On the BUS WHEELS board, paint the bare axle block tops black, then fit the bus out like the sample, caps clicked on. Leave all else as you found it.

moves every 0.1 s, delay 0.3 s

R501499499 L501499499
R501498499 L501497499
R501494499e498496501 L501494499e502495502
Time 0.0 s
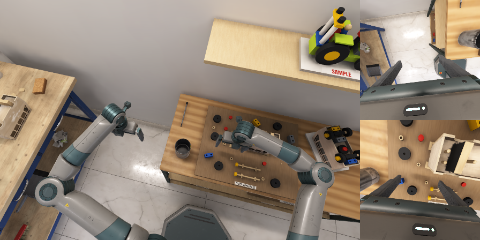C566 R572759323500600500598500478128e643703278 L438740333500600500598500478128e390686263

R500489498e498491501 L501489498e501489502
R500483498e499485501 L501483498e501483502
R500478498e499480501 L501477498e501478502
R501474499e499476501 L500473498e502475502
R501469499e498473501 L500468499e502473502
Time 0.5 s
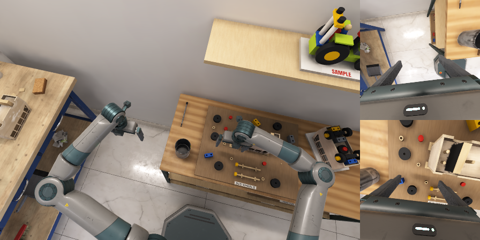C566 R572757323500600500598500478128e643700278 L438737333500600500598500478128e390683263

R501468499e498472501 L501468499e502472503
R501469498e498472501 L501469499e502472503
R501471498e498473501 L501470498e502472503
R501472499e498474501 L501471499e502472502
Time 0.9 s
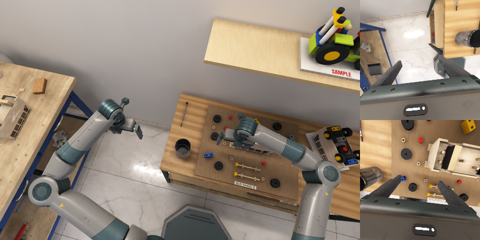C566 R572748323500600500598500478128e643691278 L438728333500600500598500478128e390674263

R501475499e498477501 L501474499e502474502
R500477499e498478501 L501476499e502476502
R500477499e498479501 L501477498e501478502
R501476499e498478501 L501476498e501477502
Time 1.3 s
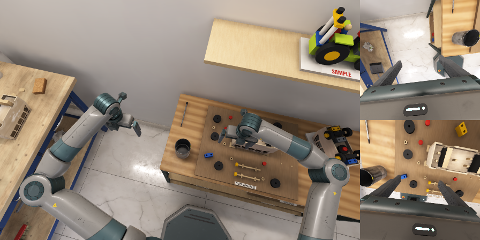C566 R572738323500600500598500478128e643681278 L438718333500600500598500478128e391664263

R501475498e499478501 L501476498e501476502
R501474498e499476501 L501474498e502474503
R501473498e499475501 L501472499e502473503
R501472499e498473501 L501471499e502472503
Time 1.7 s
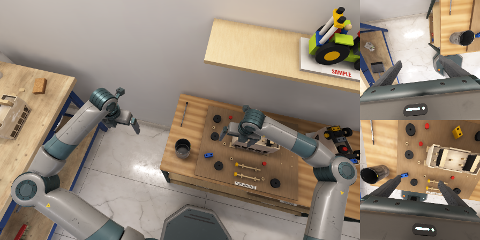C566 R571730323500600500598500478128e643673278 L438710333500600500598500478128e390656263

R501472499e498474501 L501471499e502472503
R501472499e498474501 L501472498e502472502
R500474498e498476501 L501474498e502474502
R501477498e498478501 L501476498e502476502
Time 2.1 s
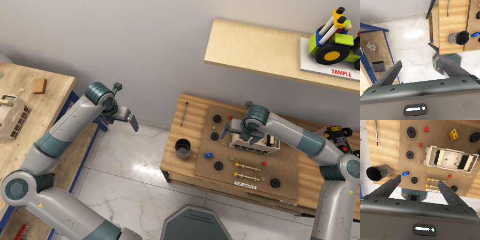C566 R572721323500600500598500478128e643664278 L438701333500600500598500478128e390647263

R501478498e498480501 L501477498e502478503
R501478499e498480501 L501477499e501478503
R501475499e498477501 L501475499e501475503
R501473498e498474501 L501473498e502473503
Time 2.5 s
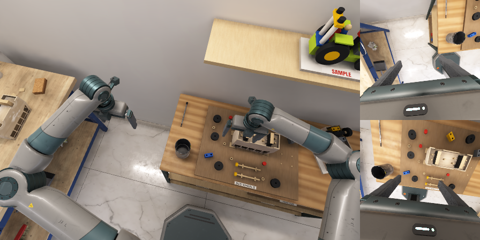C566 R571712323500600500598500478128e643655278 L438692333500600500598500478128e390638263

R501473498e498475501 L501473498e502473502
R501475498e498477501 L501474498e502475502
R501478498e498480501 L501477498e502477503
R501482499e498482501 L501482499e501479503
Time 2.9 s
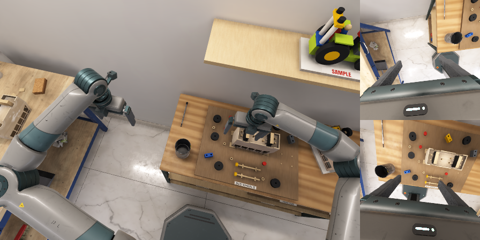C566 R572704323500600500598500478128e643647278 L438684333500600500598500478128e390630263

R500488499e498487501 L501488499e501484503
hold
L501497498
hold
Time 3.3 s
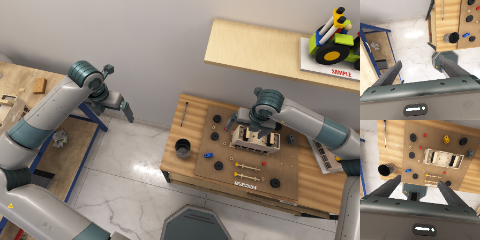C566 R572697323500600500598500478128e643640278 L438677333500600500598500478128e390623263

hold
hold
hold
hold
R498500497500500502500
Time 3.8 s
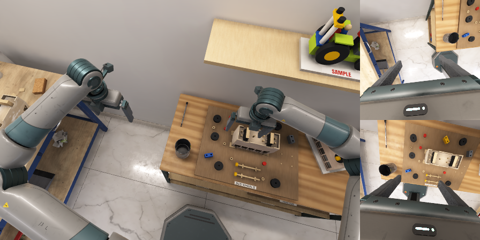C566 R571696323500600500598500478128e643639278 L438676333500600500598500478128e390622263

R493502494498501505500e502503499
R486504491497502508500e502503499
R480505488495503511500e504505498
R473506486494504515500e503506499
R466505483492505519500e505508498
R461503481491507522500e507511497
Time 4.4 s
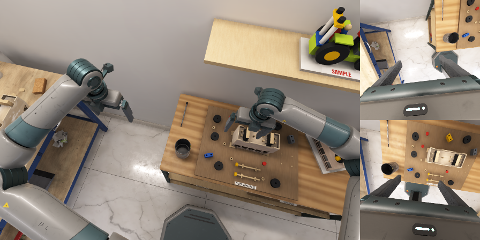C566 R568697322494600498597505477128e644640277 L438676333500600500598500478128e390622263

R457499480489510525500e508514496
R454493480487512527500e510515496
R452487482485515529500e510514495
R451479486483518531500e511514494
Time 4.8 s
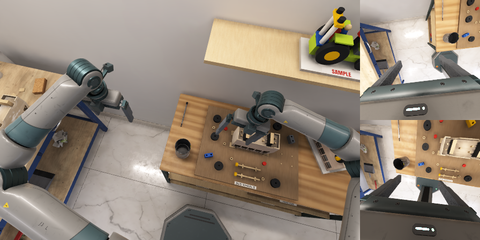C566 R556699316472595490592524469128e647643276 L438676333500600500598500478128e390622263

R453474492481521531500e512515493
R457468500479523532500e511519493
R464464510477526532500e512518492
R473462520476529531500e513518491
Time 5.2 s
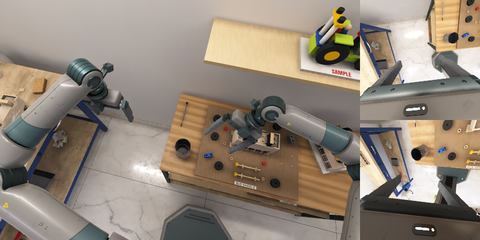C566 R539695311439577482572545447128e651647274 L438676333500600500598500478128e390622263

R482464530474531529500e512519491
R493468539473532527500e514519489
R502474546473533526500e512518490
R513483552473534523500e513517489
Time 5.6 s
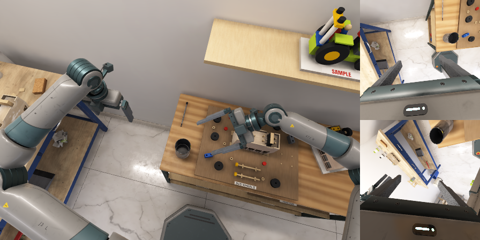C566 R526683315411545490533546417128e656652271 L438676333500600500598500478128e390622263

R522493554473534521500e512517489
R530502555473533518500
R536511552473532516500
R539520547474530513500
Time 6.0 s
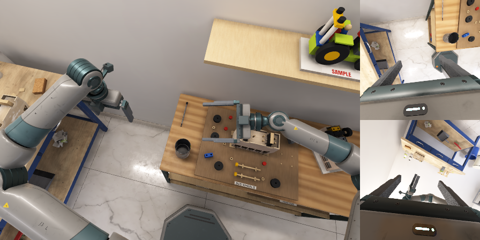C566 R527675332403517517486518403128e660657267 L438676333500600500598500478128e390622263

R541525540476528511500
R540529533478525509500
R539530527481523507500e506510493
R536529521483520505500e505509494
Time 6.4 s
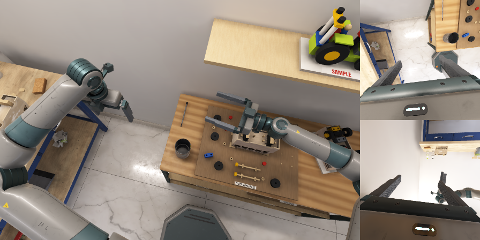C566 R539679350413511548450482415128e664662263 L438676333500600500598500478128e390622263

R531526514486516504500e504507495
R524522509489512503500e502505497
R518516505492509502500e501503498
R511509503e499503500
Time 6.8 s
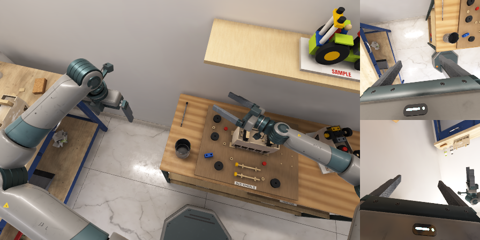C566 R552690360427517567433459438128e666665260 L438676333500600500598500478128e390622263

R505503500498503500500
R502500499
hold
hold
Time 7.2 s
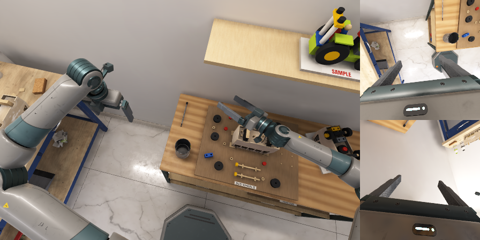C566 R558695362434522572429452449128e667666259 L438676333500600500598500478128e390622263

hold
hold
R501498497
R501497497
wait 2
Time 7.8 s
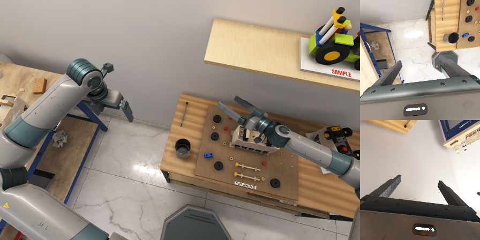C566 R558696362434523572428452450128e667666259 L438676333500600500598500478128e390622263

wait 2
R502499499499501501500
R505498501496503503500
R508499503492507506500
R512499505487511509500
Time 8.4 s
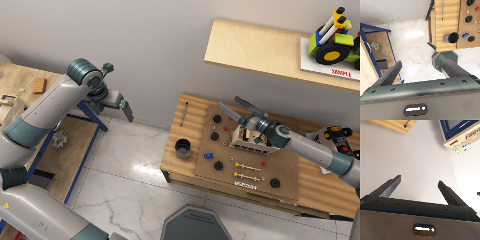C566 R558695362435523572428452450128e667665259 L438676333500600500598500478128e390622263

R516502505482515512500
R520505504478519515500
R524510500473522517500
R526515495469525518500
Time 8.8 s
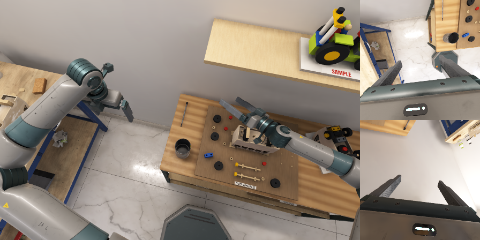C566 R561695364441527576429439466128e667664259 L438676333500600500598500478128e390622263

R527519488466528519500
R527525478463530518500
R527529466461531517500
R526531455460531514500
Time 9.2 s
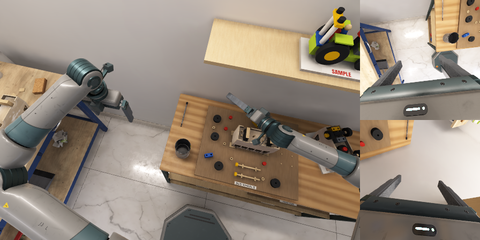C566 R570700363456543579441420511128e668662259 L438676333500600500598500478128e390622263

R524531444460531512500
R522528434460531508500
R521523427461529505500
R521516424463527501500
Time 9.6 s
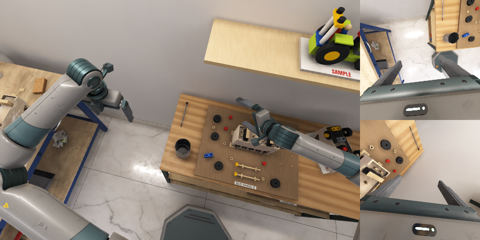C566 R579711350472571565471429565128e669659259 L438676333500600500598500478128e390622263

R521510423465524498500
R520504426468521496500e499493502
R519499432472517494500e499494502
R517496440477514494500e498495502
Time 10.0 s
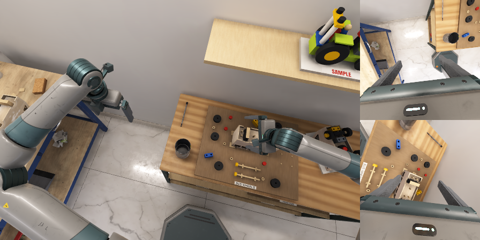C566 R586718325486593535501465594128e669655259 L438676333500600500598500478128e390622263

R515494451482510494500e498495502
R512494463486507495500e498497502
R508495475491504496500e498499502
hold
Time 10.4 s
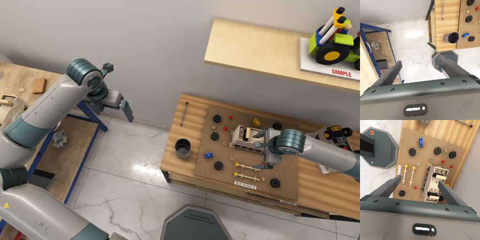C566 R591717303496600508518493598128e670653259 L438676333500600500598500478128e390622263

R502498494498501499500
hold
hold
hold
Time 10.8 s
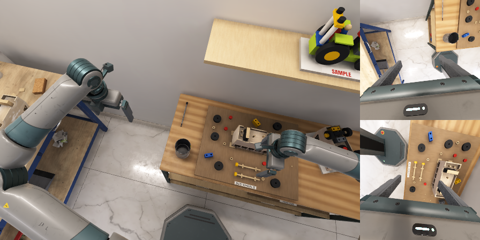C566 R593716297500600500522500598128e670653259 L438676333500600500598500478128e390622263

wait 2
B503496500
B508487499
B516474499
B523463498
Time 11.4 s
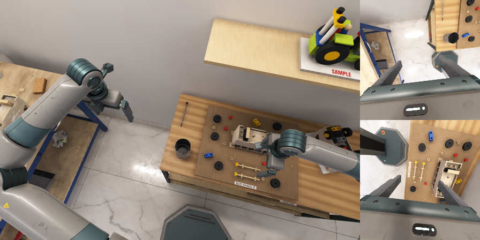C566 R593716297500600500522500598128e670653259 L438676333500600500598500478128e391622263

B529454498
B532449497
B533446498
B532448498
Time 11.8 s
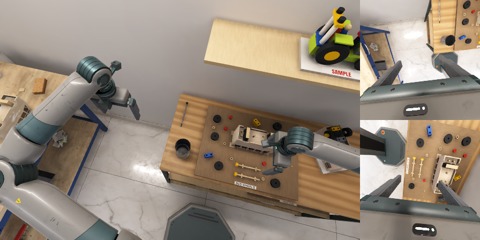C566 R606716301500600500522500597128e687653264 L451676337501600500597499478128e407621270

B530452498
B526459498
B520468498
B513479498
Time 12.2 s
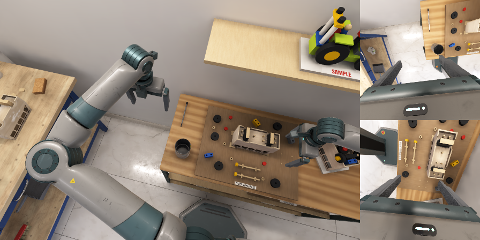C566 R633716310500600499523501597128e711653272 L478676347500600500597500477128e432622279

hold
hold
hold
hold
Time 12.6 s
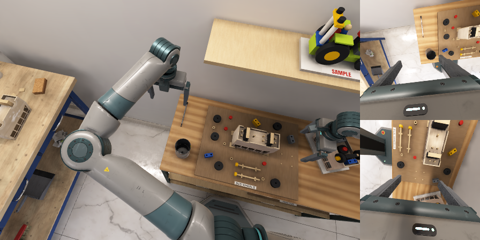C566 R648716314499600499523501597128e722653275 L493676352499600500597500476128e443622283

hold
hold
hold
hold
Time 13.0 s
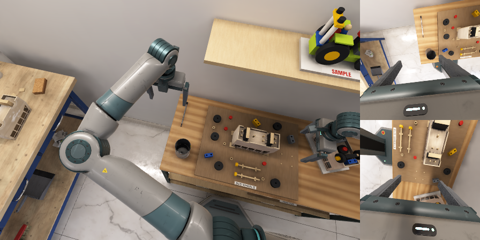C566 R645716313500600500523500597128e722653275 L490676351501600500597499477128e442622283

hold
hold
hold
hold
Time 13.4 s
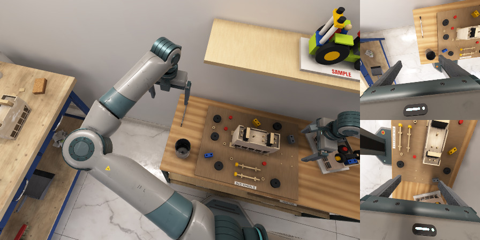C566 R647716314500600499524501597128e722653275 L492676352500600500597500476128e443622283

hold
R516498496500500500460 L503502499500506500460
R529496492500500500460 L502506500500512500460
R545494488500500500460 L502509501500518500460
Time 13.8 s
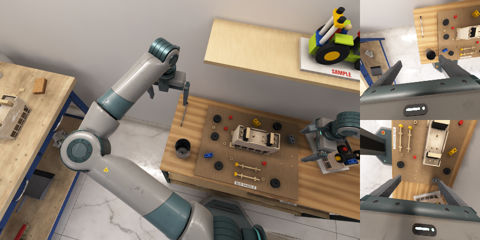C566 R646716314500600500523500597128e722653275 L491676352500600500597500477128e443622283

R553493486500500500481 L503510501501521500460
R558493486 L503511501501522500460
R559493486 L503512502501523501484
R559493486501500500500 L503512502500523501500
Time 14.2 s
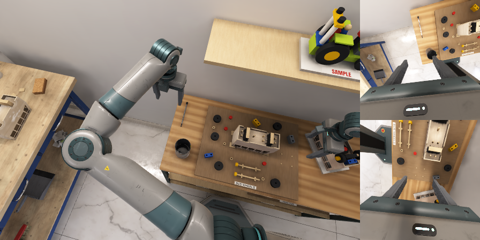C566 R656715311500600500523500597088e731652265 L492678353500600499593499462062e443623284

R557493486 L503513502500523501500
R551494488e522494459 L503512502500523500500e504500506
R542495490 L503513502500523500500
R526496493 L502513503501522500500
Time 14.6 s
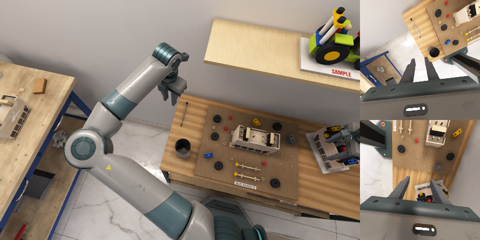C566 R677713307500600500523500597070e742651248 L493683354499600500579500438032e443625285

R512498496 L502514503501522500500
L502516504500522500500
L503519504500523500500
L504520505500523500500
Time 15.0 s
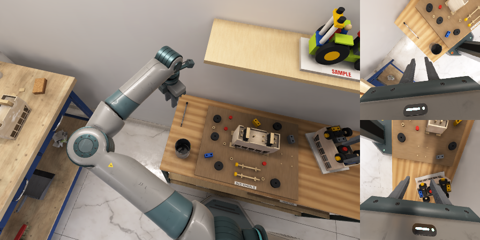C566 R690711304500600501523500597070e746649239 L494688355499600500559501419032e444626286

L504520504501523500500
L504519504501523500500e505501507
L504520504500523500500e505501507
L504519504500522500500
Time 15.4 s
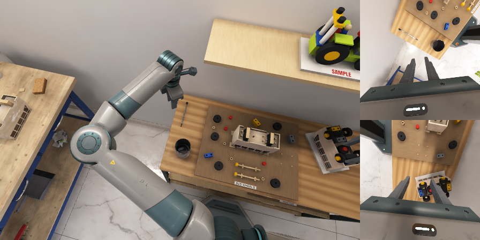C566 R690711304500600500523500597070e746649239 L495695357499600500534500406032e445628288

L503520504500522500500
L503520505501522500500
L503520505501523501500
L504521505500523501500
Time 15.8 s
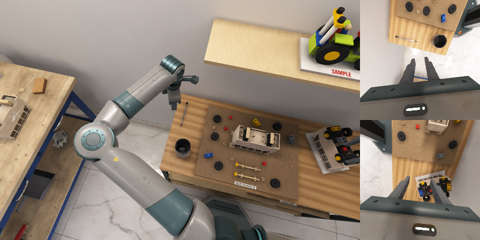C566 R690711304500600500523500597070e746649239 L496702359499600500507500400032e446629290

L505523504500523500500
L505525505500523500500
L505526505500523500500
L505526506500523500500e510505513
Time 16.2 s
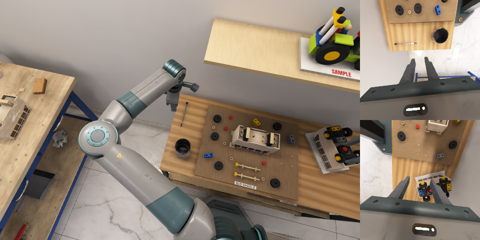C566 R690711304500600500523500597070e746649239 L497710361499600500480500402032e448632293

L505527505500522500500
L505526506501522500500
L504527505501522500500
L504526505501523500500
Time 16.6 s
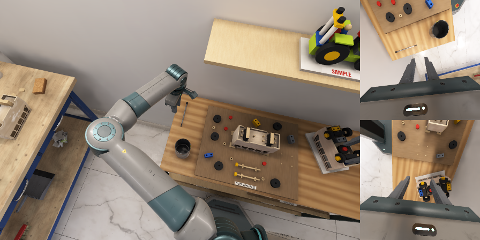C566 R690711304500600500523500597070e746649239 L499719363499600500453500412032e450634296

L505527505500523500500
L505527505500523500500
L505527505500523500500
L505528505500523500500e513510514
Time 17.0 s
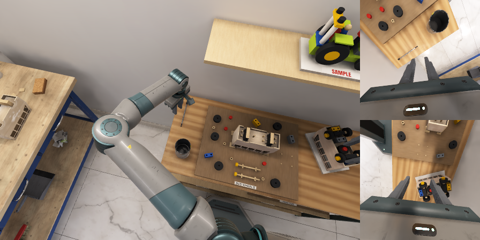C566 R690711304500600500523500597070e746649239 L500729365499600501431500428032e452638299

L506530505500523500500e514509514
L505531506500522500500
L506532506500522500500
L506532506500522500500
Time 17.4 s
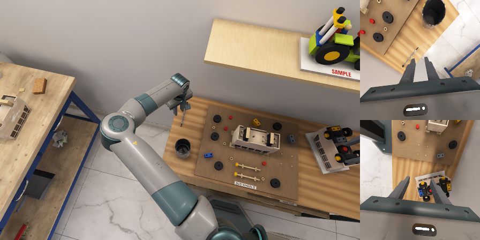C566 R690711304500600500523500597070e746649239 L502739368499600500414499450032e456641303

L506532505501523500500
L506532505501523499500
L505532505501523499500
L506532505500523500500e518517514
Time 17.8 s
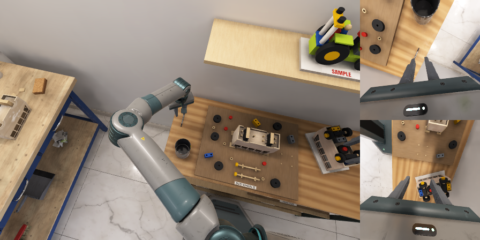C566 R690711304500600500523500597070e746650239 L504751370499600500403499475032e461646308

L505532506500522500500e519516513
L506531505500521500500
L504530504500519500500
R500500498 L503529502501513500500
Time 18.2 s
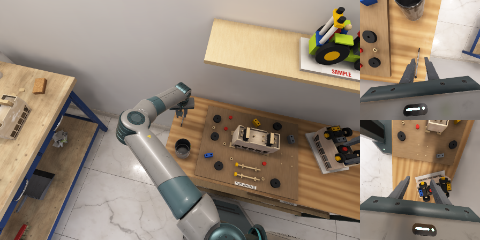C566 R690711304500600500523500597070e746650239 L506762372500600500400500503032e466652312

L501525501
L501516500
hold
hold
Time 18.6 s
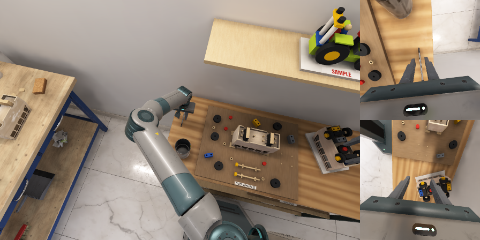C566 R690711304500600500523500597070e746649239 L507773374500600500403500523032e470658314

L500499498500500500500
hold
hold
L500499499
hold
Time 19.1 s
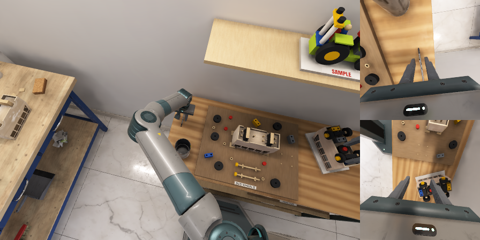C566 R690711304500600500523500597070e746649239 L508777374500600500403500524032e471660314

L500498499
R499500499 L500498498
hold
hold
R500499499
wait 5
L501507499
L502515499
L502521498
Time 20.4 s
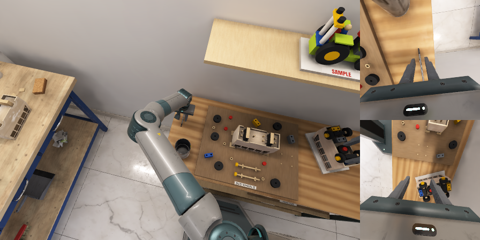C566 R690711304500600500523500597070e746649239 L508776374500600500403500524032e471660314

L502519499500499500500
L501516499
L500513499e508508503
L500508499e508505505
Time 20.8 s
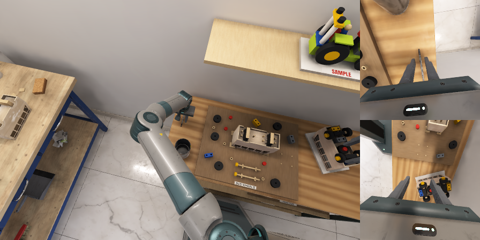C566 R690711304500600500523500597070e746649239 L508783374500600500403500524032e473664315

hold
hold
hold
hold
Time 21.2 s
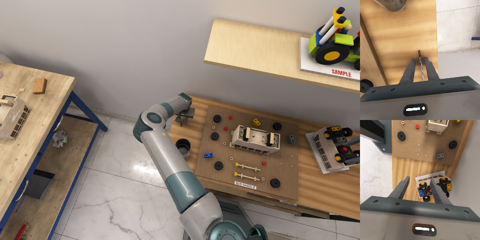C566 R690711304500600500523500597070e746649239 L508786374500600500403500523032e475666316

L500499499500500500468
hold
hold
hold
hold
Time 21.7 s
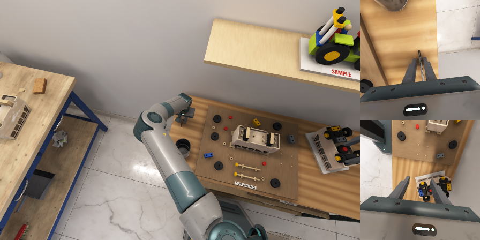C566 R690711304500600500523500597070e746649239 L508786374500600500403500523007e475665316

hold
L500485498
L500471498
L501459495499498498500
L502459490495495497500
L503463484491491494500
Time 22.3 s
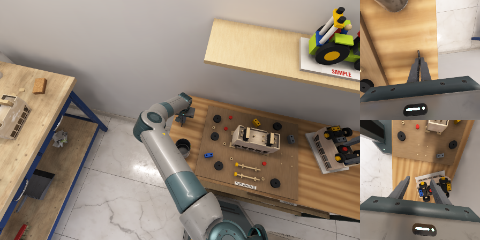C566 R690711304500600500523500597070e746649239 L508783374500600500403500523006e473663315

L504468481487487493500e495490498
L505471478486485491500
L506472478485484491500
L506472476485484490500
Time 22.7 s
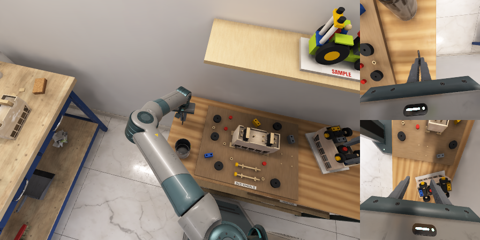C566 R690711304500600500523500597070e746649239 L509770370506600492401507514006e468657313

L507472476485485490500
L506472476485485490500
L507472477484484491500
L507472477484484491500e493498494
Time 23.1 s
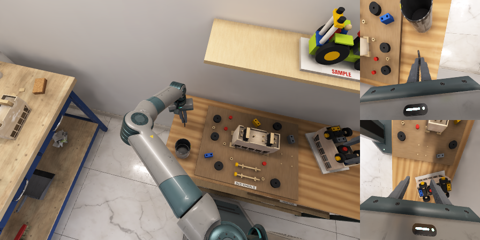C566 R690711304500600500523500597070e746649239 L511760362520595477402518492006e464655310

L507471478485484491500e492498494
L507471478485485490500e490499491
L507471477485484490500e488500489
L507472476485484490500
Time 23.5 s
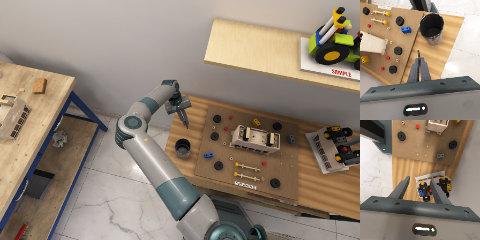C566 R690711304500600500523500597070e746649239 L513751354535587465408525470006e460654306

L507472476485484490500
L507473477485485490500
L507473477485485490500
L507473477484484491500
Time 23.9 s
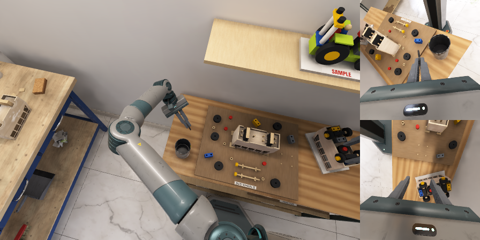C566 R690711304500600500523500597070e746649239 L516741347552575459419528448006e454654301

L507473476484484491500
L507474475485484490500
L507474475485484490500
L507475476485484490500e482499475
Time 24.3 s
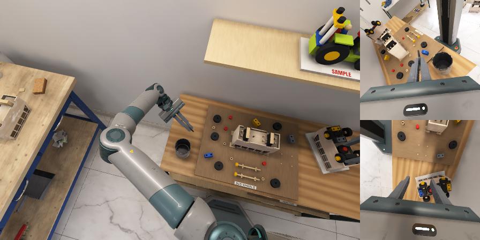C566 R690711304500600500523500597070e746649239 L518732339568561458434524429006e448654294

L507475476485484490500e483497475
L506476476485485490500
L506476477486485491500
L505482481489488493500
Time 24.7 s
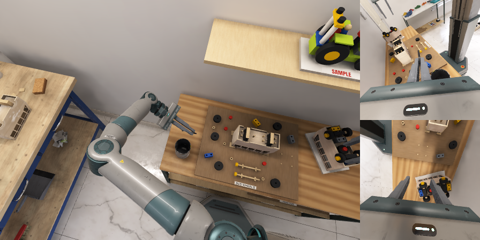C566 R690711304500600500523500597070e746649239 L520724331582545463452517414006e440654284

L504487487492492495500e491505481
L503491492495495496500e494508486
L502493493496496497500e495510487
L502493494496496497500e496509489
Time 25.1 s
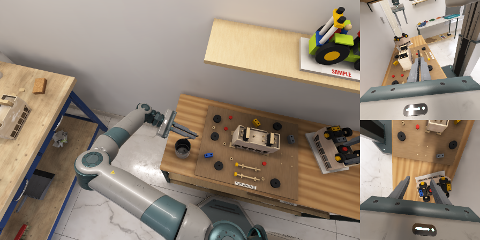C566 R690711304500600500523500597070e746649239 L522717324590532471467507406006e435653274

L502493493496496497500e496509488
L501493493496496497500e496509488
L500499493496496498500e497512489
L498505494497496498500e498513491
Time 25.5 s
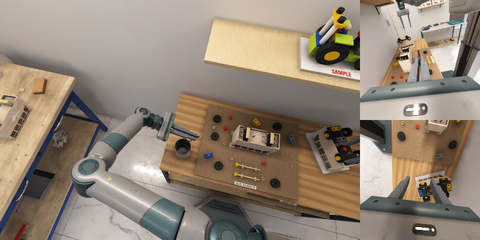C566 R690711304500600500523500597070e746649239 L523715323593528474472503404006e433656269

L498508496e499510494
L499505498499498499500e500507498
hold
hold
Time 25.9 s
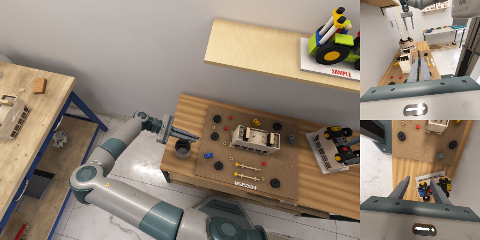C566 R690711304500600500523500597070e746649239 L522716321594524477476500403006e432660265

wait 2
L500499498
L500499498
hold
L501499498
hold
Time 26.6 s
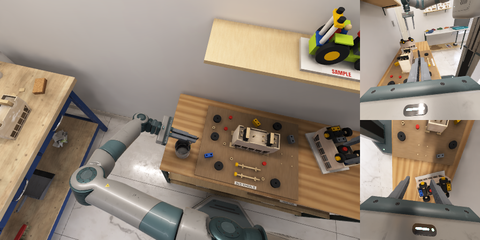C566 R690711304500600500523500597070e746649239 L522716321594524478477500403006e431660265

hold
L500499498
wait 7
L501499499
hold
hold
L498510500
L495522500
L492532501
L490536501
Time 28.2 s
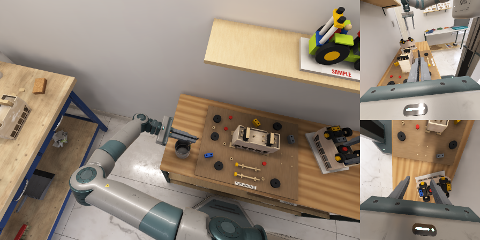C566 R690711304500600500523500597070e746649239 L522716321594524478477500403006e432660265

L490538502
L490539501
L490539501
L490537501
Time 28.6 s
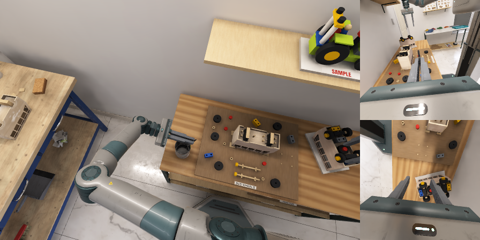C566 R690711304500600500523500597070e746649239 L519727322595524478477500403006e434667268

L491535501
L492530501e511528504
L495520500
L498509499
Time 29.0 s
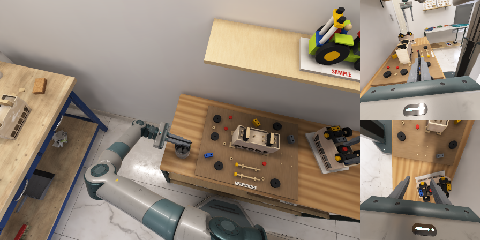C566 R690711304500600500523500597070e746649239 L515741323595523478477500403006e437676270

hold
hold
hold
hold
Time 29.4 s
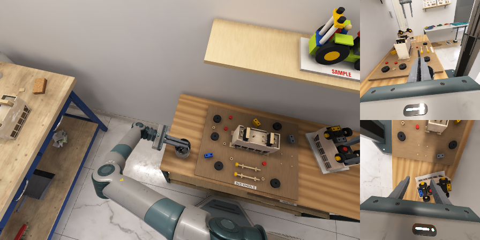C566 R690711304500600500523500597070e746649239 L513748323595524478477500403006e439681270

L504485498e497497496
L508471497e493490494
L511458496
L512453495
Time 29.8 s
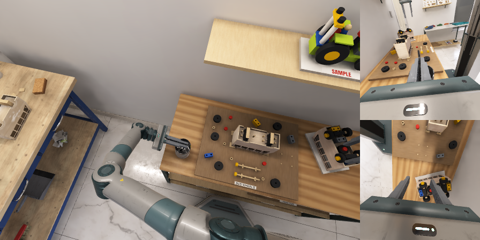C566 R690711304500600500523500597070e746649239 L514748323594524478477500403006e439680270

L513451496
L513451496
L515452496
L519454496
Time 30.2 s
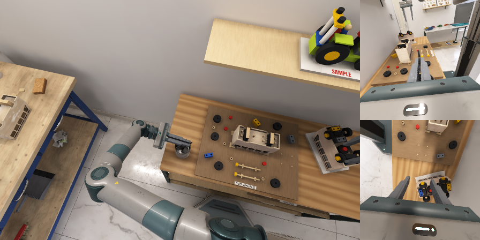C566 R690711304500600500523500597070e746649239 L517734322594525478477500403006e434671266

L532462497500501498500
L545470499499501497500
L557480500499500495500
R498501501500500501540 L563486501499500495500e513524518
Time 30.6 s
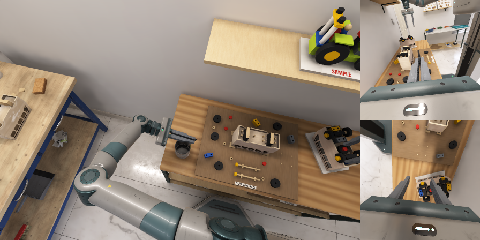C566 R690711304500600500523500597070e746649240 L523718321594524478477500403006e432664265

R486511506501500506500 L565489501499499495500e517528522
R472522512502500511500 L566490501499500495500e520531524
R459533518504500516500 L566491501499500496500e524539523
R452538523505500519500 L566491501499500495500e529547521
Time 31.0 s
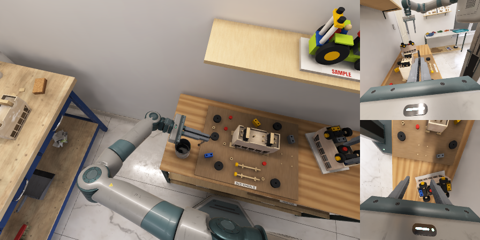C566 R690712304499600500523500597100e746650240 L542711321595519477476500403006e436671270

R448540525505500520500 L565491502499499495500e532547521
R446540525505500521500 L565491502499499495500e534541524
R446540524506500521500 L565491501499499496500e537534528
R446540525506501521500 L565490501499499496500e539529530
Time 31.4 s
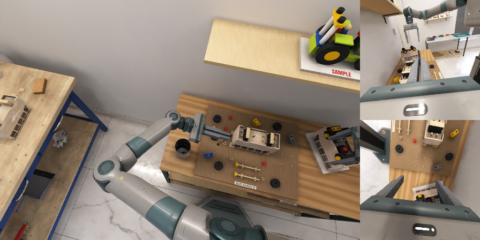C566 R676723311481598504523500597110e743659244 L565709322596514476476500403006e445685278

R447539525506501521500 L565490501499499496500e542527530
R447539525506501521500 L565490501500500495500e544525530
R451537522506500519500 L565491501500500495500e547523530
R457534519505500516500 L565491501499500495500e549521529
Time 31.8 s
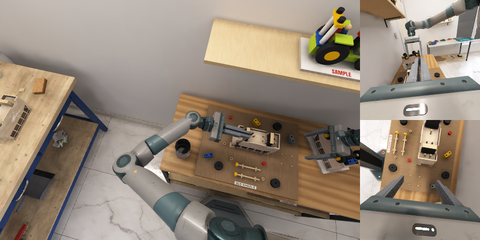C566 R657737320458590509523501597110e738672248 L588706323597508476476500403006e458696287

R465530514503500510500 L564491501499499496500e551519527
R472527509502501505500 L561493501499499496500e550517524
R477524505 L546501500
R481522503 L528508500
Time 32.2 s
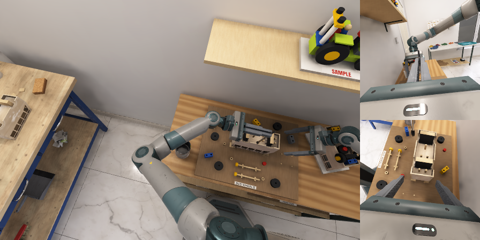C566 R641750328439578514523501597110e731686252 L611703324597502476476500403006e475704297

R487514502501500500500 L511510499
hold
hold
hold
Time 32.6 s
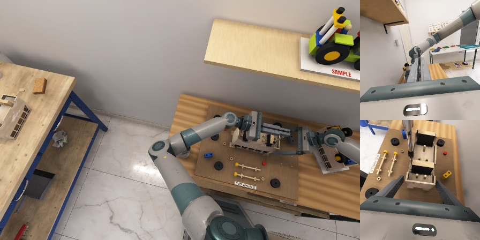C566 R633759331437576515524500597110e726691255 L626703324597499476476500403006e485708301

L500499499
L500499499500500499500
L500499499
hold
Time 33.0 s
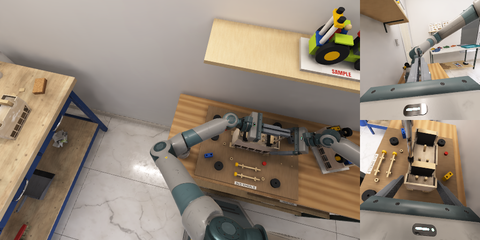C566 R632760331437576515523500597110e726692255 L626704324597499477477500403006e485709301

hold
hold
hold
hold
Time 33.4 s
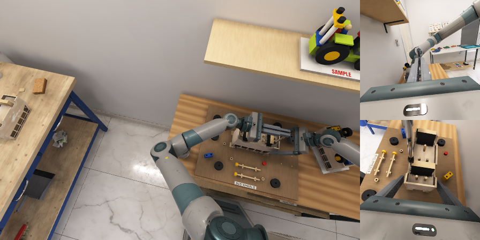C566 R632760331437576515523500597110e726692255 L627704324597498477477500403006e486709300

L499499499
hold
hold
R499499499500500500475 L499502499
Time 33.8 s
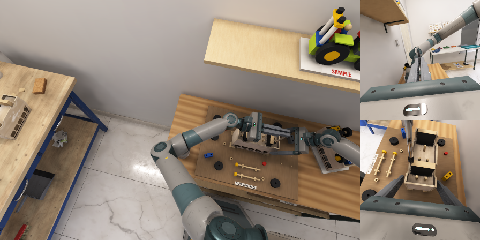C566 R632760331437576515523500597110e726692255 L627704324597498477477500403006e486709300

L499504499
hold
hold
hold
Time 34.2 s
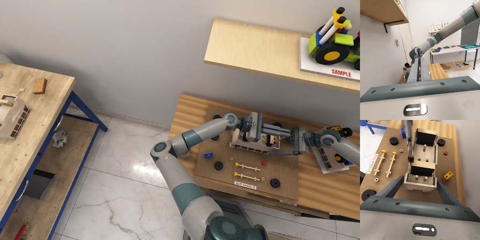C566 R632760331437576515523500597087e726692255 L626705324597498477477500403006e486710300

R500499499500500500497
hold
hold
L500500499
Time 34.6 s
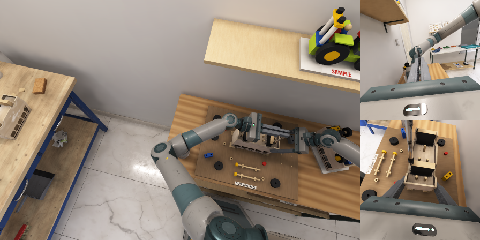C566 R632760331437576515524500597088e726692255 L626706324597498477477500403006e486710300

L500501499
L500503499
L500503499
L500503499
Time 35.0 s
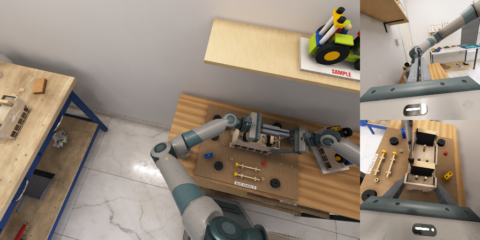C566 R632760331437576515524500597088e726692255 L626706324597498477477500403006e486710300

L500503499
L499503498
L499503498
L500499499
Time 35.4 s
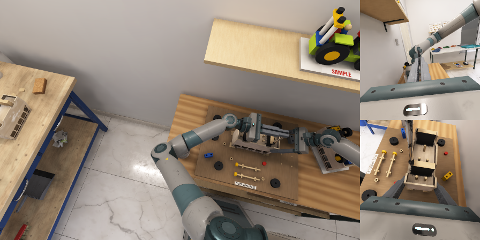C566 R632760331437576515524500597088e726692255 L626707325597498477477500403006e486711299

hold
hold
hold
hold
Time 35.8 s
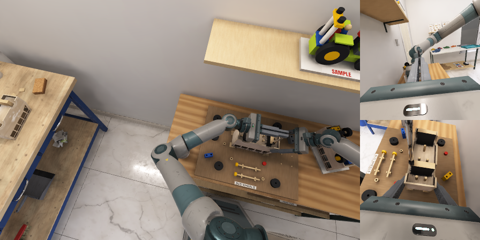C566 R632760331437576515524500597088e726692255 L626707324597497477477500403006e486711299

hold
L499500498
L500501499
L501501503
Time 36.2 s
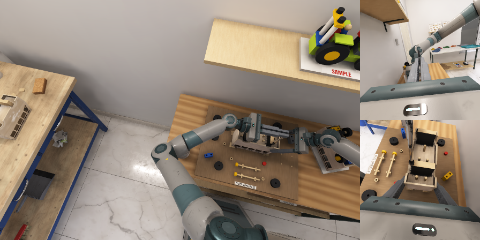C566 R632760331437576515524500597088e726692255 L626707325597498477477500403006e486711299

L502501508500499501500
L503501513
L503501515
L503501515
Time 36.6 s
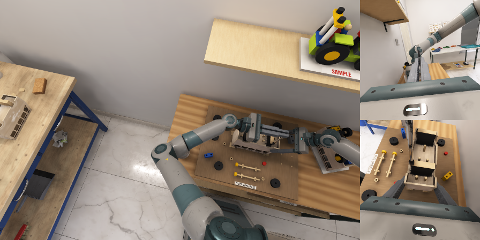C566 R632760331437576515524500597088e726692255 L626707325597498477476500403006e487711299

L503501515
L504501515
L504501515
L504501515
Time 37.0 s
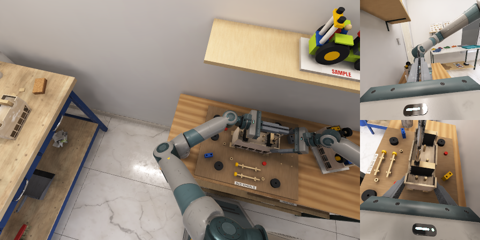C566 R632760331437576515524500597088e726692255 L628707330597498477477499403006e490711301

L503501515e511497508
L503501515501500500500e511496508
L503500514
L502497510
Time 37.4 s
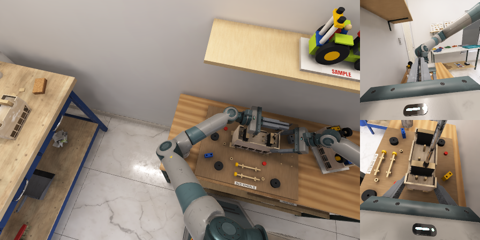C566 R632760331437576515524500597088e726692255 L629707335597498477477499403006e493711303

L500494504
L497495499
L494499496
L495503496
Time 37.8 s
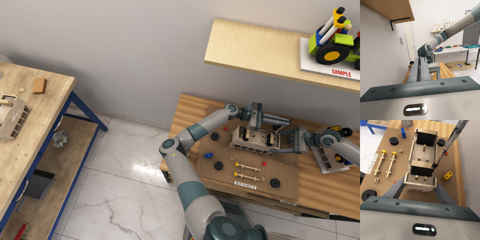C566 R632760331437576515524500597088e726692255 L630707340597498477477500403006e495710305

L497504497
hold
L500501498
L499501494
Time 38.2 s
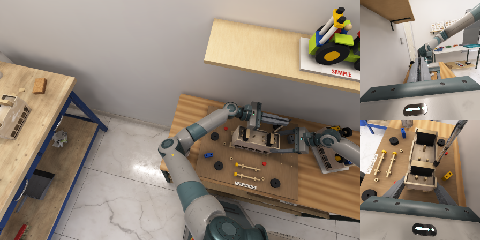C566 R632760331437576515523500597088e726692255 L629707339597498477477500403006e494710304

L498501489
L497501485
L496501483
L496501483
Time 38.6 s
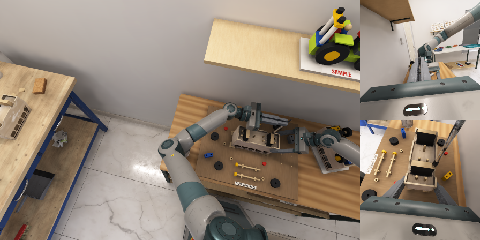C566 R632760331437576515523500597088e726692255 L628707338597498477477500403006e493710303

L496501483
L496501483e492498498
L497501483
L497501483
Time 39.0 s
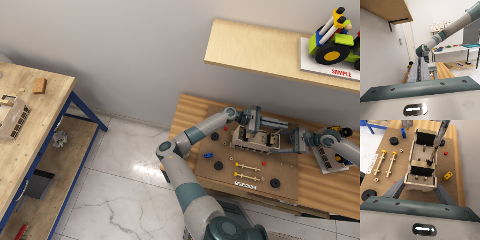C566 R632760331437576515523500597088e726692255 L627707333597498478478501403006e490712301

L497501483
L496501483
L496500484
L497497488
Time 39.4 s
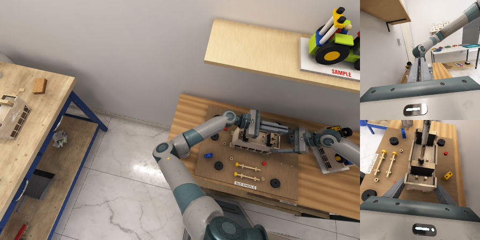C566 R632760331437576515523500597088e726692255 L626707328597498478478501403006e487711299

L498494494
L497495500
L496499503
L497503503
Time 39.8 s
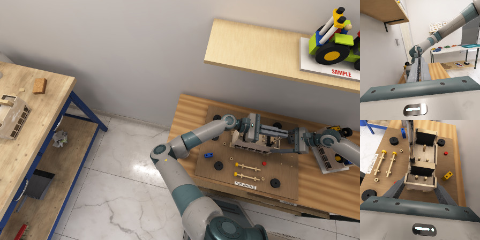C566 R632760331437576515523500597088e726692255 L625707324597498477477500403006e485711298

L498504501
hold
hold
hold
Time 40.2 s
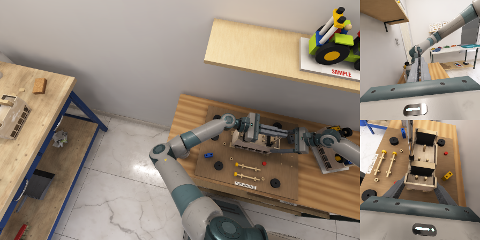C566 R632760331437576515523500597088e726692255 L624707325597498477477500403006e485711298

L501501504
L502501509
L503501513
L504501514e510497508
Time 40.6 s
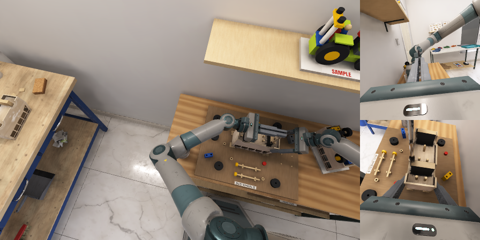C566 R632760331437576515523500597088e726692255 L624707325597498477477500403006e485711298

L504501515e510497509
L504501514
L503501514
L504501515
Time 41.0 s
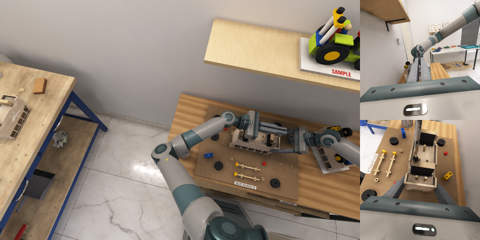C566 R632760331437576515523500597088e726692255 L625707329597498477477499403006e488711300

L504501515
L504501515
L503501515
L503500514
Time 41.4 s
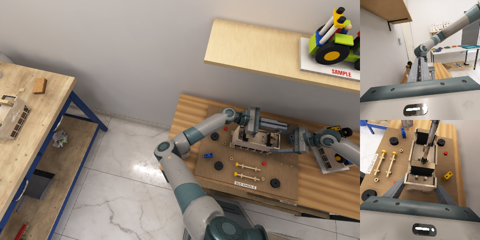C566 R632760331437576515524500597088e726692255 L627707334597498477477499403006e491711302

L501497509
L500494504
L497495499
L495499497
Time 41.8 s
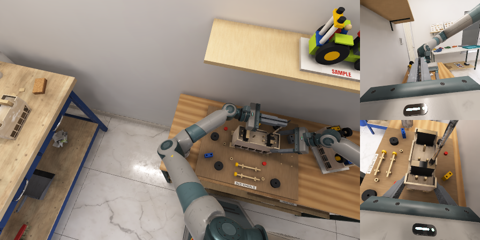C566 R632760331437576515524500597088e726692255 L628707339597498477477499403006e494710304

L495503497
L497504498e500500500
L499502498
L499501497
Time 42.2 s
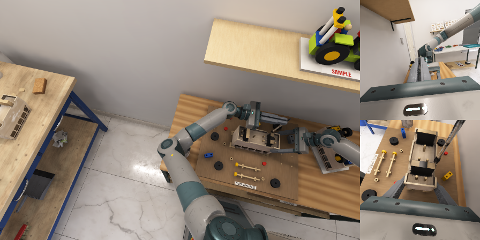C566 R632760331437576515523500597088e726692255 L627707340597498477477500403006e493710304

L499501493
L498501489
L497501486
L496501484
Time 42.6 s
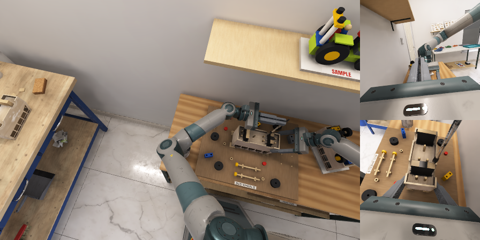C566 R632760331437576515523500597088e726692255 L626707339597498477477500403006e492710303

L496501483
L496501483
L496501483
L496501483
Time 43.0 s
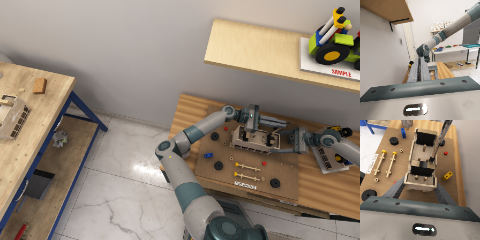C566 R632760331437576515524500597088e726692255 L626707335597498478478501403006e489711301

L496501483
L497501483e493498497
L497501483
L497500484
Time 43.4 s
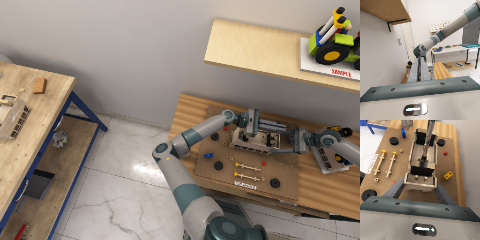C566 R632760331437576515524500597088e726692255 L624707330597498478478501403006e486712299

L497497488
L497494493
L494493499
L488495502
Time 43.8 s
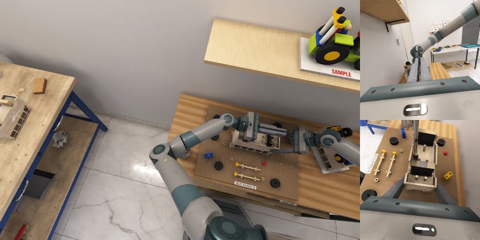C566 R632760331437576515524500597088e726692255 L624707325597498477477500403006e484711298

L477497504
L468499507e481494491
L460499509e477492489
L457499510e476491489
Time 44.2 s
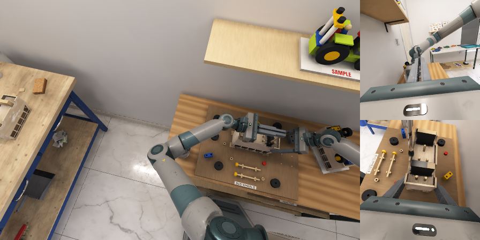C566 R632760331437576515523500597088e726692255 L621706325597498477477500403006e481710297

L457498510e479495487
L460499510e484501485
L468502508e490504487
L477504505e495504491
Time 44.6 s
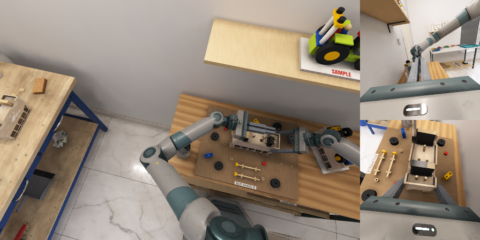C566 R632760331437576515523500597088e726692255 L607706328597499477477500403006e472707293

L488505502
L495504500
hold
hold
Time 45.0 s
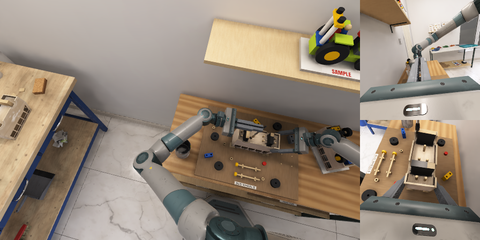C566 R632760331437576515524500597088e726692255 L597706331597498477477500403006e468707288

L502500503
L503500508
L504500513
L504500515
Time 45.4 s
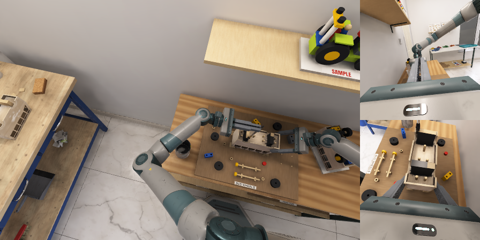C566 R632760331437576515523500597088e726692255 L596707332597498477477500403006e469708288

L504500514
L504500514
L504500514
L504500514
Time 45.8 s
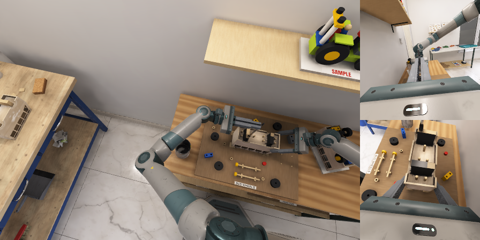C566 R632760331437576515524500597088e726692255 L597707336597498477477499403006e472708291

L504500514
L504500514
L504500514e511498511
L503500513e510497511
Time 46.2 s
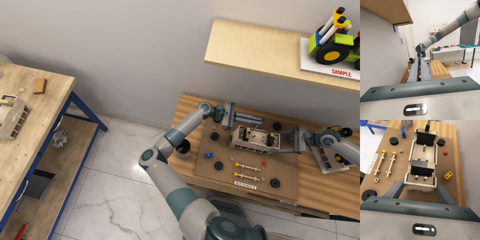C566 R632760331437576515524500597088e726692255 L598707341597498477477499403006e476709294

L501496509
L500494504
L497495499
L495499497
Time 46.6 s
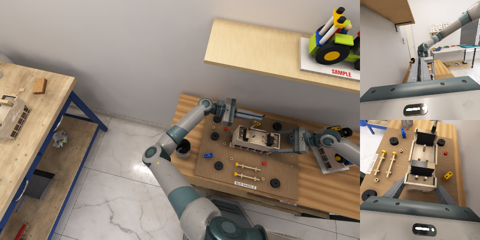C566 R632760331437576515524500597088e726692255 L600707346597498477477499403006e478708297

L495503497
L497503497
L499502498
L500501497
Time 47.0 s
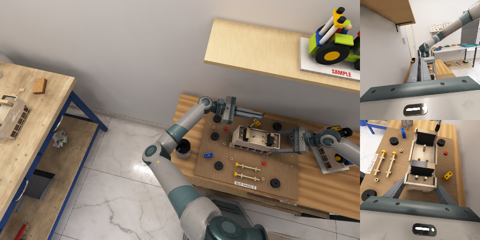C566 R632760331437576515523500597088e726692255 L599707346597498477477500403006e477707296

L499500493
L498500489
L497500485
L497500483
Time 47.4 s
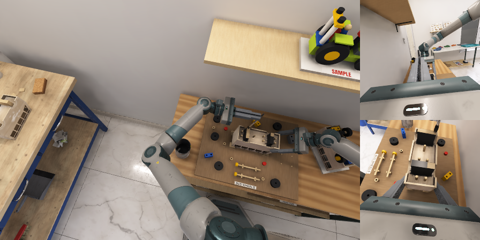C566 R632760331437576515524500597088e726692255 L598707346597498477477500403006e477708296

L497500483
L497500483
L497500483
L497500483e492498494
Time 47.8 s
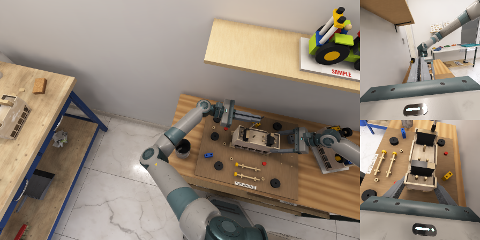C566 R632760331437576515523500597088e726692255 L597707342597498478478501403006e474708293

L497500483e492498494
L497500483e492498495
L496500484
L496500484
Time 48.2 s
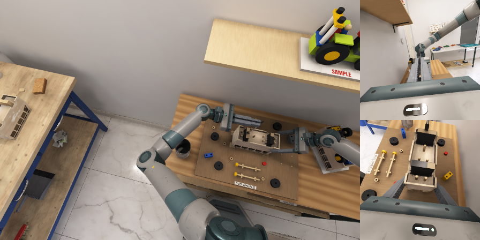C566 R632760331437576515523500597088e726692255 L596707337597498478478501403006e471708290

L497496489
L498494494
L497495500
L497499503
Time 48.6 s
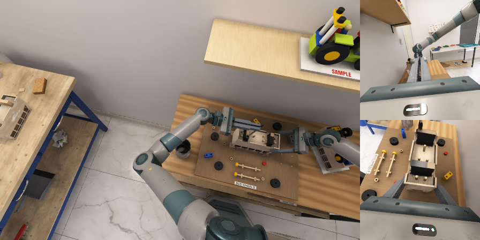C566 R632760331437576515523500597088e726692255 L595707332597498478478501403006e467708287

L497503503
L499504501
hold
hold
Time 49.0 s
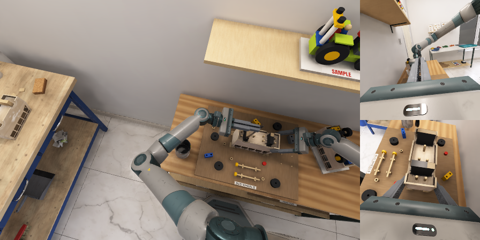C566 R632760331437576515523500597088e726692255 L594707332597498477477500403006e467707288

hold
L501500503
L502501508
L503501513
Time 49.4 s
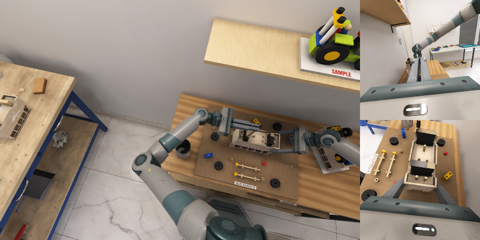C566 R632760331437576515523500597088e726692255 L594707332597498477477500403006e468708287

L504500514
L504500515
L504500514e511498511
L503500514e510497511
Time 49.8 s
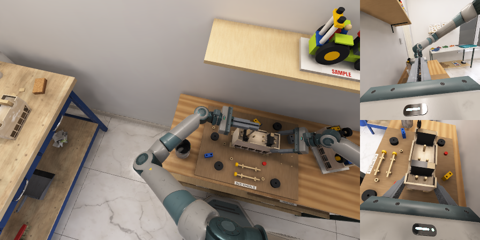C566 R632760331437576515524500597088e726692255 L595707335597498477477499403006e470708290

L504500514
L504500514
L504500514
L503500514
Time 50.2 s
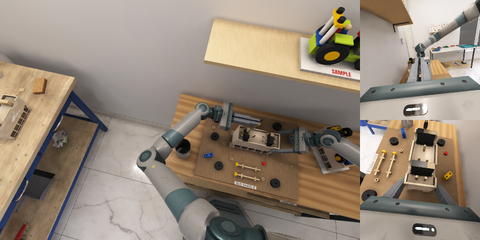C566 R632760331437576515524500597088e726692255 L596707340597498477477499403006e473708293

L503500513
L502496509
L500494504
L497495499
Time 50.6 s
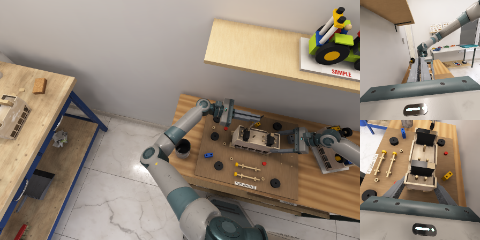C566 R632760331437576515524500597088e726692255 L597707345597498477477499403006e477708296

L495500496
L496503496
L498503497
L499502498
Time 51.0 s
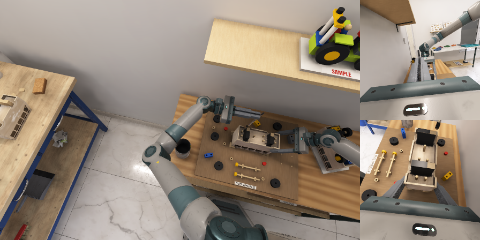C566 R632760331437576515523500597088e726692255 L597706347597498477477500403006e477707296

hold
L499499494
L498499489
L497499485
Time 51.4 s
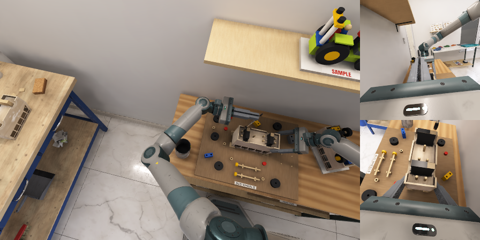C566 R632760331437576515523500597088e726692255 L596708346597498477477500403006e477708295

L497499484e492499494
L497499484e491498495
L497499484
L497499484
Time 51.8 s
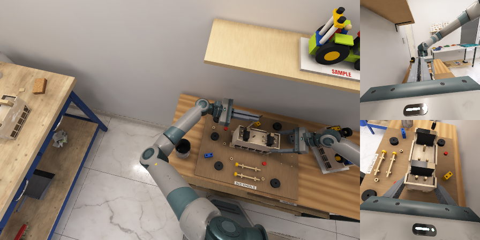C566 R632760331437576515523500597088e726692255 L596708343597498477477500403006e474708293

L497499484
L496499484
L496499484
L497498484
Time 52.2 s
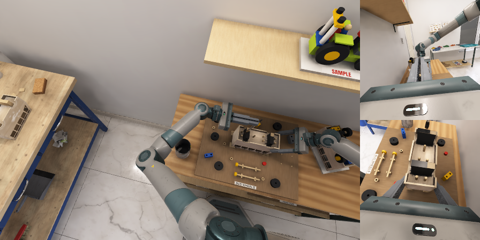C566 R632760331437576515523500597088e726692255 L595708338597498477477500403006e470707291

L497499485
L498496489
L498493493
L495492492
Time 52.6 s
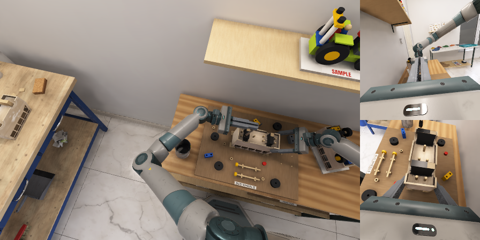C566 R632760331437576515523500597088e726692255 L593708333597498477477500403006e467708287

L491493490
L491496490
hold
hold
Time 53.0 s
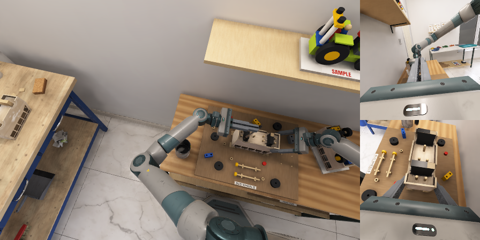C566 R632760331437576515523500597088e726692255 L592706330597498477477500403006e465706286

hold
hold
hold
hold
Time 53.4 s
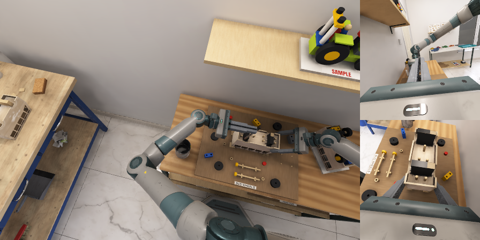C566 R632760331437576515524500597088e726692255 L590705329597498477477500403006e463706285

hold
hold
L504500500e504499505
L510501500
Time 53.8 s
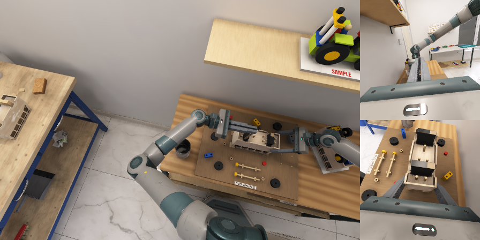C566 R632760331437576515523500597088e726692255 L590705329597498477477500403006e463706285

L519501502
L527500503
L535499505
L542499506e532508522
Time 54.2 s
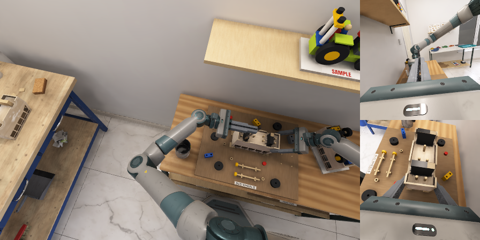C566 R632760331437576515523500597088e726692255 L592705329597498477477500403006e465707286

L546499506e535507524
L548499507e537506524
L547499507
L545499506
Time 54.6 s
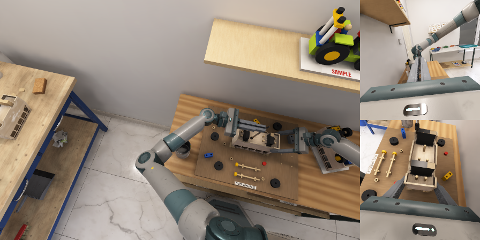C566 R632760331437576515523500597088e726692255 L605706331597498477477500403006e475710293

L541499506
L536500505
L527501504
L518504502e517501507
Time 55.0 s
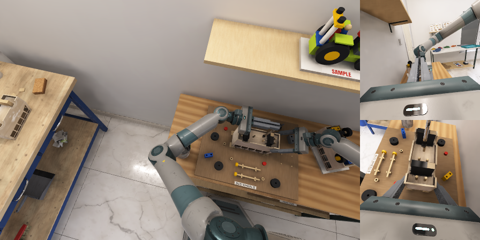C566 R632760331437576515523500597088e726692255 L621706334597498477477500403006e488712300

L509505500
L503504499
L500502499
hold
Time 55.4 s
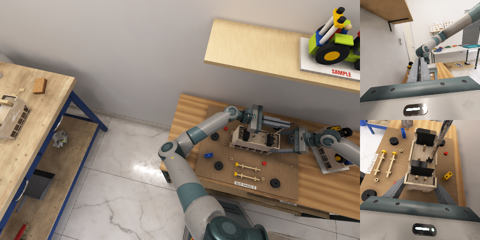C566 R632760331437576515523500597088e726692255 L630707335597498477477500403006e495713302

hold
L501501504
L502501509
L503501513
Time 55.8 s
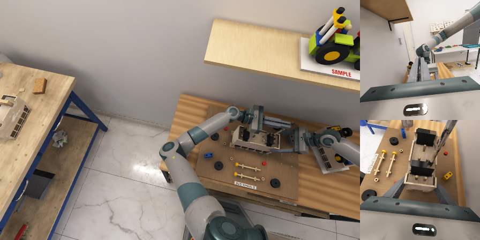C566 R632760331437576515523500597088e726692255 L631707335597498477477500403006e495713302

L503500514
L501497510
L499494504
L497495499
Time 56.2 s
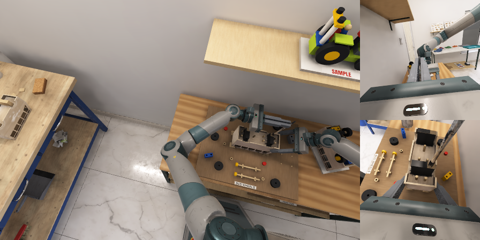C566 R632760331437576515523500597088e726692255 L632707338597498477477499403006e498713303

L495499496
L495503496
L497504497
hold
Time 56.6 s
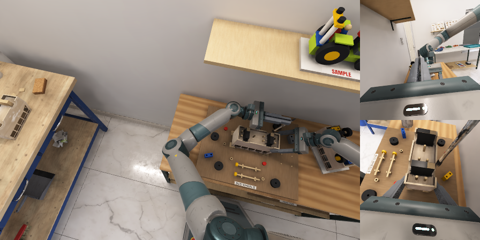C566 R632760331437576515523500597088e726692255 L632706340597498477477500403006e498712304

L499501498
L499500494
L498500490
L497500487
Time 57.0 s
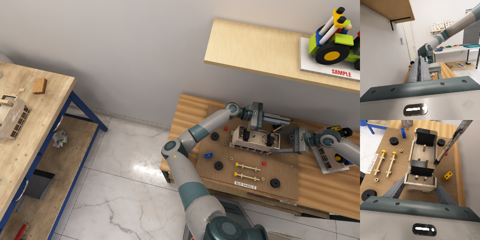C566 R632760331437576515523500597088e726692255 L631707339597498477477500403006e497713303

L497500486e493499498
L497497490
L498494494
L497495499
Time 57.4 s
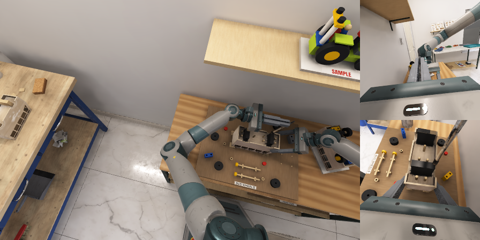C566 R632760331437576515523500597088e726692255 L630707337597498477477500403006e495714302

L496499502
L496503501
L498504500
L499502499
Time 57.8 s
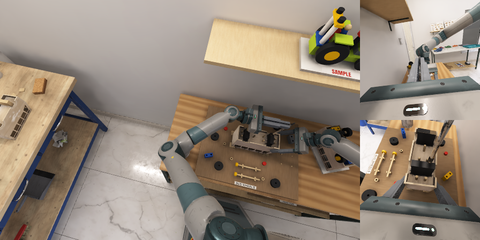C566 R632760331437576515523500597088e726692255 L630706335597498477477500403006e494712302

L500500500
L501499504
L502499509
L503499512
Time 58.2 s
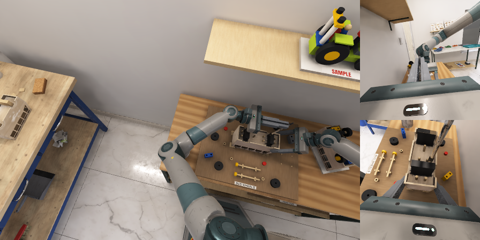C566 R632760331437576515523500597088e726692255 L629708336597498477477500403006e494713302

L504498512
L502495507
L500493503
L496495499
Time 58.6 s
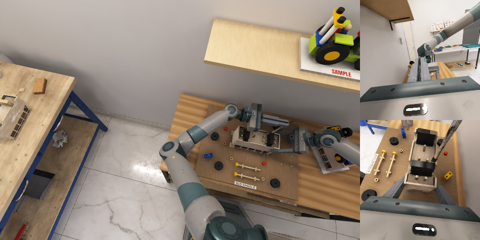C566 R632760331437576515523500597088e726692255 L630708339597498477477500403006e497713303

L494500497
L495503496
L497504497
hold
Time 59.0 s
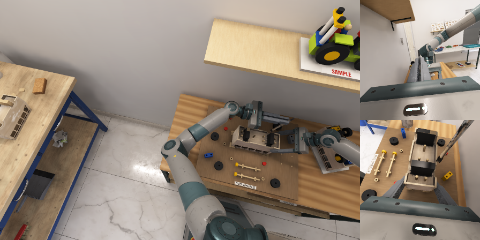C566 R632760331437576515523500597088e726692255 L630706341597498477477500403006e496712303

hold
hold
L499500495
L498500490e496499499
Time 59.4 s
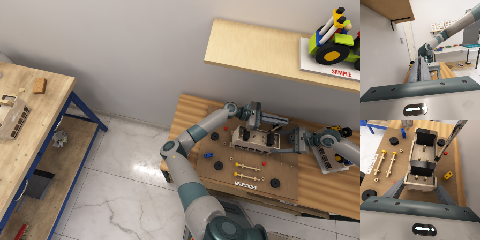C566 R632760331437576515523500597088e726692255 L629708340597498477477500403006e496713303

L497500486
L497499486
L498496490
L498492495
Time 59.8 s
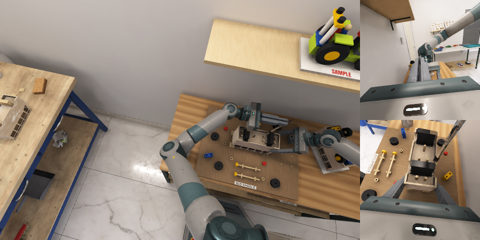C566 R632760331437576515523500597088e726692255 L629708338597498477477500403006e494713302

L494492499
L488495502
L477498504
L468499506
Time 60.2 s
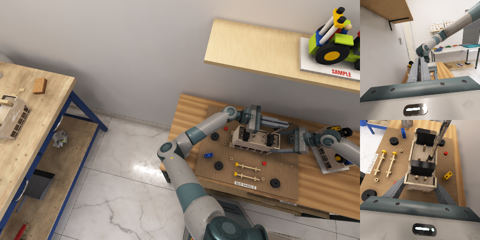C566 R632760331437576515523500597088e726692255 L628707336597498477477500403006e492712301

L460499509e477493493
L456499509e476491493
L456498510
L460499509
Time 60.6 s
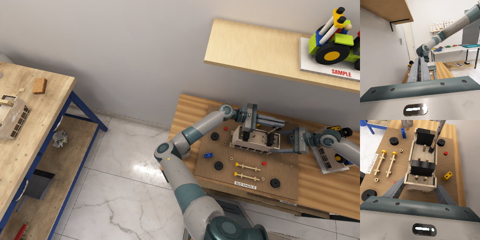C566 R632760331437576515523500597088e726692255 L620706338597499477477500403006e486711299

L468501507
L477504504
L487505501
L495504500
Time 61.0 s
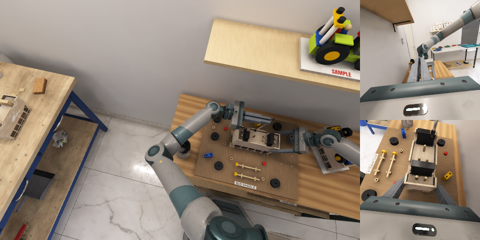C566 R632760331437576515523500597088e726692254 L605706341597498477477500403006e478709296

hold
hold
hold
L501502504
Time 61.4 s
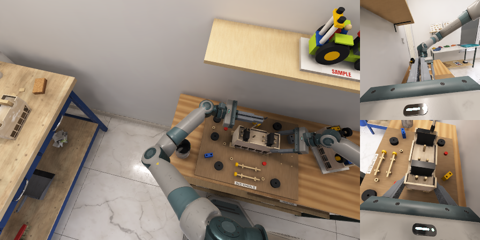C566 R632760331437576515523500597088e726692255 L601707342597498477477500403006e477709295

L503501509
L504501513
L504501513e510496511
L502497509
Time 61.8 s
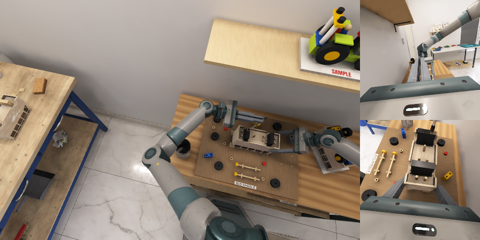C566 R632760331437576515524500597088e726692255 L601707343597498477477500403006e478709295

L500494504
L497496499
L496499496
L496503496
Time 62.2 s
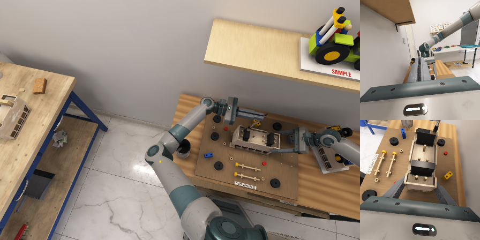C566 R632760331437576515524500597088e726692255 L602707347597498477477499403006e480708298

L498503497
L499502498
L500501498
L499501494
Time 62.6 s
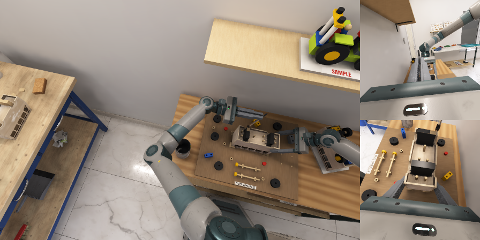C566 R632760331437576515524500597088e726692255 L601707347597498477477500403006e479708297

L498501490
L498501487
L497500486
L498497490
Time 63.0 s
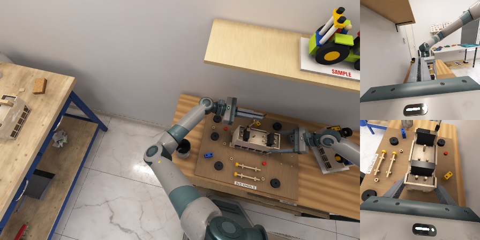C566 R632760331437576515524500597088e726692255 L600708346597498477477500403006e478708296

L497494494
L497496499
L496500501
L497503501
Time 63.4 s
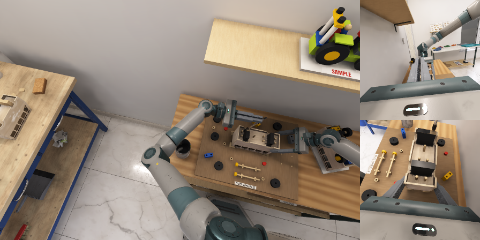C566 R632760331437576515523500597088e726692255 L600707342597498477477500403006e476708295

L499503500
L500502499
L500501500
L501500503
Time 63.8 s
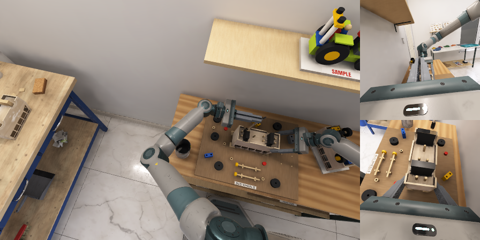C566 R632760331437576515523500597088e726692255 L599707343597498477477500403006e476708294

L502499508
L504499511
L504498513e511496511
L503495508
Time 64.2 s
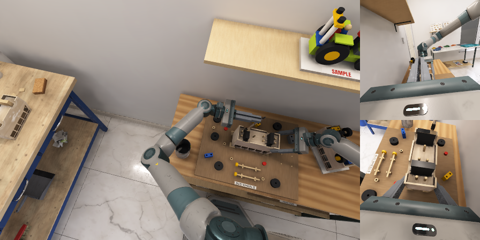C566 R632760331437576515523500597088e726692255 L599708344597498477477500403006e477709295

L500492503
L497495498
L494499496
L495503496
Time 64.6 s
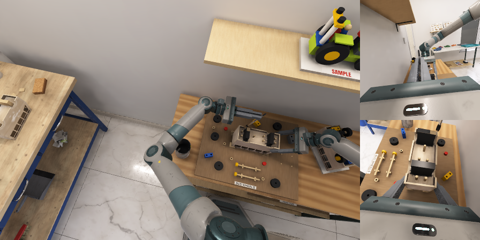C566 R632760331437576515523500597088e726692255 L600707348597498477477500403006e479707298

L497504497
hold
hold
hold
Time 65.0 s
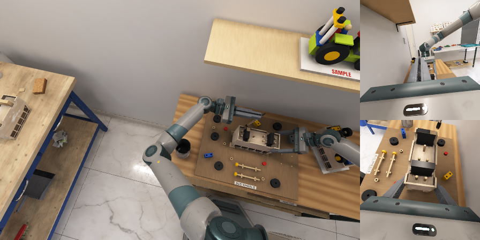C566 R632760331437576515524500597088e726692255 L598707347597498477477500403006e478708297

L499500494
L499500490
L498500486
L498499487
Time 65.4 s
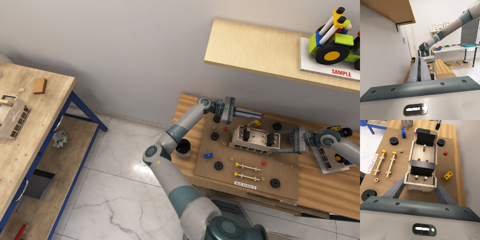C566 R632760331437576515523500597088e726692255 L598708347597498477477500403006e478708296

L498495490
L499492495
L500493501
L500495507
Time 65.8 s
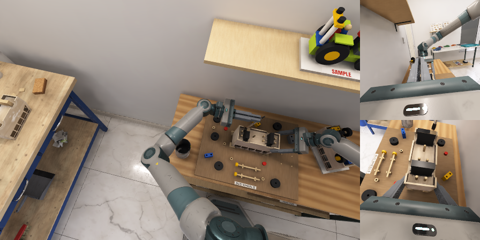C566 R632760331437576515523500597088e726692255 L598708343597498477477500403006e476708294

L499498514
L499498517e511496512
L499498517e510495512
L499497513
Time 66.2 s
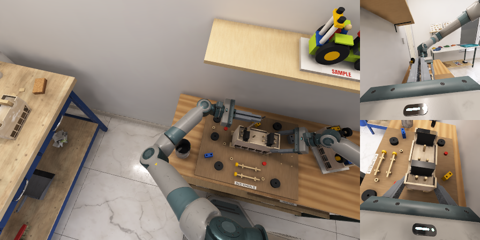C566 R632760331437576515523500597088e726692255 L598706344597498477477500403006e476708295

L500497507
L500498503
hold
hold
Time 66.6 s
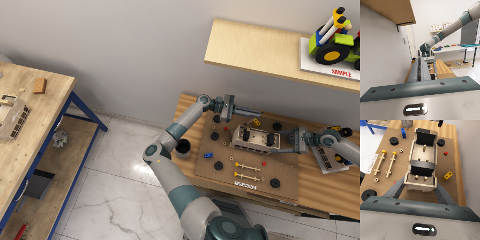C566 R632760331437576515523500597088e726692255 L597706350597498477477500403006e479706298

hold
hold
hold
hold
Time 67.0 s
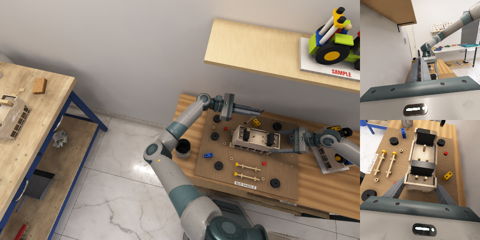C566 R632760331437576515523500597088e726692255 L597706351597498477477500403006e479706299

L503499496
L507500493
L512500488
L515500486
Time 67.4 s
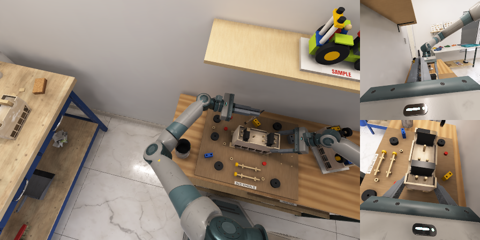C566 R632760331437576515523500597088e726692255 L597706351597498477477500403006e479706299

L514502487
L512503489
L507504493
L503504496
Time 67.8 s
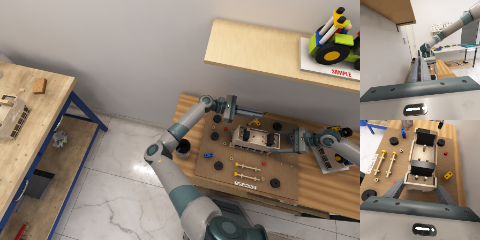C566 R632760331437576515523500597088e726692255 L602706347597498477477500403006e480708298

hold
L499501498
L499501495
L498501492
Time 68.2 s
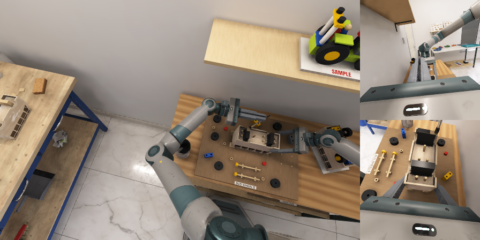C566 R632760331437576515523500597088e726692255 L604708345597498477477500403006e481709297

L498501489
L497501488
L497501487e493498497
L497500488
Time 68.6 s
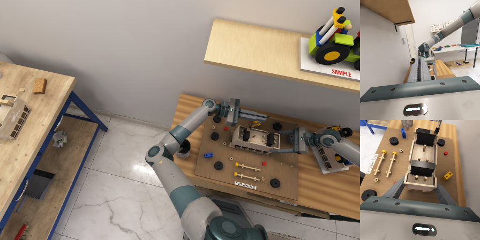C566 R632760331437576515523500597088e726692255 L604708344597498477477501403006e480710296

L497497491
L498494495
L497496499
L496500501
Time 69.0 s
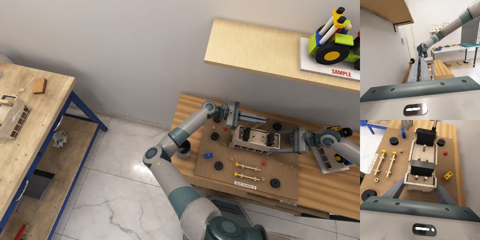C566 R632760331437576515523500597088e726692255 L603708340597498477477501403006e477709295

L496503501
L498503500
L500502500
hold
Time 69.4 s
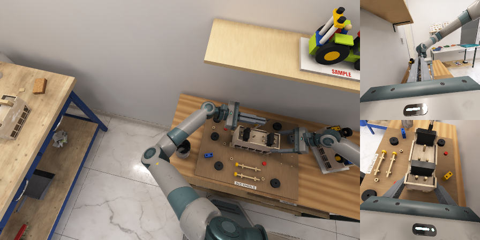C566 R632760331437576515523500597088e726692255 L602707340597498477477500403006e476709294

L501501503
L502501506
L502501510
L503501511
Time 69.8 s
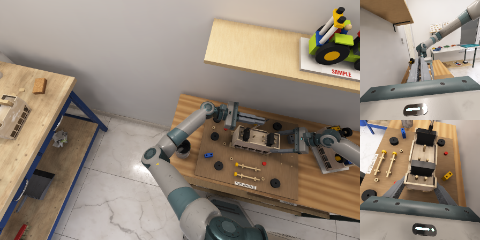C566 R632760331437576515523500597088e726692255 L602708340597498477477500403006e477709294

L503500512
L503500511
L502497508
L499494505
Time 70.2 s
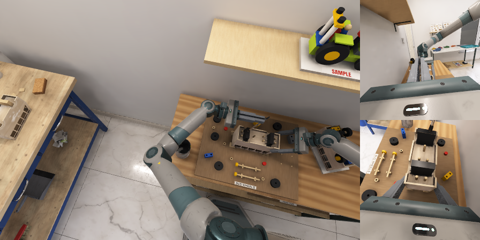C566 R632760331437576515524500597088e726692255 L603708344597498477477499403006e480709297

L492492507
L485492511e497491506
L486495510
L492497505
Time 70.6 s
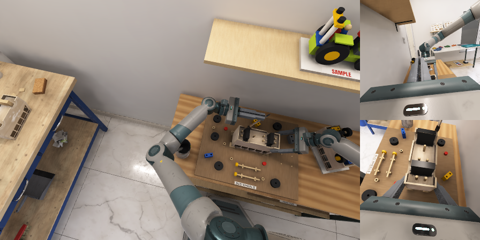C566 R632760331437576515523500597088e726692255 L603707347597498477477500403006e481709298

hold
hold
hold
hold
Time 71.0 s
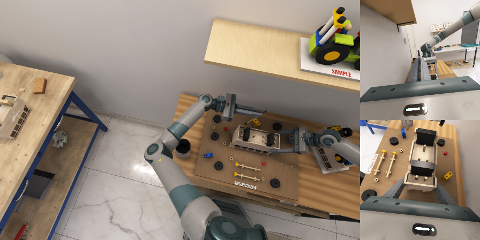C566 R632760331437576515523500597088e726692255 L599706350597498477477500403006e480707299

hold
R500499499500500500522 L496493499502502501500
L491489500504504502500
L481497502508508505500
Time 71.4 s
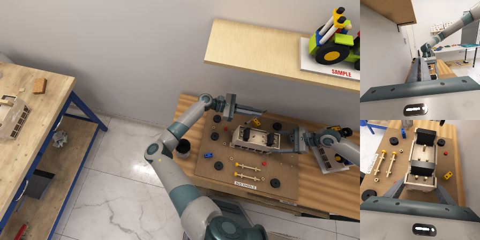C566 R632760331437576515523500597088e726692255 L599706350597498477477500403006e480707299

R501498498 L473512503512511508500
R507490497 L467525504515514509500
R515481496 L465529504516515510500e509481518
R524476496500500499500 L464530504516515510500e510481519
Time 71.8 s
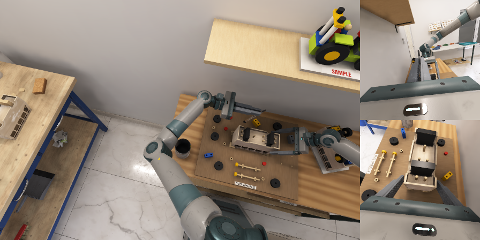C566 R632760331437576515523500597110e726692255 L596704351596503472471505404006e480702302

R529479496500498496500 L464529504516515511500
R531491500499496491500 L464530505516515511500
R531503505499494486500 L464529506515515511500
R530514509498493482500 L463530506515515510500
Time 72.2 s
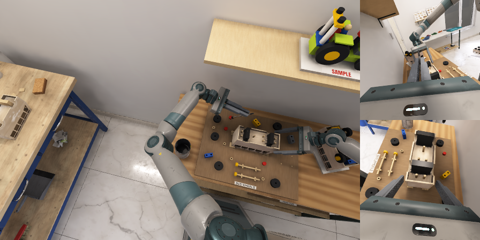C566 R637754330438577515524500597110e730687252 L583715353588520458454518413006e482696307

R529519511498492480460 L463530507515515510500
R530520512498492480460 L462530506516515510500
R530521511499492480460 L463530507516515511500e511484513
R531520511499492480489 L463528507516515510500e509484512
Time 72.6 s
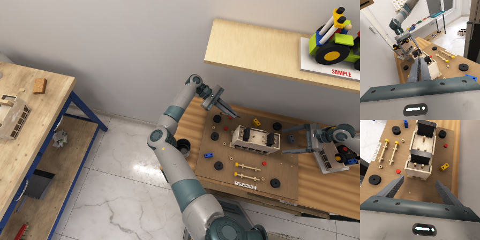C566 R648756332451586510516498599110e729683257 L571725355576539448437526427006e485692312

R531520511499492480500 L463529507516515510500
R531520512498491480500 L463529508516515510500
R531519512498492480500 L462529508516515511500
R528516511499493482500 L462529509516515511500
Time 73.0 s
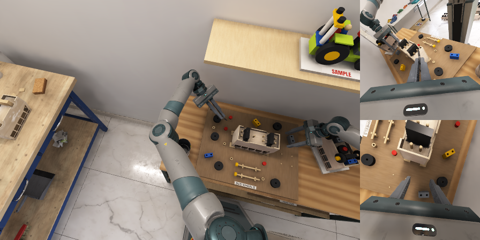C566 R659763336471596504506497600066e724680265 L557736358561557445422530445006e487687315

R523513509500494485500e482496520 L462529509516515510500
R515508505500496490500 L462528510516515510500
L462527510516515510500
L462527510516515510500
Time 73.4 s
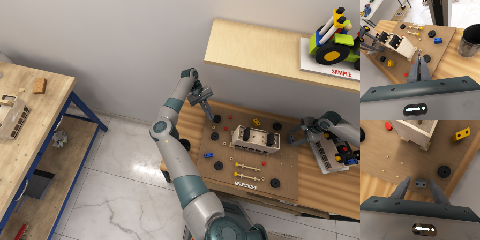C566 R669770341493600500496499600066e718679272 L544747362543573448410529466006e487684316

L463527510516515510500e492496497
L463528510516515510500
L463527511516515510500
L462527512516514510500
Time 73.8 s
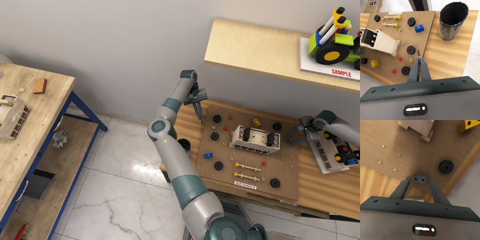C566 R672772342500600500493500600066e717678273 L531757366525587457403522488006e484683315

L464526511516514510500
L467526511515513509500
L473525509513512508500
L481524506509508505500
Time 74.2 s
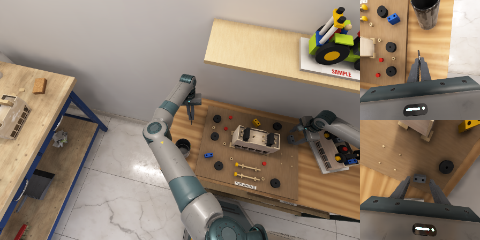C566 R672772342500600500493500600066e717678273 L518767370508595471401511509006e478683312

L490522503
L496521501
L499521499
L500521499
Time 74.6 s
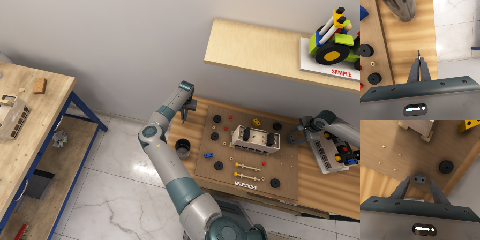C566 R672772342500600500493500600066e717678273 L509776374497599484403501523006e476686309

L500519498
L500512498
L501505498
hold
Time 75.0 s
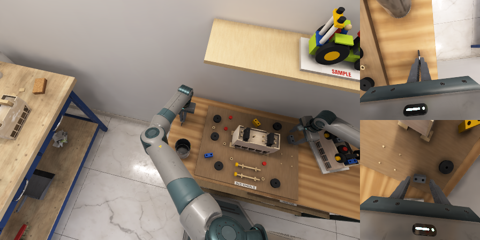C566 R672772342500600500493500600066e717678273 L508784374497599485403500523006e478689309

hold
hold
hold
hold
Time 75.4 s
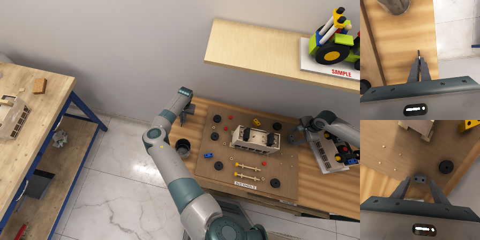C566 R672772342500600500493500600066e717678273 L508786374497599485403500523006e479690309

L500499499
hold
hold
hold
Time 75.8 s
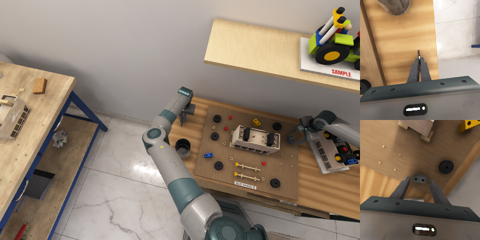C566 R672772342500600500493500600066e717678273 L508786374497599485403500523006e479690309

hold
hold
hold
hold
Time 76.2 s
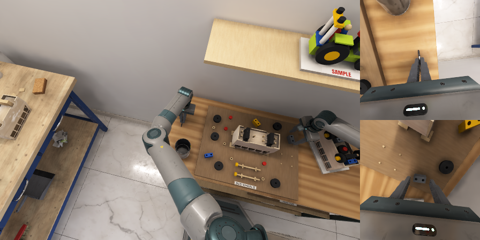C566 R672772342500600500493500600066e717678273 L508786374497599485403500523006e479690309

R500507498 L500499499500500500520
R500515498 L500497499
R500520498 L501488498
R500519499 L501476498
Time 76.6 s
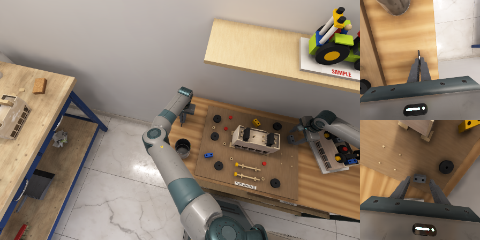C566 R672772342500600500493500600066e716678273 L508786374497599485403500523006e479690309

R501512499 L501469498
L500470499
L500479498
L501489499
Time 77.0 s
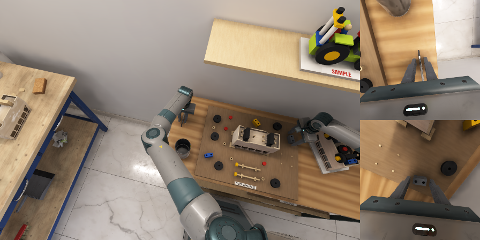C566 R672778342500600500493500600066e715682273 L508781374497599485403500523026e476687309

hold
R500499499500500500460
R500499499500500500460
R500499499500500500460
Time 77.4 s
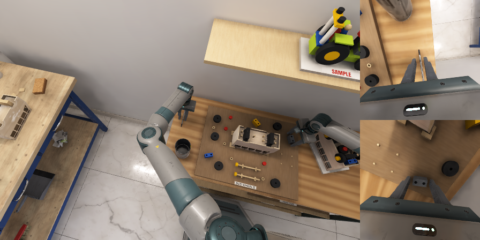C566 R672779342500600500493500600066e715682273 L508775374497599485403500523026e475685309

R500499499500500500490
R500499499500500500490
R500499499500500500490
hold
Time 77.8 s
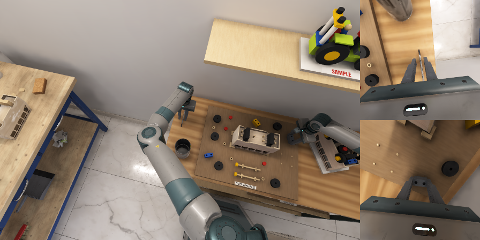C566 R672779342500600500493500600045e714682273 L508775374497599485403500523026e475685309

hold
hold
hold
hold
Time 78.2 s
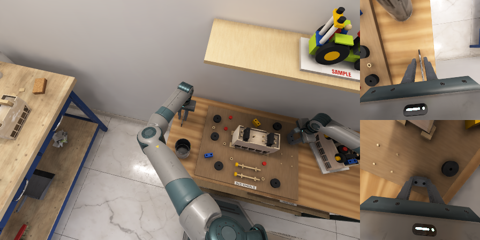C566 R672779342500600500493500600045e714682274 L508775374497599485403500523026e475685309

R501499498
L501498499
hold
hold
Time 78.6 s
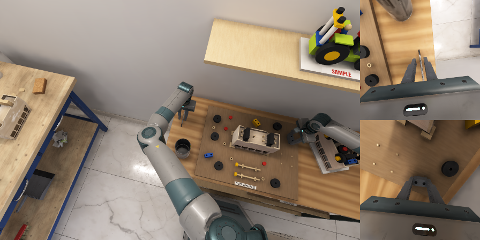C566 R672779342500600500493500600045e714682274 L508775374497599485403500523026e475685309

hold
R500486499 L510498485501498501540
R497473499500501500500 L519497472502495501500
R488459498500503500500 L527496458503493500500
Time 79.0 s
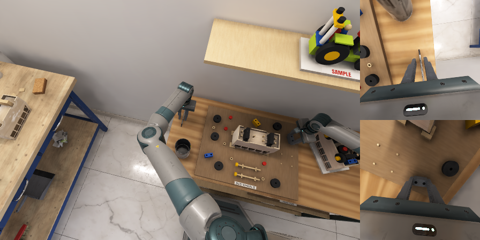C566 R672779342500600500493500600045e714682273 L508775374497599485403500523026e475685309

R478453495500505500500 L530495452504491500500
R469450494500506500500e497478511 L533495448504490499500
R465449493500507500500e493476515 L534496448504490499500
R463449493500507500500 L535496448503490499500
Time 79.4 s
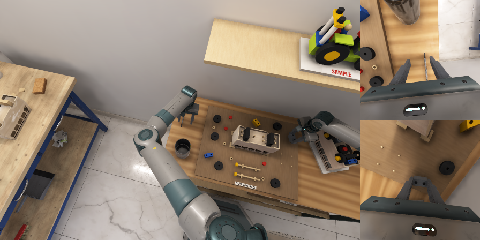C566 R669770342500600500495500600045e716677274 L514774365497599488401499517066e468686304

R462450493499507500500 L534496449503490499500
R458452493499507501500 L535496449503490500500
R455457492499508501500 L534496448503490500500
R449465492500508500500 L534496448503490500500
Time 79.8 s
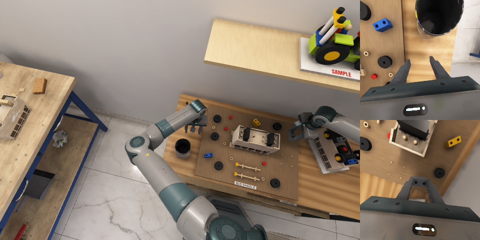C566 R657752340500600501504499600045e714669279 L526773347498600493400499505066e462687298

R445475491500508500500 L533496449503491499500
R440485490500508500500 L530496453503492499500
R441494490500508500500e461501523 L525497460503493499500
R448503492500506501500e464505519 L517497474501495500500e507507502
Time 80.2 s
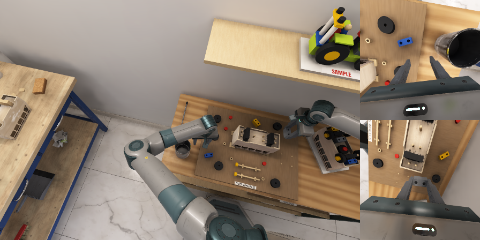C566 R641738337500600500513500599045e706664286 L537772329499600497400499493066e462691295

R461511493500505501500
R477518496
R491521497 L501499499500500500500
R499516498
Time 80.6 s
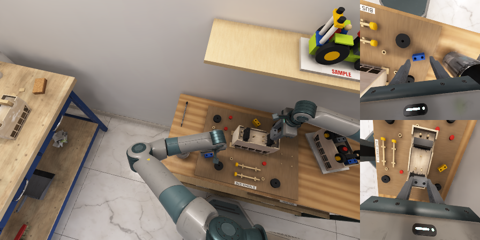C566 R621737335500600500522500598045e694665293 L545771317500600500401500485066e464694295

hold
hold
hold
hold
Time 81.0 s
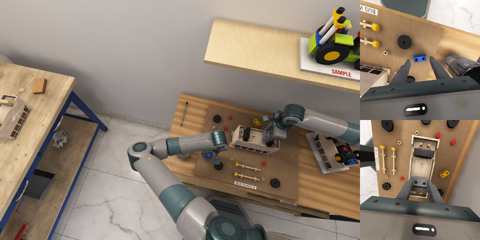C566 R617743334499600500524500597045e692669293 L545771317500600500401500485066e464694295

hold
hold
hold
hold
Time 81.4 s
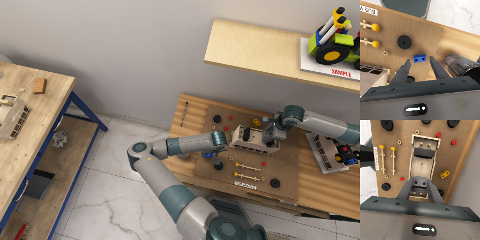C566 R617744334499600500524500597045e692669293 L545771317500600500401500485066e464694295

hold
hold
hold
hold
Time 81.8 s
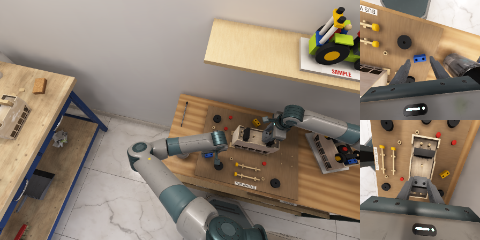C566 R617743334499600500524500597045e692669293 L545771317500600500401500485066e464694295

R502499499
R504501498
R504503498
R503505498
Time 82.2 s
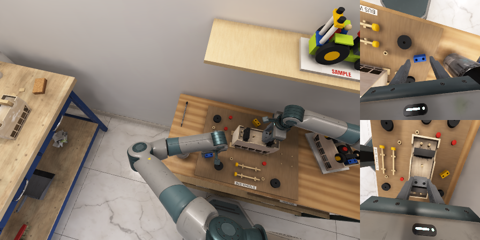C566 R617743334499600500524500597045e692669293 L545771317500600500401500485066e464694295

R501505499
R501505499
R500505499
R501506499501500499500
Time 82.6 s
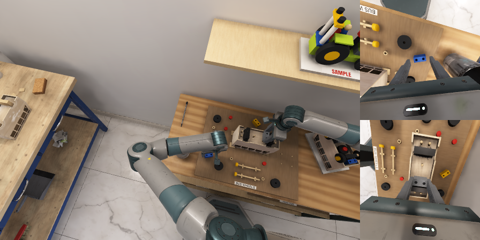C566 R618745334499600500524500597045e692670292 L545771317500600500401500485066e464694295

R501506499
R501506498
R501506498
R501506498
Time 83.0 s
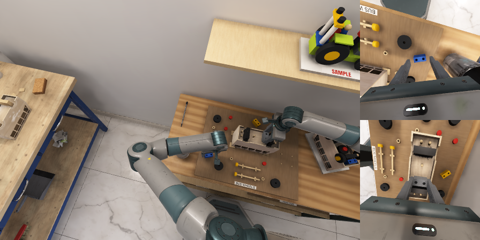C566 R618747334500600500524500597045e692671292 L545771317500600500401500485066e464694295

R501506499
R501506499
R501505499
hold
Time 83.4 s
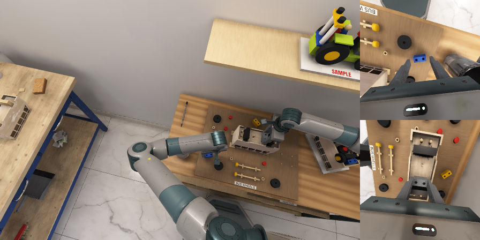C566 R618749334500600501524499597045e692673292 L545771317500600500401500485066e464694295

hold
R501499499
hold
hold
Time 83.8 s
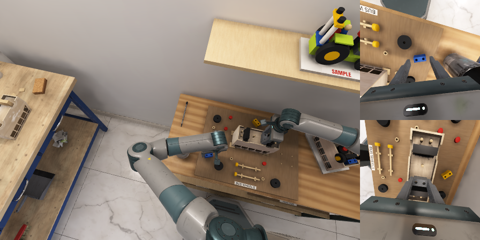C566 R618751334500600500524500597045e692673292 L545771317500600500401500485066e464694295

hold
R501499499500500500510 L501507498
R501498499500500500506 L501515498
R500490499 L501520498
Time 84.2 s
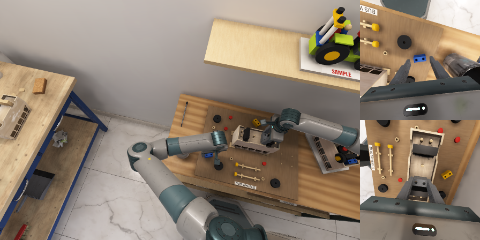C566 R618751334500600500524500597045e692673292 L545771317500600500401500485066e464694295

R500481499 L501519499500499500500
R500470498 L501512498
R501465498 L501505498500500500460
R501466498 L501500499500500500460
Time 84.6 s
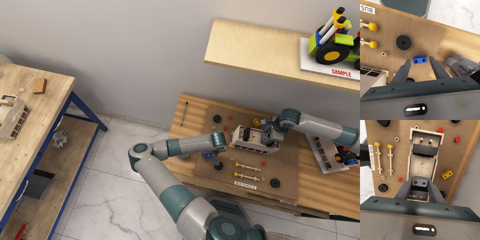C566 R618749334500600500524500597051e692672292 L545776317500600500401500485066e465697294

R501472498 L500499499500500500460
R500482498 L501499499500500500490
L501499499500500500490
L501499499500500500490
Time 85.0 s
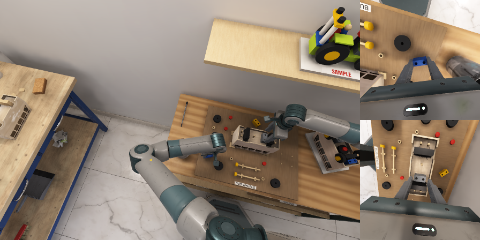C566 R618738334500600501524499597051e693666293 L545779317500600500401500484045e465697294

hold
hold
hold
hold
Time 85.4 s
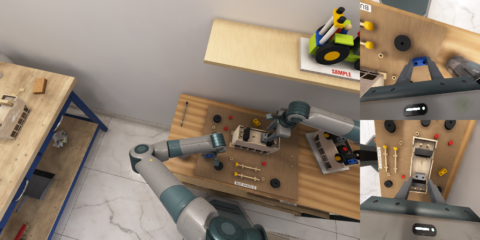C566 R618735334500600500524500597051e693665293 L546779317500600499401500484045e465697294

R511499507500500500519 L501486499
R523500516 L503473500501499500500
R536502526 L509465504501493500500
R543506531 L516465507500486500500
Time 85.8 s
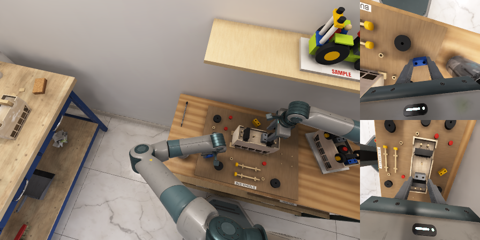C566 R618735334500600500524500597051e693665293 L546779317500600499401500484045e465697294

R546513533 L522467511499481500500
R544521532e507506495 L525468513499478500500
R540531529e503511496 L525469513500477500500
R535538526e499514497 L526469513500477500500
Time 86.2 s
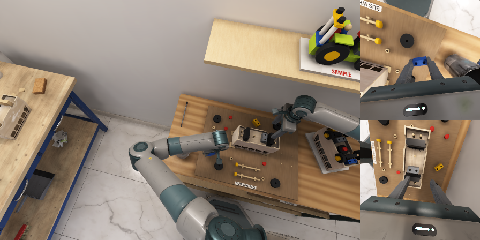C566 R630736343500600500524500597070e697665291 L549768319500600500403500474045e468695298

R531544522 L526470513500477500500
R528547520 L526470513500477501500
R527549519 L527472514500477501500e531496522
R526548519 L529473515500478500500e530487525
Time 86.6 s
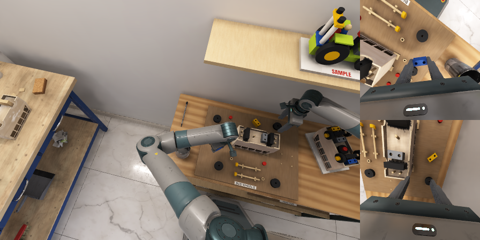C566 R643748354500600499524501597070e698669290 L558757324500600500414500449045e476695305

R524543517 L530475516500478500500e529482526
R519535513 L530477516500477500500e529477526
R511521508 L531479516500477500500e531482523
L532480516501477500500e532481522
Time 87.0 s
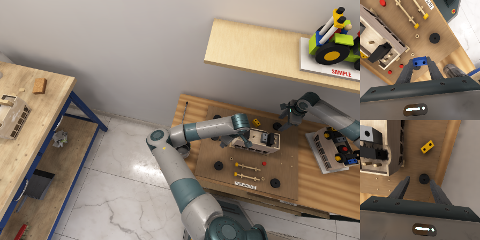C566 R653765361500600499524501597070e694678289 L567748329500600499431499427045e486692313

L533482517501478499500e533481520
L533483517501478499500e533484518
L529490515500481499500
L523499512500484500500
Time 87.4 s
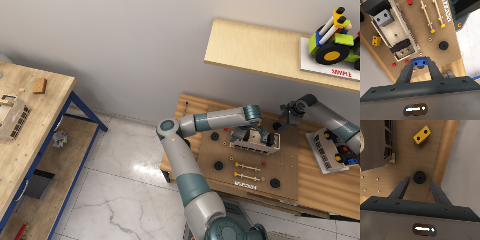C566 R657772364500600500524500597070e692681289 L578741335500600499454499411045e497685320

L513510507
L506517503501495500500
L501515500
hold
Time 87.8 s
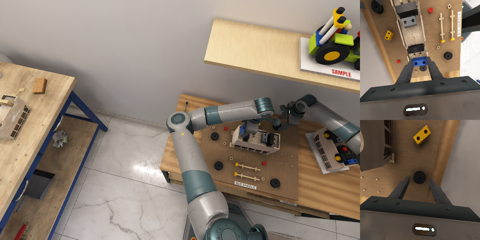C566 R657772364500600500524500597070e692681289 L588738340500600499475499403045e506684324

L499502499
hold
hold
hold
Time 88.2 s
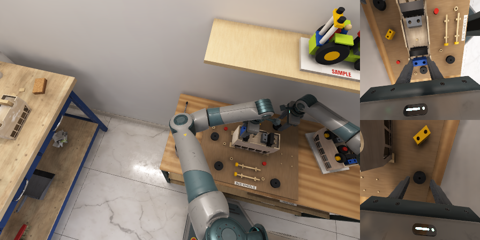C566 R657772364500600500524500597070e692681289 L588743341500600500478500403045e506686323

hold
hold
R499499498
hold
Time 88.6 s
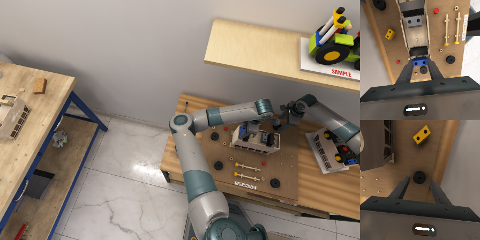C566 R657772364500600500524500597070e692681289 L588743341500600500477500403045e506686323

hold
hold
hold
hold
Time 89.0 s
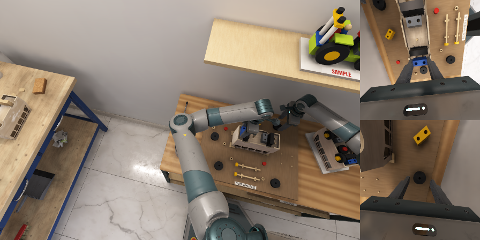C566 R656772364500600500524500597070e692681289 L588743341500600500477500403045e506686323

hold
L500500499
L499502500500501500500
L499504500
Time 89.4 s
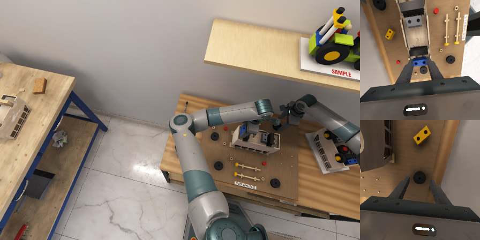C566 R656772364500600500524500597070e692681289 L588743341500600500477500403045e506686323

L499505499
L500506499
L500506498
L500506499
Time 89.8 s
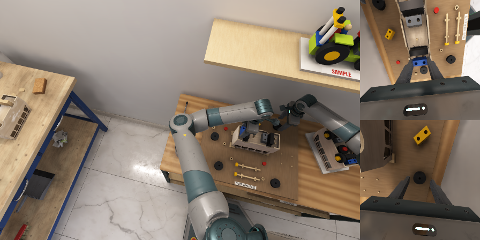C566 R656772364500600500524500597070e692681289 L588744341500600500477500403045e506686322

L500509499
L500499499
hold
hold
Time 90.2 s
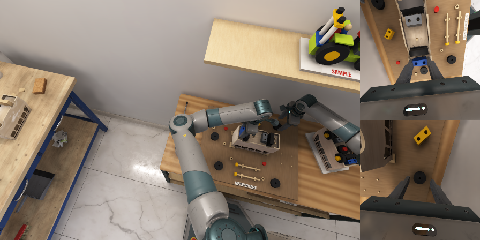C566 R656772364500600500524500597070e692681289 L588745341500600500477500403045e506687322

hold
hold
hold
L500495498
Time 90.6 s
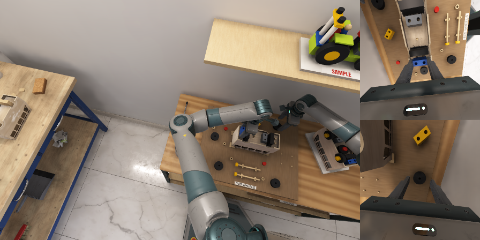C566 R656772364500600500524500597070e692681289 L588745342500600500477500403045e506687322

L500492498
L500492499
hold
hold
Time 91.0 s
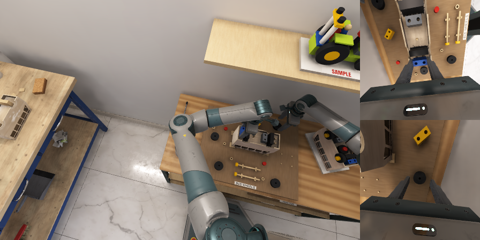C566 R656772364500600500524500597070e692681289 L588744341500600500477500403045e505686323

hold
hold
hold
hold
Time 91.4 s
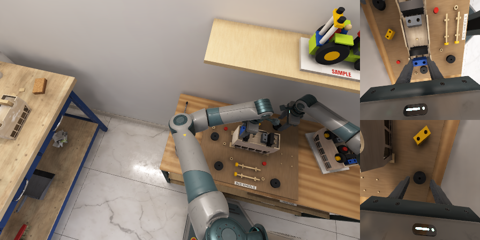C566 R656772364500600500524500597070e692681289 L588743341500600500477500403045e505686323

L500500499
L499502499
L499504499
L499505499
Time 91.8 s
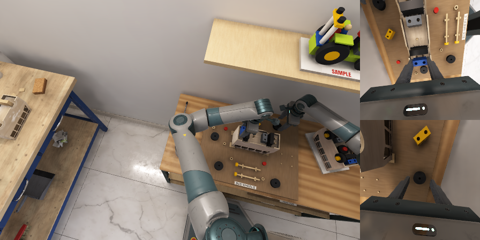C566 R656772364500600500524500597070e692681289 L588743341500600500477500403045e505686323

L500506499
L500506498
L500506498
L500508498
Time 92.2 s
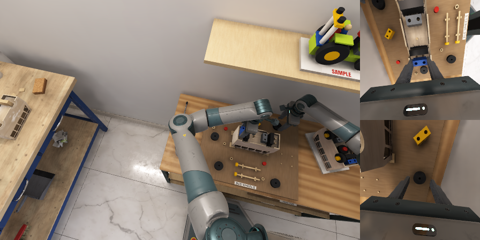C566 R656772364500600500524500597070e692681289 L588745341500600500477500403045e505687322

L500499499
hold
hold
hold
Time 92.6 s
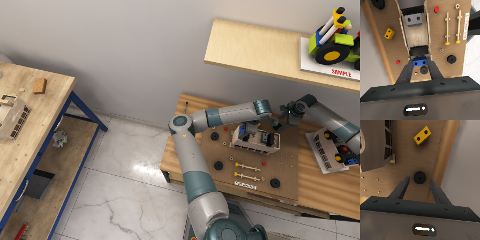C566 R656772364500600500524500597070e692681289 L588745342500600500477500403045e505687322

hold
hold
L500495498
L500492498
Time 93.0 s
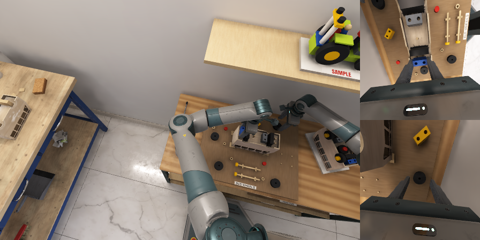C566 R656772364500600500524500597070e692681289 L588745342500600500477500403045e505687322

L500492498
hold
hold
hold
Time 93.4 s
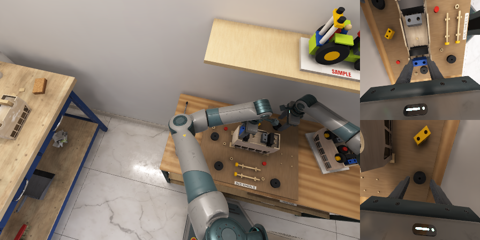C566 R656772364500600500524500597070e692681289 L588744341500600500477500403045e505686323

hold
hold
hold
L501500499500500501500
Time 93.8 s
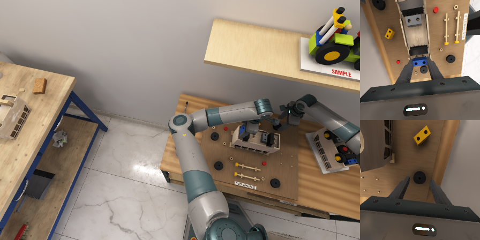C566 R656772364500600500524500597070e692681289 L588743341500600500477500403045e505686323

L503501499
L503503499
L502504499
L500506499
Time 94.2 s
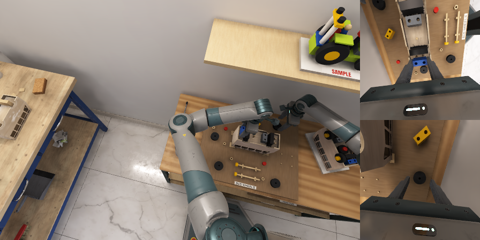C566 R656772364500600500524500597070e692681289 L588743341500600500477500403045e506686323

L500506499
L500506498
L500508498
L500499499
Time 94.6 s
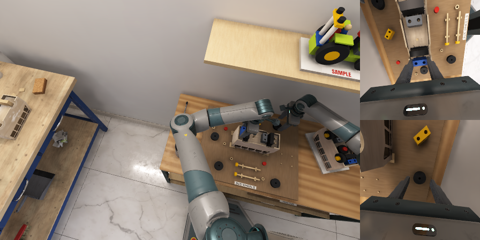C566 R656772364500600500524500597070e692681289 L588745341499600500477500403045e506687323

hold
hold
hold
hold
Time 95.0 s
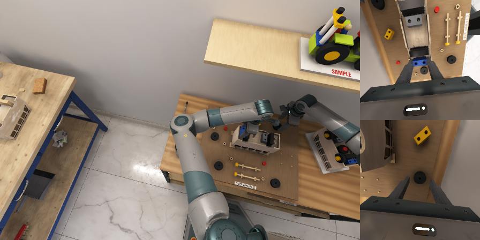C566 R656772364500600500524500597070e692681289 L588745341499600500477500403045e507687323

hold
L500495498
L500492498
L500492499
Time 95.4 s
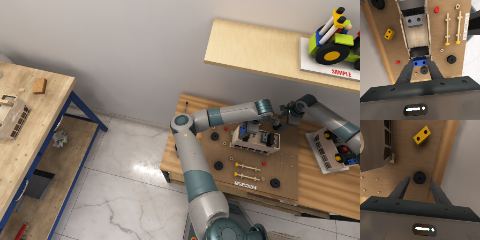C566 R656772364500600500524500597070e692681289 L589745342499600500477500403045e507687323

hold
hold
hold
hold
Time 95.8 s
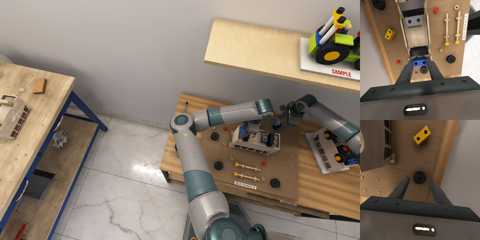C566 R657772364500600500524500597070e692681289 L589743341499600500477500403045e507686323

hold
hold
L500500499
L499502499
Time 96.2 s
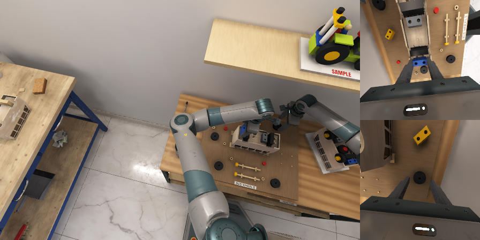C566 R656772364500600500524500597070e692681289 L588743341499600500477500403045e507686323

L499504499
L499505499
L499505499
L500506499
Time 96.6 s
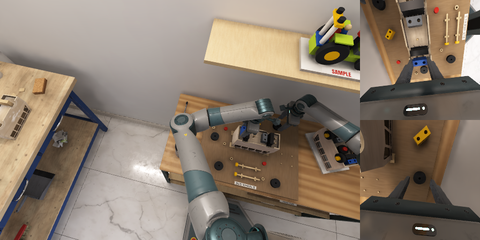C566 R656772364500600500524500597070e692681289 L588744341499600500477500403045e506686323

L500506499
L500508499
L500499499
hold
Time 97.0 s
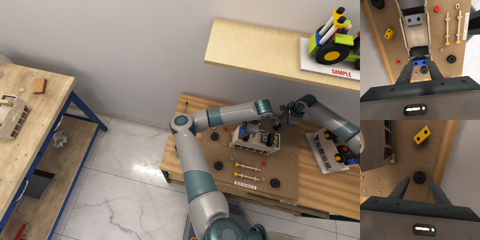C566 R656772364500600500524500597070e692681289 L588745342499600500477500403045e506687322

L500499499500500500500
hold
hold
hold
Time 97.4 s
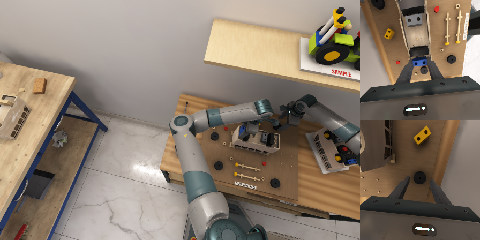C566 R656772364500600500524500597070e692681289 L588745342499600500477500403045e506687323

L500495498
L500492499
L500492499
hold
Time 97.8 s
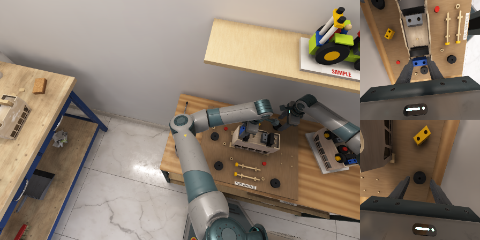C566 R656772364500600500524500597070e692681289 L588745342500600500477500403045e506687322

hold
hold
hold
hold
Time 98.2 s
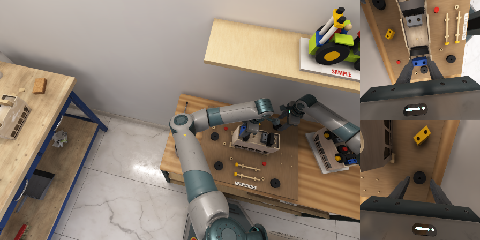C566 R656772364500600500524500597070e692681289 L588743342500600500477500403045e506686323

hold
L500500498
L499501497
L499503496
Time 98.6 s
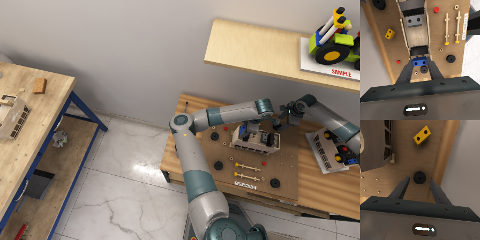C566 R656772364500600500524500597070e692681289 L588743342500600500477500403045e506686323

L499505497
L500506498
L500506499500499499500
L501506499
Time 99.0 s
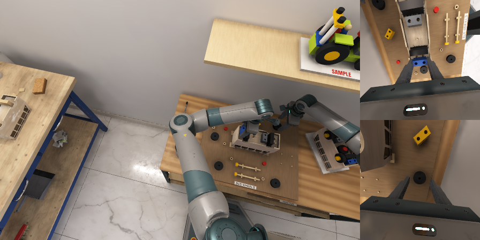C566 R656772364500600500524500597070e692681289 L588744341500600500477500403045e506687322

L500508499
L500499499500500500500
hold
hold
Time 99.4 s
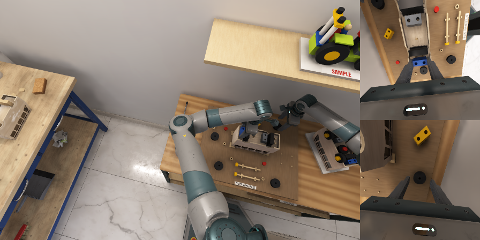C566 R656772364500600500524500597070e692681289 L588745341500600500477500403045e505687322

hold
hold
hold
L501495498
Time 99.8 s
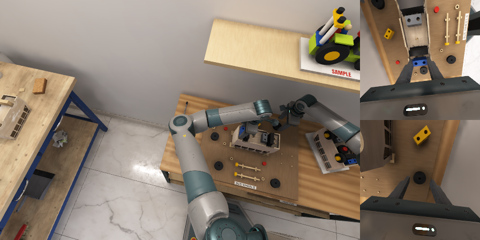C566 R656772364500600500524500597070e692681289 L588745341500600500477500403045e505687322

L501492498
L501492499
L500495499
hold
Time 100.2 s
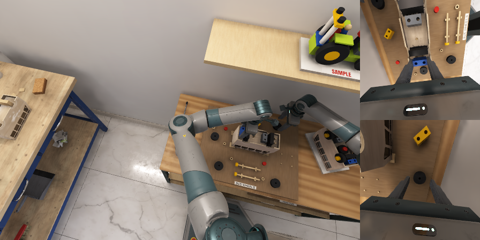C566 R656772364500600500524500597070e692681289 L588744341500600500477500403045e505687322

hold
hold
hold
hold
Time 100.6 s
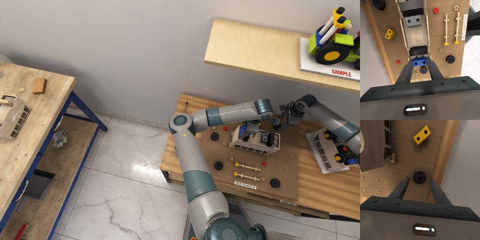C566 R656772364500600500524500597070e692681289 L588743341500600500477500403045e506686323

hold
L499500499
L498502500
L497504500501500501500
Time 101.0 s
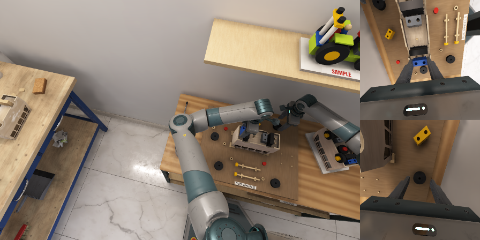C566 R656772364500600500524500597070e692681289 L588743341500600500477500403045e505686323

L498505500
L500505499
L501506499
L500506499
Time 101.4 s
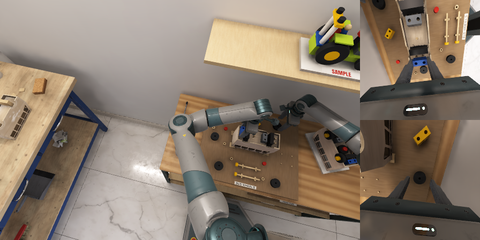C566 R656772364500600500524500597070e692681289 L587744341500600500477500403045e505687322

L500508499
L500499499
hold
hold
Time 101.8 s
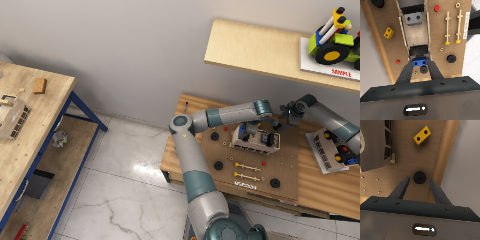C566 R656772364500600500524500597070e692681289 L587745341499600500477500403045e505687322

hold
hold
hold
L500495498
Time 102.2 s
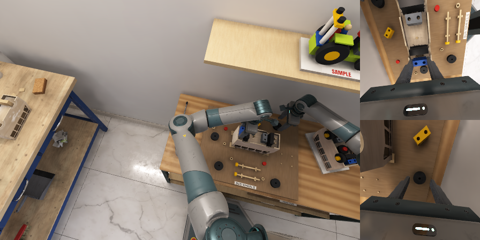C566 R656772364500600500524500597070e692681289 L587745342499600500477500403045e505687322

L500492498
L500492499
L500495499
hold
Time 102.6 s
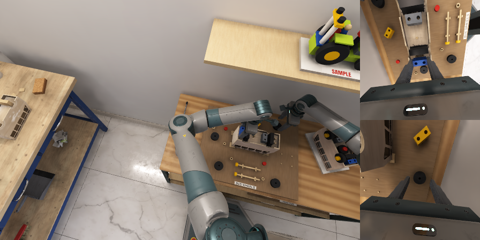C566 R656772364500600500524500597070e692681289 L587744341499600501477500403045e505687322

hold
hold
hold
hold
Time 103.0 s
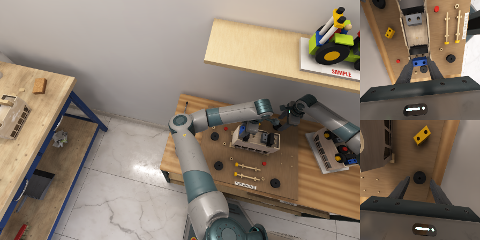C566 R656772364500600500524500597070e692681289 L587743341499600500477500403045e505686323

hold
L501499498
L503499498
L505500497
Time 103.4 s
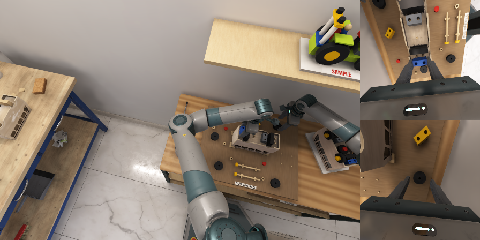C566 R656772364500600500524500597070e692681289 L587743341499600500477500403045e505686323

L506501497499500500500
L505503498
L503505498
L501506499
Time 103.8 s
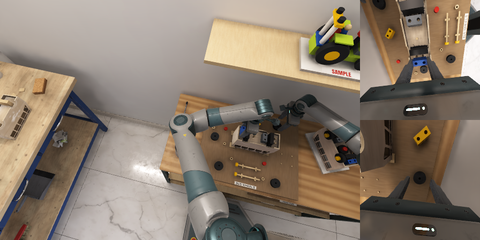C566 R656772364500600500524500597070e692681289 L588743341499600500477500403045e507686323

L500506498
L500506499
L500506498
L500506499
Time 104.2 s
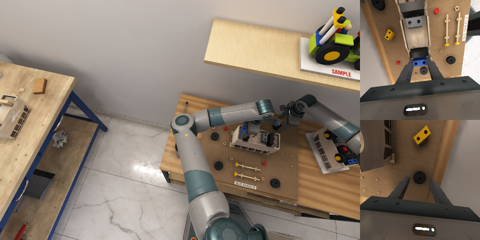C566 R656772364500600500524500597070e692681289 L589745341499600499477499403045e507687323

L500506499
L500506499
L500506499
L500505499
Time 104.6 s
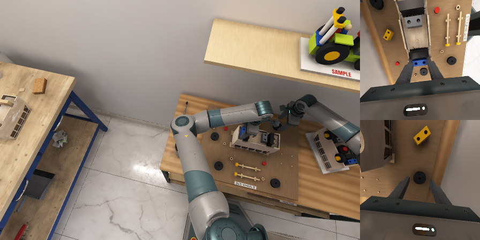C566 R656772364500600500524500597070e692681289 L589747341499600499477499403045e507689322

L500505499
L500504499
hold
hold
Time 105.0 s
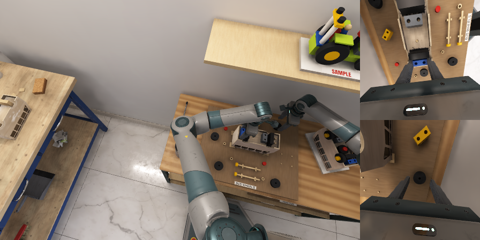C566 R656772364500600500524500597070e692681289 L589750341499600500477499403045e507690321

R500509498 L500501498500501500510
R500520498 L500500498500501500506
R500526497 L500491498
R500523498 L500481498500500500500
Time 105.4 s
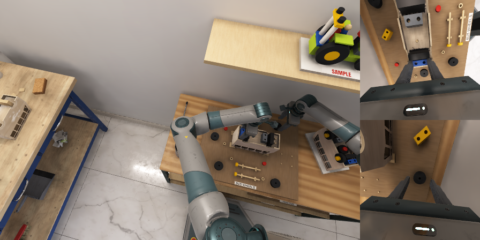C566 R656772364500600500524500597070e691681289 L589750341500600500477500403045e507690321

R500513498 L500469499
R500506498500500500460 L500464499
R500500499500500500460 L500465499e501476510
R500499499500500500460 L500471498e500473510
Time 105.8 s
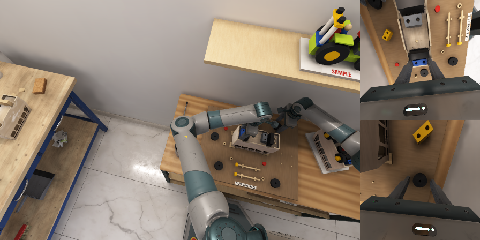C566 R657781364500600500524500597070e688686289 L589747341500600500476500403051e507688322

R499499499501500500490 L500481499e500477508
R499499499501500500490
R500499498500500500490
hold
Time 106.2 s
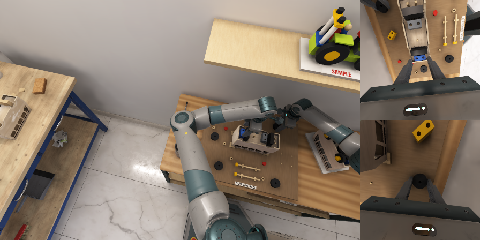C566 R656782364500600500524500597048e688686289 L589736341500600500477500403051e507679325

hold
hold
hold
R499486498 L491503510500498500491
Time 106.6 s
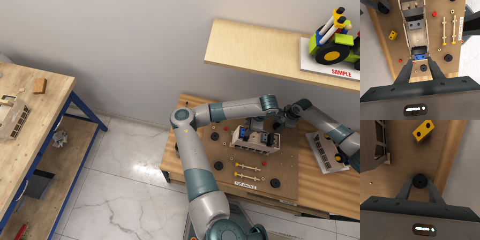C566 R656782364500600500524500597048e688686289 L589735341500600500477500403051e507678326

R497472497 L482508522500495500500
R488457493 L474519533500492500500
R477452487e512476503 L472530536500491500500
R468449482 L474543532501490500500
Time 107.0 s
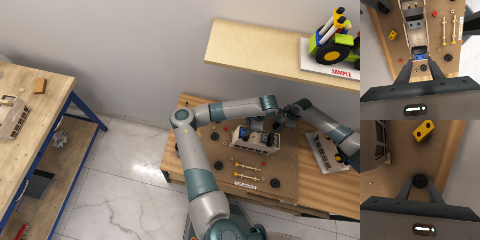C566 R656780363500600500524500597048e690684289 L588735343500600500478500403042e505678325

R465448480 L480552525501490500500
R463448479 L486559516501490500500
R463448479 L491560511501490500500
R463449478 L494555507501492500500
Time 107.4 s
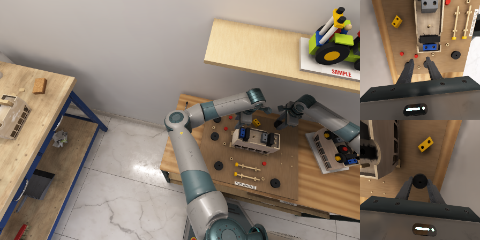C566 R648763360500600501524499597048e695676290 L579747355500600499489499401042e500683322

R463448478e492475510 L496545505501493500500
R462448478e489474511 L498528502
R462450478e485475512
R458459477e482482511
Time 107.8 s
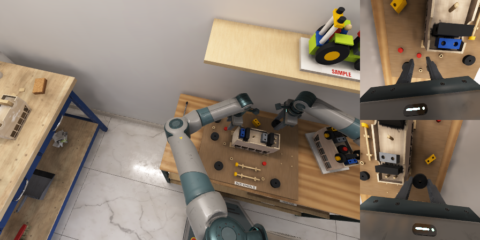C566 R635746353500600501524499597048e695668292 L575767359499600499500499400042e501692319

R455472475e477488512
R454498474
R458521476
R467535481
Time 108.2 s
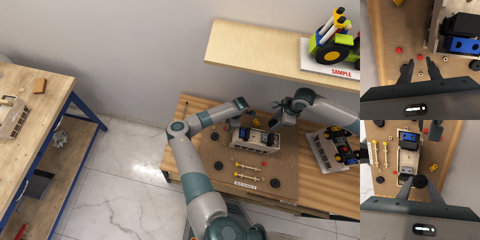C566 R621730345500600500524500597048e689660296 L575772360500600500502500400042e502694318

R477537486
R488533492
R496528495
R500518498
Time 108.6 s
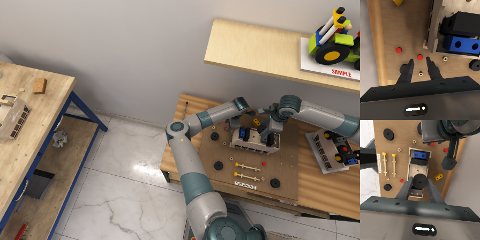C566 R607736338501600500524500597048e681666298 L575772360500600500502500400042e502694318

hold
hold
hold
hold
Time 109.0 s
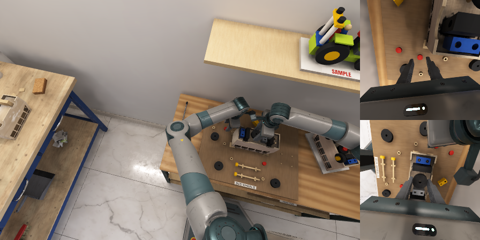C566 R605745337500600500524500597048e680671297 L575772360500600500502500400042e502694318

hold
hold
hold
hold
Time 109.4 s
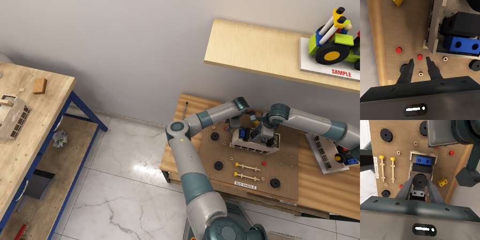C566 R605746337500600500524500597048e680671297 L575772360500600500502500400042e502694318

hold
R501499499
hold
hold
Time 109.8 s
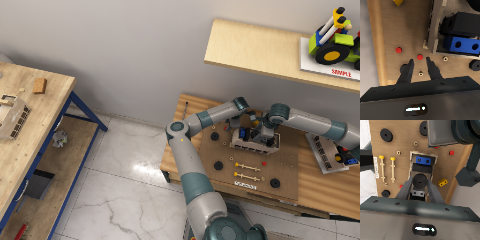C566 R605746337500600500524500597048e680671297 L575772360500600500502500400042e502694318

R501500499
R502502499
R502504499
R501505498
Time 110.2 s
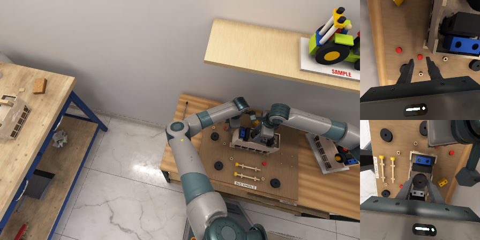C566 R605746337500600500524500597048e680671297 L575772360500600500502500400042e502694318

R500506498
R500506498
R501506499
R501506499
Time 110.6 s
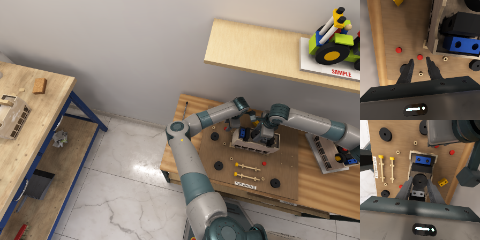C566 R606747337500600500524500597048e680672297 L575772360500600500502500400042e502694318

R501506499
R501506498
R501505498
R501505499
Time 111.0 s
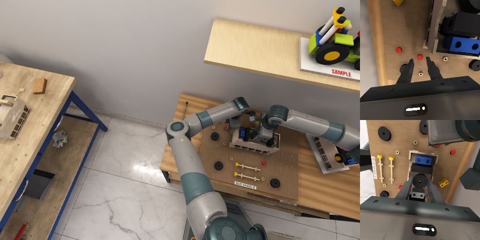C566 R606750337500600500524500597048e680674296 L575772360500600500502500400042e502694318

R501505499
R500506499
R500505498
hold
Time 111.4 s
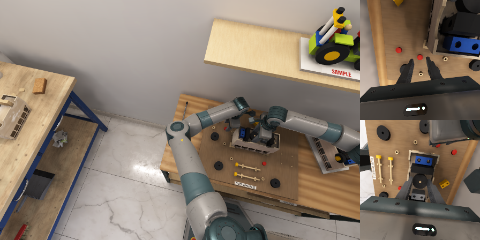C566 R606752337500600500524500597048e680675296 L575772360500600500502500400042e502694318

hold
R501499499
hold
hold
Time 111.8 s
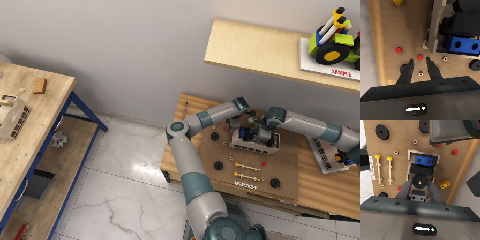C566 R606753337500600500524500597048e679676296 L575772360500600500502500400042e502694318

hold
R501499498500500500510 L501509499
R500497498500500500505 L501520499
R500489498 L501526498
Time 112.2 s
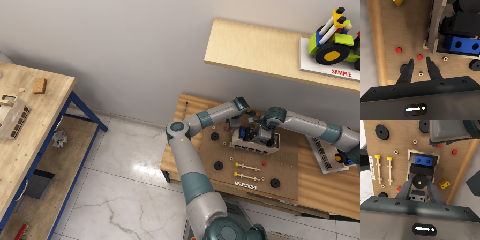C566 R606753337500600500524500597048e679676296 L575772360500600500502500400042e502694318

R500478499 L501523498
R501466499 L501514499
R501460499 L501506499501500499460
R500461498 L501501499501500499460
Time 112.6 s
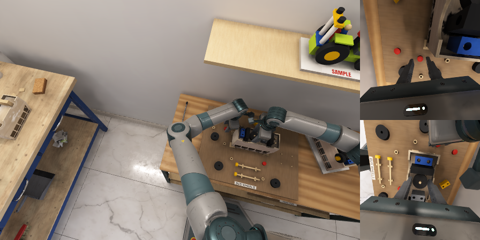C566 R605751337500600500524500597053e680674296 L575779360499600499502499400042e503697317

R501467498 L500499498500500500460
R500478498 L500498499500500500500
hold
L501499499
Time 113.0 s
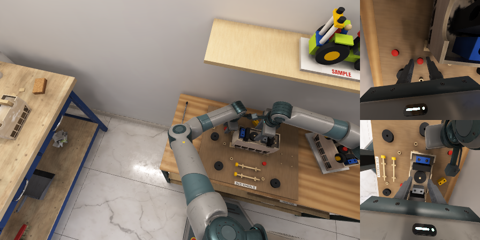C566 R605739337500600500523500597053e681667298 L575782360500600500502500400042e503698316

L501499499500500500478
hold
hold
hold
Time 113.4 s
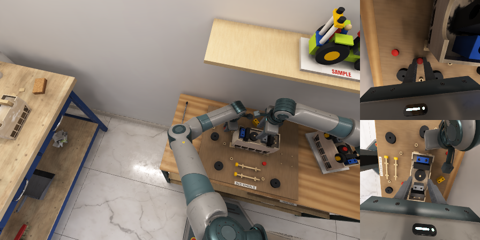C566 R605735337500600500524500597053e681666298 L575782360500600500502500400021e503698316

hold
R507500510500495500513 L500485498
R514501522500490500500 L500470497
R521503535500485500500 L501452496500498500500
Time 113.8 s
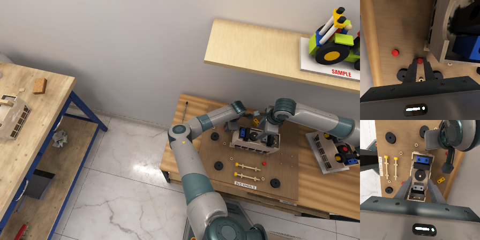C566 R605735337500600500524500597053e681666298 L575782360500600500502500400021e503698316

R524506540501482500500 L502442494500496500500
R525511541501480500500e494498502 L502435492500495500500
R523517538501479500500e490501503 L502432490500494500500
R520524534501479500500 L502431489499494501500
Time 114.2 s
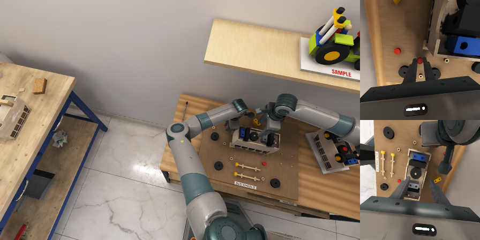C566 R610736345500600499511501599066e680665298 L575771359500600500504500400021e500693318

R517531529501479500500 L504432489499494501500e501470513
R515539523501479500500 L511436485499493500500
R512546518501479500500 L521443480499492500500
R510550514501479500500 L535464473499492500500e526478515
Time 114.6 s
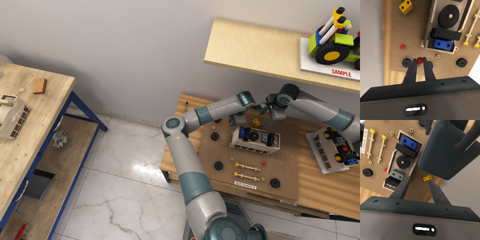C566 R618742359500600499486501599066e677667299 L576748356500600501511501401021e498684321

R509552512501479500500 L547487468499492501500e537488514
R507546510501482500500 L554507467500493500500e544501510
R506538508502485500500 L555519468500494500500e547515505
R503523504 L547525472500495499500
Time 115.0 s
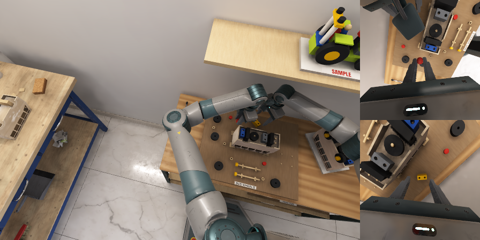C566 R621758366500600499462501592066e671675299 L583731350500600500520500402021e505676326

L536528477500496500500
R500501499501499500500 L522527486
L510526493
R500499498 L502518498
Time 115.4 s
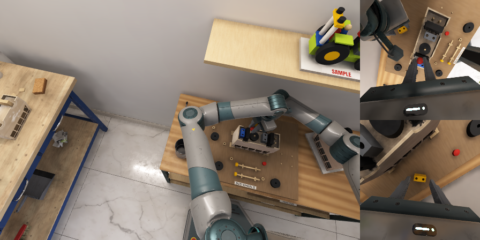C566 R623771369500600500447500585066e666680298 L601737339500600500527500404021e519681327

L500508499500500499500
hold
hold
hold
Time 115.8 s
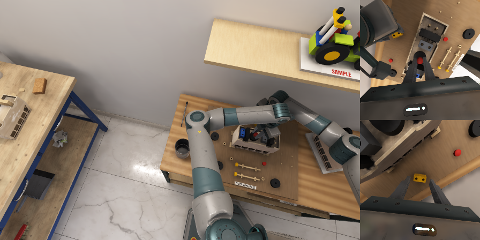C566 R623771369500600500447500585066e666680298 L605746337500600500528500404021e521686326

hold
hold
hold
hold
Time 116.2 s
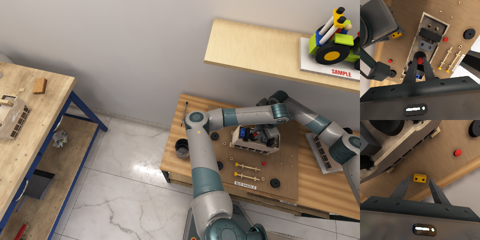C566 R623771369500600500447500585066e667681298 L605746337500600500528500404021e521686326

L500501499
L501503498
L501505498
L501505498
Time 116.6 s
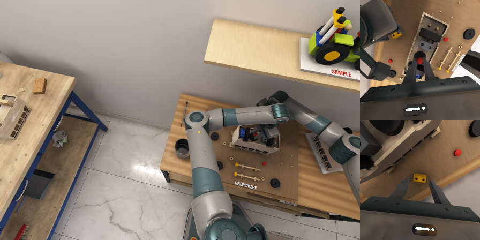C566 R623771369500600500447500585066e667681298 L605746337500600500528500404021e521686326

L500505499
L500505499
L500507499
L500506499
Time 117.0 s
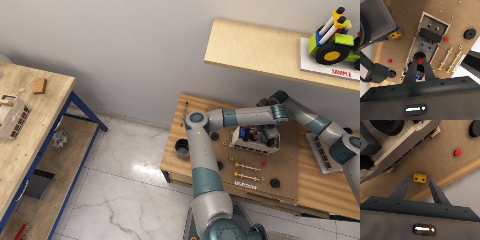C566 R623771369500600500447500585066e667680298 L605747337500600500528500404021e521687325

L500505499
hold
L500499499
hold
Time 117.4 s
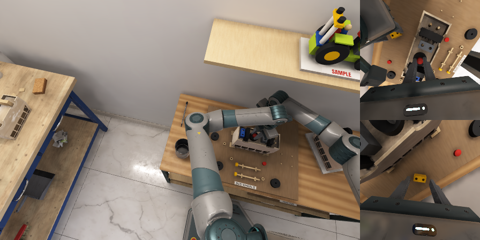C566 R623771369500600500447500585066e666680298 L605749337501600500528500404021e521687325

hold
hold
hold
hold
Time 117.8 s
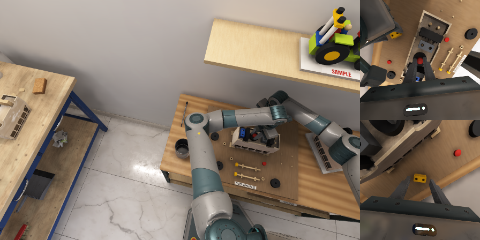C566 R623771369500600500447500585066e666681298 L605749337500600500528499404021e521687325

R500506497
R500514497
R500520497
R500519498
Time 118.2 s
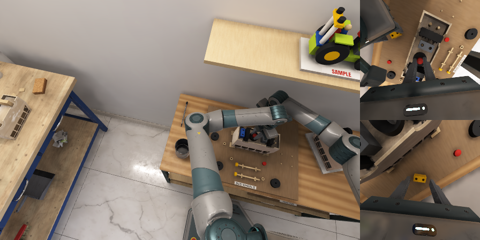C566 R623771369500600500447500585066e666681298 L605749337501600500528500404021e521688325

R500512498
R500505498500500500500
hold
hold
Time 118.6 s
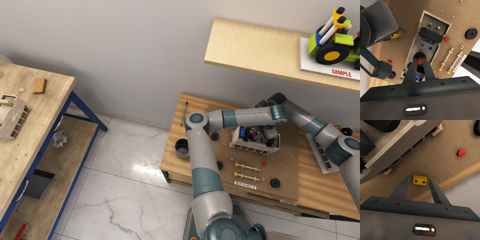C566 R623778368500600500447500585066e663685297 L605749337500600500528500404021e521687325

hold
R501499498500500500460 L501499498500500500510
R501499498500500500460
R501499498500500500460
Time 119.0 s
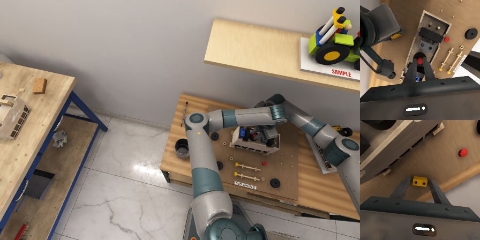C566 R623779368500600500447500585066e663685297 L605749337500600500528500404021e521687325

R500499498500500500490 L500499499
R500499499500500500490 L500493499
R500499499500500500490 L500481499
L500471499
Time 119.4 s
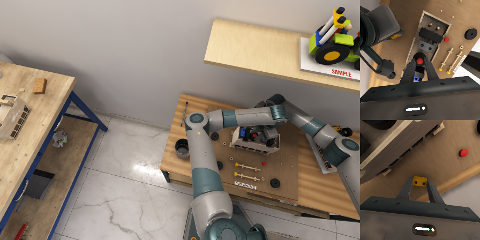C566 R623779368500600500447500585045e663685297 L605749337501600500528500404031e521687325

L500468499
L500474499
L500485498
hold
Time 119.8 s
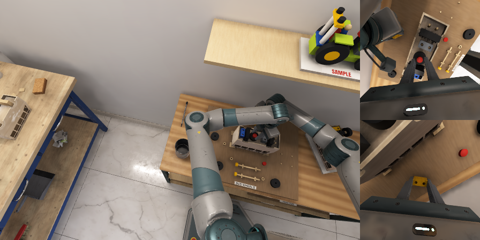C566 R623779368500600500447500585045e663685297 L605743337501600500528500404031e521684326

hold
hold
R501485497 L487499502500497500539
R501470495500502500500 L471499505500494500500
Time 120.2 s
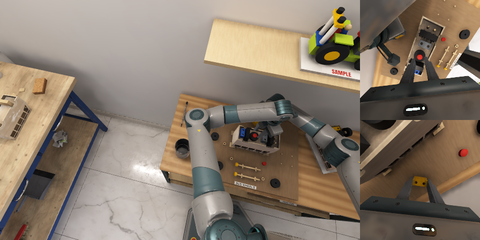C566 R623779368500600500447500585045e663685297 L605738337501600500528500404031e521682327

R503455489500508500500 L454499508500490500500
R504448480500515500500e536475500 L445500509500488500500
R506445474500520500500e541473497 L441504509500487501500
R508444470499523501500e540472496 L442509509500486501500
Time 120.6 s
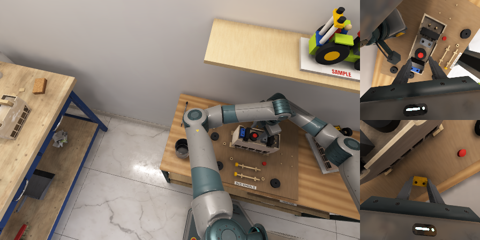C566 R623773368500600500448500585045e668681298 L600738338501600500532500405070e514682326

R509444469499524501500 L446520509500485501500
R510445468498524500500 L451530509500485500500
R509450465498524500500 L459541507500486500500
R510458461498524500500 L466547506500486500500
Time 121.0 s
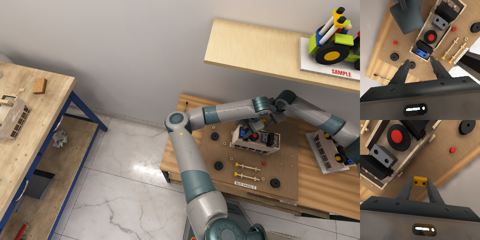C566 R625754360500600501469499595045e684671296 L579740342500600500547500412070e495683321

R512471453499524500500 L472552505500486501500
R515484448499523500500 L475553504501487501500e488519484
R514498450499520500500 L480548503501489501500
R512508458498516500500 L484539502501491500500
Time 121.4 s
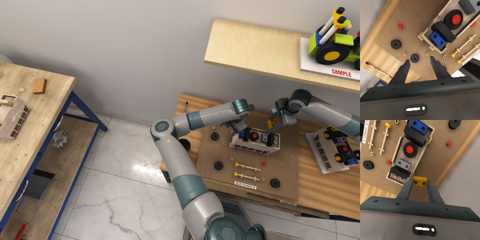C566 R628738348500600501498499600045e695665292 L565754345501600499562499421070e485689314

R507517473498510500500 L490524501
R503522487499505500500
R500518495
hold
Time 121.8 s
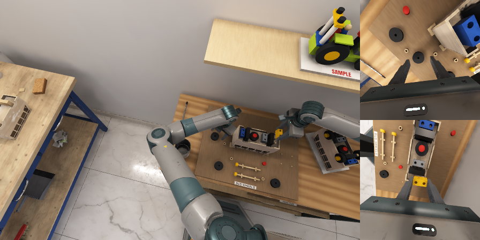C566 R633737332500600500521500598045e705668286 L558771346500600500572500430070e482694309

hold
hold
hold
hold
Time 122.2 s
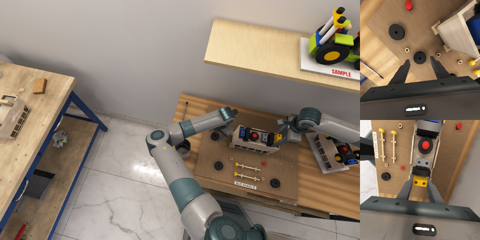C566 R633743330500600500523500597045e705671285 L557773347500600500572500431070e482694309

hold
hold
hold
R501500499
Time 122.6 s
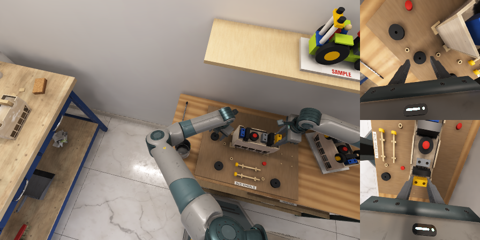C566 R633743330500600500523500597045e705671285 L557772347500600500572500431070e482694309

R501502499
R501505500
R500506500
R500506499
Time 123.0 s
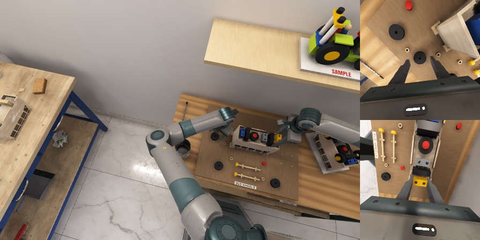C566 R633743330500600500523500597045e705671285 L557772347500600500572500431070e482694309

R500505499e500500500
R501505498
R501505499
R500506499
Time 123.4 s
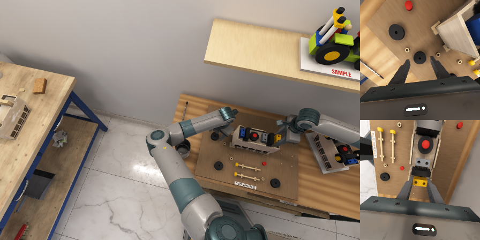C566 R633745331500600500523500597045e704672285 L557772347500600500572500431070e482694309

R500506499
R500506499
R501506498
R501506498
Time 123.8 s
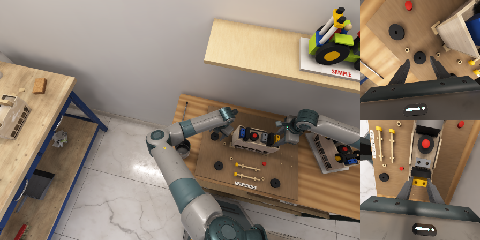C566 R633747331500600500523500597045e704673285 L557772347500600500572500431070e482694309

R501506498
R500504499
hold
R500502499
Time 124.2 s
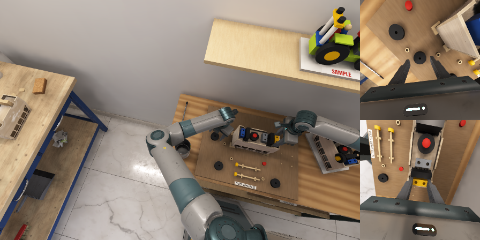C566 R633750331500600500523500597045e704674285 L557772347500600500572500431070e482694309

hold
hold
R500499499
hold
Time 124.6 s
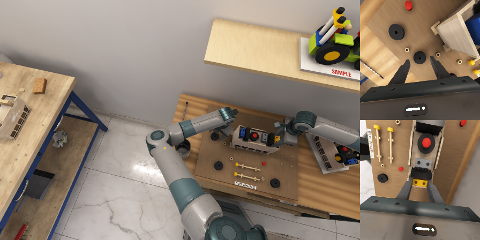C566 R633750331500600500523500597045e704674285 L557772347500600500572500431070e482694309

hold
hold
R501499499500500500510
R501499499500500500506
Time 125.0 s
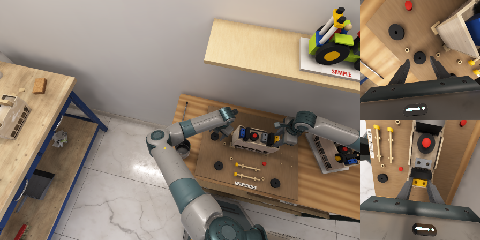C566 R633750331500600500523500597045e704674285 L557772347500600500572500431070e482695309

hold
hold
R500495498
R500484498
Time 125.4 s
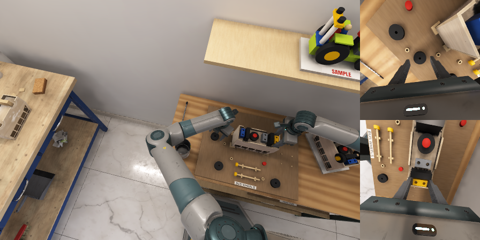C566 R633750331500600499523500597051e704674285 L557772347500600500572500431070e482694309

R499471497
R496461495
R487462489
R473475478
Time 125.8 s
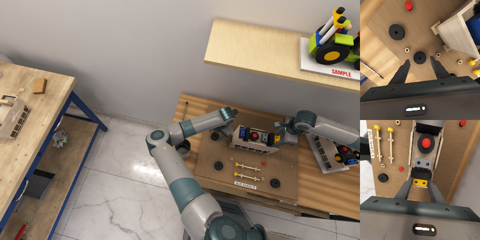C566 R633747331500600500523500597051e704672285 L557772347500600500572500431070e482694309

R461492469
R454509464
R453521464500500500491
R455529465e469524509
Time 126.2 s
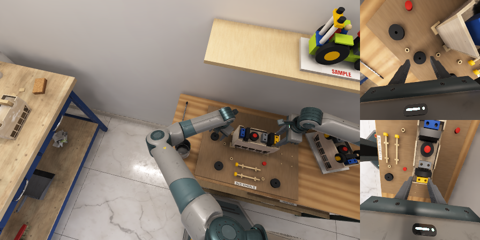C566 R627736326500600500523500597051e701668288 L557772347500600500572500431070e482694309

R457534466e469526507
R459535466
R458536466
R458536467
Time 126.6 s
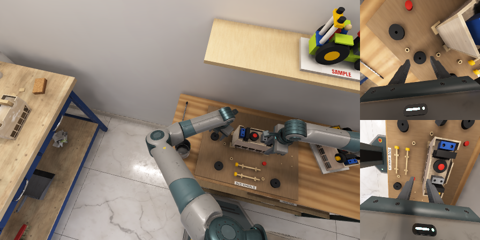C566 R611744314501600500523500597042e691676292 L557772347500600500572500431070e482694309

R458536467
R458536466
R460534468
R464530471
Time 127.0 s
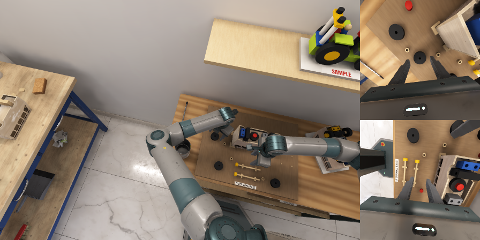C566 R596757303501600500523500597042e678687293 L557772347500600500572500431070e482694309

R473524477
R484514486
hold
hold
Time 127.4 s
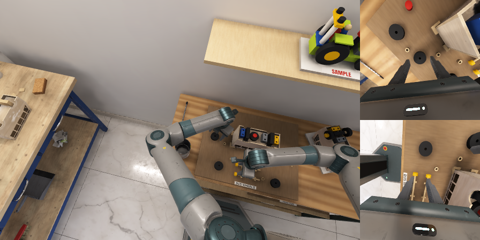C566 R582769293501600500523500597042e665697291 L557772347500600500572500431070e482694309

hold
hold
hold
hold
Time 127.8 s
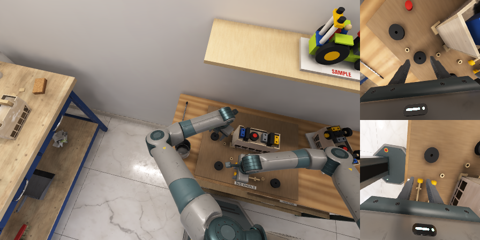C566 R579771291500600500523500597042e664698291 L557772347500600500572500431070e482694309

hold
R502506500 L500509499
R502513500 L500520499
R502518500 L500526499
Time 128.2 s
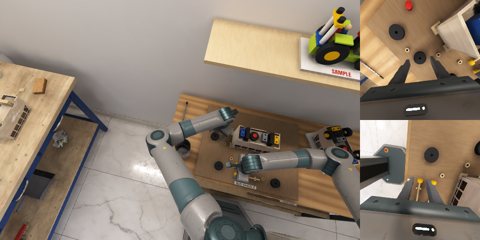C566 R579771291500600500523500597042e664698291 L557772347500600500572500431070e482694309

R501519499 L500523499
R501519499 L500514498
R501517499 L501506498
R501511498
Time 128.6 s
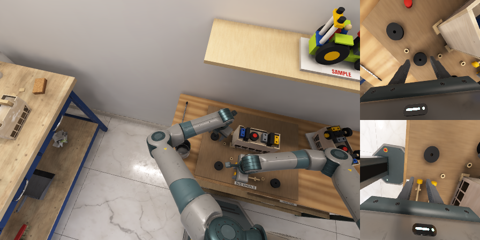C566 R579776291500600500523500597042e664701289 L557779347500600500572500431070e483698308

hold
hold
L501499499500500500460
L501499499500500500460
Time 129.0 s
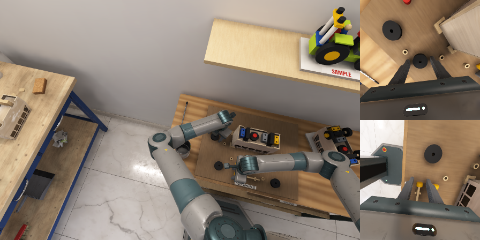C566 R580781291500600500523500597042e663703288 L557782347500600500572500431070e483698307

L500499499500500500460
L500499499500500500490
R500499499500501500460 L500499499500500500490
R500499499500501500460 L501499499500500500490
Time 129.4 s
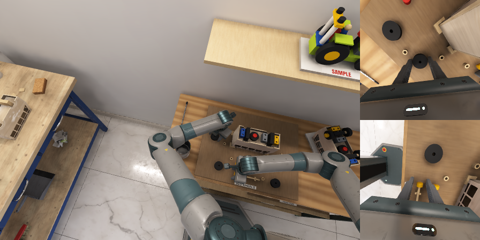C566 R580781291500600500523500597042e664703288 L557782347500600500572500431049e483698307

R500499499500500501469
hold
hold
R501499499501500500500
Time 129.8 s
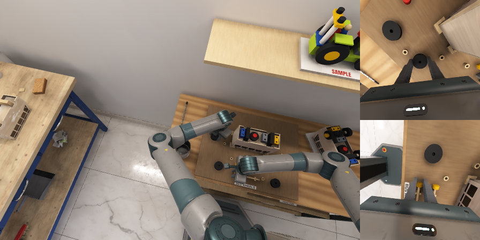C566 R580781291500600500524500597020e663703288 L557782347500600500572500431048e483698307

hold
hold
hold
hold
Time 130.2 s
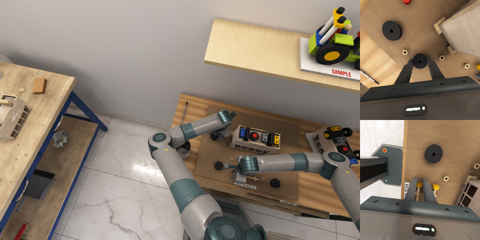C566 R580781291500600500524500597020e664703288 L557782347500600500572500431048e483698307

hold
hold
hold
R502487500500501500500 L502486498
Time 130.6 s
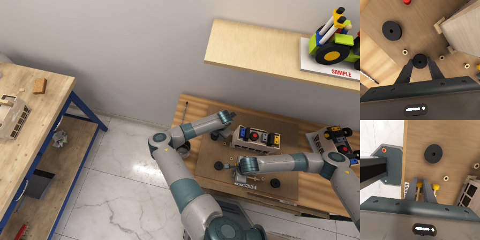C566 R580781291500600500524500597020e664703288 L557782347500600500572500431048e483698307

R505476501499503500500 L503474498
R510471504498509501500e514486506 L509462499501499494500
R515476505497515502500 L514459498502498488500
R520480508497520503500 L520457498502497482500
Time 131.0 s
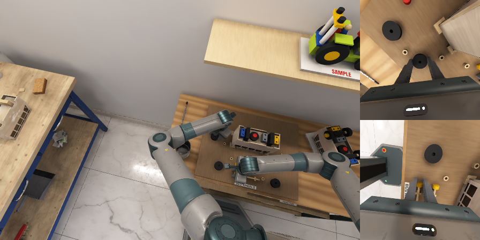C566 R580779291500600500524500597020e665702288 L557780347500600500572500431048e483697308

R521482508497522503500 L523457497502498480500
R522483509497523503500 L525458498502498479500
R522483509496522503500 L526458498502498478500
R523483510496522503500 L528459498502497478500
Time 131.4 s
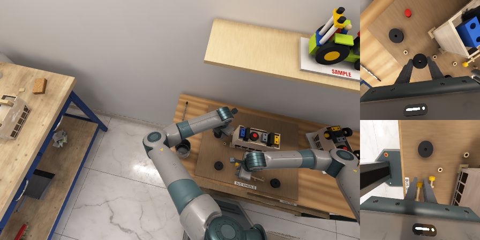C566 R585771294497600497541504591020e673699288 L562766346515599502573491433048e476693306

R523483510496522503500 L530461497503497478500e484497489
R522483509497522503500 L533462497503497478500
R522483509497522503500 L534464496503498478500
R522483509497522503500 L537466496502498478500
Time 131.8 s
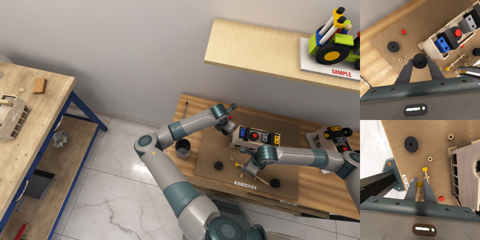C566 R593765297492600494564510576020e683698285 L571752346539592505571473434048e469692302

R522483510496523503500 L539468496503498478500
R522483510496523503500 L541469496503497478500
R522483510496522503500 L542469496503497478500
R522482510497522503500 L542470496503497478500
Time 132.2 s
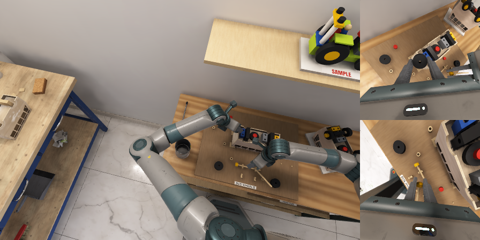C566 R600760301486599493582515556020e692698281 L583740345562578509563458435048e467694299

R523483510497522503500 L541470496503498478500
R523483510497522503500 L541470496503498478500
R522483510496522503500 L540470496502498478500
R522482511496522503500 L536473496502497480500
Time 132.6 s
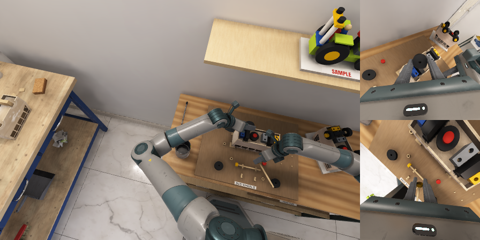C566 R608754305481598493593520531020e700696277 L597729344579559514553445436048e470700296

R522483511496522503500e519491491 L530477496502497483500
R522484511497522503500 L519484497502498489500
R521484512497522503500
R521485513497523503500
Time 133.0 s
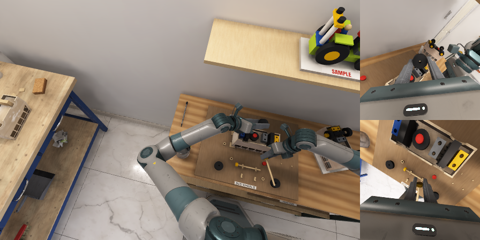C566 R615748309476597495597525504020e707695273 L611720343591538517539435435048e475709293

R520486514496523503500 L501499498
R521488515496522503500
R520489515496522503500
R521491517497522503500
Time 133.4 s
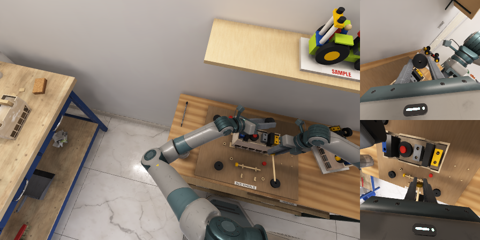C566 R623743314471596498593528477020e713692269 L614717343593531519535433435048e476711293

R520492518497522502500
R520493519497522503500
R519494520497523503500
R519496521497523503500
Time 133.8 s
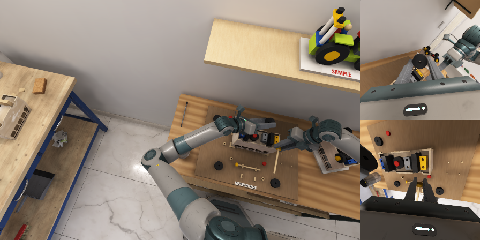C566 R630739320467594502582529452020e717691266 L614717343593531519535433435048e476711293

R519497522497522503500
R519498523497522503500
R519499524497522503500
R519499524497523502500
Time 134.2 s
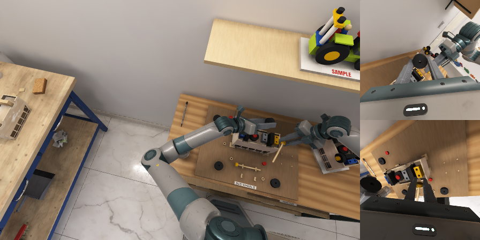C566 R637738327465593507565529430020e720691263 L614717343593531519536433435048e476711293

R519499524497523502500
R518500523497522503500
R518500523497522503500
R517500522497520503500
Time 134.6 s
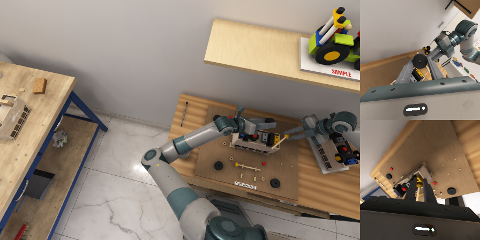C566 R643737336465593513543528414020e720691262 L614717343593531519536433435048e476711293

R515499519498518502500
R510499512499511501500
hold
hold
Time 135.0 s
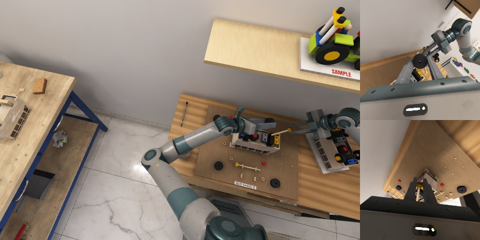C566 R650738344465592518518525405020e720692262 L614717343593531519536433435048e476711293

hold
R500499498500500500500
hold
R499499498
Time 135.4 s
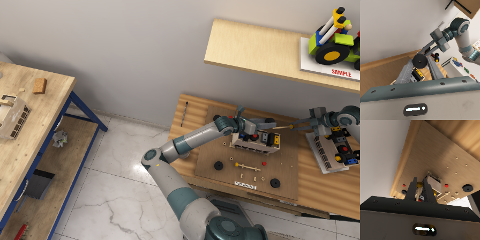C566 R652738346466592520511525404020e720692262 L614717343593531519536433435048e476711293

hold
hold
hold
hold
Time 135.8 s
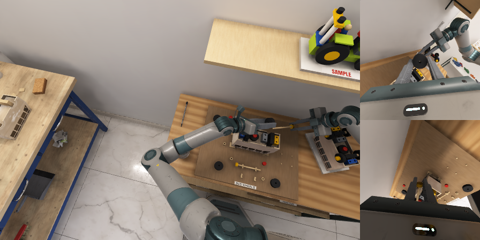C566 R651738346466592520511525404020e720692262 L614717343593531519536433435048e476711293

hold
hold
L500500498
L501502497
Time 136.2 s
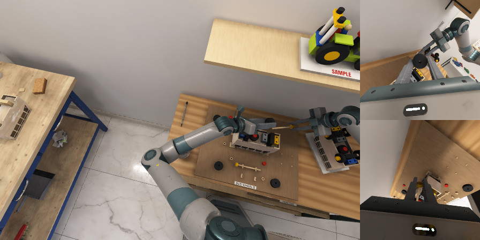C566 R651738346466592520511525404020e720692262 L614717343593531519536433435048e476711293

L501503495
L502504494
L502504494
L502504494
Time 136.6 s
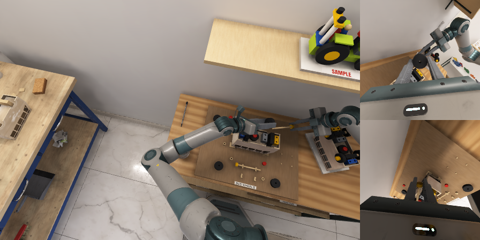C566 R651738346466592520511525404020e720692262 L614718343593531519536433435048e476711292

L501504495
L501503495
L501503494
L502503494
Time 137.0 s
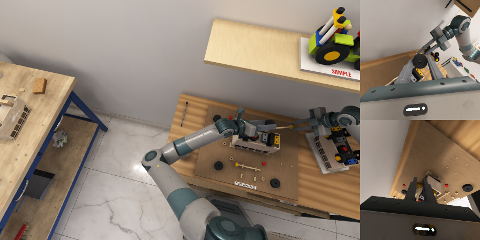C566 R651738346466592520511525404020e720692262 L615719341593531519536433435048e477713291

L502504494
L502504494
L502504494
L502504495
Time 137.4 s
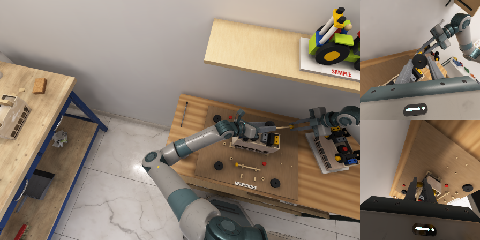C566 R651738346466592520511525404020e720692262 L615721340593531519536433435048e477714290

L503503496
L504503498
L505502499
L506502500
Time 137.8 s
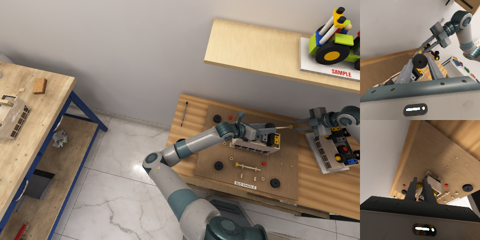C566 R651738346466592520511525404020e720692262 L616723338593531519536433435048e477715289

L506501500
L506501500
L506501500
L506501500
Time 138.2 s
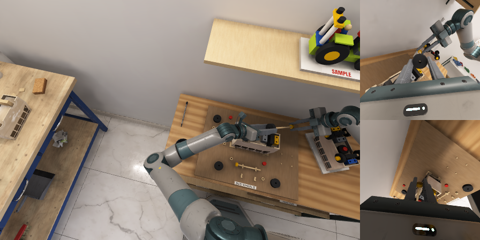C566 R651738346466592520511525404020e720692262 L618724338593531519535433435048e479716290

L505500500
hold
L501499499
hold
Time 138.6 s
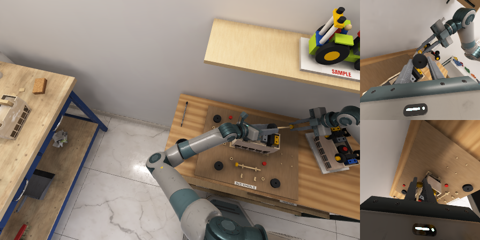C566 R651738346466592520511525404020e720692262 L620725339593531519536433435048e481717290

hold
hold
hold
L499499498
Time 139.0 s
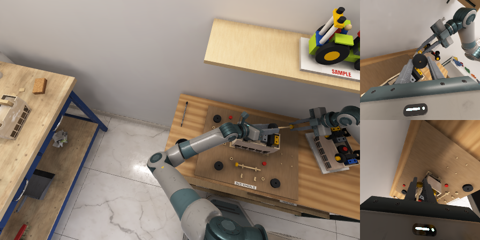C566 R651738346466592520511525404020e720692262 L621725339593531519536433435048e482717290

hold
hold
hold
L509502501
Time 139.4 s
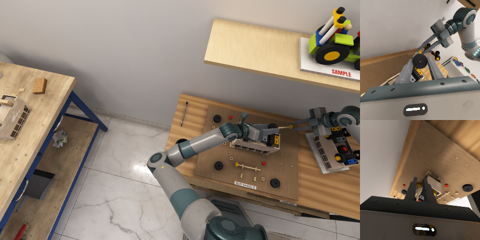C566 R651738346466592520511525404020e720692262 L621725339593531519536433435048e482717290

L518505503
L526507504
L528509505
L527508504
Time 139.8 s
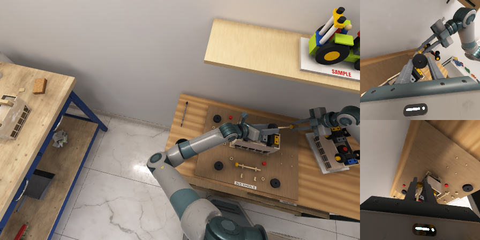C566 R651738346466592520511525404020e720692262 L622725339593531519535433435048e484718291

L524507504
L516504502
L507501500500500500512
L501500500
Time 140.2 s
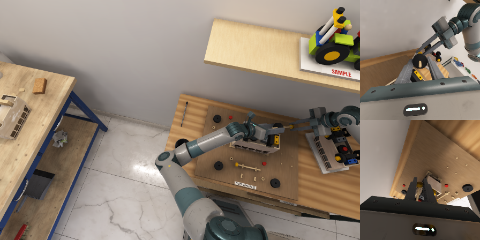C566 R651738346466592520511525404020e720692263 L631728341593531519535433435048e493722293

hold
hold
L498498498
L487495496
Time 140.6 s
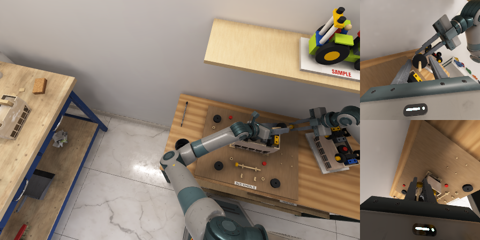C566 R651738346466592520511525404020e720692262 L634729342593531519535433435060e495722293

L474491493
R499499499 L462487491
L458485489500500500500
L457489487499499502500
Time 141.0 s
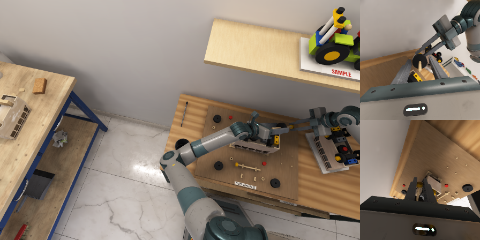C566 R652738346466592520511525404020e720692262 L632729341593531519536433435060e492721293

L460494484497498505500
L465502482495496509500
L470509481492494514500
L472514481490492517500
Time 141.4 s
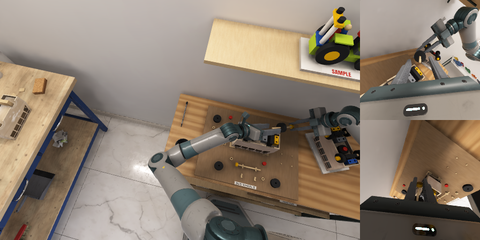C566 R651738346466592520511525404020e720692263 L618725338593532520537433436060e478716288

L473516481490491518475
L474519481490491518500
L476522482490492518500
L478525483490492519500
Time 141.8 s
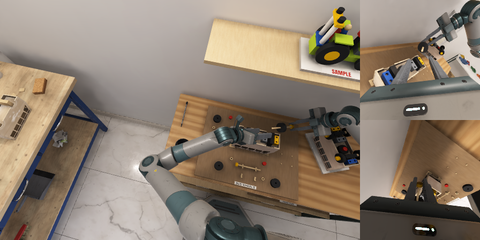C566 R651738346466592520511525404020e720692263 L607728332584549522553435446060e473714286

L479527485490492519500
L481529486490491519500
L482531487490491518500
L483533487490492518500
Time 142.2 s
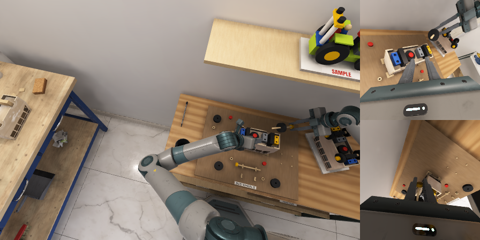C566 R651738346466592520511525404020e720692263 L598736326569569523571443459035e474714288

L483533488489492518500e520503513
Re500497502 L483533487489492519500e522503514
L483532488490491519500
L483532487490491519500
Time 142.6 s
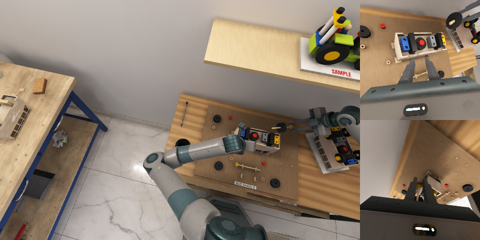C566 R651738346466592520511525404020e720692263 L592747322550584520586456474035e480716291

L483532487490491519500
L482531486490492519500
L483530487490492518500
L484527488491493517500
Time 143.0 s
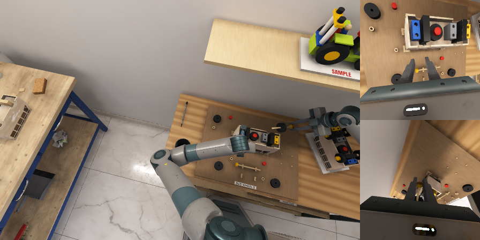C566 R651738346466592520511525404020e720691263 L586759318528595513596474488035e488718294

L487523489492493514500e517501508
L491515492495496509500e511498508
Le504496506
hold
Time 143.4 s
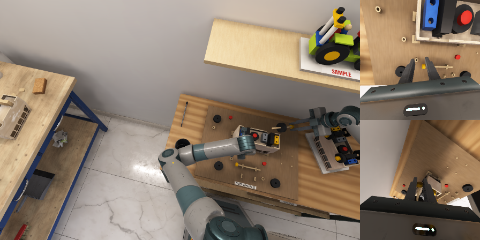C566 R651738346466592520511525404020e720691263 L580769314506600503600494499035e496720296

hold
hold
hold
hold
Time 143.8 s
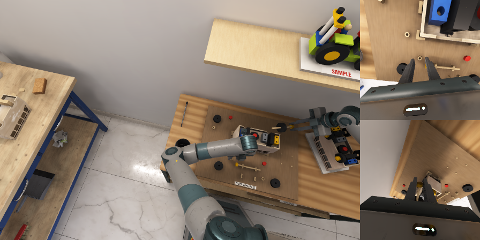C566 R651738346466592520511525404020e720691263 L579772312500600500600500502035e496719297

hold
hold
hold
hold
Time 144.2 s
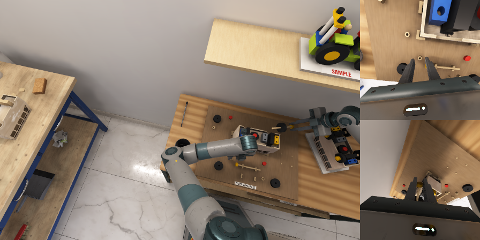C566 R651738346466592520511525404020e720691263 L579772312500600500600500502035e496719297

R499498499
hold
hold
R499499499 L499510499
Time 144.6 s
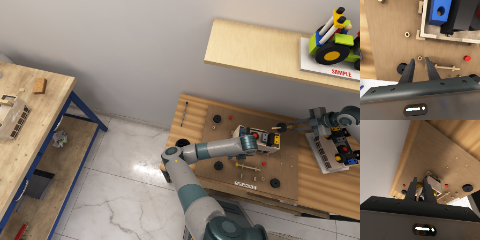C566 R651738346466592520511525404020e720691263 L579772312500600500600500502035e496719297

L499521498500499501500
L499527498
L500523499
L500514499
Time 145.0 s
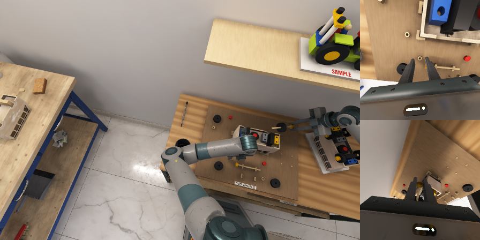C566 R651738346466592520511525404020e720691263 L579774312500600500600500502035e496720296

L500506499
hold
hold
L500499499500500499465
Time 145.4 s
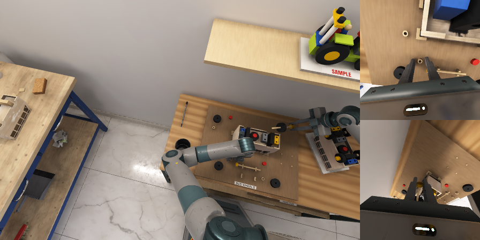C566 R651738346466592520511525404020e720691263 L579782312499600500600501503035e496722294

hold
hold
hold
hold
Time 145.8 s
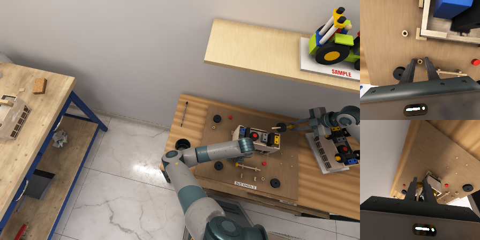C566 R651738346466592520511525404020e720691263 L579782312500600500600500503015e496722294

hold
L499487500
L500474500
L505465504502501494500
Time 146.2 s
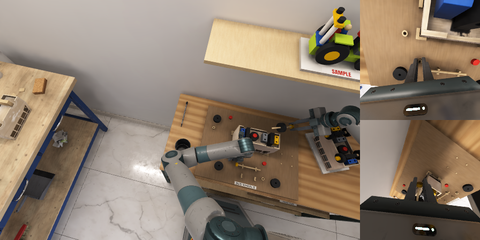C566 R651738346466592520511525404020e720691263 L579782312500600500600500503014e496722294

L510463507503501488500
L514464509504501483500
L516463511505501480500
L517463511506501479500
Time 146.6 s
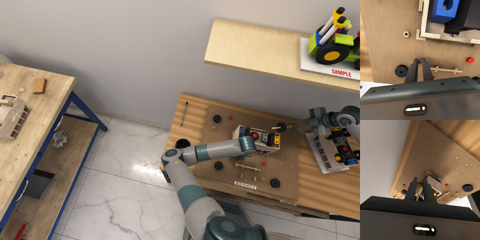C566 R651738346466592520511525404020e720691263 L580774313504600501600496502014e494720296

L518463512506502478500
R500499499 L517463513506501478500
L518463513505501478500
L518463513505501479500e479494491
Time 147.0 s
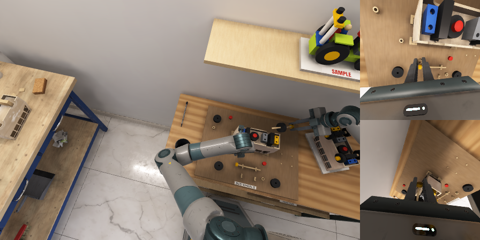C566 R651738346466592520511525404020e720691263 L585761317527596507596473500014e486717294

L518463513506502479500
L519464514506501479500
L519465514506501478500
L521466516506501478500
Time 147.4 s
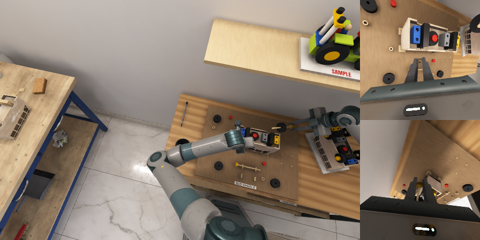C566 R651738346466592520511525404020e720691263 L592748322550586512586450496014e479715290

L521468517506501478500
L523470519506501478500
L523472519505501478500
L525473520506501478500
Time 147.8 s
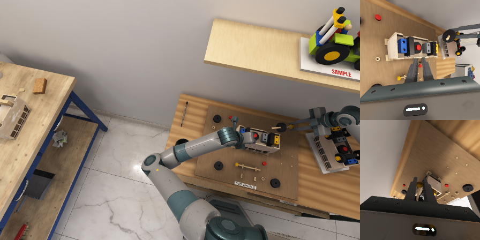C566 R651738346466592520511525404020e720691263 L599736327571569516570430491014e476716286

L524475521506501479500
L522479519505501482500
L518483516504500485500
L511489510
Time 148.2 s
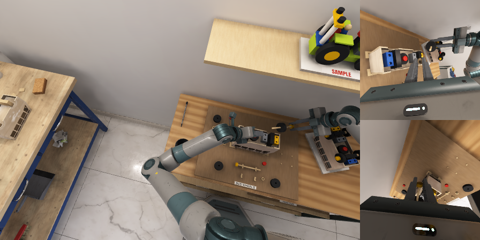C566 R651738346466592520511525404020e720691263 L607727334586547518550415485014e477720284

L505494504501500495500
hold
hold
hold
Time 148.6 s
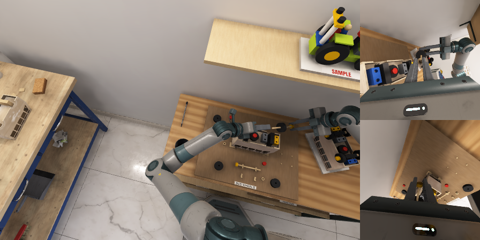C566 R651738346466592520511525404020e720691263 L613722340593532520535408481014e480722283

hold
hold
hold
hold
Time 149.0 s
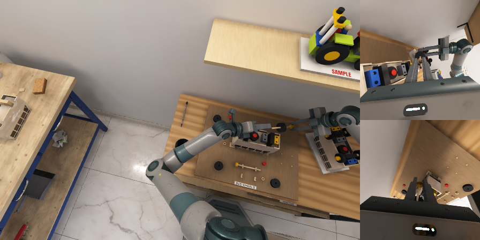C566 R651738346466592520511525404020e720691263 L613722340593531519534408481014e480722283

hold
L501500498
L503501497
L505502496
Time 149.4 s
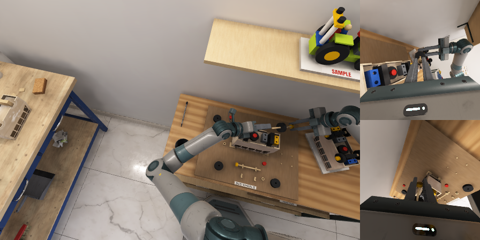C566 R651738346466592520511525404020e720691263 L613722340593531519534408481014e480722283

L505502495
L505502495501500501500
L505502495
L506502496
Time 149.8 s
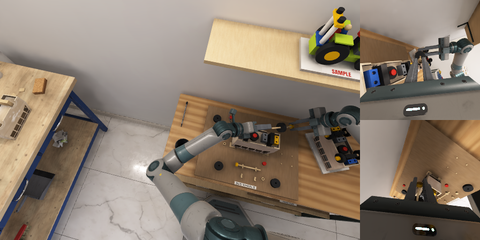C566 R651738346466592520511525404020e720691263 L614722339593531519534408481014e481723283

L506502497500500500500
L506502498
L506501499
L506501500
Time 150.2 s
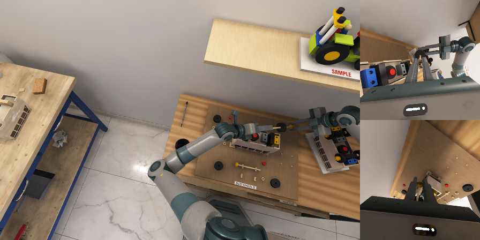C566 R651738346466592520511525404020e720691263 L616723338593531519535408480014e483724283

L506501500
L506502500
L506502500
L505501500
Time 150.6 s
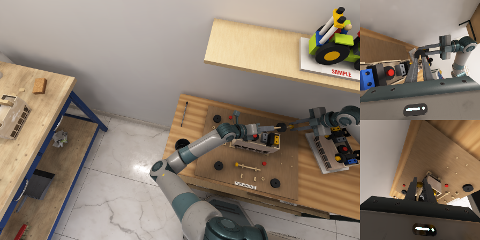C566 R651738346466592520511525404020e720691263 L618724338593531519535408481014e485725283

hold
hold
hold
L508501500
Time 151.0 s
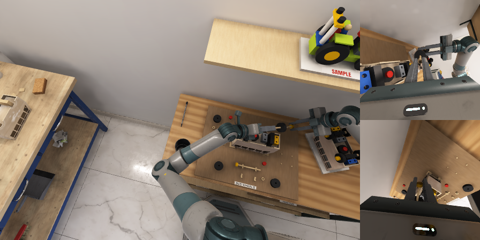C566 R651738346466592520511525404020e720691263 L620725339593531519535408481014e487726284

L516504502
L522506504
L521506504
L515504502
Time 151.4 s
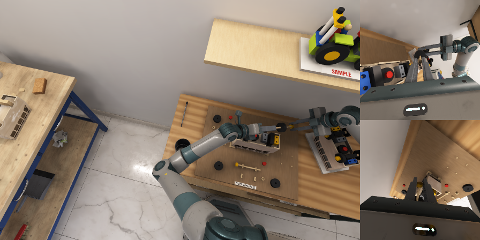C566 R651738346466592520511525404020e720691263 L622725339593531519535408481014e489727284

L507502500500500500511
hold
hold
hold
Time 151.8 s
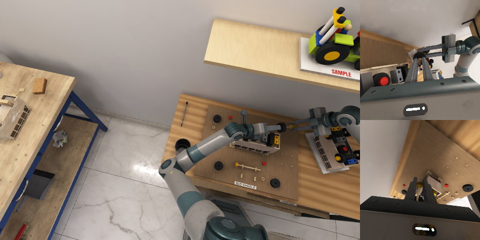C566 R651738346466592520511525404020e720691263 L628728340593531519535408481014e495728285

L497498498
L487495496
L474491494
L462488492
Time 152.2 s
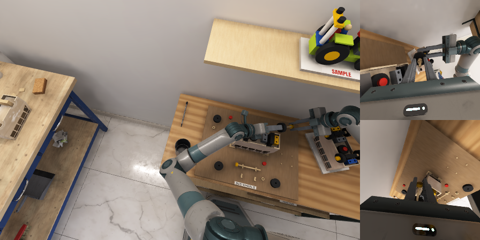C566 R651738346466592520511525404020e720691263 L628728340593531519535408481025e495728285

L456486491501501501500
L456489492503505504500
L459494493506509508500
L461498495508513511500
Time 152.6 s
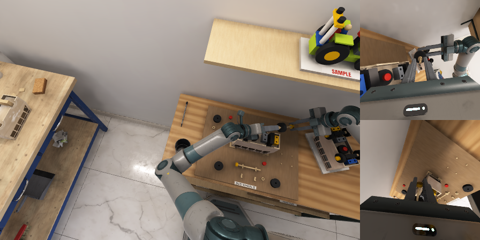C566 R651738346466592520511525404020e720691263 L619725339593531519535408481025e484724283

L462501496510515513510
L461502496510516513500
L461502496510516514500
L460502496510516514500
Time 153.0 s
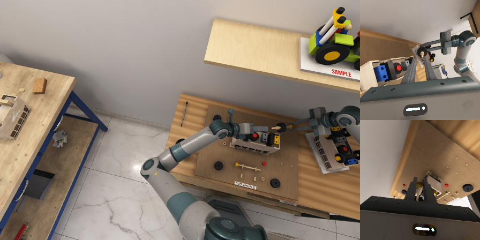C566 R651738346466592520511525404020e720691263 L605723337591539512541414470028e471713286

L461503496510516514500
L463505497510516513500
L466508497510516513500
L470512498511515514500
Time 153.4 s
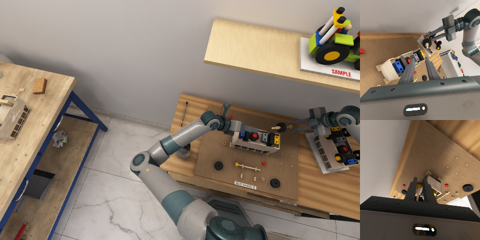C566 R651738346466592520511525404020e720691263 L591724336585553501547426451035e464702289

L474515497511515514500
L477519498510515514500
L481521498510516514500
L485526498510516514500
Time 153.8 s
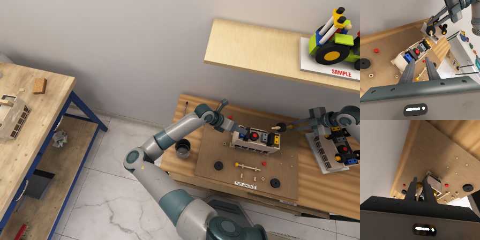C566 R651738346466592520511525404020e720691263 L579728336575566493546441434035e461696291

L489528498511516514500
L493533498511515514500
L496535498511515514500
L499537497510515514500
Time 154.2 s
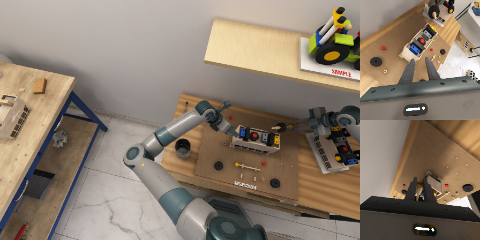C566 R651738346466592520511525404020e720691263 L573736335561578489541457419035e463695294

L500538498510515514500
L501538499511515514500
L500539499511515514500
L500538499511515514500
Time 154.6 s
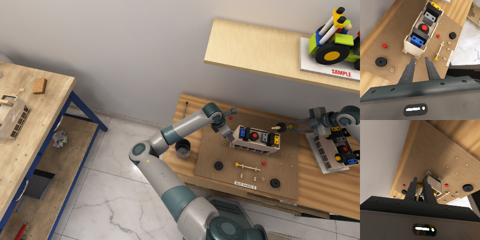C566 R651738346466592520511525404020e720691263 L571748335546588490530474408035e469697298

L500537499510515513500
L500533500510514512500
L501529500508512511500
L500518500506508507500
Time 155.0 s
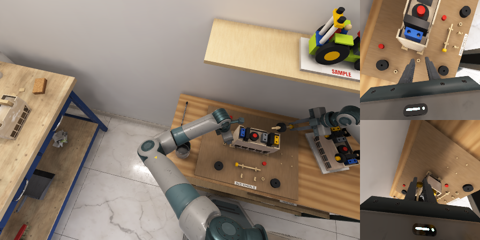C566 R651738346466592520511525404020e720691263 L571762335529596495515490402035e476701301

L500508499
hold
hold
hold
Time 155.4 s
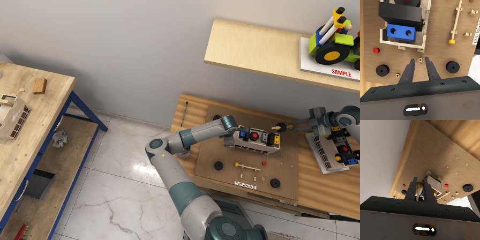C566 R651738346466592520511525404020e720691263 L571772335517598500503500400035e481704302

hold
hold
hold
L500511499
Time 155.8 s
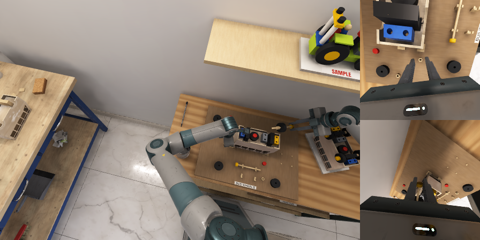C566 R651738346466592520511525404020e720691263 L571772335517598501502500400035e481704302

L500521498
L500527498
L500523499500499500500
L500515499
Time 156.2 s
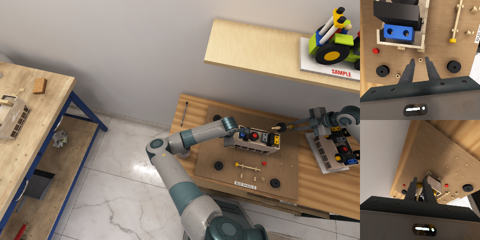C566 R651738346466592520511525404020e720691263 L571774335517598501502500400035e481705301

hold
hold
hold
L499499499500500500464
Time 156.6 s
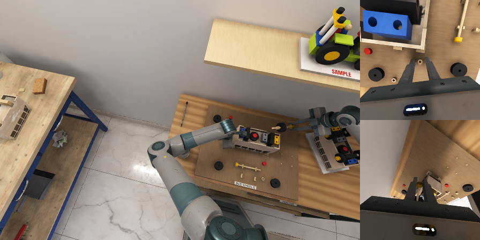C566 R651738346466592520511525404020e720691263 L571781335517598500503500400035e482707300

hold
hold
hold
hold
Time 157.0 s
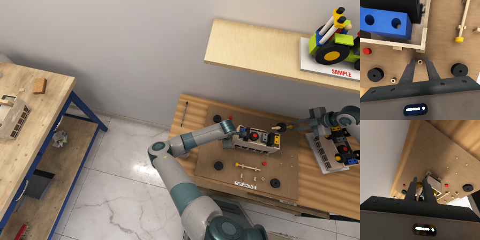C566 R651738346466592520511525404020e720691263 L571781335517598500503500400015e482707300

hold
R498499504501496499500 L501486497
R495499510502490498500 L501474495502501500500
R492500517503485497500 L503471490508502501500
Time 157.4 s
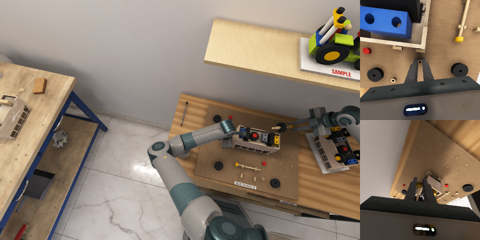C566 R651738346466592520511525404020e720691263 L571781335517598500503500400015e482707300

R490501520504482496500 L505479484514504501500
R490502521505480495500 L508487478519505501500
R490502521505479495500 L509490475521506501500
R491503522505479495500 L511489476522506500500
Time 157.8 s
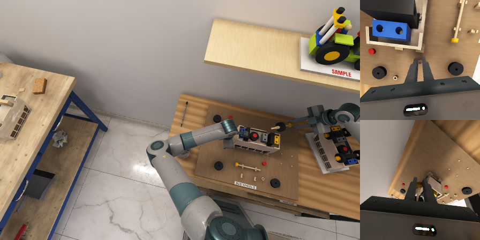C566 R649738350466592517523526406020e716690268 L572774333517598505502505400015e480706300

R491505522505479496500 L513489477522506500500
R491506522505480496500 L516489481522506500500
R491508521505480496500 L519488484522506501500
R491509521505480495500 L522487487522506501500e521520495
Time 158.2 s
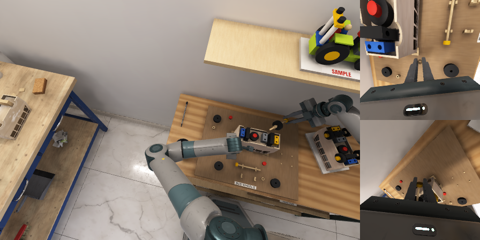C566 R646739358467593514548529417020e709687276 L575771325517594529495530405015e479710296

R491509521505479495500 L525486491522505501500e524521496
R491509521505479495500 L528486494523506500500e527520497
R492509521505479495500 L530486497523506500500e529519497
R492509521505480495500 L531485498523506501500
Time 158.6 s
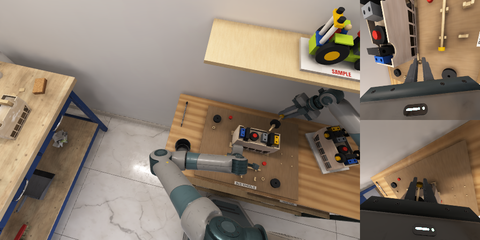C566 R643742366469594511568530433020e700685283 L582767320520584551488554417015e485717293

R492509521505480495500 L532484499522505501500
R492509520505480495500 L533484499522506501500
R492508517504481496500 L533484498522506500500
R492506506503485497500 L533484498523506500500
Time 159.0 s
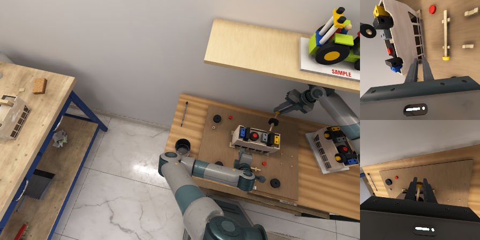C566 R640746374472596508584529454020e690682290 L592762319523567570482574435015e496724292

R493503496502491498500 L533483497523506500500
R496500492 L533483497523506501500e529506502
R499499493 L534483496522506501500e529504504
L534483496522506501500e529503504
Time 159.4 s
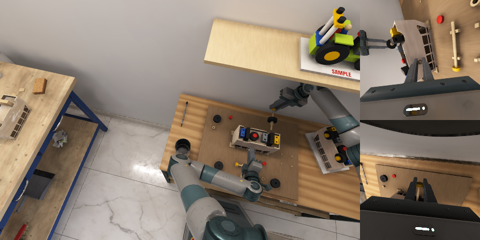C566 R637749379474596506593526474020e682681294 L603757319528547584478588458015e506729290

L533483496522506500500e527503503
L530484496521506500500e525502503
L526486496518505500500
L517491496511503501500
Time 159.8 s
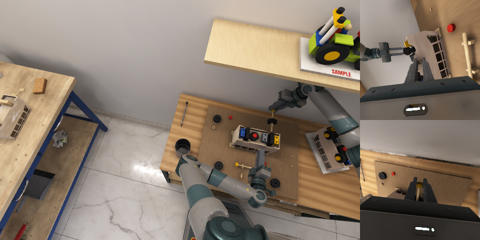C566 R637749377475597507594526476020e683682293 L615751318534523591475596485015e516731291

L508495497505502501500
hold
hold
hold
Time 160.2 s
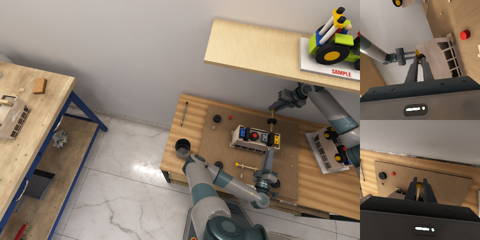C566 R636750378475597507594526476020e683682293 L624747317539505592474597505015e522731291

hold
hold
hold
L500500500
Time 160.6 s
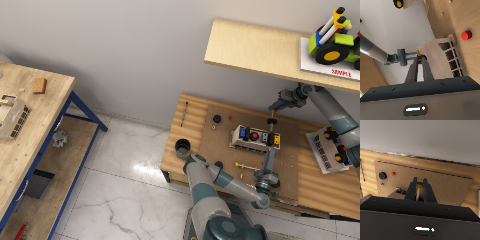C566 R636749378475597507594526476020e683682293 L624747317539505592474596506015e522731291

hold
hold
hold
hold
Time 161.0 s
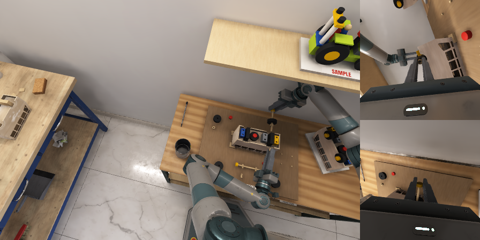C566 R636749378475597507594526476020e683682293 L624747317539505592474596506015e522731291

hold
hold
R499499497501499500500 L500499504
R499498495 L501499509501499499500
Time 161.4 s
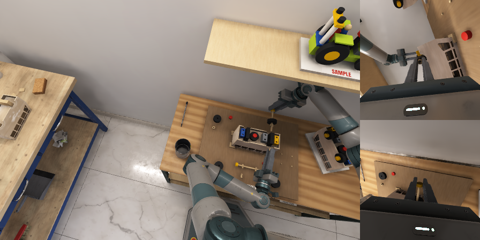C566 R636749378475597507594526476020e683682293 L624747317539505592474596506015e522731291

R499499495 L502498512
R500499496500499500500 L503499510
R500499498 L502499508
L501499506
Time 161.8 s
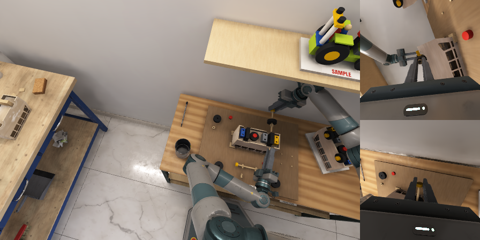C566 R636749377475597507594526477020e684682292 L624747319539505592475597506015e522731292

L501499505
L501499503
hold
hold
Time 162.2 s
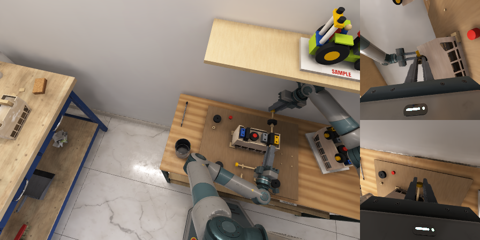C566 R636749377475597507594526478020e684682292 L625747323538504592475597506015e522730293

hold
R499499497
R499499495
R498499493500501500500
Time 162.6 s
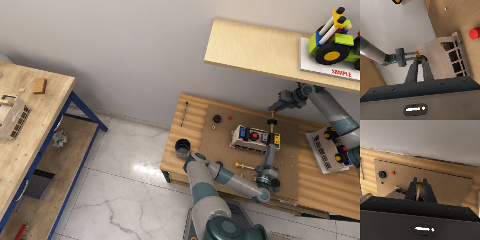C566 R636749377475597507594526478020e684682292 L625747323538504592475597506015e522730293

R498499492
R498499492
R498499492
R497499491e503499499
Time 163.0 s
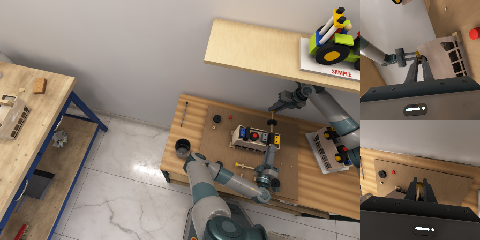C566 R636749375475597507594526477020e686683291 L625747323539504592475597506015e522730293

R497499491
R498498492
R498498492
R498499492
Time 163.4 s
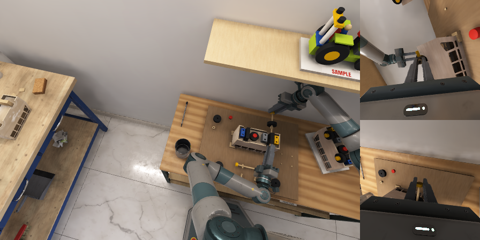C566 R635750373475597507594526477020e688683290 L625747323539504592475597506015e522730293

R498499492
R498499492
R498499492
R499498492
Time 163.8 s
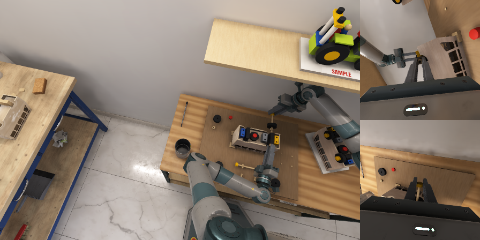C566 R635749371475597507594526477020e690684289 L625747323539504592475597506015e522730293

R499499492
R498499492
R497499492
R497499492
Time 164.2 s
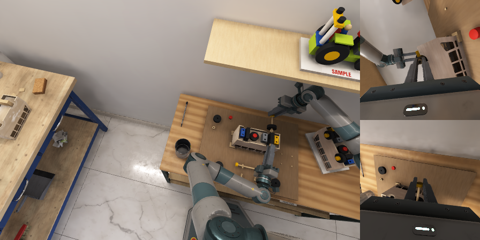C566 R634749368475597507594526477020e692685288 L625747323539504592475597506015e522730293

R498499492
R498499491
R498499492
R498499492
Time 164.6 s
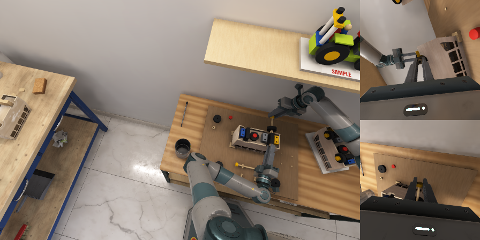C566 R633749366475597507594526477020e693686287 L625747323539504592475597506015e522730293

R498499492
R498498492
R498498492
R498498492
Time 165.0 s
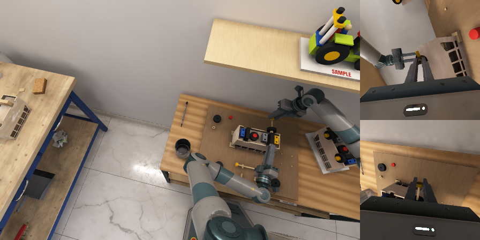C566 R633750364475597507594526477020e694686286 L625747323539504592475597506015e522730293

R498499492
R498499492
R498499492
R498499492
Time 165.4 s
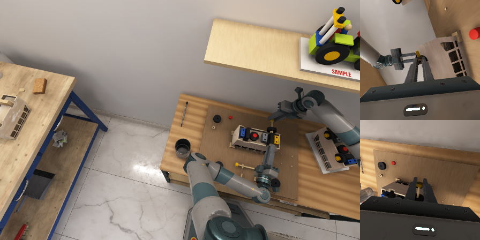C566 R632749361475597507594526477020e696687285 L625747323539504592475597506015e522730293

R498499491
R498499492
R498499492
R498499492
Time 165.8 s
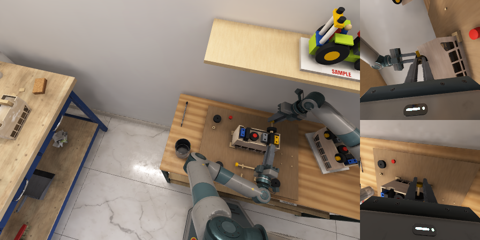C566 R632749359475597507594526477020e697688284 L625747323538504592475597506015e522730293

R498499492
R498499492
R498499492
R498499492
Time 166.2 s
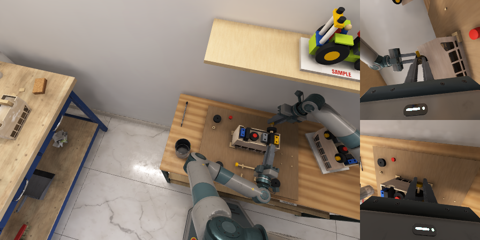C566 R631749356475597507594526477020e698688282 L625747323539504592475597506015e522730293

R498499492
R498499492
R497499492
R497499492
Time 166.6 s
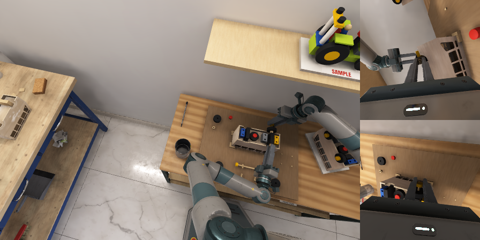C566 R631749354475597507594526477020e700689281 L625747323539504592475597506015e522730293

R497498492
R498498494
R499499496
hold
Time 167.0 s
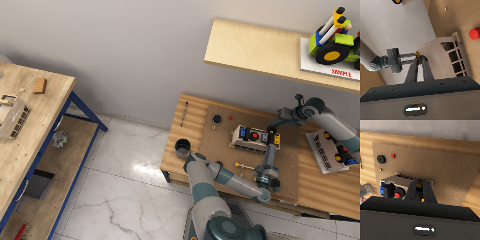C566 R630749352475597507594526477020e700690280 L625747323538504592475597506015e522730293

hold
hold
L499499499500500500510
L499499499500500500506
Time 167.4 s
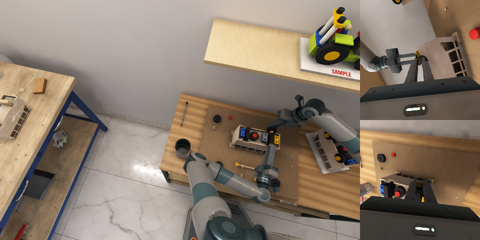C566 R630749351475597507594526477020e701690280 L625747323538504592475597506015e522730293

hold
hold
L498499493e501499501
L495499480e500503496
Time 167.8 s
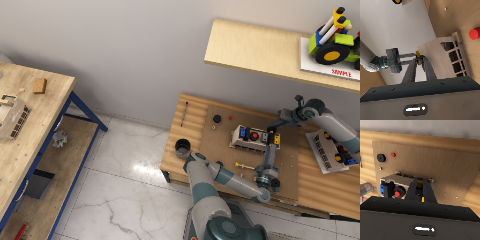C566 R630749351475597507594526477020e701690280 L625747323539504592475597506021e522730293

L494501469498500501500e501508490
L496504464496500502500e503512486
Re499497503 L499507468491499503500e506511487
L502510475486498505500
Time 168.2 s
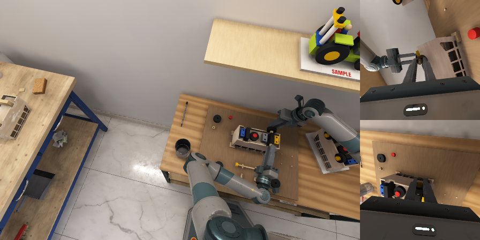C566 R630749351475597507594526477020e701690280 L624747320539504592475597506021e522731292

L505511481481498506500
L506513484479498507500
L507514484479498507540
L507514484479498506540e516504495
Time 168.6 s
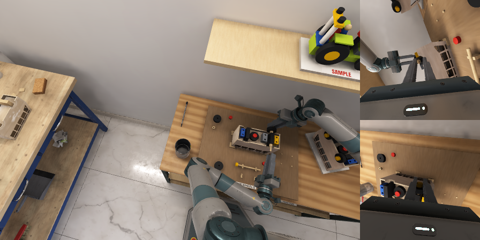C566 R630749351475597507594526477020e701689280 L624750310537517591470595494021e525735287

L507514484479498506538
L507514483479498506500
L507514483479498507500
L507513482479499507500
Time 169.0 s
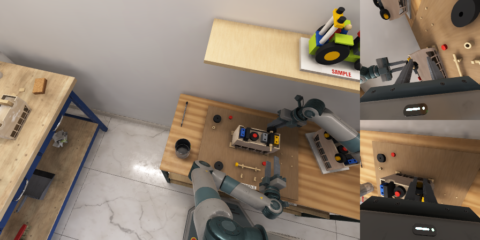C566 R630749351475597507594526477020e701689280 L626755304532543584463588469070e530737285

L507513482479498507500
L507512482478498507500
L507512482478498507500
L507511482479498507500
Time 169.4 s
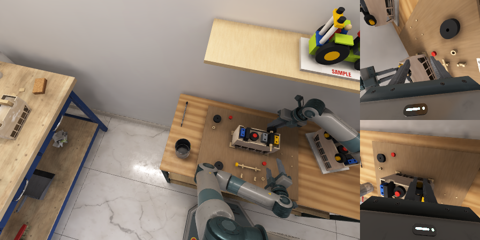C566 R630749351475597507594526477020e701689280 L629760299526565571457574448070e537738281

L506512481479498506500
L506512480479498506500
L506511480479498506500
L507510480479499507500e520493505
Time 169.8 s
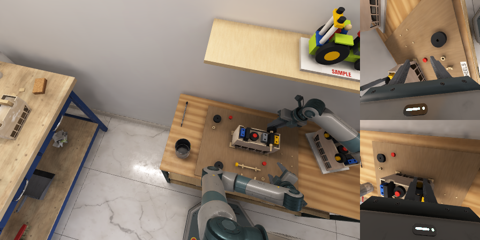C566 R630749351475597507594526477020e701689280 L632765293518584552453554430070e545740278

L507510480479498507500e519487516
L506509481479498507500e517485519
L505508481479498506500e516489513
L505507482480498506500e514492507
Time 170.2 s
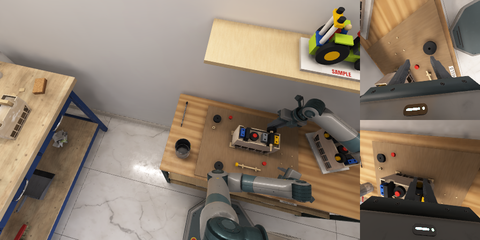C566 R630749351475597507594526477020e701689280 L634769286510595529451530418070e552738278

L504505485485499504500e511495503
Le507497502
L500500496497500501500
L499499499
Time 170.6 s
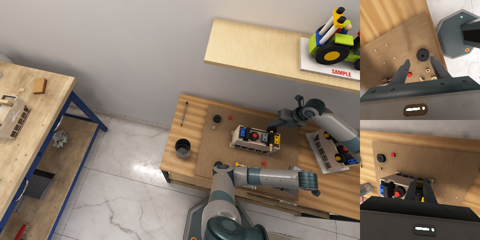C566 R630749351475597507594526477020e701689280 L636772280501600505452505412070e557735281

hold
hold
hold
hold
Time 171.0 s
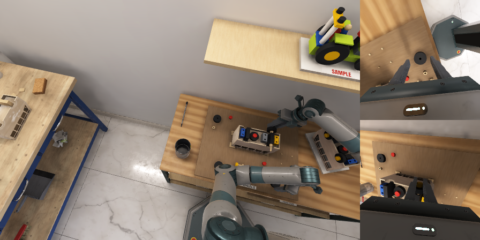C566 R630749351475596507594526477020e701689280 L637773278500600500452500412070e558735281

L498500499
hold
hold
hold
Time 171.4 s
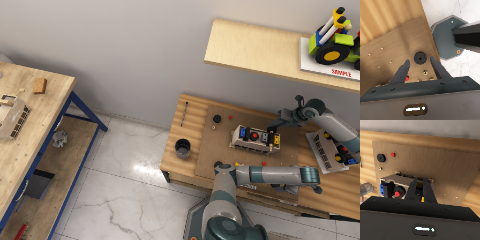C566 R630749351475596507594526477020e701689280 L637773278500600500452500412070e558735281

hold
hold
hold
L499509499e495497506
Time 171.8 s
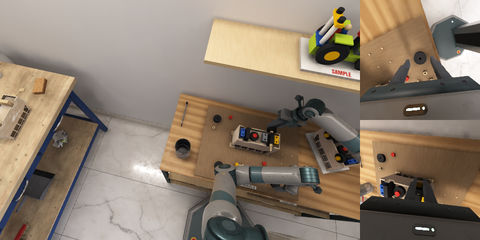C566 R630749351475596507594526477020e701689280 L637773278500600500452500412070e557735281

L499519499e491495511
L498525500e489492516
L498523500e491492516
L499514500e494494512
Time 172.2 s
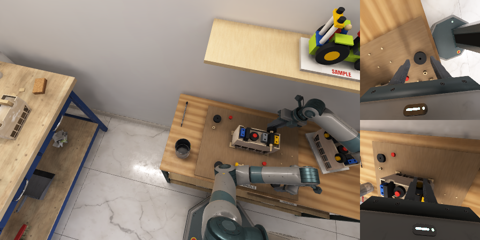C566 R630749351475596507594526477020e701689280 L637774278500600500452500412070e556734282

L499507499e497497506
hold
hold
hold
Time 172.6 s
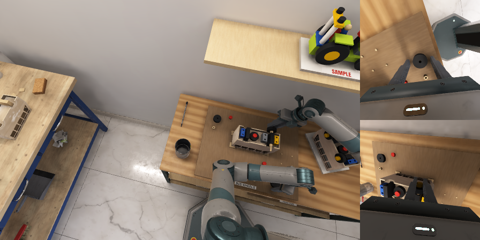C566 R630750351475597507594526477020e701689280 L637782278500600500452500412070e554732286

L499499499500500500460
L499499499500500500460
L499499499500500500460
L499499499500500499490
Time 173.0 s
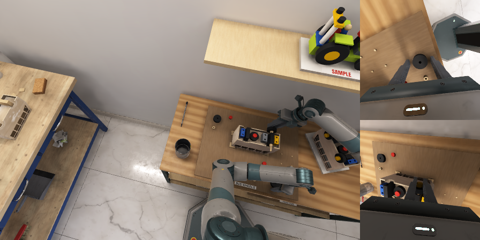C566 R630749351475596507594526477020e701689280 L637782278500600500452500412070e554732286

L499499499500500499490
L499499499500500500490
hold
hold
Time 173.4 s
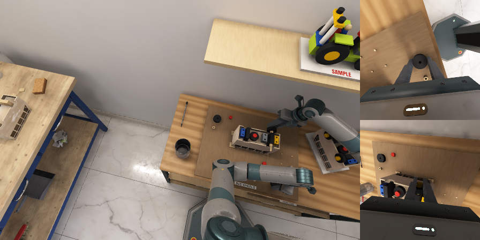C566 R630749351475596507594526477020e701689280 L637782278500600500452500412048e554732286

hold
L499499500
hold
hold
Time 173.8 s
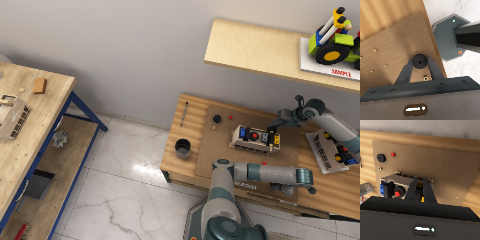C566 R630749351475596507594526477020e701689280 L637782278500600500452500412048e554732286

L499486501e501491511
L499475503501500499500e503488515
L500472509507498497500
L500481515513496495500
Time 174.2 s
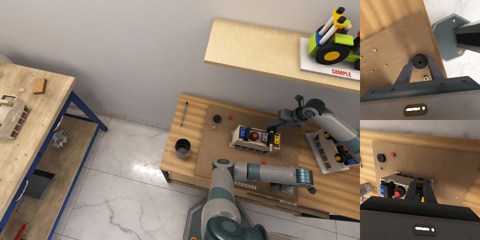C566 R630749351475596507594526477020e701689280 L637782278500600500452500412048e554732287

L500488521518494494500
L499491525520494493500
L499491526521494493500
L498491527521494492500
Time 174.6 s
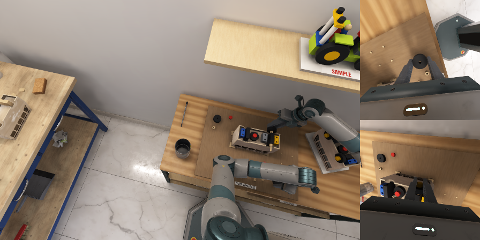C566 R630750351475596507594526477020e701689280 L637774282504599510455510411048e554729291

L497490525521495493500
L496489524522496494500
L496488523522497495500
L495487522522497495500
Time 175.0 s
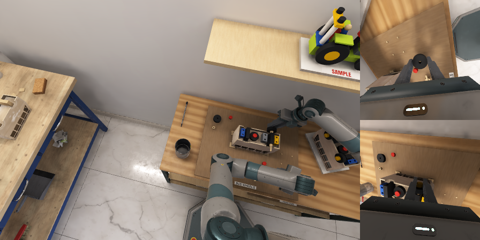C566 R630749351475596507594526477020e701689280 L637771292511593534464536414048e551728293

L494486521522497495500
L493485519522498495500
L492485516523499496500
L492484514523500497500
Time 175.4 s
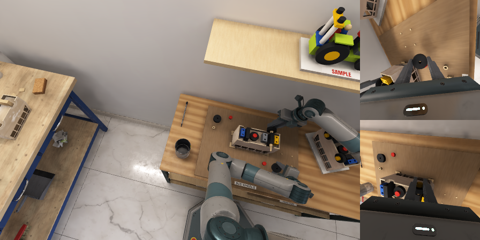C566 R630749351475596507594526477020e701689280 L636767300515580558470559425048e549727294

L492483512523500498500
L493482510523500498500e500499501
L492482507523500498500e497505495
L492483505523501498500e493510490
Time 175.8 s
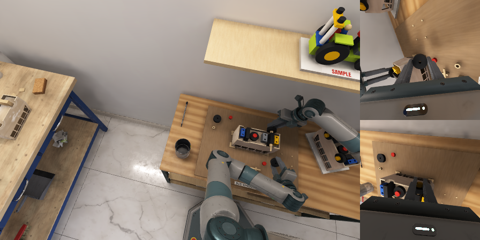C566 R630749351475597507594526477020e701689280 L633762306517561578474579444048e549726296

L492483502523502499500e491512488
L492483501523502500500e490512488
L492483498523502500500e490511488
L492484497522502500500e489511488
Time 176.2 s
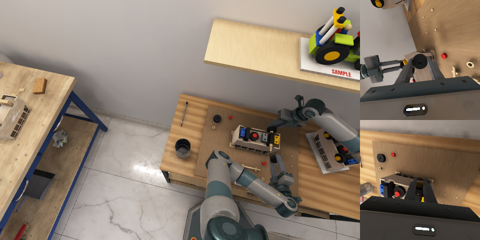C566 R630749351475596507594526477020e701689280 L631756309519537591476592468048e547729293

L493486496520502501500e488511487
L494488497517502501500e488511488
L497492497e491507491
L498495498505501500500
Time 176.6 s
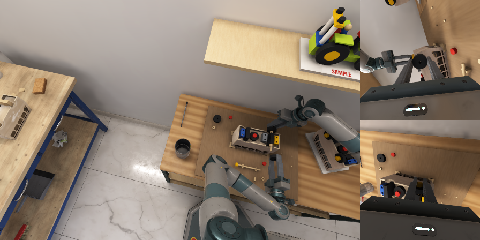C566 R630749351475597507594526477020e701689280 L629751309522511597476597494048e544733289

hold
hold
hold
hold
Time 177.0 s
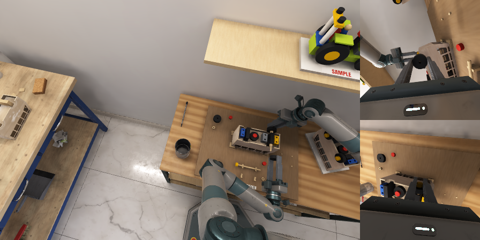C566 R630749351475597507594526477020e701689280 L627748308523500597475597506048e541735286

hold
hold
L499499500
L497499501e494502498
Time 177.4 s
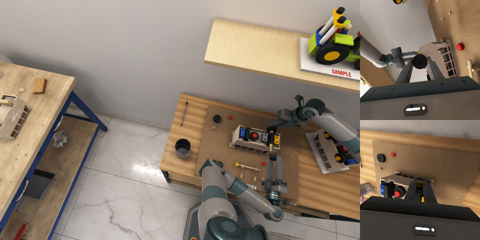C566 R630749351475597507594526477020e701689280 L627749308523500597475597506048e541735286

L495498503e490504496
L493498503e487505494
L493497503e487505495
L493497502e488505494
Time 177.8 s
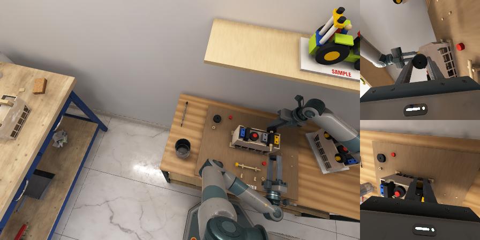C566 R630749351475596507594526477020e701689280 L627749308523500597475597506048e540735286

L494498502e488505494
L493497503e488504494
L494497503e489504494
L494498503e489504494
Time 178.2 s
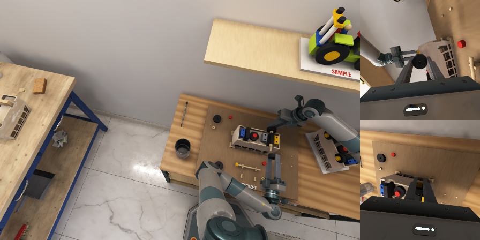C566 R630749351475597507594526477020e701689280 L625748310523500597475597506048e535737283

L494498503e489504494
L494497504e489503494
L495497504e490503494
L497498504e492503493
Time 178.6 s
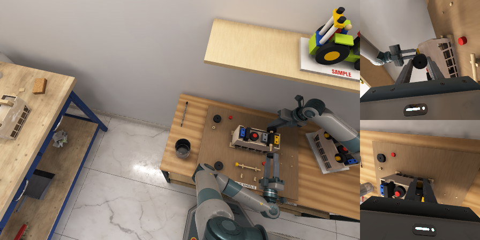C566 R630749351475597507594526477020e701689280 L623747311523500597475597506048e531739281

L498499505e493504493
L499499506e494504493
L500499506e496503495
L501499506e499500499
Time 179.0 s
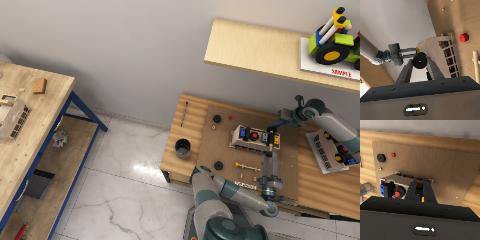C566 R630749351475597507594526477020e701689280 L622747313523500597475597506048e528740279

L501499506
L501499506
L501499506
L501499506
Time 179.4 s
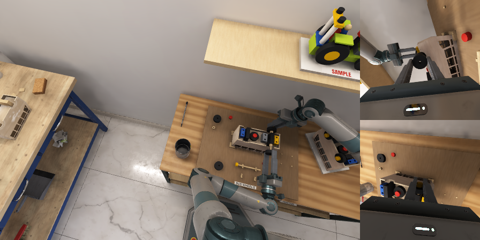C566 R630749351475597507594526477020e701689280 L622747315523500597475597506048e527741277

L501499506
L501499505
L501499505
L501499506
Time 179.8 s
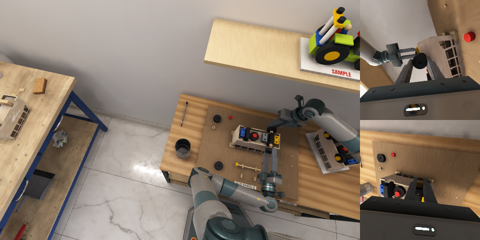C566 R630749351475597507594526477020e701689280 L623747318523500597475597506048e527740278

L501499505
hold
hold
hold
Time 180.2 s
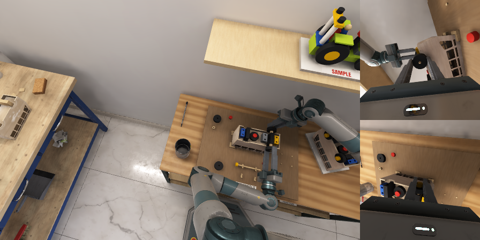C566 R630749351475597507594526477020e701689280 L623747320523500597475597506048e527739279

hold
hold
hold
L500499498
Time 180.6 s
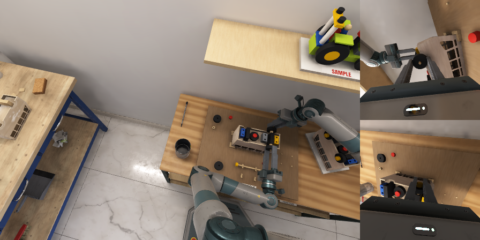C566 R630749351475597507594526477020e701689280 L623747321523500597475597506048e527739280

hold
hold
hold
L499499499500500500512
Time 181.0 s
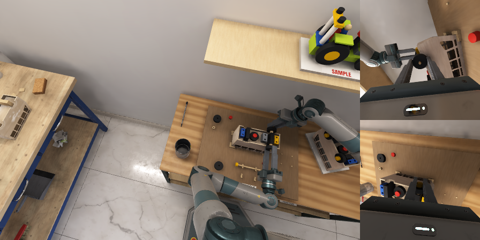C566 R630749351475597507594526477020e701689280 L624747321523500597475597506048e527739279

hold
hold
hold
L499499497
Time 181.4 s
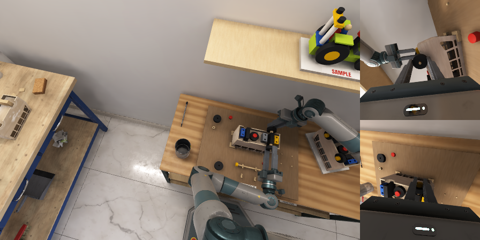C566 R630749351475597507594526477020e701689280 L624747320523500597475597506060e527739279

L496499487
L492498477499500500500e494508485
L483492481495500501500e483509483
L474485496489500502500
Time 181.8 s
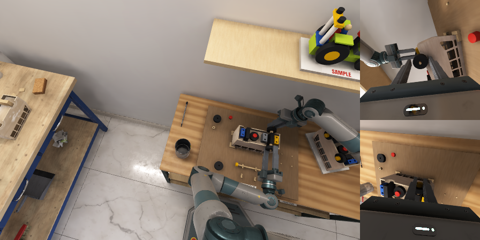C566 R630749351475597507594526477020e701689280 L623747320523500597475597506060e527740279

L466479516484500504500
L463476529480500504500
L462475535479500505500e469477530
L462474536479500505500e472472534
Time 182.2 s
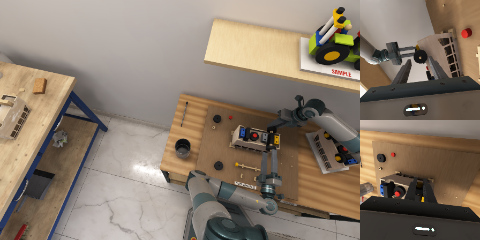C566 R630749350475596507594526477020e701689280 L617744316523509597473596498060e519741276

L461473535479500505500e474469536
L461473534479500505500e474466536
L462474534478500505500e477465535
L463477534478500505500e478462534
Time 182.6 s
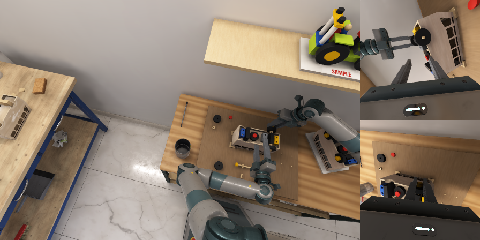C566 R630749351475597507594526477020e701689280 L604736328522534591467591474060e509732287

L467484533478500505500e479459534
L472493532478500505500e481461529
L478506531478500505500
L484517531478500505500
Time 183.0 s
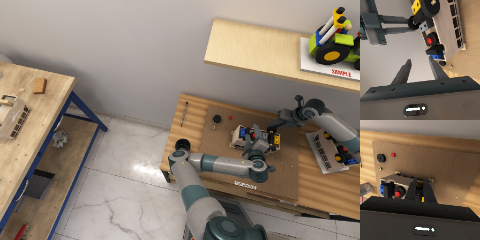C566 R630749351475597507594526477020e701689280 L591727341519558579462579451060e500720299

L490530530478500505500
L496539531478500505500
L500547530478500505500
L501550530478500505500
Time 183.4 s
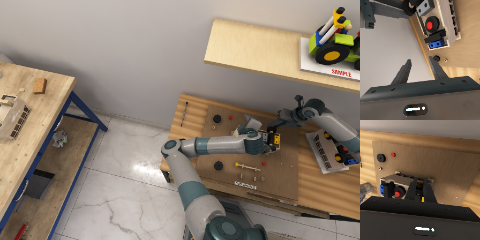C566 R630749351475597507594526477020e701689280 L584730352515578561457561433060e497710305

L502552530478500505500
L502551529479500505500
L502550529479500505500
L502549528480500505500
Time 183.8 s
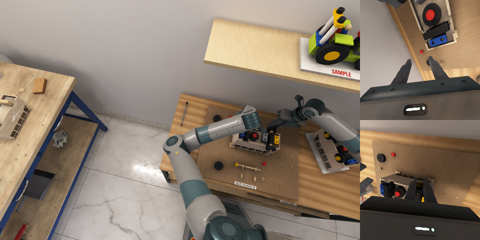C566 R630749351475597507594526477020e701689280 L583747364509592537454537419060e503709309

L502544526482500504500e547486518
L502538522485500504500
L500525514490500503500
hold
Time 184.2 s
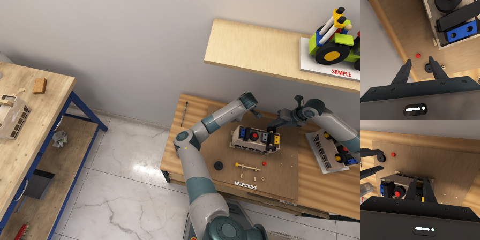C566 R630749351475597507594526477020e701689280 L584764374503599512453512413060e517706315

hold
L499499499501501500482
L499499499
hold
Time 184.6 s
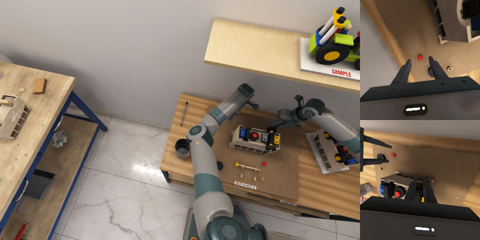C566 R630750351475597507594526477020e701689280 L585773379500600499453499412060e525703317

hold
hold
hold
hold
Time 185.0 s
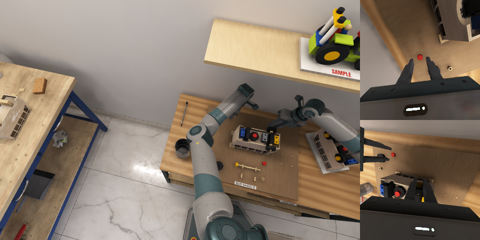C566 R630749351475597507594526477020e701689280 L584773379500600500452500412042e525703317

hold
hold
L501510498
L501520497
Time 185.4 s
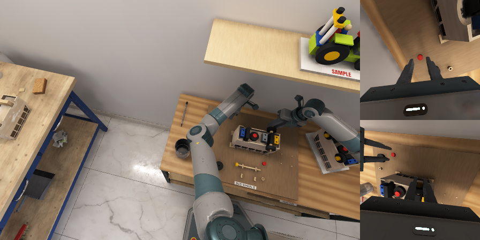C566 R630749351475597507594526477020e701689280 L585773379500600500452500412042e525703317

L501526497
L500522498
L500513499
hold
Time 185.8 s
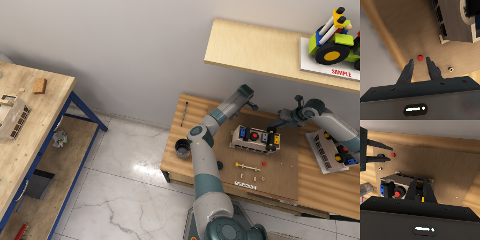C566 R630749351475597507594526477020e701689280 L585777379500600500452500412042e527705316

hold
hold
L499499498500499500460
L499499499500499500460
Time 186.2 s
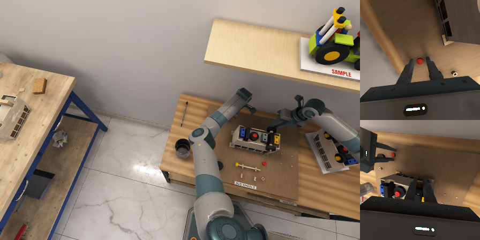C566 R630749351475597507594526477020e701689280 L585782379500600500452500412042e528706315

L500499499500500500466
L500499499
hold
hold
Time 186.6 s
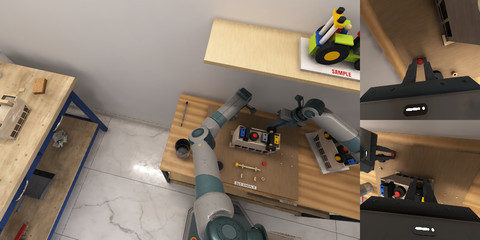C566 R630749351475597507594526477020e701689280 L585782379500600500453500412021e528706315

L500486498
L500473496501500500500
L502459491506500498500
L503455483512500497500
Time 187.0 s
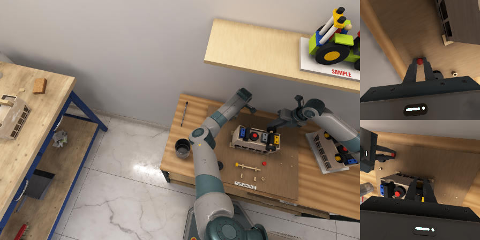C566 R630749351475597507594526477020e701689280 L585782379500600500452500412021e527706316

L504451476517500496500
L505449472519500495500
L506447470520500495500
L508447469521500495500
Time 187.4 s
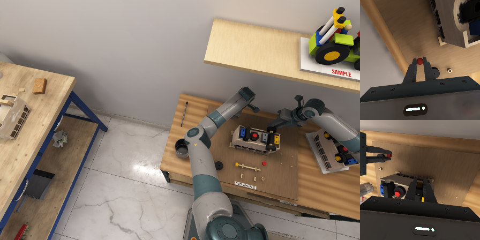C566 R630750351475596507594526477020e701689280 L586769376502600509452509413021e516706314

L510449468521500495500
L513453466522500495500
L516459464522500495500
L520465461522500495500
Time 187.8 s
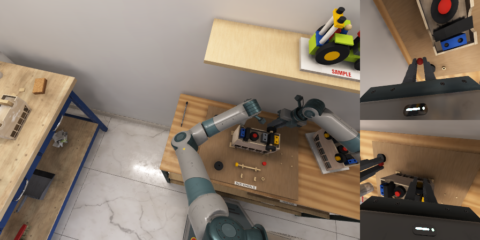C566 R630749351475597507594526477020e701689280 L588751366508594534454534418021e506708310

L525472458521500495500
L529477455521500495500
L532482453522499495500
L534485451522499494500
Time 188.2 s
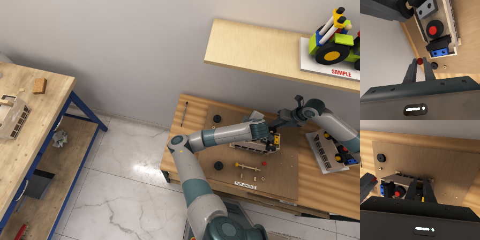C566 R630749351475597507594526477020e701689280 L594737353514581557456557430021e506712307

L534486450522500494500
L533488451522500495500e540527480
L531492454522500495500e537534468
L529499457522500495500e529541455
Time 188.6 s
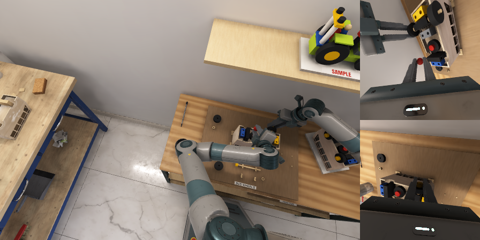C566 R630749351475597507594526477020e701689280 L605731337518562576461576447021e517721302

L526508462522500495500e516543445
L522517466523500494500e504541440
L518528471523500495500e495535441
L515537475523501495500
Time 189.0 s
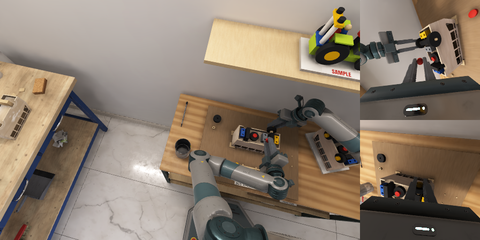C566 R630749351475597507594526477020e701689280 L616730321521539589466589469021e529734289

L512539481520501496500
L509535486517501496500
L505523491510501497500
L502511495
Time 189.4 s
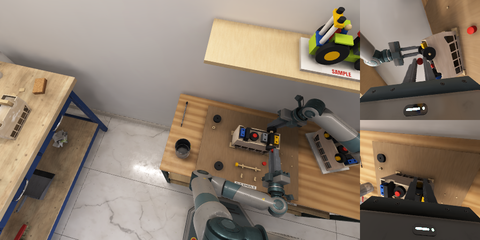C566 R630749351475597507594526477020e701689280 L622740312522512597472596494021e527744271

L500503498
hold
hold
hold
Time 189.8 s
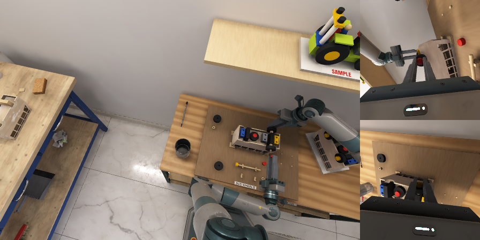C566 R630749351475597507594526477020e701689280 L624748309524500597475597506021e527745268

hold
hold
hold
hold
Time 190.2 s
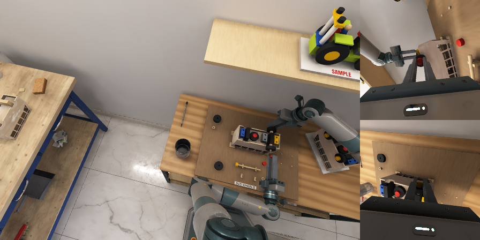C566 R630749351475597507594526477020e701689280 L624748309524500597475597506021e527745268

L498499500
L497498502
L496498504
L496498504501499500500
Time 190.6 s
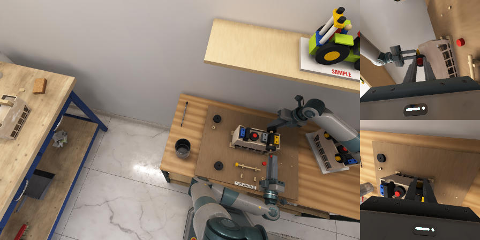C566 R630749351475597507594526477020e701689280 L624748309524500597475597506021e527745268

L495498504
L495498504
L495498505
L497498505
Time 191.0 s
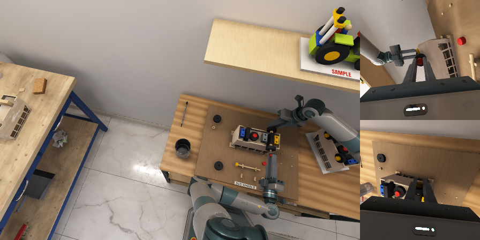C566 R630749351475597507594526477020e701689280 L623748310523500597475597506021e526745269

L498498506
L500498506
L500499506
L501499506e501496508
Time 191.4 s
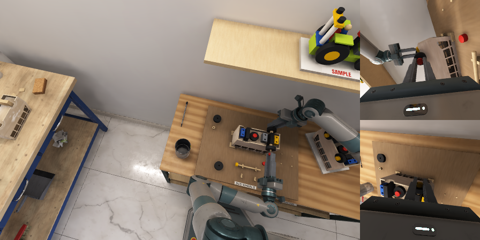C566 R630749351475597507594526477020e701689280 L622747312523499597475597506021e525744270

L501499506
L501499506
L501499505
L501499505
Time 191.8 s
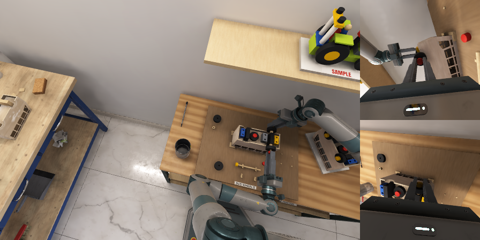C566 R630749351475597507594526477020e701689280 L622747315523499597475597506021e525743272

L501499506
L501499507
L500499507
R499499499500500500500 L499499499
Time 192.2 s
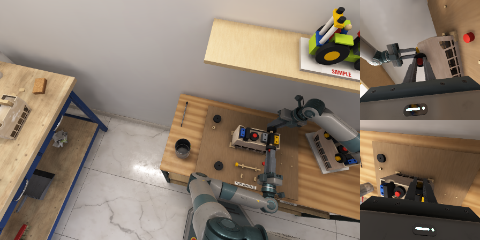C566 R630749351475597507594526477020e701689280 L623747317523500597475597506021e526743272

hold
hold
hold
hold
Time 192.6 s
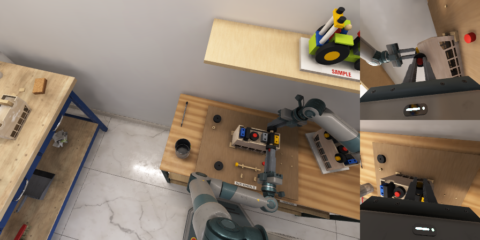C566 R630749351475596508594526477020e701689280 L623747317523499597475597506021e526743272

hold
hold
hold
hold
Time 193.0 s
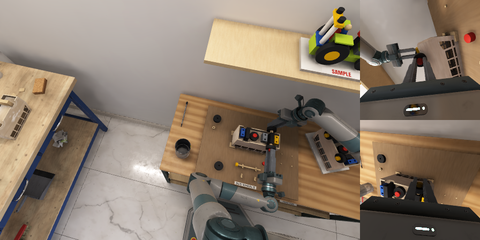C566 R630749351475596508594526477020e701689280 L623747317523499597475597506021e526743272

hold
hold
R500499499500500500512 L499499499500500500511
hold
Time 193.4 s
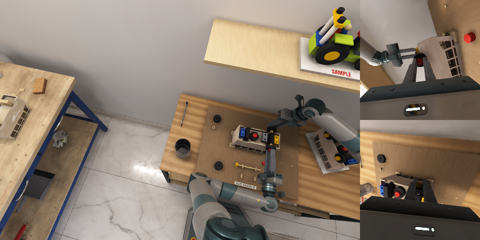C566 R630749351475596508594526477020e701689280 L623747317523499597475597506021e526743272

hold
hold
R500497499 L499499497
R503487502 L496498486
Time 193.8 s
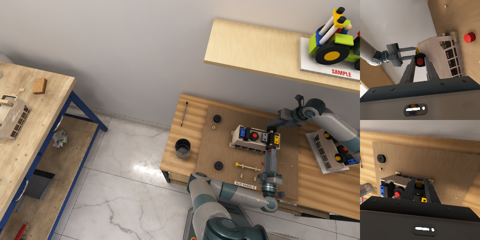C566 R630749351475596508594526477032e701689280 L623747317523499597475597506032e526743272

R508474504501500499500 L491497478499500500500
R516463501502497495500 L482490485493500501500
R523459494503494491500 L473481502487500503500e477493510
R527459485504491487500 L467473520482500504500e472486523
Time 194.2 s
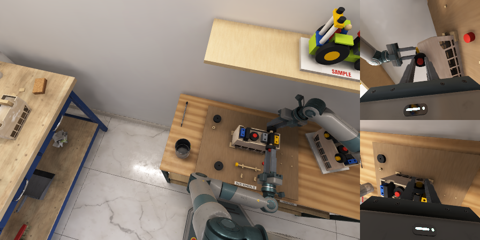C566 R631747352475596508594526477032e702687281 L622747315523500597475597506032e525744270

R526463478504488485500 L464470530480500505500e473481530
R518473467502485487500 L463469534479500505500e475478533
R508483456499482491510 L463467535479500505500e478475536
R497496445496480494500 L463467534479500505500e481472537
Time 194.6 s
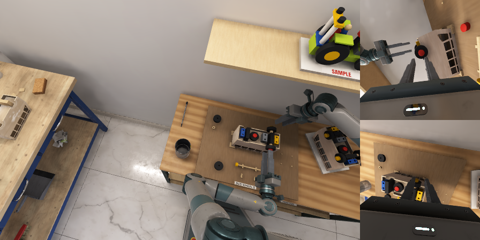C566 R639734349485598510597517485032e708678281 L613741316523516596471595491032e516741276

R489504439494478496500 L463467533479500505500e483470538
R481509439493478497500 L464472532479500505500e484468536
R475511443493478498500 L464478532479500505500
R467512451494478499500 L466490532478500505500
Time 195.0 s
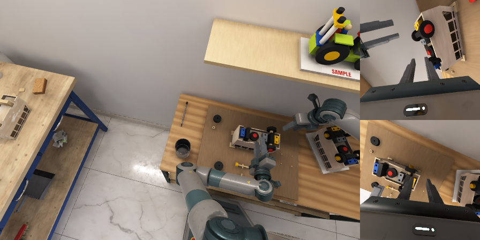C566 R642728335494600508600505507042e713675278 L601730329521542588466588467032e509731288

R459513460496477499500 L469501531478500505500
R450513471497477500500 L471516531478499505500
R444513480498477500500 L474527530478500505500
R439513487499478500500 L476539530478500505500
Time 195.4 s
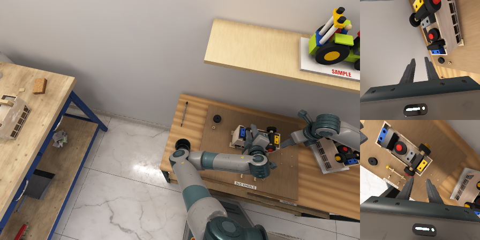C566 R633732316496600500595504532042e709679279 L589723341518564575460574446032e502721298

R437513491499478501500 L477546530478500505500
R437514494499478501500 L478550530479500505500
R439517494499478501500e446506520 L479550530479500505500
R446523493500478501500 L479549530479500505500
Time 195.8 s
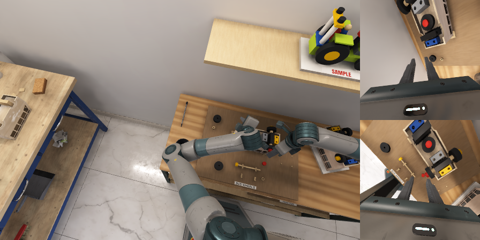C566 R613737309497600497582504557042e693682288 L580734352513583555456554428032e497716300

R454529493501478501500 L479549529479500505500
R466535493502478500500 L479549529479500505500
R475539494503478500500 L480547528480500505500
R485545493504478500500 L483543526481500504500
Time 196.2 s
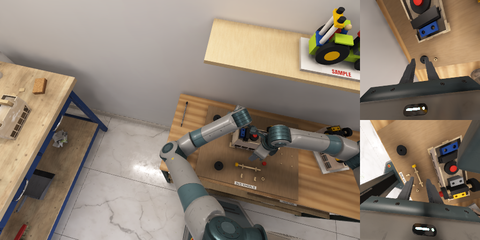C566 R592744308498600495564506577042e675685294 L572752363507595531454531417032e497713303

R490548493504478500500 L485536521484500504538
R495545493503480500500 L491522513
R497537494503484500500 L496509505496500502500
R499523495502490500500
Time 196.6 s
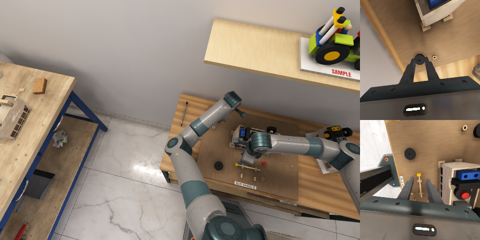C566 R584759306499600497541503591042e667692293 L565768374502600506453506412032e506709309

R499510497
L500499499501500500500
hold
hold
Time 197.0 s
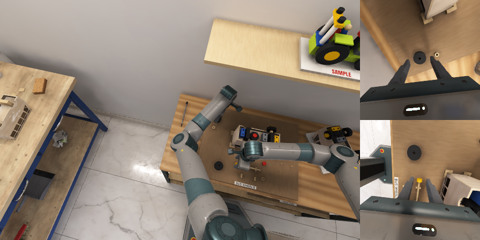C566 R582771304500600500524500597042e666696291 L563773376500600500452500412070e508708311

hold
hold
R501499498 L501498498
hold
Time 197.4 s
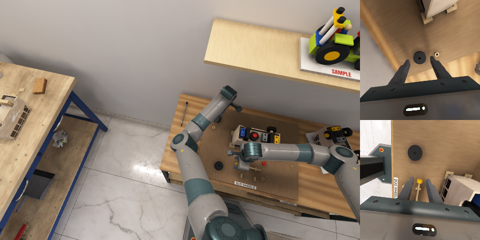C566 R582771305500600500524500597042e666696291 L563773376500600500452500412070e508709310

hold
R502500498
hold
hold
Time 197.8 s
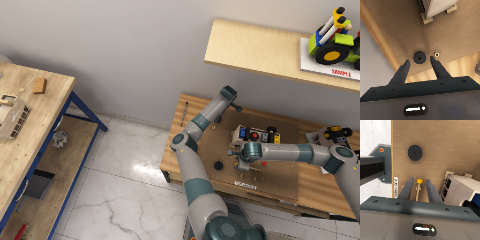C566 R582771304500600500524500597042e666696291 L563773376500600500452500412070e508709310

hold
hold
hold
hold
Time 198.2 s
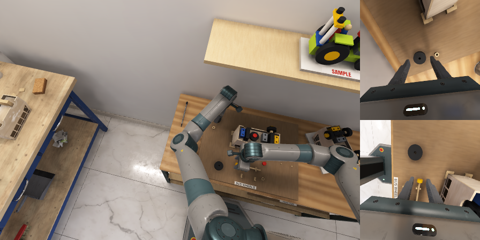C566 R582772304500600500524500597042e666696291 L563773376500600500452500412070e508709310

hold
hold
L502498499
hold
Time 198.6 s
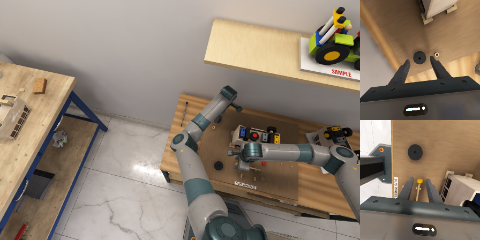C566 R582772304500600500524500597042e666696291 L563773376500600500452500412070e508709310

hold
L501499499
hold
hold
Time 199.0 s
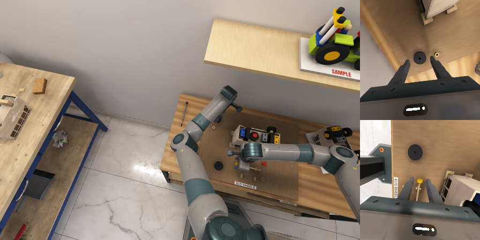C566 R582772304500600500524500597042e666696291 L563772376500600500452500412070e508709311

R502505500 L500509499
R502512500 L500519499
R503518500 L500526499
R502519500 L501523499
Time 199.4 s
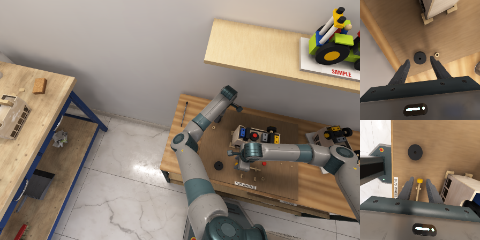C566 R582772304500600500524500597042e666696291 L563773376500600500452500412070e508709311

R501518499 L501515499
R501517499 L501506498
R500511498
hold
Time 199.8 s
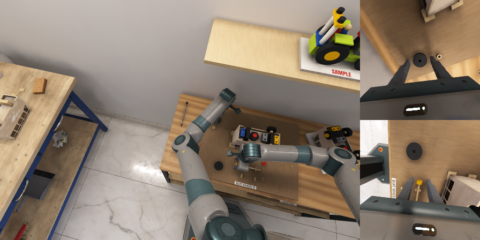C566 R583778305500600500524500597042e666699290 L563781376500600500452500412070e510711309

hold
L501498499500500500460
L501498499500500500460
L501498499500500500460
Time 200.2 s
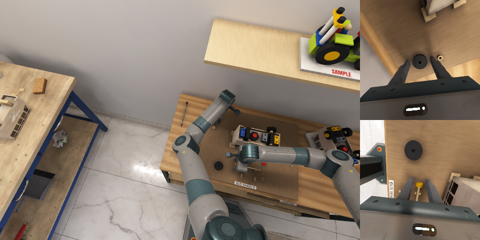C566 R583781305500600500524500597042e665701289 L563782376500600500452500412070e510711309

L500499499500500500490
R501499499500500500460 L500499499500500500490
R501499499500500500460 L500499499500500500490
R501499499500500500462
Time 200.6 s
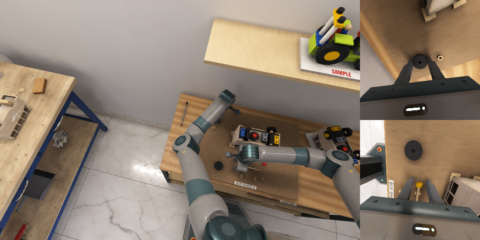C566 R583782305500600500524500597042e665701289 L563782376500600500452500412049e510711309

hold
hold
hold
hold
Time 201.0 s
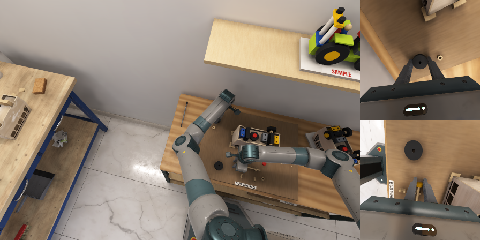C566 R583782305500600500524500597020e665701289 L563782376500600500452500412049e510711309

hold
hold
hold
R500499500
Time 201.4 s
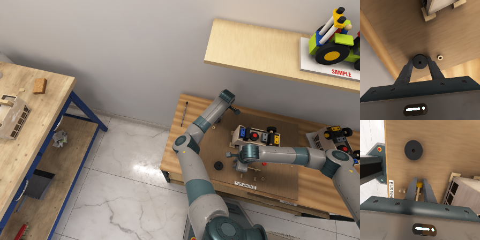C566 R583781305500600500524500597020e665701289 L563782376500600500452500412049e510711309

hold
hold
R501486501501501500500 L501486498
R503474502500503500500e506486507 L503473497501499500500
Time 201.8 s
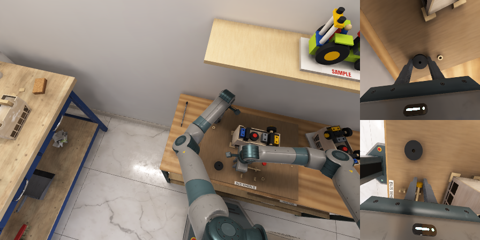C566 R583782305500600500524500597020e665701289 L563782376500600500452500412049e510711309

R508468504499509501500e512485507 L508464496504496496500
R512471504497516502500e517489503 L514464493508493492500
R516475505496521503500 L518466490511490489500
R517475507497523504500 L520466489512488487500e483515481
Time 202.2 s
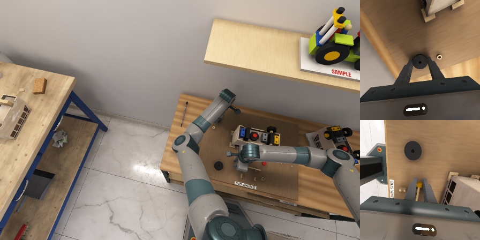C566 R583776306500600500526500597020e667697290 L563777376500600501453501412049e508710309

R518476508497523503500 L521468488512488487500
R518477509497523503500 L522469489512488486500
R517477509496523503500 L523468488511488486500
R517477509496524503500 L524468486509489484500
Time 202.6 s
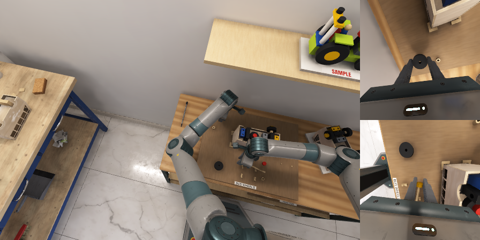C566 R589768308496600497549505587020e675695289 L569765373513598515465518408049e501715303

R517476508496524504500 L526468485507490482500
R518476508496523503500 L527468484505491480500
R517477508496523503500 L528468483504491480500
R517477509497523503500 L528469483503492480500
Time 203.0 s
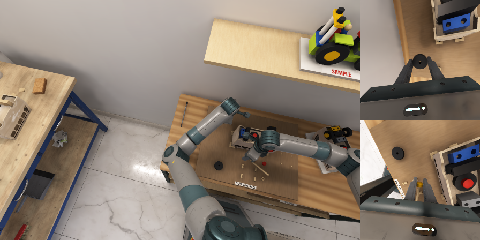C566 R594760311491599494571511570020e682694287 L577754369526592530483535408049e497720297

R517477509497523503500 L527470482502492480500
R518476509497523504500 L527471482500493479500
R517476509496523504500 L526473481497494479500
R517477509496523503500 L526475480495496479500
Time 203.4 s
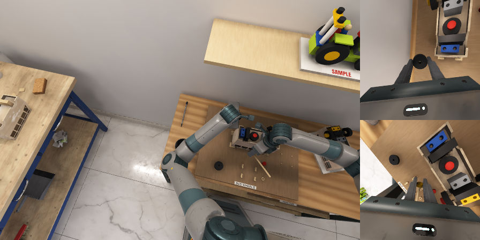C566 R600752315485599493587517546020e689693285 L587744364544582537503541409049e497726290

R518478510496523503500 L526475480493497479500e513517482
R518479510496523503500 L525476480493497479500e515518481
R519480511497523503500 L524476480492497479500
R519482510496523503500 L523477480492497479500
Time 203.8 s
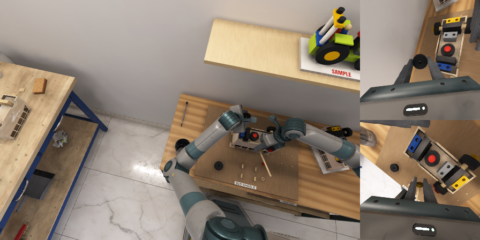C566 R606744318479598494596522520020e695691283 L596735358560570538519534408049e500732284

R519485511496523503500e517494492 L521478480490498480500
R520487512496523504500 L519481482488499482500
R521489513497523503500 L518482483486500482500
R522491513497524503500 L517483483486501483500
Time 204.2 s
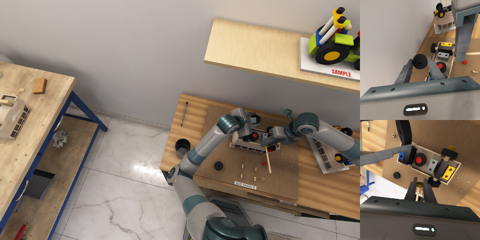C566 R613737322474596496596526491020e701689280 L604726351575556535529519406049e505737277

R522494513497524503500 L517482483486501482500
R522495513497523503500 L516482483486501483500
R523498513497523503500 L514484485487501485500
R524499514497523503500 L511487487490500488500e516509490
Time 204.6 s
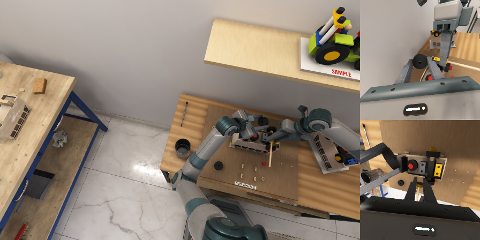C566 R620734327469595500589529463020e707689276 L610721345586544526531497405049e510740273

R525502515496523503500 L507491492494500492500
R525503515497523504500
R526504515497523503500 L501498498
R526504515497524503500
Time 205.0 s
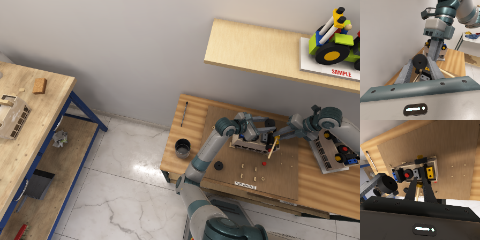C566 R628733332466594505573530439020e712690272 L615716340592532520528478407049e514744269

R526504516497523503500
R526505515496523503500
R526505515496523503500
R525504515497523503500
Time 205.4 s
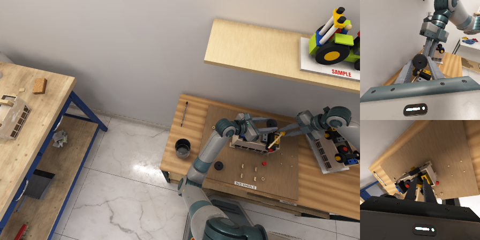C566 R637735338465593511552530420020e716691267 L615715340593531520528476407049e515744269

R524504514497522503500
R521503512498519502500
R514502507498512501500
R506500504500506501500
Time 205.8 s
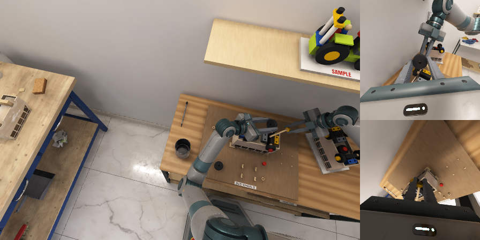C566 R647737344465592517527527407020e718693264 L615715340593531520528476407049e515744269

Re501497501
hold
hold
hold
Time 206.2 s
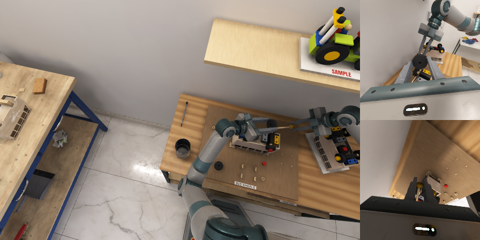C566 R652738346465592520513525404020e719693262 L615715340593531520528476407049e515744269

hold
hold
R499499498 L499499499
R498499498 L498499499
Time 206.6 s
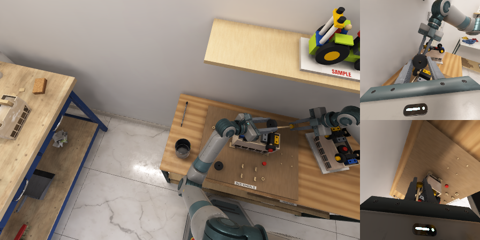C566 R651738347465592520513526404020e720692262 L615715340593531520528476407049e515744269

hold
R499499499
hold
hold
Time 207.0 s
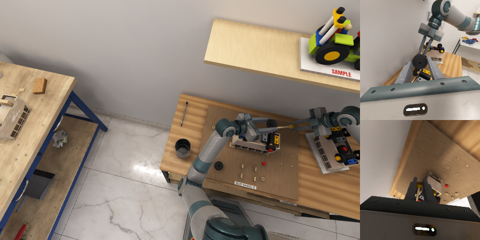C566 R651738346465592520513526404020e720692262 L615715340593531520528476407049e515744269

hold
hold
hold
L500500498
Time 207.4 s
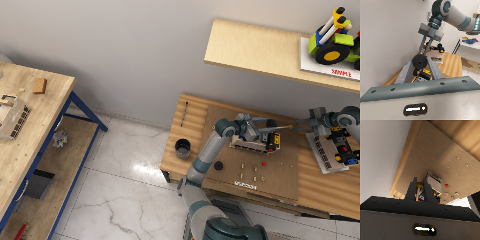C566 R651738346465592520513526404020e720692262 L615715340593531520528476407049e515744269

L500503498
L500505497
L500506497
L500505497
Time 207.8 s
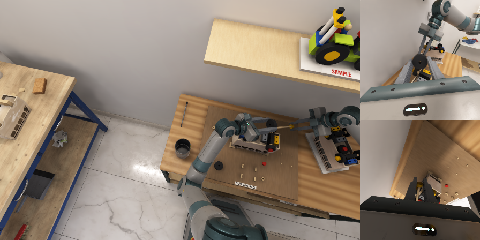C566 R651738346465592520513526404020e720692262 L615715340593531520528476407049e515744268

L500505498
L500505498
L500506498
L500506497
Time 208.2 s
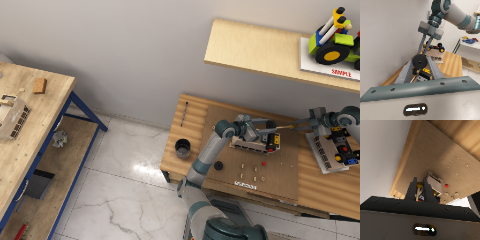C566 R651738346465592520513526404020e720692262 L615717339593531520528476407049e514745267

L500506497
L500505497
L500505498
L500505498
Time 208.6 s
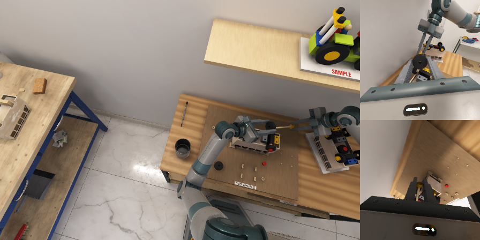C566 R651738346465592520513526404020e720692262 L616720339593531520528476407049e514745265

L500506498
L501505498
L503504499
L504502499
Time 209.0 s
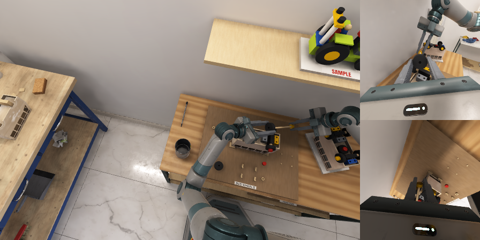C566 R651738346465592520513526404020e720692262 L616722338593531520528476407049e514746264

L505502500
L506501500
L506501500
L506501500
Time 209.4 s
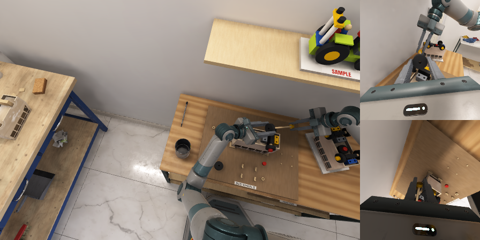C566 R651738346465592520513526404020e720692262 L617724338593531520528476407049e515746263

L506501500
L504501500
L502500500
hold
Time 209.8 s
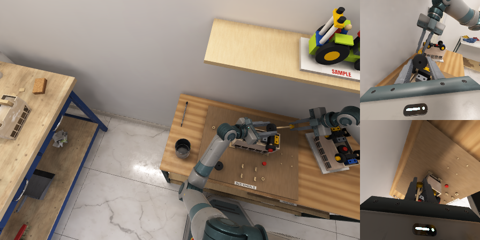C566 R651738346465592520513526404020e720692262 L619724339593531520528476407049e517746263

hold
hold
L509502501
L518505503e518500503
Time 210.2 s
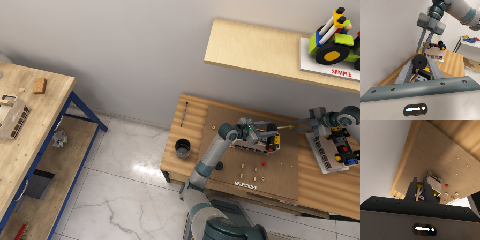C566 R651738346465592520513526404020e720692262 L620725339593531520528476407049e517746264

L526507504e524500504
L527508504e525500504
L527508504500500500500
L523507504
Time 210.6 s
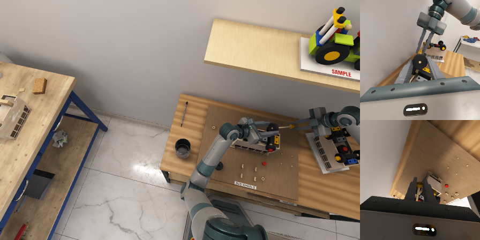C566 R651737346465592520513526404020e720692262 L624726340593530520527476407049e521746264

L515504502
L507501501500500500511
L501500499
hold
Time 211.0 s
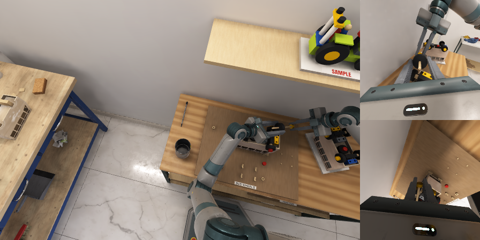C566 R651738346465592520513526404020e720692262 L633729342593530519527476407049e528746265

hold
L497498499
L486495497
L473491494
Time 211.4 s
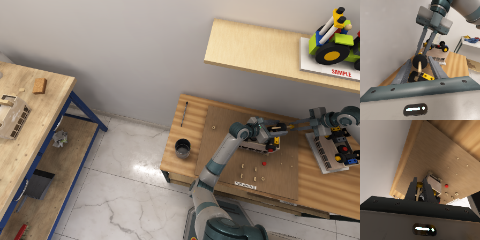C566 R651738346465592520513526404020e720692262 L634729342593531519527475407060e529746265

L461487491
L455486491e468499496
L453490494499500503500e467496500
L454497499498500506500e467493506
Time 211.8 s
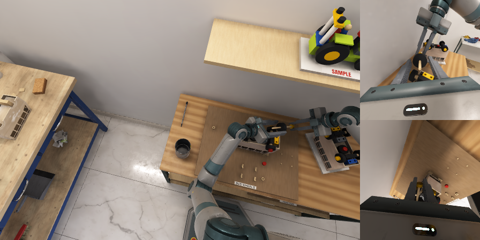C566 R651738346465592520513526404020e720692262 L629728341593531519527475407060e523746264

L455506506497500512500e467487517
L456515512496499517500e469483525
L457520516495499521500e472479531
L457523517494499523476e475477533
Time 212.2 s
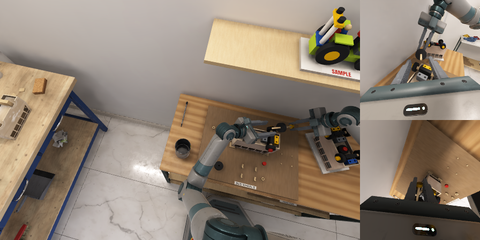C566 R651738346465592520513526404020e720692262 L613725339592535519529475407060e511744265

L456523517494499523500
L456523517494499523500
L457524517494499523500
L457525517494498523500
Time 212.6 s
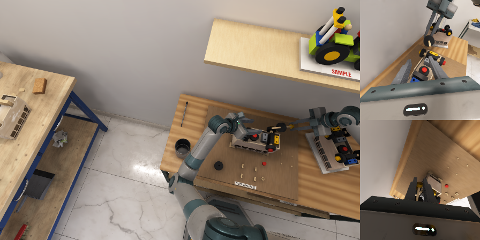C566 R651738346465592520513526404020e720692262 L598732345580557517536478409037e501737275

L459526515495498522500
L460528514495498522500
L463531512495499523500
L465533512494499523500
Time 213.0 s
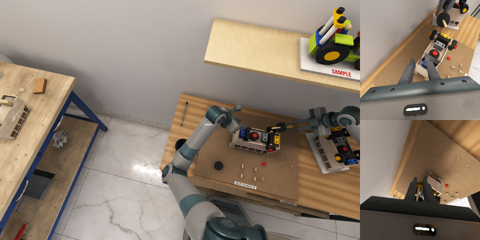C566 R651738346465592520513526404020e720692262 L583741352561578514543482411036e495729285

L467535510494499523500
L469537509494498523500e511490517
L471539508495499523500e515493515
L473539508495499522500
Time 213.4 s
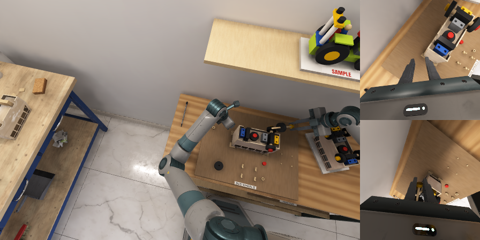C566 R651738346465592520513526404020e720692262 L570753356538592509548488413036e494723292

L476535506496499520500
L480529505496499516500
L488518502498499510500
hold
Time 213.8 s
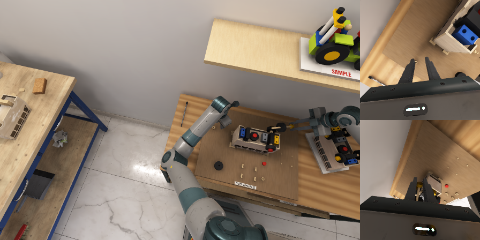C566 R651738346465592520513526404020e720692262 L560766360512599503551496414036e498721296

hold
L499499499
hold
hold
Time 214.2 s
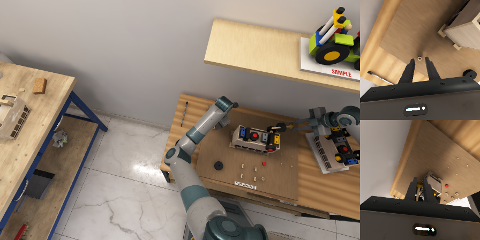C566 R651738346465592520513526404020e720692262 L556773361501600500552500415036e500720298

hold
hold
hold
L500510499500500501500
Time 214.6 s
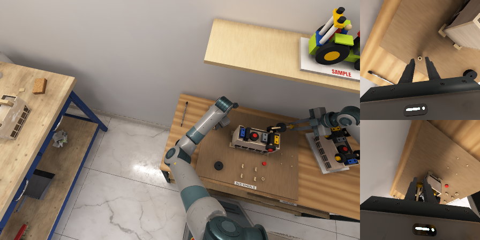C566 R651738346465592520513526404020e720692262 L556773361501600500552500415036e500720298

L499520499
L500526499
L500523499
L500514499
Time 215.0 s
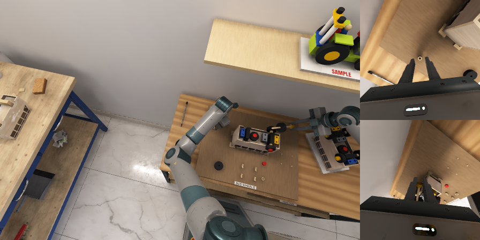C566 R651738346465592520513526404020e720692262 L556774361500600500552500415036e501721297

L500506499
hold
hold
L500499499500500500464
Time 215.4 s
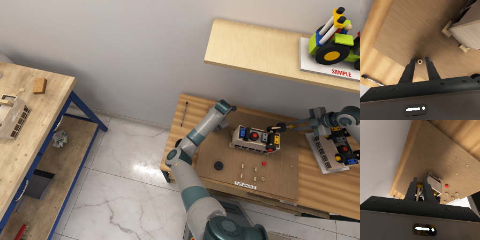C566 R651738346465592520513526404020e720692262 L556782361500600500552500415036e502722296

hold
hold
hold
hold
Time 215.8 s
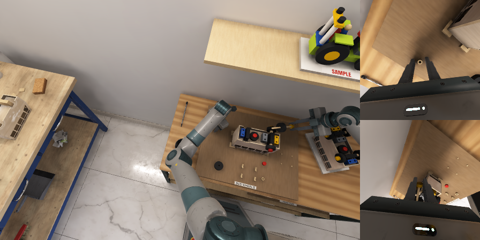C566 R651738346465592520513526404020e720692262 L556782361500600500552500415015e502722296

hold
L500487499
L501474498500500499500
L507462497502500494500
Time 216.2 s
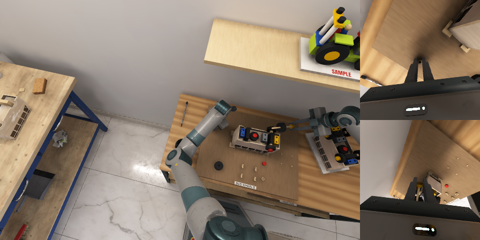C566 R651738346465592520513526404020e720692262 L556782361500600500552500415015e502722296

L514459495503501488500
L520458493504501483500
L523457492505502480500
L525457490505502479500
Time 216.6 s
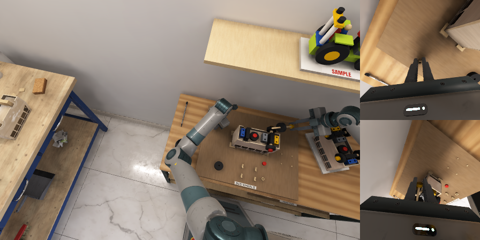C566 R651738346465592520513526404020e720692262 L558774361503600501552499415015e499721296

L526458490505502478500
L528460489505501478500
L530462489505501479500
L533464487505502479500
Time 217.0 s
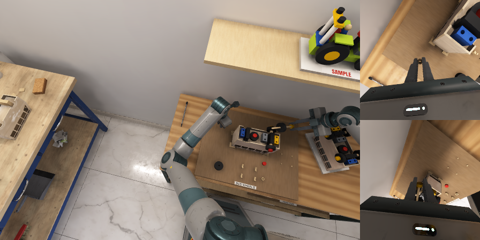C566 R651738346465592520513526404020e720692262 L566759358526596507549493413015e495723292

L536466486505502479500
L538469484505502478500
L540470483506501478500e514521479
L540472483506501478500e518523478
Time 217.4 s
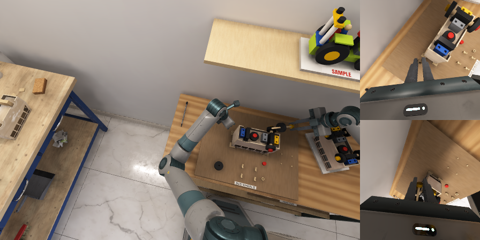C566 R651738346465592520513526404020e720692262 L576746354550586512545486412015e494726287

L540473482506501479500e520523477
L541473482505502479500e521521477
L541473482505502479500e523520476
L541472482506501478500e525520475
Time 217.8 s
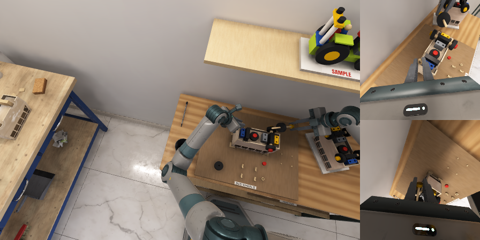C566 R651738346465592520513526404020e720692262 L590736349570569516539481410015e499734280

L539473482506501479500e527520474
L535475483505501481500
L529478486504501484500
L519486490503501489500
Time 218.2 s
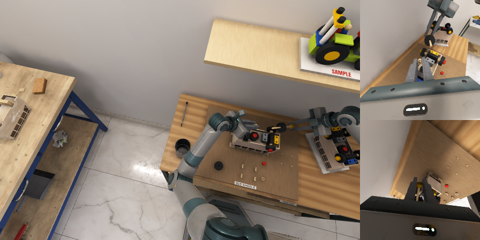C566 R651738346465592520513526404020e720692262 L605727343586548518532477408015e507741271

hold
hold
hold
hold
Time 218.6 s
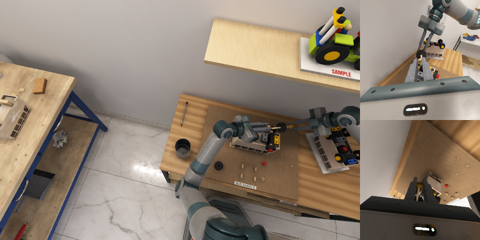C566 R651738346465592520513526404020e720692262 L614720339593532519527476407015e513745265

L499499499
hold
hold
L500500499
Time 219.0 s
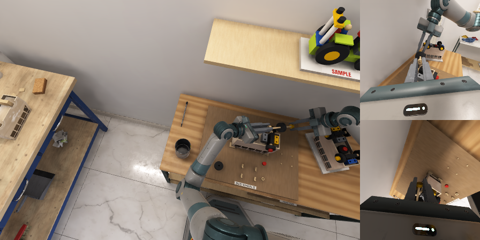C566 R651738346465592520513526404020e720692262 L614720338593531519527476407015e513745265

L501502499
L503504498
L503505498
L503505498
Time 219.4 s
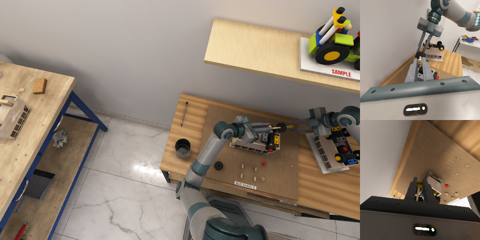C566 R651738346465592520513526404020e720692262 L614720339593531519527476407015e513745265

L503505499
L504504499
L504504499
L505503499
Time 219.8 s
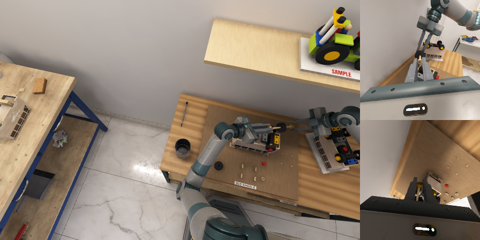C566 R651738346465592520513526404020e720692262 L615722338593531519527476407015e513745264

L506502500
L506501500
L506501500
L506501500
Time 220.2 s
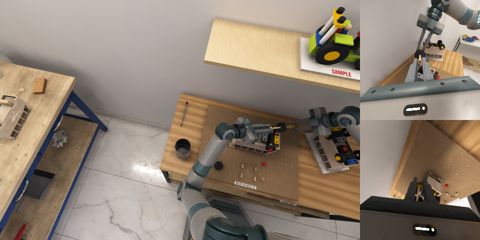C566 R651738346465592520513526404020e720692262 L617724338593531519527476407015e515746264

L506501500
L504501500
L502500500
hold
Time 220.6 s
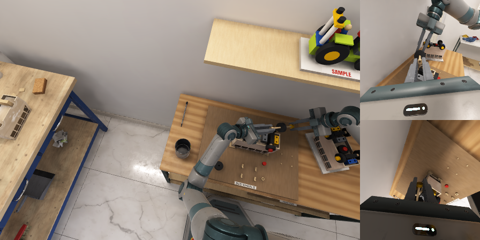C566 R651738346465592520513526404020e720692262 L620725339593531519527476407015e516746264

hold
hold
L507502501
L515504502
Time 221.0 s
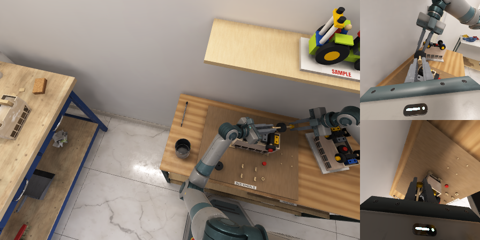C566 R651738346465592520513526404020e720692262 L621725339593531519527476407015e517746264

L521506503
L521506503e521501503
L514504502
L507502501500499500511
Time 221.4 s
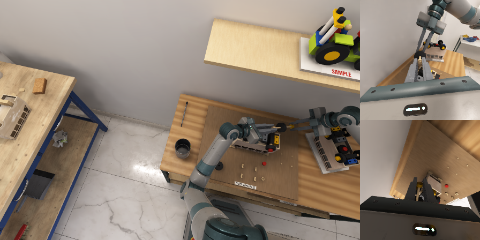C566 R651738346465592520513526404020e720692262 L624726340593531519527476407015e520746265

hold
hold
hold
L497498498
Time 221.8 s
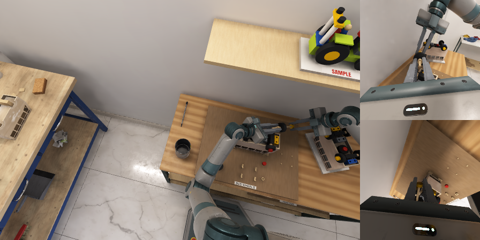C566 R651738346465592520513526404020e720692262 L629728341593531519527476407026e524746265

L487495496
L474491493
L464489488500500501500
L462490482500501502500
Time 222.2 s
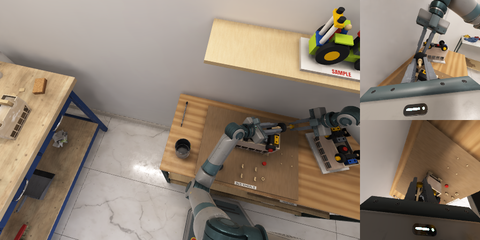C566 R651738346465592520513526404020e720692262 L628728341593531520527476407026e523746264

L473498476500503508500
L486507470500505514500
L499516465500506519500e494494513
L504520462500506521510e502495514
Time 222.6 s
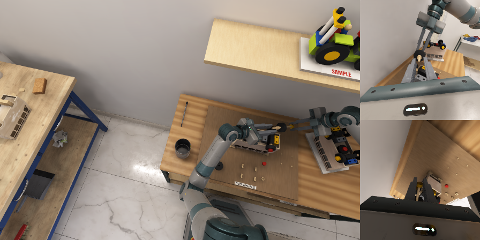C566 R651738346465592520513526404020e720692262 L617725336592533519528477407026e513746263

L507522460500507522500e508495515
L507522460500507522500e511495517
L506522460500507522500
L506522460500507521500
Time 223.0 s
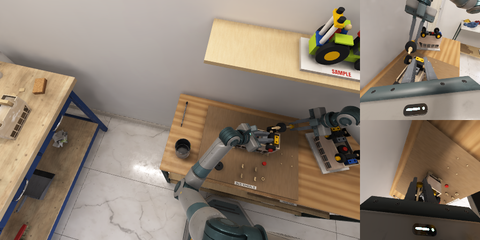C566 R651738346465592520513526404020e720692262 L616730325584552514526483405036e512744266

L505523461500507521500
L505524463500507522500
L504526465500506522500e519490525
L503527467500506522500e514484533
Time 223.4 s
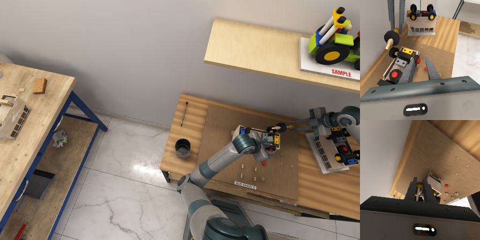C566 R651738346465592520513526404020e720692262 L618738311569572508522490403036e517743272

L501530470499507522500e509479539
L500532472499507521500e512476540
L500535474499507521500e516475538
L500536475500507521500e521475535
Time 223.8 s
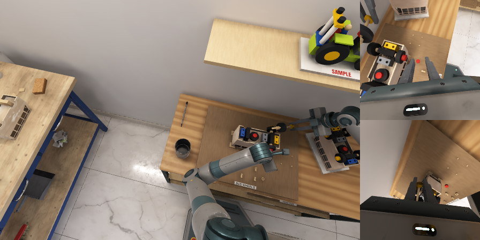C566 R651738346465592520513526404020e720692262 L620748299548588504517495402036e523738281

L499537477500507522500e526475533
L498536479500506521500e529476530
L498533482499505519500e529478525
L498526486500504515500e526482519
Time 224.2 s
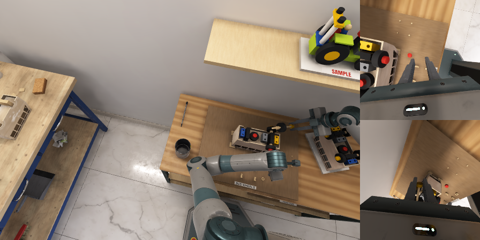C566 R651738346465592520513526404020e720692262 L621760290524597501509499400036e529730293

L498516491500503510500e517488511
L498507495e508494506
hold
hold
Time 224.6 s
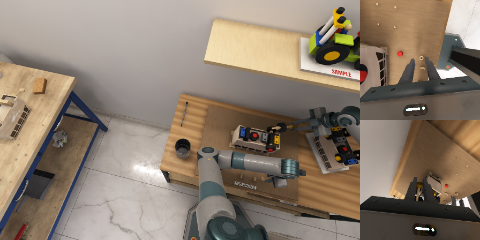C566 R651738346465592520513526404020e720692262 L620771284502600500503500400036e539723300

hold
hold
hold
hold
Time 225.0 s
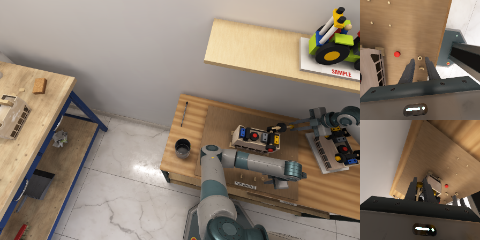C566 R651738346465592520513526404020e720692262 L620773284499600500502500400036e539723301

L499510499e497497504
L499521499e495494506
L499526499e494496504
L499523499
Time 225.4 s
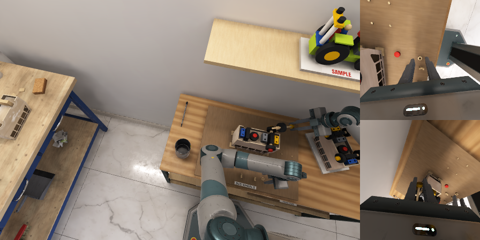C566 R651738346465592520513526404020e720692262 L620773284500600500502500400036e539723301

L499514499
L499507499
hold
hold
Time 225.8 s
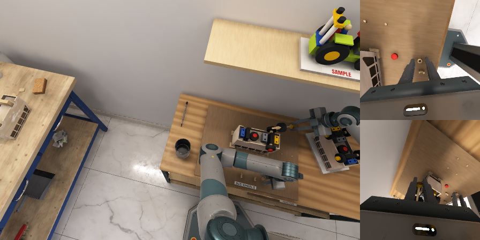C566 R651738346465592520513526404020e720692262 L620781284499600500502500400036e538722301

hold
L499499499499500499464
hold
hold
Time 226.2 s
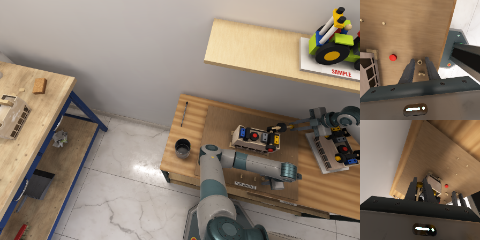C566 R651738346465592520513526404020e720692262 L620782284500600500502500400036e538723301

L498499499500500500500
hold
hold
hold
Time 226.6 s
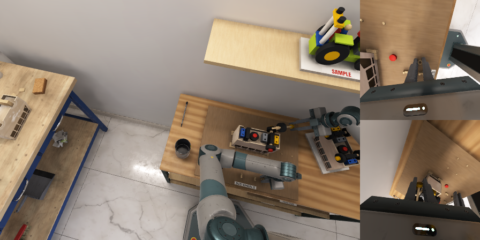C566 R651738346465592520513526404020e720692262 L620782284500600499502499400015e537723301

R491499506501496499500 L498486501
R484499513503491499500 L496474503502500500500
R475499520505485499500 L490472511508501498500
R471500524507482499500 L484479518515501496500
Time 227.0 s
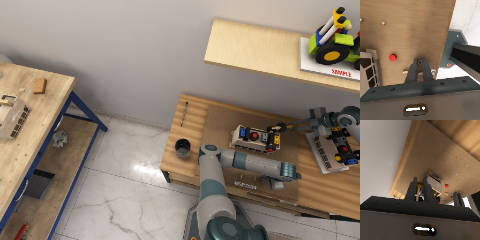C566 R651738346465592520513526404020e719692263 L620782284500600499502499400015e537722301

R468501527508481499500 L479486523520502494500
R468502528509480499500 L477488525522502494500
R468504527509480499500 L476488527523502494500
R469505526509480499500 L477488528523502495500
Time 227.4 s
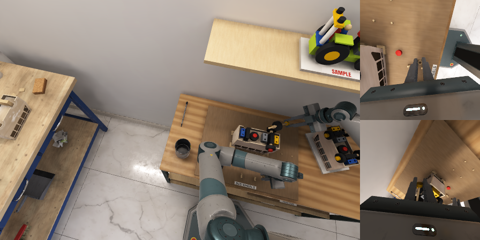C566 R644738354463591519530531410020e711692271 L617774288503599510502510401015e533719305

R469506526508480499500 L477487527523503497500
R469507526508480499500 L478486527523503498500
R469508526508480499500 L478485527523503499500
R470509526509481499500 L479485527524504499500e485488508
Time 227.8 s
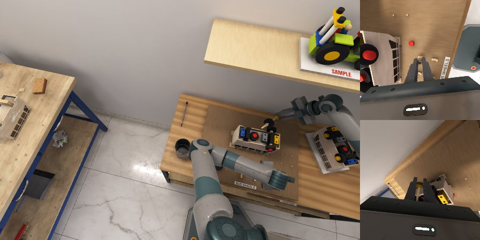C566 R633740364459589518551539423020e701691279 L609770298511592537501537407015e524717307

R470509526509481499500 L480484525524504500500
R470510526509481499500 L482483524524504501500
R470510526508480499500 L484483522523504502500
R471510525508480499500 L486483520523504503500
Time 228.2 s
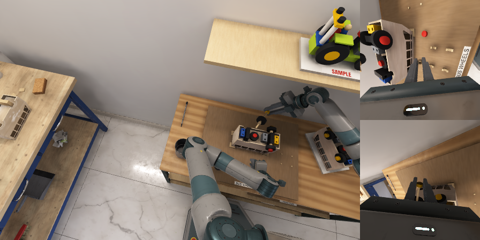C566 R622743373456588516568545442020e688690287 L601765308514578560498561421015e518713309

R471508525508480499500 L487483519523504503500
R473508522508482499500 L488482518523504504500e490502497
R479505509506487499500 L490482516523504504500e485510489
R486503496504493499500 L492483513523504505500e482516483
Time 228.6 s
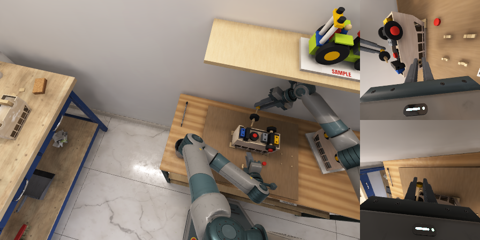C566 R612747383453587513580549464020e671687295 L596759316517559579493581441015e516711311

R493501490 L495484509523504505500e483518481
R498499492 L498485506523504506500e484519480
R501499496500499501500 L499486506523504506500e484518479
L499486506523504506500e484517479
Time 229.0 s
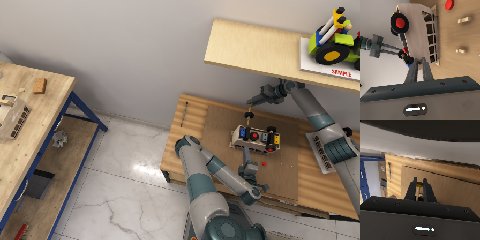C566 R604749386452587512585549480020e664685297 L592754322518536591486593466015e511715306

L499487505520504506500e485514481
R499498498 L499489503517503505500e487511484
L500493501511502503500e491506490
hold
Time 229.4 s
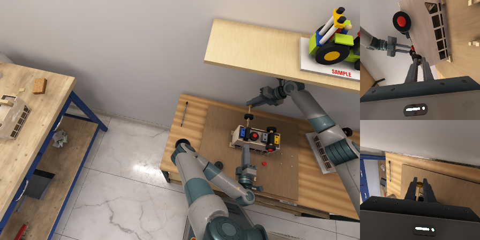C566 R604750385451587511584550481020e664686296 L592749324521512597478597493015e506722299

hold
hold
hold
hold
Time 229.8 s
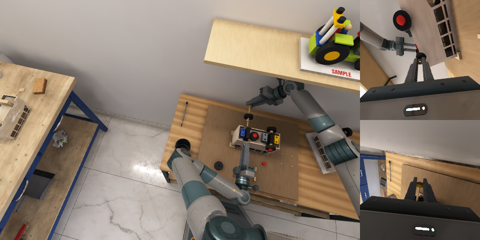C566 R604749385452587511585550481020e664686296 L591747325523501597475597505015e504723296

hold
R501498498
R502498498 L501499498
hold
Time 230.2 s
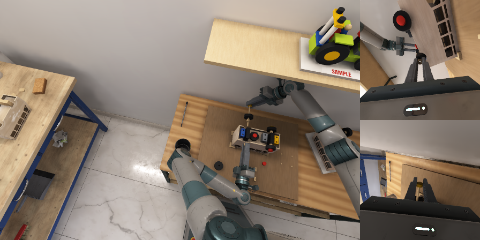C566 R604750385451587511584550481020e664686296 L592747325523501597475597505015e504723296

hold
L501499499
hold
hold
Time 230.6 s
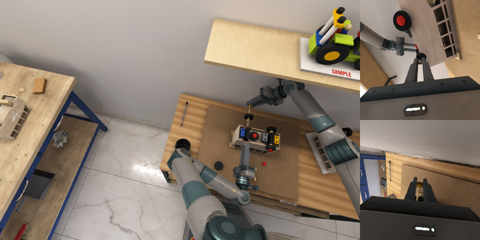C566 R604749385451587511584550481020e665686296 L592747325523501597475597505015e504724296

hold
hold
hold
R500498496502501499500 L502498504
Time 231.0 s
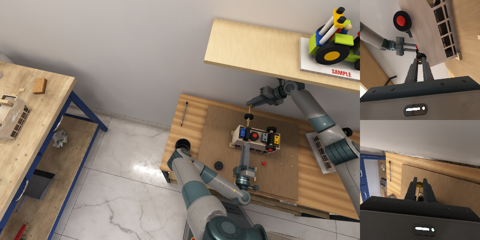C566 R604749385451587511584550481020e665686296 L592747325523501597475597505015e504724296

R499498495503502499500 L503498509500501500500e495499499
R500499494 L503498512e492500497
L503499510e492502495
L502499507e494502495
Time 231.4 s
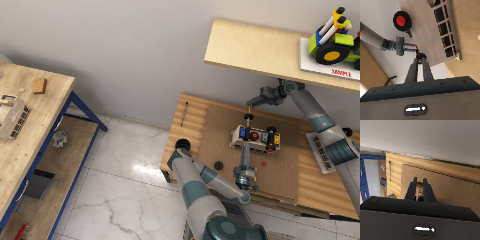C566 R604749385452587513585549481020e667687296 L592747326523501597475597505015e504723296

L502499506e495502495
L501499505e495503494
L501499503e495504493
L501499501
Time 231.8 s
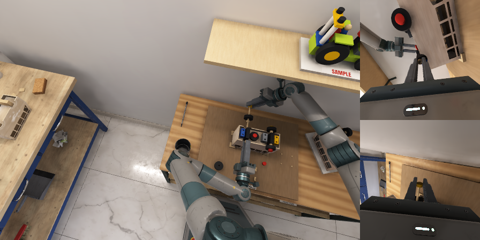C566 R604749384452587515585550481020e668688295 L593747330524501597475597505015e501724294

hold
hold
hold
hold
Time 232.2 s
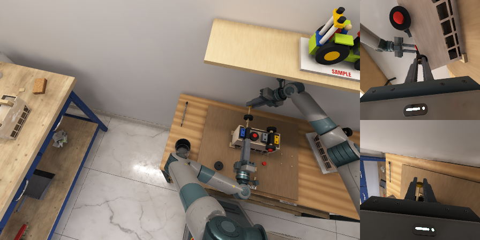C566 R604749384452587515585550480020e668688295 L593747331524501597475597505015e500725292

hold
R500498497499499501500
R499498496497498501500
R499498494
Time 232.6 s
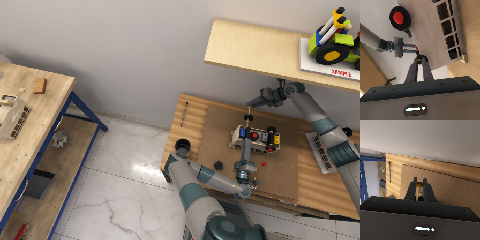C566 R604749384452587515585550480020e668688295 L593747331524501597475597505015e500725292

R498498493
R499499491500499500500
R499499491
R499499490
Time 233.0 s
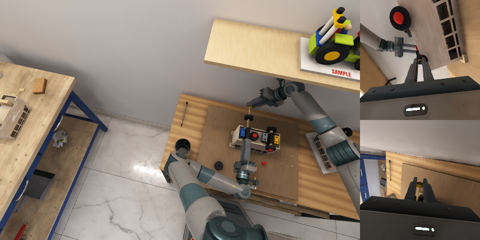C566 R604749383451587511584550481020e667687295 L593747331524501597475597505015e500725292

R499498491e505500499
R499498491
R499499492
R499499492
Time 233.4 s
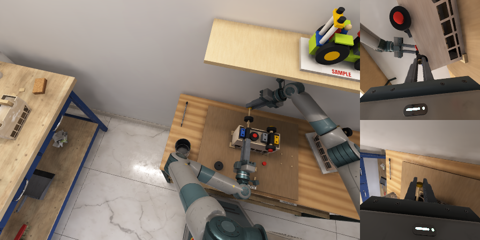C566 R603749381452587511585550481020e670689294 L593747331524501597475597505015e500725292

R499499492
R499498492
R499498492
R499499491
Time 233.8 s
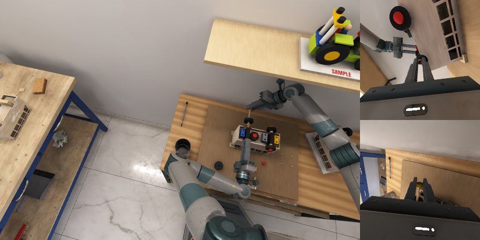C566 R603749378451587511585550481020e672690293 L593747331524501597475597505015e500725292

R499499491
R499499491
R499499492
R498499492
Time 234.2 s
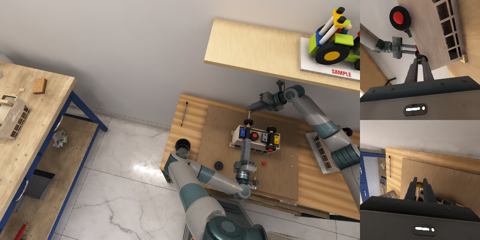C566 R602749376451587511585550481020e674691292 L593747331524501597475597505015e500725292

R498499492
R498499491
R499499491
R499499491
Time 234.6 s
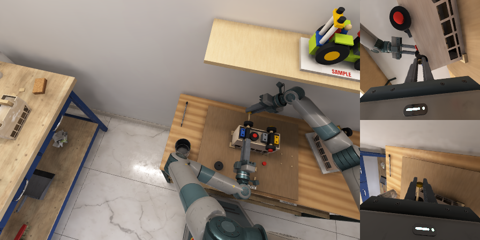C566 R602749374451587511585550481020e676692291 L593747331524501597475597505015e500725292

R499498492
R499498492
R499498492
R499499492
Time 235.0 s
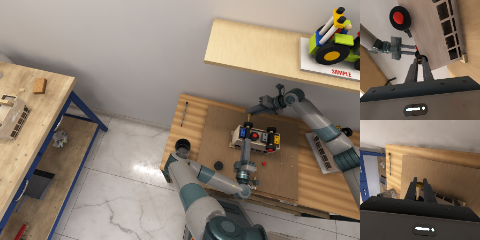C566 R601749371451587511585550481020e677693290 L593747331524501597475597505015e500725292

R498499492
R498499491
R499499491
R499499491
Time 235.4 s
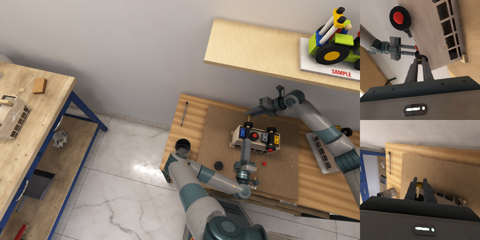C566 R600749369451587511585550481020e679694289 L593747331524501597475597505015e500725292

R499499492
R498499491
R499499492
R499499492
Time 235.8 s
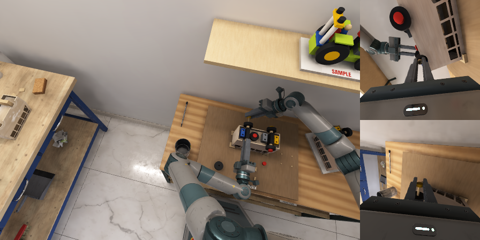C566 R600749366451587511585550481020e680695288 L593747331524501597475597505015e500725292

R499499492
R499499492
R499499492
R498499491
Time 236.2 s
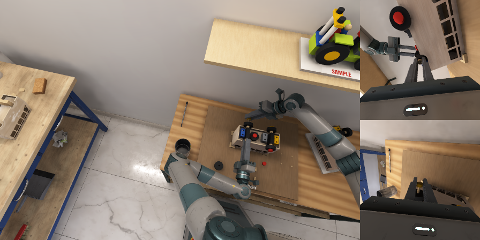C566 R599749364451587511585550481020e681696287 L593747331524501597475597505015e500725292

R498499491
R499499491
R499498492
R499498492
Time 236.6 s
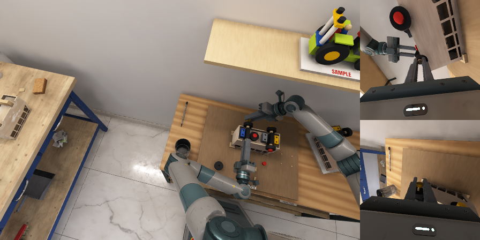C566 R599749361451587511585550481020e683697286 L593747331524501597475597505015e500725292

R499499492
R499499494
hold
hold
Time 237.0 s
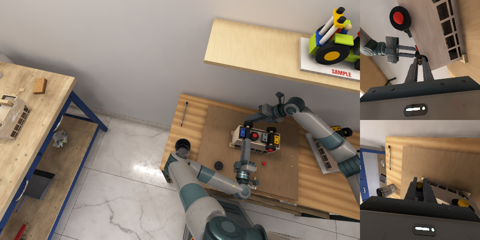C566 R598749359451587511585550481020e684698285 L593747331524501597475597505015e500725292

hold
hold
hold
R500499499
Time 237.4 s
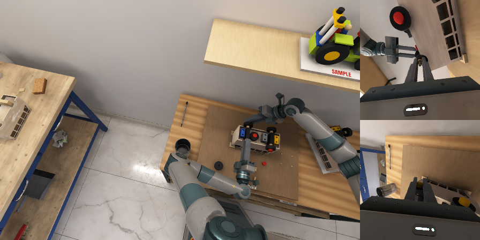C566 R598749358451587511585550481020e684698284 L593747331524501597475597505015e500725292

hold
hold
L500499499500500500510
L500499499500500500506
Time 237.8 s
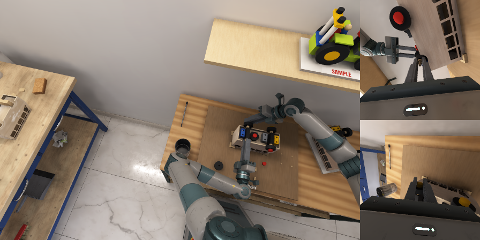C566 R598749358451587511585550481020e684698284 L593747331524501597475597505015e500725292

hold
hold
L499499492
L496499479e494511483
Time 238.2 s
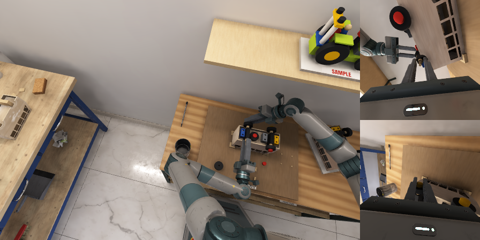C566 R598749358451587511585550481020e684698284 L593747331524501597475597505020e500725292

L492500469499500501500e489515475
L487501466495500501500e484514471
R500498499 L485502472490500502500e480509474
L484504480485500503500e479503481
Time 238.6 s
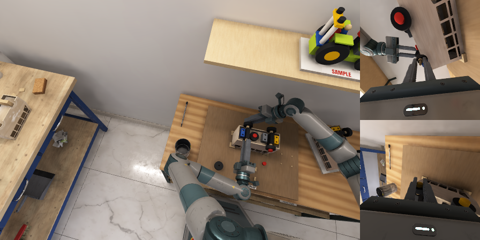C566 R598750358451587511585550481020e684698284 L593747328524501597475597505021e498728288

L484506487481500505500
L484507491479500505500
L484508492478500505540
L484509492478500505540
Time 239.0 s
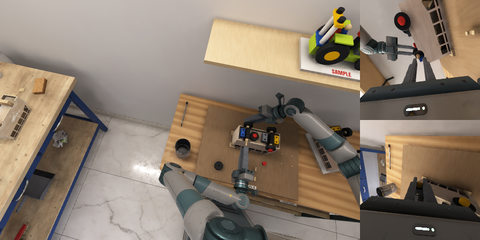C566 R598749358451587511585550481020e684698285 L587748319523515596472596492021e491730280

L484511491478500506538
L485513491478500506500
L485515490478500506500
L485515490478500505500e491485513
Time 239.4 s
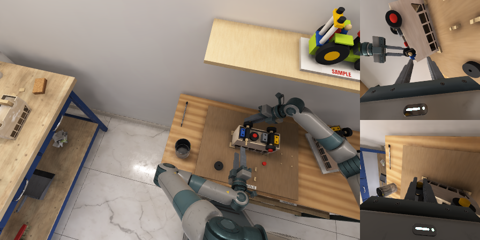C566 R598749359451587511585550481020e684698285 L581751316522541589466588467070e486727281

L485516490478500505500
L486516490478500505500
L486515490477500506500
L486515489477500506500
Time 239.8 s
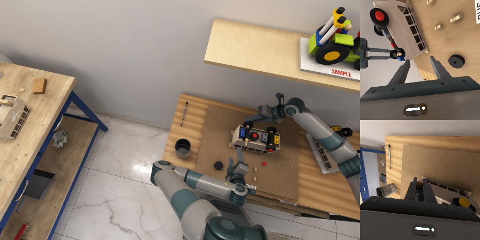C566 R598749358451587511585550481020e684698285 L576757313518564574460574446070e482722285

L486514489477500506500
L485515488478500505500
L485514488478500505500
L485513488478500505500
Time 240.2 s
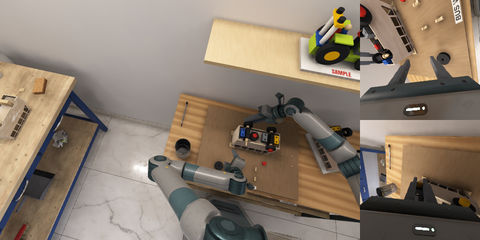C566 R598749358451587511585550481020e684698285 L571762310513583554456554428070e480717289

L485513488477500506500
L485512488477500506500
L486511488478500505500
L487509489480500504500
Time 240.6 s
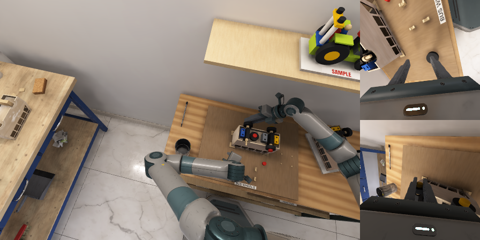C566 R598749358451587511585550481020e684698285 L565768306507595530453530417070e477712291

L490507491485500503500
hold
L498501496497500501500
hold
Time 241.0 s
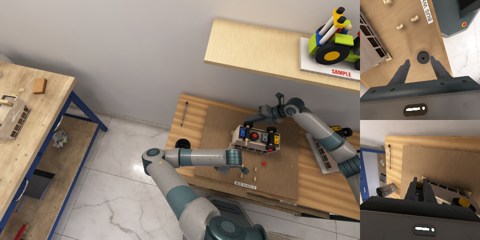C566 R598749359451587511585550481020e684698285 L560772303501600505452505412070e475709293

hold
hold
hold
hold
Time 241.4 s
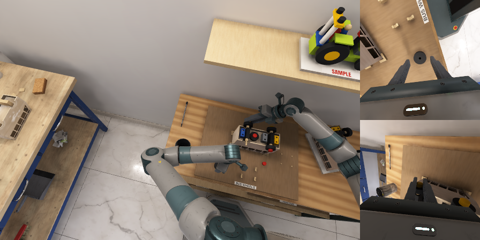C566 R598749358451587511585550481020e684698285 L559772302500600500452500412070e475709294

hold
L501510499
L501520499
L501526499
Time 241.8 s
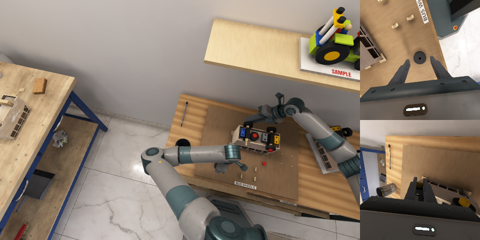C566 R598749358451587511585550481020e684698285 L559772302500600500452500412070e475709294

L501523499500500500500
L500514499
hold
hold
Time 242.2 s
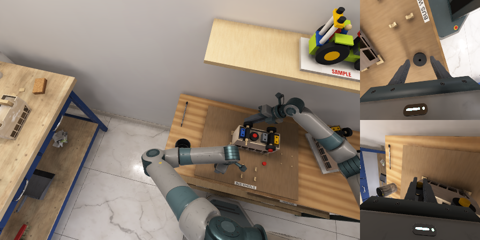C566 R598749358451587511585550481020e684698285 L560779302500600500452500412070e476711291

L501499499
L501499499500500500460
L501499499500500500460
L501499499500500500460
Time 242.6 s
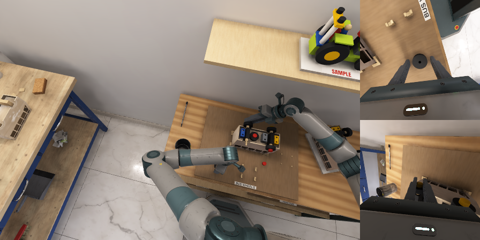C566 R598749358451587511585550481020e684698285 L559782302500600500452500412070e476712291

L501499499500500500490
L500499499500500500490
L500499499500500500490
hold
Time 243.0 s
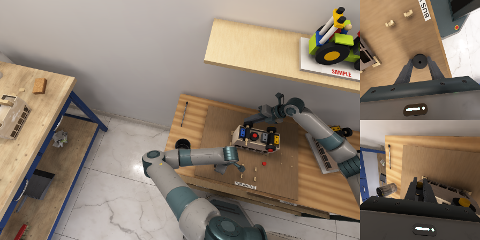C566 R598749358451587511585550481020e684698285 L560782302500600500452500412049e476712291

hold
hold
hold
L502486499
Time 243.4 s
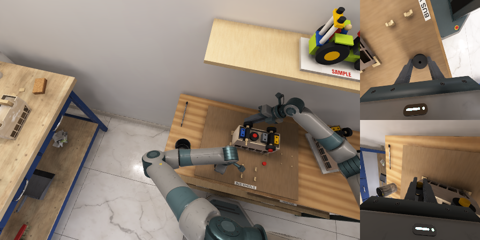C566 R598749358451587511585550481020e684698285 L560782302500600499452500412049e476712291

L505474499502500500500
L509470502508500498500
L513477505515500497500
L516484507521500495500
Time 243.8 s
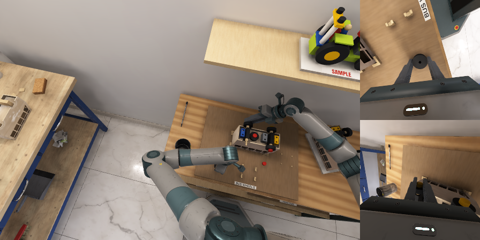C566 R598749358451587511585550481020e684698285 L560780302500600500452500412049e476711292

L519487507523500495500
L520488507524500494500
L521488508523500494500
L521487508523500494500
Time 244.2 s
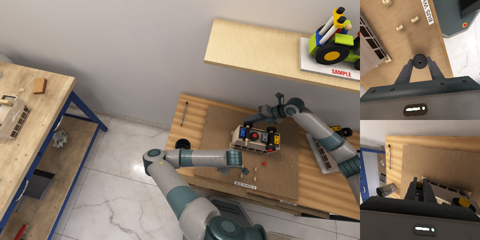C566 R598749359451587511585550481020e684698285 L564772304504598517452517414049e477713291

L521487508523500495500
L520486507524500495500
L520486507524500495500
L520485507524500494500
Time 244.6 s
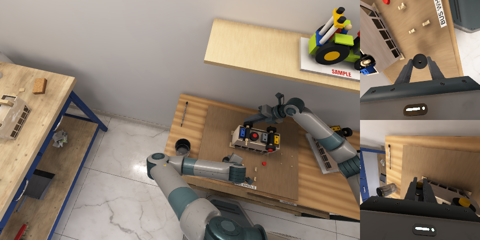C566 R598749358451587511585550481020e684698285 L571768307511589544455544422049e481719288

L520485507524500494500e514515491
L520485506524500494500e514514492
L520484506524500494500
L520484505523500494500
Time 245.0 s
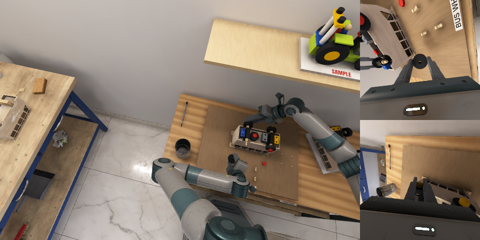C566 R598749358451587511585550481020e684698285 L578764310516573567458566438049e486725284

L520484505523500495500
L520483504524500495500
L519483504524500495500
L519483503524501494500e517508498
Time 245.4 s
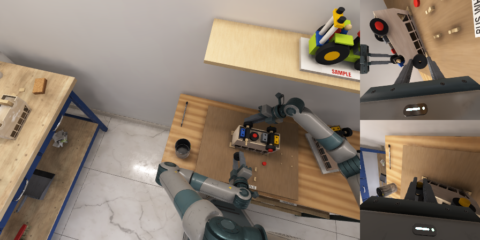C566 R598749358451587511585550481020e684698285 L585759312521550584464584459049e491730281

L519483503523501494500
L518483503522501495500
L516485502519500495500e515508494
L510490501513500497500e509507493
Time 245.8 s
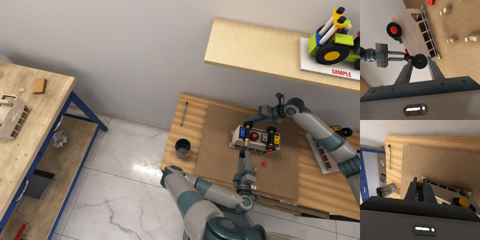C566 R598749358451587511585550481020e684698285 L591753314523523595470594485049e497734279

L505495499
L501498499
hold
hold
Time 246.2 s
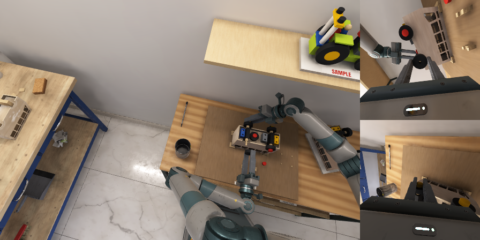C566 R598749359451587511585550481020e684698285 L596749315524501597475597505049e501736277

hold
hold
hold
hold
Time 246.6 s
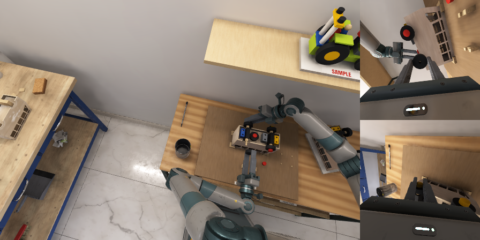C566 R598749358451587511585550481020e684698285 L596749315524501597475597505049e501736277

L499499499
L497498501
L495498502
L495497503
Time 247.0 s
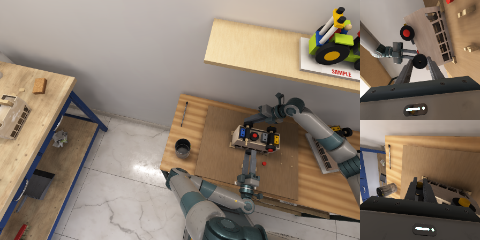C566 R598749358451587511585550481020e684698285 L596749315524501597475597505049e501736277

L495497502
L495497502
L494497502
L494497503
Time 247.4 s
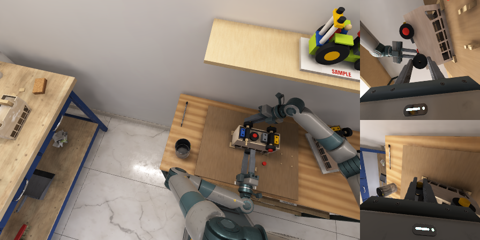C566 R598749358451587511585550481020e684698285 L595748316524501597475597505049e499735277

L494497503
L495497503501499500500
L495497502
L495497503
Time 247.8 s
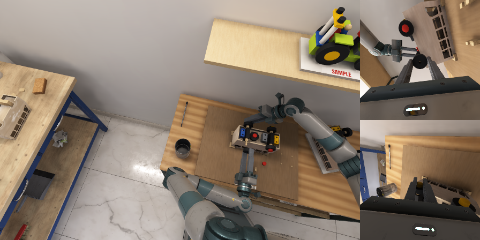C566 R598749358451587511585550481020e684698285 L593747317524501597475597505049e497734278

L496498503
L497498505
L499499505
L500499506
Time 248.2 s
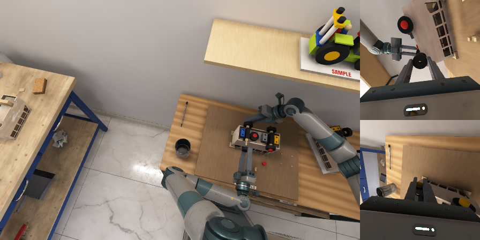C566 R598749358451587511585550481020e684698285 L591747319523500597475597506049e496734278

L502499505
L502499505
L502499505e502496507
L502499506
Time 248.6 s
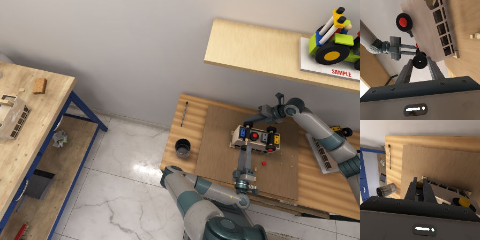C566 R598749358451587511585550481020e684698285 L591747321523500597475597506049e495733279

L502499506
L502499506
L502499505
L502499505
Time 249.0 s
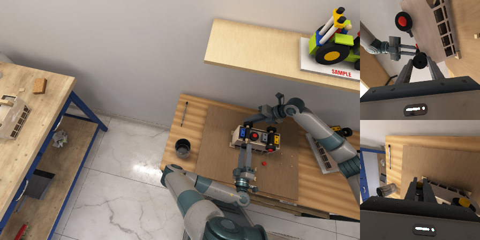C566 R598749358451587511585550481020e684698285 L591747323523500597475597506049e496732281

L502499505
L502499506
hold
L501499502
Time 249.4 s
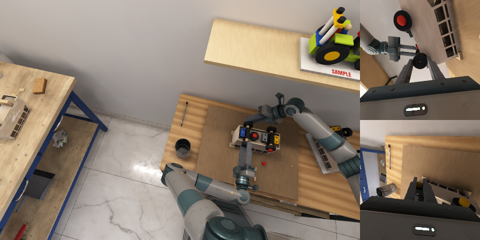C566 R598749358451587511585550481020e684698285 L592747326523500597475597506049e496731282

hold
hold
hold
L500499499500500500511
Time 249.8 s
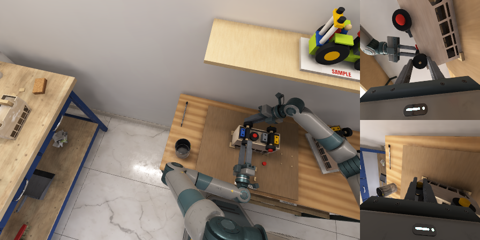C566 R598749358451587511585550481020e684698285 L592747327523500597475597506049e496731282

hold
hold
hold
L499499492
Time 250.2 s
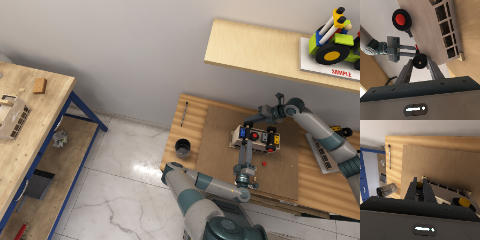C566 R598749358451587511585550481020e684698285 L592747327523500597475597506060e496731282

L496500479
L497503471498501502500e497505491
L501508472494503505500
L507513480489505508500
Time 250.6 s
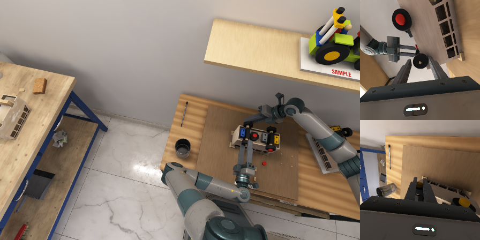C566 R598749359451587511585550481020e684698285 L592747326523500597475597506060e496732281

L511518488486507510500
L514520493484508512500
L516521495483508512500
L517521495483508512482e507491518
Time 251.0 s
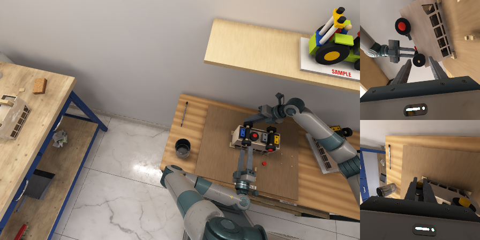C566 R598749358451587511585550481020e684698285 L593750318527510596469595499060e495732280

L517521495483508512500
L516521494483509513500
L516520494482509513500
L515519494482508512500
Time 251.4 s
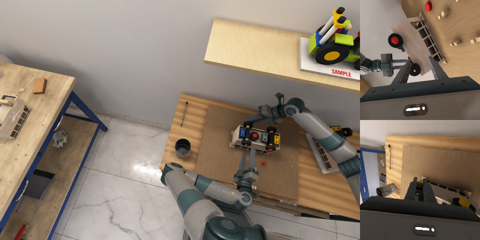C566 R598749359451587511585550481020e684698285 L598758316532533589455588484043e497730284

L516517494482508512500
L516516493483508512500
L516514493483508513500
L516513493482508513500
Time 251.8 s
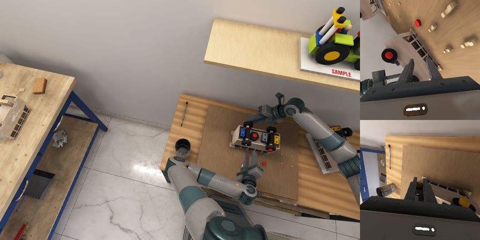C566 R598749359451587511585550481020e684698285 L603765315534555576440575472042e501727291

L517511493482508513500
L516509492482509512500e526483525
L517507492482508512500
L517506492482508512500
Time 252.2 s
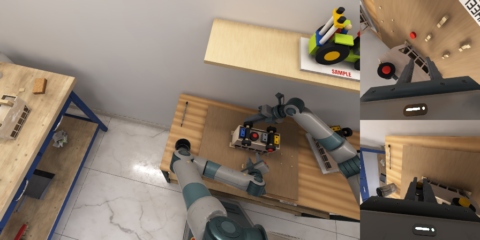C566 R598749358451587511585550481020e684698285 L609770313530575559427558465042e509723298

L517504491482508512500
L517502491483509513500
L517500491483508513500
L518499492483508512500
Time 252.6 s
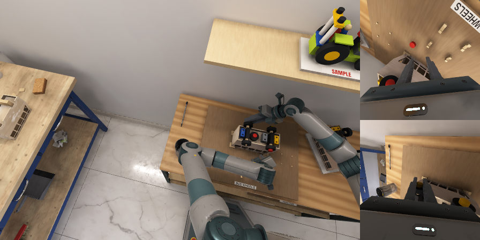C566 R598749359451587511585550481020e684698285 L615773311523589539416538462042e519718306

L518497492482508512500
L517496492483508511500
L515495492485507510500
L511496494489505507500
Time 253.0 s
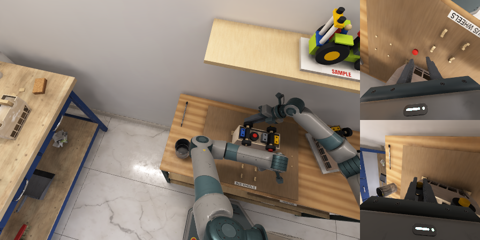C566 R598749358451587511585550481020e684698285 L621774308511598518408517465042e532713311

L506497496494503504500
hold
hold
hold
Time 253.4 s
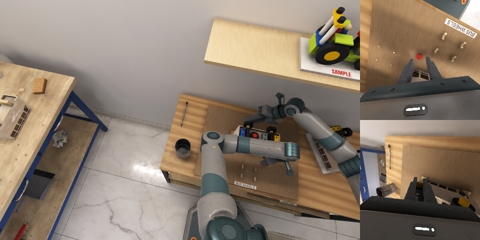C566 R598749359451587511585550481020e684698285 L626773306501600501404501471042e542709312

hold
L500500499
L499500499
L499500500
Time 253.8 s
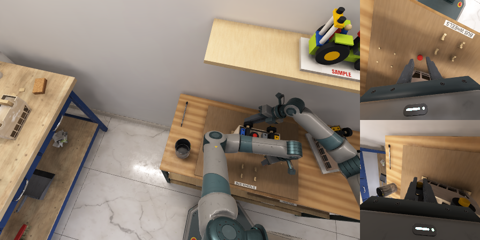C566 R598749358451587511585550481020e684698285 L626772306500600500404500472042e542709312

hold
hold
hold
hold
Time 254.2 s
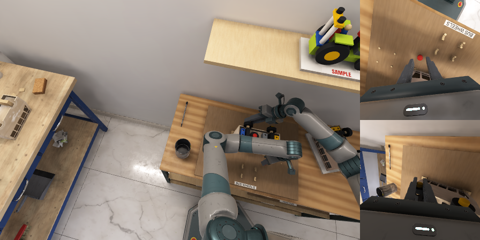C566 R598749358451587511585550481020e684698285 L626773306500600500404500472042e542709312

hold
hold
L499499499502504500500
L499499499504509500500
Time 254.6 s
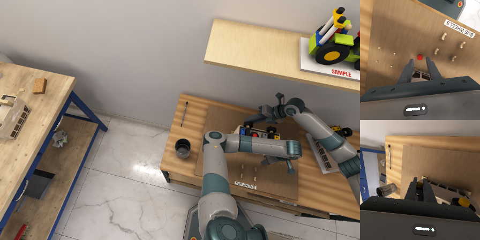C566 R598749358451587511585550481020e684698285 L626773306500600500404500472042e542709312

L499499499505515500500
L500499500506518501500
L500498500507520501500
L500498499507520500500
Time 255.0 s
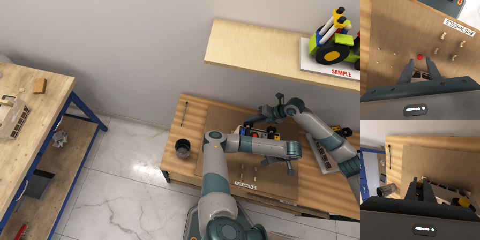C566 R598749358451587511585550481020e684698285 L626773306500600502402501478042e542708313

L500498500507520500500
L500498500506519500500
L500499500506517500500
L500499500505514500500
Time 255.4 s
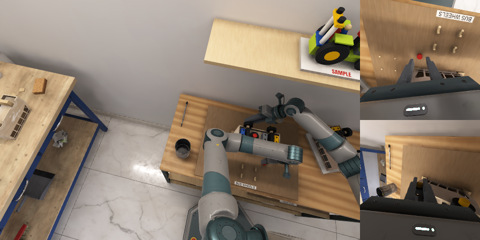C566 R598749358451587511585550481020e684698285 L626772306501599510400501502042e542705315

L500499499503509500500
hold
hold
hold
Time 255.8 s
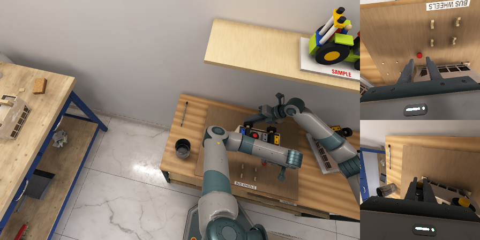C566 R598749358451587511585550481020e684698285 L626772307504599517402500521042e542703317

hold
hold
hold
L499510499
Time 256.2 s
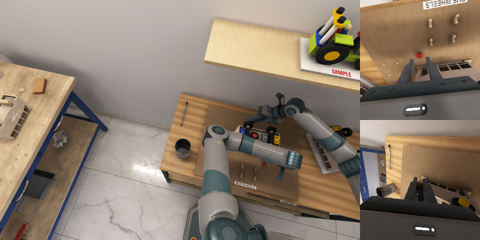C566 R598749358451587511585550481020e684698285 L626772306504598517403500524042e542703317

L500520499
L500526498
L500523498
L500514499
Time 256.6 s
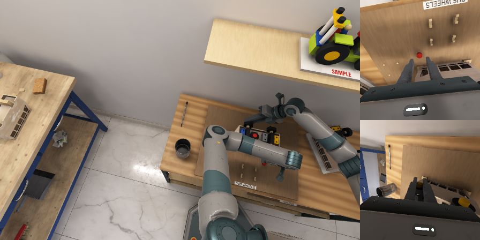C566 R598749358451587511585550481020e684698285 L626774307504598517403500523042e542704316

hold
hold
L499499499
L499499499500500500460
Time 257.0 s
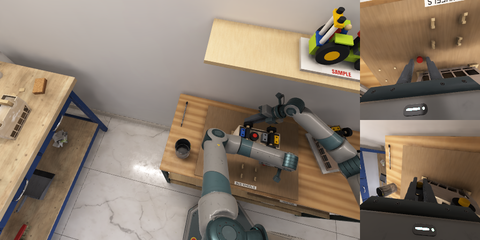C566 R598749358451587511585550481020e684698285 L626781306504598517403500523042e542707314

L499499499500500500460
L500499499500500500476
hold
hold
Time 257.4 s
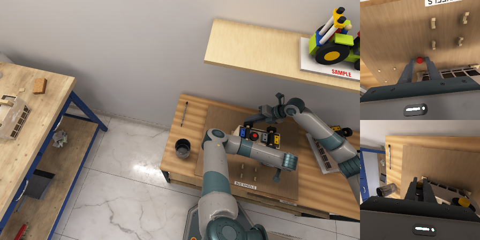C566 R598749358451587511585550481020e684698285 L626782306504598517403500523021e542707314

hold
hold
hold
L498486499
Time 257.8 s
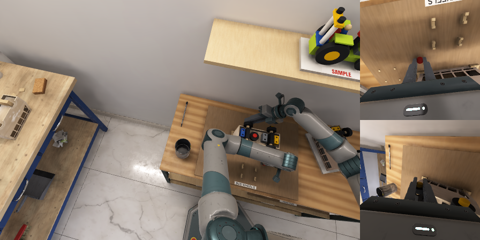C566 R598749358451587511585550481020e684698285 L626781306504598517403500523021e542707314

L496475500501500499500
L493472502506498497500
L490479503512496494500
L487485505517495491500
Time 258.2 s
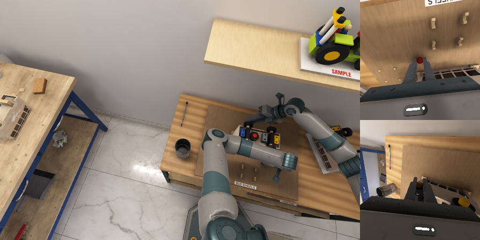C566 R598749358451587511585550481020e684698285 L626779306504598517403500523021e541705315

L486488505520495490500
L484489506520494490500
L485489505520494490500
L484489506520494490500
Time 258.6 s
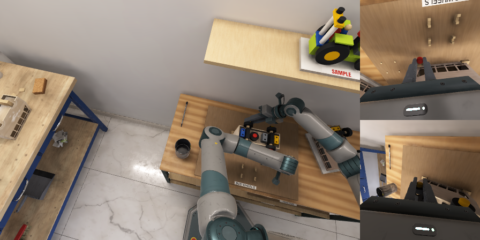C566 R598749358451587511585550481020e684698285 L623772308511594531402505520021e535705316

L484488505520494489500
L484487505520494489500
L483487505520494489500
L483487505520494490500
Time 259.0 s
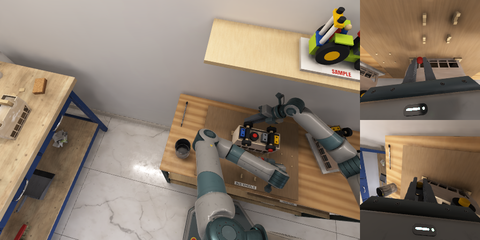C566 R598749358451587511585550481020e684698285 L618768310519582554402513515021e530709313

L483487505520494490500
L483487504520494490500
L483486504520494490500e486517484
L482486503520494490500e482522478
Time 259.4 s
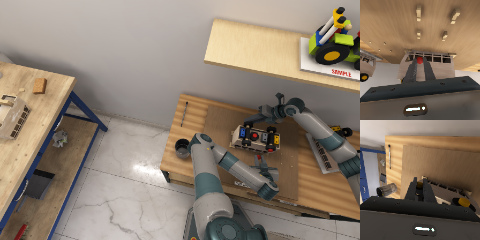C566 R598749358451587511585550481020e684698285 L612764312524565573403523512021e525714310

L482486503520494489500e479524475
L481486502520495489500e478523474
L481485502520495489500e479522473
L482485502520494490500e480521472
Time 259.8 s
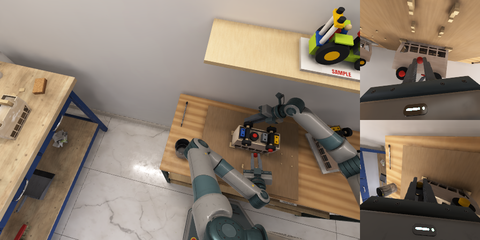C566 R598749359451587511585550481020e684698285 L606760314525543587406532511021e520721303

L482485502520494490500e482519472
L481485501520494490500e483518472
L481485500520495490500e484516473
L482486500519495490500e485515474
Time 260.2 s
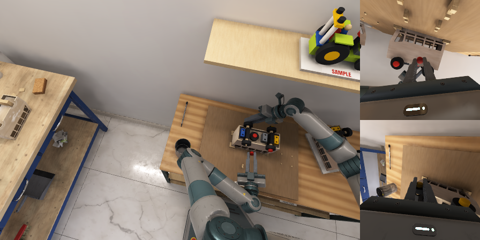C566 R598749358451587511585550481020e684698285 L599755315522518596410541513021e513728293

L484487500517496491500e488513476
L489491499512497494500e493509484
hold
hold
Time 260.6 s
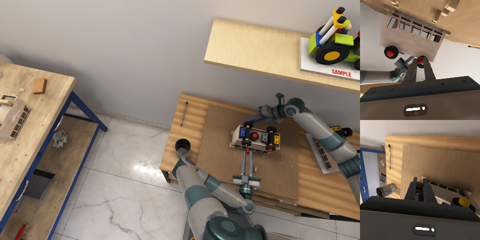C566 R598749358451587511585550481020e684698285 L593750316517493598414548518021e507734284

hold
hold
hold
hold
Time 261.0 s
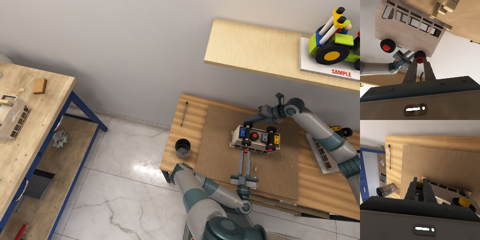C566 R598749358451587511585550481020e684698285 L591749316515485598416550520021e506735282

hold
hold
hold
hold
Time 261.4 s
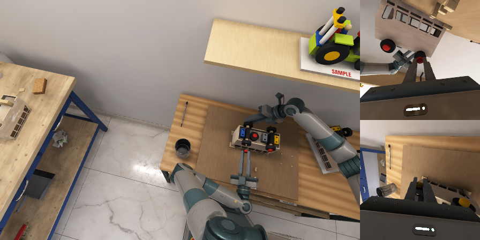C566 R598749358451587511585550481020e684698285 L591749316514485598416550520021e506735282

L500498501e497501498
L499496503e495501496
L499496504e493501494
L499495504e492501494
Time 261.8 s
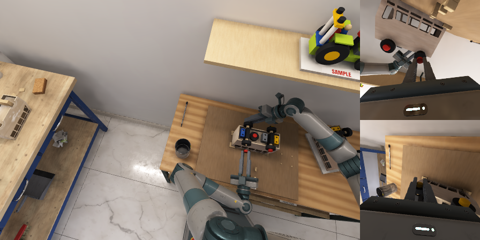C566 R598749358451587511585550481020e684698285 L591749316514485598416550520021e506735282

L499495504e492501494
L499495504e493501495
L499495505e493501495
L500496505e494502494
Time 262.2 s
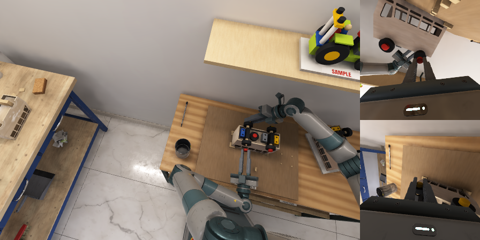C566 R598749358451587511585550481020e684698285 L590748318514485598416550520021e504736279

L500497505e495502494
L501498505e496502494
L501499505e497502494
L502500506e497503494
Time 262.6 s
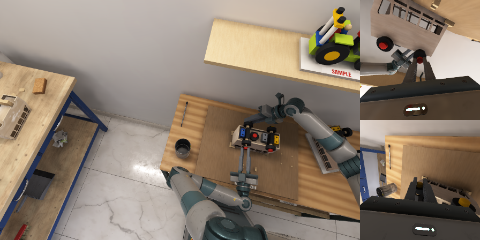C566 R598749358451587511585550481020e684698285 L590746320514485598416550520021e502736277

L502500506e499501497
L502499506
L502499505
L502499505
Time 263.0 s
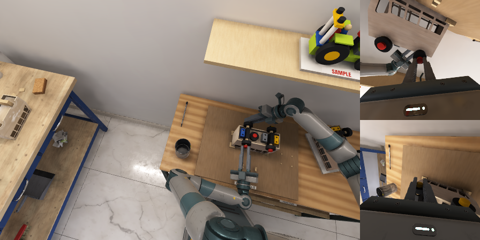C566 R598749358451587511585550481020e684698285 L590746322514485598416550520021e501737275

L502499506
L502499506
L501499506
R500499498500500500500 L500499498
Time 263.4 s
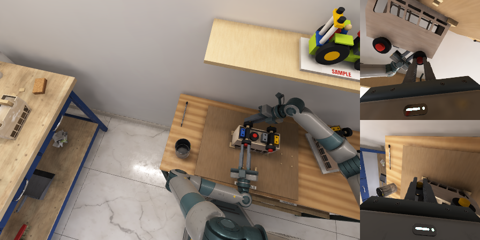C566 R598749359451587512585550481020e684698285 L591746324514485598416550520021e501737275

hold
hold
hold
hold
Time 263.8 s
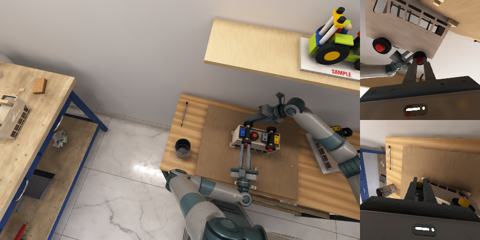C566 R598749359452587512585550481020e684698285 L591747324515485598416550520021e501737275

hold
R500499497 L500498502
R499499495499499500500 L501498504
R499499493 L501498506
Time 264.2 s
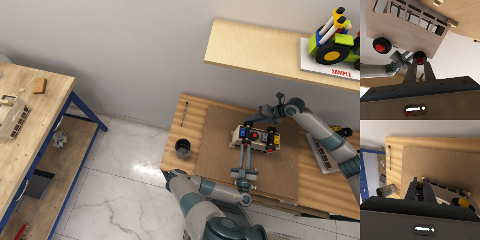C566 R598749359452587512585550481020e684698285 L591747324514485598416550520021e501737275

R498499491498498501500 L502499507
R498500491
L502498507
L501498507
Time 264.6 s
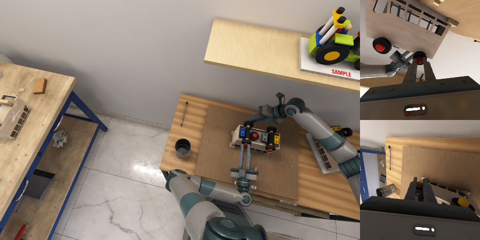C566 R598749359452587512585550481020e684698284 L591746324515485598416550520021e501737275

hold
hold
R498500495499499500500 L500498503
R499500498500500499500 L500498500
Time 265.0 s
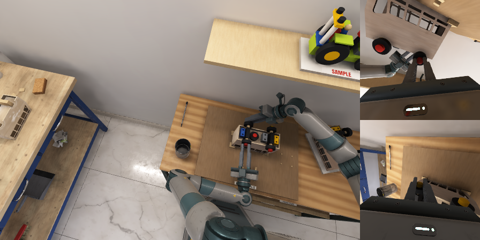C566 R598749359451586512584550481020e684698284 L591747325515485598416550520021e501737275

R499500499
L500498500
hold
R500500499500500500512 L500498499500500500511
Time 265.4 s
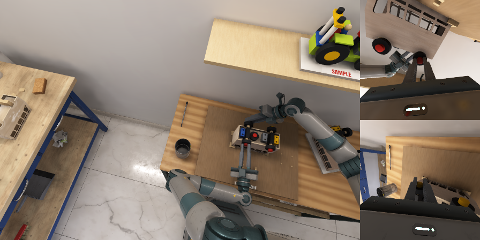C566 R598749359452587512585550481020e684698284 L591747325515485598416550520021e501737275

hold
hold
hold
R501497499 L499499497
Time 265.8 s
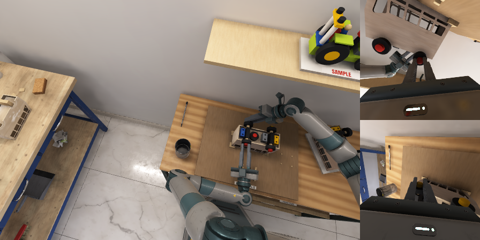C566 R598749359452587512585550481033e684698285 L591746325514486598416550520031e501737275

R507489501 L496499486
R514479503 L491497475e491505483
R523469503 L479488473e476502478
R530464499 L466476480501500500500
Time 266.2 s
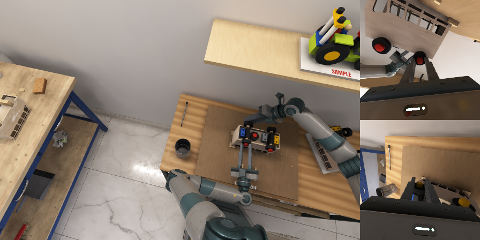C566 R598749359452587512585550481032e684698285 L591746325515485598416550520032e500737275

R537461495 L455467489
R541460492 L451464496
R543460490 L455466499
R543460489500500500538 L463472500501500500538e464477504
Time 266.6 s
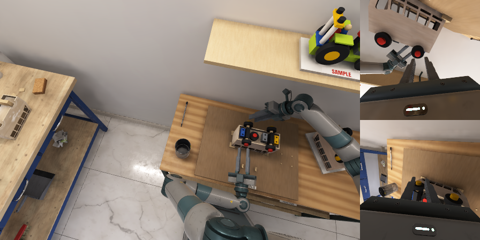C566 R606739360452587512585550481032e691692284 L583742317515486598416550520032e489736269

R538465489 L478482499
R531472491 L490491499
R519483494
L500499499
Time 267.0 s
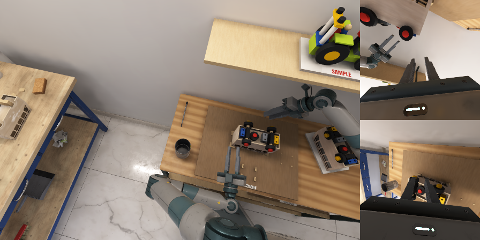C566 R621725357452587512585550481050e703686280 L568731317515486598416550520061e475728269

hold
hold
hold
hold
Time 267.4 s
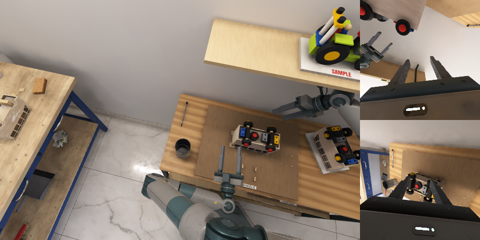C566 R628720355452587512585550481070e706684279 L567730317515485598416550521070e475727269

hold
hold
hold
L501499498
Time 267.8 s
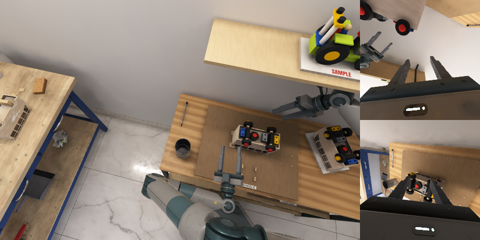C566 R627720355452587512585550481070e706684279 L567730317515485598416550521070e475727269

hold
hold
hold
L500499499
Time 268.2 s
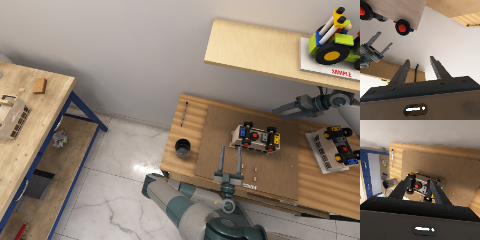C566 R627720355452587512585550481070e706684279 L567730317515485598416550521070e475728269

hold
hold
hold
hold
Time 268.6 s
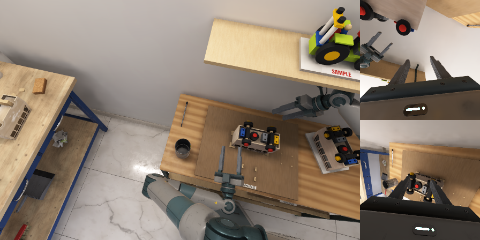C566 R627720355452587512585550481070e706684279 L567730317515485598416550521070e475728269

hold
hold
hold
hold
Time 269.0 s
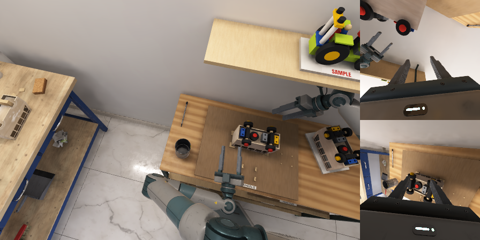C566 R627720355452587512585550481070e706684279 L567730317515485598416550521070e475728269

hold
hold
hold
hold
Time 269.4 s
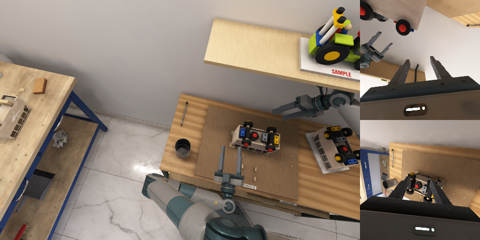C566 R627720355452587512585550481070e706684279 L567730317515485598416550521070e475728269

hold
hold
hold
hold
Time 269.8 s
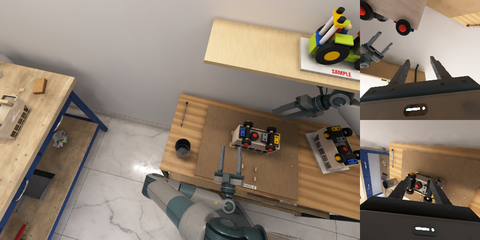C566 R627720355452587512585550481070e706684279 L567730317515485598416550521070e475728269

done
